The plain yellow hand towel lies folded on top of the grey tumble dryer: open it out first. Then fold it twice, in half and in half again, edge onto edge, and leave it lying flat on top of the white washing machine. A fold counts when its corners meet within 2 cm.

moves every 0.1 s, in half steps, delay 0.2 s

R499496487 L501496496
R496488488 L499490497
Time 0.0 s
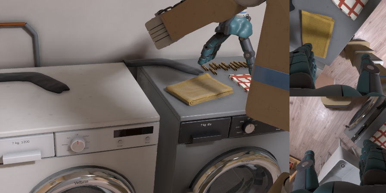C526 R705614556500600499421501562156t500404681i543593684m514593684r486593684l457593684e687547474 L585618563500600500579500439157t500597680i543407683m514407683r486407683l457407683e520577520

R496476488e498470503 L499478497e511488502
R497466486e498458503 L499466497e510476500
R497462486e497448505 L501464496e513474499
R497476486e497458505 L499476494e512486501
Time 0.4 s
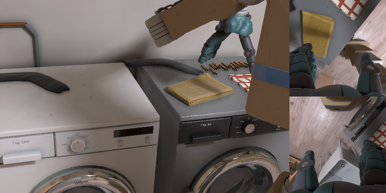C526 R705610556500600499421501562156t500404681i543593684m514593684r486593684l457593684e687543474 L586614564501600500579499439157t500597680i543407683m514407683r486407683l457407683e520573520

Re497472505 Le512500501
hold
hold
hold
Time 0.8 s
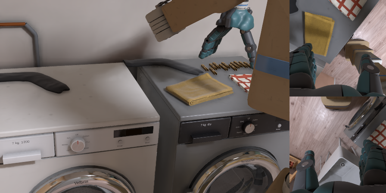C526 R705608556500600499421501562156t500404681i543593684m514593684r486593684l457593684e687540474 L585612563500600500579499439157t500597680i543407683m514407683r486407683l457407683e520571520

R497494486
Lt500494500i500506500m500506500r500506500l500506500
Lt500489500i500511500m500511500r500511500l500511500
Lt500488500i500512500m500512500r500512500l500512500
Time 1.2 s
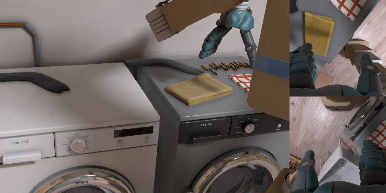C526 R705608556500600499421501562156t500404681i543593684m514593684r486593684l457593684e687539475 L585612563500600500579499439157t500596681i543408684m514408684r486408684l457408684e520571520

Lt500490500i500511500m500511500r500511500l500511500
Lt500490499i500511500m500511500r500511500l500511500
Lt500490500i500511500m500511500r500511500l500511500
Lt500490500i500511500m500511500r500511500l500511500
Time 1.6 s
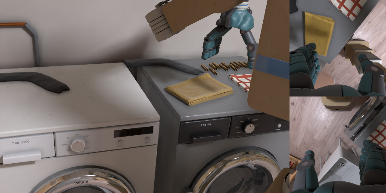C526 R705608556500600499421501562156t500404681i543593684m514593684r486593684l457593684e687539475 L585612563500600500579499439135t500583681i543422684m514422684r486422684l457422684e520571520

Lt500490500i500511500m500511500r500511500l500511500
Lt500490500i500511500m500511500r500511500l500511500
Lt500490500i500511500m500511500r500511500l500511500
Lt500490500i500511500m500511500r500511500l500511500
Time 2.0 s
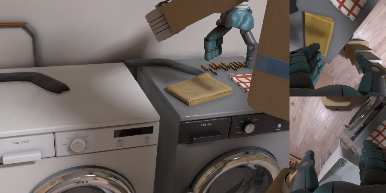C526 R705608556500600499421501562156t500404681i543593684m514593684r486593684l457593684e687539475 L585612563501600500579499439112t500573681i543435684m514435684r486435684l457435684e520571520

Lt500490500i500511500m500511500r500511500l500511500
Lt500490500i500511500m500511500r500511500l500511500
Lt500490500i500512500m500512500r500512500l500512500
Lt500490500i500512500m500512500r500512500l500512500
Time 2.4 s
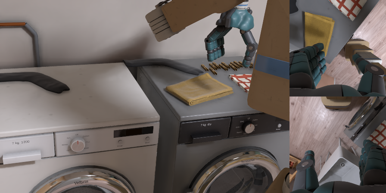C526 R705608556500600499421501562156t500404681i543593684m514593684r486593684l457593684e687539475 L585612563500600500579499439089t500563681i543448684m514448684r486448684l457448684e520571520

Lt500490500i500512500m500512500r500512500l500512500
Lt500489500i500513500m500513500r500513500l500513500
Lt500489500i500513500m500513500r500513500l500513500
Lt500489499i500513499m500513499r500513499l500513499
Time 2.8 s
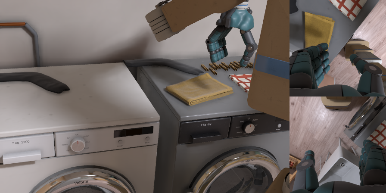C526 R705608556500600499421501562156t500404681i543593684m514593684r486593684l457593684e687539475 L585612563500600500579499439065t500553681i543462684m514462684r486462684l457462684e520571520

Lt500488499i500513499m500513499r500513499l500513499
Lt500488500i500506500m500506500r500506500l500506500
Lt500488500i500505500m500505500r500505500l500505500
Lt500488500i500503500m500503500r500503500l500503500
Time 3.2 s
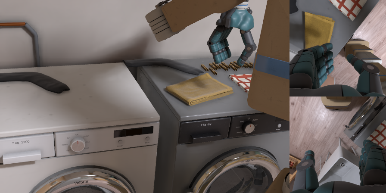C526 R705608556500600499421501562156t500404681i543593684m514593684r486593684l457593684e687539475 L585612563500600500579499439039t500541681i543476683m514476683r486476683l457476683e520571520

Lt500487500
Lt500498499
Lt500493497i500504499m500504499r500504499l500504499
Lt500496500i500500501m500500501r500500501l500500501
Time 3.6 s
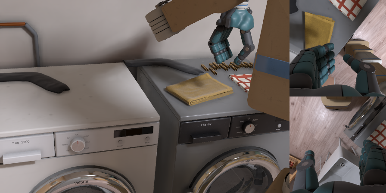C526 R705608556500600499421501562156t500404681i543593684m514593684r486593684l457593684e687539475 L585612563500600500579499439025t500530680i543479683m514479683r486479683l457479683e520571520

Lt500495499i500501500m500501500r500501500l500501500
Lt500491498i500502499m500502499r500502499l500502499
Lt500498501i500499500m500499500r500499500l500499500
Lt500499500i500501500m500501500r500501500l500501500
Lt500496499i500502500m500502500r500502500l500502500
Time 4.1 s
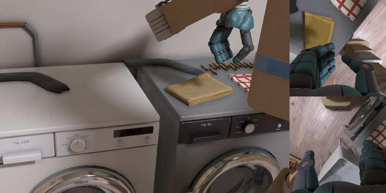C526 R705608556500600499421501562156t500404681i543593684m514593684r486593684l457593684e687539475 L585612563500600500579499439018t500524679i543481683m514481683r486481683l457481683e520571520

Lt500501501i500498500m500498500r500498500l500498500
Lt500501501
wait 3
L499494494
L499492494
hold
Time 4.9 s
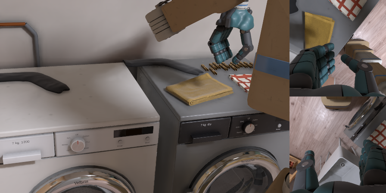C526 R705608556500600499421501562156t500404681i543593684m514593684r486593684l457593684e687539475 L585612563501600500579499439020t500524680i543478683m514478683r486478683l457478683e520571520

hold
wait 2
L499500497498498499500
L498504496497494498500
L498510496496488495500
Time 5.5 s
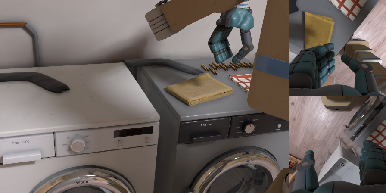C526 R705608556500600499421501562156t500404681i543593684m514593684r486593684l457593684e687539475 L585611563501600500579499439020t500524680i543478683m514478683r486478683l457478683e520570520

L497514498493484493500
L494518501491480492500
L493522503490476490500
L492526504488472489500
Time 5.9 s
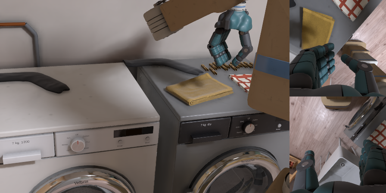C526 R705608556500600499421501562156t500404681i543593684m514593684r486593684l457593684e687539475 L585615563505600495584493447020t500524680i543478683m514478683r486478683l457478683e517569519

L491528506485466487500
L490528508483460486500
L492530509482454483500
L499526509483452479500
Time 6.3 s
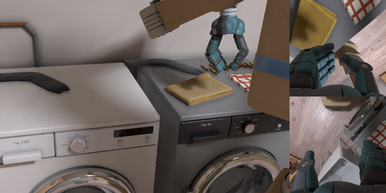C526 R705608556500600499421501562156t500404681i543593684m514593684r486593684l457593684e687540474 L583621565515598486593481469020t500524680i543478683m514478683r486478683l457478683e513568517

L515518506482454473500
L538502501483458464500
L564486495485462458500
L582468490485466454500
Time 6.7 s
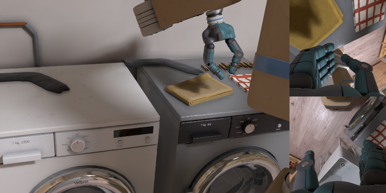C526 R705608556500600499421501562156t500404681i543593684m514593684r486593684l457593684e687540474 L585627567538591482593463506021t500524680i543478683m514478683r486478683l457478683e509566514

L594448487486470447500
L596432488485470444500
L592418493482468442500
L582408500477466441500
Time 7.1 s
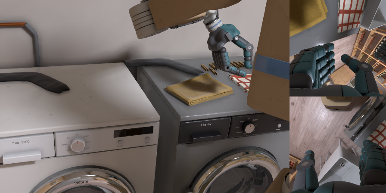C526 R705608556500600499421501562156t500404681i543593684m514593684r486593684l457593684e687539474 L604619566571569486569436534021t500524680i543478683m514478683r486478683l457478683e506568509

L564404512475462441500
L549404524469456443500
L530410535464454446500
L510420546458452447500
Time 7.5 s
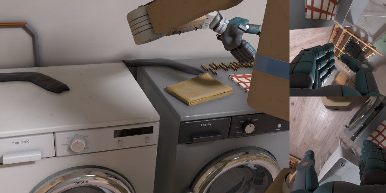C526 R705608556500600499421501562156t500404681i543593684m514593684r486593684l457593684e687539475 L620600569595532501525424560021t500524680i543478683m514478683r486478683l457478683e505571504

L491436556454448450500
L474456567449446453500
L461476575448444460500
L455494581450444466500
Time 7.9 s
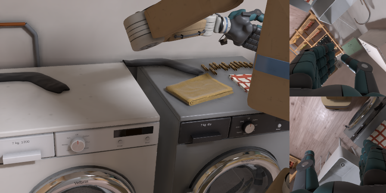C526 R705608556500600499421501562156t500404681i543593684m514593684r486593684l457593684e687539475 L620586582595503532473449582021t500524680i543478683m514478683r486478683l457478683e503575498

L449508586453446473500
L450514587459448482500
L451518585465450488500
L455520576467452492500
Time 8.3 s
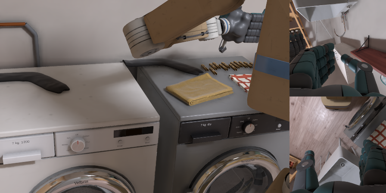C526 R705608556500600499421501562156t500404681i543593684m514593684r486593684l457593684e687539475 L609587601574503567434489574021t500524680i543478683m514478683r486478683l457478683e505578497

L456528564465454495500
L459534550461458497500
L462540535460462499500
L468544519458466501500
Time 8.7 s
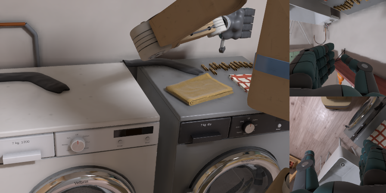C526 R705608556500600499421501562156t500404681i543593684m514593684r486593684l457593684e687539475 L598595618548520585412509547021t500524680i543478683m514478683r486478683l457478683e511580502

L474548506458470501500
L477548494457472502500
L480548486456474504500
L481550482456476504500
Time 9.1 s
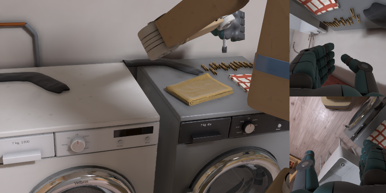C526 R705608556500600499421501562156t500404681i543593684m514593684r486593684l457593684e687540474 L591606622527547584404520519021t500524680i543478683m514478683r486478683l457478683e517581507

L480552484453474502500
L475556490451470501500
L477552494452470499500
L482546495458472498500
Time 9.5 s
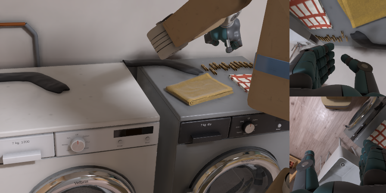C526 R705608556500600499421501562156t500404681i543593684m514593684r486593684l457593684e687540474 L586619619510573567402520493021t500524680i543478683m514478683r486478683l457478683e526582515

L488534492462476499500
L495526487465478498500
L500520483466480496500
L504516481469482496500
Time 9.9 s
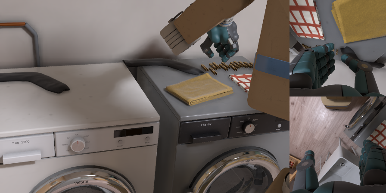C526 R705608556500600499421501562156t500404681i543593684m514593684r486593684l457593684e687540474 L582629617500591542406515468021t500524680i543478683m514478683r486478683l457478683e536580523

L507510478472484498500
L509506477475488498500
L511502476478490497500
L510500478479490498500
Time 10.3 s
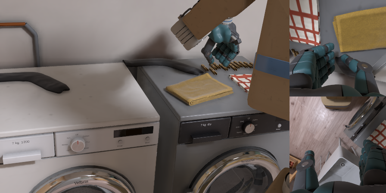C526 R705608556500600499421501562156t500404681i543593684m514593684r486593684l457593684e687540474 L583633613498598521412508454021t500524680i543478683m514478683r486478683l457478683e544577528

L509498480482492498500
L508496481485494497500
L508494484488496499500
L506494487490496500500
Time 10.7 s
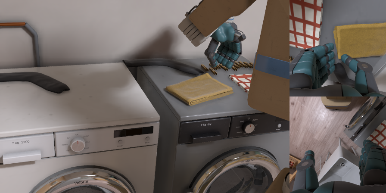C526 R705608556500600499421501562156t500404681i543593684m514593684r486593684l457593684e687540474 L586634609500600506415503447021t500524680i543478683m514478683r486478683l457478683e548575531

L504494491
L500494493498498499500
L499496494
hold
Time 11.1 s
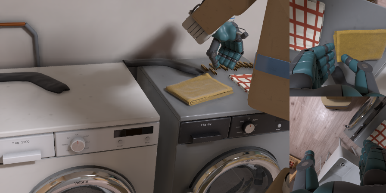C526 R705608556500600499421501562156t500404681i543593684m514593684r486593684l457593684e687540474 L587634607500600500417500445021t500524680i543478683m514478683r486478683l457478683e550574532

hold
hold
L499502494
L495514489
L490530486
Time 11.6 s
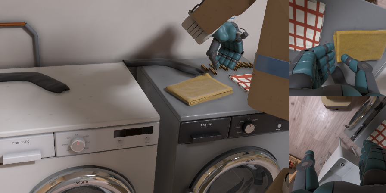C526 R705608556500600499421501562156t500404681i543593684m514593684r486593684l457593684e687540474 L587634607500600500417500445021t500524680i543478683m514478683r486478683l457478683e550575532

L487542484
L484548482
L485546483
L492536487
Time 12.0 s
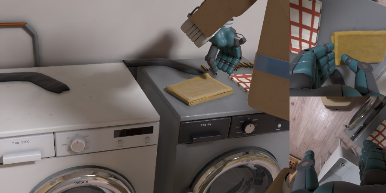C526 R705608556500600499421501562156t500404681i543593684m514593684r486593684l457593684e687540474 L584642605500600500417500445021t500524680i543478683m514478683r486478683l457478683e548578529

L496528492
L499520494
L501514496
L501506496
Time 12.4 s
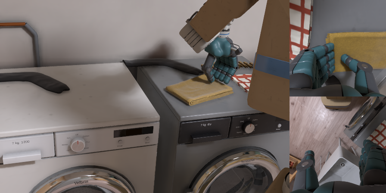C526 R705608556500600499421501562156t500404681i543593684m514593684r486593684l457593684e687540474 L583651603500600500417500445021t500524680i543478683m514478683r486478683l457478683e549581527

hold
hold
L499500497
L499504497
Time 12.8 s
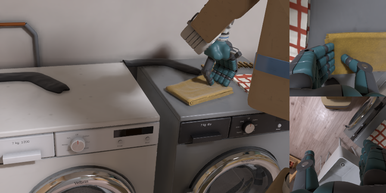C526 R705608556500600499421501562156t500404681i543593684m514593684r486593684l457593684e687540474 L583653603500600500417500445020t500524680i543478683m514478683r486478683l457478683e549581527

R497496483
hold
Li500500501m500500501r500500501l500500501
hold
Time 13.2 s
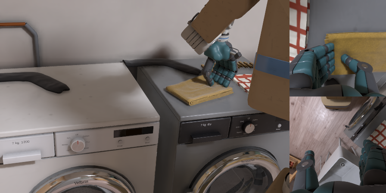C526 R705608556500600499421501562156t500404681i543593684m514593684r486593684l457593684e687541474 L583654603500600500417500445020t500524680i543478683m514478683r486478683l457478683e550581527

L499500494
L501500488
L502502479500502500500
L504502466500508500500
L507502454499512502500t500500501
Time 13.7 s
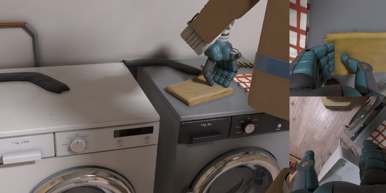C526 R705608556500600499421501562156t500404681i543593684m514593684r486593684l457593684e687541474 L583654602500600500416501445020t500524680i543479684m514479684r486479684l457479684e549582526

L509502448499514502500
L510502446500514500500
L507502447498512499500
L507502447497512501500
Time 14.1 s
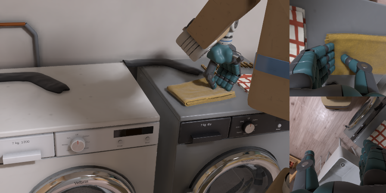C526 R705608556500600499421501562156t500404681i543593684m514593684r486593684l457593684e687541474 L585654593500600501411501454019t500524680i543479684m514479684r486479684l457479684e544586520

L507502447497514501500
L509502448497514501500t500502501
L509502448499512502500t500502500i500500499m500500499r500500499l500500499
L508502450499512502500
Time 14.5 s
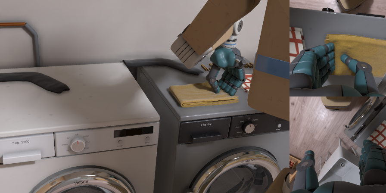C526 R705608556500600499421501562156t500404681i543593684m514593684r486593684l457593684e687540474 L587654583500600501407500463019t500523681i543479684m514479684r486479684l457479684e541590514

L507502458497510501500t500502500
L504502469497508501500
Lt500502500i500500501m500500501r500500501l500500501
L500502490
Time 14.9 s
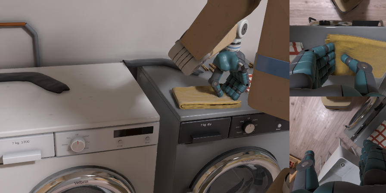C526 R705608556500600499421501562156t500404681i543593684m514593684r486593684l457593684e687540474 L588654575500600501405500470019t500524680i543479683m514479683r486479683l457479683e539593509

Li500499501m500499501r500499501
Ll500499501
hold
L497500493500498500500
L496502495500494500500
L498502496500488500500
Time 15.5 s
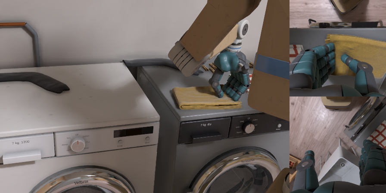C526 R705608556500600499421501562156t500404681i543593684m514593684r486593684l457593684e687540474 L589654574500600500405500470020t500525680i543479683m514479683r486479683l457479683e539593508

L497502498497484501500
L497500498497482501500i500498500m500498500r500498500l500498500
L494500498500480500500
L494502498500482500500
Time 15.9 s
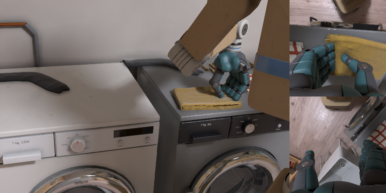C526 R705608556500600499421501562156t500404681i543593684m514593684r486593684l457593684e687540474 L588654574500600500408500461020t500525680i543479683m514479683r486479683l457479683e539593509

L495502497500486500500t500501501
L497500498500490500500
Li500499501m500499501r500499501l500499501
hold
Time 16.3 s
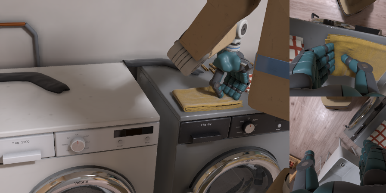C526 R705608556500600499421501562156t500404681i543593684m514593684r486593684l457593684e687540474 L588654575501600500412501452020t500524680i543478683m514478683r486478683l457478683e538593509

Lt500502501
hold
L498498496
L498492496i500500501m500500501r500500501l500500501
L499486497499504502500i500500501m500500501r500500501l500500501
L499482497501512503500i500501500m500501500r500501500l500501500
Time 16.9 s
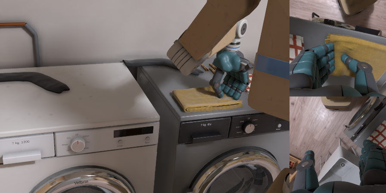C526 R705608556500600499421501562156t500404681i543593684m514593684r486593684l457593684e687540474 L588653575501600500413501451021t500524681i543478684m514478684r486478684l457478684e538592509

L499480497502516501500
L499484497500514500500t500500499
R497494486 L501488498500510500500i500500499m500500499r500500499l500500499
Lt500499499
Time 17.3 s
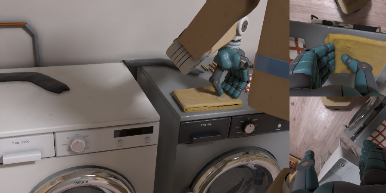C526 R705608556500600499421501562156t500404681i543593684m514593684r486593684l457593684e687540474 L588650575500600500408500460021t500525681i543479684m514479684r486479684l457479684e537592510

hold
hold
L503502499
L507508500500502500500
L506510499
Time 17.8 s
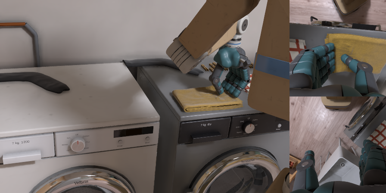C526 R705608556500600499421501562156t500404681i543593684m514593684r486593684l457593684e687540474 L588650575500600500408500462020t500525680i543479683m514479683r486479683l457479683e538592510

L503510499
hold
hold
hold
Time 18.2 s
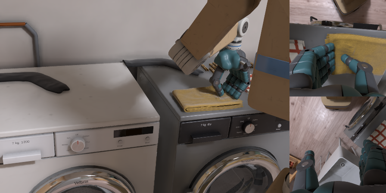C526 R705608556500600499421501562156t500404681i543593684m514593684r486593684l457593684e687540474 L589653576500600499407500463020t500525680i543479683m514479683r486479683l457479683e540593510

hold
Lt500498500i500502500m500502500r500502500l500502500
Lt500496500i500504500m500504500r500504500l500504500
Li500504500m500504500r500504500l500504500
Lt500496500i500504500m500504500r500504500l500504500
Lt500496500i500504500m500504500r500504500l500504500
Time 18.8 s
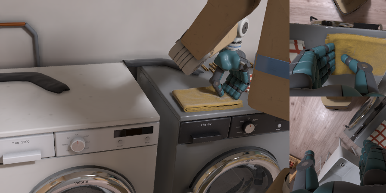C526 R705608556500600499421501562156t500404681i543593684m514593684r486593684l457593684e687540474 L589653576500600500407500463016t500523680i543481683m514481683r486481683l457481683e540592510

Lt500496500i500504500m500504500r500504500l500504500
Lt500495500i500505500m500505500r500505500l500505500
Li500505500m500505500r500505500l500505500
Lt500495500i500505500m500505500r500505500l500505500
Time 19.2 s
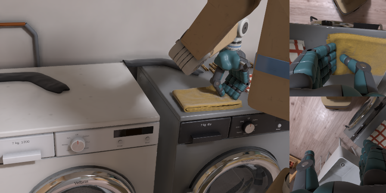C526 R705608556500600499421501562156t500404681i543593684m514593684r486593684l457593684e687540474 L589653576500600500407500463009t500520680i543485683m514485683r486485683l457485683e540592510

Lt500495500i500505500m500505500r500505500l500505500
Lt500495500i500505500m500505500r500505500l500505500
Lt500495500i500505500m500505500r500505500l500505500
Lt500494500i500506500m500506500r500506500l500506500
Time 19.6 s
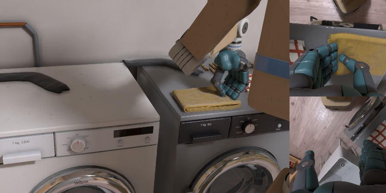C526 R705608556500600499421501562156t500404681i543593684m514593684r486593684l457593684e687540474 L589653576500600500407500463000t500516681i543490684m514490684r486490684l457490684e540592510

Lt500495498i500502499m500502499r500502499l500502499
Lt500486494i500506497m500506497r500506497l500506497
Lt500478490i500510496m500510496r500510496l500510496
Lt500477489i500511496m500511496r500511496l500511496
hold
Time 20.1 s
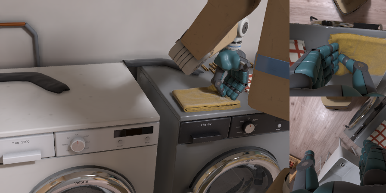C526 R705608556500600499421501562156t500404681i543593684m514593684r486593684l457593684e687540474 L589653576500600500407500463000t500514681i543493684m514493684r486493684l457493684e540592510

hold
Lr500510495
Lm500510495
hold
L499496494
L498492496
L496484495
L492472494
L490464493
L490460493
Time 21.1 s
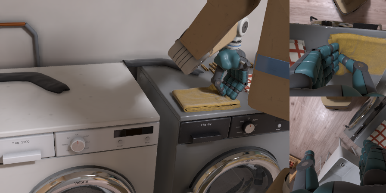C526 R705608556500600499421501562156t500404681i543593684m514593684r486593684l457593684e687540474 L588651575500600500407500463000t500514681i543493684m514493684r486493684l457494684e538591510

L490460493
L492468494
L493478495
hold
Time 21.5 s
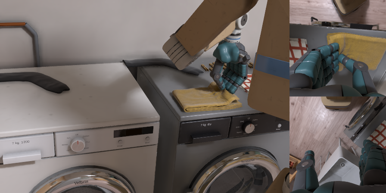C526 R705608556500600499421501562156t500404681i543593684m514593684r486593684l457593684e687540474 L586643575500600500407500463000t500514681i543493684m514493684r486493684l457494684e533588512

hold
hold
hold
hold
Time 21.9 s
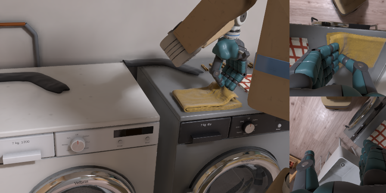C526 R705608556500600499421501562156t500404681i543593684m514593684r486593684l457593684e687540474 L585642575500600500407500463000t500514681i543493684m514493684r486493684l457494684e533587513

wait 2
L493490495
L484484492500502500500
L470474487500504500500
L455466484500506500500
L437458479500508500500
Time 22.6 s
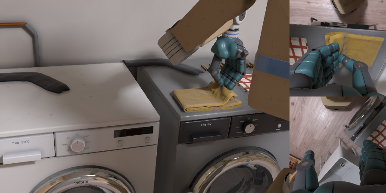C526 R705608556500600499421501562156t500404681i543593684m514593684r486593684l457593684e687540474 L582639573500600500407500464000t500514681i543493684m514493684r486493684l457494684e528585512

L425454475498508499500
L415460471494506498500
L409470470491504496500
L407478470488500497500
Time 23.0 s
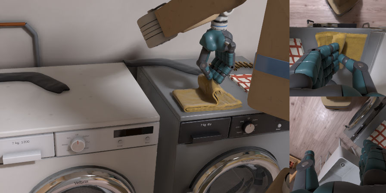C526 R705608556500600499421501562156t500404681i543593684m514593684r486593684l457593684e687540474 L567631569500600498405500470000t500514681i543493684m514493684r486493684l457494684e508568512

L404482471487500498500
L401488471488500499500
L404494471489500502500
L405504469490500508500
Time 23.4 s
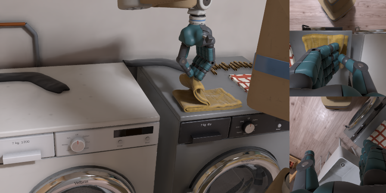C526 R705608556500600499421501562156t500404681i543593684m514593684r486593684l457593684e687540474 L547628562502599489404499470000t500514681i543493684m514493684r486493684l457494684e493541509

L406514467490500510500
L409520467491500513500
L412522469492502516500
L421522470495502514500
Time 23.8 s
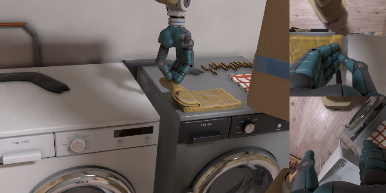C526 R705608556500600499421501562156t500404681i543593684m514593684r486593684l457593684e687540474 L527631556496598482405491471000t500514681i543494684m514493684r486493684l457494684e489528506

L433522474499500512500
L439524476502500508500
L445526477504502505500
L447528478507502505500
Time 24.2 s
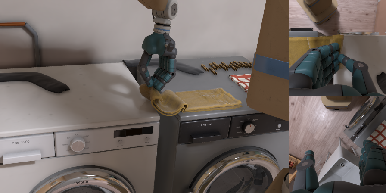C526 R705608556500600499421501562156t500404681i543593684m514593684r486593684l457593684e687540474 L512638551488597479406483472000t500514681i543494684m514494684r486494684l457494684e487528502

L449528480507500505500
L452526482507500505500
L456524482508500503500
L467516485
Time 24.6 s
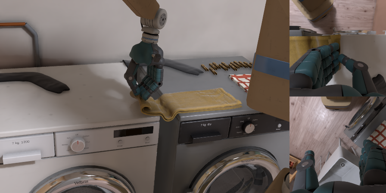C526 R705608556500600499421501562156t500404681i543593684m514593684r486593684l457593684e687540474 L501645548486598484406481472000t500514681i543494684m514494684r486494684l457494684e485529498

L479508488503500502500
L490500493
L498496496
hold
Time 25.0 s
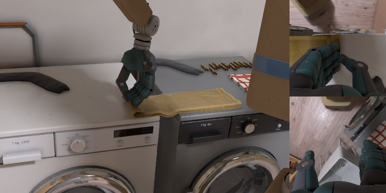C526 R705608556500600499421501562156t500404681i543593684m514593684r486593684l457593684e687540474 L495648546485598486406481471000t500514681i543494684m514494684r486494684l457494684e483530495

hold
L498494496
L496494495t500487493i500502497m500502497r500502497l500502497
L495494494t500504498i500489499m500489499r500489499l500489499
R498496489 L495492494t500516499i500481499m500481499r500481499l500481499
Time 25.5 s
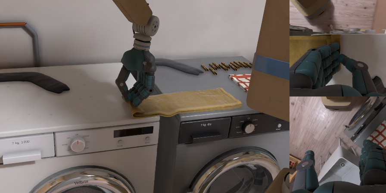C526 R705608556500600499421501562156t500404681i543593684m514593684r486593684l457593684e687540474 L495648546484598486406481471000t500514681i543493684m514493684r486493684l457493684e483530495

L495488494t500519500m500482500r500482500
L496482495i500487500m500486500r500486500l500487500
L496466495t500509500m500493500r500493500
L499452494t500504500m500497500r500497500
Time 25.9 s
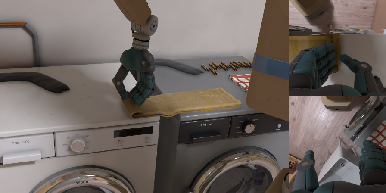C526 R705608556500600499421501562156t500404681i543593684m514593684r486593684l457593684e687539475 L494647545484598486406481471026t500527680i543475683m514475683r486475683l457475683e484526496

L500454493e521432533
L502466494e519454525
L499478494e508484510
hold
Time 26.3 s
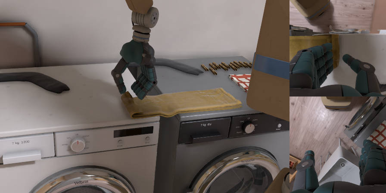C526 R705608556500600499421501562156t500404681i543593684m514593684r486593684l457593684e687538475 L494640545484598486406481471032t500530680i543472683m514472683r486472683l457472683e489510504

hold
hold
hold
hold
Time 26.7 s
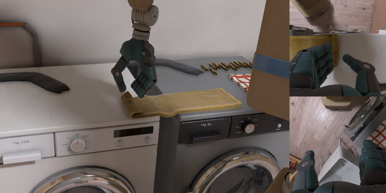C526 R705608556500600499421501562156t500404681i543593684m514593684r486593684l457593684e687538475 L494639545484598486406481471032t500530680i543472683m514472683r486472683l457472683e490508505

L502488494
hold
hold
L498490492
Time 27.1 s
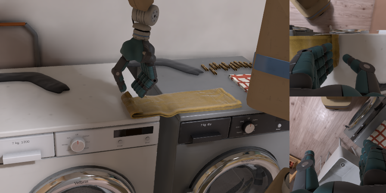C526 R705608556500600499421501562156t500404681i543593684m514593684r486593684l457593684e687538475 L495639545484598486406481471032t500530680i543472683m514472683r486472683l457472683e490507505

hold
L499490494
Lt500506500i500494500m500494500r500494500l500494500
Lt500512500i500489500m500489500r500489500l500489500
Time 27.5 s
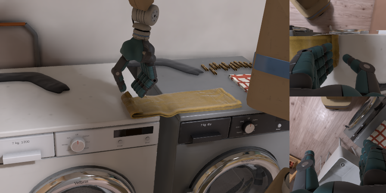C526 R705608556500600499421501562156t500404681i543593684m514593684r486593684l457593684e687538475 L494639545484598486406481471032t500530680i543472683m514472683r486472683l457472683e491507506

Lt500517500i500484500m500484500r500484500l500484500
Lt500517500i500484500m500484500r500484500l500484500
hold
hold
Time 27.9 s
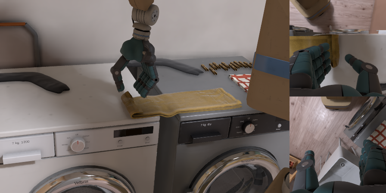C526 R705608556500600499421501562156t500404681i543593684m514593684r486593684l457593684e687538475 L494639545484598486406481471059t500543680i543458683m514458683r486458683l457458683e491507506

hold
hold
L502492494501502503500
L506494495502502508500
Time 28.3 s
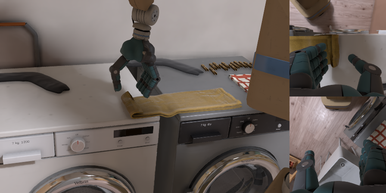C526 R705608556500600499421501562156t500404681i543593684m514593684r486593684l457593684e687538475 L494639545484598486406481471072t500550680i543452683m514452683r486452683l457452683e491507506

L509500497503500517500
L514508500506502523500
L515518503506502523500
L511530502
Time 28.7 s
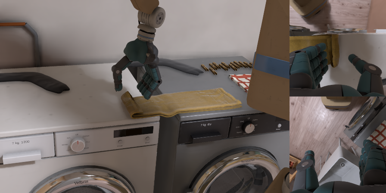C526 R705608556500600499421501562156t500404681i543593684m514593684r486593684l457593684e687538475 L496640545473596488408471472072t500550680i543452683m514452683r486452683l457452683e486518500

L502536497
L493534493
L484522492502500501500
L473508489
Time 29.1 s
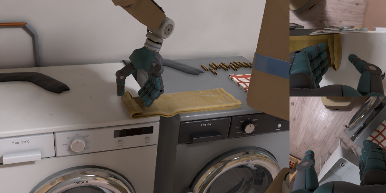C526 R705608556500600499421501562156t500404681i543593684m514593684r486593684l457593684e687538475 L496648546468594489410466472073t500550680i543452683m514452683r486452683l457452683e484539493

L467498485
L464494485
L464492485
L465490488
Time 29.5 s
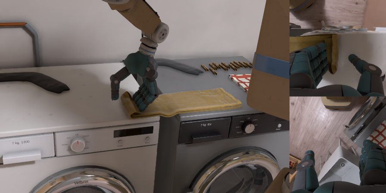C526 R705608556500600499421501562156t500404681i543593684m514593684r486593684l457593684e687538475 L490650544467594490410466472073t500550680i543452683m514452683r486452683l457452683e483536491

L466488486
L466486486
L466486486
L466488486
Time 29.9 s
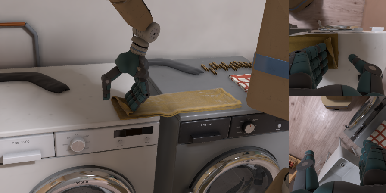C526 R705608556500600499421501562156t500404681i543593684m514593684r486593684l457593684e687538475 L483648542468594490410466472073t500550680i543452683m514452683r486452683l457452683e482528492

L466488486
L466486486
L468480493
L474470502
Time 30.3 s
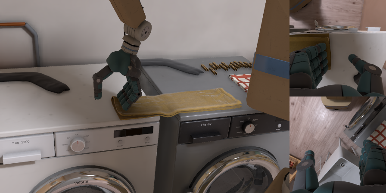C526 R705608556500600499421501562156t500404681i543593684m514593684r486593684l457593684e687538475 L475647539468594490410466472073t500550680i543452683m514452683r486452683l457452683e482522493

L484464509
L493466510
L498474506
hold
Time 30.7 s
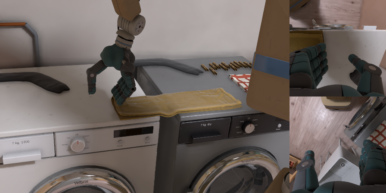C526 R705608556500600499421501562156t500404681i543593684m514593684r486593684l457593684e687538475 L472642541468594490410466472073t500550680i543452683m514452683r486452683l457452683e486512499

hold
hold
hold
L503494495500494500500t500498500i500502500m500502500r500502500l500502500
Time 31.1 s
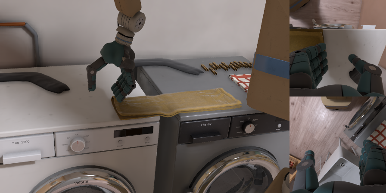C526 R705608556500600499421501562156t500404681i543593684m514593684r486593684l457593684e687538475 L472641542468594489410466472073t500550680i543452683m514452683r486452683l457452683e487510500

L511494495501486498500t500492500i500508500m500508500r500508500l500508500
L518498495502472497500t500488500i500512500m500512500r500512500l500512500
L523500494503460495500t500488500i500512500m500512500r500512500l500512500
L529502493505454493500t500488500i500512500m500512500r500512500l500512500
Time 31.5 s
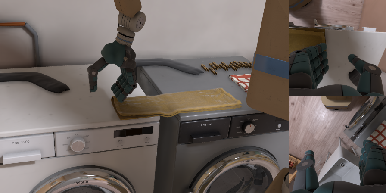C526 R705608556500600499421501562156t500404681i543593684m514593684r486593684l457593684e687538475 L474641542470594486414467462062t500546680i543458683m514458683r486458683l457458683e486513499

L530502491503452492500t500488500i500512500m500512500r500512500l500512500
L530502491503452492500t500489500i500510500m500510500r500510500l500510500
L532504493503450492500t500495499i500501500m500501500r500501500l500501500
L532504493505450493500t500499500i500501500m500501500r500501500l500501500
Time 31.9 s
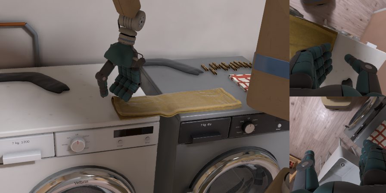C526 R705608556500600499421501562156t500404681i543593684m514593684r486593684l457593684e687538475 L480643541480596480431472433036t500534680i543472683m514472683r486472683l457472683e484518497

L531504490506450495500t500499500
L531504487508450496500t500493498i500504499m500504499r500504499l500504499
L530504484509450497500t500499500i500502500m500502500r500502500l500502500
L530504481511452498500t500498500i500501500m500501500r500501500l500501500
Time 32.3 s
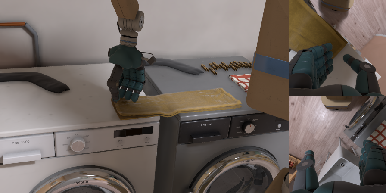C526 R705608556500600499421501562156t500404681i543593684m514593684r486593684l457593684e687538475 L487645540491597479461477411032t500531680i543473683m514473683r486473683l457473683e484521496

L530504481511452498500t500493499i500503500m500503500r500503500l500503500
L530504481511452498500t500501500i500499500m500499500r500499500l500499500
L531504483511452498500t500496500i500502500m500502500r500502500l500502500
L531504483511454498500t500501501i500499500m500499500r500499500l500499500
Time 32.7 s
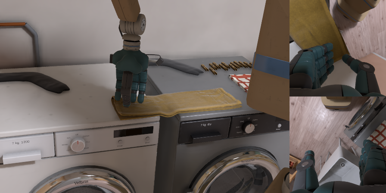C526 R705608556500600499421501562156t500404681i543593684m514593684r486593684l457593684e687538475 L494648536498599485496485401026t500527679i543475683m514475683r486475683l457475683e483517495

L527504482510458500500t500501501
L519502486507468500500
L514498490504480498500
hold
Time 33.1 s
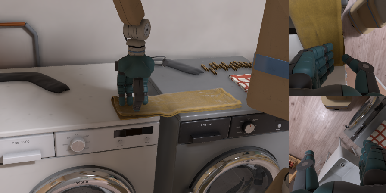C526 R705608556500600499421501562156t500404681i543593684m514593684r486593684l457593684e687538475 L500650534501600492526492404027t500528680i543475683m514475683r486475683l457475683e483515494

L501494496500498500500
hold
L501494496
hold
L502498494
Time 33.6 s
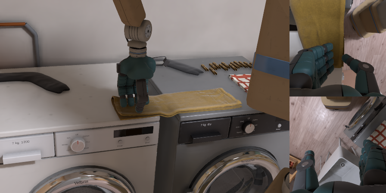C526 R705608556500600499421501562156t500404681i543593684m514593684r486593684l457593684e687538475 L501650533502600493530493405028t500528680i543474683m514474683r486474683l457474683e483515494

L500504493
L500512493
L503516492
L503514492
L500508493
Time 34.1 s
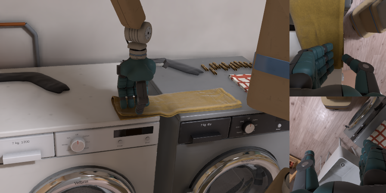C526 R705608556500600499421501562156t500404681i543593684m514593684r486593684l457593684e687538475 L501653533502600493530493405028t500528680i543474683m514474683r486474683l457474683e481522490

hold
Li500500501m500500501r500500501l500500501
hold
Lm500501501r500501501l500501501
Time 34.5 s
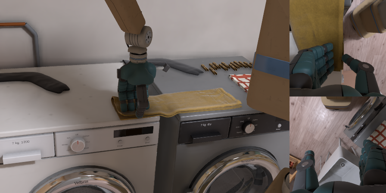C526 R705608556500600499421501562156t500404681i543593684m514593684r486593684l457593684e687538475 L501654532502600493530493405028t500528680i543474683m514474683r486474683l457474683e480524488

Lt500498500i500502500m500502500r500502500l500502500
Lt500496500i500505500m500505500r500505500l500505500
Li500505500m500505500r500505500l500505500
Lt500496500i500505500m500505500r500505500l500505500
Lt500496500i500505500m500505500r500505500l500505500
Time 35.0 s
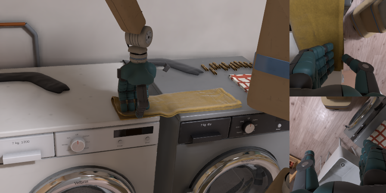C526 R705608556500600499421501562156t500404681i543593684m514593684r486593684l457593684e687538475 L501654532501600494530494405023t500526680i543477684m514477684r486477684l457477684e480524488

Lt500496500i500505500m500505500r500505500l500505500
Lt500496500i500505500m500505500r500505500l500505500
Lt500496500i500505500m500505500r500505500l500505500
Lt500496500i500505500m500505500r500505500l500505500
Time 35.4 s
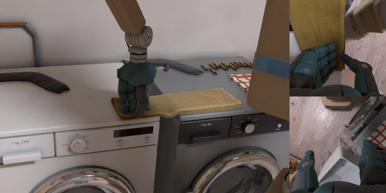C526 R705608556500600499421501562156t500404681i543593684m514593684r486593684l457593684e687538475 L501655532502600494530493405014t500522680i543483683m514483683r486483683l457483683e480524488

Lt500496500i500505500m500505500r500505500l500505500
Lt500496500i500504500m500504500r500504500l500504500
Lt500496500i500504500m500504500r500504500l500504500
Lt500496500i500504500m500504500r500504500l500504500
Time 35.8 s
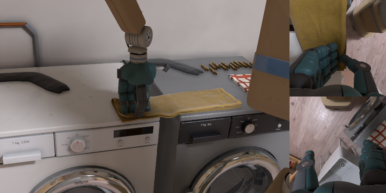C526 R705608556500600499421501562156t500404681i543593684m514593684r486593684l457593684e687538475 L501655532502600493530493405004t500519680i543489683m514489683r486489683l457489683e480524488

Lt500496500i500504500m500504500r500504500l500504500
Lt500495500i500504500m500504500r500504500l500504500
Lt500495500i500505500m500505500r500505500l500505500
Lt500492497i500503499m500503499r500503499l500503499
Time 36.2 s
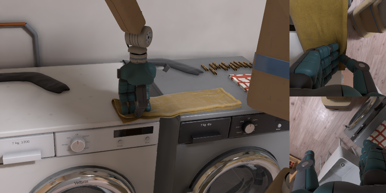C526 R705608556500600499421501562156t500404681i543593684m514593684r486593684l457593684e687538475 L501655532502600493530493405000t500516681i543493684m514493684r486493684l457493684e480524488

Lt500484493i500507497m500507497r500507497l500507497
Lt500477489i500510496m500510496r500510496l500510496
hold
Ll500509496
Li500509496m500509496r500509496
L501498496
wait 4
L501492498501500503500
L501486503498500506500
R500496490 L500476510496500509500
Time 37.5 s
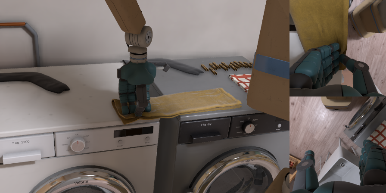C526 R705608556500600499421501562156t500404681i543593684m514593684r486593684l457593684e687538475 L501654532501600493530493405000t500516681i543494684m514494684r486494684l457494684e480524489

L503466514495500514500
L502460516493500517500
L502462516493500517500
L502470511494500513500
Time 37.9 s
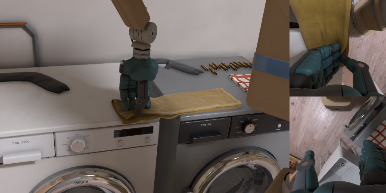C526 R705608556500600499421501561156t500404681i543593684m514593684r486593684l457593684e687537475 L501650535493599490530493405000t500516681i543494684m514494684r486494684l457494684e483519495

L499478504497500508500
L498486499499500504500
hold
hold
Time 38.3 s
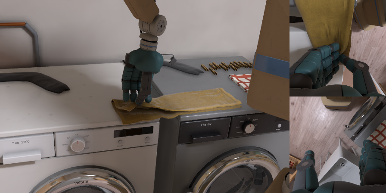C526 R705608556500600499421501562156t500404681i543593684m514593684r486593684l457593684e687537475 L501645538484598487531492405000t500516681i543494684m514494684r486494684l457494684e485518498

hold
hold
L499496497
hold
L499496497
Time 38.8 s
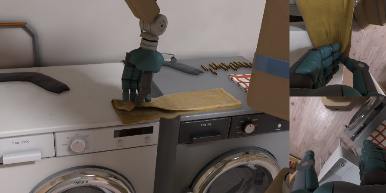C526 R705608556500600499421501562156t500404681i543593684m514593684r486593684l457593684e687537475 L501645538484598487531492405000t500516681i543494684m514494684r486494684l457494684e484519498

hold
hold
hold
L502488501498500499500
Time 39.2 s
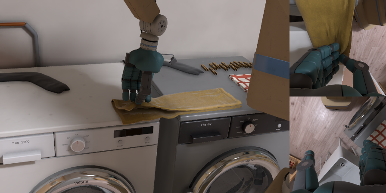C526 R705608556500600499421501562156t500404681i543593684m514593684r486593684l457593684e687537475 L501645538484598486531492405000t500516681i543494684m514494684r486494684l457494684e484520497

L503480509497500498500
L503466524495500497500
L504456537492500494500
L505448549492500490500
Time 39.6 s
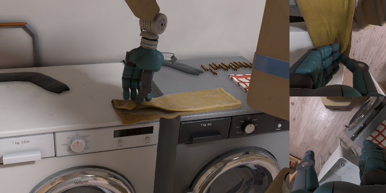C526 R705608556500600499421501562156t500404681i543593684m514593684r486593684l457593684e687537475 L502643540485598485531490405000t500516681i543494684m514494684r486494684l457494684e486517500

L506448559495498487500
L499456569500498486500
L494470573507498483500
R496494485 L488484574513498485500
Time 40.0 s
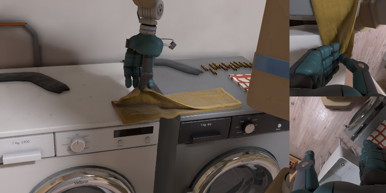C526 R705608556500600499421501562156t500404681i543593684m514593684r486593684l457593684e687537475 L503634553493598480531482406000t500516681i543494684m514494684r486494684l457494684e489516505

L485496575516500487500
L480514571514500493500
L476532564514500500500
L475544558514500505500
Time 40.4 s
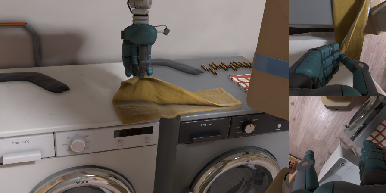C526 R705608556500600499421501562156t500404681i543593684m514593684r486593684l457593684e687538475 L501632571505599488529487405000t500516681i543494684m514494684r486494684l457494684e489530505

L472546556512500508500
L467540548512498508500
L464534538510498507500
L459524525508500506500
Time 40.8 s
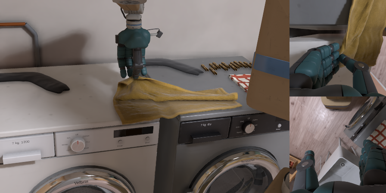C526 R705608556500600499421501562156t500404681i543593684m514593684r486593684l457593684e687538475 L495642585503600495530495405000t500516681i543494684m514494684r486494684l457494684e496549509

L455516516
L450510509504500505500
L455506506
L464502502
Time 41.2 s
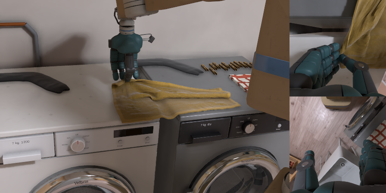C526 R705608556500600499421501562156t500404681i543593684m514593684r486593684l457593684e687538475 L486648591502600499530499405000t500516681i543494684m514494684r486494684l457494684e503555514

L478500497
hold
L497494493
hold
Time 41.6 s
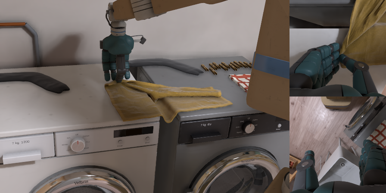C526 R705608556500600499421501562156t500404681i543593684m514593684r486593684l457593684e687538475 L479650593501600500530499405000t500516681i543494684m514494684r486494684l457494684e507556518

hold
hold
hold
L504492491
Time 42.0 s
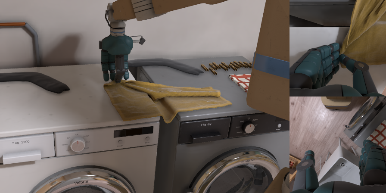C526 R705608556500600499421501562156t500404681i543593684m514593684r486593684l457593684e687538475 L478650593500600500530500405000t500516681i543494684m514494684r486494684l457494684e507556518

hold
L504490491
hold
hold
hold
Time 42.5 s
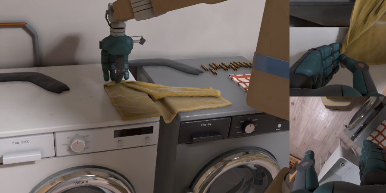C526 R705608556500600499421501562156t500404681i543593684m514593684r486593684l457593684e687538475 L479649592500600500530500405000t500516681i543494684m514494684r486494684l457494684e506556517

hold
L502494494t500479490i500507496m500507496r500507496l500507496
L501494496t500490494i500499498m500499498r500499498l500499498
L501492498t500505498i500488499m500488499r500488499l500488499
L501490498t500512500i500488499m500488499r500488499l500488499
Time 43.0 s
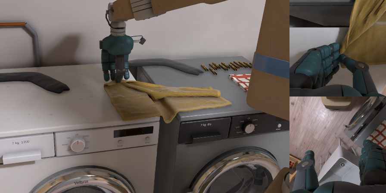C526 R705608556500600499421501562156t500404681i543593684m514593684r486593684l457593684e687538475 L479649592500600500530500405000t500515681i543494684m514494684r486494684l457494684e506556518

L502488497t500515501i500486500m500484500r500484500l500486500
L502484497t500512501i500489501m500489501r500489501l500489501
L503468495t500506501i500493501l500493501
L509452494
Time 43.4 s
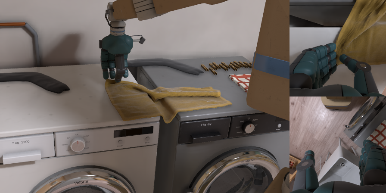C526 R705608556500600499421501562156t500404681i543593684m514593684r486593684l457593684e687538475 L478649594500600500530500405018t500524680i543480683m514480683r486480683l457480683e508555520

R497494483 L528444488m500499500r500499500
L551444479
L580456472
L600468467
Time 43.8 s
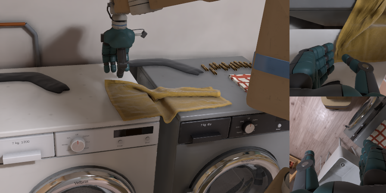C526 R705608556500600499421501562156t500404681i543593684m514593684r486593684l457593684e687538475 L483640593500600500530500405026t500528681i543476683m514476683r486476683l457476683e498548513

R497496486 L611476464
L611476464499500497500
L610478466501500496500
L609478468
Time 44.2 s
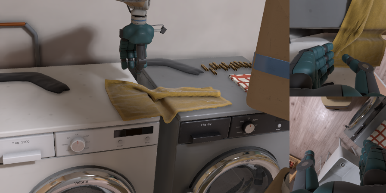C526 R705608556500600499421501562156t500404681i543593684m514593684r486593684l457593684e687539475 L504635586498600500530500405027t500528681i543476683m514476683r486476683l457476683e492540508

L610486466
L609496468499500497500
L611510469
L610516471
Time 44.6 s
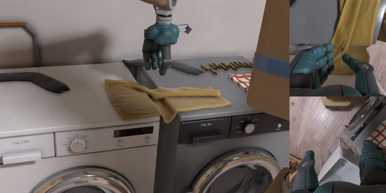C526 R705608556500600499421501562156t500404681i543593684m514593684r486593684l457593684e687539475 L528633580499600501530501405027t500528681i543476683m514476683r486476683l457476683e493542508

L611518469
L609520468498500499500
L605520470
L600518471
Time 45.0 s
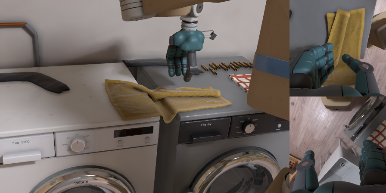C526 R705608556500600499421501562156t500404681i543593684m514593684r486593684l457593684e687539475 L551637574499600501530501405027t500528681i543476683m514476683r486476683l457476683e503564508

L583514474
L563510478
L542506485
L526502491
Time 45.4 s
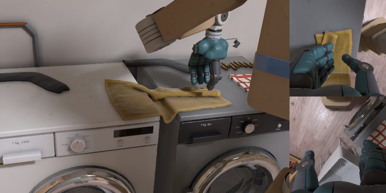C526 R705608556500600499421501562156t500404681i543593684m514593684r486593684l457593684e687539475 L571642569499600500530500405027t500528681i543476683m514476683r486476683l457476683e517581507

L511498495
hold
L499496497
hold
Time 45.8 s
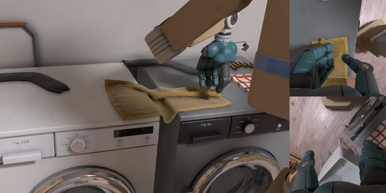C526 R705608556500600499421501562156t500404681i543593684m514593684r486593684l457593684e687539475 L576643568500600500530500405027t500528681i543476683m514476683r486476683l457476683e520584507

hold
hold
L498496499
L497498501
L498498499
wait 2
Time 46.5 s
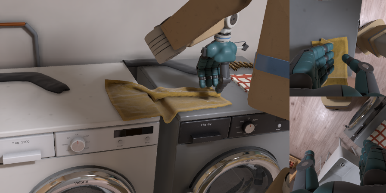C526 R705608556500600499421501562156t500404681i543593684m514593684r486593684l457593684e687539475 L575643568500600500530500405027t500528681i543476683m514476683r486476683l457476683e520583507

L497504493
L493512488500498500500
L487526484500496500500
L485538480500494500500
L486542481500494500500
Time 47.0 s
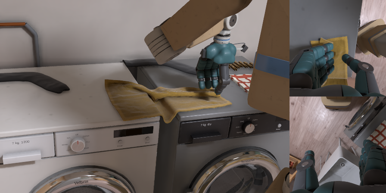C526 R705608556500600499421501562156t500404681i543593684m514593684r486593684l457593684e687539475 L575645567500600500531500405027t500528681i543476683m514476683r486476683l457476683e520585505

L491538484501496498500
L494528491
L499518494500498500500
L499508497
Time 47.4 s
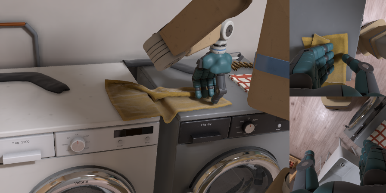C526 R705608556500600499421501562156t500404681i543593684m514593684r486593684l457593684e687539475 L572655564500600500534500406027t500528681i543476683m514476683r486476683l457476683e520588500

hold
hold
hold
L505502496
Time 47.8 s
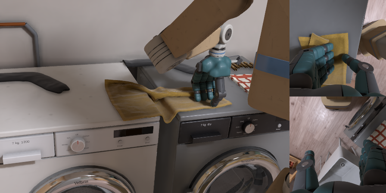C526 R705608556500600499421501562156t500404681i543593684m514593684r486593684l457593684e687538475 L572656564500600499535499406026t500528681i543476683m514476683r486476683l457476683e520588500

L511502495502502501500
L524502492503506499500t500500499
L537500492501508498500
L543500490501508498500t500501500
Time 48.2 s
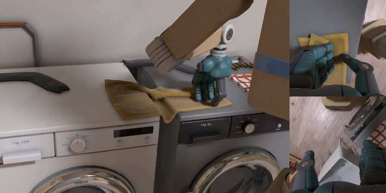C526 R705608556500600499421501562156t500404681i543593684m514593684r486593684l457593684e687538475 L574656563499600500533500406025t500527680i543476683m514476683r486476683l457476683e523590499

L542500492500508500500
L532500493500508500500t500502501
L521500495
hold
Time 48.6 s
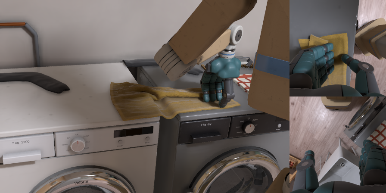C526 R705608556500600499421501562156t500404681i543593684m514593684r486593684l457593684e687539475 L582656563499600500527500404025t500526680i543476683m514476683r486476683l457476683e530594499

L503500495t500502501
hold
Lt500502501
hold
L501492496t500503501r500500501
L501482496
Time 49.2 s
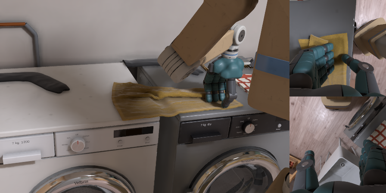C526 R705608556500600499421501562156t500404681i543593684m514593684r486593684l457593684e687539475 L583656562499600500527500404026t500527680i543476683m514476683r486476683l457476683e531595499

L500466500501502498500t500502501
L503454507501504498500t500500501
L504456529500510500500t500499500r500501500
L507464553500518500500r500501500
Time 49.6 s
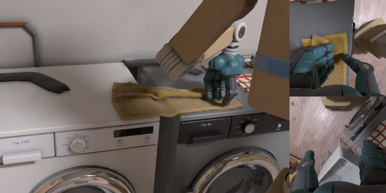C526 R705608556500600499421501562156t500404681i543593684m514593684r486593684l457593684e687539475 L583650563500600500525500403028t500529681i543475684m514475684r486475684l457475684e529593501

L508476563502522501500r500501500
L507486561506522502500r500501500
L506494555509522501500r500501500
L505496549509520501500r500501500
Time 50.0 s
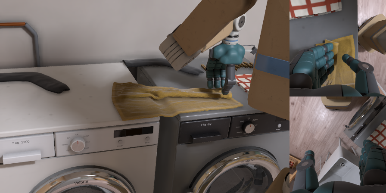C526 R705608556500600499421501562156t500404681i543593684m514593684r486593684l457593684e687539475 L585646576500600501511501401027t500528681i543475684m514475684r486475684l457475684e533588511

L502496536507514500500r500501500
L503496521506508502500r500501500
L502498508504504501500r500501500
Lr500501500
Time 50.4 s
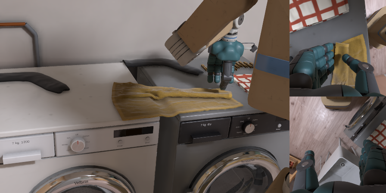C526 R705608556500600499421501562156t500404681i543593684m514593684r486593684l457593684e687539474 L585646585500600505500505400027t500528681i543475684m514475684r486475684l457475684e537587515

Lr500501500
Lr500501500
Lr500501500
L499502497500502500500r500501500
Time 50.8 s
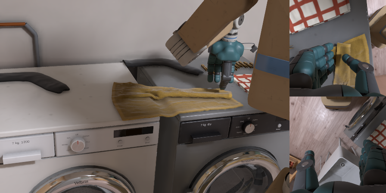C526 R705608556500600499421501562156t500404681i543593684m514593684r486593684l457593684e687539475 L586646585500600506499506400027t500528681i543475684m514475684r486475684l457475684e537587515

L499512497500504500500r500501500
L499522497500508500500r500501500
L499526497502510501500r500501500
L499522497502510501500r500501500
L501516496r500501500
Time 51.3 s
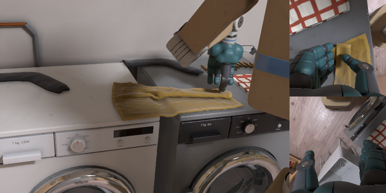C526 R705608556500600499421501562156t500404681i543593684m514593684r486593684l457593684e687539475 L585650585500600505494505400027t500528681i543475684m514475684r486475684l457475684e538589513

L501506496500502500500r500501500
Lr500501500
L499496497r500501500
Lr500501500
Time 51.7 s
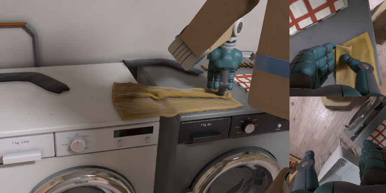C526 R705608556500600499421501562156t500404681i543593684m514593684r486593684l457593684e687539475 L586654585500600505491505401027t500528681i543475684m514475684r486475684l457475684e539590513

Lt500499499r500501500
L499498497r500501500
L499502497r500501500
Lr500501500
Lr500501500
Lr500501500
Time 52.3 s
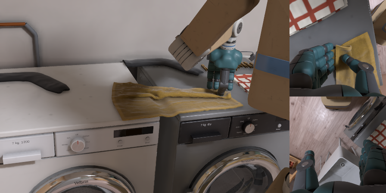C526 R705608556500600499421501562156t500404681i543593684m514593684r486593684l457593684e687539475 L585654585500600505491505401026t500527680i543475684m514475684r486475684l457475684e539590513

Lt500501501r500501500
Lr500501500
L499498497r500501500
L499500497r500501500
Lr500501500
L499500497r500501500
Lr500501500
Lr500501500
Lt500498500i500503500m500503500r500503500l500503500
L499498497t500496500i500505500m500505500r500505500l500505500
Li500505500m500505500r500505500l500505500
L499496497503500499500t500496500i500505500m500505500r500505500l500505500
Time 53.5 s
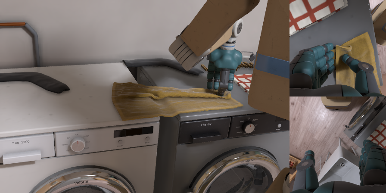C526 R705608556500600499421501562156t500404681i543593684m514593684r486593684l457593684e687539475 L585655585500600505490505401023t500526680i543478684m514478684r486478684l457478684e540590513

Lt500496500i500505500m500505500r500505500l500505500
Lt500496500i500505500m500505500r500505500l500505500
Lt500496500i500505500m500505500r500505500l500505500
Lt500496500i500505500m500505500r500505500l500505500
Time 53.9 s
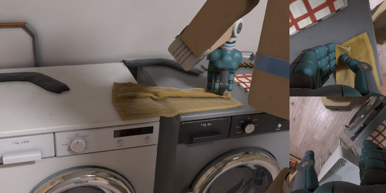C526 R705608556500600499421501562156t500404681i543593684m514593684r486593684l457593684e687539475 L585654585500600506490506401013t500522680i543483684m514483684r486483684l457483684e539590513

Lt500496500i500505500m500505500r500505500l500505500
Lt500496500i500505500m500505500r500505500l500505500
Lt500496501i500505500m500505500r500505500l500505500
L500492500t500496501i500505500m500505500r500505500l500505500
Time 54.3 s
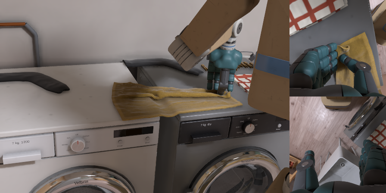C526 R705608556500600499421501562156t500404681i543593684m514593684r486593684l457593684e687539475 L585654585500600506490506401004t500519680i543489684m514489684r486489684l457489684e539590512

L499484502t500496500i500505500m500505500r500505500l500505500
L499472504t500494500i500505500m500505500r500505500l500505500
L500462507t500494500
L500458510t500494498i500503499m500503499r500503499l500503499
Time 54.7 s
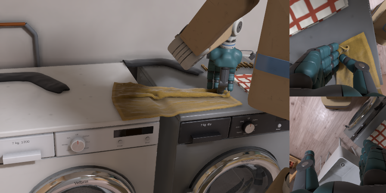C526 R705608556500600499421501562156t500404681i543593684m514593684r486593684l457593684e687539475 L585652586500600506491506401000t500517681i543493684m514493684r486493684l457493684e538589514

L499458509t500485494i500507497m500507497r500507497l500507497
L499468504t500478489i500511495m500511495r500511495l500511495
L499478502t500476488i500511495m500511495r500511495l500511495
L500488500
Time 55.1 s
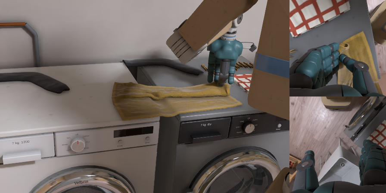C526 R705608556500600499421501562156t500404681i543593684m514593684r486593684l457593684e687539475 L585644589501600506490506401000t500516682i543494684m514494684r486494684l457494684e537586517

hold
L501496496t500477489
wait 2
L497496505500498500500
L494494515500494500500
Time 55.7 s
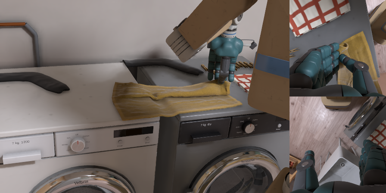C526 R705608556500600499421501562156t500404681i543593684m514593684r486593684l457593684e687539475 L585643589500600506490506401000t500516681i543494684m514494684r486494684l457494684e537585517

L491494530501490498500
L488494543504486498500
L486494549504482498500
L485492548503482499500
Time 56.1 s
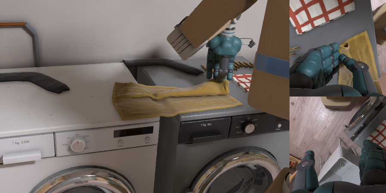C526 R705608556500600499421501562156t500404681i543593684m514593684r486593684l457593684e687539475 L584643594501600506496506400000t500516681i543494684m514494684r486494684l457494684e539583521

L489492534503488499500
L494494520503494499500
L498494506503496499500
L498494499
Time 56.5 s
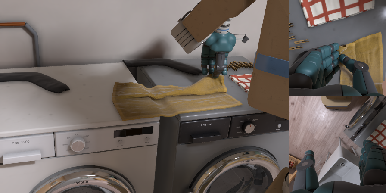C526 R705608556500600499421501562156t500404681i543593684m514593684r486593684l457593684e687539474 L581643604501600508507508401000t500516681i543494684m514494684r486494684l457494684e542579525

hold
hold
hold
hold
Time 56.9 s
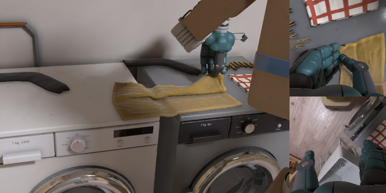C526 R705608556500600499421501562156t500404681i543593684m514593684r486593684l457593684e687539474 L581643604501600509508509401000t500516681i543494684m514494684r486494684l457494684e541579525

hold
L499496497
L499498502500498500500
L497498512500496500500
L494502527500492500500
L490506539501488498500
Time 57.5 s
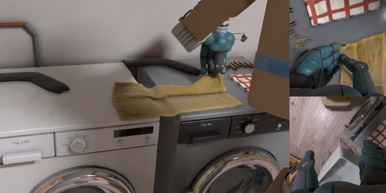C526 R705608556500600499421501562156t500404681i543593684m514593684r486593684l457593684e687539474 L580643606501600508509508401000t500516681i543494684m514494684r486494684l457494684e543579526

L487510547501484498500
L485508548503484499500
L488508543507488500500
L488510535510490500500
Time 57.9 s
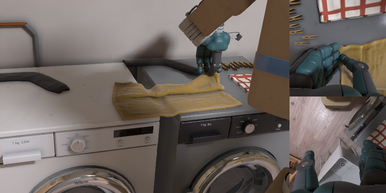C526 R705608556500600499421501562156t500404681i543593684m514593684r486593684l457593684e687539474 L578646616501600508520508402000t500516681i543494684m514494684r486494684l457495684e550574532

L487510533510490500500
L487508530510492500500
L491506520510494500500
L495502511507496500500
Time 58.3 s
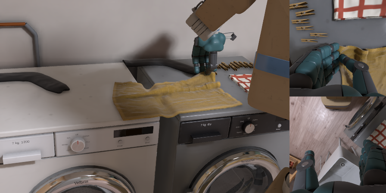C526 R705608556500600499421501562156t500404681i543593684m514593684r486593684l457593684e687540474 L575650625501599514527513404000t500516681i543494684m514494684r486494684l457495684e554571535

R495494482
L499494497
hold
hold
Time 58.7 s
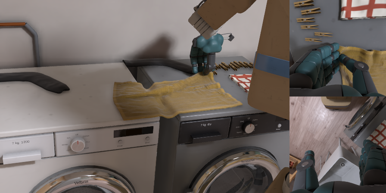C526 R705608556500600499421501562156t500404681i543593684m514593684r486593684l457593684e687540474 L575651627501599516528516405000t500516681i543494684m514494684r486494684l457495684e555571536

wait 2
L500492493
hold
L500492493
hold
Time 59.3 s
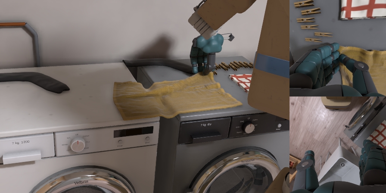C526 R705608556500600499421501562156t500404681i543593684m514593684r486593684l457593684e687540474 L575651627501599517528516405000t500516681i543494684m514494684r486494684l457495684e555571536

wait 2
L499494497t500485492i500504497m500504497r500504497l500504497
L498492499t500499497i500492499m500492499r500492499l500492499
Lt500509499i500485499m500485499r500485499l500485499
L498490496t500512500i500484500m500483500r500483500l500484500
L498484496t500513501m500487500r500487500
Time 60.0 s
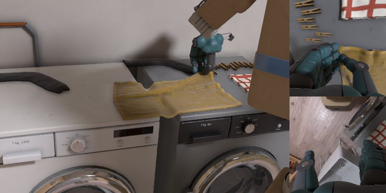C526 R705608556500600499421501562156t500404681i543593684m514593684r486593684l457593684e687540474 L575651628501599517528516405000t500515680i543491683m514491683r486491683l457491683e556570536

R497494483 L497468493496500499500t500507500m500494500r500494500
L492454490490500500500t500503500
L475444480487500501500
L455446467487500501500
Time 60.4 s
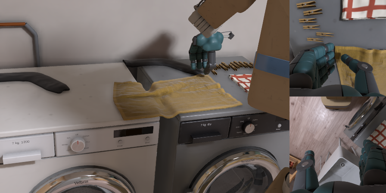C526 R705608556500600499421501562156t500404681i543593684m514593684r486593684l457593684e687541474 L574647628501599514528514405023t500526680i543477684m514477684r486477684l457477684e555568538

L426458457490500500500
L402474448493502500500
L390482445493502500500
L390482445493502500500
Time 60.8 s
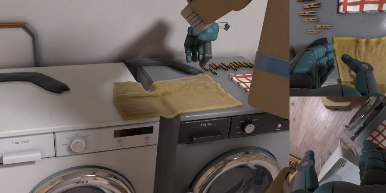C526 R705608556500600499421501562156t500404681i543593684m514593684r486593684l457593684e687541474 L563638621500600506527506404024t500526680i543477684m514477684r486477684l457477684e540566534

R498496484 L392482446493502500500
L393486447494502498500
L392498448496502499500
L391512450497504501500
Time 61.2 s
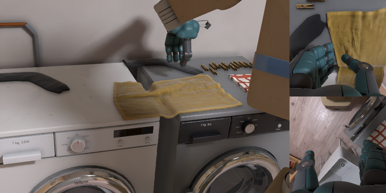C526 R705608556500600499421501562156t500404681i543593684m514593684r486593684l457593684e687541474 L540635610500600502525502403024t500526680i543477684m514477684r486477684l457477684e519561526

L391522450
L393524451500504500500
L396524453500506500500
L401522457
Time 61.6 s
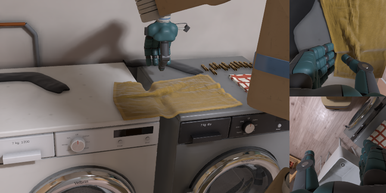C526 R705608556500600499421501562156t500404681i543593684m514593684r486593684l457593684e687540474 L517638600500600500523500403024t500526680i543477684m514477684r486477684l457477684e505555517

L417518463501504503500
L435514468
L458508476
L474502485500502500500
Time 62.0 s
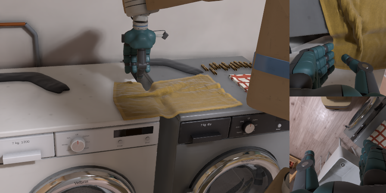C526 R705608556500600499421501562156t500404681i543593684m514593684r486593684l457593684e687540474 L497644592500600500519500402024t500526680i543477684m514477684r486477684l457477684e499552512

L488496492
hold
hold
L500500493
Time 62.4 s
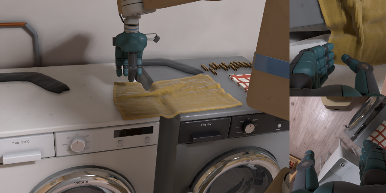C526 R705608556500600499421501562156t500404681i543593684m514593684r486593684l457593684e687540474 L492645590501600500518499402024t500526680i543477684m514477684r486477684l457477684e499552511

L497508491
L495520487502502501500
L491530484
L492534487
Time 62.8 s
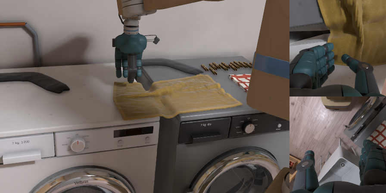C526 R705608556500600499421501562156t500404681i543593684m514593684r486593684l457593684e687540474 L492648589500600500517500401024t500526680i543477684m514477684r486477684l457477684e499554511

L494530491
L500522493500502500500
L500512493
hold
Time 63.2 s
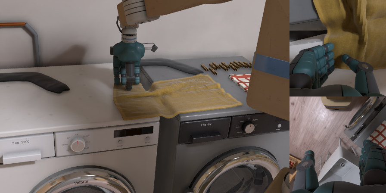C526 R705608556500600499421501562156t500404681i543593684m514593684r486593684l457593684e687540474 L490655588501600500516500401024t500526680i543477684m514477684r486477684l457477684e502559511

L502504494
Lt500501501
hold
L501502496
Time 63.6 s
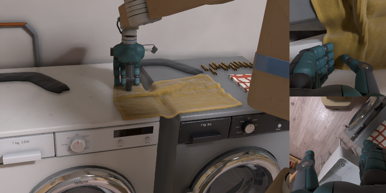C526 R705608555500600499421501562156t500404681i543593684m514593684r486593684l457593684e687540474 L490655588500600500516500401023t500526680i543477683m514477683r486477683l457477683e502559511

L495500494500496500500
L486500493502494501500t500501501
L470500491502488501500
L456500487500482500500
L449500487501480498500
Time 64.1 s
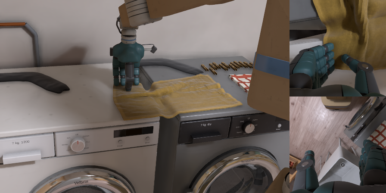C526 R705608556500600499421501562156t500404681i543593684m514593684r486593684l457593684e687540474 L488655588500600500519500402023t500526680i543477683m514477683r486477683l457477683e502559512

L449500487502482501500t500502501
L460500487502486501500
L476500489502490501500
L490500490
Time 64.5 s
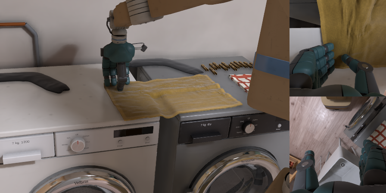C526 R705608555500600499421501562156t500404681i543593684m514593684r486593684l457593684e687540474 L478655587501600499532499405024t500526680i543477683m514477683r486477683l457477683e504558514

hold
L498500492
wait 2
L500492493t500499500
R498496489 L500482493t500497499i500501500m500501500r500501500l500501500
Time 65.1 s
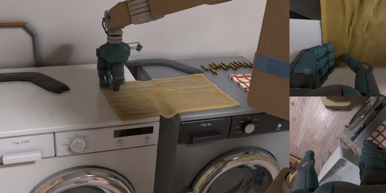C526 R705608555500600499421501562156t500404681i543593684m514593684r486593684l457593684e687540474 L476655587501600500535500406024t500526681i543477683m514477683r486477683l457477683e504558514

L505464496t500494498i500502499m500502499r500502499l500502499
L513446499t500492497i500503499m500503499r500503499l500503499
L531438504t500494498
L550440508t500502501i500500501m500500501r500500501l500500501
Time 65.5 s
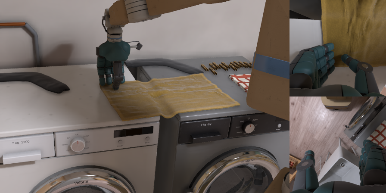C526 R705608556500600499421501562156t500404681i543593684m514593684r486593684l457593684e687539474 L477651587500600500535500406020t500524680i543478683m514478683r486478683l457478683e499554511

L569440516t500502501i500499501m500499501r500499501l500499501
L585438521501502498500t500504502i500500501m500500501r500500501l500500501
L595438528
L598448530499502497500
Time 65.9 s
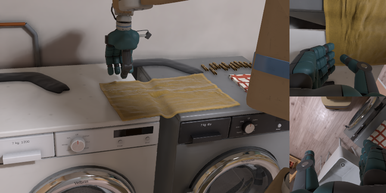C526 R705608556500600499421501562156t500404681i543593684m514593684r486593684l457593684e687539474 L489639590499600500534500406018t500522679i543478684m514478684r486478684l457478684e496546511

L603464534
L607478539
L587488532
L546492514
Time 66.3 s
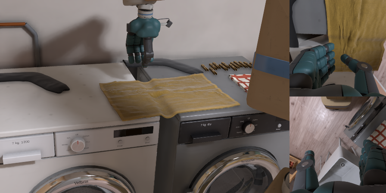C526 R705608556500600499421501562156t500404681i543593684m514593684r486593684l457593684e687540474 L510631598500600500533500406019t500524680i543479684m514479684r486479684l457479684e503549518

hold
R494492484
hold
hold
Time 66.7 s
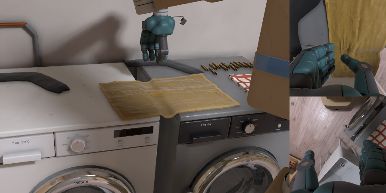C526 R705608556500600499421501562156t500404681i543593684m514593684r486593684l457593684e687540474 L519630602500600500533500406019t500524680i543479684m514479684r486479684l457479684e506552520

hold
R499496487 L511494498500500500500t500501500i500499500m500499500r500499500l500499500
L521494502t500502500
L537492510
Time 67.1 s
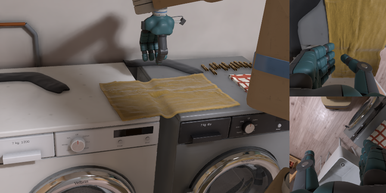C526 R705608556500600499421501562156t500404681i543593684m514593684r486593684l457593684e687539474 L519630602500600500533500406019t500524680i543479684m514479684r486479684l457479684e506552520

L553492519i500499500m500499500r500499500l500499500
L573490528
L590490535
L601488540500502500500
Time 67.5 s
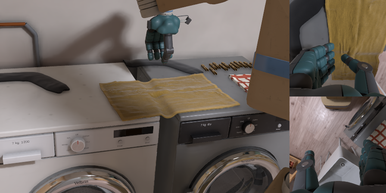C526 R705608556500600499421501562156t500404681i543593684m514593684r486593684l457593684e687539475 L528630606500600500533499406022t500525680i543478684m514478684r486478684l457478684e515557525

L604486539
L602486538502502501500
L594488535
L580490528
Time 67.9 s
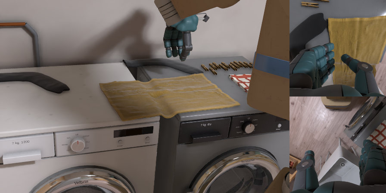C526 R705608556500600499421501562156t500404681i543593684m514593684r486593684l457593684e687539474 L550629616501600499532499405022t500525680i543478684m514478684r486478684l457478684e535561535

L563490521
L540490513
L524492504
hold
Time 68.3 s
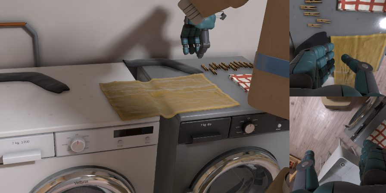C526 R705608556500600499421501562156t500404681i543593684m514593684r486593684l457593684e687539474 L566628623500600499532499405022t500526680i543478684m514478684r486478684l457478684e550559541

L502494494
hold
L499494494
hold
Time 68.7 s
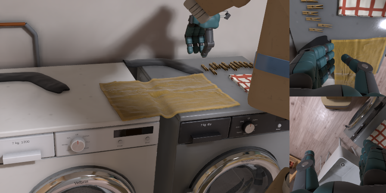C526 R705608556500600499421501562156t500404681i543593684m514593684r486593684l457593684e687539474 L568627624500600500532500405022t500526680i543478684m514478684r486478684l457478684e551559541

hold
R495504482e498498503 L500504493e522498510
R495520482e498516503 L499520494e522514510
R495540482e497526505 L500538493e524530511
R497546486e497522508 L500546493e525536510
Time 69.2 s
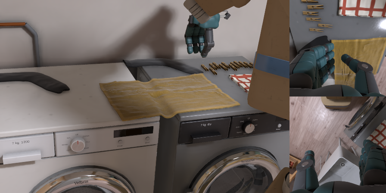C526 R705609556500600499421501562156t500404681i543593684m514593684r486593684l457593684e687543474 L568629624500600500532500405022t500526680i543478684m514478684r486478684l457478684e551562542

R497548486e497522508 L499548494e523536509
R497544486e497524508 L499544494e523534509
R497540483e498528506 L500538493e520534509
R497530483e499530504 L500528493e518532510
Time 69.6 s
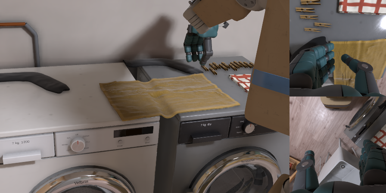C526 R705621556500600499421501562156t500404681i543593684m514593684r486593684l457593684e687553474 L568640624500600499532499405022t500526680i543478684m514478684r486478684l457478684e552572542

R497514483e499518504 L500514493e518520510
hold
L499492494
hold
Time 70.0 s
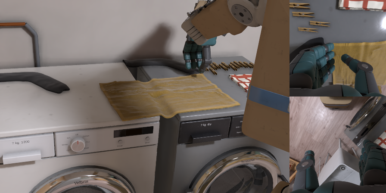C526 R705627556500600499421501562156t500404681i543593684m514593684r486593684l457593684e687561474 L568646624500600500532500405022t500526680i543478684m514478684r486478684l457478684e551578542

hold
hold
L501500496
L501508496
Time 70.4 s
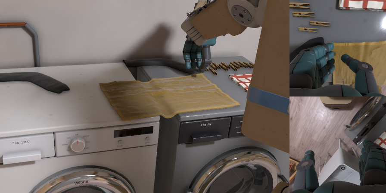C526 R705627556500600499421501562156t500404681i543593684m514593684r486593684l457593684e687560474 L568646624500600500532500405022t500526680i543478684m514478684r486478684l457478684e551578542

L502518497
L503528499
L503530499502502501500
L502526497
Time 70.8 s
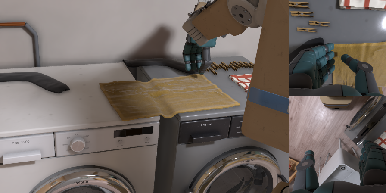C526 R705627556500600499421501562156t500404681i543593684m514593684r486593684l457593684e687560474 L568650624500600500532499405022t500526680i543478684m514478684r486478684l457478684e554578542

L500516493
L500508490
L500502490
L500500490
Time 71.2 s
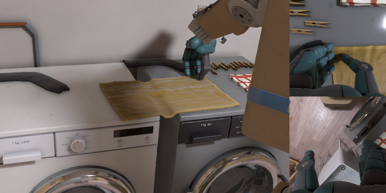C526 R705627556500600499421501562156t500404681i543593684m514593684r486593684l457593684e687561474 L568656625500600500531500405022t500525680i543478684m514478684r486478684l457478684e557578543

hold
hold
Lt500495500i500506500m500505500r500505500l500505500
hold
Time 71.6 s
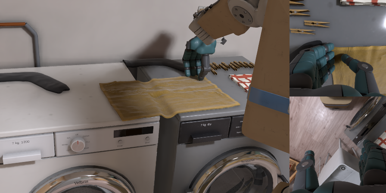C526 R705627556500600499421501562156t500404681i543593684m514593684r486593684l457593684e687560474 L568656625500600500531500405022t500525680i543478684m514478684r486478684l457478684e557578543

Lm500505500r500505500l500505500
Lt500495500i500506500m500506500r500506500l500506500
Lt500495500i500505500m500505500r500505500l500505500
Li500505500m500505500r500505500l500505500
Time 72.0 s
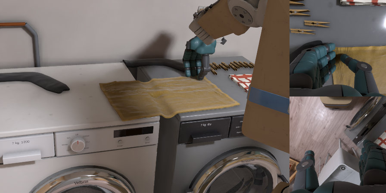C526 R705627556500600499421501562156t500404681i543593684m514593684r486593684l457593684e687560474 L568656626500600500531500405013t500522680i543483684m514483684r486483684l457483684e557578543

Lt500495500i500506500m500506500r500506500l500506500
Li500505500m500505500r500505500l500505500
Lt500496500i500505500m500505500r500505500l500505500
Lt500495500i500506500m500506500r500506500l500506500
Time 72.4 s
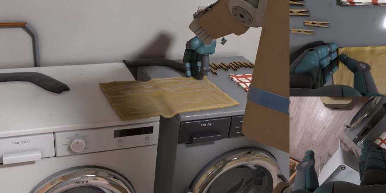C526 R705627556500600499421501562156t500404681i543593684m514593684r486593684l457593684e687560474 L568656626500600500531500405003t500517680i543489684m514489684r486489684l457489684e557578543

hold
Lt500499500i500501500m500501500r500501500l500501500
Lt500490496i500504498m500504498r500504498l500504498
Lt500483492i500508496m500508496r500508496l500508496
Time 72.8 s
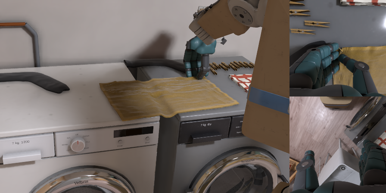C526 R705627556500600499421501562156t500404681i543593684m514593684r486593684l457593684e687560474 L568656626500600500531500405000t500516681i543493684m514493684r486493684l457493684e557578543

Lt500478489i500510495m500510495r500510495l500510495
hold
Lt500479490
hold
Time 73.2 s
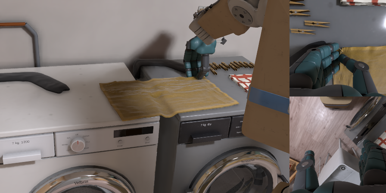C526 R705627556500600499421501562156t500404681i543593684m514593684r486593684l457593684e687560474 L568656626500600500531500405000t500515680i543494684m514494684r486494684l457494684e557578543

hold
hold
hold
hold
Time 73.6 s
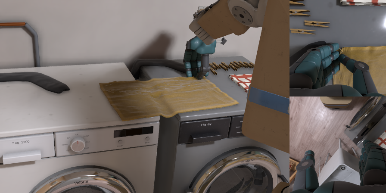C526 R705627556500600499421501562156t500404681i543593684m514593684r486593684l457593684e687560474 L568656626500600500531500405000t500515680i543494684m514494684r486494684l457494683e557578543

hold
hold
L498496489
L499490487
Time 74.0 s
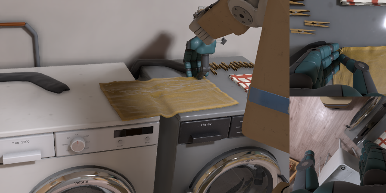C526 R705627556500600499421501562156t500404681i543593684m514593684r486593684l457593684e687560474 L568656626500600500531500405000t500515680i543494684m514494684r486494684l457494683e557578543

L496480485
L495468482
L495458479
L495454479
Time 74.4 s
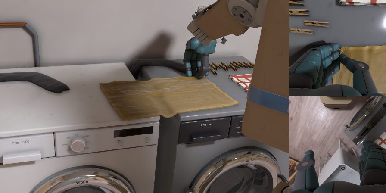C526 R705627556500600499421501562156t500404681i543593684m514593684r486593684l457593684e687560474 L568654625500600500531500405000t500515680i543494684m514494684r486494684l457494683e553580541

L494462484
L496472488
L498482492
hold
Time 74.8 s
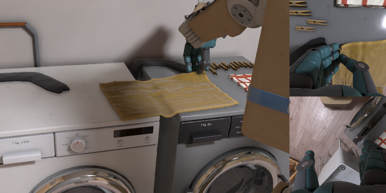C526 R705627556500600499421501562156t500404681i543593684m514593684r486593684l457593684e687560474 L567647622499600500531501405000t500515680i543494684m514494684r486494684l457494683e548580540

hold
hold
hold
hold
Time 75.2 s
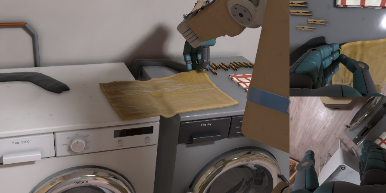C526 R705627556500600499421501562156t500404681i543593684m514593684r486593684l457593684e687560474 L567646622500600500531500405000t500515680i543494684m514494684r486494684l457494683e547580540

L499494494
L496490488
L490484479
R496494485 L483476464
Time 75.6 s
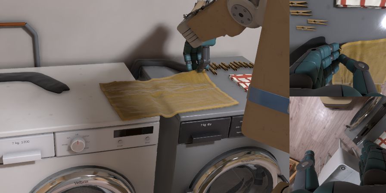C526 R705627556500600499421501562156t500404681i543593684m514593684r486593684l457593684e687560474 L567645621500600500531500405000t500515680i543494684m514494684r486494684l457494683e546580540

L473466450501500498500
L467458439
L464456432
L468458423
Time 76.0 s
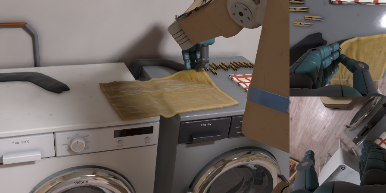C526 R705627556500600499421501562156t500404681i543593684m514593684r486593684l457593684e687561474 L563640613499600501531501405000t500515680i543494684m514494684r486494684l457494683e532581534

L474464417
L482476413497502498500
L493488411
L506504412
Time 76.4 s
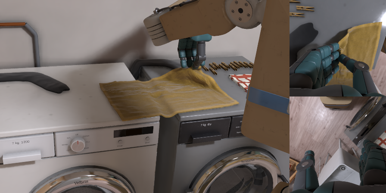C526 R705627556500600499421501562156t500404681i543593684m514593684r486593684l457593684e687560474 L557633597499600501530502405000t500515680i543494684m514494684r486494684l457494683e512573524

L519518416
L532534425
L543542437
L548542451
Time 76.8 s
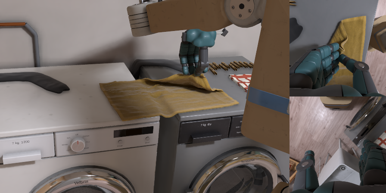C526 R705627555500600499421501562156t500404681i543593684m514593684r486593684l457593684e687560474 L559636579499600501529501404000t500515680i543494684m514494684r486494684l457494683e504571517

R498496489 L549536461
L550526473
L551518486
L552512494
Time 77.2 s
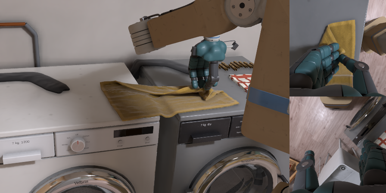C526 R705627556500600499421501562156t500404681i543593684m514593684r486593684l457593684e687560474 L569645570500600500530500405000t500515680i543494683m514494684r486494684l457494683e510587513

L553510497
L552508499
L549506499
L537504499
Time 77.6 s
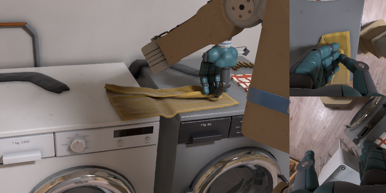C526 R705627555500600499421501562156t500404681i543593684m514593684r486593684l457593684e687560474 L580649569500600500530500405000t500515680i543494683m514494684r486494684l457494683e523599514

L526502498
L512500496
hold
L499496497
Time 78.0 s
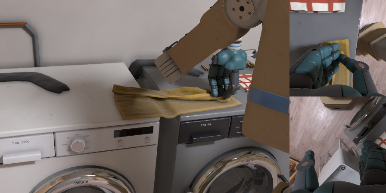C526 R705627555500600499421501562156t500404681i543593684m514593684r486593684l457593684e687561474 L588651570500600500530500405000t500515680i543494683m514494684r486494684l457494683e531604514

hold
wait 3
L498498499
hold
hold
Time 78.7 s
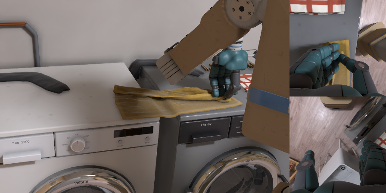C526 R705627555500600499421501562156t500404681i543593684m514593684r486593684l457593684e687560474 L588651570500600500530500405000t500515680i543494683m514494684r486494684l457494683e531604514

R498496489
hold
Li500509496m500509496r500509496l500509496
L501496496t500487494i500503498m500503498r500503498l500503498
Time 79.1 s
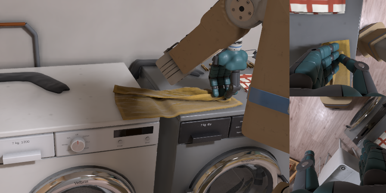C526 R705627556500600499421501562156t500404681i543593684m514593684r486593684l457593684e687560474 L588651570500600500530500405000t500515680i543494683m514494684r486494684l457494683e531604514

Lt500503498i500489500m500489500r500489500l500489500
L502496494t500515500i500485499m500485499r500485499l500485499
L501494491t500519500m500486499r500486499
L502494489t500517501i500486500m500485500r500485500l500486500
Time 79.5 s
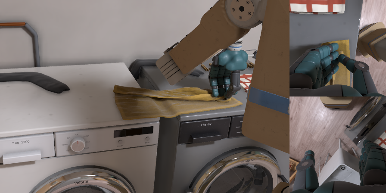C526 R705627556500600499421501562156t500404681i543593684m514593684r486593684l457593684e687560474 L588651570500600500530500405004t500516679i543486683m514486683r486486683l457486683e531604514

L501492491t500510501i500489501m500489501r500489501l500489501
L500486493
L500476493
L501474496
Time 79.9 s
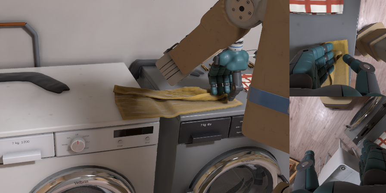C526 R705627556500600499421501562156t500404681i543593684m514593684r486593684l457593684e687560474 L588650568500600500530500405033t500531680i543472683m514472683r486472683l457472683e530604513

L501476496
L499486497
hold
L499496497
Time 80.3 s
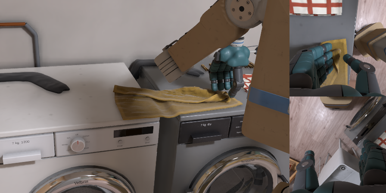C526 R705627556500600499421501562156t500404681i543593684m514593684r486593684l457593684e687560474 L588646568500600501530500405035t500532680i543471684m514471684r486471684l457471684e529602515

hold
hold
R498492489 L499494497
R498480489e497468505 L499482497e511488505
R498464489e498454503 L499464497e511472505
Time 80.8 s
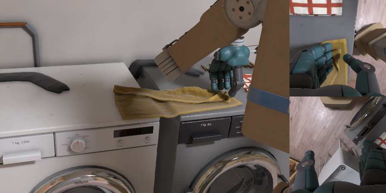C526 R705627556500600499421501562156t500404681i543593684m514593684r486593684l457593684e687559474 L588646568500600500530500405035t500532680i543471684m514471684r486471684l457471684e529602515

R497448486e498444503 L501450496e510460507
R497446486e498440503 L501446496e510458507
R497454486e497438505 L499454497e511462505
R496458488e497436505 L501458498e512464503
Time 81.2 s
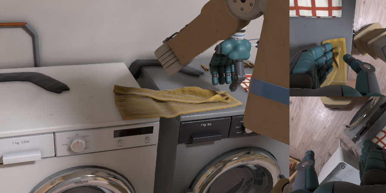C526 R705617556500600499421501562156t500404681i543593684m514593684r486593684l457593684e687553474 L588637568500600500530500405035t500532680i543471684m514471684r486471684l457471684e529594516

R498458489e497438505 L499460497e512464503
R498464489e495438507 L499464497e512466501
R497478486e495448507 L499478497e514478497
hold
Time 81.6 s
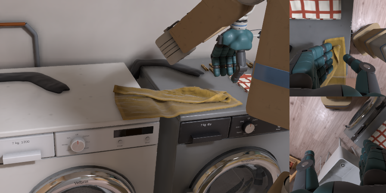C526 R705610556500600499421501562156t500404681i543593684m514593684r486593684l457593684e687543474 L588629568500600500530500405035t500532680i543471684m514471684r486471684l457471684e529585516

hold
hold
R498494489
hold
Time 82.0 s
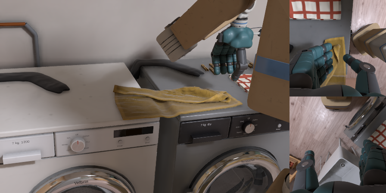C526 R705609556500600499421501562156t500404681i543593684m514593684r486593684l457593684e687541474 L588629568500600500530500405035t500532680i543471684m514471684r486471684l457471684e530584515

L492496497
L482496498498498499500
L463496497498496499500
L444496501496494499500
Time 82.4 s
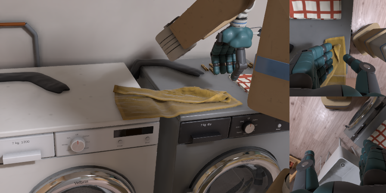C526 R705609556500600499421501562156t500404681i543593684m514593684r486593684l457593684e687540474 L587628568500600500530500405035t500532680i543471684m514471684r486471684l457471684e527583515

L421496502494494498500
L403494504494492498500
L390494505494490498500
L383496505494490498500
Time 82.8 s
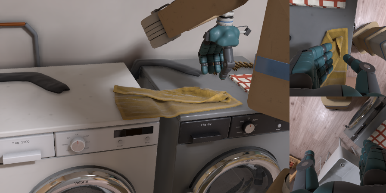C526 R705609556500600499421501562156t500404681i543593684m514593684r486593684l457593684e687541474 L571628569501600496535496406035t500532680i543471684m514471684r486471684l457471684e511570514

L378496504494490498500
L376494505494490498500
L377496506494488498500
L380500505496488499500
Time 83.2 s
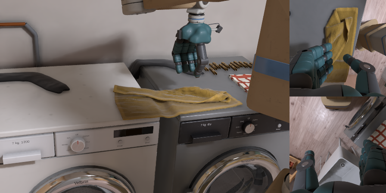C526 R705609556500600499421501562156t500404681i543593684m514593684r486593684l457593684e687540474 L545628570503599490541490410035t500532680i543471684m514471684r486471684l457471684e495545511

L380508505499488502500
L382518507505486503500
L385526506508486506500
L386530507510484507500
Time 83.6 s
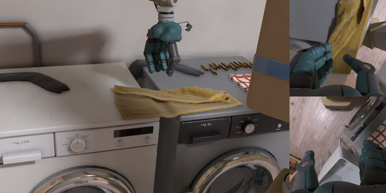C526 R705609556500600499421501562156t500404681i543593684m514593684r486593684l457593684e687540474 L520631573505599489550488414035t500532680i543471684m514471684r486471684l457471684e490532507

L391530508511484505500
L397530505508486506500
L416524503508488506500
L434520501507490505500
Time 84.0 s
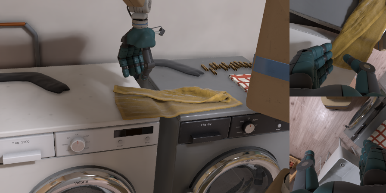C526 R705609556500600499421501562156t500404681i543593684m514593684r486593684l457593684e687540474 L496638575502600496559495420035t500532680i543471684m514471684r486471684l457471684e488534504

L454512500505494503500
L474506499503496502500
L489498498
hold
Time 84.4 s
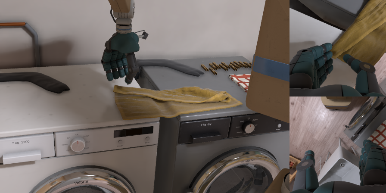C526 R705609556500600499421501562156t500404681i543593684m514593684r486593684l457593684e687540474 L485642577501600499564499423035t500532680i543471684m514471684r486471684l457471684e488538502

hold
L501494496
Lt500498500i500502500m500502500r500502500l500502500
L501496496502504501500i500501500m500501500r500501500l500501500
L502498494500512500500t500494498i500503499m500503499r500503499l500503499
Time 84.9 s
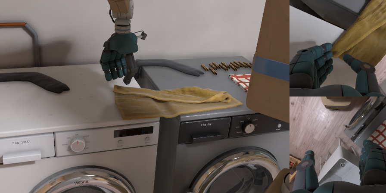C526 R705609556500600499421501562156t500404681i543593684m514593684r486593684l457593684e687540474 L484642577500600500564499423035t500532680i543471684m514471684r486471684l457471684e488538502

L501500491498524499500t500497500i500503500m500503500r500503500l500503500
L501502491497534501500t500495498i500503499m500503499r500503499l500503499
L502504489497542501500t500500501i500501500m500501500r500501500l500501500
L502506489497546501500t500498500i500501500m500501500r500501500l500501500
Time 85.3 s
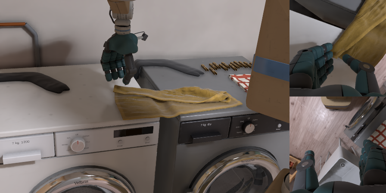C526 R705609556500600499421501562156t500404681i543593684m514593684r486593684l457593684e687540474 L485643576501600499553498415029t500529680i543474683m514474683r486474683l457474683e489540502

L502506489497548501500t500495499i500502500m500502500r500502500l500502500
L502506489497548501500t500500501i500499500m500499500r500499500l500499500
L504506491497546501500i500500501m500500501r500500501l500500501
L504504491497542501500
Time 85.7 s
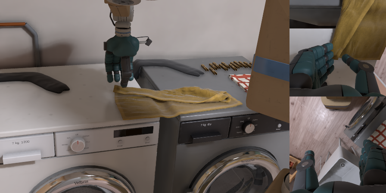C526 R705609556500600499421501562156t500404681i543593684m514593684r486593684l457593684e687540474 L485646575500600495521495402025t500526680i543475683m514475683r486475683l457475683e489543502

L501502491499532502500t500501500
L500500493500520500500
hold
L501494496500502500500i500500499m500500499r500500499l500500499
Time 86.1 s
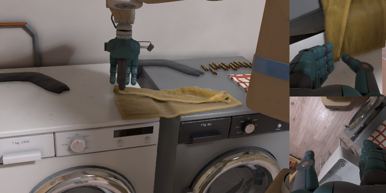C526 R705609556500600499421501562156t500404681i543593684m514593684r486593684l457593684e687540474 L486648574499600493493493400027t500528680i543475684m514475684r486475684l457475684e490546502

hold
hold
hold
hold
hold
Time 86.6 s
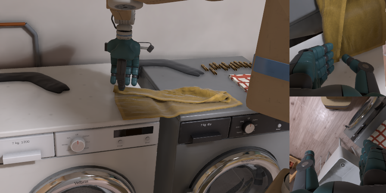C526 R705609556500600499421501562156t500404681i543593684m514593684r486593684l457593684e687540474 L486648574499600493491493401027t500527680i543475683m514475683r486475683l457475683e490546503

hold
L501492496
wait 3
L499502494500502500500
L499510494500504500500
L501518496500506500500
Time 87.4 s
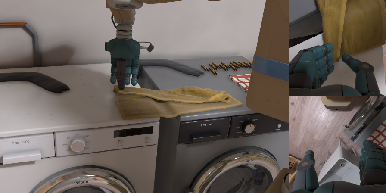C526 R705609556500600499421501562156t500404681i543593684m514593684r486593684l457593684e687540474 L486648574499600493491493401027t500527680i543475683m514475683r486475683l457475683e490546503

L501524496502508501500
L501522496502508501500
L501512496
L501504496500502500500
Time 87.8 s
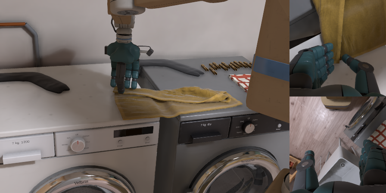C526 R705609556500600499421501562156t500404681i543593684m514593684r486593684l457593684e687540474 L485653574499600493486493401027t500527680i543475683m514475683r486475683l457475683e492552503

L501498496
Li500500501m500500501r500500501
Ll500500501
Lt500498500i500502500m500502500r500502500l500502500
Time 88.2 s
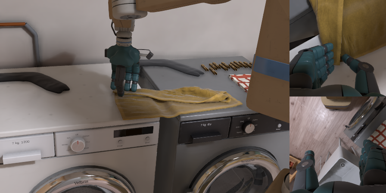C526 R705609556500600499421501562156t500404681i543593684m514593684r486593684l457593684e687540474 L485654574499600493484493402026t500527680i543475683m514475683r486475683l457475683e493553503

Lt500495500i500505500m500505500r500505500l500505500
hold
Li500505500m500505500r500505500l500505500
Lt500496500i500505500m500505500r500505500l500505500
Lt500496500
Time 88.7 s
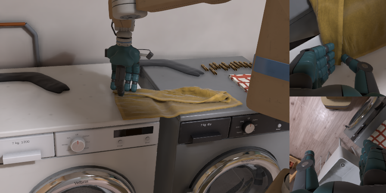C526 R705609556500600499421501562156t500404681i543593684m514593684r486593684l457593684e687540474 L485654574499600493484493402018t500524680i543480683m514480683r486480683l457480683e493553503

Lt500496500i500504500m500504500r500504500l500504500
Lt500496500i500504500m500504500r500504500l500504500
L499498494t500496500i500504500m500504500r500504500l500504500
Lt500496500i500504500m500504500r500504500l500504500
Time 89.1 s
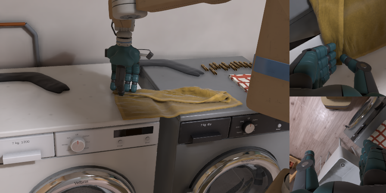C526 R705609556500600499421501562156t500404681i543593684m514593684r486593684l457593684e687540474 L485654574499600493484493402010t500520680i543485683m514485683r486485683l457485683e493553503

Lt500496500i500504500m500504500r500504500l500504500
Lt500496500i500504500m500504500r500504500l500504500
Lt500496500i500504500m500504500r500504500l500504500
Lt500495500i500504500m500504500r500504500l500504500
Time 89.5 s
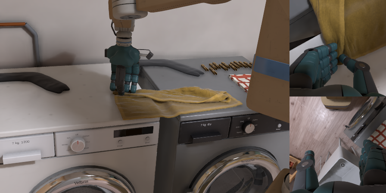C526 R705609556500600499421501562156t500404681i543593684m514593684r486593684l457593684e687540474 L485655574499600493484493402002t500516680i543489683m514489683r486489683l457489683e493553503

Li500504500m500504500r500504500l500504500
Lt500495500i500504500m500504500r500504500l500504500
Lt500495500i500504500m500504500r500504500l500504500
Lt500497499m500504500
Lt500491496i500503499m500503499r500503499l500503499
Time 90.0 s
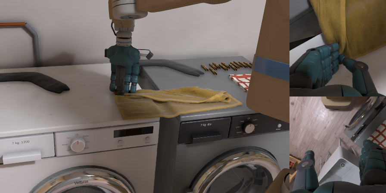C526 R705609556500600499421501562156t500404681i543593684m514593684r486593684l457593684e687540474 L485654574499600493484493402000t500514682i543494684m514494684r486494684l457494684e493553503

Lt500483492i500507497m500507497r500507497l500507497
Lt500477489i500509496m500509496r500509496l500509496
hold
Lt500480490
hold
R498496489
hold
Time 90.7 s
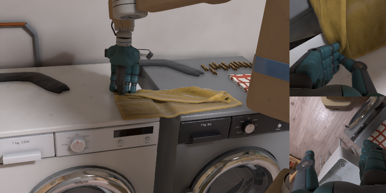C526 R705609556500600499421501562156t500404681i543593684m514593684r486593684l457593684e687540474 L485654574499600493484493402000t500510680i543495683m514495683r486495683l457495683e493553503

hold
hold
hold
L500492493
L501484491
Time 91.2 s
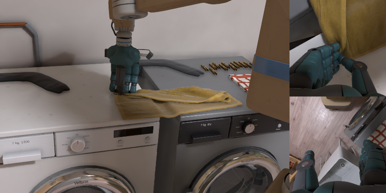C526 R705609556500600499421501562156t500404681i543593684m514593684r486593684l457593684e687539475 L485654574499600493484493402000t500510680i543495683m514495683r486495683l457495683e493553503

L499472487
L498460484
L500456483
L501458484
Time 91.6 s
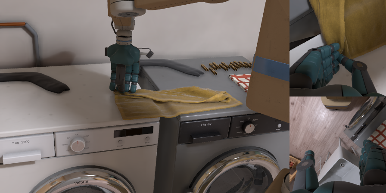C526 R705609556500600499421501562156t500404681i543593684m514593684r486593684l457593684e687539475 L485651572499600493484493402000t500510680i543495683m514495683r486495683l457495683e490547502

L500466486
L500476490t500498500i500499500m500499500r500499500l500499500
hold
Lt500497499
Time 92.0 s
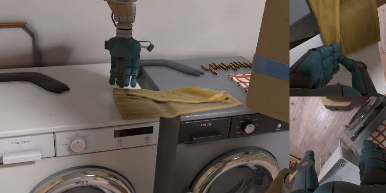C526 R705609556500600499421501562156t500404681i543593684m514593684r486593684l457593684e687539475 L485644570499600493484493402000t500510680i543495683m514495683r486495683l457495683e487538501

Lt500497498i500500499l500500499
L501494496t500498499m500500499r500500499
hold
Lt500499500
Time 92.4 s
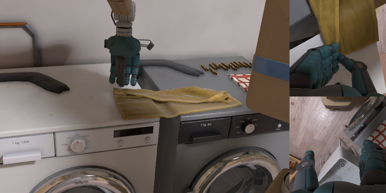C526 R705609556500600499421501562156t500404681i543593684m514593684r486593684l457593684e687539475 L485644570499600493484493402000t500510680i543493683m514493683r486493683l457493683e487538501

hold
Lt500498499
hold
Lt500498499
Li500501500l500501500
Lm500501500r500501500
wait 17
Lt500500499i500499500m500499500r500499500l500499500
Lt500507500i500493500m500493500r500493500l500493500
Lt500515500i500487500m500489500r500489500l500487500
Li500488499m500483500r500483500l500488499
Lt500516501i500486500l500486500
Li500489500m500489500r500489500l500489500
Lt500508500
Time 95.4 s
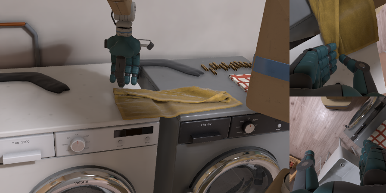C526 R705609556500600499421501562156t500404681i543593684m514593684r486593684l457593684e687539475 L485644570499600493484493402015t500521680i543481683m514481683r486481683l457481683e487538501

hold
Li500499500m500499500r500499500l500499500
hold
L502496497
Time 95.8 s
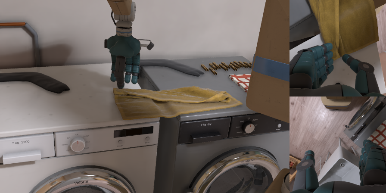C526 R705609556500600499421501562156t500404681i543593684m514593684r486593684l457593684e687539475 L485644570499600493484493402032t500530680i543472684m514472684r486472684l457472684e487538501

L506502499
L509508501
L509514504
L511514505
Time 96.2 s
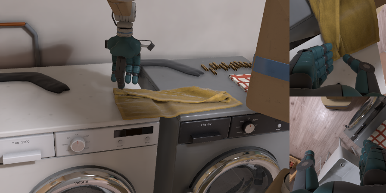C526 R705609556500600499421501562156t500404681i543593684m514593684r486593684l457593684e687539475 L486645570499600493484493402033t500531680i543472684m514472684r486472684l457472684e488540501

L511514502
L507508500
hold
L502496497
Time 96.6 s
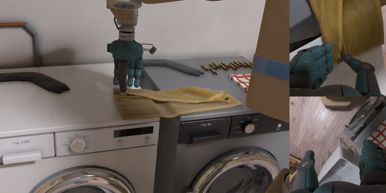C526 R705609556500600499421501562156t500404681i543593684m514593684r486593684l457593684e687539475 L488649572499600493484493402033t500531680i543472684m514472684r486472684l457472684e490546502

hold
hold
L506500495
L513506492503502499500
L521512490
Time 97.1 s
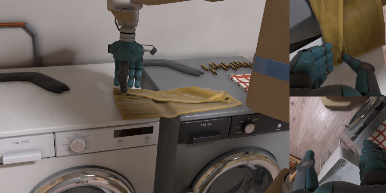C526 R705609556500600499421501562156t500404681i543593684m514593684r486593684l457593684e687539475 L489650572499600493484493402033t500531680i543472684m514472684r486472684l457472684e490547502

L524516490500502500500
L526514491
L517508492
L509502494
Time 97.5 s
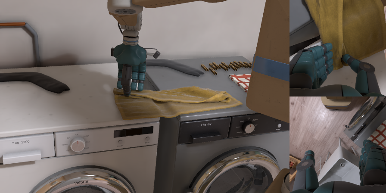C526 R705609556500600499421501562156t500404681i543593684m514593684r486593684l457593684e687539475 L493654571499600493483493402033t500531680i543472684m514472684r486472684l457472684e491550501

hold
hold
hold
L501498498t500495500i500505500m500505500r500505500l500505500
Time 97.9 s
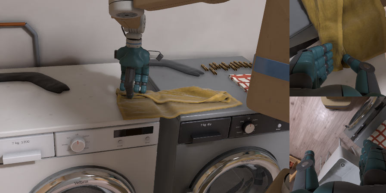C526 R705609556500600499421501562156t500404681i543593684m514593684r486593684l457593684e687539475 L495654571499600493483493402032t500531680i543473683m514473683r486473683l457473683e491551500

L503498499
L502498501
L500498500t500495500i500505500m500505500r500505500l500505500
L500498500t500495500i500504500m500504500r500504500l500504500
L501496503i500504500m500504500r500504500l500504500
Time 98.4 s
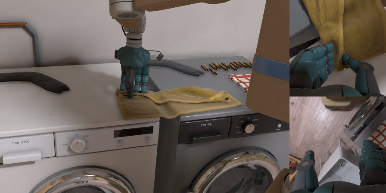C526 R705609556500600499421501562156t500404681i543593684m514593684r486593684l457593684e687539475 L495654572499600494483493402024t500527680i543477683m514477683r486477683l457477683e491552501

Lt500495500i500504500m500504500r500504500l500504500
L500498500t500495500i500504500m500504500r500504500l500504500
L500498500t500495500i500504500m500504500r500504500l500504500
Lt500495500i500504500m500504500r500504500l500504500
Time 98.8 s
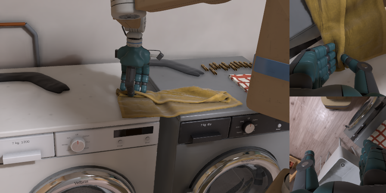C526 R705609556500600499421501562156t500404681i543593684m514593684r486593684l457593684e687539475 L495654573499600493483493402015t500523680i543482683m514482683r486482683l457482683e492553502

Lt500495500i500504500m500504500r500504500l500504500
Lt500495500i500504500m500504500r500504500l500504500
Lt500495500i500504500m500504500r500504500l500504500
L499496494t500495500i500504500m500504500r500504500l500504500
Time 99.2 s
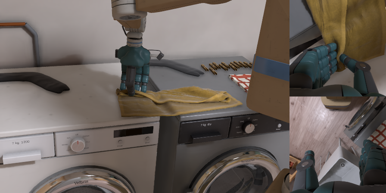C526 R705609556500600499421501562156t500404681i543593684m514593684r486593684l457593684e687539475 L495654573499600493483493402006t500518680i543487683m514487683r486487683l457487683e492553502

L499490494t500494499i500504500m500504500r500504500l500504500
L498484492t500499499i500505500m500505500r500505500l500505500
L498472489i500505500m500505500r500505500l500505500
L499462487i500506500m500506500r500506500l500506500
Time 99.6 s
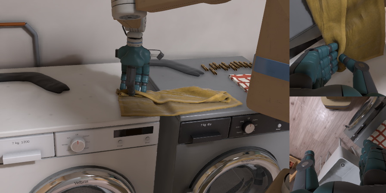C526 R705609556500600499421501562156t500404681i543593684m514593684r486593684l457593684e687539475 L495654573499600493483493402001t500517681i543490684m514490684r486490684l457490684e492551502

L497456486t500496498i500501499m500501499r500501499l500501499
L497458486t500488496i500503498m500503498r500503498l500503498
L501466488t500480492i500506497m500506497r500506497l500506497
L501476491t500476489i500509496m500509496r500509496l500509496
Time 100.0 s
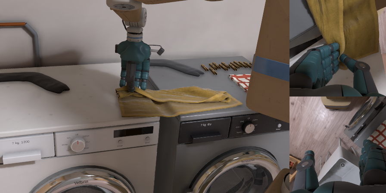C526 R705609556500600499421501562156t500404681i543593684m514593684r486593684l457593684e687539475 L495647571499600493483493402001t500519681i543492684m514492684r486492684l457492684e488541501

hold
hold
Lt500478490
hold
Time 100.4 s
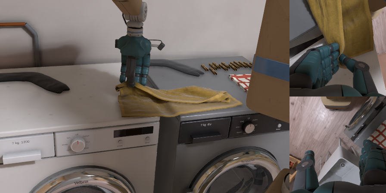C526 R705609556500600499421501562156t500404681i543593684m514593684r486593684l457593684e687539475 L495644570499600493483493402000t500517681i543493683m514493683r486493683l457493683e488537502

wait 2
L498502499503500499500
L499510504504500501500
L499520509506498499500
L499526512508498498500
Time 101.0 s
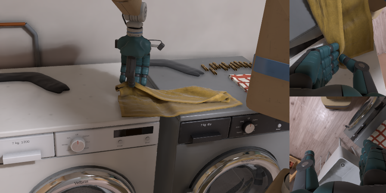C526 R705609556500600499421501562156t500404681i543593684m514593684r486593684l457593684e687539475 L495645571499600494483494402000t500517681i543493683m514493683r486493683l457493683e488540501

L499528509508498498500
L501526506510500500500
L501522503507500500500
L503514499504500501500
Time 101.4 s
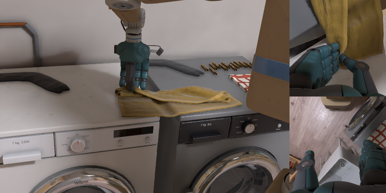C526 R705609556500600499421501562156t500404681i543593684m514593684r486593684l457593684e687539475 L495651574501600499484499401000t500516681i543493683m514493683r486493683l457493683e489547500

L503504499504500501500
L499500497
hold
hold
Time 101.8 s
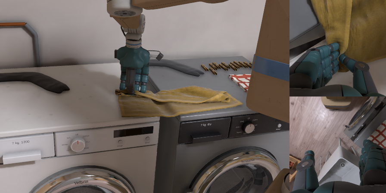C526 R705609556500600499421501562156t500404681i543593684m514593684r486593684l457593684e687539475 L495655575500600502484502401000t500516681i543493683m514493683r486493683l457493683e490549499

Lt500479490i500508496m500508496r500508496
Lt500488494i500500498m500500498r500500498l500500498
Lt500507499i500488500m500488500r500488500l500488500
Lt500520500i500481500m500481500r500481500l500480500
Lt500523500i500482500m500482500r500482500l500483500
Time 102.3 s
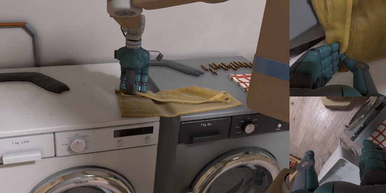C526 R705609556500600499421501562156t500404681i543593684m514593684r486593684l457593684e687539475 L495655575500600503484503401000t500516680i543490683m514490683r486490683l457490683e490550499

Li500480500m500480500r500480500l500485501
Lt500514500i500480499m500480499r500480499l500488500
Lt500510500i500483499m500483499r500483499
Lt500508500i500487499m500487499r500492500
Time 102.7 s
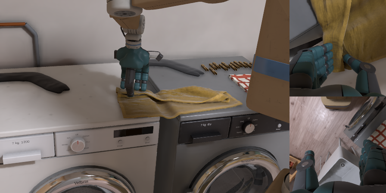C526 R705609556500600499421501562156t500404681i543593684m514593684r486593684l457593684e687539475 L495655575500600503484503401041t500535680i543468683m514468683r486468683l457468683e490550499

Lt500504500i500497500m500494500r500498500l500500501
Lt500495499i500503500m500502500r500504500l500504500
Lt500486498i500507500m500507500r500507500l500508500
Lt500479495i500510499m500510499r500510499l500510499
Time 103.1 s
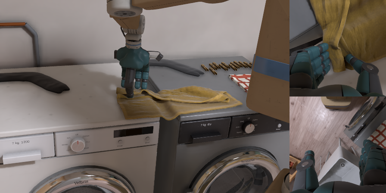C526 R705609556500600499421501562156t500404681i543593684m514593684r486593684l457593684e687539475 L495655575500600502484502401054t500540680i543460683m514460683r486460683l457460683e490550499

Lt500481495i500509499m500509499r500509499l500509499
Lt500488497
Lt500496500
Lt500502503i500502501m500502501r500502501l500502501
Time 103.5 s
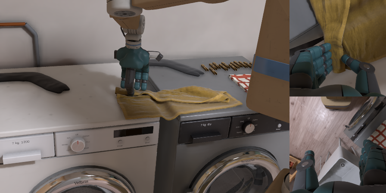C526 R705609556500600499421501562156t500404681i543593684m514593684r486593684l457593684e687539475 L495655575500600502484502401026t500522676i543470682m514470682r486470682l457470682e490550499

Lt500505503i500501501m500501501r500501501l500501501
hold
Lt500503502
Lt500503501
Lt500503501
hold
Lt500502501
Lt500502501
hold
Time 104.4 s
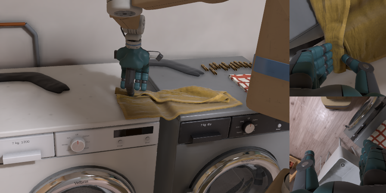C526 R705609556500600499421501562156t500404681i543593684m514593684r486593684l457593684e687539475 L495655575500600502484502401030t500527680i543472683m514472683r486472683l457472683e490550499

hold
L501488496497500501500
L501480496
L498470496494500501500
L497464493492500502500t500505501i500498501m500498501r500498501l500498501
L501468496492500502500t500510501i500494501m500494501r500494501l500494501
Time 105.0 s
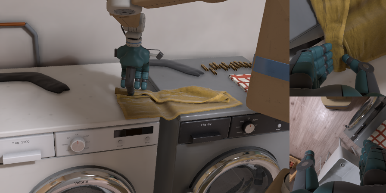C526 R705609556500600499421501562156t500404681i543593684m514593684r486593684l457593684e687539475 L495652574500600500484500401031t500528680i543472683m514472683r486472683l457472683e489547500

L501476496494500501500t500509500
L499486497497500501500t500507500i500496500m500496500r500496500l500496500
hold
L499496494
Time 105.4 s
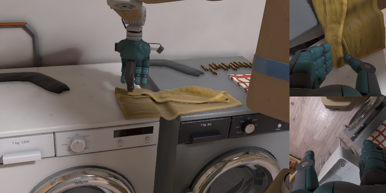C526 R705609556500600499421501562156t500404681i543593684m514593684r486593684l457593684e687539475 L495648574499600495484495401043t500535680i543466684m514467684r486467684l457467684e490545502

hold
Lt500497500i500503500m500503500r500503500l500503500
Lt500495500i500505500m500505500r500505500l500505500
Li500505500m500505500r500505500l500505500
Lt500495500i500505500m500505500r500505500l500505500
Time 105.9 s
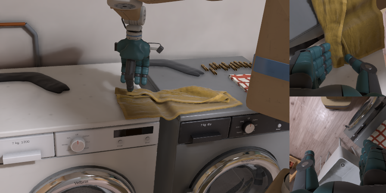C526 R705609556500600499421501562156t500404681i543593684m514593684r486593684l457593684e687539475 L495648574499600495484495401042t500536680i543468684m514468684r486468684l457468684e490545502

R497494486 Lt500498500i500501500m500501500r500501500l500501500
Lt500493498i500503499m500503499r500503499l500503499
Lt500498500i500501500m500501500r500501500l500501500
Lt500495499i500502500m500502500r500502500l500502500
Lt500500501
L496496495500498500500t500498500
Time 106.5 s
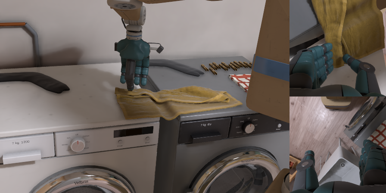C526 R705609556500600499421501562156t500404681i543593684m514593684r486593684l457593684e687539475 L495648574499600495484495401030t500529680i543473683m514473683r486473683l457473683e490545502

L489498495500496500500t500501500
L480500494500494500500t500501500
L476500493497494501500
L472500491497492501500
L477500491500492500500
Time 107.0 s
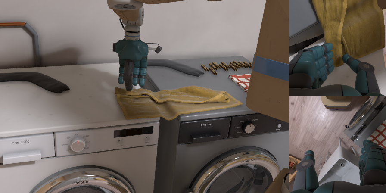C526 R705609556500600499421501562156t500404681i543593684m514593684r486593684l457593684e687539475 L492649574499600494487494401030t500529680i543474683m514474683r486474683l457474683e490546502

L480500491500494500500
L486498493499496502500
L493496495
hold
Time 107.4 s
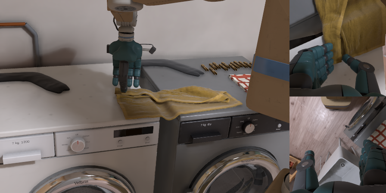C526 R705609556500600499421501562156t500404681i543593684m514593684r486593684l457593684e687539475 L487650573500600493492493401030t500529680i543474683m514474683r486474683l457474683e490547502

hold
hold
L501500496
L501504496
L501512496
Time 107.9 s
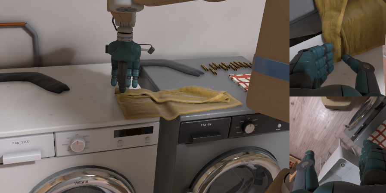C526 R705609556500600499421501562156t500404681i543593684m514593684r486593684l457593684e687539475 L486650573499600492493492401030t500529680i543474683m514474683r486474683l457474683e491548502

L499516497
L501514496
L501508496
hold
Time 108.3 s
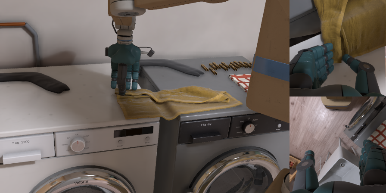C526 R705609556500600499421501562156t500404681i543593684m514593684r486593684l457593684e687539475 L486654573500600492493492401030t500529680i543474683m514474683r486474683l457474683e492552502

Li500499500m500499500r500499500
Ll500499500
hold
hold
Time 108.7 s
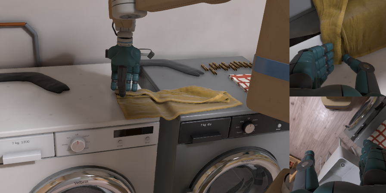C526 R705609556500600499421501562156t500404681i543593684m514593684r486593684l457593684e687539475 L486654573499600493492493401030t500529680i543474683m514474683r486474683l457474683e492552502

L500498500i500499501m500499501r500499501
L498498503
L498498506r500498501
L497498508i500498501m500498501
L497498508
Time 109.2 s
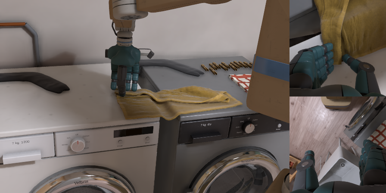C526 R705609556500600499421501562156t500404681i543593684m514593684r486593684l457593684e687539475 L486654574500600493493493401030t500529680i543474683m514474683r486474683l457474683e493553504

L498498506
hold
hold
hold
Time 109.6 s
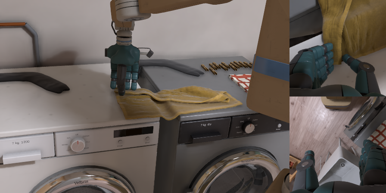C526 R705609556500600499421501562156t500404681i543593684m514593684r486593684l457593684e687539475 L485654576500600493492493401030t500529680i543474683m514474683r486474683l457474683e495555505

L501498498t500496500i500504500m500504500r500504500l500505500
L500498500503500499500m500505500
L501498503i500505500r500505500
L502498501t500496500i500504500m500504500r500504500l500504500
L500496500t500496500i500504500m500504500r500504500l500504500
L500496500t500496500i500504500m500504500r500504500l500504500
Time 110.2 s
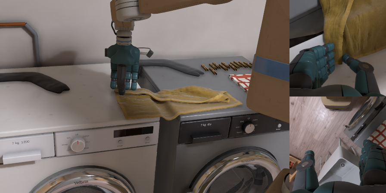C526 R705609556500600499421501562156t500404681i543593684m514593684r486593684l457593684e687539475 L486655577500600494492494400022t500526680i543479683m514479683r486479683l457479683e495555505

L502496501t500496500i500504500m500504500r500504500l500504500
L502496501t500496500i500504500m500504500r500504500l500504500
L500496500t500496501i500504501m500504501r500504501l500504501
L501496498t500496501i500503501m500503501r500503501l500503501
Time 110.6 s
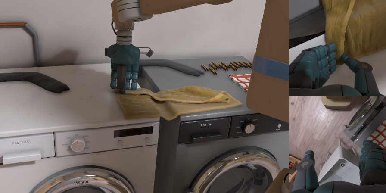C526 R705609556500600499421501562156t500404681i543593684m514593684r486593684l457593684e687539475 L486654579500600494492494400013t500523680i543484683m514484683r486484683l457484683e496556507

L501496498t500496500i500504500m500504500r500504500l500504500
Lt500495500i500505500m500505500r500505500l500505500
L501498496t500494500i500505500m500505500r500505500l500505500
Li500505500m500505500r500505500l500505500
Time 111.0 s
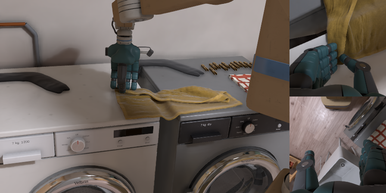C526 R705609556500600499421501562156t500404681i543593684m514593684r486593684l457593684e687539475 L486654580500600494492494400005t500519681i543488683m514488683r486488683l457488683e497556507

Lt500495500i500505500m500505500r500505500l500505500
L500496493t500494500i500505500m500505500r500505500l500505500
L500490490t500494498i500502499m500502499r500502499l500502499
L499484487t500485493i500506497m500506497r500506497l500506497
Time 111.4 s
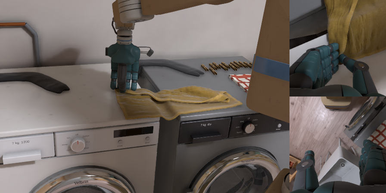C526 R705609556500600499421501562156t500404681i543593684m514593684r486593684l457593684e687539475 L486654580500600494492494400000t500516681i543493684m514493684r486493684l457493684e497556507

L500474483t500478490i500509496m500509496r500509496l500509496
L499464480t500476489i500511496m500511496r500511496l500511496
L499458477t500477489i500510496l500510496
L500460478m500510496
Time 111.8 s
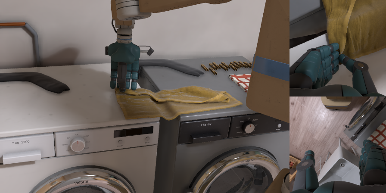C526 R705609556500600499421501562156t500404681i543593684m514593684r486593684l457593684e687539475 L486651578500600494492494400000t500515681i543493684m514493684r486493684l457493684e493551505

L500468483
L500476486
L501486491
hold
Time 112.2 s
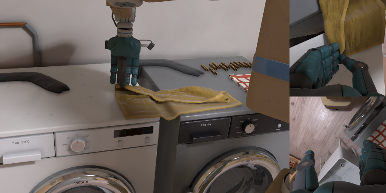C526 R705609556500600499421501562156t500404681i543593684m514593684r486593684l457593684e687539475 L486645574499600494492494400000t500515681i543494684m514494684r486494684l457494684e489542503

hold
hold
L501490488500498500500
L503488478499494497500
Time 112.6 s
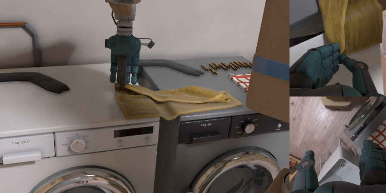C526 R705609556500600499421501562156t500404681i543593684m514593684r486593684l457593684e687539475 L486644574500600493492493401000t500515681i543494684m514494684r486494684l457494684e489542503

L503482461496488495500
L503476449495482494500
L506474438495480494500
L507478432492478497500
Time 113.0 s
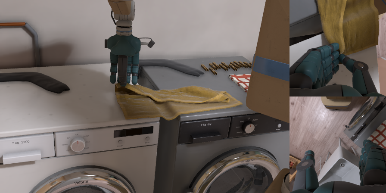C526 R705609556500600499421501562156t500404681i543593684m514593684r486593684l457593684e687539475 L487643569503600491499491400000t500515681i543494684m514494684r486494684l457494684e486533500

L510490429488476504500
L514502430485476511500
L515510435484478516500
L511510445487482515500
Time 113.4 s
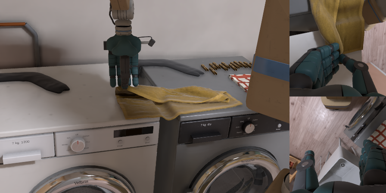C526 R705609556500600499421501562156t500404681i543593684m514593684r486593684l457593684e687539475 L489641555503599485516485402000t500515681i543494684m514494684r486494684l457494684e485522499

L508506460489486512500
L506502473493492507500
L503498485498496503500
hold
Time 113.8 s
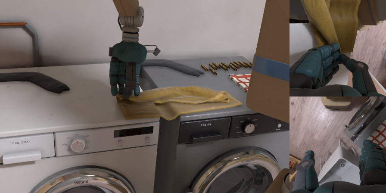C526 R705609556500600499421501562156t500404681i543593684m514593684r486593684l457593684e687539475 L491644545495597477530479407000t500515681i543494684m514494684r486494684l457494684e484524498

hold
hold
hold
L502494487
L505494475500498500500
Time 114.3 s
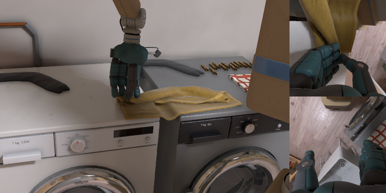C526 R705609556500600499421501562156t500404681i543593684m514593684r486593684l457593684e687539475 L491644544494597476531479407000t500515681i543494684m514494684r486494684l457494684e484524498

L510496461
L514500451500498500500
L512510455500496500500
L509518465
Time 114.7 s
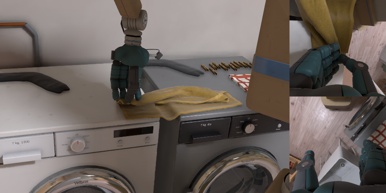C526 R705609556500600499421501562156t500404681i543593684m514593684r486593684l457593684e687539475 L493645537494597476532479408000t500515681i543494684m514494684r486494684l457494684e485519498

L506520477
L506516485500498500500
L504506491
hold
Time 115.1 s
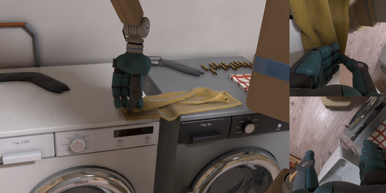C526 R705609556500600499421501562156t500404681i543593684m514593684r486593684l457593684e687539475 L494650532495597476534479408000t500515681i543494684m514494684r486494684l457494684e482525493

hold
L499494497
hold
L499496497
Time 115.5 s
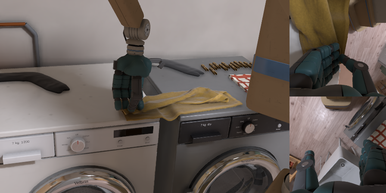C526 R705609556500600499421501562156t500404681i543593684m514593684r486593684l457593684e687539475 L495650532495597476534479408000t500515681i543494684m514494684r486494684l457494684e482525493

L504498498
L506500499
L507498497
hold
L501496496
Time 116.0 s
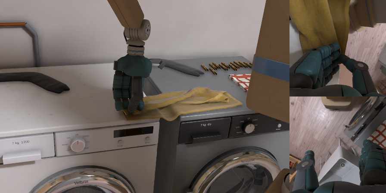C526 R705609556500600499421501562156t500404681i543593684m514593684r486593684l457593684e687539475 L495651532495597476534479408000t500515681i543494684m514494684r486494684l457494684e482527492

hold
hold
L501488498m500509496r500509496
L504476501t500485492i500502497m500502497r500502497l500502497
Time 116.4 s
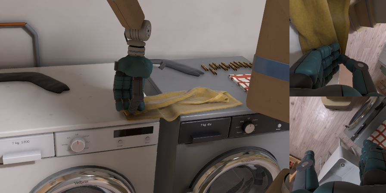C526 R705609556500600499421501562156t500404681i543593684m514593684r486593684l457593684e687539475 L496651532495597476534479408000t500515681i543494684m514494684r486494684l457494684e482528492

L507458507t500501497i500490499m500490499r500490499l500490499
L515444517t500512499i500489499m500489499r500489499l500489499
L544444532504500498500t500516500i500487500m500486500r500486500l500487500
L573454542507502493500i500487501m500486501r500486501l500487501
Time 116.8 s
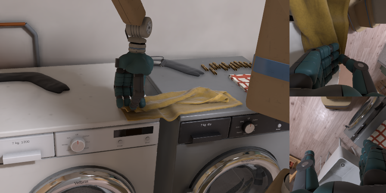C526 R705609556500600499421501562156t500404681i543593684m514593684r486593684l457593684e687539475 L497646534494597476534479408000t500514679i543490683m514490683r486490683l457490683e486516499

L588460548508502491500t500508501m500491501r500491501
L593462551508502491500
L595462553508502491500t500501500
L594466550510502490500
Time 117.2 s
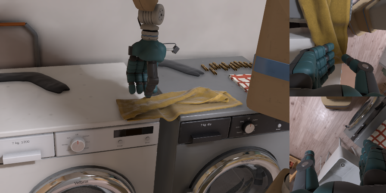C526 R705609556500600499421501562156t500404681i543593684m514593684r486593684l457593684e687539475 L513638545498598480532482407026t500528680i543476684m514476684r486476684l457476684e490512506

L601474544510502492500
L604486539509504494500
L608498533509504497500
L613508526509504501500
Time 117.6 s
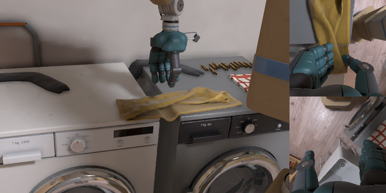C526 R705609556500600499421501562156t500404681i543593684m514593684r486593684l457593684e687539475 L534633556503599487530487406027t500528680i543475684m514475684r486475684l457475684e489531506

L614512524509506501500
L617512524509506501500
L612510523509506501500
L604508522509506501500
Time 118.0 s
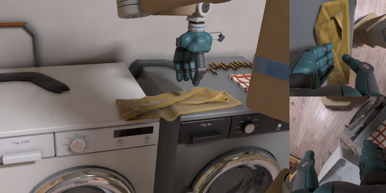C526 R705609556500600499421501562156t500404681i543593684m514593684r486593684l457593684e687539475 L558635564502600493526492404027t500528680i543475684m514475684r486475684l457475684e503565509

L585508517508504503500
L567506512506504502500
L544504506504502501500
L525500502
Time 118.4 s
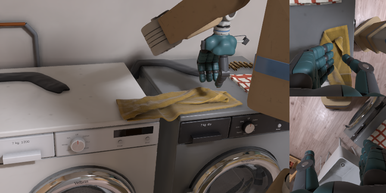C526 R705609556500600499421501562156t500404681i543593684m514593684r486593684l457593684e687539475 L579638569500600498523498403027t500528680i543475684m514475684r486475684l457475684e524584511

L510498500503500499500
hold
hold
hold
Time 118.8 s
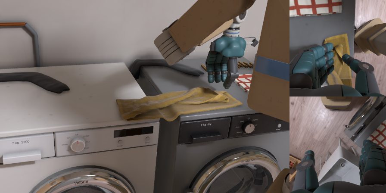C526 R705609556500600499421501562156t500404681i543593684m514593684r486593684l457593684e687539475 L584638570500600500522500403027t500528680i543475684m514475684r486475684l457475684e528586511

hold
hold
L498498499
hold
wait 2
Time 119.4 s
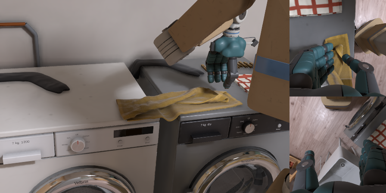C526 R705609556500600499421501562156t500404681i543593684m514593684r486593684l457593684e687539475 L583639570500600500522500403027t500528680i543475684m514475684r486475684l457475684e527586511

L495502494500494500500
L486508488498488499500
L473518479497478498500
L464528475496470499500
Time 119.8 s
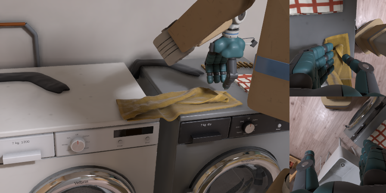C526 R705609556500600499421501562156t500404681i543593684m514593684r486593684l457593684e687539475 L582640570501600499526499404027t500528680i543475684m514475684r486475684l457475684e526586510

L464536475494468498500
L470536480495472497500
L477528487495478497500
L487518491497486498500
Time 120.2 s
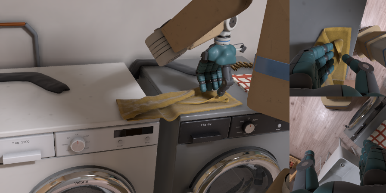C526 R705609556500600499421501562156t500404681i543593684m514593684r486593684l457593684e687539475 L575648565502600496547495412027t500528680i543475684m514475684r486475684l457475684e520585505

L493506495
L498500496
hold
hold
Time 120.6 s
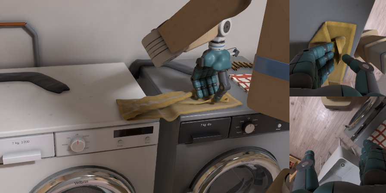C526 R705609556500600499421501562156t500404681i543593684m514593684r486593684l457593684e687539475 L573651564504600495552494415027t500528680i543475684m514475684r486475684l457475684e518585504

L501504496
L501514496
L499518497
L501514498
L501508498
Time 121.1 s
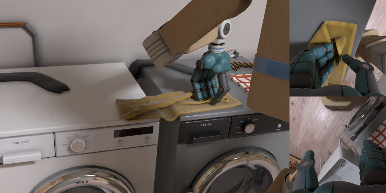C526 R705609556500600499421501562156t500404681i543593684m514593684r486593684l457593684e687539475 L573654564503600495552494415027t500528680i543475684m514475684r486475684l457475684e519587503

hold
hold
Li500499500m500499500
Lt500497500i500503500m500503500r500503500l500503500
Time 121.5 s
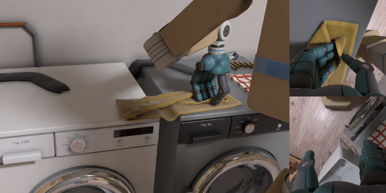C526 R705609556500600499421501562156t500404681i543593684m514593684r486593684l457593684e687539475 L573655564504600495552494415027t500528680i543475683m514475683r486475683l457475683e520587503

L499500497t500495500i500505500m500505500r500505500l500505500
L498500499
L498500499t500495500i500505500m500505500r500505500l500505500
Lt500495500i500504500m500504500r500504500l500504500
L498500496t500495500i500504500m500504500r500504500l500504500
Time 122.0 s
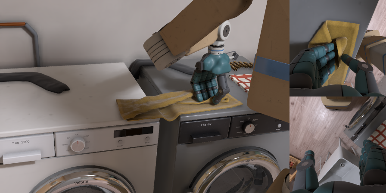C526 R705609556500600499421501562156t500404681i543593684m514593684r486593684l457593684e687539475 L573655565504600496552494415019t500525680i543480683m514480683r486480683l457480683e520587503

L497500498t500495500i500504500m500504500r500504500l500504500
Lt500495500i500504500m500504500r500504500l500504500
L498498499t500495500i500504500m500504500r500504500l500504500
L498498499t500495500i500504500m500504500r500504500l500504500
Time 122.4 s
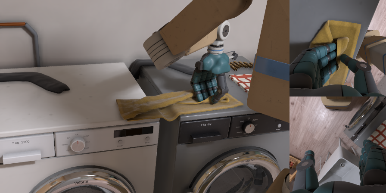C526 R705609556500600499421501562156t500404681i543593684m514593684r486593684l457593684e687539475 L573655566504600495552494415010t500520680i543484683m514484683r486484683l457484683e520587503

Lt500495500i500504500m500504500r500504500l500504500
Lt500495500i500504500m500504500r500504500l500504500
Lt500495500i500504500m500504500r500504500l500504500
Lt500495500i500504501m500504501r500504501l500504501
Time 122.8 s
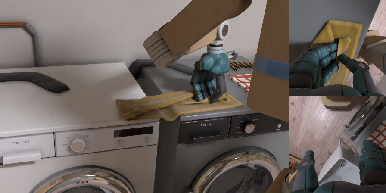C526 R705609556500600499421501562156t500404681i543593684m514593684r486593684l457593684e687539475 L572655566504600495552494415000t500515680i543489683m514489683r486489683l457489683e520587504

Lt500499499i500504500m500504500r500504500l500504500
L502492494499502502500t500499499i500505500m500501500r500506500l500505500
L503484492501504503500t500493498i500503499m500503499r500503499l500503499
L507470490503506502500t500485494i500505497m500505497r500505497l500505497
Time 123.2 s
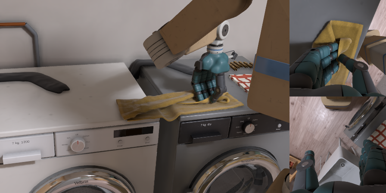C526 R705609556500600499421501562156t500404681i543593684m514593684r486593684l457593684e687539475 L572654566503600495552494415000t500516681i543492684m514492684r486492684l457492684e520587504

L509458487505508503500t500478490i500508496m500508496r500508496l500508496
L510454485505510503500t500476489i500509496m500509496r500509496l500509496
L509456487505510503500t500477489
L507464490503508502500
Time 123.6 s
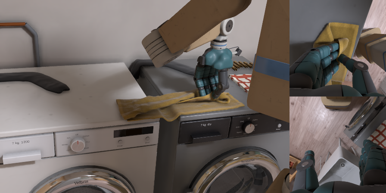C526 R705609556500600499421501562156t500404681i543593684m514593684r486593684l457593684e687539475 L574647564501600498547498412000t500514681i543492684m514492684r486492684l457492684e518585504

L505474493
L502486497500502500500
hold
hold
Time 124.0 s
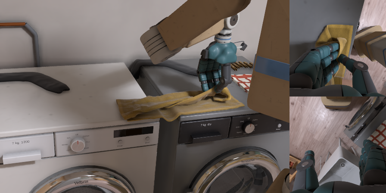C526 R705609556500600499421501562156t500404681i543593684m514593684r486593684l457593684e687539475 L575642563500600500543500410000t500514681i543492684m514492684r486492684l457492684e517583505

L501496496
hold
hold
hold
L501496496
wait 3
L504490498500502500500
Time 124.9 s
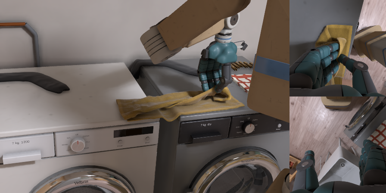C526 R705609556500600499421501562156t500404681i543593684m514593684r486593684l457593684e687539475 L575642563500600500543500410000t500514681i543492684m514492684r486492684l457492684e517584505

L509482497500506500500
L515470496500510500500
L519464494502512501500
L518468495502512501500
L512480496500508500500
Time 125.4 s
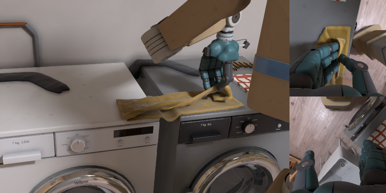C526 R705609556500600499421501562156t500404681i543593684m514593684r486593684l457593684e687539475 L578638563500600500538500408000t500514681i543492684m514492684r486492684l457492684e518583507

L507488497
hold
hold
hold
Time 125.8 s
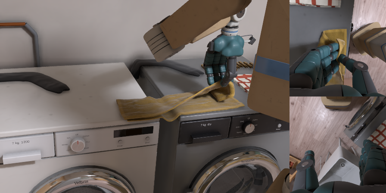C526 R705609556500600499421501562156t500404681i543593684m514593684r486593684l457593684e687539475 L580635562500600500534500406000t500514681i543492684m514492684r486492684l457492684e519583509

hold
L503502495500502500500
L511508495
L519518494500504500500
L526526491
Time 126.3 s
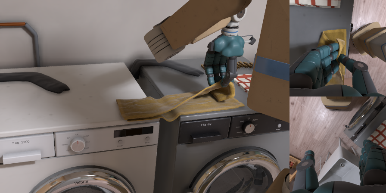C526 R705609556500600499421501562156t500404681i543593684m514593684r486593684l457593684e687539475 L581636562500600500533500406000t500514681i543492684m514492684r486492684l457492684e521584508

L526528491502504501500
L523526491
L520528489
L515526489
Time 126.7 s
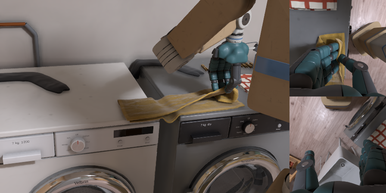C526 R705609556500600499421501562156t500404681i543593684m514593684r486593684l457593684e687539475 L586642561500600500530500405000t500514681i543492684m514492684r486492684l457492684e529592504

L512520489
L510512492
hold
L502498497
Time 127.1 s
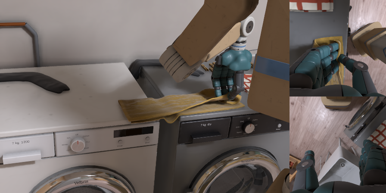C526 R705609556500600499421501562156t500404681i543593684m514593684r486593684l457593684e687539475 L589648560500600500531500405000t500514681i543492684m514492684r486492684l457492684e533596501

L499496497
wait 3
L496500495
L492506494
L488510492
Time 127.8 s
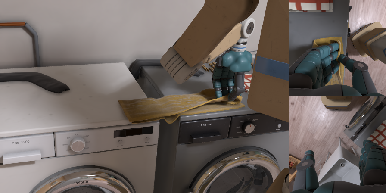C526 R705609556500600499421501562156t500404681i543593684m514593684r486593684l457593684e687539475 L589648559500600500531500405000t500514681i543492684m514492684r486492684l457492684e533596501

L487512491
L488510492
L490508493
hold
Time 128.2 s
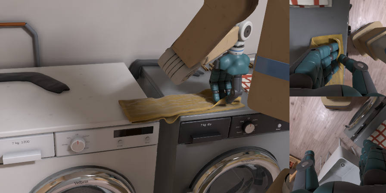C526 R705609556500600499421501562156t500404681i543593684m514593684r486593684l457593684e687539475 L586651558500600500531500405000t500514681i543492684m514492684r486492684l457492684e531596498

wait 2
Lt500481491i500507497m500507497r500507497l500507497
L499496497t500494495i500497498m500497498r500497498l500497498
Lt500509499i500488500m500488500r500488500l500488500
Lt500515500i500483500m500484500r500484500l500483500
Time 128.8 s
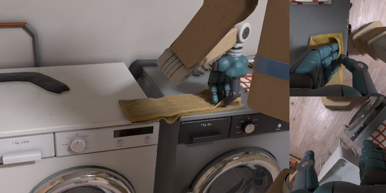C526 R705609556500600499421501562156t500404681i543593684m514593684r486593684l457593684e687539475 L585652558500600500531500405000t500514681i543491683m514491683r486491683l457491683e530596498

Lt500518501i500486501m500484501r500484501
Lt500512501m500491500r500491500l500492500
Lt500506500i500497500m500497500r500497500
Lt500502500
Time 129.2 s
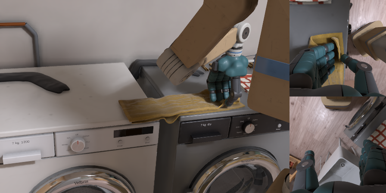C526 R705609556500600499421501562156t500404681i543593684m514593684r486593684l457593684e687539475 L585652558500600500531500405026t500527680i543475684m514475684r486475684l457475684e530596498

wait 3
L501496496
L501494496
L502488497
L504478498
L505468503
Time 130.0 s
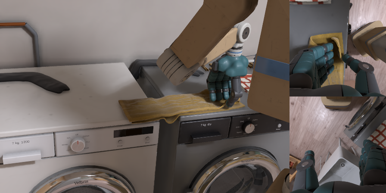C526 R705609556500600499421501562156t500404681i543593684m514593684r486593684l457593684e687539475 L585652558500600500531500405028t500528680i543475684m514475684r486475684l457475684e530596498

L504468505
L505474503
L503482499
hold
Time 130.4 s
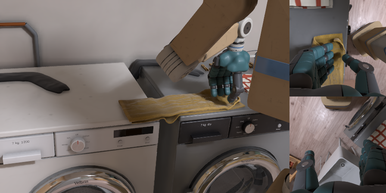C526 R705609556500600499421501562156t500404681i543593684m514593684r486593684l457593684e687539475 L586647559500600500531500405028t500528680i543475684m514475684r486475684l457475684e530594501

hold
L499496497
hold
L501496498500504500500
L504496498500508500500
L507496497500518500500
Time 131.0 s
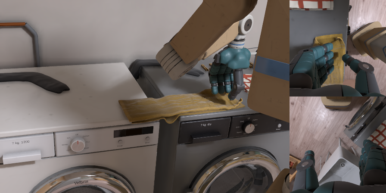C526 R705609556500600499421501562156t500404681i543593684m514593684r486593684l457593684e687539475 L587645559500600500530500405028t500528680i543475684m514475684r486475684l457475684e530594502

L508494498502530501500
L510492500502540501500
L514492500500548500500
L516492498500550500500
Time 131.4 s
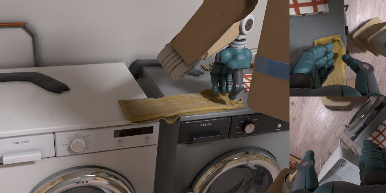C526 R705609556500600499421501562156t500404681i543593684m514593684r486593684l457593684e687539475 L588645560500600500513500401028t500528680i543475684m514475684r486475684l457475684e532595502

L516492498502550501500
L516494498502550501500
L517494500503552499500
L517494500503552499500
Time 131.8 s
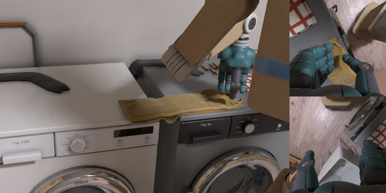C526 R705609556500600499421501562156t500404681i543593684m514593684r486593684l457593684e687539475 L591644560500600500476500403028t500528680i543475684m514475684r486475684l457475684e535596503

L516496498503550499500
L514500497504550498500
L514500497504550498500
L514500497504552498500
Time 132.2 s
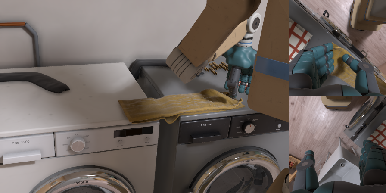C526 R705609556500600499421501562156t500404681i543593684m514593684r486593684l457593684e687539475 L595644561501600500441501420028t500528680i543475684m514475684r486475684l457475684e538597503

L516500498504552498500
L516502498504548498500
L513500499504542498500
L511498498504534498500
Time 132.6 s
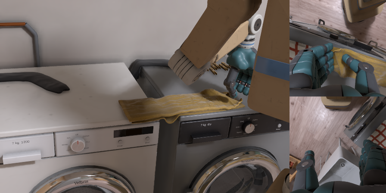C526 R705609556500600499421501562156t500404681i543593684m514593684r486593684l457593684e687539475 L598645561504600501415504448028t500528680i543475684m514475684r486475684l457475684e540598502

L507498497503522499500
L504498498501512498500
L501496498500504500500
L499496497
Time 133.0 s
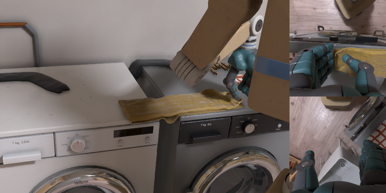C526 R705609556500600499421501562156t500404681i543593684m514593684r486593684l457593684e687539475 L600646561506600502405506469028t500528680i543475684m514475684r486475684l457475684e541599502

hold
hold
L499506497501498498500
L499516497501494498500
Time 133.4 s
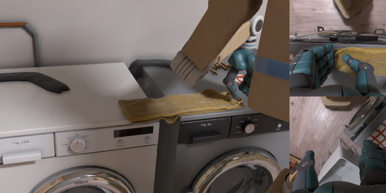C526 R705609556500600499421501562156t500404681i543593684m514593684r486593684l457593684e687539475 L600646561506600502405506469028t500528680i543475684m514475684r486475684l457475684e541599502

L498528499500490500500
L500532500500488500500
L500530500500490500500
L498520499500492500500
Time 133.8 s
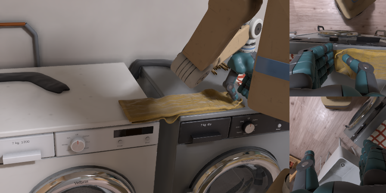C526 R705609556500600499421501562156t500404681i543593684m514593684r486593684l457593684e687539475 L600651561506600502407506464028t500528680i543475684m514475684r486475684l457475684e542600500

L499508497
L499500497
hold
hold
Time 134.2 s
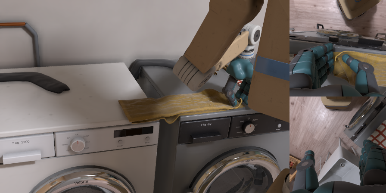C526 R705609556500600499421501562156t500404681i543593684m514593684r486593684l457593684e687539475 L600655562506600502409506460028t500528680i543475684m514475684r486475684l457475684e543601499

L499500497
L499502497
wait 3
Lt500496500i500505500m500505500r500505500l500505500
hold
Lt500496500i500505500m500505500r500505500l500505500
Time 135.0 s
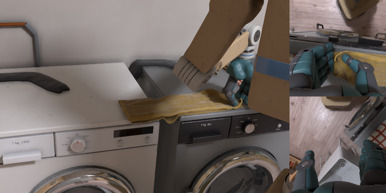C526 R705609556500600499421501562156t500404681i543593684m514593684r486593684l457593684e687539475 L600655562506600502409506460027t500528680i543475684m514475684r486475684l457475684e543601499

Lt500496500i500505500m500505500r500505500l500505500
Lt500496500i500505500m500505500r500505500l500505500
Li500505500m500505500r500505500l500505500
Lt500496501i500505500m500505500r500505500l500505500
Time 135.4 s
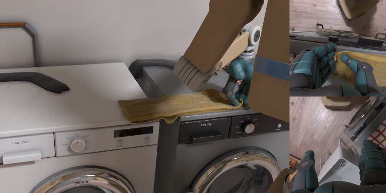C526 R705609556500600499421501562156t500404681i543593684m514593684r486593684l457593684e687539475 L600655562506600502409506460017t500524680i543481684m514481684r486481684l457481684e543601499

Li500505500m500505500r500505500l500505500
Lt500496501i500505500m500505500r500505500l500505500
Lt500495500i500505500m500505500r500505500l500505500
Lt500495500i500505500m500505500r500505500l500505500
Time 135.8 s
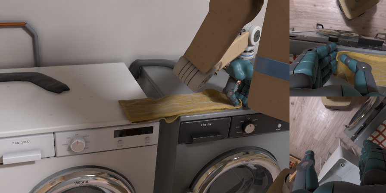C526 R705609556500600499421501562156t500404681i543593684m514593684r486593684l457593684e687539475 L600655562506600502409506460008t500521680i543487684m514487684r486487684l457487684e543601499

Lt500494500i500505500m500505500r500505500l500505500
Lt500499500i500506500m500506500r500506500l500506500
Li500506500m500506500r500506500l500506500
Lt500491496i500504498m500504498r500504498l500504498
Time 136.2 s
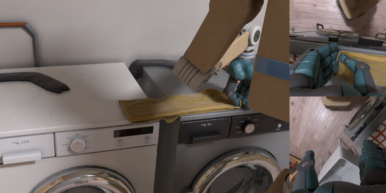C526 R705609556500600499421501562156t500404681i543593684m514593684r486593684l457593684e687539475 L600655562506600502409506460002t500518681i543491684m514491684r486491684l457491684e543601499

Lt500482492i500507496m500507496r500507496l500507496
Lt500475489i500509495m500509495r500509495l500509495
hold
Lt500477490
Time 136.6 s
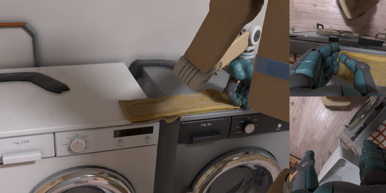C526 R705609556500600499421501562156t500404681i543593684m514593684r486593684l457593684e687539475 L600655562506600502409506460000t500518680i543493684m514493684r486493684l457493684e543601499

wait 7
L499494497
L501488498
L500478500502502501500
L499464502501506503500
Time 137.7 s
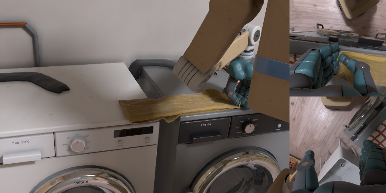C526 R705609556500600499421501562156t500404681i543593684m514593684r486593684l457593684e687539475 L600655562506600502409506460000t500518680i543493684m514493684r486493684l457494684e543601499

L498456503499508502500
L498454503499508502500
L498460503501506503500
L500470500
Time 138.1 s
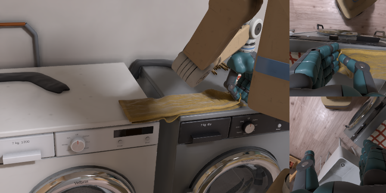C526 R705609556500600499421501562156t500404681i543593684m514593684r486593684l457593684e687539475 L599647563505600502407505465000t500517680i543493684m514493684r486493684l457494684e542598503

L501482498499502502500
hold
hold
hold
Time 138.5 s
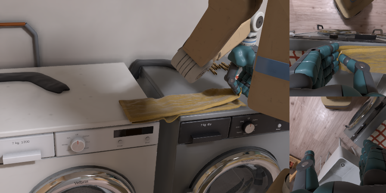C526 R705609556500600499421501562156t500404681i543593684m514593684r486593684l457593684e687539475 L599643564503600501406504466000t500517680i543494684m514493684r486493684l457494684e542597505

L499496497
hold
hold
hold
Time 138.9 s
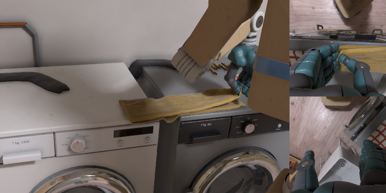C526 R705609556500600499421501562156t500404681i543593684m514593684r486593684l457593684e687539475 L599643564503600501406504466000t500517680i543494684m514493684r486493684l457494684e542597505

hold
hold
hold
L498488499
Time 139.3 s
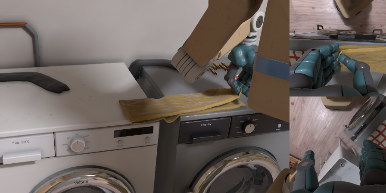C526 R705609556500600499421501562156t500404681i543593684m514593684r486593684l457593684e687539475 L599643564503600501406504466000t500517680i543494684m514493684r486493684l457494684e542597505

L493478503503502499500
L489464509506502502500
L485454511508502503500
L480444515508504503500
L476442518506504502500
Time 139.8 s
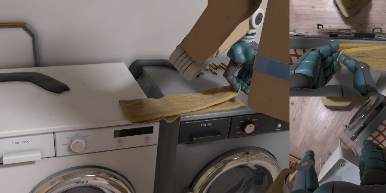C526 R705609556500600499421501562156t500404681i543593684m514593684r486593684l457593684e687539475 L598638565503600504406504467000t500517680i543494684m514493684r486493684l457494684e538594508

L475442519504502501500
L475444519
L475446519
L476450518
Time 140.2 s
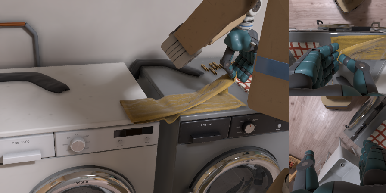C526 R705609556500600499421501562156t500404681i543593684m514593684r486593684l457593684e687539475 L592626570502600508405504470000t500517680i543493684m514493684r486493684l457494684e531585515

L482462512
L488476507
L494486501
hold
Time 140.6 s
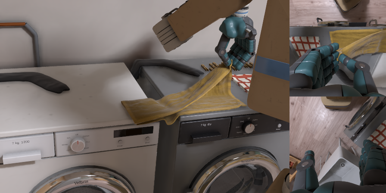C526 R705609556500600499421501562156t500404681i543593684m514593684r486593684l457593684e687539475 L588618574502600508405504470000t500517680i543493684m514493684r486493684l457494684e525577520

L498496496502500501500
hold
hold
hold
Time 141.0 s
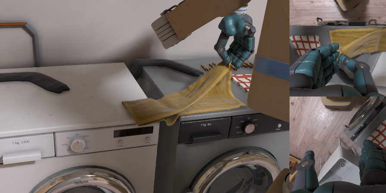C526 R705609556500600499421501562156t500404681i543593684m514593684r486593684l457593684e687539475 L588617574501600509405504470000t500517680i543493684m514493684r486493684l457494684e525576520

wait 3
L500504500497500501500
L501514503
L500530507494500501500
L500544507491500503500
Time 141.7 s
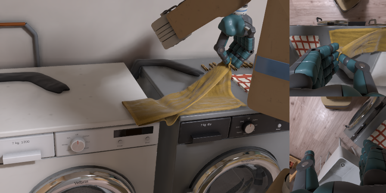C526 R705609556500600499421501562156t500404681i543593684m514593684r486593684l457593684e687539475 L588618575501600507405503470000t500517680i543493684m514493684r486493684l457494684e526577520

L504552498491500503500
L512554486494500501500
L516550472
L519546465500500500500
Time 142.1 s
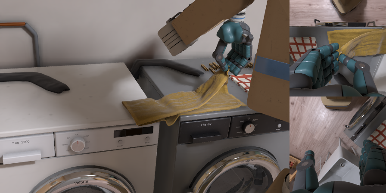C526 R705609556500600499421501562156t500404681i543593684m514593684r486593684l457593684e687539475 L588629575500600500405500469000t500517680i543494684m514493684r486493684l457494684e533584517

L520540463
L520536467
L517532471
L516530472
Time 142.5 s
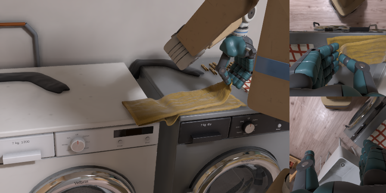C526 R705609556500600499421501562156t500404681i543593684m514593684r486593684l457593684e687539475 L592640569500600500405500469000t500517680i543494684m514493684r486493684l457494683e538592510

L516528472
L515524474
L512520479
L508514484
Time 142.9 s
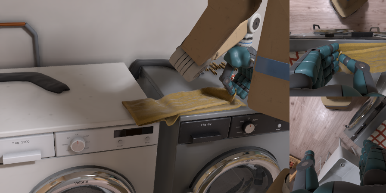C526 R705609556500600499421501562156t500404681i543593684m514593684r486593684l457593684e687539475 L596647563500600500405500469000t500517680i543494684m514493684r486493684l457494683e542598504

L504504491
hold
hold
hold
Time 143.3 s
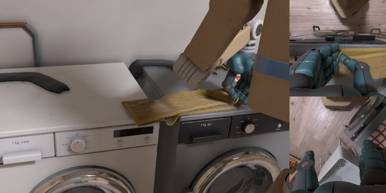C526 R705609556500600499421501562156t500404681i543593684m514593684r486593684l457593684e687539475 L597650561500600500405500469000t500517680i543494684m514493684r486493684l457494683e543600501

hold
hold
L499490494503500499500
L498484492506500499500
L496476488509500497500
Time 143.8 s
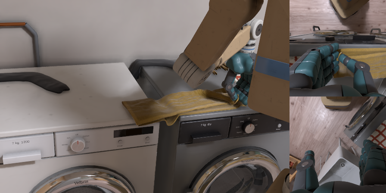C526 R705609556500600499421501562156t500404681i543593684m514593684r486593684l457593684e687539475 L597650561500600500405500469000t500517680i543494684m514493684r486493684l457494683e543600501

L495470482509500497500
L498478474508500498500
L503488471506500499500
L505496475
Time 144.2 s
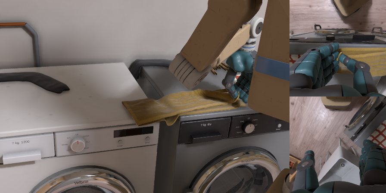C526 R705609556500600499421501562156t500404681i543593684m514593684r486593684l457593684e687539475 L597645559502600507405504469000t500517680i543494684m514493684r486493684l457494684e539600498

L505498482
L502500489
hold
hold
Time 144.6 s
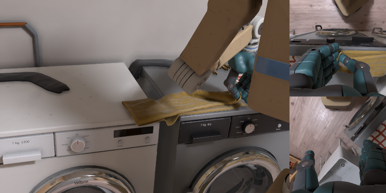C526 R705609556500600499421501562156t500404681i543593684m514593684r486593684l457593684e687539475 L597645554503600508405505469000t500517680i543493684m514493684r486493684l457494684e539602494

hold
L502502501
L504510508
L506518516
L505520521
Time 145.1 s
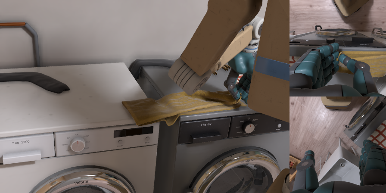C526 R705609556500600499421501562156t500404681i543593684m514593684r486593684l457593684e687539475 L598646555502600508405505469000t500517680i543493684m514493684r486493684l457494684e540602494

L505518518
L504512512
L502504504
L501498498
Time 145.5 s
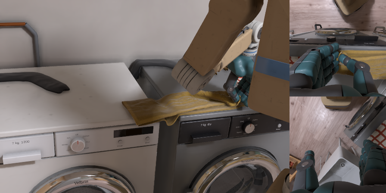C526 R705609556500600499421501562156t500404681i543593684m514593684r486593684l457593684e687539475 L599651559502600508405505469000t500517680i543493684m514493684r486493684l457494684e542602496

hold
hold
Lt500481492i500506497m500506497r500506497l500506497
Lt500493496i500496499m500496499r500496499l500496499
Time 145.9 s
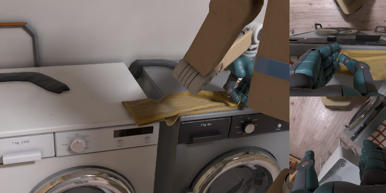C526 R705609556500600499421501562156t500404681i543593684m514593684r486593684l457593684e687539475 L599651560503600508405505469000t500517680i543493684m514493684r486493684l457494684e543602496

Lt500506499i500488499m500488499r500488499l500488499
Lt500511500i500488499m500488499r500488499l500488499
Lt500514501i500486500m500483500r500483500l500486500
Lt500510501i500490501m500489501r500489501l500490501
Lt500505501m500494501r500493501
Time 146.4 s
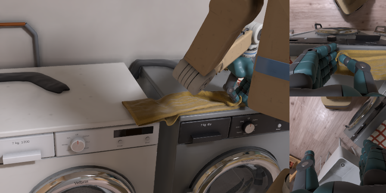C526 R705609556500600499421501562156t500404681i543593684m514593684r486593684l457593684e687539475 L599651560503600508405505469013t500522679i543483683m514483683r486483683l457483683e543602496

Lr500498500
hold
L501496498
hold
L504496498
L502490497500498500500
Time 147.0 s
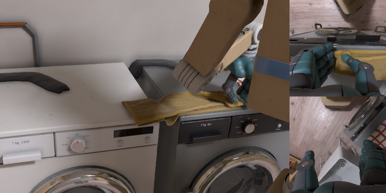C526 R705609556500600499421501562156t500404681i543593684m514593684r486593684l457593684e687539475 L599651560503600508405505469028t500529681i543475684m514475684r486475684l457475684e543602496

L498480499501492498500
L491466499499482497500
L484454499498472499500
L478456500496462499500
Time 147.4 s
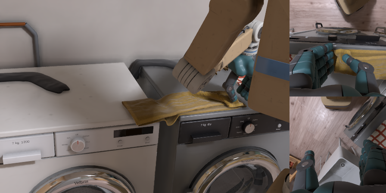C526 R705609556500600499421501562156t500404681i543593684m514593684r486593684l457593684e687539475 L599648560503600508407506463028t500529681i543475684m514475684r486475684l457475684e541601497

L476472500494454498500
L471486500491450499500
L470490499491448499500
L470490499491448499500
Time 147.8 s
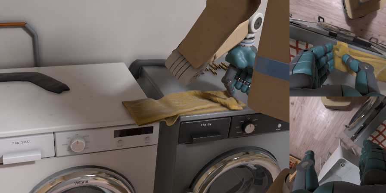C526 R705609556500600499421501562156t500404681i543593684m514593684r486593684l457593684e687539475 L593642561501600505424504435028t500529681i543475684m514475684r486475684l457475684e535596502

L468490497493450500500
L469494496494450498500
L468502493497448498500
L468506493498448499500
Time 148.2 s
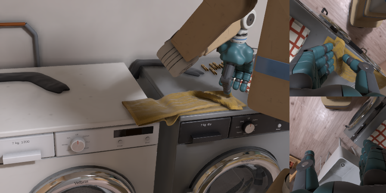C526 R705609556500600499421501562156t500404681i543593684m514593684r486593684l457593684e687539475 L587641561500600501454501411028t500529681i543475684m514475684r486475684l457475684e528591505

L468508493498448499500
L468508493498448499500
L468508493500448500500
L471506492500452500500
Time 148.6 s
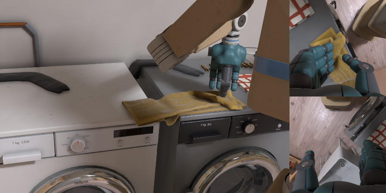C526 R705609556500600499421501562156t500404681i543593684m514593684r486593684l457593684e687539475 L580643560500600500492500400028t500529681i543475684m514475684r486475684l457475684e521588503

L471506492498456499500
L478504493498466499500
L485502494500478500500
L495498497502488501500
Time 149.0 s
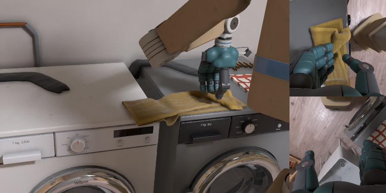C526 R705609556500600499421501562156t500404681i543593684m514593684r486593684l457593684e687539475 L574645559500600499525499403028t500529681i543475684m514475684r486475684l457475684e515585501

hold
L499496497500498500500
hold
hold
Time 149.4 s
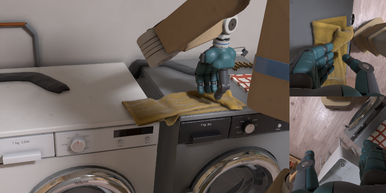C526 R705609556500600499421501562156t500404681i543593684m514593684r486593684l457593684e687539475 L573645559500600500531500405028t500529681i543475684m514475684r486475684l457475684e514584501

L492494494
L481492492
L462490489
L445488484
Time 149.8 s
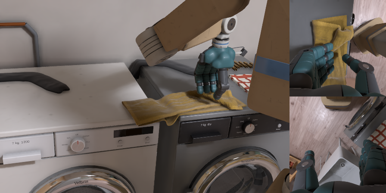C526 R705609556500600499421501562156t500404681i543593684m514593684r486593684l457593684e687539475 L571645558500600500531500405028t500529681i543475684m514475684r486475684l457475684e512582501

L423484481
L408480479
L404480478
L406482477
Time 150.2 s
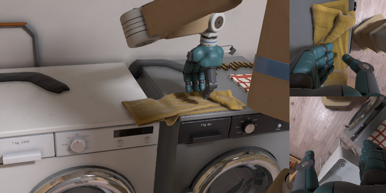C526 R705609556500600499421501562156t500404681i543593684m514593684r486593684l457593684e687539475 L556642555500600500531500405028t500529681i543475684m514475684r486475684l457475684e496564499

L417490480
L427500479500498500500
L431508480
L433510478500496500500
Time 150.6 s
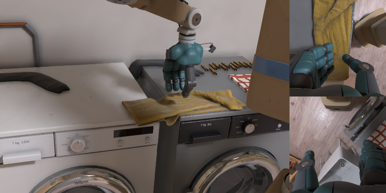C526 R705609556500600499421501562156t500404681i543593684m514593684r486593684l457593684e687539475 L538641550500600500531500405028t500529681i543475684m514475684r486475684l457475684e486535499

L433512478
L433512478500498500500
L434512477500498500500
L434510477499496502500
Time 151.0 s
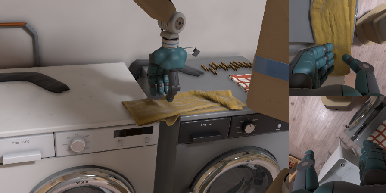C526 R705609556500600499421501562156t500404681i543593684m514593684r486593684l457593684e687539475 L524645546501600499533499406028t500529681i543475684m514475684r486475684l457475684e485523499

L440510478
L445508482500498500500
L458504483
L475500488
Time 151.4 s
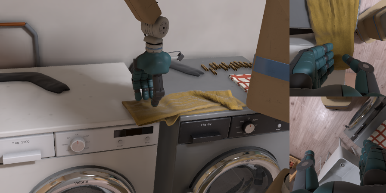C526 R705609556500600499421501562156t500404681i543593684m514593684r486593684l457593684e687539475 L511649542501600498535498406028t500529681i543475684m514475684r486475684l457475684e484518497

L488496492501498503500
hold
hold
hold
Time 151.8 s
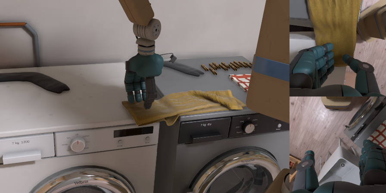C526 R705609556500600499421501562156t500404681i543593684m514593684r486593684l457593684e687539475 L507649541501600499536498407028t500529681i543475684m514475684r486475684l457475684e484517497

L498500496
L498506496
L499516494
L499520494
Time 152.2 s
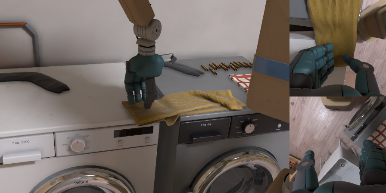C526 R705609556500600499421501562156t500404681i543593684m514593684r486593684l457593684e687539475 L507651541500600498536498407028t500529681i543475684m514475684r486475684l457475684e483520495

L498518496
L499510497
L501502496500500500500
hold
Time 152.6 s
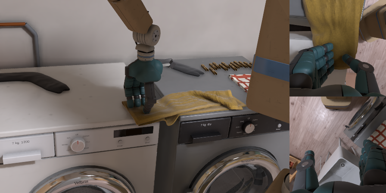C526 R705609556500600499421501562156t500404681i543593684m514593684r486593684l457593684e687539475 L507655541500600498536498407028t500529681i543475683m514475683r486475683l457475683e481529490

hold
hold
L489500498
L478500500500502500500t500500499
L460500499500504500500m500499500r500499500
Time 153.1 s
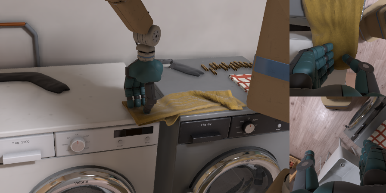C526 R705609556500600499421501562156t500404681i543593684m514593684r486593684l457593684e687539475 L507655541500600498536498407028t500529681i543475683m514475683r486475683l457475683e481529490

L447500500
L440500500502502501500
L440500500502504501500
L439498497t500500501
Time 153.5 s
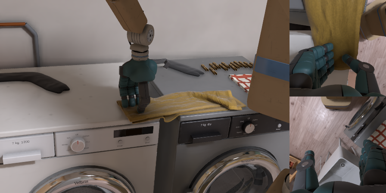C526 R705609556500600499421501562156t500404681i543593684m514593684r486593684l457593684e687539475 L499655542501600498534498406027t500528680i543475683m514475683r486475683l457475683e481527490

L440498496500502500500i500499501l500498501
L440500493500502500500i500498501
L440498493500504500500m500498501r500498501
L441498491
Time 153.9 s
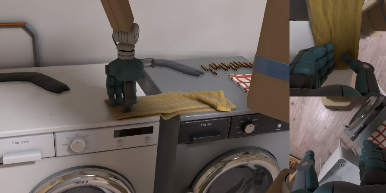C526 R705609556500600499421501562156t500404681i543593684m514593684r486593684l457593684e687539475 L487655542501600498531498405027t500528680i543475683m514475683r486475683l457475683e480526489

L445500492501502503500
L457500492
L468500493
L480500494500500500500
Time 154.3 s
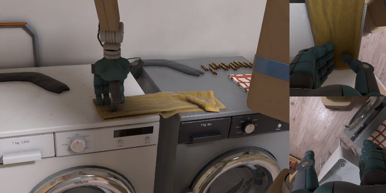C526 R705609556500600499421501562156t500404681i543593684m514593684r486593684l457593684e687539475 L476655541500600498529498404028t500528680i543475684m514475684r486475684l457475684e480526487

Li500499500m500499500r500499500
Ll500499500
hold
hold
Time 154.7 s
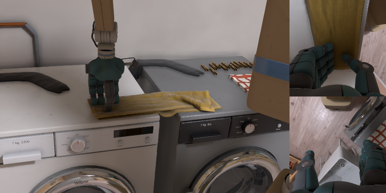C526 R705609556500600499421501562156t500404681i543593684m514593684r486593684l457593684e687539475 L473655541501600498529498404028t500528680i543474684m514474684r486474684l457474684e480527487

L498490496
L501482498
L513476502500504500500
R501496488 L532470507502508501500i500501500m500501500r500501500l500501500
L553468512502514501500
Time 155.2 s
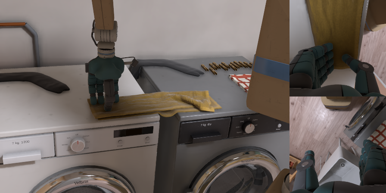C526 R705609556500600499421501562156t500404681i543593684m514593684r486593684l457593684e687539475 L473653541501600498529498404029t500528680i543474684m514474684r486474684l457474684e480523489

R501496488 L571472517502520501500
L589476522503524499500
L598476526503530499500
L597476520500538500500
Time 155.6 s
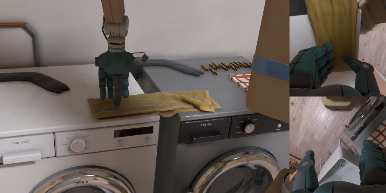C526 R705609556500600499421501562156t500404681i543593684m514593684r486593684l457593684e687537475 L486649545500600499517499401028t500528681i543475684m514475684r486475684l457475684e484515496

L594476515500544500500
L585478510501548498500
L580478506501550498500
L577480504503548499500
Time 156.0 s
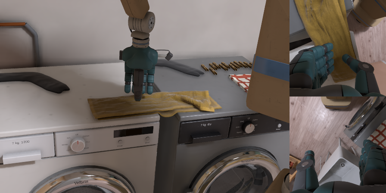C526 R705609556500600499421501562156t500404681i543593684m514593684r486593684l457593684e687537475 L506645550499600500487500401028t500528681i543475684m514475684r486475684l457475684e487514502

L577480504503548499500
L574480505500548500500
L573482504500546500500
L573486499500548500500
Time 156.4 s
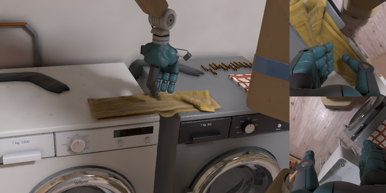C526 R705609556500600499421501562156t500404681i543593684m514593684r486593684l457593684e687537475 L523642552500600500452500412028t500528681i543475684m514475684r486475684l457475684e487522502

L570488497500548500500
L567490495501548498500
L564494491503548499500
L561496488502548501500
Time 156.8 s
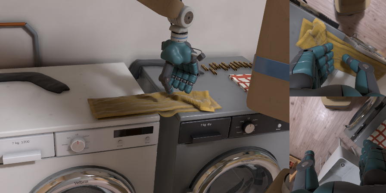C526 R705609556500600499421501562156t500404681i543593684m514593684r486593684l457593684e687537475 L538640553500600499424499435028t500528681i543475684m514475684r486475684l457475684e487537501

L563496490502548501500
L563496490500548500500
L561496488500546500500
L558496489502544501500
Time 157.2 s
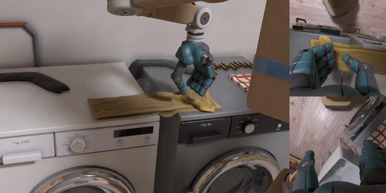C526 R705609556500600499421501562156t500404681i543593684m514593684r486593684l457593684e687537475 L552640552500600500406500467028t500528681i543475684m514475684r486475684l457475684e492556499

L553496490502540501500
L539496493500530500500
L523496494500518500500
L509496497500508500500
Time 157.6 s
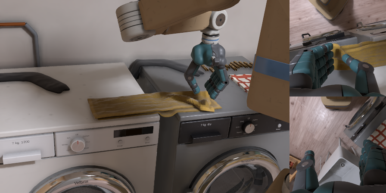C526 R705609556500600499421501562156t500404681i543593684m514593684r486593684l457593684e687537475 L564640551500600500400500498028t500528681i543475684m514475684r486475684l457475684e500571499

hold
hold
hold
hold
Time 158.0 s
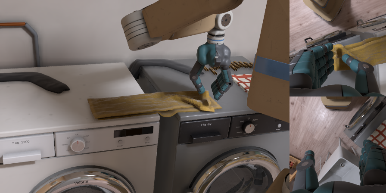C526 R705609556500600499421501562156t500404681i543593684m514593684r486593684l457593684e687537475 L566640550500600500400500504028t500528681i543475684m514475684r486475684l457475684e502573499

L502504494501500498500
L505514493501500496500
L510530490502500494500
L515542489500500493500
L514546490500500493500
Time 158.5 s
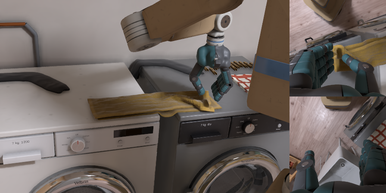C526 R705609556500600499421501562156t500404681i543593684m514593684r486593684l457593684e687537475 L567642550502600500400502504028t500528681i543475684m514475684r486475684l457475684e503576496

L511540491
L505530493
L502518497
L499508497
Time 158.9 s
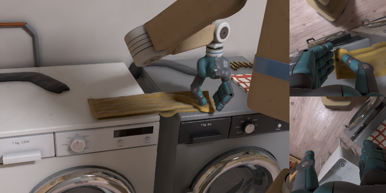C526 R705609556500600499421501562156t500404681i543593684m514593684r486593684l457593684e687537475 L569652548506600499400506504028t500528681i543475684m514475684r486475684l457475684e507584491

hold
hold
hold
L499500497
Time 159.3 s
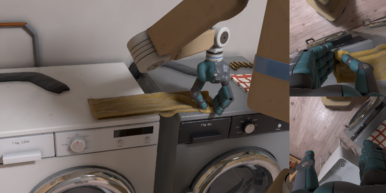C526 R705609556500600499421501562156t500404681i543593684m514593684r486593684l457593684e687537475 L569654548506600500400506504027t500528680i543475684m514475684r486475684l457475684e508585490

L499502497
Lt500501500
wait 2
L499500497t500496500i500505500m500505500r500505500l500505500
L497500498
L494498498t500496500i500505500m500505500r500505500l500505500
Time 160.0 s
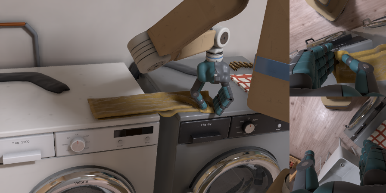C526 R705609556500600499421501562156t500404681i543593684m514593684r486593684l457593684e687537475 L569655548505600500400505504026t500527680i543476684m514476684r486476684l457476684e508585490

L494498498t500496500i500505500m500505500r500505500l500505500
L495498497t500496501i500505500m500505500r500505500l500505500
L495498497i500505500m500505500r500505500l500505500
L495498497t500496501i500505500m500505500r500505500l500505500
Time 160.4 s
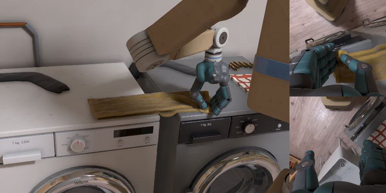C526 R705609556500600499421501562156t500404681i543593684m514593684r486593684l457593684e687537475 L568655548505600500400505504015t500522680i543482684m514482684r486482684l457482684e507584490

L495498497t500496500i500505500m500505500r500505500l500505500
L493498495t500495500i500505500m500505500r500505500l500505500
L495500497t500495500i500505500m500505500r500505500l500505500
L497498498t500496500i500505500m500505500r500505500l500505500
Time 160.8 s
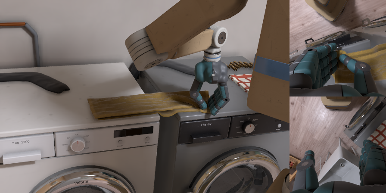C526 R705609556500600499421501562156t500404681i543593684m514593684r486593684l457593684e687537475 L567655548505600500400505504005t500518680i543488684m514488684r486488684l457488684e506583490

Lt500496500i500505500m500505500r500505500l500505500
L501492498t500496500i500505500m500505500r500505500l500505500
L503486499t500498500i500505500m500505500r500505500l500505500
L505472503t500492497i500504498m500504498r500504498l500504498
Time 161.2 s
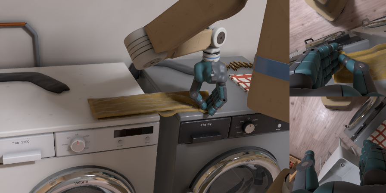C526 R705609556500600499421501562156t500404681i543593684m514593684r486593684l457593684e687537475 L567655548505600500400505504000t500516681i543492684m514492684r486492684l457492684e505583490

L508462506t500484493i500507497m500507497r500507497l500507497
L507458507t500477489i500510495m500510495r500510495l500510495
L505460506
L505468503
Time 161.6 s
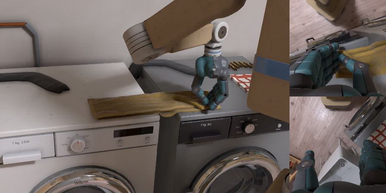C526 R705609556500600499421501562156t500404681i543593684m514593684r486593684l457593684e687537475 L568648550506600500400506504000t500515680i543494684m514494684r486494684l457494684e504579494

L504478501
L501488498
hold
hold
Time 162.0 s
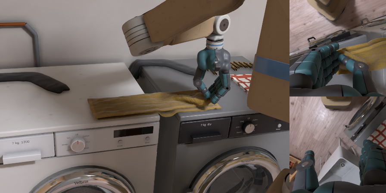C526 R705609556500600499421501562156t500404681i543593684m514593684r486593684l457593684e687537475 L569644551506600500400506504000t500515680i543494684m514494684r486494684l457494684e503576497

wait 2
L501494506501494498500
L502492518501488498500
L505488532500480500500
L507490536498474499500
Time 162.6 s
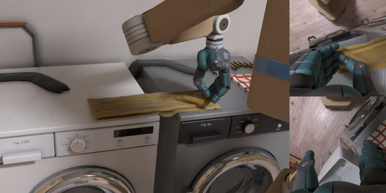C526 R705609556500600499421501562156t500404681i543593684m514593684r486593684l457593684e687537475 L569643553506600500400506500000t500515680i543494684m514494684r486494684l457494684e503575498

L515502520500474500500
L521516497500480500500
L521518487500486500500
L516514487502490501500
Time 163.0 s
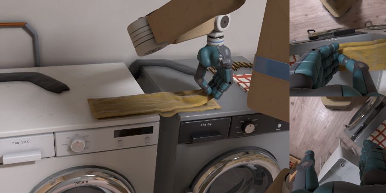C526 R705609557500600499421501562156t500404681i543593684m514593684r486593684l457593684e687537475 L572645558506600501402506482000t500515680i543494684m514494684r486494684l457494684e508579500

hold
hold
L499496497
hold
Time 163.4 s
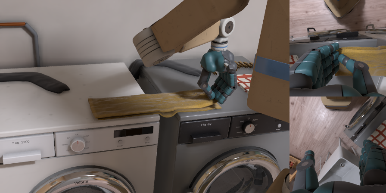C526 R705609556500600499421501562156t500404681i543593684m514593684r486593684l457593684e687538475 L574647557505600501403506478000t500514680i543494684m514494684r486494684l457494684e511583498

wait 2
L502502497
L503508495
L507514493
L510516492
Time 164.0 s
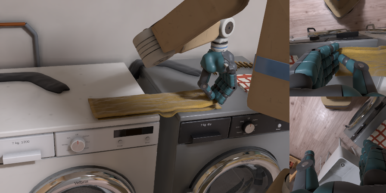C526 R705609556500600499421501562156t500404681i543593684m514593684r486593684l457593684e687537475 L574648556506600501403506478000t500514680i543494684m514494684r486494684l457494684e512585497

L509514494
L505510496
L502504497
hold
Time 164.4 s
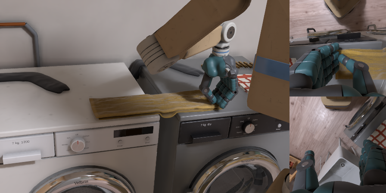C526 R705609556500600499421501562156t500404681i543593684m514593684r486593684l457593684e687537475 L576652556505600501403506478000t500514680i543494684m514494684r486494684l457494684e515588495

hold
L501496498t500479490i500509496m500509496r500509496l500509496
L504496498t500486493i500503497m500503497r500503497l500503497
L506496499t500500498i500492499m500492499r500492499l500492499
L506494499t500509500i500485500m500485500r500488499l500485500
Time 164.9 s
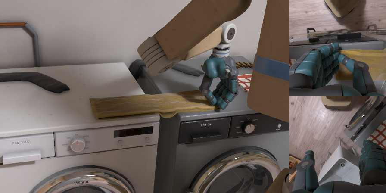C526 R705609556500600499421501562156t500404681i543593684m514593684r486593684l457593684e687537475 L576653556506600501403506478000t500515680i543494684m514494684r486494684l457494684e516589495

L503492499t500512500r500485500
L503488499t500513502i500490501m500490501r500488501l500490501
L502478501t500507500r500494500
L501466506t500503500i500498500m500498500r500498500l500498500
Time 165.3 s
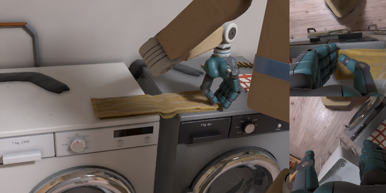C526 R705609556500600499421501562156t500404681i543593684m514593684r486593684l457593684e687537475 L577652556506600501403506478013t500520680i543481683m514481683r486481683l457481683e517589496

L492462516499498502500t500501500
L480466525498498503500
L473470532498496506500
L471474536498496506500
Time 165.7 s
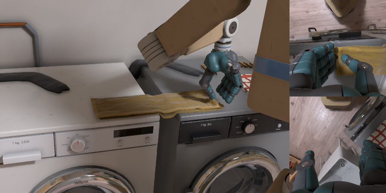C526 R705609556500600499421501562156t500404681i543593684m514593684r486593684l457593684e687537475 L576646559505600501403505477021t500525680i543478684m514478684r486478684l457478684e514584502

L475480529499496504500
L483486518499498504500
L494490505
hold
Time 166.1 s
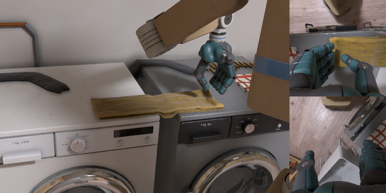C526 R705609557500600499421501562156t500404681i543593684m514593684r486593684l457593684e687538475 L570642566501600500403501474021t500525680i543478683m514478683r486478683l457478683e513579507

hold
hold
L498504499
L500514500
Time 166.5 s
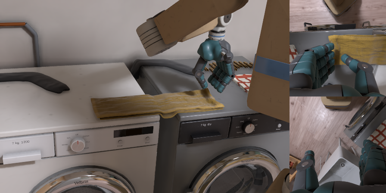C526 R705609556500600499421501562156t500404681i543593684m514593684r486593684l457593684e687538475 L570641567500600500403500475021t500525680i543478683m514478683r486478683l457478683e514579507

L502528504
L503540507
L502542504
L502536501
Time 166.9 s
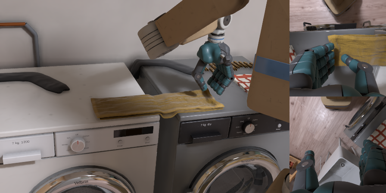C526 R705609556500600499421501562156t500404681i543593684m514593684r486593684l457593684e687538475 L570646568500600499403500475021t500525680i543478683m514478683r486478683l457478683e517583506

L500526500
L499518497
L499506497
hold
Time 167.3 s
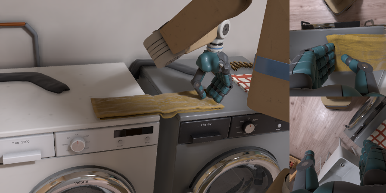C526 R705609556500600499421501562156t500404681i543593684m514593684r486593684l457593684e687538475 L570654569500600499403500475021t500525680i543478683m514478683r486478683l457478683e520587504

L499498497
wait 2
L499500497
hold
L499500497
Lt500500501
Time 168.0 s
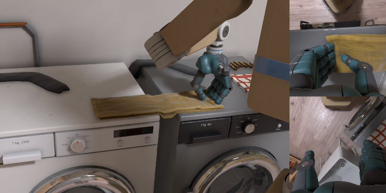C526 R705609556500600499421501562156t500404681i543593684m514593684r486593684l457593684e687537475 L570655569500600500403500475021t500525680i543478683m514478683r486478683l457478683e520587504

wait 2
Lt500495500i500504500m500504500r500504500l500504500
hold
Lt500495500i500505500m500505500r500505500l500505500
Lt500495500i500505500m500505500r500505500l500505500
Lt500495500i500505500m500505500r500505500l500505500
Lt500495500i500505500m500505500r500505500l500505500
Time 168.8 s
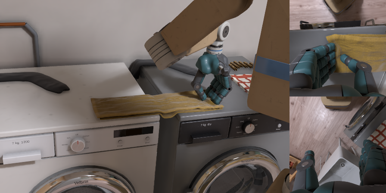C526 R705609556500600499421501562156t500404681i543593684m514593684r486593684l457593684e686537475 L570655569500600500403500475013t500521680i543482683m514482683r486482683l457482683e521587504

Lt500495500i500505500m500505500r500505500l500505500
Lt500495500i500505500m500505500r500505500l500505500
Lt500495500i500505500m500505500r500505500l500505500
Lt500495500i500505500m500505500r500505500l500505500
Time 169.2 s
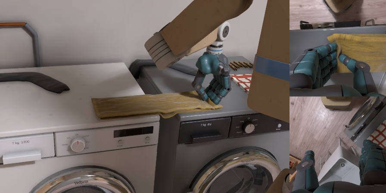C526 R705609556500600499421501562156t500404681i543593684m514593684r486593684l457593684e686537475 L571655569500600500403500475003t500517680i543488683m514488683r486488683l457488683e521587504

L499502497t500499500i500505500m500505500r500505500l500505500
Li500506500m500506500r500506500l500506500
Lt500494498i500502499m500502499r500502499l500502499
Lt500486494i500505497m500505497r500505497l500505497
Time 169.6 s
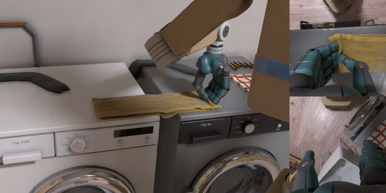C526 R705609556500600499421501562156t500404681i543593684m514593684r486593684l457593684e687537475 L571655569500600500403500475000t500517681i543492684m514492684r486492684l457492684e521587504

Lt500478490i500508496m500508496r500508496l500508496
L498502496t500476489i500509496m500509496r500509496l500509496
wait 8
L498498496
L496492495
L492482494
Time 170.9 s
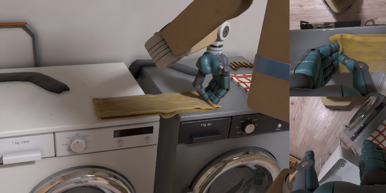C526 R705609556500600499421501562156t500404681i543593684m514593684r486593684l457593684e686537475 L571655569500600500403500475000t500515681i543493683m514493684r486493684l457493683e520587504

L490470493
R497494483 L488460492
L488456492
L490462493
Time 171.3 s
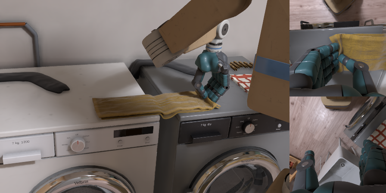C526 R705609556500600499421501562156t500404681i543593684m514593684r486593684l457593684e687538475 L569651569500600500403500475000t500515680i543493683m514493684r486493684l457493683e516583505

L493472495
L497484498
hold
L499496497
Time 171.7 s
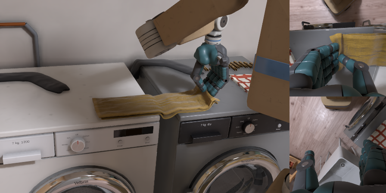C526 R705609556500600499421501562156t500404681i543593684m514593684r486593684l457593684e687539475 L567645568500600500403500475000t500515680i543493683m514493684r486493684l457493683e513579506

hold
hold
L495488494499500502500
L487480494498500503500
L477468491494500508500
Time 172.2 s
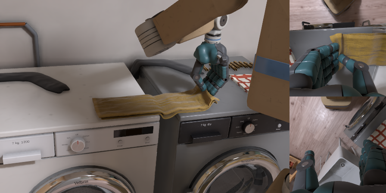C526 R705609556500600499421501562156t500404681i543593684m514593684r486593684l457593684e687539475 L567644568500600499403499475000t500515680i543493683m514493684r486493684l457493683e512578506

L466456486489500512500
L455440484487500515500
L446430483485500519500
L436428480483500518500
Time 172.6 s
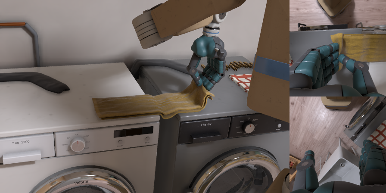C526 R705609556500600499421501562156t500404681i543593684m514593684r486593684l457593684e687539475 L560636566492599493404490475000t500515681i543493683m514493683r486493683l457493683e509571510

L427434479483500518500
L418442478484500516500
L414450477485498514500
L409456477487498515500
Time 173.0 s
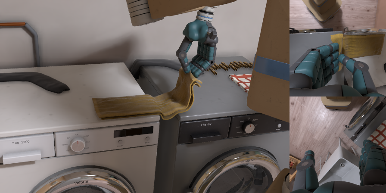C526 R705609556500600499421501562156t500404681i543593684m514593684r486593684l457593684e687539475 L545622562479596481406475477000t500515681i543493683m514493683r486493683l457493683e501555514

L408462479488500514500
L406472477489500509500
L405488476489498505500
L403506475492498502500
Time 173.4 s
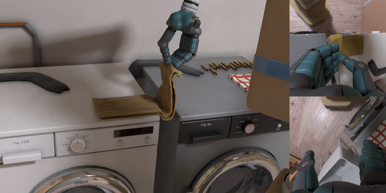C526 R705609556500600499421501562156t500404681i543593684m514593684r486593684l457593684e687539475 L525615558471592472408465480000t500515681i543493683m514493683r486493683l457493683e494533512

L402522474495498497500
L404528474496496495500
L409528477496496495500
L423526479499498494500
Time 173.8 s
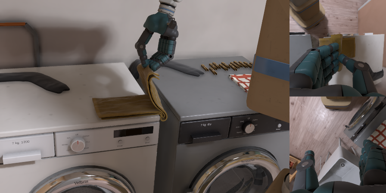C526 R705609556500600499421501562156t500404681i543593684m514593684r486593684l457593684e687539475 L505620553474591466408466479000t500515681i543493683m514493683r486493683l457493683e492517509

L435526478503500495500
L449524480508500496500
L459524482513500495500
L465526484516500494500
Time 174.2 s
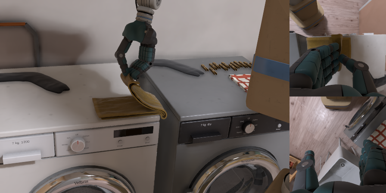C526 R705609556500600499421501562156t500404681i543593684m514593684r486593684l457593684e687538475 L491627550479592467407471478000t500515681i543493683m514493683r486493683l457493683e490515507

L466528482516502494500
L466530482517502492500
L466530482519500494500
L468530483519500494500
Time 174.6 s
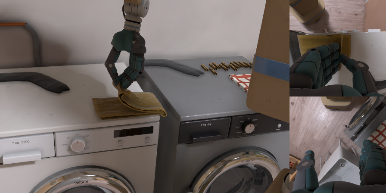C526 R705609556500600499421501562156t500404681i543593684m514593684r486593684l457593684e687538475 L483636547484596478405479476000t500515681i543493683m514493683r486493683l457493683e489510505

L468530483516502494500
L468530483516500494500
L472528484516500494500
L479520485513500495500
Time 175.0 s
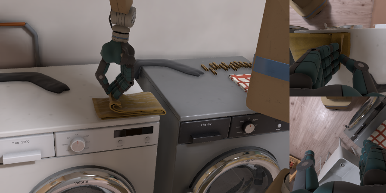C526 R705609556500600499421501562156t500404681i543593684m514593684r486593684l457593684e687538475 L476644545489599490405487473000t500515680i543493683m514493684r486493684l457493683e485514498

L485512490509500497500
L493502493
hold
hold
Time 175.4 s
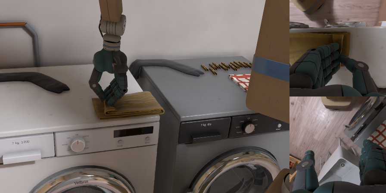C526 R705609556500600499421501562156t500404681i543593684m514593684r486593684l457593684e687538475 L473649544492600497404492473000t500515680i543493684m514493684r486493684l457493683e482517493

hold
L502496494
L503498492
L504498491
L506496492
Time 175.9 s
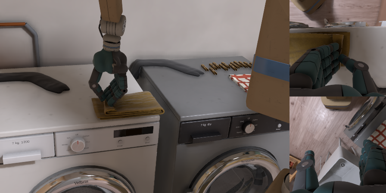C526 R705609556500600499421501562156t500404681i543593684m514593684r486593684l457593684e687538475 L473649543492600497404491473000t500515680i543493684m514493684r486493684l457493683e482518493

hold
hold
hold
L501494496501500503500t500482491i500505497m500505497r500505497l500505497
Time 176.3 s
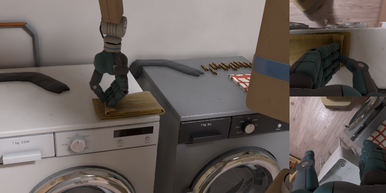C526 R705609556500600499421501562156t500404681i543593684m514593684r486593684l457593684e687538475 L474649543492600497404491473000t500515680i543493684m514493684r486493684l457493683e482518493

L501494496498500506500t500499497i500492500m500492500r500492500l500492500
L503492495497500508500t500518500i500480500m500480500r500480500l500479500
L505492496498500511500t500522500i500474500m500474500r500474500l500474500
L502492497498500511500t500526501i500475500m500477500r500477500
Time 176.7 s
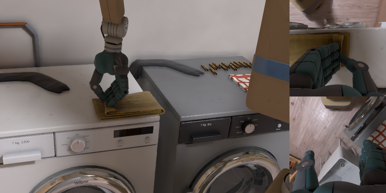C526 R705609556500600499421501562156t500404681i543593684m514593684r486593684l457593684e687538475 L474649542489599496404488473000t500514679i543490683m514490683r486490683l457490683e482518493

L501492498498500511500t500517500i500480499r500482499l500485500
L502492497498500511500t500509500i500486499m500494500r500488500l500490500
L502492497498498511500t500504500i500489499r500492500
L502492497498498511500
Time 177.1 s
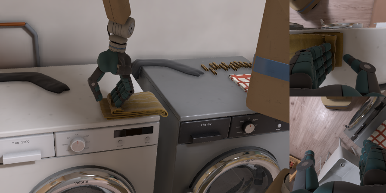C526 R705609556500600499421501562156t500404681i543593684m514593684r486593684l457593684e687538475 L474648543481598494406480473047t500537680i543464683m514464683r486464683l457464683e483519494

L502492497496500509500i500494499
L502494497496500509500i500496499m500504500r500498500l500500501
L502494497498498511500i500497500r500499500l500501501
L501494496499498509500m500506501l500502501
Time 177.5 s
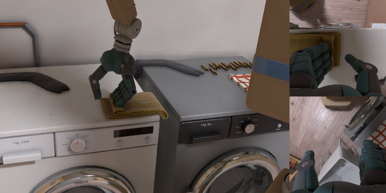C526 R705609556500600499421501562156t500404681i543593684m514593684r486593684l457593684e687538475 L474648543474596491408472473053t500538680i543460683m514460683r486460683l457460683e483522494

L499492497499498509500i500498500r500501500l500503501
Li500499500m500507500
Lm500507500r500501500l500504500
Li500499500m500507500r500501500
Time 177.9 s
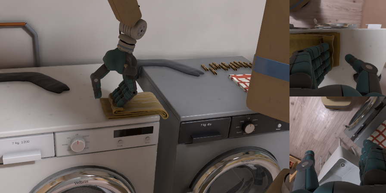C526 R705609556500600499421501562156t500404681i543593684m514593684r486593684l457593684e687538475 L474647543468594490410466473051t500538680i543461683m514461683r486461683l457461683e483524494

Lr500501500
Ll500503500
Li500498500m500506500
L498496496
L492498494
L482500495
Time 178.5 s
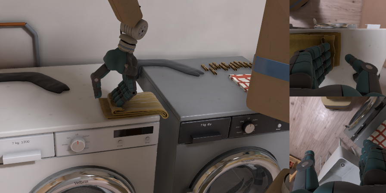C526 R705609556500600499421501562156t500404681i543593684m514593684r486593684l457593684e687538475 L474647543468594490410466473048t500538680i543464683m514464683r486464683l457464683e482524494

L468498497
L456496497
L451496498
L449496497m500505501l500501501
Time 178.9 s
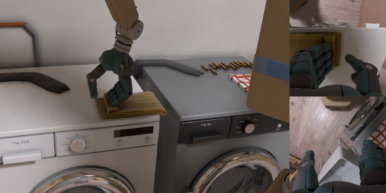C526 R705609556500600499421501562156t500404681i543593684m514593684r486593684l457593684e687538475 L468648543468594490410466473048t500538680i543465683m514465683r486465683l457465683e482525493

L449496497i500496500
L453496497m500504501
L466496496
L479496495501502503500
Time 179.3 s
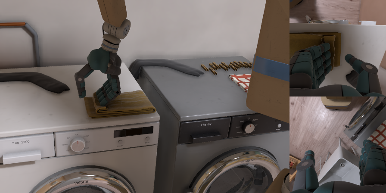C526 R705609556500600499421501562156t500404681i543593684m514593684r486593684l457593684e687538475 L458648543468594489410467473048t500539680i543465684m514465684r486465684l457465684e482526491

Lm500504500
L498494496
L501488496
L504478498r500498500
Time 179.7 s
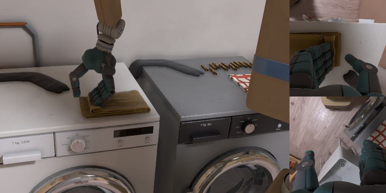C526 R705609556500600499421501562156t500404681i543593684m514593684r486593684l457593684e687538475 L455647544468594490410466473048t500539680i543464684m514464684r486464684l457464684e481526491

L510466500
L516460501i500498500m500501500r500499500l500500499
L516466501i500499500m500500499l500499500
L510474500m500499500
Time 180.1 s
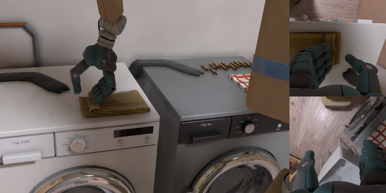C526 R705609556500600499421501562156t500404681i543593684m514593684r486593684l457593684e687538475 L457643544467594490410466473048t500539680i543464684m514464684r486464684l457464684e483518495

hold
hold
hold
L501492496
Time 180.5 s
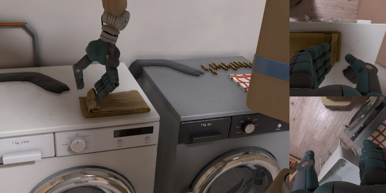C526 R705609556500600499421501562156t500404681i543593684m514593684r486593684l457593684e687538475 L458640544467594490410466473049t500539680i543464684m514464684r486464684l457464684e485514498

L505494496
L509502497
L514510497
L517520497
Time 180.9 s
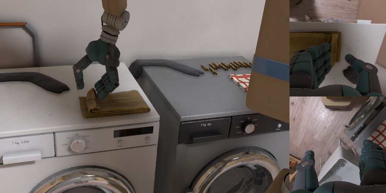C526 R705609556500600499421501562156t500404681i543593684m514593684r486593684l457593684e687538475 L459641545467594489410466473049t500539680i543464684m514464684r486464684l457464684e485515497

L512526496
L500526493
L485518490
L473504486
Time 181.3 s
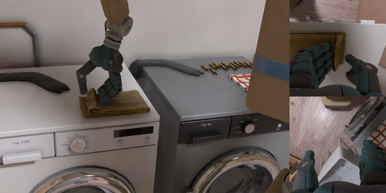C526 R705609556500600499421501562156t500404681i543593684m514593684r486593684l457593684e687538475 L461647545467594489410466473049t500539680i543464684m514464684r486464684l457464684e482526492

L469496486
L466492486
L464492485
L464488485
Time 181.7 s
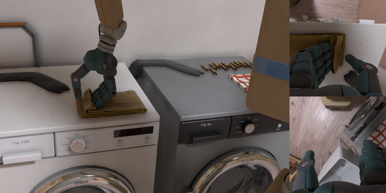C526 R705609556500600499421501562156t500404681i543593684m514593684r486593684l457593684e687538475 L455648543468594490410466473049t500539680i543464684m514464684r486464684l457464684e481527490

L467486485
L469484486
L467486485
L466486486
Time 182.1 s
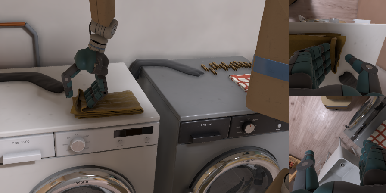C526 R705609556500600499421501562156t500404681i543593684m514593684r486593684l457593684e687538475 L447647540468594490410466473049t500539680i543464684m514464684r486464684l457464684e481525490

L467488485
L469486486
L470482487
L476468489
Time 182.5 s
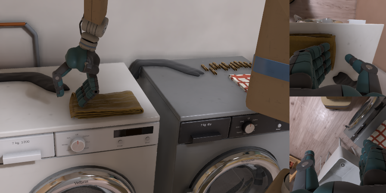C526 R705609556500600499421501562156t500404681i543593684m514593684r486593684l457593684e687538475 L440645538468594490410466473049t500539680i543464684m514464684r486464684l457464684e480523489

L487460491
L492462494
L496474495
L498484496
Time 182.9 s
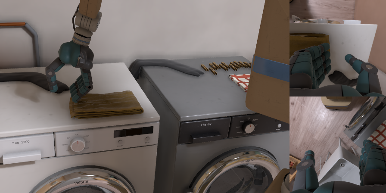C526 R705609556500600499421501562156t500404681i543593684m514593684r486593684l457593684e687538475 L436639537468594490410466473049t500539680i543464684m514464684r486464684l457464684e482516491

hold
hold
hold
hold
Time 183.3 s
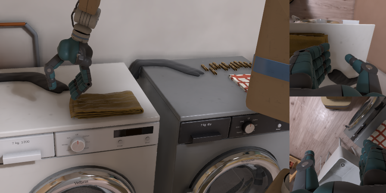C526 R705609556500600499421501562156t500404681i543593684m514593684r486593684l457593684e687538475 L436638537468594489410466473049t500539680i543464684m514464684r486464684l457464684e482514492

hold
L503490495
hold
hold
hold
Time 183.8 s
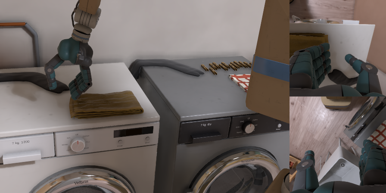C526 R705609556500600499421501562156t500404681i543593684m514593684r486593684l457593684e687538475 L436638537468594489410466473049t500539680i543464684m514464684r486464684l457464684e483513493

L505500493502500497500t500497500i500504500m500504500r500504500l500504500
L509506494503498492500i500502500m500502500r500502500l500502500
L514512493506498487500t500498500i500502500m500502500r500502500l500502500
L519516494507498483500t500496500i500502500m500502500r500502500l500502500
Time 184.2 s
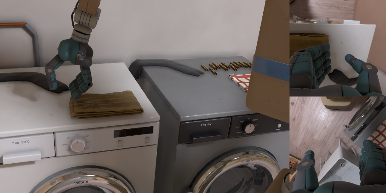C526 R705609556500600499421501562156t500404681i543593684m514593684r486593684l457593684e687538475 L437639536470595490409469472046t500537680i543466684m514466684r486466684l457466684e482515492

L517518492507498483500t500492498i500504499m500504499r500504499l500504499
L516516494508500481500t500498500i500501500m500501500r500501500l500501500
L516514494508500481500t500501500
L513512495506500480500
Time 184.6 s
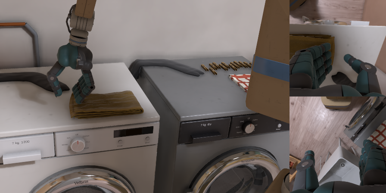C526 R705609556500600499421501562156t500404681i543593684m514593684r486593684l457593684e687538475 L441644536483598495406483470039t500533680i543468683m514468683r486468683l457468683e480519487

L513512495506500480500
L514514493507500483500
L509514494505500486500
L505514496504500491500
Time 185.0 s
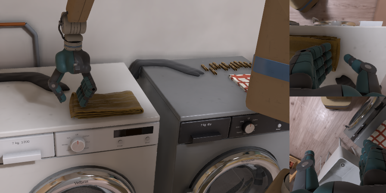C526 R705609556500600499421501562156t500404681i543593684m514593684r486593684l457593684e687538475 L444648536498600499405498469042t500535680i543468684m514468684r486468684l457468684e479526484

L505514496
L503510495501500498500
L502502497
L501498496
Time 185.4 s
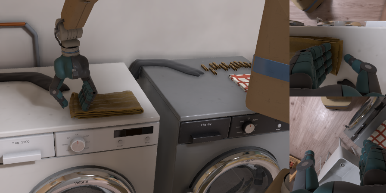C526 R705609556500600499421501562156t500404681i543593684m514593684r486593684l457593684e687538475 L445652536503600501405503469042t500535680i543468684m514468684r486468684l457468684e479532482

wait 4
L501496496
L499496497
L499496497
hold
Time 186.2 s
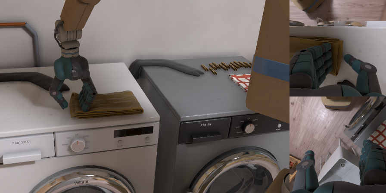C526 R705609556500600499421501562156t500404681i543593684m514593684r486593684l457593684e687538475 L445652536503600501405503469042t500535680i543468684m514468684r486468684l457468684e479533482

L501496496i500501500
Lm500501500
L501494496t500504500i500496500m500496500r500496500l500496500
L502488497501500498500i500495500m500495500r500495500l500495500
L504486498i500495500m500495500r500495500
L507488497m500498500r500498500l500498500
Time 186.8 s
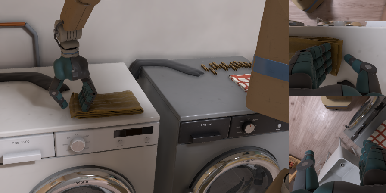C526 R705609556500600499421501562156t500404681i543593684m514593684r486593684l457593684e687538475 L444652536504600501405504469046t500537680i543465684m514465684r486465684l457465684e479532482

L508492498i500499500
L506498499i500501500m500501500r500501500l500501500
L504504498
L502506497
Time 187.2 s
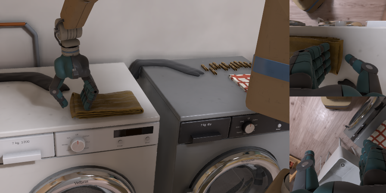C526 R705609556500600499421501562156t500404681i543593684m514593684r486593684l457593684e687538475 L445651536504600501405504469050t500539680i543463684m514463684r486463684l457463684e479531482

L501502496
L501498496
hold
hold
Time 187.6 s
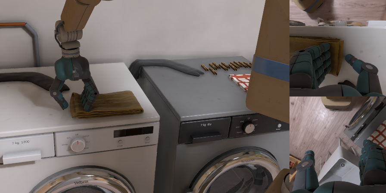C526 R705609556500600499421501562156t500404681i543593684m514593684r486593684l457593684e687538475 L446652536504600501405504469050t500539680i543464684m514464684r486464684l457464684e479533482

L502500497
L502502497
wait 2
L504498498t500498500i500503500m500503500r500503500l500503500
L507498497t500496500i500505500m500505500r500505500l500505500
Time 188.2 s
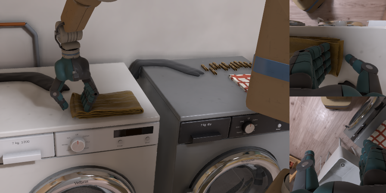C526 R705609556500600499421501562156t500404681i543593684m514593684r486593684l457593684e687538475 L446653536504600501405504469049t500539680i543464684m514464684r486464684l457464684e479534482

L508498498i500505500m500505500r500505500l500505500
L508498498t500496500i500505500m500505500r500505500l500505500
L508498498t500496500i500505500m500505500r500505500l500505500
L508498498t500496500i500505500m500505500r500505500l500505500
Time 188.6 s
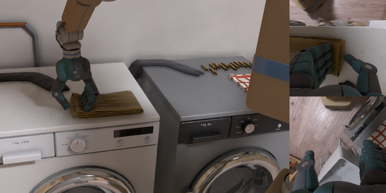C526 R705609556500600499421501562156t500404681i543593684m514593684r486593684l457593684e687538475 L447653537504600501405505470041t500536680i543469683m514469683r486469683l457469683e479534482

L508498498t500496500i500505500m500505500r500505500l500505500
L507498497t500496500i500504500m500504500r500504500l500504500
L507498497t500496500i500504500m500504500r500504500l500504500
L507498497t500496500i500504500m500504500r500504500l500504500
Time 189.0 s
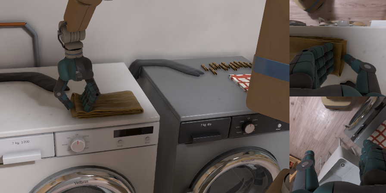C526 R705609556500600499421501562156t500404681i543593684m514593684r486593684l457593684e687538475 L448653537504600501405505469032t500532680i543475683m514475683r486475683l457475683e479533482

L507498497t500496500i500504500m500504500r500504500l500504500
L508498498t500496500i500504500m500504500r500504500l500504500
L508498498t500496501i500504501m500504501r500504501l500504501
L508498498t500496501i500503501m500503501r500503501l500503501
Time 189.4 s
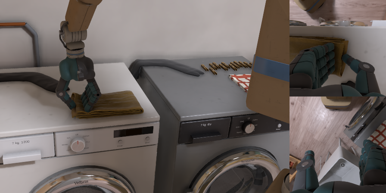C526 R705609556500600499421501562156t500404681i543593684m514593684r486593684l457593684e687538475 L450653537504600501405504469023t500528680i543479683m514479683r486479683l457479683e479532482

L508498498t500496501i500504501m500504501r500504501l500504501
L507498497t500495500i500505500m500505500r500505500l500505500
L506498499t500494500i500505500m500505500r500505500l500505500
Lt500494500i500505500m500505500r500505500l500505500
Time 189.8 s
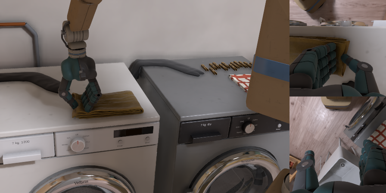C526 R705609556500600499421501562156t500404681i543593684m514593684r486593684l457593684e687538475 L451653538504600501405504470014t500524681i543485683m514485683r486485683l457485683e479532482

L501498496t500494500i500505500m500505500r500505500l500505500
Lt500494500i500505500m500505500r500505500l500505500
Lt500494499i500505500m500505500r500505500l500505500
Lt500493499i500505500m500505500r500505500l500505500
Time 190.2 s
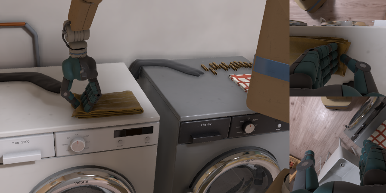C526 R705609556500600499421501562156t500404681i543593684m514593684r486593684l457593684e687538475 L451653538504600501405504469005t500520681i543489684m514489684r486489684l457489684e479532483

L501492498499500504500t500498499i500506500m500503500r500506500l500506500
L504482498498500506500t500494498i500503499m500503499r500503499l500503499
L506470499499500509500t500486494i500506497m500506497r500506497l500506497
R500496490 L510462500498500511500t500478491i500509496m500509496r500509496l500509496
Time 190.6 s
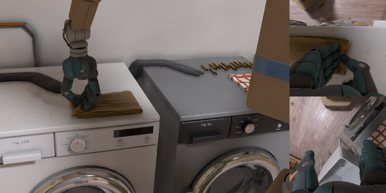C526 R705609556500600499421501562156t500404681i543593684m514593684r486593684l457593684e687538475 L452652538502600500405502469001t500519681i543492684m514492684r486492684l457492684e479529483

L511464498499500509500t500477490i500509496m500509496r500509496l500509496
L508472498498500506500
L505482496t500478490
hold
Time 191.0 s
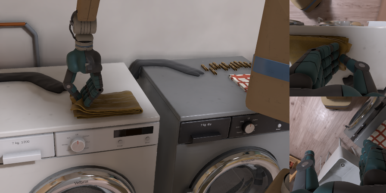C526 R705609556500600499421501561156t500404681i543593684m514593684r486593684l457593684e687536475 L453646538495600499405495469000t500517681i543493684m514493684r486493684l457493684e480518488

hold
hold
hold
L508488498496500502500
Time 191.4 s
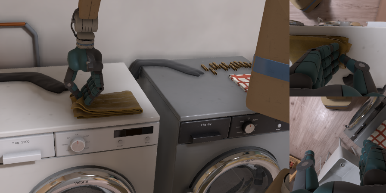C526 R705609556500600499421501562156t500404681i543593684m514593684r486593684l457593684e687536475 L453646539495600498405495469000t500517681i543493684m514493684r486493684l457493684e481517489

L519480501492500504500
L536468508484498509500
L550458512476498510500
L564450517472498512500
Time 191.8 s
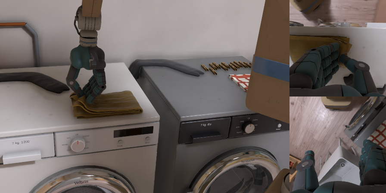C526 R705609556500600499421501562156t500404681i543593684m514593684r486593684l457593684e687536475 L457643539492599492405490469000t500517681i543493684m514493684r486493684l457493684e483514493

L571446517474498514500
L576446516480498511500
L578452514486498507500
L560464507491498506500
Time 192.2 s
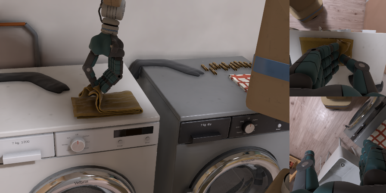C526 R705609556500600499421501561156t500404681i543593684m514593684r486593684l457593684e687536475 L471633544483595474408475471000t500517681i543493684m514493684r486493684l457493683e489509504

L534478499
L487502484504498498500
L444522472511500495500
L430530467514500493500
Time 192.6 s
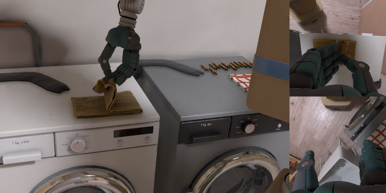C526 R705609557500600499421501562156t500404681i543593684m514593684r486593684l457593684e687537475 L478631546480593471409471471000t500517681i543493683m514493684r486493684l457493683e491508506

L438528470514500493500
L454526476514500493500
L465524481516500494500
L471524485516502494500
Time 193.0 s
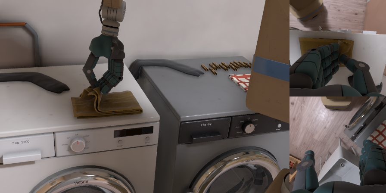C526 R705609556500600499421501562156t500404681i543593684m514593684r486593684l457593684e687537475 L465639541486597480407480468000t500517681i543493684m514493684r486493684l457493683e486512499

L472526484516502494500
L471528483516500491500
L472526484516500491500
L479520488513500495500
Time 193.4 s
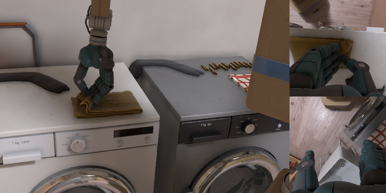C526 R705609556500600499421501561156t500404681i543593684m514593684r486593684l457593684e687536475 L459646538492599491406489467000t500517681i543493684m514493684r486493684l457493684e482518491

L485512490509500497500
L492504494
R499496487
hold
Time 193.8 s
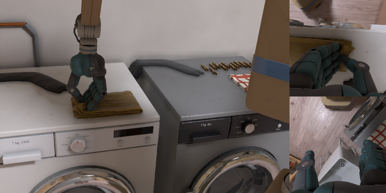C526 R705609556500600499421501562156t500404681i543593684m514593684r486593684l457593684e687536475 L455650537495600498406495466000t500517681i543493684m514493684r486493684l457493684e479523486

L501494496
hold
L502492497501500503500
L506486499498500506500
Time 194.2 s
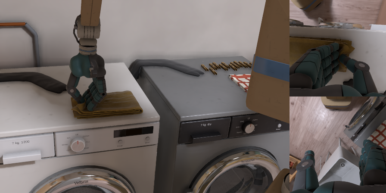C526 R705609556500600499421501562156t500404681i543593684m514593684r486593684l457593684e687537475 L455650537495600498406495466000t500517681i543493684m514493684r486493684l457493684e479523486

L511476502497500512500
L516466508494500520500
L521458515493500524500
L520458521494500523500
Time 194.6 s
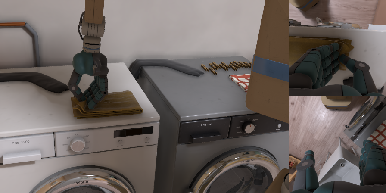C526 R705609556500600499421501562156t500404681i543593684m514593684r486593684l457593684e687537475 L457647538486599495407485466000t500517681i543493684m514493684r486493684l457493684e482516491

L516462518495500518500
L513470513495500511500
L505478506497500508500
L503486499
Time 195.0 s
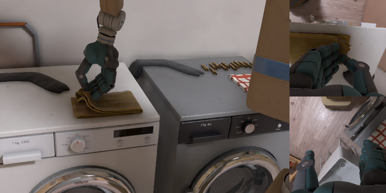C526 R705609556500600499421501562156t500404681i543593684m514593684r486593684l457593684e687537475 L460640543472596491410471468000t500517681i543493683m514493684r486493684l457493683e487509500

hold
hold
hold
hold
hold
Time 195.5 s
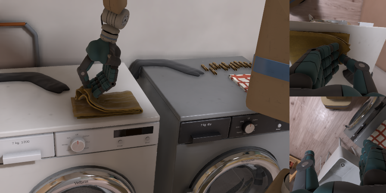C526 R705609556500600499421501562156t500404681i543593684m514593684r486593684l457593684e687537475 L460640544470595491411469468000t500517681i543493683m514493683r486493683l457493683e487509501

L502490494
hold
hold
hold
L496492502
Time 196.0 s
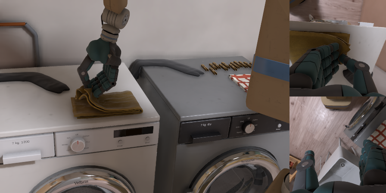C526 R705609556500600499421501562156t500404681i543593684m514593684r486593684l457593684e687537475 L460639544470595491411469468000t500517681i543493683m514493683r486493683l457493683e488508501

L490492510
L487498515501500498500
L485504514502500497500
L487512501502500494500
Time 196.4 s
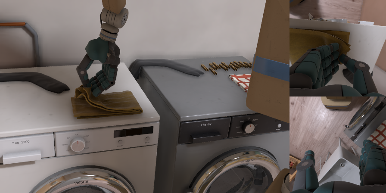C526 R705609556500600499421501562156t500404681i543593684m514593684r486593684l457593684e687537475 L459640547471595491410469468000t500517681i543493683m514493683r486493683l457493683e485513498

L490516486504500491500
L495514475505500489500
L496508471505500489500
L498506467505500489500
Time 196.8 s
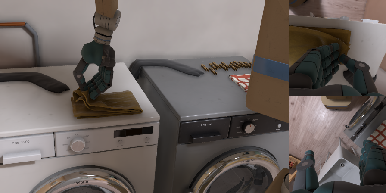C526 R705609556500600499421501562156t500404681i543593684m514593684r486593684l457593684e687537475 L457644546478597492409476467000t500517681i543493683m514493684r486493684l457493683e483519494

L498508467505500489500
L497510469506500487500
L495510472506500485500
L496508473505500486500
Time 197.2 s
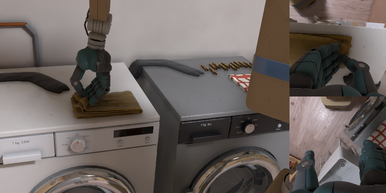C526 R705609556500600499421501562156t500404681i543593684m514593684r486593684l457593684e687537475 L456647539487599496407486466000t500517681i543493684m514493684r486493684l457493684e481518490

L497506479502500489500
L499502487502500494500
hold
L501494496
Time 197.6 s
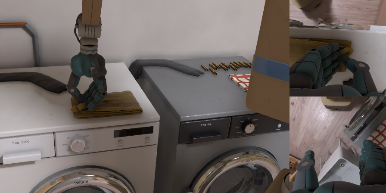C526 R705609556500600499421501562156t500404681i543593684m514593684r486593684l457593684e687537475 L456650536495600498406495466000t500517680i543493684m514493684r486493684l457493684e480521486

hold
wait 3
L499496497
hold
hold
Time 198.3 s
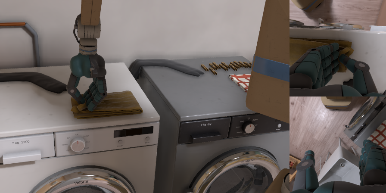C526 R705609556500600499421501562156t500404681i543593684m514593684r486593684l457593684e687537475 L456650536495600498406495466000t500517680i543493684m514493684r486493684l457493684e479521486

L501494496
hold
Lt500481492i500506497m500506497r500506497l500506497
Lt500493496i500497499m500497499r500497499l500497499
L498494496t500506499i500488499m500488499r500488499l500488499
L496494495t500511500i500488499m500488499r500488499l500488499
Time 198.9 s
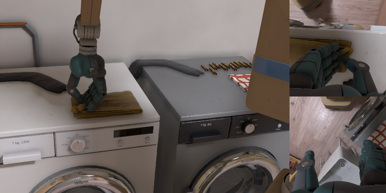C526 R705609556500600499421501562156t500404681i543593684m514593684r486593684l457593684e687537475 L456650536495600498406495466000t500516680i543492684m514492684r486492684l457492684e479521486

L496494495t500514500i500486500m500484500r500484500l500486500
L495494497t500510501m500489501r500490501
L495494497t500505501m500494501r500494501
L497494498501502503500
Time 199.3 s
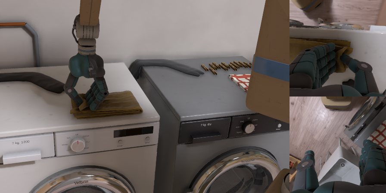C526 R705609556500600499421501562156t500404681i543593684m514593684r486593684l457593684e687537475 L454650536495600498406495466023t500526680i543477683m514477683r486477683l457477683e479521486

L497492498
L498490496499500504500
L498490496499498504500
L498490496498500506500
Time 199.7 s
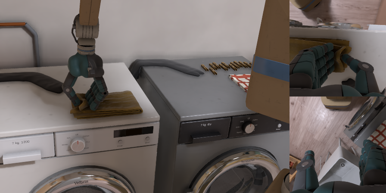C526 R705609556500600499421501562156t500404681i543593684m514593684r486593684l457593684e687537475 L453649536493600498406493466027t500528681i543476683m514476683r486476683l457476683e479521486

L499486497498500506500
L503480499497500508500
L504478501496500509500
L507478500498500511500
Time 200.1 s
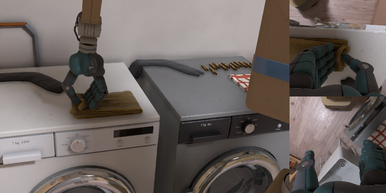C526 R705609556500600499421501562156t500404681i543593684m514593684r486593684l457593684e687537475 L453648536488599496407488466027t500528681i543476683m514476683r486476683l457476683e480518488

L506482499
hold
hold
hold
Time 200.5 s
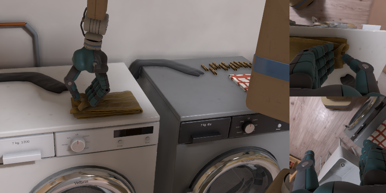C526 R705609556500600499421501562156t500404681i543593684m514593684r486593684l457593684e687537475 L454645537483598495407483466027t500528681i543476683m514476683r486476683l457476683e482514491

R497490486 L501490496
R497478486e497490501 L502476497e496498495
R499462487e497468501 L502458497e496480495
R498448489e495448504 L501444496e498466499
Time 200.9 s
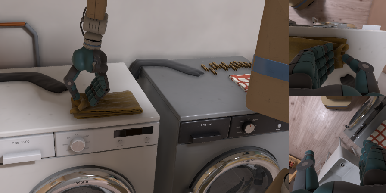C526 R705608556500600499421501562156t500404681i543593684m514593684r486593684l457593684e687538475 L454644537484599495407483466027t500528681i543476683m514476683r486476683l457476683e482512492

R497446486e495444504 L502442494e501460503
R498450489e495444504 L501446496e498466499
R498458489e494444505 L501456496e492482490
R498472489e493444507 L501470496e486502478
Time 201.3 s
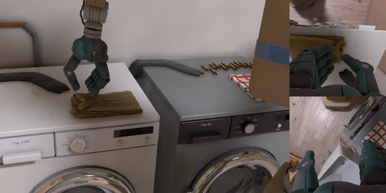C526 R705597556500600499421500562156t500404681i543593684m514593684r486593684l457593684e687529474 L454633537484599495407483466027t500528681i543476683m514476683r486476683l457476683e483501493

hold
hold
hold
hold
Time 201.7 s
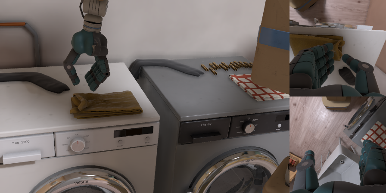C526 R705594556500600499421501562156t500404681i543593684m514593684r486593684l457593684e687524475 L454631537484599495407483466027t500528681i543476683m514476683r486476683l457476683e482500491

hold
L499494497500494500500t500498499
L500496500501488498500t500495499i500501500m500501500r500501500l500501500
L497498505502476497500t500497499i500502500m500502500r500502500l500502500
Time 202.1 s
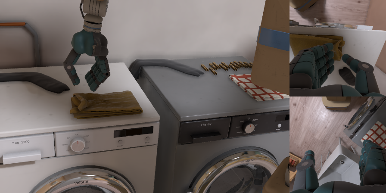C526 R705594556500600499421501562156t500404681i543593684m514593684r486593684l457593684e687523475 L454631537484599494408483465027t500528681i543476683m514476683r486476683l457476683e482500491

L494500508504464498500t500497499i500501500m500501500r500501500l500501500
L495504511504458498500t500495499i500502500m500502500r500502500l500502500
L495504511503454495500t500499500i500499500m500499500r500499500l500499500
L495504511503452495500t500497500i500501500m500501500r500501500l500501500
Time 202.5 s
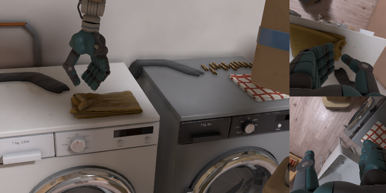C526 R705594556500600499421501562156t500404681i543593684m514593684r486593684l457593684e687522475 L453632539487599493419485443022t500525680i543477683m514477683r486477683l457477683e481506489

L495504511505452496500t500502500
L495504511505454496500
L493504510505454496500
L494506508505454496500
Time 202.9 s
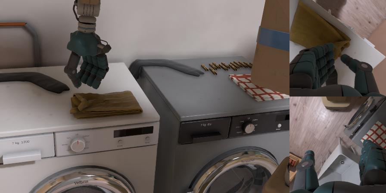C526 R705594556500600499421501562156t500404681i543593684m514593684r486593684l457593684e687522475 L451634543493599492444489418021t500524680i543478683m514478683r486478683l457478683e480514488

L495506507506454499500
L495506507506452499500
L495506507506452499500
L498508506506454499500
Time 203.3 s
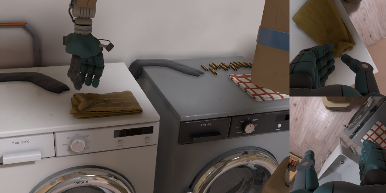C526 R705594556500600499421501562156t500404681i543593684m514593684r486593684l457593684e687522475 L450636545497600494476493403022t500525680i543478683m514478683r486478683l457478683e481521488

L498508506506454499500
L497506505506454499500
L495506507506454499500
L498506506506456499500
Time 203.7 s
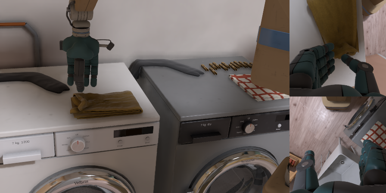C526 R705594556500600499421501562156t500404681i543593684m514593684r486593684l457593684e687522475 L449639548499600496512496401022t500525680i543478683m514478683r486478683l457478683e482526489

L498506503504462501500
L499500502504472501500
L498498499503482499500
hold
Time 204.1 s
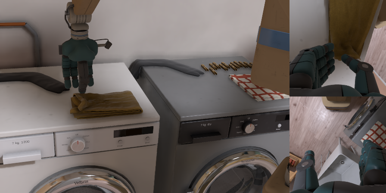C526 R705594556500600499421501562156t500404681i543593684m514593684r486593684l457593684e687522475 L448641550500600499540499408022t500525680i543478683m514478683r486478683l457478683e483529489

hold
hold
L501502498502498501500
L499510502
L499518502500496500500
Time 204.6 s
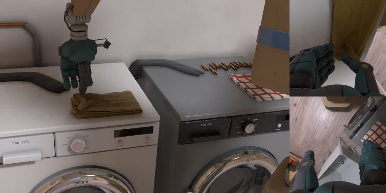C526 R705594556500600499421501562156t500404681i543593684m514593684r486593684l457593684e687522475 L448642550500600500543500410022t500525680i543478683m514478683r486478683l457478683e484531489

L499522502500496500500
L500524500
L499522497
L502520494
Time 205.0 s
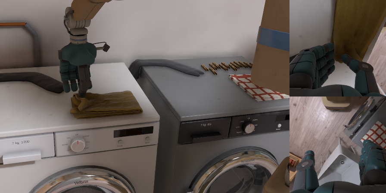C526 R705594556500600499421501562156t500404681i543593684m514593684r486593684l457593684e687522475 L447647551500600500546500411022t500525680i543478683m514478683r486478683l457478683e487538492

L502514494
L503504495
Lt500500501
hold
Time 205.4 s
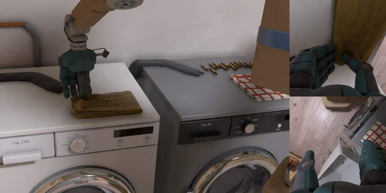C526 R705594556500600499421501562156t500404681i543593684m514593684r486593684l457593684e687522475 L447652551500600500546500411022t500525680i543478683m514478683r486478683l457478683e490543493

hold
L502496494500498500500t500496500i500504500m500504500r500504500l500504500
L503496492t500495500
L506496492i500504500m500504500r500504500l500504500
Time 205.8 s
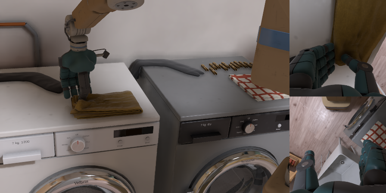C526 R705594556500600499421501562156t500404681i543593684m514593684r486593684l457593684e687522475 L447652551500600500546500411021t500525680i543478683m514478683r486478683l457478683e490543494

L506494492t500495500i500504500m500504500r500504500l500504500
L504494491t500495500i500504500m500504500r500504500l500504500
L506496492t500495500i500504500m500504500r500504500l500504500
L506496492t500495500i500504500m500504500r500504500l500504500
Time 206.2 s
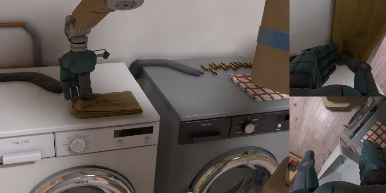C526 R705594556500600499421501562156t500404681i543593684m514593684r486593684l457593684e687522475 L447652550500600499546499411011t500520680i543483683m514483683r486483683l457483683e489542492

L504494491t500495500i500504500m500504500r500504500l500504500
L504494491t500495500i500505500m500505500r500505500l500505500
Lt500495500i500505500m500505500r500505500l500505500
Lt500499500i500505500m500505500r500505500l500505500
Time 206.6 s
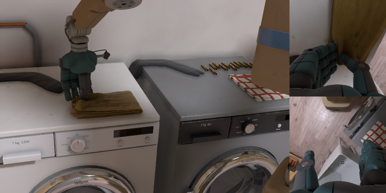C526 R705594556500600499421501562156t500404681i543593684m514593684r486593684l457593684e687522475 L448652549500600499546499411004t500516681i543487684m514487684r486487684l457487684e488541491

L503494495i500506500m500506500r500500499l500506500
L502490497501502503500i500507499m500507499r500500499l500507499
L500484500502504504500t500499499i500507499m500507499l500507499
L498478503505504506500t500495498i500503499m500503499r500503499l500503499
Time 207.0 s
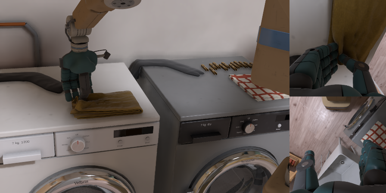C526 R705594556500600499421501562156t500404681i543593684m514593684r486593684l457593684e687522475 L448652549499600499546500411002t500517681i543489685m514489685r486489685l457489685e488541490

L498474506505506506500t500486494i500506497m500506497r500506497l500506497
L496478509504506508500t500479491i500509496m500509496r500509496l500509496
L495484514505506506500t500477489i500510495m500510495r500510495l500510495
L494490515505508506500t500478490l500509496
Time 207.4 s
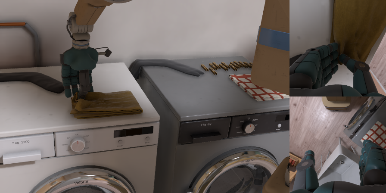C526 R705594556500600499421501562156t500404681i543593684m514593684r486593684l457593684e687522475 L447648551494600503542505409000t500517681i543491684m514491684r486491684l457491684e485536489

L494490515505508506500i500509496m500509496r500509496
L494490513505506506500
L496492509505504503500
hold
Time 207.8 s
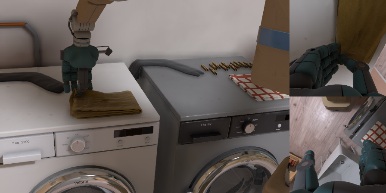C526 R705594556500600499421501562156t500404681i543593684m514593684r486593684l457593684e687522475 L445647556491599506537509408000t500516680i543491684m514491684r486491684l457491684e485536489

hold
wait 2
L501500496
L501506496
L503510495
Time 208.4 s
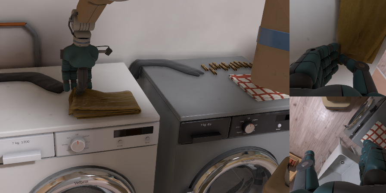C526 R705594556500600499421501562156t500404681i543593684m514593684r486593684l457593684e687522475 L445647556490599508536511407000t500516680i543491684m514491684r486491684l457491684e486536490

L503510495
hold
hold
L502494497
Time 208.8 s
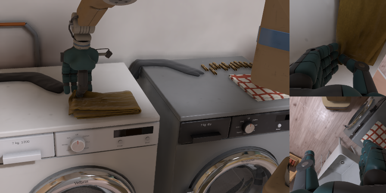C526 R705594556500600499421501562156t500404681i543593684m514593684r486593684l457593684e687522475 L445650556490599508536511407000t500516680i543491684m514491684r486491684l457491684e487539490

hold
Lt500479490
L501494498t500489494i500501498m500501498r500501498l500501498
Lt500507498i500488499m500488499r500488499l500488499
L500492500t500520501i500480500m500480500r500480500l500480500
L500490500t500524501i500483500m500482500r500482500l500483500
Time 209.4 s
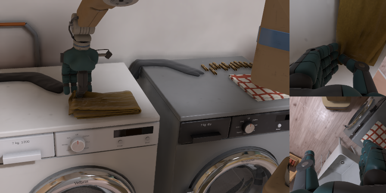C526 R705594556500600499421501562156t500404681i543593684m514593684r486593684l457593684e687522475 L445650557490599508536511407000t500516680i543490684m514490684r486490684l457490684e487540491

L500488500500498500500i500484500m500483500r500483500l500484500
L500484500498496499500t500511500m500490500
L500474500498490499500i500494500m500494500r500494500l500494500
L499466497499486497500
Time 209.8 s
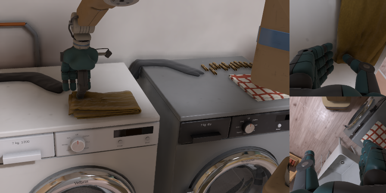C526 R705594556500600499421501562156t500404681i543593684m514593684r486593684l457593684e687522475 L445650558490599507537510408039t500535680i543470683m514470683r486470683l457470683e488539492

L498468492498480496500
L502474487499472494500
L501480484501462496500
L502488479501456498500
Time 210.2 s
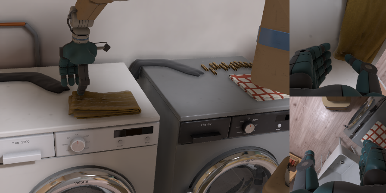C526 R705594556500600499421501562156t500404681i543593684m514593684r486593684l457593684e687522475 L444644557492600504549508413046t500538680i543466683m514466683r486466683l457466683e486535492

L503492478501452498500
L502490479501452498500
L502488479502452497500
L502490479502452497500
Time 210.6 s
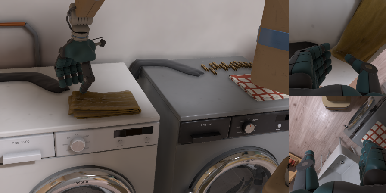C526 R705594556500600499421501562156t500404681i543593684m514593684r486593684l457593684e687522475 L444643554492600502575508435046t500538680i543466683m514466683r486466683l457466683e484532490

L502490479502452497500
L503490478499450497500
L503490478499450497500
R497496486 L502490479501452498500
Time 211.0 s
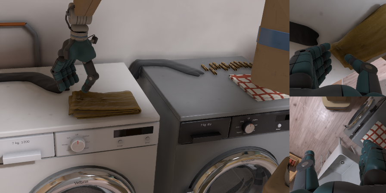C526 R705594556500600499421501562156t500404681i543593684m514593684r486593684l457593684e687522475 L445642550493600501594507466046t500538680i543466683m514466683r486466683l457466683e483529489

L501490481502456497500
L501490481501460498500
L501492484501470498500
L502494489501482498500
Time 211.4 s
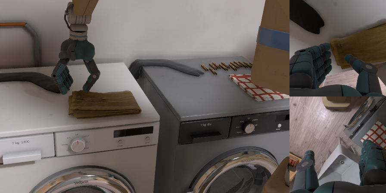C526 R705594556500600499421501562156t500404681i543593684m514593684r486593684l457593684e687522475 L445641547494600499600506501046t500538680i543466683m514466683r486466683l457466683e482527487

L502494494500492500500
hold
hold
hold
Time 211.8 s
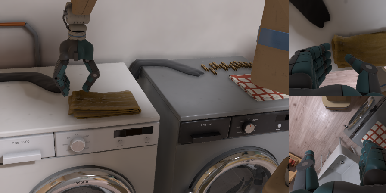C526 R705594556500600499421501562156t500404681i543593684m514593684r486593684l457593684e687522475 L445641546494600498599506513046t500538680i543466683m514466683r486466683l457466683e482526487

L500502493501500498500
L498510492502498497500
L495522489502496494500
L495532489503496492500
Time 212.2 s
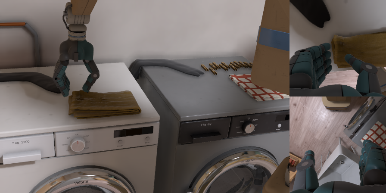C526 R705594556500600499421501562156t500404681i543593684m514593684r486593684l457593684e687522475 L444642545496600498599504514046t500538680i543466683m514466683r486466683l457466683e482528487

L496536488503496492500
L500534490
L502522494
L503512495500500500500
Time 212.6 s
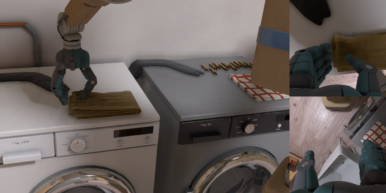C526 R705594556500600499421501562156t500404681i543593684m514593684r486593684l457593684e687523475 L443650544501600500599499516046t500538680i543466683m514466683r486466683l457466683e486539488

L502502494
hold
hold
L503498495
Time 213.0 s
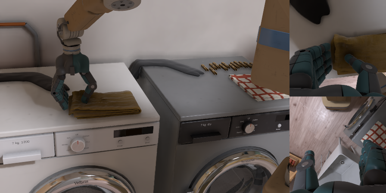C526 R705594556500600499421501562156t500404681i543593684m514593684r486593684l457593684e687522475 L443653544502600500599498516046t500537680i543466683m514466683r486466683l457466683e488542489

L503500495t500500501
L503500495
hold
hold
L503498495500500500500t500497500i500503500m500503500r500503500l500503500
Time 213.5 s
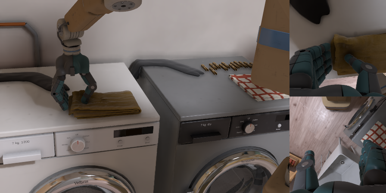C526 R705594556500600499421501562156t500404681i543593684m514593684r486593684l457593684e687522475 L443653544502600500599498516045t500537680i543466683m514466683r486466683l457466683e488543490

L505498496501500498500t500495500i500505500m500505500r500505500l500505500
L509498497t500495500
L509498497t500495500i500505500m500505500r500505500l500505500
L508496496t500495500i500505500m500505500r500505500l500505500
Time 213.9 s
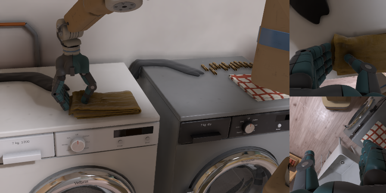C526 R705594556500600499421501562156t500404681i543593684m514593684r486593684l457593684e687522475 L444653544503600500599497517039t500534680i543470683m514470683r486470683l457470683e489543490

L508496496t500495500i500505500m500505500r500505500l500505500
L508498496t500495500i500505500m500505500r500505500l500505500
L508498496t500495500i500505500m500505500r500505500l500505500
L508496496t500496500i500505500m500505500r500505500l500505500
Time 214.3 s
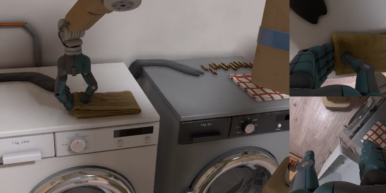C526 R705594556500600499421501562156t500404681i543593684m514593684r486593684l457593684e687522475 L445653544503600500599497516028t500529680i543475683m514475683r486475683l457475683e488542489

L508496496t500496500i500505500m500505500r500505500l500505500
L508498496t500496500i500505500m500505500r500505500l500505500
L508498496t500496500i500505500m500505500r500505500l500505500
L509496497i500505500m500505500r500505500l500505500
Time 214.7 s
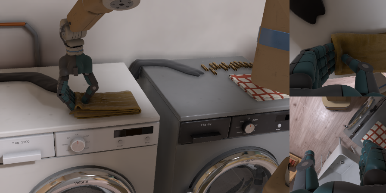C526 R705594556500600499421501562156t500404681i543593684m514593684r486593684l457593684e687522475 L447653544503600500599497516019t500525680i543481683m514481683r486481683l457481683e487542488

L509496497t500497501i500505500m500505500r500505500l500505500
L508498496t500497501i500505500m500505500r500505500l500505500
L508498498t500497501i500505500m500505500r500505500l500505500
Lt500496500i500505500m500505500r500505500l500505500
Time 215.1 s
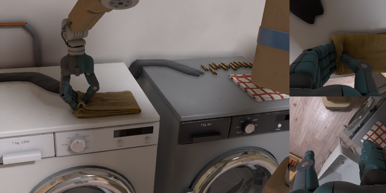C526 R705594556500600499421501562156t500404681i543593684m514593684r486593684l457593684e687522475 L448653544503600500599497516011t500522680i543485684m514485684r486485684l457485684e487541488

L505498496t500495500i500506500m500506500r500506500l500506500
Lt500499500i500506500m500506500r500506500l500506500
Li500507499m500507499r500501499l500507499
Li500504499m500504499r500503499l500504499
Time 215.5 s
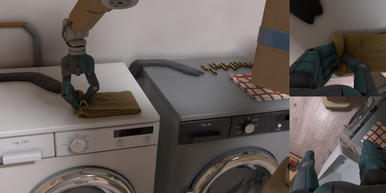C526 R705594556500600499421501562156t500404681i543593684m514593684r486593684l457593684e687522475 L448653545503600500599497516006t500521681i543489685m514489685r486489685l457489685e487541488

L505498496t500490497i500505498m500505498r500505498l500505498
L507492497t500483493i500508496m500508496r500508496l500508496
L508484498499500504500t500477490i500510495m500510495r500510495l500510495
L508472498500500507500
L510462500499500509500
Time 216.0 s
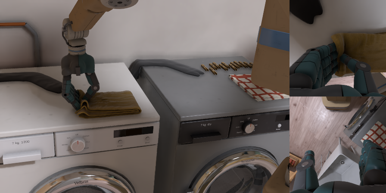C526 R705594556500600499421501562156t500404681i543593684m514593684r486593684l457593684e687522475 L449652545502600500599498517002t500519680i543492684m514492684r486492684l457492684e485539487

L508466498498500506500
L507474497499500504500
L505484496
hold
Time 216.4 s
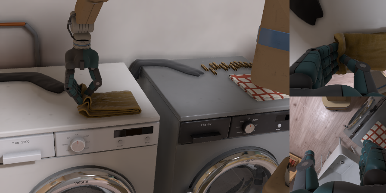C526 R705594556500600499421501562156t500404681i543593684m514593684r486593684l457593684e687522475 L450647545497600499599504516000t500519680i543492683m514492683r486492683l457492683e482530485

hold
hold
hold
hold
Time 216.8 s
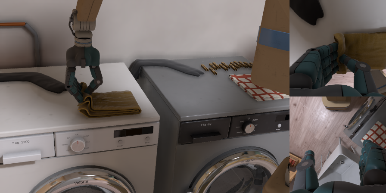C526 R705594556500600499421501562156t500404681i543593684m514593684r486593684l457593684e687522475 L451646545496600499599504516000t500519680i543492683m514492683r486492683l457492683e482530485

hold
L502494497
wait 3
Lt500485494i500506497m500507497r500507497l500506497
Lt500489496i500505498m500505498r500505498l500505498
Lt500491498i500504499m500504499r500504499l500504499
Lt500493498i500503499m500503499r500503499l500503499
L504490498t500494498i500503499m500503499r500503499l500503499
L507486497t500495499i500502499m500502499r500503499l500502499
L509482497499500502500t500496499r500502499
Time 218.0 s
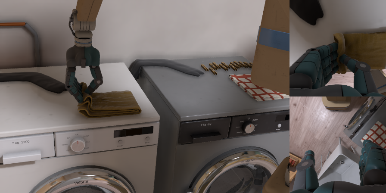C526 R705594556500600499421501562156t500404681i543593684m514593684r486593684l457593684e687522475 L451646545496600499599504516002t500519680i543492684m514492684r486492684l457492684e482529485

L509480497
L509480497501500503500t500497499
L511480498501500503500
L509482497
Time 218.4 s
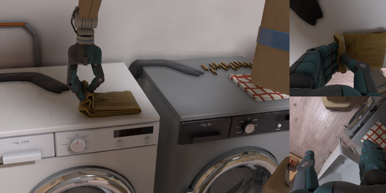C526 R705594556500600499421501562156t500404681i543593684m514593684r486593684l457593684e687522475 L452643545495600498599505516002t500519680i543491684m514491684r486491684l457491684e481525486

L508484498499500502500
hold
hold
hold
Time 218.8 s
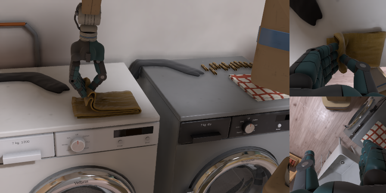C526 R705594556500600499421501562156t500404681i543593684m514593684r486593684l457593684e687522475 L454641546493600497598507516002t500519680i543491684m514491684r486491684l457492684e481521486

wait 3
Lt500496499
L502494497t500490496i500505498m500505498r500505498l500505498
L507488497499500502500t500483493i500508497m500508497r500508497l500508497
L514480497498498503500t500480491i500509496m500509496r500509496l500509496
L529470500495496507500r500509496
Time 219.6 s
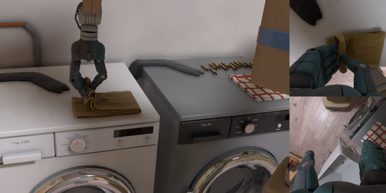C526 R705594556500600499421501562156t500404681i543593684m514593684r486593684l457593684e687522475 L454641546493600497598507517002t500519680i543492684m514492684r486492684l457492684e481521487

L542458502494494508500t500480491
L555450504492492509500
L564448505490490510500
L575456507490490510500
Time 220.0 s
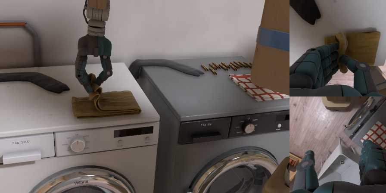C526 R705594556500600499421501562156t500404681i543593684m514593684r486593684l457593684e687522475 L461635546488599493597513519000t500518680i543493683m514493683r486493684l457493683e482510492

L582470507492492509500
L583478506493494507500
L574484502495494504500
L520504489499496497500
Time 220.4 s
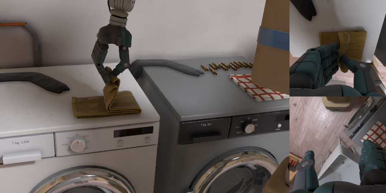C526 R705594556500600499421501562156t500404681i543593684m514593684r486593684l457593684e687523475 L477628548480597486594523525000t500518680i543493683m514493684r486493684l457493683e485505499

L461526476506498492500
L428536468511500488500
L427536469512500489500
L438532474511500491500
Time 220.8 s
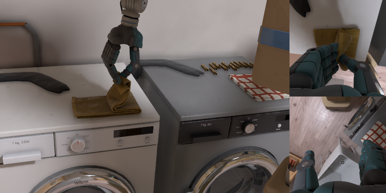C526 R705594556500600499421501562156t500404681i543593684m514593684r486593684l457593684e687523475 L478631547483597486594521527000t500518680i543493683m514493683r486493684l457493683e483508495

L453526480510500492500
L464524482507500493500
L471524485506500495500
L473524486506500495500
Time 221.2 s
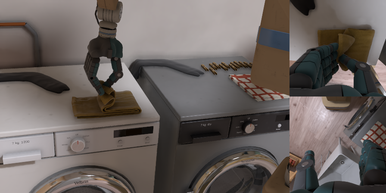C526 R705594556500600499421501562156t500404681i543593684m514593684r486593684l457593684e687522475 L466639542491599493595511528000t500518680i543493683m514493683r486493683l457493683e480515487

L470526487506500495500
L470526487505500493500
L473524486505500493500
L479518488505500496500
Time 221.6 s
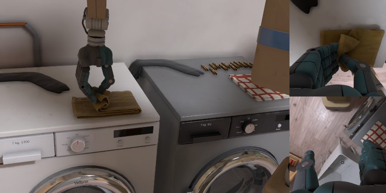C526 R705594556500600499421501562156t500404681i543593684m514593684r486593684l457593684e687522475 L460646540496600497596505528000t500518680i543493683m514493683r486493683l457493683e480524483

L487512491504500498500
L493504495
hold
hold
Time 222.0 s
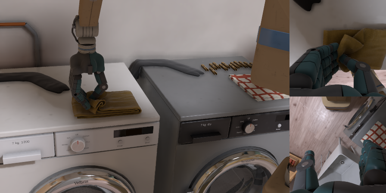C526 R705594556500600499421501562156t500404681i543593684m514593684r486593684l457593684e687522475 L456650539500600499596501528000t500518680i543493683m514493683r486493683l457493683e481529481

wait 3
L499496497
hold
L499496497
hold
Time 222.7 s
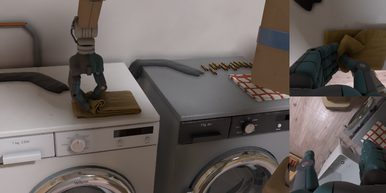C526 R705594556500600499421501562156t500404681i543593684m514593684r486593684l457593684e687522475 L455650539499600499596501528000t500518680i543493683m514493683r486493683l457493683e481529481

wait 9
L499486497
L498476496
L498456496
L499440494496498502500
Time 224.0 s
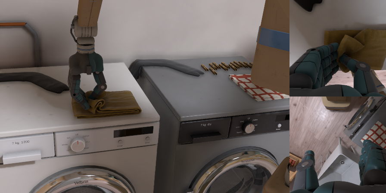C526 R705594556500600499421501562156t500404681i543593684m514593684r486593684l457593684e687522475 L455648539499600499596501528000t500518680i543493683m514493683r486493683l457493683e480527481

L511428502491500506500
L526424508483500510500
L537426510478500514500
L543428512477500516500
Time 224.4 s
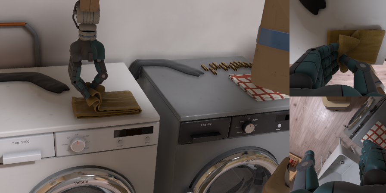C526 R705594556500600499421501562156t500404681i543593684m514593684r486593684l457593684e687522475 L457635540494600493596507528000t500518680i543493683m514493683r486493683l457493683e480511488

L547432513478500514500
L551436513479500513500
L559440513479500513500
L561444513482500512500
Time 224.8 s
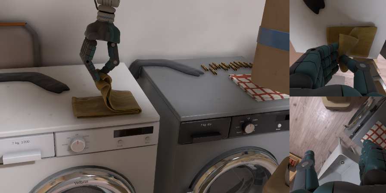C526 R705594556500600499421501562156t500404681i543593684m514593684r486593684l457593684e687522475 L467622543483596477594523526000t500518680i543493683m514493683r486493683l457493683e486498500

L565450515488500511500
L568458515492500509500
L572466515494500508500
L570476514497502508500
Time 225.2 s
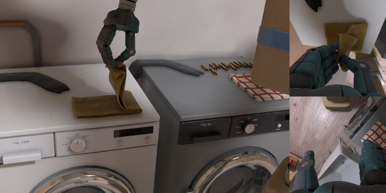C526 R705594556500600499421501562156t500404681i543593684m514593684r486593684l457593684e687523475 L481613548474591467591534523000t500518679i543493683m514493683r486493683l457493683e490498506

L563498511501502506500
L549518507505502503500
L532526500506500502500
L516518498506500502500
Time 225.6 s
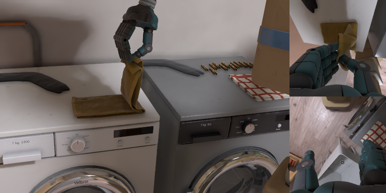C526 R705594556500600499421501562156t500404681i543593684m514593684r486593684l457593684e687523475 L494612552469589468590539521000t500518679i543492683m514492683r486492683l457493683e489511505

L507506497
L502498497501500498500
hold
hold
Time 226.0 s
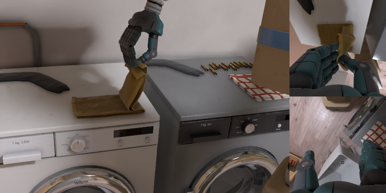C526 R705594556500600499421501562156t500404681i543593684m514593684r486593684l457593684e687523475 L496616552468590470589539522000t500518679i543492683m514492683r486492683l457493683e488516504

hold
hold
L497494491
hold
L497492493
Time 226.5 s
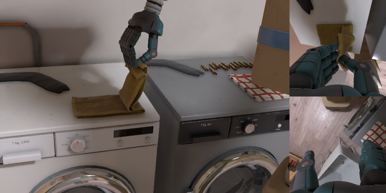C526 R705594556500600499421501562156t500404681i543593684m514593684r486593684l457593684e687523475 L496616552469590470590539522000t500518679i543492683m514492683r486492683l457493683e488516504

hold
hold
hold
hold
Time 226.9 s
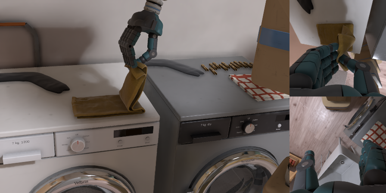C526 R705594556500600499421501562156t500404681i543593684m514593684r486593684l457593684e687523475 L495616552469590470590539522000t500518679i543492683m514492683r486492683l457493683e488515504

L501486496
L505476496
L513460499503500499500
L523450501504500498500
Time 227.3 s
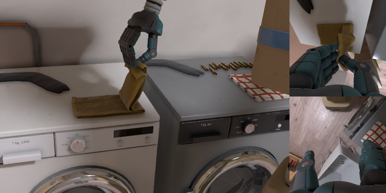C526 R705594556500600499421501562156t500404681i543593684m514593684r486593684l457593684e687523475 L496614552469590470589539522000t500518679i543492683m514492683r486492683l457493683e488512505

L539456507505500496500
L554472510509500494500
L561492513513500492500
L561508513514502490500
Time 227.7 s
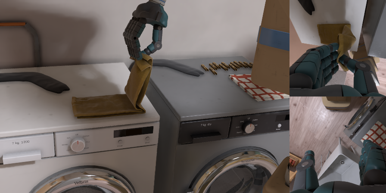C526 R705594556500600499421501562156t500404681i543593684m514593684r486593684l457593684e687523475 L503607554470591473590536523000t500518679i543493683m514492683r486492683l457493683e492500509

L558524511517502490500
L552534509518500488500
L543540505518500488500
L535540502517500490500
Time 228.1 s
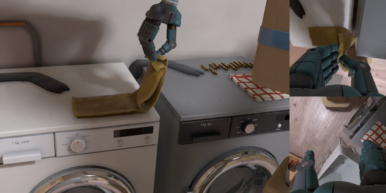C526 R705594556500600499421501562156t500404681i543593684m514593684r486593684l457593684e687523475 L516612558476596483593528526000t500518679i543493683m514493683r486493683l457493683e490511507

L523528501513500492500
L514514500509502494500
L506504499
hold
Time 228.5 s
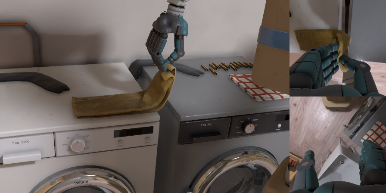C526 R705594556500600499421501562156t500404681i543593684m514593684r486593684l457593684e687523475 L523620560482598493594519528000t500518680i543493683m514493683r486493683l457493683e489520504

hold
hold
hold
L499494494
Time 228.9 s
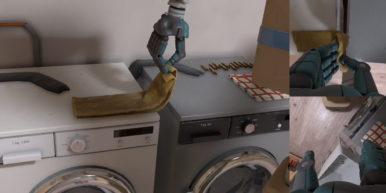C526 R705594556500600499421501562156t500404681i543593684m514593684r486593684l457593684e687523475 L523621560483598494594518527000t500518680i543493683m514493683r486493683l457493683e489520504

hold
L496492495
L487490494498498503500
L473486489492498504500
L457482485487500508500
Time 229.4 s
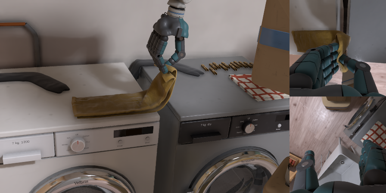C526 R705594556500600499421501562156t500404681i543593684m514593684r486593684l457593684e687523475 L522620560482598493594519528000t500518680i543493683m514493683r486493683l457493683e489519504

L440476478482500512500
L426476474480498515500
L415482471482498512500
L412494469
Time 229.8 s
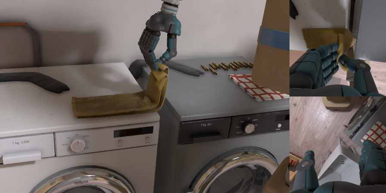C526 R705594556500600499421501562156t500404681i543593684m514593684r486593684l457593684e687523475 L510617556475595481592530525000t500518679i543493683m514493683r486493683l457493683e489515505

L412502469497500498500
L412506469
L414510470503500495500
L418518471506500492500
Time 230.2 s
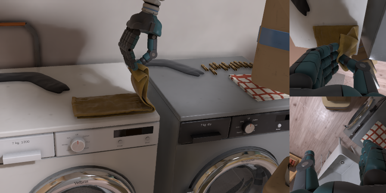C526 R705594556500600499421501562156t500404681i543593684m514593684r486593684l457593684e687523475 L491618550475594476592531524000t500518679i543493683m514493683r486493683l457493683e488503504

L421526470510500490500
L425536468517500485500
L429542469521500483500
L436542473518500484500
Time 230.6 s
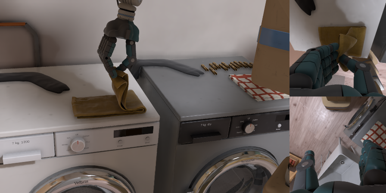C526 R705594556500600499421501562156t500404681i543593684m514593684r486593684l457593684e687523475 L475626545484597483594521526000t500518680i543493683m514493683r486493683l457493683e486499500

L448540477516500487500
L461536483512500489500
L473530486510500490500
L476530489508500491500
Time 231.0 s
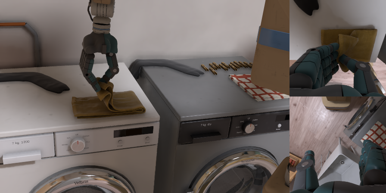C526 R705594556500600499421501562156t500404681i543593684m514593684r486593684l457593684e687522475 L463636541495600494596506528000t500518680i543493683m514493683r486493683l457493683e480510488

L477532487507500493500
L477534487506500492500
L479530488506500492500
L482522490506500495500
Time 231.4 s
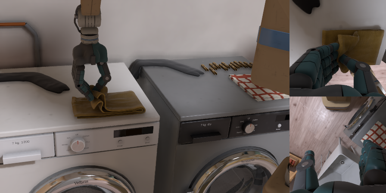C526 R705594556500600499421501561156t500404681i543593684m514593684r486593684l457593684e687522475 L458644539503600499596498528000t500518680i543493683m514493683r486493683l457493683e479522482

L490512493505500496500
hold
L501494496
L501494496
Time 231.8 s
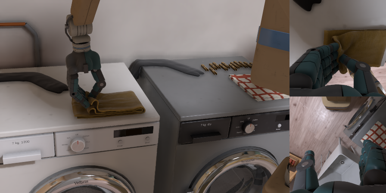C526 R705594556500600499421501562156t500404681i543593684m514593684r486593684l457593684e687522475 L455648539507600502596493528000t500518680i543493683m514493683r486493683l457493683e480528481

hold
hold
L498498496
L493502495
L492504494
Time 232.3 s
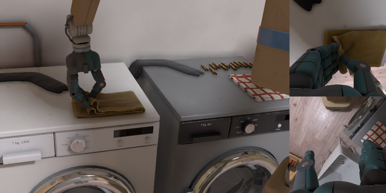C526 R705594556500600499421501562156t500404681i543593684m514593684r486593684l457593684e687522475 L455648539506600502596493528000t500518680i543493683m514493683r486493683l457493683e480528481

L492502494
L496498495
hold
hold
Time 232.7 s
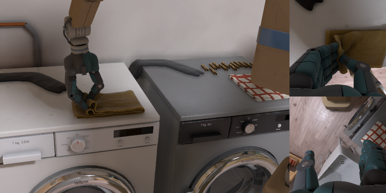C526 R705594556500600499421501562156t500404681i543593684m514593684r486593684l457593684e687522475 L453649538507600502596493528000t500518680i543493683m514493683r486493683l457493683e481530481

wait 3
L502496497
L503496499
hold
hold
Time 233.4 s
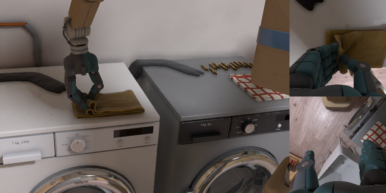C526 R705594556500600499421501562156t500404681i543593684m514593684r486593684l457593684e687522475 L453650538506600502596493528000t500518680i543493683m514493683r486493683l457493683e481530481

L502494497
hold
Lt500483492i500505497m500506497r500506497l500505497
Lt500497497i500493500m500493500r500493500l500493500
L499496494t500514500i500484500m500484500r500484500l500484500
L496494495t500521501i500478500m500478500r500478500l500478500
L495494494t500524502i500483500m500481500r500480500l500483500
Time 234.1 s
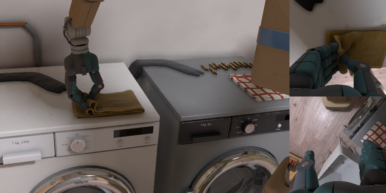C526 R705594556500600499421501562156t500404681i543593684m514593684r486593684l457593684e687522475 L454649539506600502596493528003t500518679i543490683m514490683r486490683l457490683e481530481

L493494493t500515501i500484500m500484500r500483500l500484500
L493494493t500508500r500490500
L492494494t500503500
L490492493t500501500r500498500
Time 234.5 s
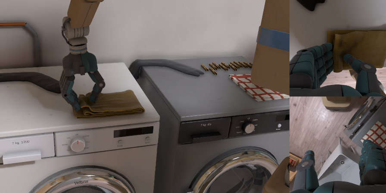C526 R705594556500600499421501562156t500404681i543593684m514593684r486593684l457593684e687522475 L452649538507600502596493528044t500538680i543468683m514468683r486468683l457468683e481531481

L490492493499500502500
L490488493498500503500
L492482494498500506500
L493474493498500511500
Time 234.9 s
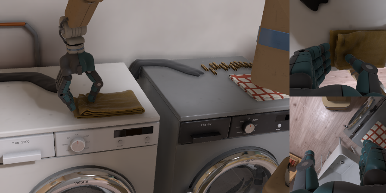C526 R705594556500600499421501562156t500404681i543593684m514593684r486593684l457593684e687522475 L450649537506600501596494528049t500539680i543464683m514464683r486464683l457464683e481531481

L496470495497500512500
L501466498497500512500
L511462505494500513500
L520460509491500513500
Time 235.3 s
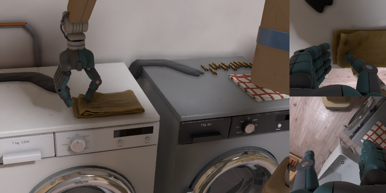C526 R705594556500600499421501562156t500404681i543593684m514593684r486593684l457593684e687522475 L448644537498600499596502528049t500539680i543464683m514464683r486464683l457464683e479523482

L527458514491500513500
L525460512491500513500
L519468508492500509500
L511480502495500504500
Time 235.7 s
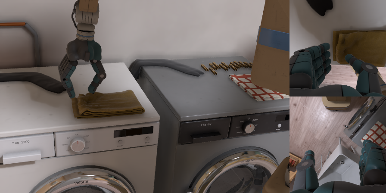C526 R705594556500600499421501562156t500404681i543593684m514593684r486593684l457593684e687522475 L452637540488599493595514528049t500539680i543464683m514464683r486464683l457464683e480513487

hold
hold
L502494494
hold
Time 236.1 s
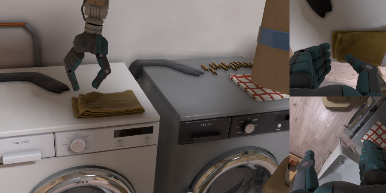C526 R705594556500600499421501562156t500404681i543593684m514593684r486593684l457593684e687523475 L454634541484598489595518527049t500539680i543464683m514464683r486464683l457464683e481511489

hold
hold
L500500490502500497500t500498500i500502500m500502500r500502500l500502500
L498508482505500493500t500495500i500505500m500505500r500505500l500505500
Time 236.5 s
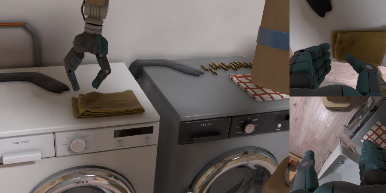C526 R705594556500600499421501562156t500404681i543593684m514593684r486593684l457593684e687523475 L454634541485598489595518527049t500539680i543464683m514464683r486464683l457464683e481511489

L497516469509498487500
L497522462510498482500t500495500i500504500m500504500r500504500l500504500
L493526457511498481500t500499500i500499500m500499500r500499500l500499500
L494526459512498482500t500495499i500502500m500502500r500502500l500502500
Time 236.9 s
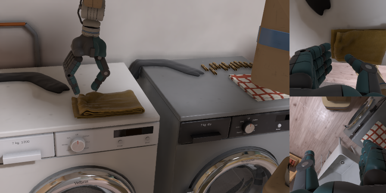C526 R705594556500600499421501562156t500404681i543593684m514593684r486593684l457593684e687522475 L454637537492599493595510529042t500536680i543468683m514468683r486468683l457468683e479513484

L496526463510498485500t500498500
L499528470509500487500t500496499i500501500m500501500r500501500l500501500
L501528481506500492500t500492498i500503499m500503499r500503499l500503499
L502526489t500499500i500500501m500500501r500500501l500500501
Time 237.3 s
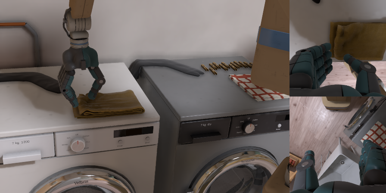C526 R705594556500600499421501562156t500404681i543593684m514593684r486593684l457593684e687522475 L453644529505600501595495530037t500533680i543470683m514470683r486470683l457470683e478520476

L503522495t500496499i500502500m500502500r500502500l500502500
L502516497t500502501
L501506496i500501500m500501500r500501500l500501500
hold
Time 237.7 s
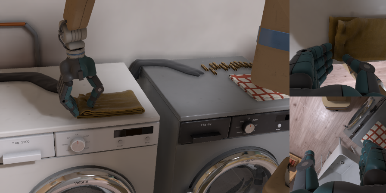C526 R705594556500600499421501562156t500404681i543593684m514593684r486593684l457593684e687522475 L453650528508600503595491530033t500529679i543471683m514471683r486471683l457471683e478527474

hold
hold
L503494499t500498500i500502500m500502500r500502500l500502500
L506494499t500496500i500505500m500505500r500505500l500505500
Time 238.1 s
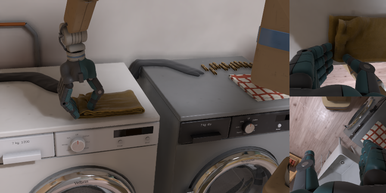C526 R705594556500600499421501562156t500404681i543593684m514593684r486593684l457593684e687522475 L453651528508600503595492530033t500531680i543472683m514472683r486472683l457472683e478527474

L506496499500500500500
L506496499t500496500i500505500m500505500r500505500l500505500
L507496497t500496500i500505500m500505500r500505500l500505500
L507494497t500496500i500505500m500505500r500505500l500505500
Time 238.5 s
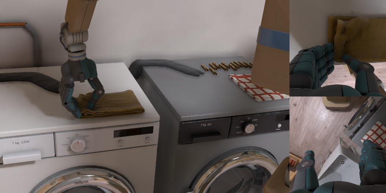C526 R705594556500600499421501562156t500404681i543593684m514593684r486593684l457593684e687522475 L454651528508600502595492530026t500527680i543476683m514476683r486476683l457476683e478527474

L507494497t500496500i500505500m500505500r500505500l500505500
L507496500t500496500i500505500m500505500r500505500l500505500
L507496500t500496500i500505500m500505500r500505500l500505500
L507496500t500496500i500505500m500505500r500505500l500505500
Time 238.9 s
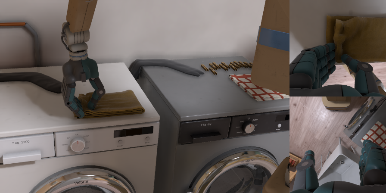C526 R705594556500600499421501562156t500404681i543593684m514593684r486593684l457593684e687522475 L455651528508600502595492530016t500524680i543482683m514482683r486482683l457482683e478526475

L507494497t500496500i500505500m500505500r500505500l500505500
L507494497t500496500i500505500m500505500r500505500l500505500
Lt500496500i500505500m500505500r500505500l500505500
Lt500496500i500505500m500505500r500505500l500505500
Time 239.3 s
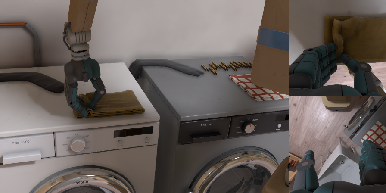C526 R705594556500600499421501562156t500404681i543593684m514593684r486593684l457593684e687522475 L457651529508600502595492530007t500520680i543487683m514487683r486487683l457487683e478526475

Lt500496500i500505500m500505500r500505500l500505500
Lt500495500i500505500m500505500r500505500l500505500
L504488501499500504500t500499500i500506500m500506500r500506500l500506500
L509476501497500508500t500492497i500504498m500504498r500504498l500504498
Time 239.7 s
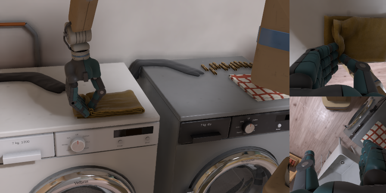C526 R705594556500600499421501562156t500404681i543593684m514593684r486593684l457593684e687522475 L457651529508600502595492530002t500519681i543491684m514491684r486491684l457491684e478526475

L512464503497500512500t500483493i500508496m500508496r500508496l500508496
L513460502495500514500t500476489i500510495m500510495r500510495l500510495
L512464503497500512500
L509472501498500511500
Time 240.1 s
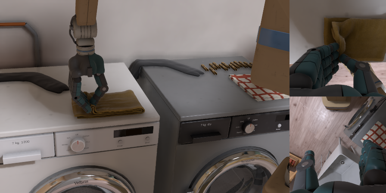C526 R705594556500600499421501562156t500404681i543593684m514593684r486593684l457593684e687522475 L459645530499600499595501530000t500518680i543493684m514493684r486493684l457493684e478516478

L506482499
hold
hold
L501498496498500503500
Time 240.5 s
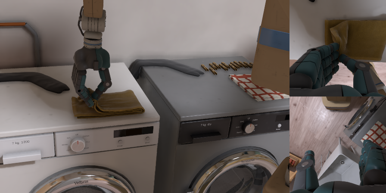C526 R705594556500600499421501562156t500404681i543593684m514593684r486593684l457593684e687522475 L460642530494600498595506530000t500518680i543493684m514493684r486493684l457493684e478511481

L503498495496500509500
L508498496494500520500
L508500496491500528500
L507502497490500532500
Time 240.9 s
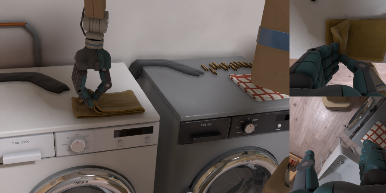C526 R705594556500600499421501562156t500404681i543593684m514593684r486593684l457593684e687522475 L460643530487599495594514530000t500517680i543493684m514493684r486493684l457493684e478512482

L504504498490500532500
L502504497490500532500
L502504497489500534500t500479491
L502504497489500534500
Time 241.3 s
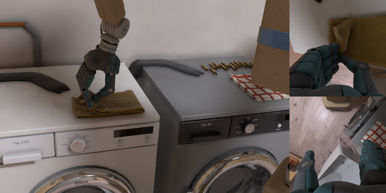C526 R705594556500600499421501562156t500404681i543593684m514593684r486593684l457593684e687522475 L460644530463592488588539528000t500517680i543493684m514493684r486493684l457493684e479522481

L505504496490500532500
L503502495493500524500
L502500497494500515500
L501498496497500508500
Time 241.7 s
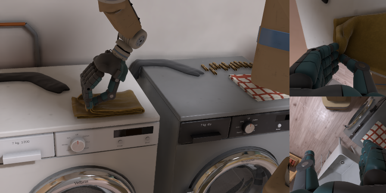C526 R705594556500600499421501562156t500404681i543593684m514593684r486593684l457593684e687522475 L460645530444581482577559524000t500517680i543493684m514493684r486493684l457493684e483538480

hold
hold
hold
hold
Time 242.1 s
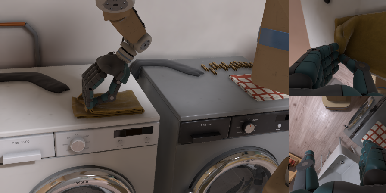C526 R705594556500600499421501562156t500404681i543593684m514593684r486593684l457593684e687522475 L460645530441579481575562523000t500517680i543493684m514493684r486493684l457493684e484541479

L499496497
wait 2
L498504496
L496512495
L496516495
L497514498
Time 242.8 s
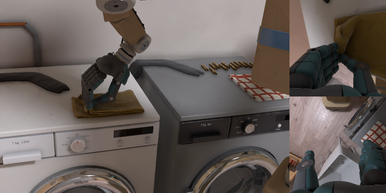C526 R705594556500600499421501562156t500404681i543593684m514593684r486593684l457593684e687522475 L459647530441579481575562523000t500517680i543493684m514493684r486493684l457493684e485543479

hold
hold
hold
hold
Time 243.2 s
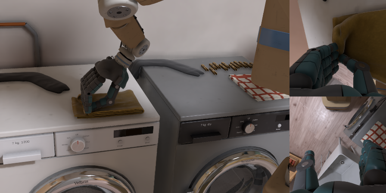C526 R705594556500600499421501562156t500404681i543593684m514593684r486593684l457593684e687522475 L459649530441579481575562523000t500517680i543493684m514493684r486493684l457493684e486545479

L498496496
L498494496t500488494i500502497m500502497r500502497l500502497
L496492495t500503499i500489499m500489499r500489499l500489499
L496492495t500513501i500486499m500486499r500486499l500486499
L495492497t500516502i500487500m500486500r500486500l500487500
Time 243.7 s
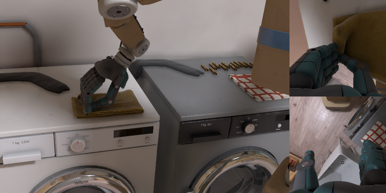C526 R705594556500600499421501562156t500404681i543593684m514593684r486593684l457593684e687522475 L458649530441579481575562523000t500516679i543490683m514490683r486490683l457490683e485544478

L497492498t500515501i500487500m500485500r500486500l500487500
L498492496t500509500m500491500r500491500
L498492496t500506500i500495500m500495500r500495500l500495500
L498490496t500504500
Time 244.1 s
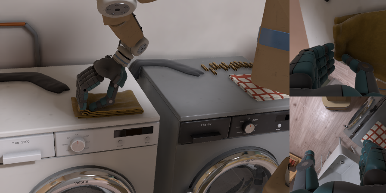C526 R705594556500600499421501562156t500404681i543593684m514593684r486593684l457593684e687522475 L457648529441579481575562523029t500529680i543474683m514474683r486474683l457474683e485543479

L497486498502500497500t500504500
L495478497504500491500
L494466498506500485500t500502500
L499460504507500478500t500499500
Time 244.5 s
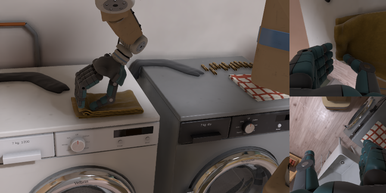C526 R705594556500600499421501562156t500404681i543593684m514593684r486593684l457593684e687522475 L457645529443581482577559524034t500533680i543473683m514473683r486473683l457473683e483538479

L503458509508500474500t500498500
L506458516509500472500
L508458524509500472500t500498500
L507466522507500478500
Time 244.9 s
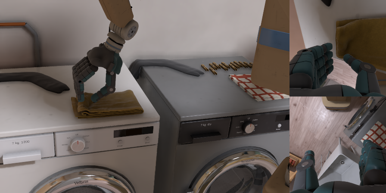C526 R705594556500600499421501562156t500404681i543593684m514593684r486593684l457593684e687522475 L457638532459590487586543527034t500532680i543473683m514473683r486473683l457473683e479517484

L504474515505500486500
L502484504503500492500
hold
L499494494
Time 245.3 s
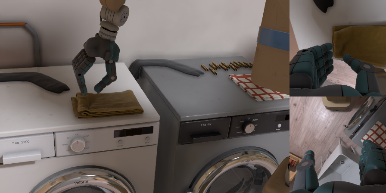C526 R705594556500600499421501562156t500404681i543593684m514593684r486593684l457593684e687522475 L459634536470595490591532528033t500531680i543473683m514473683r486473683l457473683e481506490

hold
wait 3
L501492496
hold
hold
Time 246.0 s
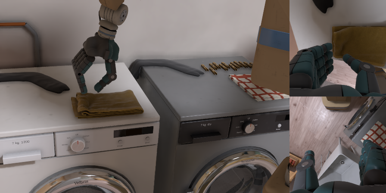C526 R705594556500600499421501562156t500404681i543593684m514593684r486593684l457593684e687522475 L459634536470595490591531529033t500531680i543473683m514473683r486473683l457473683e481505490

hold
L496500492502500494500t500496500i500504500m500504500r500504500l500504500
L490504486505500489500
L483508479507500483500t500496500
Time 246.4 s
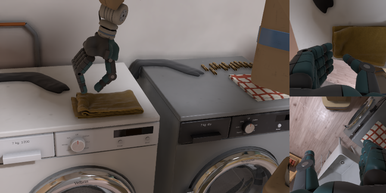C526 R705594556500600499421501562156t500404681i543593684m514593684r486593684l457593684e687522475 L459634536471595490591531529033t500531680i543473683m514473683r486473683l457473683e481505490

L478512475509502480500t500497499i500501500m500501500r500501500l500501500
L475514473510500478500t500499500i500501500m500501500r500501500l500501500
L473514472509500477500t500498500
L475514473509500477500t500494498i500502499m500502499r500502499l500502499
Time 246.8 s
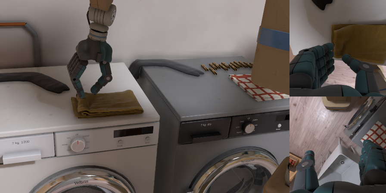C526 R705594556500600499421501562156t500404681i543593684m514593684r486593684l457593684e687523475 L455637532484599495594517529025t500527680i543476683m514476683r486476683l457476683e479507484

L478516473510500478500t500500501i500499500m500499500r500499500l500499500
L481518478509502480500t500497499i500501500m500501500r500501500l500501500
L490520483508502481500t500501501i500499501m500499501r500499501l500499501
L495520489508500484500t500498499i500501500m500501500r500501500l500501500
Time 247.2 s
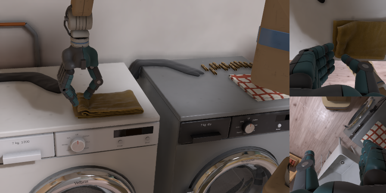C526 R705594556500600499421501562156t500404681i543593684m514593684r486593684l457593684e687522475 L451642527502600502595498531022t500525679i543477683m514477683r486477683l457477683e477515476

L499520494509500487500t500501501i500500501m500500501r500500501l500500501
L502518497507500490500
L507516497505500493500
L508514498
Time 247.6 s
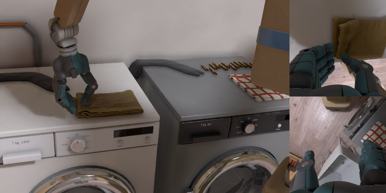C526 R705594556500600499421501562156t500404681i543593684m514593684r486593684l457593684e687522475 L450647526515599508594484530022t500525680i543477683m514477683r486477683l457477683e478526473

L510510500
L510508500
L508506498
hold
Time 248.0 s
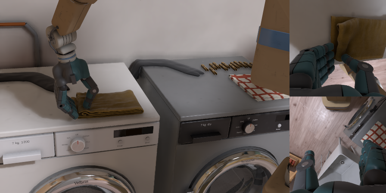C526 R705594556500600499421501562156t500404681i543593684m514593684r486593684l457593684e687522475 L451651527517598509594481529024t500526680i543477684m514477684r486477684l457477684e479529472

hold
hold
hold
L502488497
L504480498
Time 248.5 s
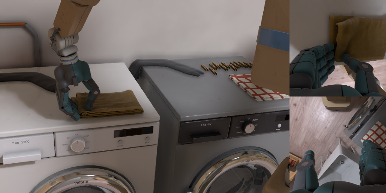C526 R705594556500600499421501562156t500404681i543593684m514593684r486593684l457593684e687522475 L452652527516598509594482529024t500526680i543477684m514477684r486477684l457477684e479530472

L502472497
L498468496
L486476493
L473486489
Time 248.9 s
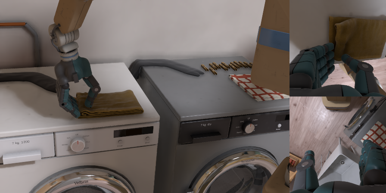C526 R705594556500600499421501562156t500404681i543593684m514593684r486593684l457593684e687522475 L452647527516598509594482529024t500526680i543477684m514477684r486477684l457477684e478524472

L470496484
L471502485
L482510490
L495516494
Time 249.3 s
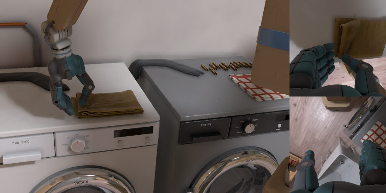C526 R705594556500600499421501562156t500404681i543593684m514593684r486593684l457593684e687522475 L446647525517598509594481529024t500526680i543477684m514477684r486477684l457477684e478527472

L507516497
L512510501
L516504501
L519498501
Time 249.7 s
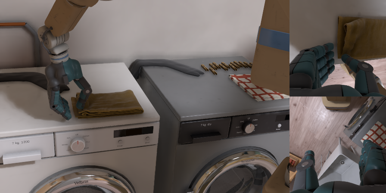C526 R705594556500600499421501562156t500404681i543593684m514593684r486593684l457593684e687522475 L446650525517598509594481529024t500526680i543477684m514477684r486477684l457477684e479532472

L519496501
L519496504
L521496505
L519494504
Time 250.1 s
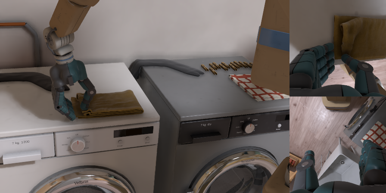C526 R705594556500600499421501562156t500404681i543593684m514593684r486593684l457593684e687522475 L450651526516598509594482529023t500526680i543477684m514477684r486477684l457477684e479530472

L518494502
L513496502
L508496498
hold
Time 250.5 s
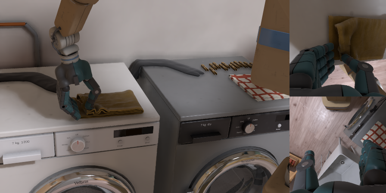C526 R705594556500600499421501562156t500404681i543593684m514593684r486593684l457593684e687522475 L453651527516598509594482529023t500526680i543477684m514477684r486477684l457477684e478529472

hold
L501494498
hold
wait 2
L501496498
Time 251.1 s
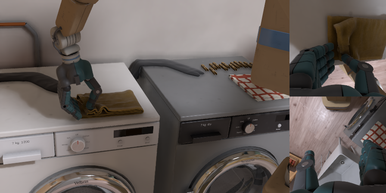C526 R705594556500600499421501562156t500404681i543593684m514593684r486593684l457593684e687522475 L454651527516598509594482529023t500526680i543477684m514477684r486477684l457477684e478528472

hold
L502496497
hold
hold
hold
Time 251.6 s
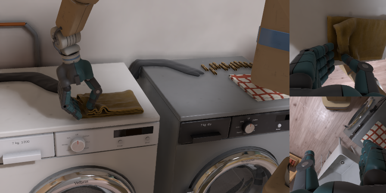C526 R705594556500600499421501562156t500404681i543593684m514593684r486593684l457593684e687522475 L454651527516598509594482529023t500526680i543477684m514477684r486477684l457477684e478529472

L501490498
L501482498
L506478499
L510482500
L518488502
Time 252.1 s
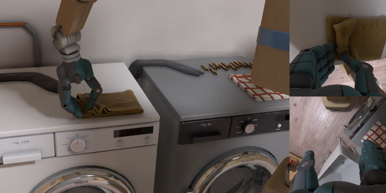C526 R705594556500600499421501562156t500404681i543593684m514593684r486593684l457593684e687522475 L454649528516598509594482529023t500526680i543477684m514477684r486477684l457477684e478526472

L521494505
L516504501
L508512498
L504514498501500498500
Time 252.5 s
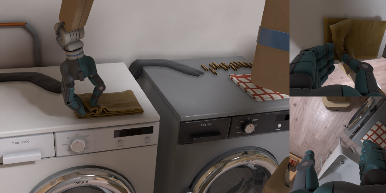C526 R705594556500600499421501562156t500404681i543593684m514593684r486593684l457593684e687522475 L457648529516598509594482529023t500526680i543477684m514477684r486477684l457477684e478524473

L502512497
R498496489
hold
L499496497t500501500r500500499
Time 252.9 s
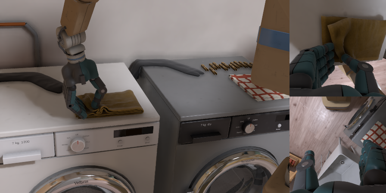C526 R705594556500600499421501562156t500404681i543593684m514593684r486593684l457593684e687522475 L458652529517598509594481529023t500526680i543477684m514477684r486477684l457477684e478528472

hold
hold
L504498498t500497500i500504500m500504500r500504500l500504500
L508496498t500495500i500506500m500506500r500506500l500506500
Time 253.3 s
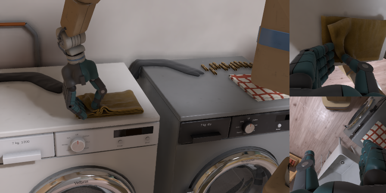C526 R705594556500600499421501562156t500404681i543593684m514593684r486593684l457593684e687521475 L458652529517598509594481529024t500527680i543477684m514477684r486477684l457477684e478528472

L510496500501500503500
L510494500499500504500t500495500i500506500m500506500r500506500l500506500
L510492500497500508500t500495500i500506500m500506500r500506500l500506500
L512492501497500512500t500495500i500506500m500506500r500506500l500506500
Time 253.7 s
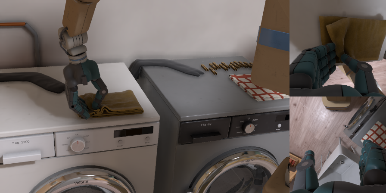C526 R705594556500600499421501562156t500404681i543593684m514593684r486593684l457593684e687521476 L459652529515598509594483529014t500523680i543483684m514483684r486483684l457483684e478527472

L509492501497500512500t500495500i500506500m500506500r500506500l500506500
L509492501499500509500t500495500i500506500m500506500r500506500l500506500
L506494499499500504500t500495500i500506500m500506500r500506500l500506500
Lt500495500i500507499m500507499r500507499l500507499
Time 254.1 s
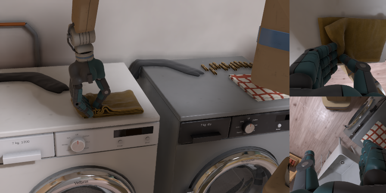C526 R705594556500600499421501562156t500404681i543593684m514593684r486593684l457593684e687521476 L461651530507600507595491530004t500519680i543489684m514489684r486489684l457489684e478523474

Lt500494500
Lt500495498i500503499m500503499r500503499l500503499
L498492496t500486494i500506497m500506497r500506497l500506497
L496488495t500479490i500510496m500510496r500510496l500510496
L495486494t500478489i500511495m500511495r500511495l500511495
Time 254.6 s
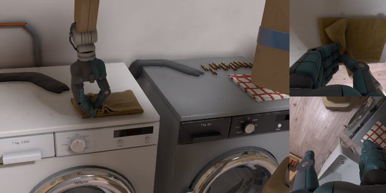C526 R705594556500600499421501562156t500404681i543593684m514593684r486593684l457593684e687521476 L461651530507600506595492530000t500517681i543493684m514493684r486493684l457493684e478523474

L496486495
L498488496
hold
hold
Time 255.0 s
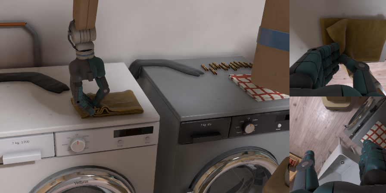C526 R705594556500600499421501562156t500404681i543593684m514593684r486593684l457593684e687521476 L460649530507600506595492530000t500516681i543494684m514494684r486494684l457494684e477520474

hold
L492496494499500502500
L484496492499500504500
L476496489499500504500
L473496486499500504500
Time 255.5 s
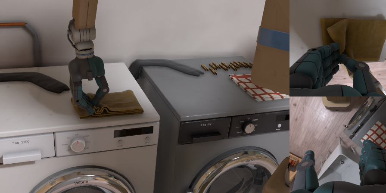C526 R705594556500600499421501562156t500404681i543593684m514593684r486593684l457593684e687521476 L459649529506600506595493530000t500516680i543494684m514494684r486494684l457494684e477520474

L476496489499500504500
L482496490499500504500
L490496493
hold
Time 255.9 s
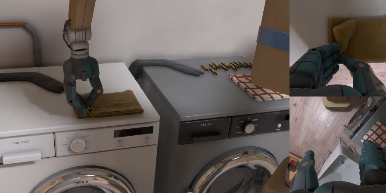C526 R705594556500600499421501562156t500404681i543593684m514593684r486593684l457593684e687521475 L453649527503600505595496530000t500516680i543494684m514494684r486494684l457494684e477521474

hold
hold
L496496495501500496500
L488496492503500492500
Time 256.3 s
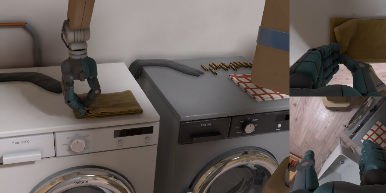C526 R705594556500600499421501562156t500404681i543593684m514593684r486593684l457593684e687521476 L452649527502600505595497530000t500516680i543494684m514494684r486494684l457494684e477521474

L481498489505500486500
L478500490506500480500
L481500492505500482500
L487498494505502489500
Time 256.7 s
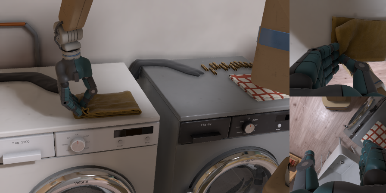C526 R705594556500600499421501562156t500404681i543593684m514593684r486593684l457593684e687521475 L449649526512599508594486530000t500516680i543494684m514494684r486494684l457494684e478527473

hold
L501496496501500498500
hold
hold
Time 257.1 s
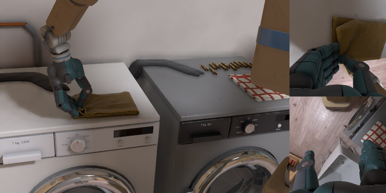C526 R705594556500600499421501562156t500404681i543593684m514593684r486593684l457593684e687521475 L447649526518598510594480529000t500516680i543494684m514494684r486494684l457494684e479531473

hold
hold
hold
L501496496
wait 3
L501494496t500481491i500507496m500507496r500507496l500507496
L499494494t500493496i500497499m500497499r500497499l500497499
L496494495t500506499i500488499m500488499r500488499l500488499
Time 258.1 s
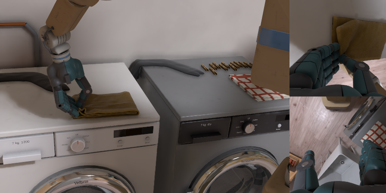C526 R705594556500600499421501562156t500404681i543593684m514593684r486593684l457593684e687521476 L447650526518598510593480529000t500516680i543494684m514494684r486494684l457494684e479531473

L495494494t500511500i500484500m500484500r500484500l500484500
L496490495499502502500t500513501i500486500m500484500r500484500l500486500
L498484496498504503500t500509501m500490501r500490501
L497470501496508509500m500496500r500496500
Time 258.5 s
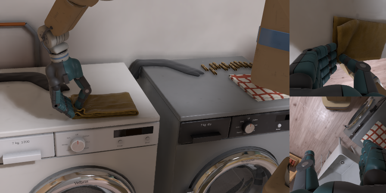C526 R705594556500600499421501562156t500404681i543593684m514593684r486593684l457593684e687521476 L446649525518598510594480529017t500522680i543480683m514480683r486480683l457480683e479531473

L495460504493516514500t500502500
L498462511493528514500
L500470517494536513500
L504480522494542513500
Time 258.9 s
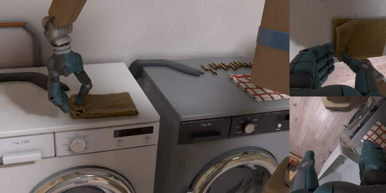C526 R705594556500600499421501562156t500404681i543593684m514593684r486593684l457593684e687521476 L445643526510599503598490517025t500527680i543476683m514476683r486476683l457476683e478522475

L503486524495544511500
L504488522496546509500
L504486519496546509500
L505486521496546509500
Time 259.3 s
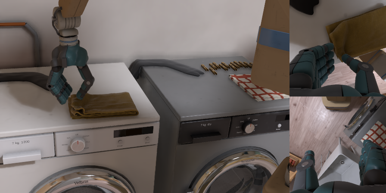C526 R705594556500600499421501562156t500404681i543593684m514593684r486593684l457593684e687521475 L445641532502600497599498485025t500527680i543476683m514476683r486476683l457476683e479521480

L505486521496546509500
L503488521497546508500
L501492520498546506500
L501494520498546503500
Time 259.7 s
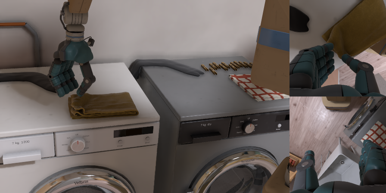C526 R705594556500600499421501562156t500404681i543593684m514593684r486593684l457593684e687521475 L445639537494600494587502451025t500527680i543476683m514476683r486476683l457476683e480520484

L499496519499546502500
L499496519499546502500
L499494519499546502500
L499494519499542502500
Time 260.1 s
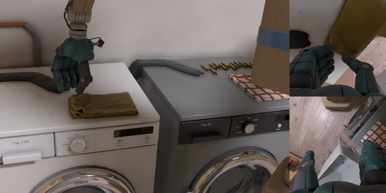C526 R705594556500600499421501562156t500404681i543593684m514593684r486593684l457593684e687521475 L444639542491600495565502424025t500527680i543476683m514476683r486476683l457476683e481522486

L500494514499538502500
L500494510499528502500
L499494504499518502500
hold
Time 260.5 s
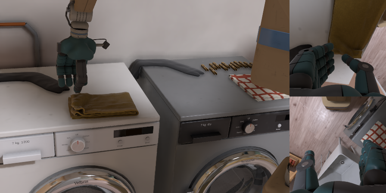C526 R705594556500600499421501562156t500404681i543593684m514593684r486593684l457593684e687521475 L444639546490599496541501409025t500527680i543476683m514476683r486476683l457476683e482524488

hold
hold
hold
L502494497
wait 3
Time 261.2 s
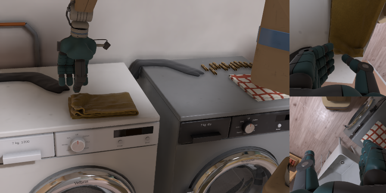C526 R705594556500600499421501562156t500404681i543593684m514593684r486593684l457593684e687521475 L444639547490599496538501408025t500527680i543476683m514476683r486476683l457476683e482525488

L499498497501496498500
L497506501503490499500
L493520507504482498500
L492528512505478496500
L494530508505478496500
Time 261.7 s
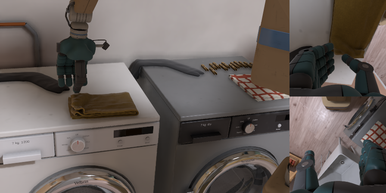C526 R705594556500600499421501562156t500404681i543593684m514593684r486593684l457593684e687521475 L443641548491600497545502411025t500527680i543476683m514476683r486476683l457476683e483530489

L495528504504482498500
L498524499
L503522495502496501500
L503516495
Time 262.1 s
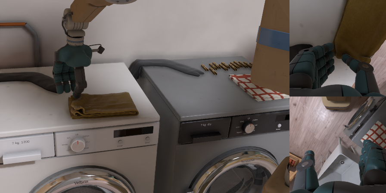C526 R705594556500600499421501561156t500404681i543593684m514593684r486593684l457593684e687521475 L441649551494600498556502417025t500527680i543476683m514476683r486476683l457476683e489540493

L503512492
L502502494
hold
hold
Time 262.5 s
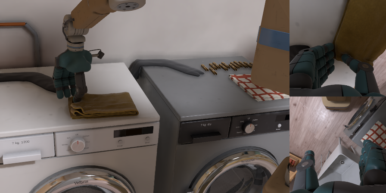C526 R705594556500600499421501562156t500404681i543593684m514593684r486593684l457593684e687521475 L441652550494600499557503418025t500527680i543476683m514476683r486476683l457476683e491544494

L503496495500500500500
Lt500496500i500504500m500504500r500504500l500504500
L505494493
L506494492t500496500i500504500m500504500r500504500l500504500
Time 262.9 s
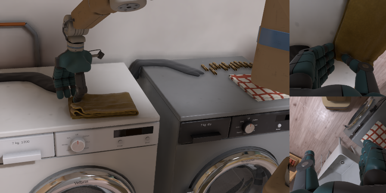C526 R705594556500600499421501562156t500404681i543593684m514593684r486593684l457593684e687521475 L441652550494600498557502418024t500526680i543477683m514477683r486477683l457477683e492544495

L506494492t500496500i500504500m500504500r500504500l500504500
L506494492t500496500i500504500m500504500r500504500l500504500
L505494493t500496500i500504500m500504500r500504500l500504500
L505496493t500496500i500504500m500504500r500504500l500504500
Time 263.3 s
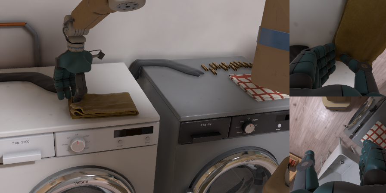C526 R705594556500600499421501562156t500404681i543593684m514593684r486593684l457593684e687521475 L442652550494600498557502418014t500522680i543482683m514482683r486482683l457482683e490543494

L505496493i500504500m500504500r500504500l500504500
L506494492t500496500i500504500m500504500r500504500l500504500
L506494492i500504500m500504500r500504500l500504500
Lt500496500i500504500m500504500r500504500l500504500
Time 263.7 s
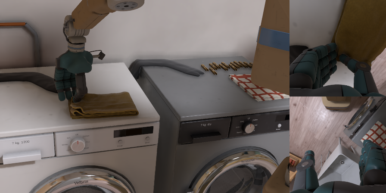C526 R705594556500600499421501562156t500404681i543593684m514593684r486593684l457593684e687521475 L442652549494600498557502418006t500518680i543486683m514486683r486486683l457486683e490543493

Li500504500m500504500r500504500l500504500
L502492497t500496500i500504500m500504500r500504500l500504500
L501484498i500505500m500505500r500505500l500505500
L498478499502504501500t500501500i500505500m500505500r500505500l500505500
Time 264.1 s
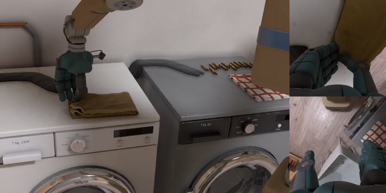C526 R705594556500600499421501562156t500404681i543593684m514593684r486593684l457593684e687521475 L443652549494600498557502418001t500517680i543490684m514490684r486490684l457490684e489542492

L496478502503512502500i500506500m500506500r500506500l500506500
L497482505505520503500t500492497i500503498m500503498r500503498l500503498
L494486508507526505500t500483494i500505497m500505497r500505497l500505497
L493490507507528505500t500476489i500508495m500508495r500508495l500508495
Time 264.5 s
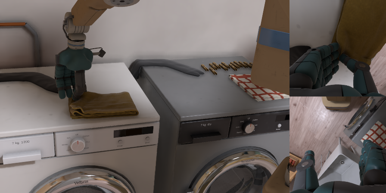C526 R705594556500600499421501562156t500404681i543593684m514593684r486593684l457593684e687521475 L442649550492600501550504413000t500519681i543494684m514494684r486494684l457494684e487539491

L497494505505522503500
L499494502503512502500
L501494498503504502500t500479490
L501494496502502501500
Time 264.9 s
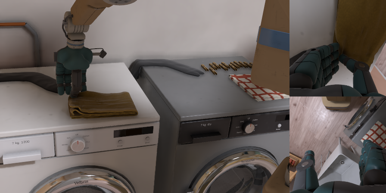C526 R705594556500600499421501562156t500404681i543593684m514593684r486593684l457593684e687521475 L441649552491599505535508407000t500516680i543493683m514493683r486493683l457493683e487539490

hold
hold
L502496497
L501498496
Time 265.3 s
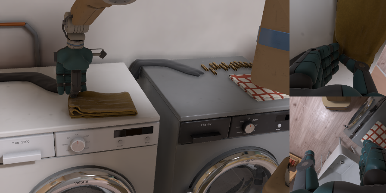C526 R705594556500600499421501562156t500404681i543593684m514593684r486593684l457593684e687521475 L440649552491599506534509406000t500516680i543493683m514493683r486493683l457493683e486538490

L501500496
L501500496
hold
hold
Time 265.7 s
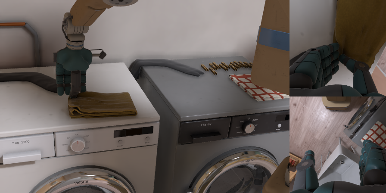C526 R705594556500600499421501562156t500404681i543593684m514593684r486593684l457593684e687521475 L440650553491599506534509406000t500516680i543493683m514493683r486493683l457493683e487540490

hold
L502494497t500482492i500506497m500506497r500506497l500506497
L501494498t500493496i500497499m500497499r500497499l500497499
L500494500t500506499i500487500m500487500r500487500l500487500
L499492502t500511500i500487500m500487500r500487500l500487500
L499490502499498502500t500513501i500487500m500485500r500485500l500487500
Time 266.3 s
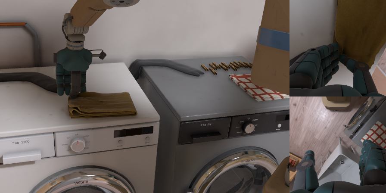C526 R705594556500600499421501562156t500404681i543593684m514593684r486593684l457593684e687521475 L440650553491599506534509407000t500515680i543491683m514491683r486491683l457491683e488540491

L500484500499494502500m500492500r500492500
L503472499499488502500t500505500i500496500l500496500
L502462497496482502500t500502500
L503460488497470501500
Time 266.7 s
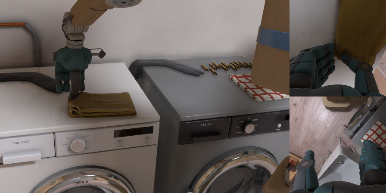C526 R705594556500600499421501562156t500404681i543593684m514593684r486593684l457593684e687521475 L439648554490599505537508408024t500526680i543477683m514477683r486477683l457477683e488539492

L506468477500460500500
L509478470500456500500
L511484466501454498500
L511486466501454498500
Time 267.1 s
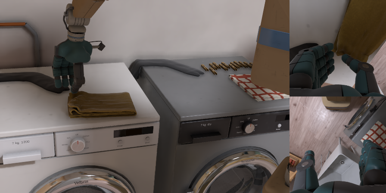C526 R705594556500600499421501562156t500404681i543593684m514593684r486593684l457593684e687521475 L440642552488599500559507419025t500527680i543476683m514476683r486476683l457476683e484532490

L509488465501454498500
R497494486 L511488466502454497500
L509488465502454497500
L509490465502452497500
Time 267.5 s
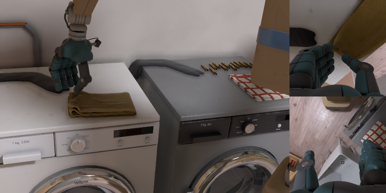C526 R705594556500600499421501562156t500404681i543593684m514593684r486593684l457593684e687521475 L442641545488599497583508444025t500527680i543476683m514476683r486476683l457476683e481525486

L510494463504452498500
L510496463504454498500
L508496464505454496500
L508496464507454497500
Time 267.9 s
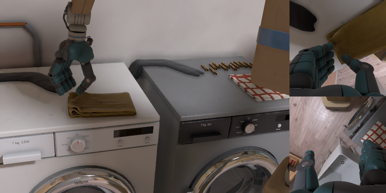C526 R705594556500600499421501562156t500404681i543593684m514593684r486593684l457593684e687522475 L444640538491599495597508477025t500527680i543476683m514476683r486476683l457476683e479520483

L509496462507454497500
L511496466507458497500
L509498470504462498500
L506498477503474499500
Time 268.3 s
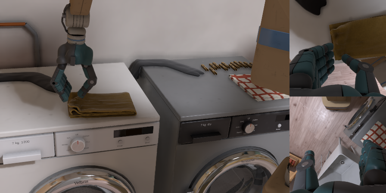C526 R705594556500600499421501562156t500404681i543593684m514593684r486593684l457593684e687522475 L446640531494600497599507512025t500527680i543476683m514476683r486476683l457476683e478515480

L503496485501484498500
L503494492501492498500
hold
hold
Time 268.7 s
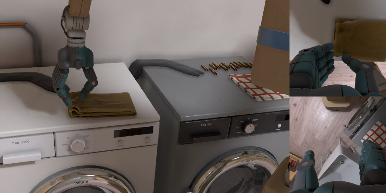C526 R705594556500600499421501562156t500404681i543593684m514593684r486593684l457593684e687522475 L447641527495600498595506530025t500527680i543476683m514476683r486476683l457476683e477513478

hold
L503500502502504497500
L507504512503506492500
L511510522503510488500
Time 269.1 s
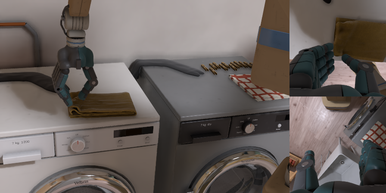C526 R705594556500600499421501561156t500404681i543593684m514593684r486593684l457593684e687522475 L447641528496600499595505529025t500527680i543476683m514476683r486476683l457476683e477514478

L515516532506512485500
L515520527507512486500
L511518520505508489500
L504518508503504495500
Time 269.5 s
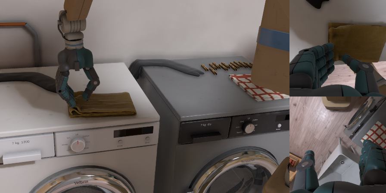C526 R705594556500600499421501562156t500404681i543593684m514593684r486593684l457593684e687522475 L450645534507600502597493522025t500527680i543476683m514476683r486476683l457476683e479524479

L501518498
L495514494
L490508493
L492504494
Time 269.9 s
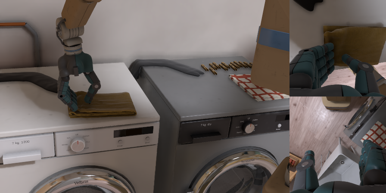C526 R705594556500600499421501562156t500404681i543593684m514593684r486593684l457593684e687522475 L450650536509600503598490520025t500527680i543476683m514476683r486476683l457476683e481532479

L492504494500500500500
L495504494
L495504494i500499500l500499500
Lt500497499i500501500m500501500r500501500l500501500
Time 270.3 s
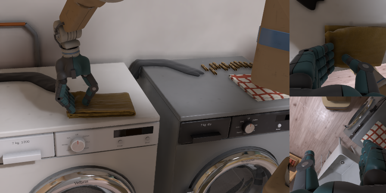C526 R705594556500600499421501562156t500404681i543593684m514593684r486593684l457593684e687522475 L448651535510599503598490520025t500527680i543477683m514477683r486477683l457477683e482535480

Lt500496499
L501492496
L502482497
L502472497
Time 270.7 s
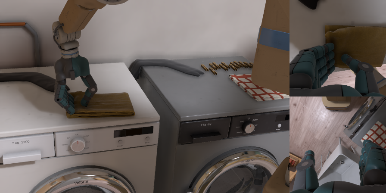C526 R705594556500600499421501562156t500404681i543593684m514593684r486593684l457593684e687522475 L447651535509600503598490520021t500525679i543478683m514478683r486478683l457478683e482535480

L500464500501500503500
L497462515498500506500t500503501i500499501m500499501r500499501l500499501
L496464531496500509500
L496470538495500514500
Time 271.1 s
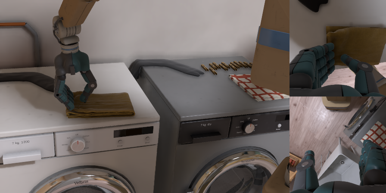C526 R705594556500600499421501562156t500404681i543593684m514593684r486593684l457593684e687522475 L447646537507600503598493520021t500524679i543477683m514477683r486477683l457477683e480528481

L494474537495500514500
L495480528498500511500
L495486514498500506500
L499490504499500504500
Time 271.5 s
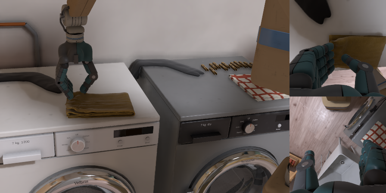C526 R705594556500600499421501562156t500404681i543593684m514593684r486593684l457593684e687522475 L445641545498600499598502520024t500526680i543477684m514477684r486477684l457477684e482527486

hold
hold
hold
L497498498502500504500
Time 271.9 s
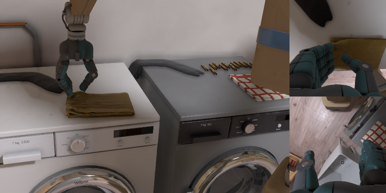C526 R705594556500600499421501562156t500404681i543593684m514593684r486593684l457593684e687522475 L445641546496600499598504520024t500526680i543477684m514477684r486477684l457477684e482527487

L491500499504500508500
L480506501507500514500
L471508504509500518500
L471512507510500521500
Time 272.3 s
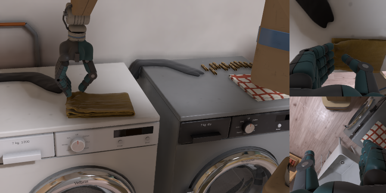C526 R705594556500600499421501562156t500404681i543593684m514593684r486593684l457593684e687522475 L442642547490599501597510520024t500526680i543477684m514477684r486477684l457477684e482527486

L472512505510502521500
L482514505509502516500
L490514500504500508500
L497514498
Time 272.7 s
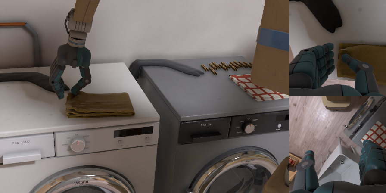C526 R705594556500600499421501562156t500404681i543593684m514593684r486593684l457593684e687522475 L436646549477597508596522520024t500526680i543477684m514477684r486477684l457477684e482531484

L499514497
L502510501502500501500
L499502504
L496498509
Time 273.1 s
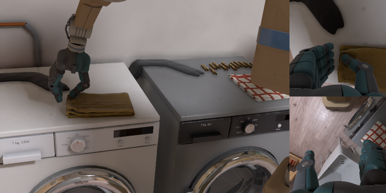C526 R705594556500600499421501562156t500404681i543593684m514593684r486593684l457593684e687522475 L435650549476597508595522521024t500526680i543477684m514477684r486477684l457477684e484536485

L495498511
L495496514
L495496514
L495496511
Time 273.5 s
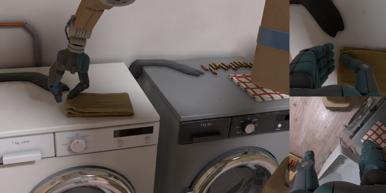C526 R705594556500600499421501562156t500404681i543593684m514593684r486593684l457593684e687522475 L434650553476597508595522521024t500526680i543477684m514477684r486477684l457477684e486539488

L497498508
L499500504t500501501
L500502500
hold
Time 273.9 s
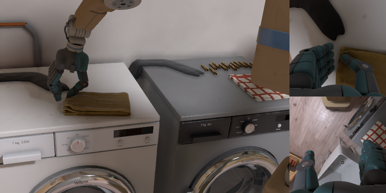C526 R705594556500600499421501562156t500404681i543593684m514593684r486593684l457593684e687522475 L433651555476597508595522521024t500526680i543477684m514477684r486477684l457477684e489542491

L501496496
L501488496
L501478496
L499464494t500501500
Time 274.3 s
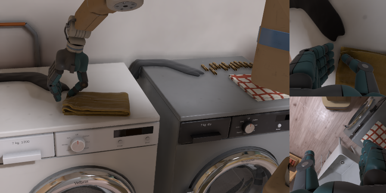C526 R705594556500600499421501562156t500404681i543593684m514593684r486593684l457593684e687522475 L432651556476597508595522521024t500527681i543477684m514477684r486477684l457477684e489543492

L498456492498500499500
L495458475494498498500
L490462464491498499500t500500499
L490470464492500497500
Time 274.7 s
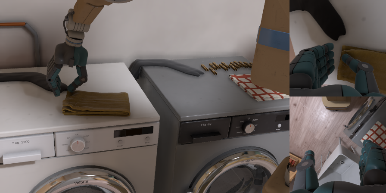C526 R705594556500600499421501562156t500404681i543593684m514593684r486593684l457593684e687522475 L432644554476597506595522521025t500527681i543477684m514477684r486477684l457477684e485535489

L492478476495500497500
L496488485
hold
hold
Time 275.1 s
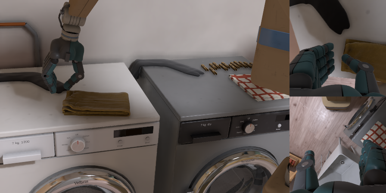C526 R705594556500600499421501562156t500404681i543593684m514593684r486593684l457593684e687522475 L430640549477597502596522520025t500527680i543477684m514477684r486477684l457477684e483531488

L503494495500506500500t500506501i500494500m500494500r500494500l500494500
L505494493498514499500t500511501i500488500m500488500r500488500l500488500
L507494493496524499500t500516501i500484500m500484500r500484500l500484500
L510494490492532497500t500517500i500484500m500484500r500484500l500484500
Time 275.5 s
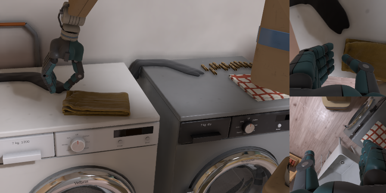C526 R705594556500600499421501562156t500404681i543593684m514593684r486593684l457593684e687522475 L430640549478598502596521515032t500530680i543472684m514472684r486472684l457472684e483530488

L510494490492538497500
L511494491493542495500
L511494491492544494500
L511494491491542496500t500502500
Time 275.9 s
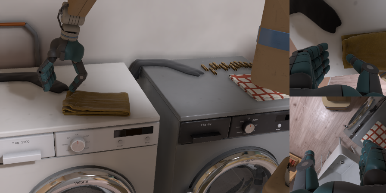C526 R705594556500600499421501562156t500404681i543593684m514593684r486593684l457593684e687522475 L432640548482598502597519487062t500545681i543457684m514457684r486457684l457457684e483529487

L511496491492542497500
L511496491493542495500
L510500490495542497500
L508504491497542498500
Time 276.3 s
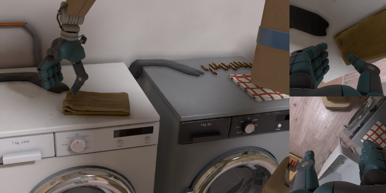C526 R705594556500600499421501562156t500404681i543593684m514593684r486593684l457593684e687522475 L434640547486599501589513456064t500546680i543456684m514456684r486456684l457456684e483529487

L507506493497542498500
L506506495497544498500
L507506493497544498500
L507506493497542498500
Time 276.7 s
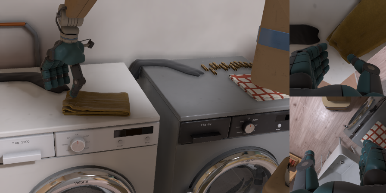C526 R705594556500600499421501562156t500404681i543593684m514593684r486593684l457593684e687522475 L435643546489599502570509429064t500546681i543456684m514456684r486456684l457456684e483531487

L507506493497540498500
L507506493497538498500
L506502495498528499500
L505498493500518500500
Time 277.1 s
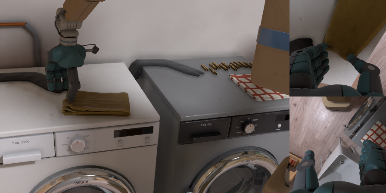C526 R705594556500600499421501562156t500404681i543593684m514593684r486593684l457593684e687522475 L437645545493600502545505411064t500546681i543456684m514456684r486456684l457456684e484534487

L503496495
hold
hold
L503502495
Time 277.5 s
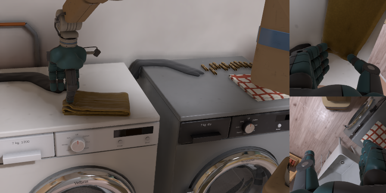C526 R705594556500600499421501562156t500404681i543593684m514593684r486593684l457593684e687522475 L437646545493600503538505408064t500546681i543456684m514456684r486456684l457456684e484535487

L503508495
L503514495
L502516494
L503516495
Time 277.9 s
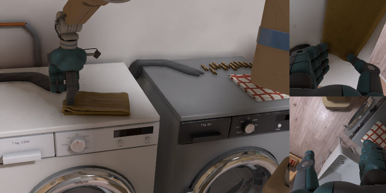C526 R705594556500600499421501562156t500404681i543593684m514593684r486593684l457593684e687522475 L437648545494600503538505408064t500546681i543456684m514456684r486456684l457456684e485538488

L505512493
hold
hold
hold
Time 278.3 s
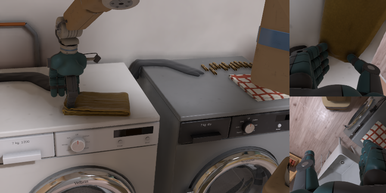C526 R705594556500600499421501562156t500404681i543593684m514593684r486593684l457593684e687522475 L437652545494600503538505408064t500546680i543456684m514456684r486456684l457456684e487541489

hold
L501498498t500506500i500495500m500495500r500495500l500495500
L500498500t500513500i500488500m500490500r500490500l500490500
L501496503t500515499i500486499
L500496500t500515499i500488499
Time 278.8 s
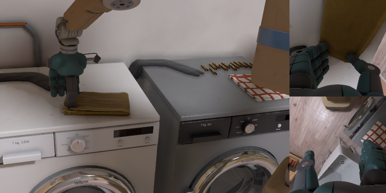C526 R705594556500600499421501562156t500404681i543593684m514593684r486593684l457593684e687522475 L437652545494600503538505408070t500549680i543453684m514453684r486453684l457453684e488542490

L500496500t500512499i500491499m500497500
L501496498t500509500i500497500
L501496498i500499500
Lt500502500
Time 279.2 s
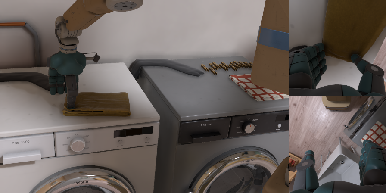C526 R705594556500600499421501562156t500404681i543593684m514593684r486593684l457593684e687522475 L436652547494600503538505408090t500561680i543446684m514446684r486446684l457446684e489543492

Lt500494501i500501500m500501500
L503494495t500489500i500503500m500503500r500503500l500503500
L502488497t500485500i500505500m500505500r500505500l500505500
L502478497
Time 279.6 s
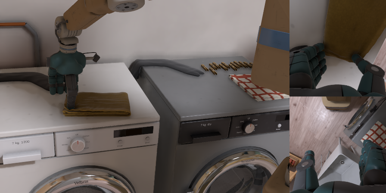C526 R705594556500600499421501562156t500404681i543593684m514593684r486593684l457593684e687522475 L436652547494600502538505408088t500560680i543446684m514446684r486446684l457446684e490544493

L501468496i500504500m500504500r500504500l500504500
L498460496501500503500i500504500m500504500r500504500l500504500
L487458494496500509500i500504500m500504500r500504500l500504500
L476462493493500517500t500508501i500496500m500496500r500496500l500496500
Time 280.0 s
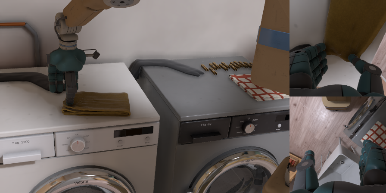C526 R705594556500600499421501562156t500404681i543593684m514593684r486593684l457593684e687522475 L435647547493600502538505408072t500549680i543451684m514451684r486451684l457451684e487538490

L468464493494500520500i500494500m500494500r500494500l500494500
L467468495494500520500
L475474495494500515500t500505500
L485482494497500512500
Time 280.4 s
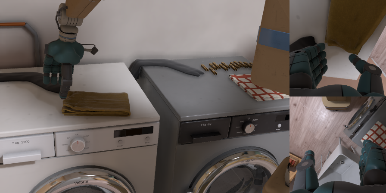C526 R705594556500600499421501562156t500404681i543593684m514593684r486593684l457593684e687522475 L429640547479598497538505407081t500554681i543448684m514448684r486448684l457448684e485533490

L493488495
L499492494
hold
hold
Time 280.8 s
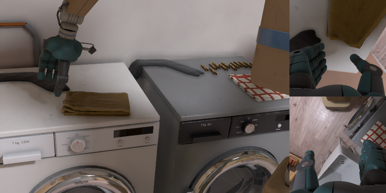C526 R705594556500600499421501562156t500404681i543593684m514593684r486593684l457593684e687522475 L426639546474596495537506407084t500556681i543447684m514447684r486447684l457447684e484532490

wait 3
L503494495
hold
L503494495
hold
hold
L507496493499502497500t500496500i500505500m500505500r500505500l500505500
L516500491502504494500
L524504490502510489500t500496500
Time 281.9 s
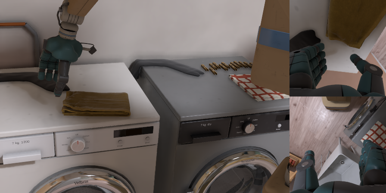C526 R705594556500600499421501562156t500404681i543593684m514593684r486593684l457593684e687522475 L427639546475597495537505407083t500556681i543447684m514447684r486447684l457447684e484532490

L529508486503514485500t500495500i500504500m500504500r500504500l500504500
L533510484502514482500t500499500i500501500m500501500r500501500l500501500
L533510484502512482500t500494499i500503499m500503499r500503499l500503499
L525506488502510487500t500500499i500501500m500501500r500501500l500501500
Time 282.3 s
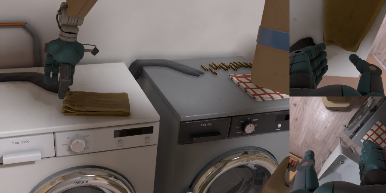C526 R705594556500600499421501562156t500404681i543593684m514593684r486593684l457593684e687522475 L433642544485599498529503404075t500552681i543452684m514452684r486452684l457452684e483531487

L518502491501508491500t500495500i500502500m500502500r500502500l500502500
L512498493t500499500i500500501m500500501r500500501l500500501
Li500500499m500500499r500500499l500500499
Li500499500m500499500r500499500l500499500
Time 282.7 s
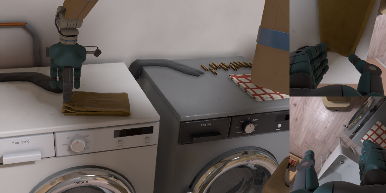C526 R705594556500600499421501562156t500404681i543593684m514593684r486593684l457593684e687522475 L437644543492600500523502403070t500550680i543454684m514454684r486454684l457454684e483532486

hold
L501496496t500503500i500497500m500497500r500497500l500497500
L501504496t500508500i500492500m500492500r500492500l500492500
L499512494t500514500i500487500m500487500r500487500l500487500
L499516494t500514500i500487500m500487500r500487500l500487500
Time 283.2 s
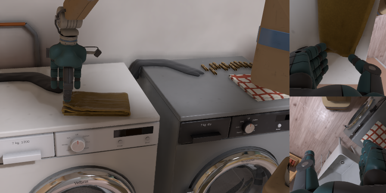C526 R705594556500600499421501562156t500404681i543593684m514593684r486593684l457593684e687522475 L436644543492600500524502403075t500551680i543451683m514451683r486451683l457451683e483533487

L498516496
L499514494
L499512494
L499510494
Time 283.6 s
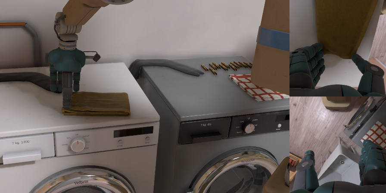C526 R705594556500600499421501562156t500404681i543593684m514593684r486593684l457593684e687522475 L436649543492600500524502403099t500563680i543439684m514439684r486439684l457439684e486539488

L499506497
L500500500
L502498501
L502496501t500501500
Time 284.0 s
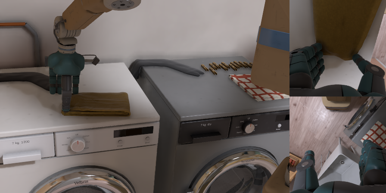C526 R705594556500600499421501562156t500404681i543593684m514593684r486593684l457593684e687522475 L435652543492600500524502403101t500565680i543438683m514438683r486438683l457438683e488543490

hold
L501494498
hold
Li500499500
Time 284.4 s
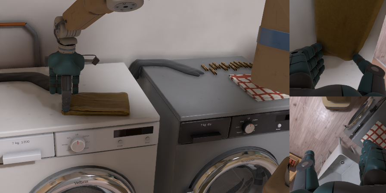C526 R705594556500600499421501562156t500404681i543593684m514593684r486593684l457593684e687522475 L434652544492600500524502403101t500565680i543438683m514438683r486438683l457438683e490544492

hold
L503486495
L503476495
L502466497
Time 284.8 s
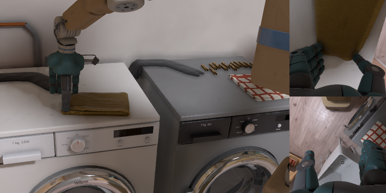C526 R705594556500600499421501562156t500404681i543593684m514593684r486593684l457593684e687522475 L434651545492600500524502403101t500565680i543438683m514438683r486438683l457438683e489543492

L499458497501498503500
L490458500500496507500
L477460501498492513500
L471464504498490518500
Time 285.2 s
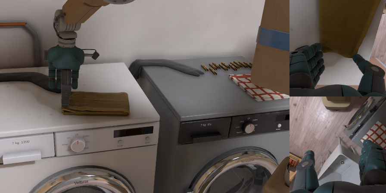C526 R705594556500600499421501562156t500404681i543593684m514593684r486593684l457593684e687522475 L433645545489599500525502403101t500565680i543438683m514438683r486438683l457438683e485536489

L468468507496490519500
L475476505498492518500
L484482502499494512500
hold
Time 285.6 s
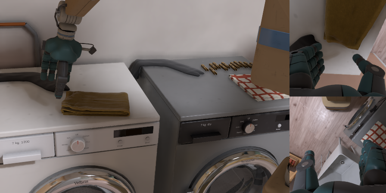C526 R705594556500600499421501562156t500404681i543593684m514593684r486593684l457593684e687522475 L426639547476597496532504405101t500565680i543438683m514438683r486438683l457438683e485533491

L499492494
L502494494499500502500
hold
hold
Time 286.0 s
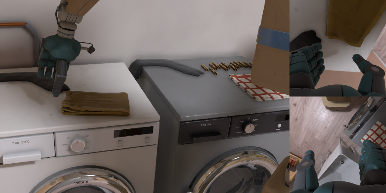C526 R705594556500600499421501562156t500404681i543593684m514593684r486593684l457593684e687522475 L425638547474596495533504406101t500565680i543438683m514438683r486438683l457438683e486533492

L511496502502504494500t500497500i500503500m500503500r500503500l500503500
L516496508502508489500t500491500i500508500m500508500r500508500l500508500
L514496505t500488500i500512500m500512500r500512500l500512500
L507494497501502498500t500488500i500512500m500512500r500512500l500512500
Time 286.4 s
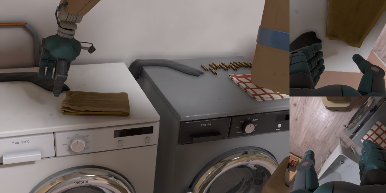C526 R705594556500600499421501562156t500404681i543593684m514593684r486593684l457593684e687522475 L426639549478597496530503405097t500564680i543441683m514441683r486441683l457441683e486534493

Lt500488500i500512500m500512500r500512500l500512500
Lt500488500i500512500m500512500r500512500l500512500
Lt500488500i500512500m500512500r500512500l500512500
R497498486 Lt500488500i500512500m500512500r500512500l500512500
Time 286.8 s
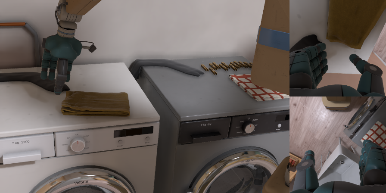C526 R705594556500600499421501562156t500404681i543593684m514593684r486593684l457593684e687522475 L427639549479598496529503404071t500551680i543455684m514455684r486455684l457455684e486534493

R497502486e497510498 Lt500488500i500512500m500512500r500512500l500512500
R497508486e497518498 L503492495t500488500i500512500m500512500r500512500l500512500
R497518486e494518501 Lt500488500i500511500m500511500r500511500l500511500e499512504
R498522489e494514505 L501490496t500488500i500505500m500505500r500505500l500505500e498510506
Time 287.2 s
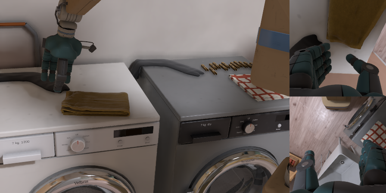C526 R705596556500600499421501562156t500404681i543593684m514593684r486593684l457593684e687526475 L427639549479598496530503405045t500539681i543469684m514469684r486469684l457469684e486534493

R496528488e495520504 Lt500499500i500501500m500501500r500501500l500501500e497512505
R498530489e495526504 Lt500495498i500503499m500503499r500503499l500503499e499510504
R498532489e495528504 Lt500498500i500502500m500502500r500502500l500502500e498512506
R499534487e495528504 Lt500497500i500501500m500501500r500501500l500501500e498510506
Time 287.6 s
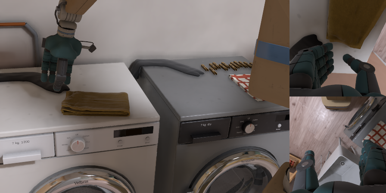C526 R705603556500600499421501562156t500404681i543593684m514593684r486593684l457593684e687533475 L427639549478598496529503404032t500532680i543474684m514474684r486474684l457474684e483533491

R498534489e494528501 L501492496t500493498i500502499m500502499r500502499l500502499e500512507
R498534489e495526504 Lt500487496i500505498m500505498r500505498l500505498e502512508
R498530489e495522504 Lt500498500i500501500m500501500r500501500l500501500e502512508
R498524489e496516502 Lt500499500
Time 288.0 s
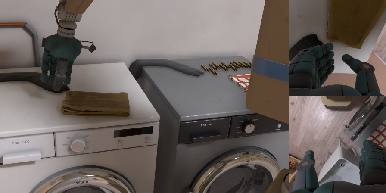C526 R705611556500600499421501562156t500404681i543593684m514593684r486593684l457593684e687542475 L427639549478598496530503405023t500526679i543477683m514477683r486477683l457477683e482531492

R498518489e495512504 Lt500504502e503516507
R498512489e496504502 Lt500500501
R498506489e496496502 Lt500502501
Re493488503 Lt500501501
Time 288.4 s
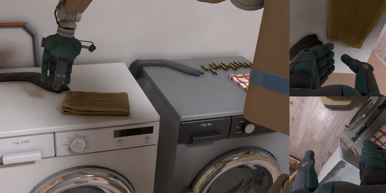C526 R705616556500600499421501562156t500404681i543593684m514593684r486593684l457593684e687547475 L427639549479598496530503405023t500525679i543477683m514477683r486477683l457477683e482530493

hold
hold
L507498500502502497500
L514504507503504495500
L522510517504508491500
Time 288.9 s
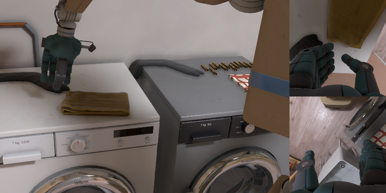C526 R705617556500600499421501562156t500404681i543593684m514593684r486593684l457593684e687547475 L427639549479598496529503404024t500526680i543477683m514477683r486477683l457477683e482531493

L529512525503512488500
L534516528503514485500
L534516528503514485500
L525512520503510488500
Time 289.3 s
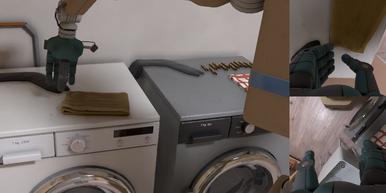C526 R705617556500600499421501562156t500404681i543593684m514593684r486593684l457593684e687547475 L432642555487599500523503403024t500526680i543477683m514477683r486477683l457477683e483539494

L519504511503506492500
L511498502
hold
hold
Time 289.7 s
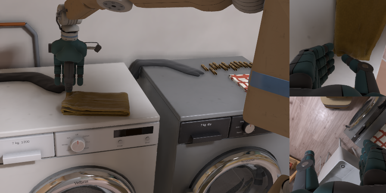C526 R705617556500600499421501562156t500404681i543593684m514593684r486593684l457593684e687547475 L437645560495600502517503401024t500526680i543477683m514477683r486477683l457477683e485545497

L503494492
hold
hold
L503500495
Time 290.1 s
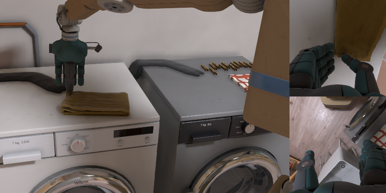C526 R705617556500600499421501562156t500404681i543593684m514593684r486593684l457593684e687547475 L437646560495600502517503401024t500526680i543477683m514477683r486477683l457477683e485545497

L503508495
L503516495
L503518495
L505518493
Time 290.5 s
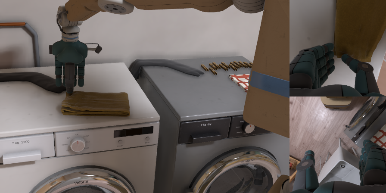C526 R705617556500600499421501562156t500404681i543593684m514593684r486593684l457593684e687547475 L436648560495600502517503401024t500526680i543477683m514477683r486477683l457477683e486548497

L503512492
L505504493
hold
hold
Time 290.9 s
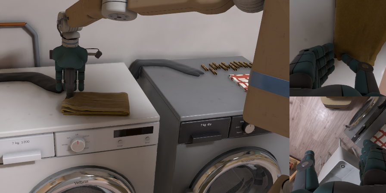C526 R705617556500600499421501562156t500404681i543593684m514593684r486593684l457593684e687547475 L436652560495600502517503401024t500526680i543477683m514477683r486477683l457477683e487553498

Lt500497500i500502500m500502500r500502500l500502500
L503494492t500495500i500504500m500504500r500504500l500504500
L504494491i500504500m500504500r500504500l500504500
L504494491t500495500i500504500m500504500r500504500l500504500
L504494491t500495500i500504500m500504500r500504500l500504500
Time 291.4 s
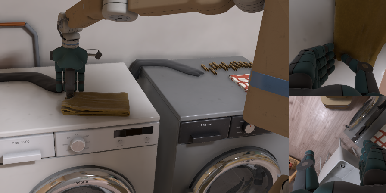C526 R705617556500600499421501562156t500404681i543593684m514593684r486593684l457593684e687547475 L437652560495600502517503401019t500524680i543479683m514479683r486479683l457479683e487552498

L504494491t500495500i500504500m500504500r500504500l500504500
L504494491t500495500i500504500m500504500r500504500l500504500
L504494491t500495500i500504500m500504500r500504500l500504500
L504494491t500495500i500504500m500504500r500504500l500504500
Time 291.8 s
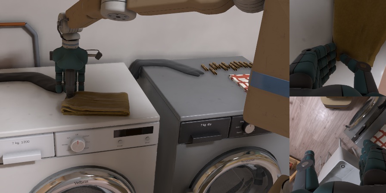C526 R705617556500600499421501562156t500404681i543593684m514593684r486593684l457593684e687547475 L437652559495600502517503401010t500520680i543484683m514484683r486484683l457484683e486551497

L504494491t500495500i500504500m500504500r500504500l500504500
Lt500495500i500504500m500504500r500504500l500504500
L502494494t500495500i500504500m500504500r500504500l500504500
L502486494t500494500i500505500m500505500r500505500l500505500
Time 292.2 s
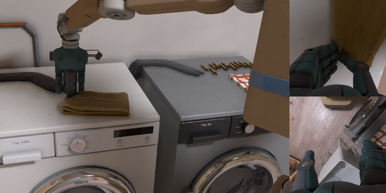C526 R705617556500600499421501562156t500404681i543593684m514593684r486593684l457593684e687547475 L437652558495600502517503401002t500516681i543488683m514488683r486488683l457488683e486550496

L502478494t500499499i500505500m500505500r500505500l500505500
L502468497502502501500i500506500m500506500r500506500l500505500
L505460496502504501500t500496498i500503499m500501499r500503499l500503499
L506456495502506501500t500488495i500503498m500503498r500503498l500503498
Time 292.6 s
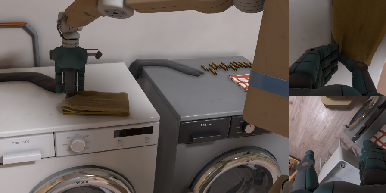C526 R705617556500600499421501562156t500404681i543593684m514593684r486593684l457593684e687547475 L437650558495600502517503401000t500516682i543491684m514491684r486491684l457491684e485547495

L507456497504506501500t500480492i500506497m500506497r500506497l500506497
L507462497503506499500t500475489i500509496m500509496r500509496l500509496
L505470496t500476489
L503482495
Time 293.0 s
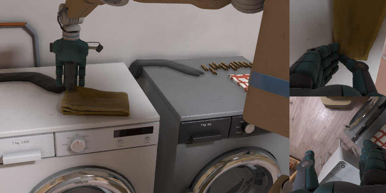C526 R705617556500600499421501562156t500404681i543593684m514593684r486593684l457593684e687547475 L438642558494600504513505401000t500515681i543492684m514492684r486492684l457492684e483536494

L503490495
hold
hold
hold
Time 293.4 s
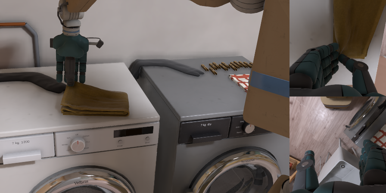C526 R705617556500600499421501562156t500404681i543593684m514593684r486593684l457593684e687547475 L438640559495600504512504401000t500514681i543492684m514492684r486492684l457492684e483535495

hold
L503492492
hold
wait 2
L504492498502504501500
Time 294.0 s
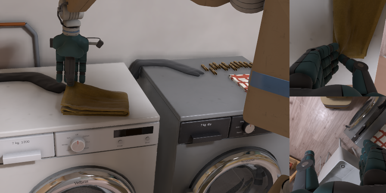C526 R705617556500600499421501562156t500404681i543593684m514593684r486593684l457593684e687547475 L438640559495600504512504401000t500514681i543492684m514492684r486492684l457492684e483534495

L506492502502506501500
L507490507500506500500
L509492508500506500500
L509492508500506500500
L507492505499506502500
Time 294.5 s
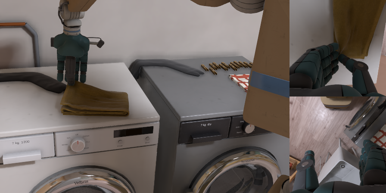C526 R705617556500600499421501562156t500404681i543593684m514593684r486593684l457593684e687547475 L439639561495600504508505400000t500514681i543492684m514492684r486492684l457492684e484535496

hold
hold
hold
hold
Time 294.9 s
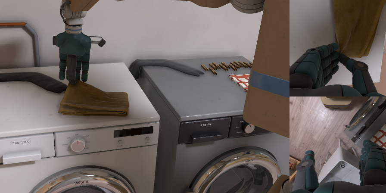C526 R705617556500600499421501562156t500404681i543593684m514593684r486593684l457593684e687547475 L439639562494600503505504400000t500514681i543492684m514492684r486492684l457492684e484536496

hold
L504498498
L504504501503500499500
L505512503
L503516502503500502500
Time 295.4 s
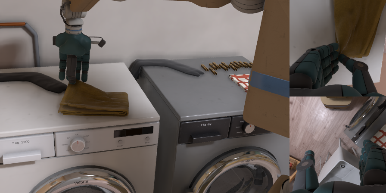C526 R705617556500600499421501562156t500404681i543593684m514593684r486593684l457593684e687547475 L440640563494600504505504400000t500514681i543492684m514492684r486492684l457492684e484538497

L505518503
L505514503
L503514502
L502514501
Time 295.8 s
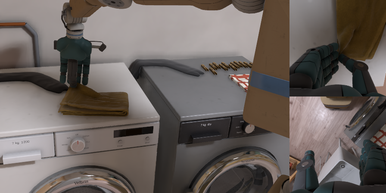C526 R705617556500600499421501562156t500404681i543593684m514593684r486593684l457593684e687547475 L440645565494600505505506400000t500514681i543492684m514492684r486492684l457492684e485544497

L503512499
L504508498
hold
L503496495
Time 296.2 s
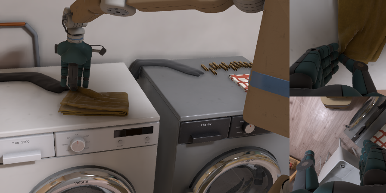C526 R705617556500600499421501562156t500404681i543593684m514593684r486593684l457593684e687547475 L440649566494600505505506400000t500514681i543492684m514492684r486492684l457492684e487549499

hold
hold
L502492497t500478489i500508496m500508496r500508496l500508496
L503492499t500486492i500503497m500503497r500503497l500503497
L503492499t500501497i500492499m500492499r500492499l500492499
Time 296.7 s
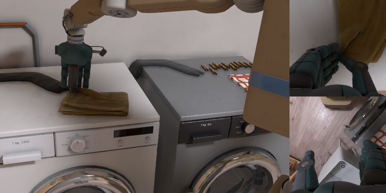C526 R705617556500600499421501562156t500404681i543593684m514593684r486593684l457593684e687547475 L440649567494600505505506400000t500514681i543492684m514492684r486492684l457492684e487550499

L503492499t500511500i500487500m500487500r500487500l500487500
L503488499t500514501i500486501m500485501r500485501l500486501
L503484499t500514501
L501468496t500508500m500495500r500495500
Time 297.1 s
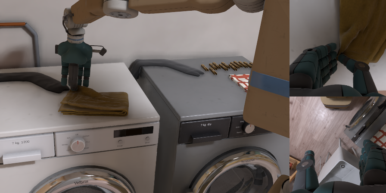C526 R705617556500600499421501562156t500404681i543593684m514593684r486593684l457593684e687547475 L440649568494600506505506400013t500519680i543481683m514481683r486481683l457481683e488551500

L499458487500500500500
L498464464496500499500t500501500
L497480440492498502500
R497494486 L497492426490496500500
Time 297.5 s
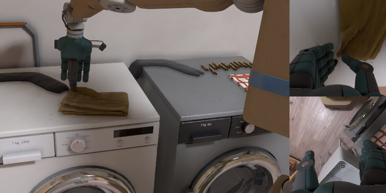C526 R705617556500600499421501562156t500404681i543593684m514593684r486593684l457593684e687547475 L439643566494600504505504400025t500527680i543476684m514476684r486476684l457476684e486544499

L498496421488496499500
L497496426487498501500
L497496433489498502500
L498496450493498500500
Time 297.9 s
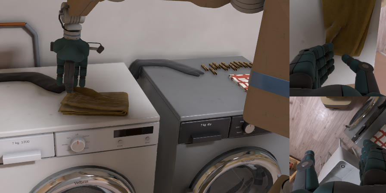C526 R705617556500600499421501562156t500404681i543593684m514593684r486593684l457593684e687548475 L438643550492600495507495400025t500527680i543476684m514476684r486476684l457476684e482534493

L501494467496500499500
L502494482
hold
L502494494
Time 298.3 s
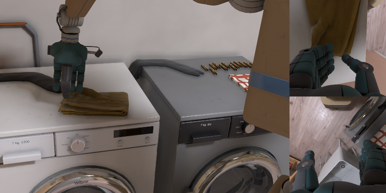C526 R705617556500600499421501562156t500404681i543593684m514593684r486593684l457593684e687547475 L437644543492599491508492401025t500527680i543476684m514476684r486476684l457476684e482531491

hold
hold
L502498489501504498500
L501504484503510495500
L501512477504516491500
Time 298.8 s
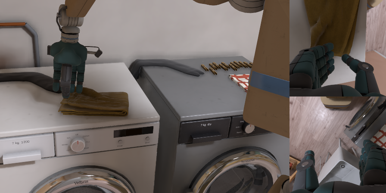C526 R705617556500600499421501562156t500404681i543593684m514593684r486593684l457593684e687548475 L437644543493599491507492401025t500527680i543476684m514476684r486476684l457476684e481531491

L501518474505520489500
L502520479506516492500
L502520487503510495500
L505516493
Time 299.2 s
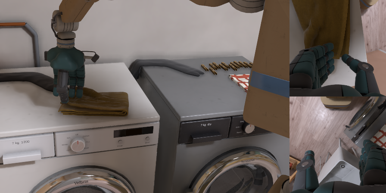C526 R705617556500600499421501562156t500404681i543593684m514593684r486593684l457593684e687548475 L437649539499600495494495400025t500527680i543476684m514476684r486476684l457476684e480535487

L505512496
L502504497
hold
hold
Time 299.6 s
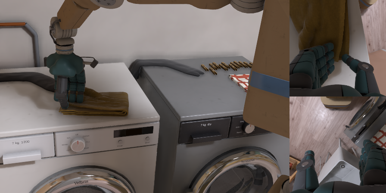C526 R705617556500600499421501562156t500404681i543593684m514593684r486593684l457593684e687547475 L437652539500600495493495400025t500527680i543476684m514476684r486476684l457476684e480540486

L502496497502500501500t500497500i500503500m500503500r500503500l500503500
L501496498504500501500t500495500i500505500m500505500r500505500l500505500
L500496500504500501500
L501496498504500501500t500495500i500505500m500505500r500505500l500505500
Lt500495500i500505500m500505500r500505500l500505500
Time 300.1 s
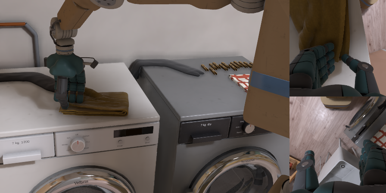C526 R705617556500600499421501562156t500404681i543593684m514593684r486593684l457593684e687547475 L437652539500600497493497400020t500525680i543479684m514479684r486479684l457479684e480539486

L501496498t500495500i500505500m500505500r500505500l500505500
L503496499t500495500i500505500m500505500r500505500l500505500
L503496499t500495500i500505500m500505500r500505500l500505500
L503496499t500495500i500505500m500505500r500505500l500505500
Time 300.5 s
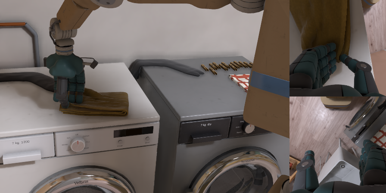C526 R705617556500600499421501562156t500404681i543593684m514593684r486593684l457593684e687547475 L437652540500600499493499400010t500520680i543485684m514485684r486485684l457485684e480539486

L503496499t500495500i500505500m500505500r500505500l500505500
Lt500499500i500506500m500506500r500506500l500506500
Lt500499499i500506499m500501499r500506499l500506499
L502490494i500507499r500507499l500507499
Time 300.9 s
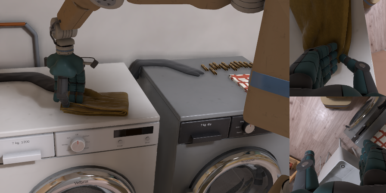C526 R705617556500600499421501562156t500404681i543593684m514593684r486593684l457593684e687547475 L438652541500600499493499400005t500519681i543488684m514488684r486488684l457488684e480540486

L501486491t500493497i500503498m500503498r500503498l500503498
L502480487t500485494i500506497m500506497r500506497l500506497
L502478482502498501500t500478490i500508496m500508496r500508496l500508496
L503482478502496501500t500476489i500509496m500509496r500509496l500509496
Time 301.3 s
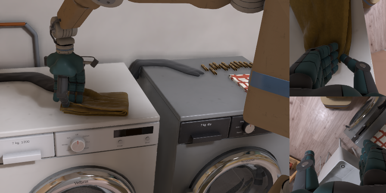C526 R705617556500600499421501562156t500404681i543593684m514593684r486593684l457593684e687547475 L438651540500600499493499400004t500520681i543491684m514491684r486491684l457491684e480536486

L506486477502494501500t500478490
L506490480502494501500t500483492
L504492483502496501500
hold
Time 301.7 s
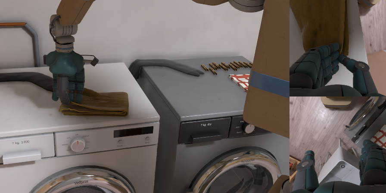C526 R705617556500600499421501562156t500404681i543593684m514593684r486593684l457593684e687547475 L438649536499600499496499400000t500513679i543493683m514493683r486493683l457493683e479529485

hold
hold
hold
hold
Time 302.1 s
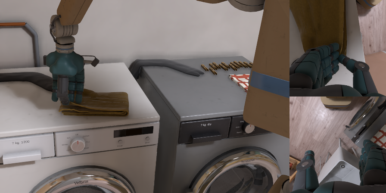C526 R705617556500600499421501562156t500404681i543593684m514593684r486593684l457593684e687547475 L438649535498600500497500400000t500514679i543493683m514493683r486493683l457493683e479529485

hold
hold
L502494497
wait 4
L503496492501496503500
L503498488499492504500
L505500486498490503500
L506500485499492502500
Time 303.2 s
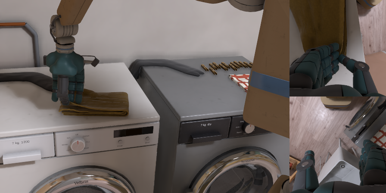C526 R705617556500600499421501562156t500404681i543593684m514593684r486593684l457593684e687547475 L438649535497600499500499400000t500514679i543493683m514493683r486493683l457493683e479528485

L503498488499496502500
hold
hold
hold
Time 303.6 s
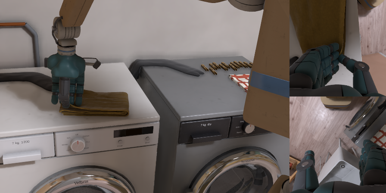C526 R705617556500600499421501562156t500404681i543593684m514593684r486593684l457593684e687547475 L439650533495600498504498400000t500514679i543493683m514493683r486493683l457493683e479527485

Lt500486494i500505498m500505498r500505498l500505498
L502494494t500497498i500495500m500495500r500495500l500495500
L503494492t500510501i500486501m500486501r500486501l500486501
L503494492t500515502i500482501m500482501r500482501l500482501
L503494492t500517503m500484501r500484501
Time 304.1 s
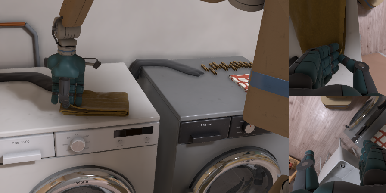C526 R705617556500600499421501562156t500404681i543593684m514593684r486593684l457593684e687547475 L439650532495600498504498400000t500514678i543489683m514489683r486489683l457489683e479527485

Lt500511501m500492500r500492500
L502494494
Lt500502500
hold
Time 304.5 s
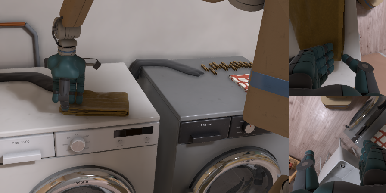C526 R705617556500600499421501562156t500404681i543593684m514593684r486593684l457593684e687547475 L439650532495600498504498400027t500528680i543475684m514475684r486475684l457475684e479527485

hold
R500492490e495484504 L501490496e498512496
R500480490e495472504 L501478496e498500496
R500464490e495460504 L502462497e499484497
R498452489e495454504 L503450495e499468502
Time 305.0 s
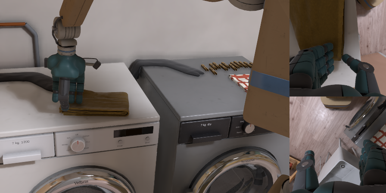C526 R705615556500600499421501562156t500404681i543593684m514593684r486593684l457593684e687546475 L439649532496600498504498400028t500528680i543475684m514475684r486475684l457475684e479525485

R498450489e495452504 L502448494e499466502
R498460489e495452504 L502456497e498478499
R498462489e495452504 L502460497e498482496
R497460491e495450504 L502458497e498478496
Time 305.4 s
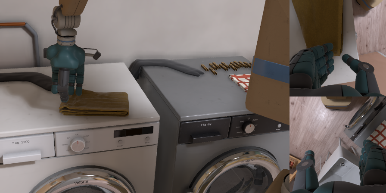C526 R705606556500600499421500562156t500404681i543593684m514593684r486593684l457593684e687539475 L439639532495600498504498400028t500528680i543475684m514475684r486475684l457475684e479516486

R498458492e494448505 L502456494e498476496
R500462490e494448505 L502458494e498478496
R498464489e495450504 L503462495e498484496
R498462489e495452504 L502462497e498484496
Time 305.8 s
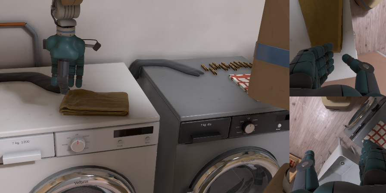C526 R705598556500600499421501562156t500404681i543593684m514593684r486593684l457593684e687530475 L439632532496600498504498400028t500528680i543475684m514475684r486475684l457475684e479508486

R498462489e495452504 L501462496e498484496
R498472489e492450504 L502470494e496494492
Re492460504 L503484495e496508492
Le497516493
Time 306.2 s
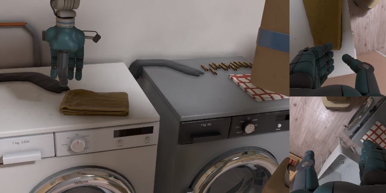C526 R705592556500600499421501562156t500404681i543593684m514593684r486593684l457593684e687523475 L439625532495600498504498400028t500528680i543475684m514475684r486475684l457475684e479502485

hold
R500492490
hold
L501494496
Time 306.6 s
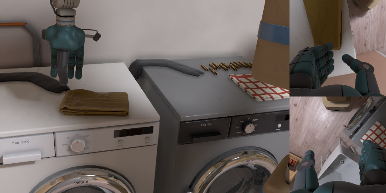C526 R705592556500600498421501561156t500404681i543593684m514593684r486593684l457593684e687519475 L439625532496600498504498400028t500528680i543475684m514475684r486475684l457475684e479502484

L501502496
L502516494
L500536493498498496500
L500552493496498495500
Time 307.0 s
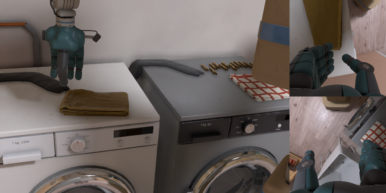C526 R705592556500600499421501562156t500404681i543593684m514593684r486593684l457593684e687519475 L439627532495600498504498400028t500528680i543475684m514475684r486475684l457475684e478505483

L500562493495500497500
L500562493495500497500
L502556494497500498500
L503546492497500501500
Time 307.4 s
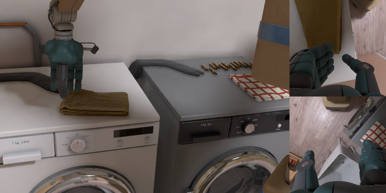C526 R705592556500600499421501561156t500404681i543593684m514593684r486593684l457593684e687519475 L438641531500600494505494400028t500528680i543475684m514475684r486475684l457475684e481526482

L502532494497500501500
L502522494
L502516494
L503510495
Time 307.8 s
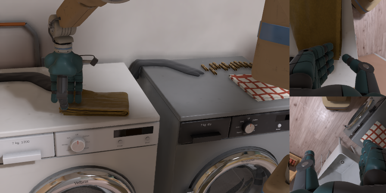C526 R705592556500600499421501562156t500404681i543593684m514593684r486593684l457593684e687519475 L438649531501600492505492400028t500528680i543475684m514475684r486475684l457475684e485538485

L502502497
hold
hold
hold
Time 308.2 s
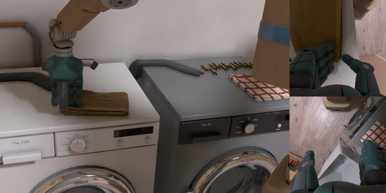C526 R705592556500600499421501562156t500404681i543593684m514593684r486593684l457593684e687519475 L438651531501600492505492400028t500528680i543475683m514475683r486475683l457475683e487540486

L502498497504500501500t500497500i500503500m500503500r500503500l500503500
L503498499506500502500t500495500i500505500m500505500r500505500l500505500
L503498499506500502500
L502498501504500501500t500495500i500505500m500505500r500505500l500505500
L503498499t500495500i500505500m500505500r500505500l500505500
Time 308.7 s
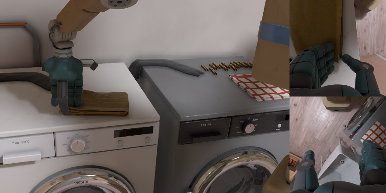C526 R705592556500600499421501562156t500404681i543593684m514593684r486593684l457593684e687519475 L438652531500600495505495400022t500526680i543478683m514478683r486478683l457478683e486539484

L502496501t500495500i500505500m500505500r500505500l500505500
L502496501t500495500i500505500m500505500r500505500l500505500
L504496501t500495500i500505500m500505500r500505500l500505500
L503496499t500495500i500504500m500504500r500504500l500504500
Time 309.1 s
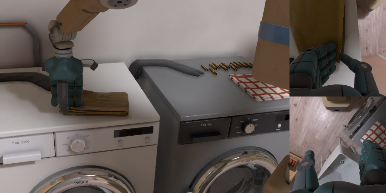C526 R705592556500600499421501562156t500404681i543593684m514593684r486593684l457593684e687519475 L437652532500600497505497400012t500521680i543484683m514484683r486484683l457484683e486540485

L503496499t500495500i500505500m500505500r500505500l500505500
Lt500495500i500505500m500505500r500505500l500505500
Lt500495500
Lt500495500i500505500m500505500r500505500l500505500
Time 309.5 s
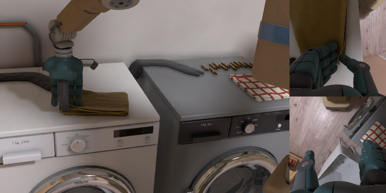C526 R705592556500600499421501562156t500404681i543593684m514593684r486593684l457593684e687519475 L437652534500600497505497400002t500516680i543489683m514489683r486489683l457489683e487541486

L503494495t500495500i500505500m500505500r500505500l500505500
L503488495t500499500i500505500m500505500r500506500l500505500
L504482491t500494498i500503499m500503499r500503499l500503499
L505480486503500502500t500485494i500506497m500506497r500506497l500506497
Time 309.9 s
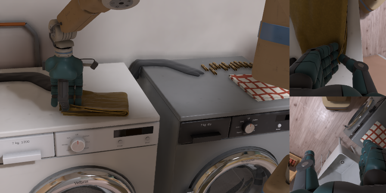C526 R705592556500600499421501562156t500404681i543593684m514593684r486593684l457593684e687519475 L438652534500600497505497400000t500516682i543492685m514492685r486492685l457492684e487540486

L505484482t500478490i500509496m500509496r500509496l500509496
L506488480504500501500t500476488i500510495m500510495r500510495l500510495
L507492483506500502500
L506494487
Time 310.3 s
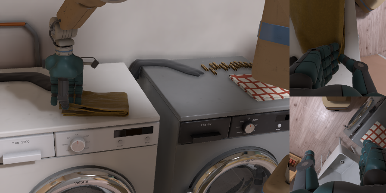C526 R705592556500600499421501562156t500404681i543593684m514593684r486593684l457593684e687519475 L438649531499600499505499400000t500514681i543493684m514493684r486493684l457493684e483534480

Lt500477489
hold
hold
hold
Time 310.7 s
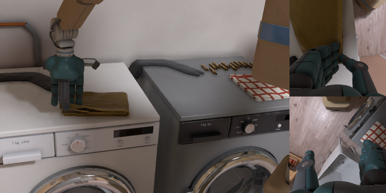C526 R705592556500600499421501562156t500404681i543593684m514593684r486593684l457593684e687519475 L439649530498600500505500400000t500514681i543493684m514493684r486493684l457493684e481532478

L502496494
L501496491
L502496489
L504498491
hold
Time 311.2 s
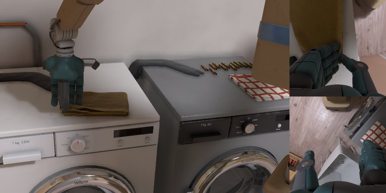C526 R705592556500600499421501562156t500404681i543593684m514593684r486593684l457593684e687519475 L439650529498600500505500400000t500514681i543493684m514493684r486493684l457493684e481532478

hold
L501494496
L501494496
Lt500478489i500509496m500509496r500509496l500509496
L502494494t500486493i500503498m500503498r500503498l500503498
L502494489t500502497i500491499m500491499r500491499l500491499
L502496487t500513499i500489499m500489499r500489499l500489499
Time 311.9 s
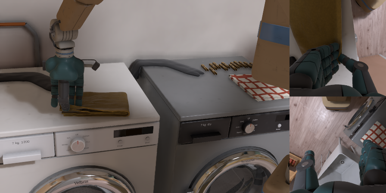C526 R705592556500600499421501562156t500404681i543593684m514593684r486593684l457593684e687519475 L439650528498600500505500400000t500514681i543493684m514493684r486493684l457493684e481531477

L502496487t500516500i500487500m500486500r500486500l500487500
L503496488i500488500m500486500r500486500l500488500
L502494489t500508501m500491501r500491501
L502494489m500495500r500495500
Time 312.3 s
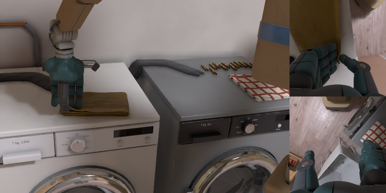C526 R705592556500600499421501562156t500404681i543593684m514593684r486593684l457593684e687519475 L439650526498600500505500400016t500523680i543481683m514481683r486481683l457481683e480530476

L502494489t500501500
L501496491
L500494493
L502488494
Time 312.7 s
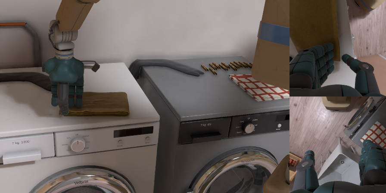C526 R705592556500600499421501562156t500404681i543593684m514593684r486593684l457593684e687519475 L439650525498600500505500400027t500528680i543475683m514475683r486475683l457475683e480529475

L502480497
L501468498
L501460498
L498452499499500502500
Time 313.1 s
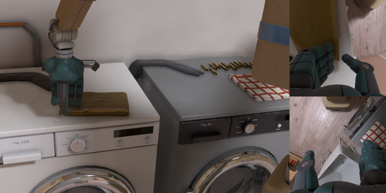C526 R705592556500600499421501562156t500404681i543593684m514593684r486593684l457593684e687519475 L439648525498600500505500400028t500528680i543475683m514475683r486475683l457475683e479525475

L499450504496498502500
L499444512495498504500
L497440515495498504500
L497440515495496504500
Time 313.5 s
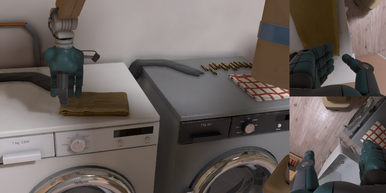C526 R705592556500600499421501562156t500404681i543593684m514593684r486593684l457593684e687519475 L439638526497600498506498400028t500528680i543475683m514475683r486475683l457475683e478514478

L497446512493496503500
L498460506
L501474503499500502500
L501486498499500502500
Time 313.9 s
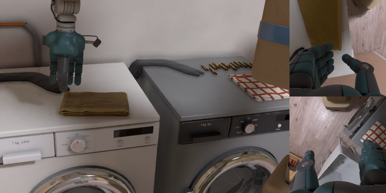C526 R705592556500600499421501562156t500404681i543593684m514593684r486593684l457593684e687519475 L438627530494600493508494401028t500528680i543475683m514475683r486475683l457475683e479504484

hold
hold
hold
L495490497499500502500t500506500i500494500m500494500r500494500l500494500
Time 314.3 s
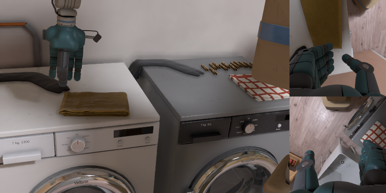C526 R705592556500600499421501562156t500404681i543593684m514593684r486593684l457593684e687519475 L438626530493599492509493401028t500528680i543475683m514475683r486475683l457475683e479503484

L488484497498500503500t500512500i500489500m500489500r500489500l500489500
L482480498497500508500t500517500i500484500m500484500r500484500l500484500
L478478497496500509500t500519500i500482500m500482500r500482500l500482500
L477478499496500509500t500519500i500482500m500482500r500482500l500482500
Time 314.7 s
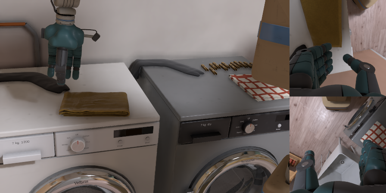C526 R705592556500600499421501562156t500404681i543593684m514593684r486593684l457593684e687519475 L436624530490599491509492401045t500536681i543465683m514465683r486465683l457465683e479503485

L477478499494500508500
L478478500494500508500
L477478499496500509500
L479478498496502509500
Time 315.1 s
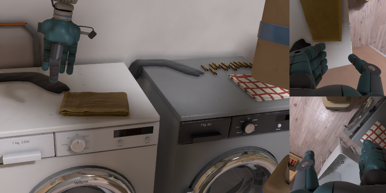C526 R705592556500600499421501562156t500404681i543593684m514593684r486593684l457593684e687519475 L430620531484598487510488401078t500552681i543449683m514449683r486449683l457449683e480503487

L478478497494502508500
L477478499494500508500
L478480497497500508500
L482480498497500508500t500501500
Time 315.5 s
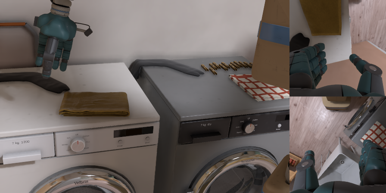C526 R705592556500600499421501562156t500404681i543593684m514593684r486593684l457593684e687519475 L424617532478596483510485402081t500554681i543448683m514448683r486448683l457448683e480504488

L486482495497500508500
L493488495
hold
hold
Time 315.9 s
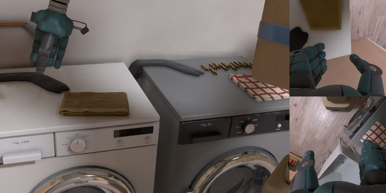C526 R705592556500600499421501562156t500404681i543593684m514593684r486593684l457593684e687519475 L421614532473595481511483402081t500555681i543448683m514448683r486448683l457448683e481504489

hold
hold
hold
hold
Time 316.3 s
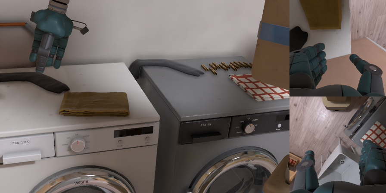C526 R705592556500600499421501562156t500404681i543593684m514593684r486593684l457593684e687519475 L421614532473595481511483402081t500555681i543448683m514448683r486448683l457448683e481504489

hold
hold
hold
hold
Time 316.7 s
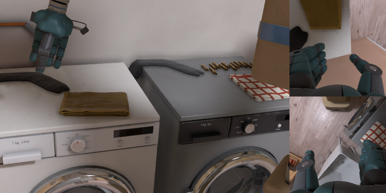C526 R705592556500600499421501562156t500404681i543593684m514593684r486593684l457593684e687519475 L421614532473595481511483402081t500555681i543448683m514448683r486448683l457448683e481504489

done
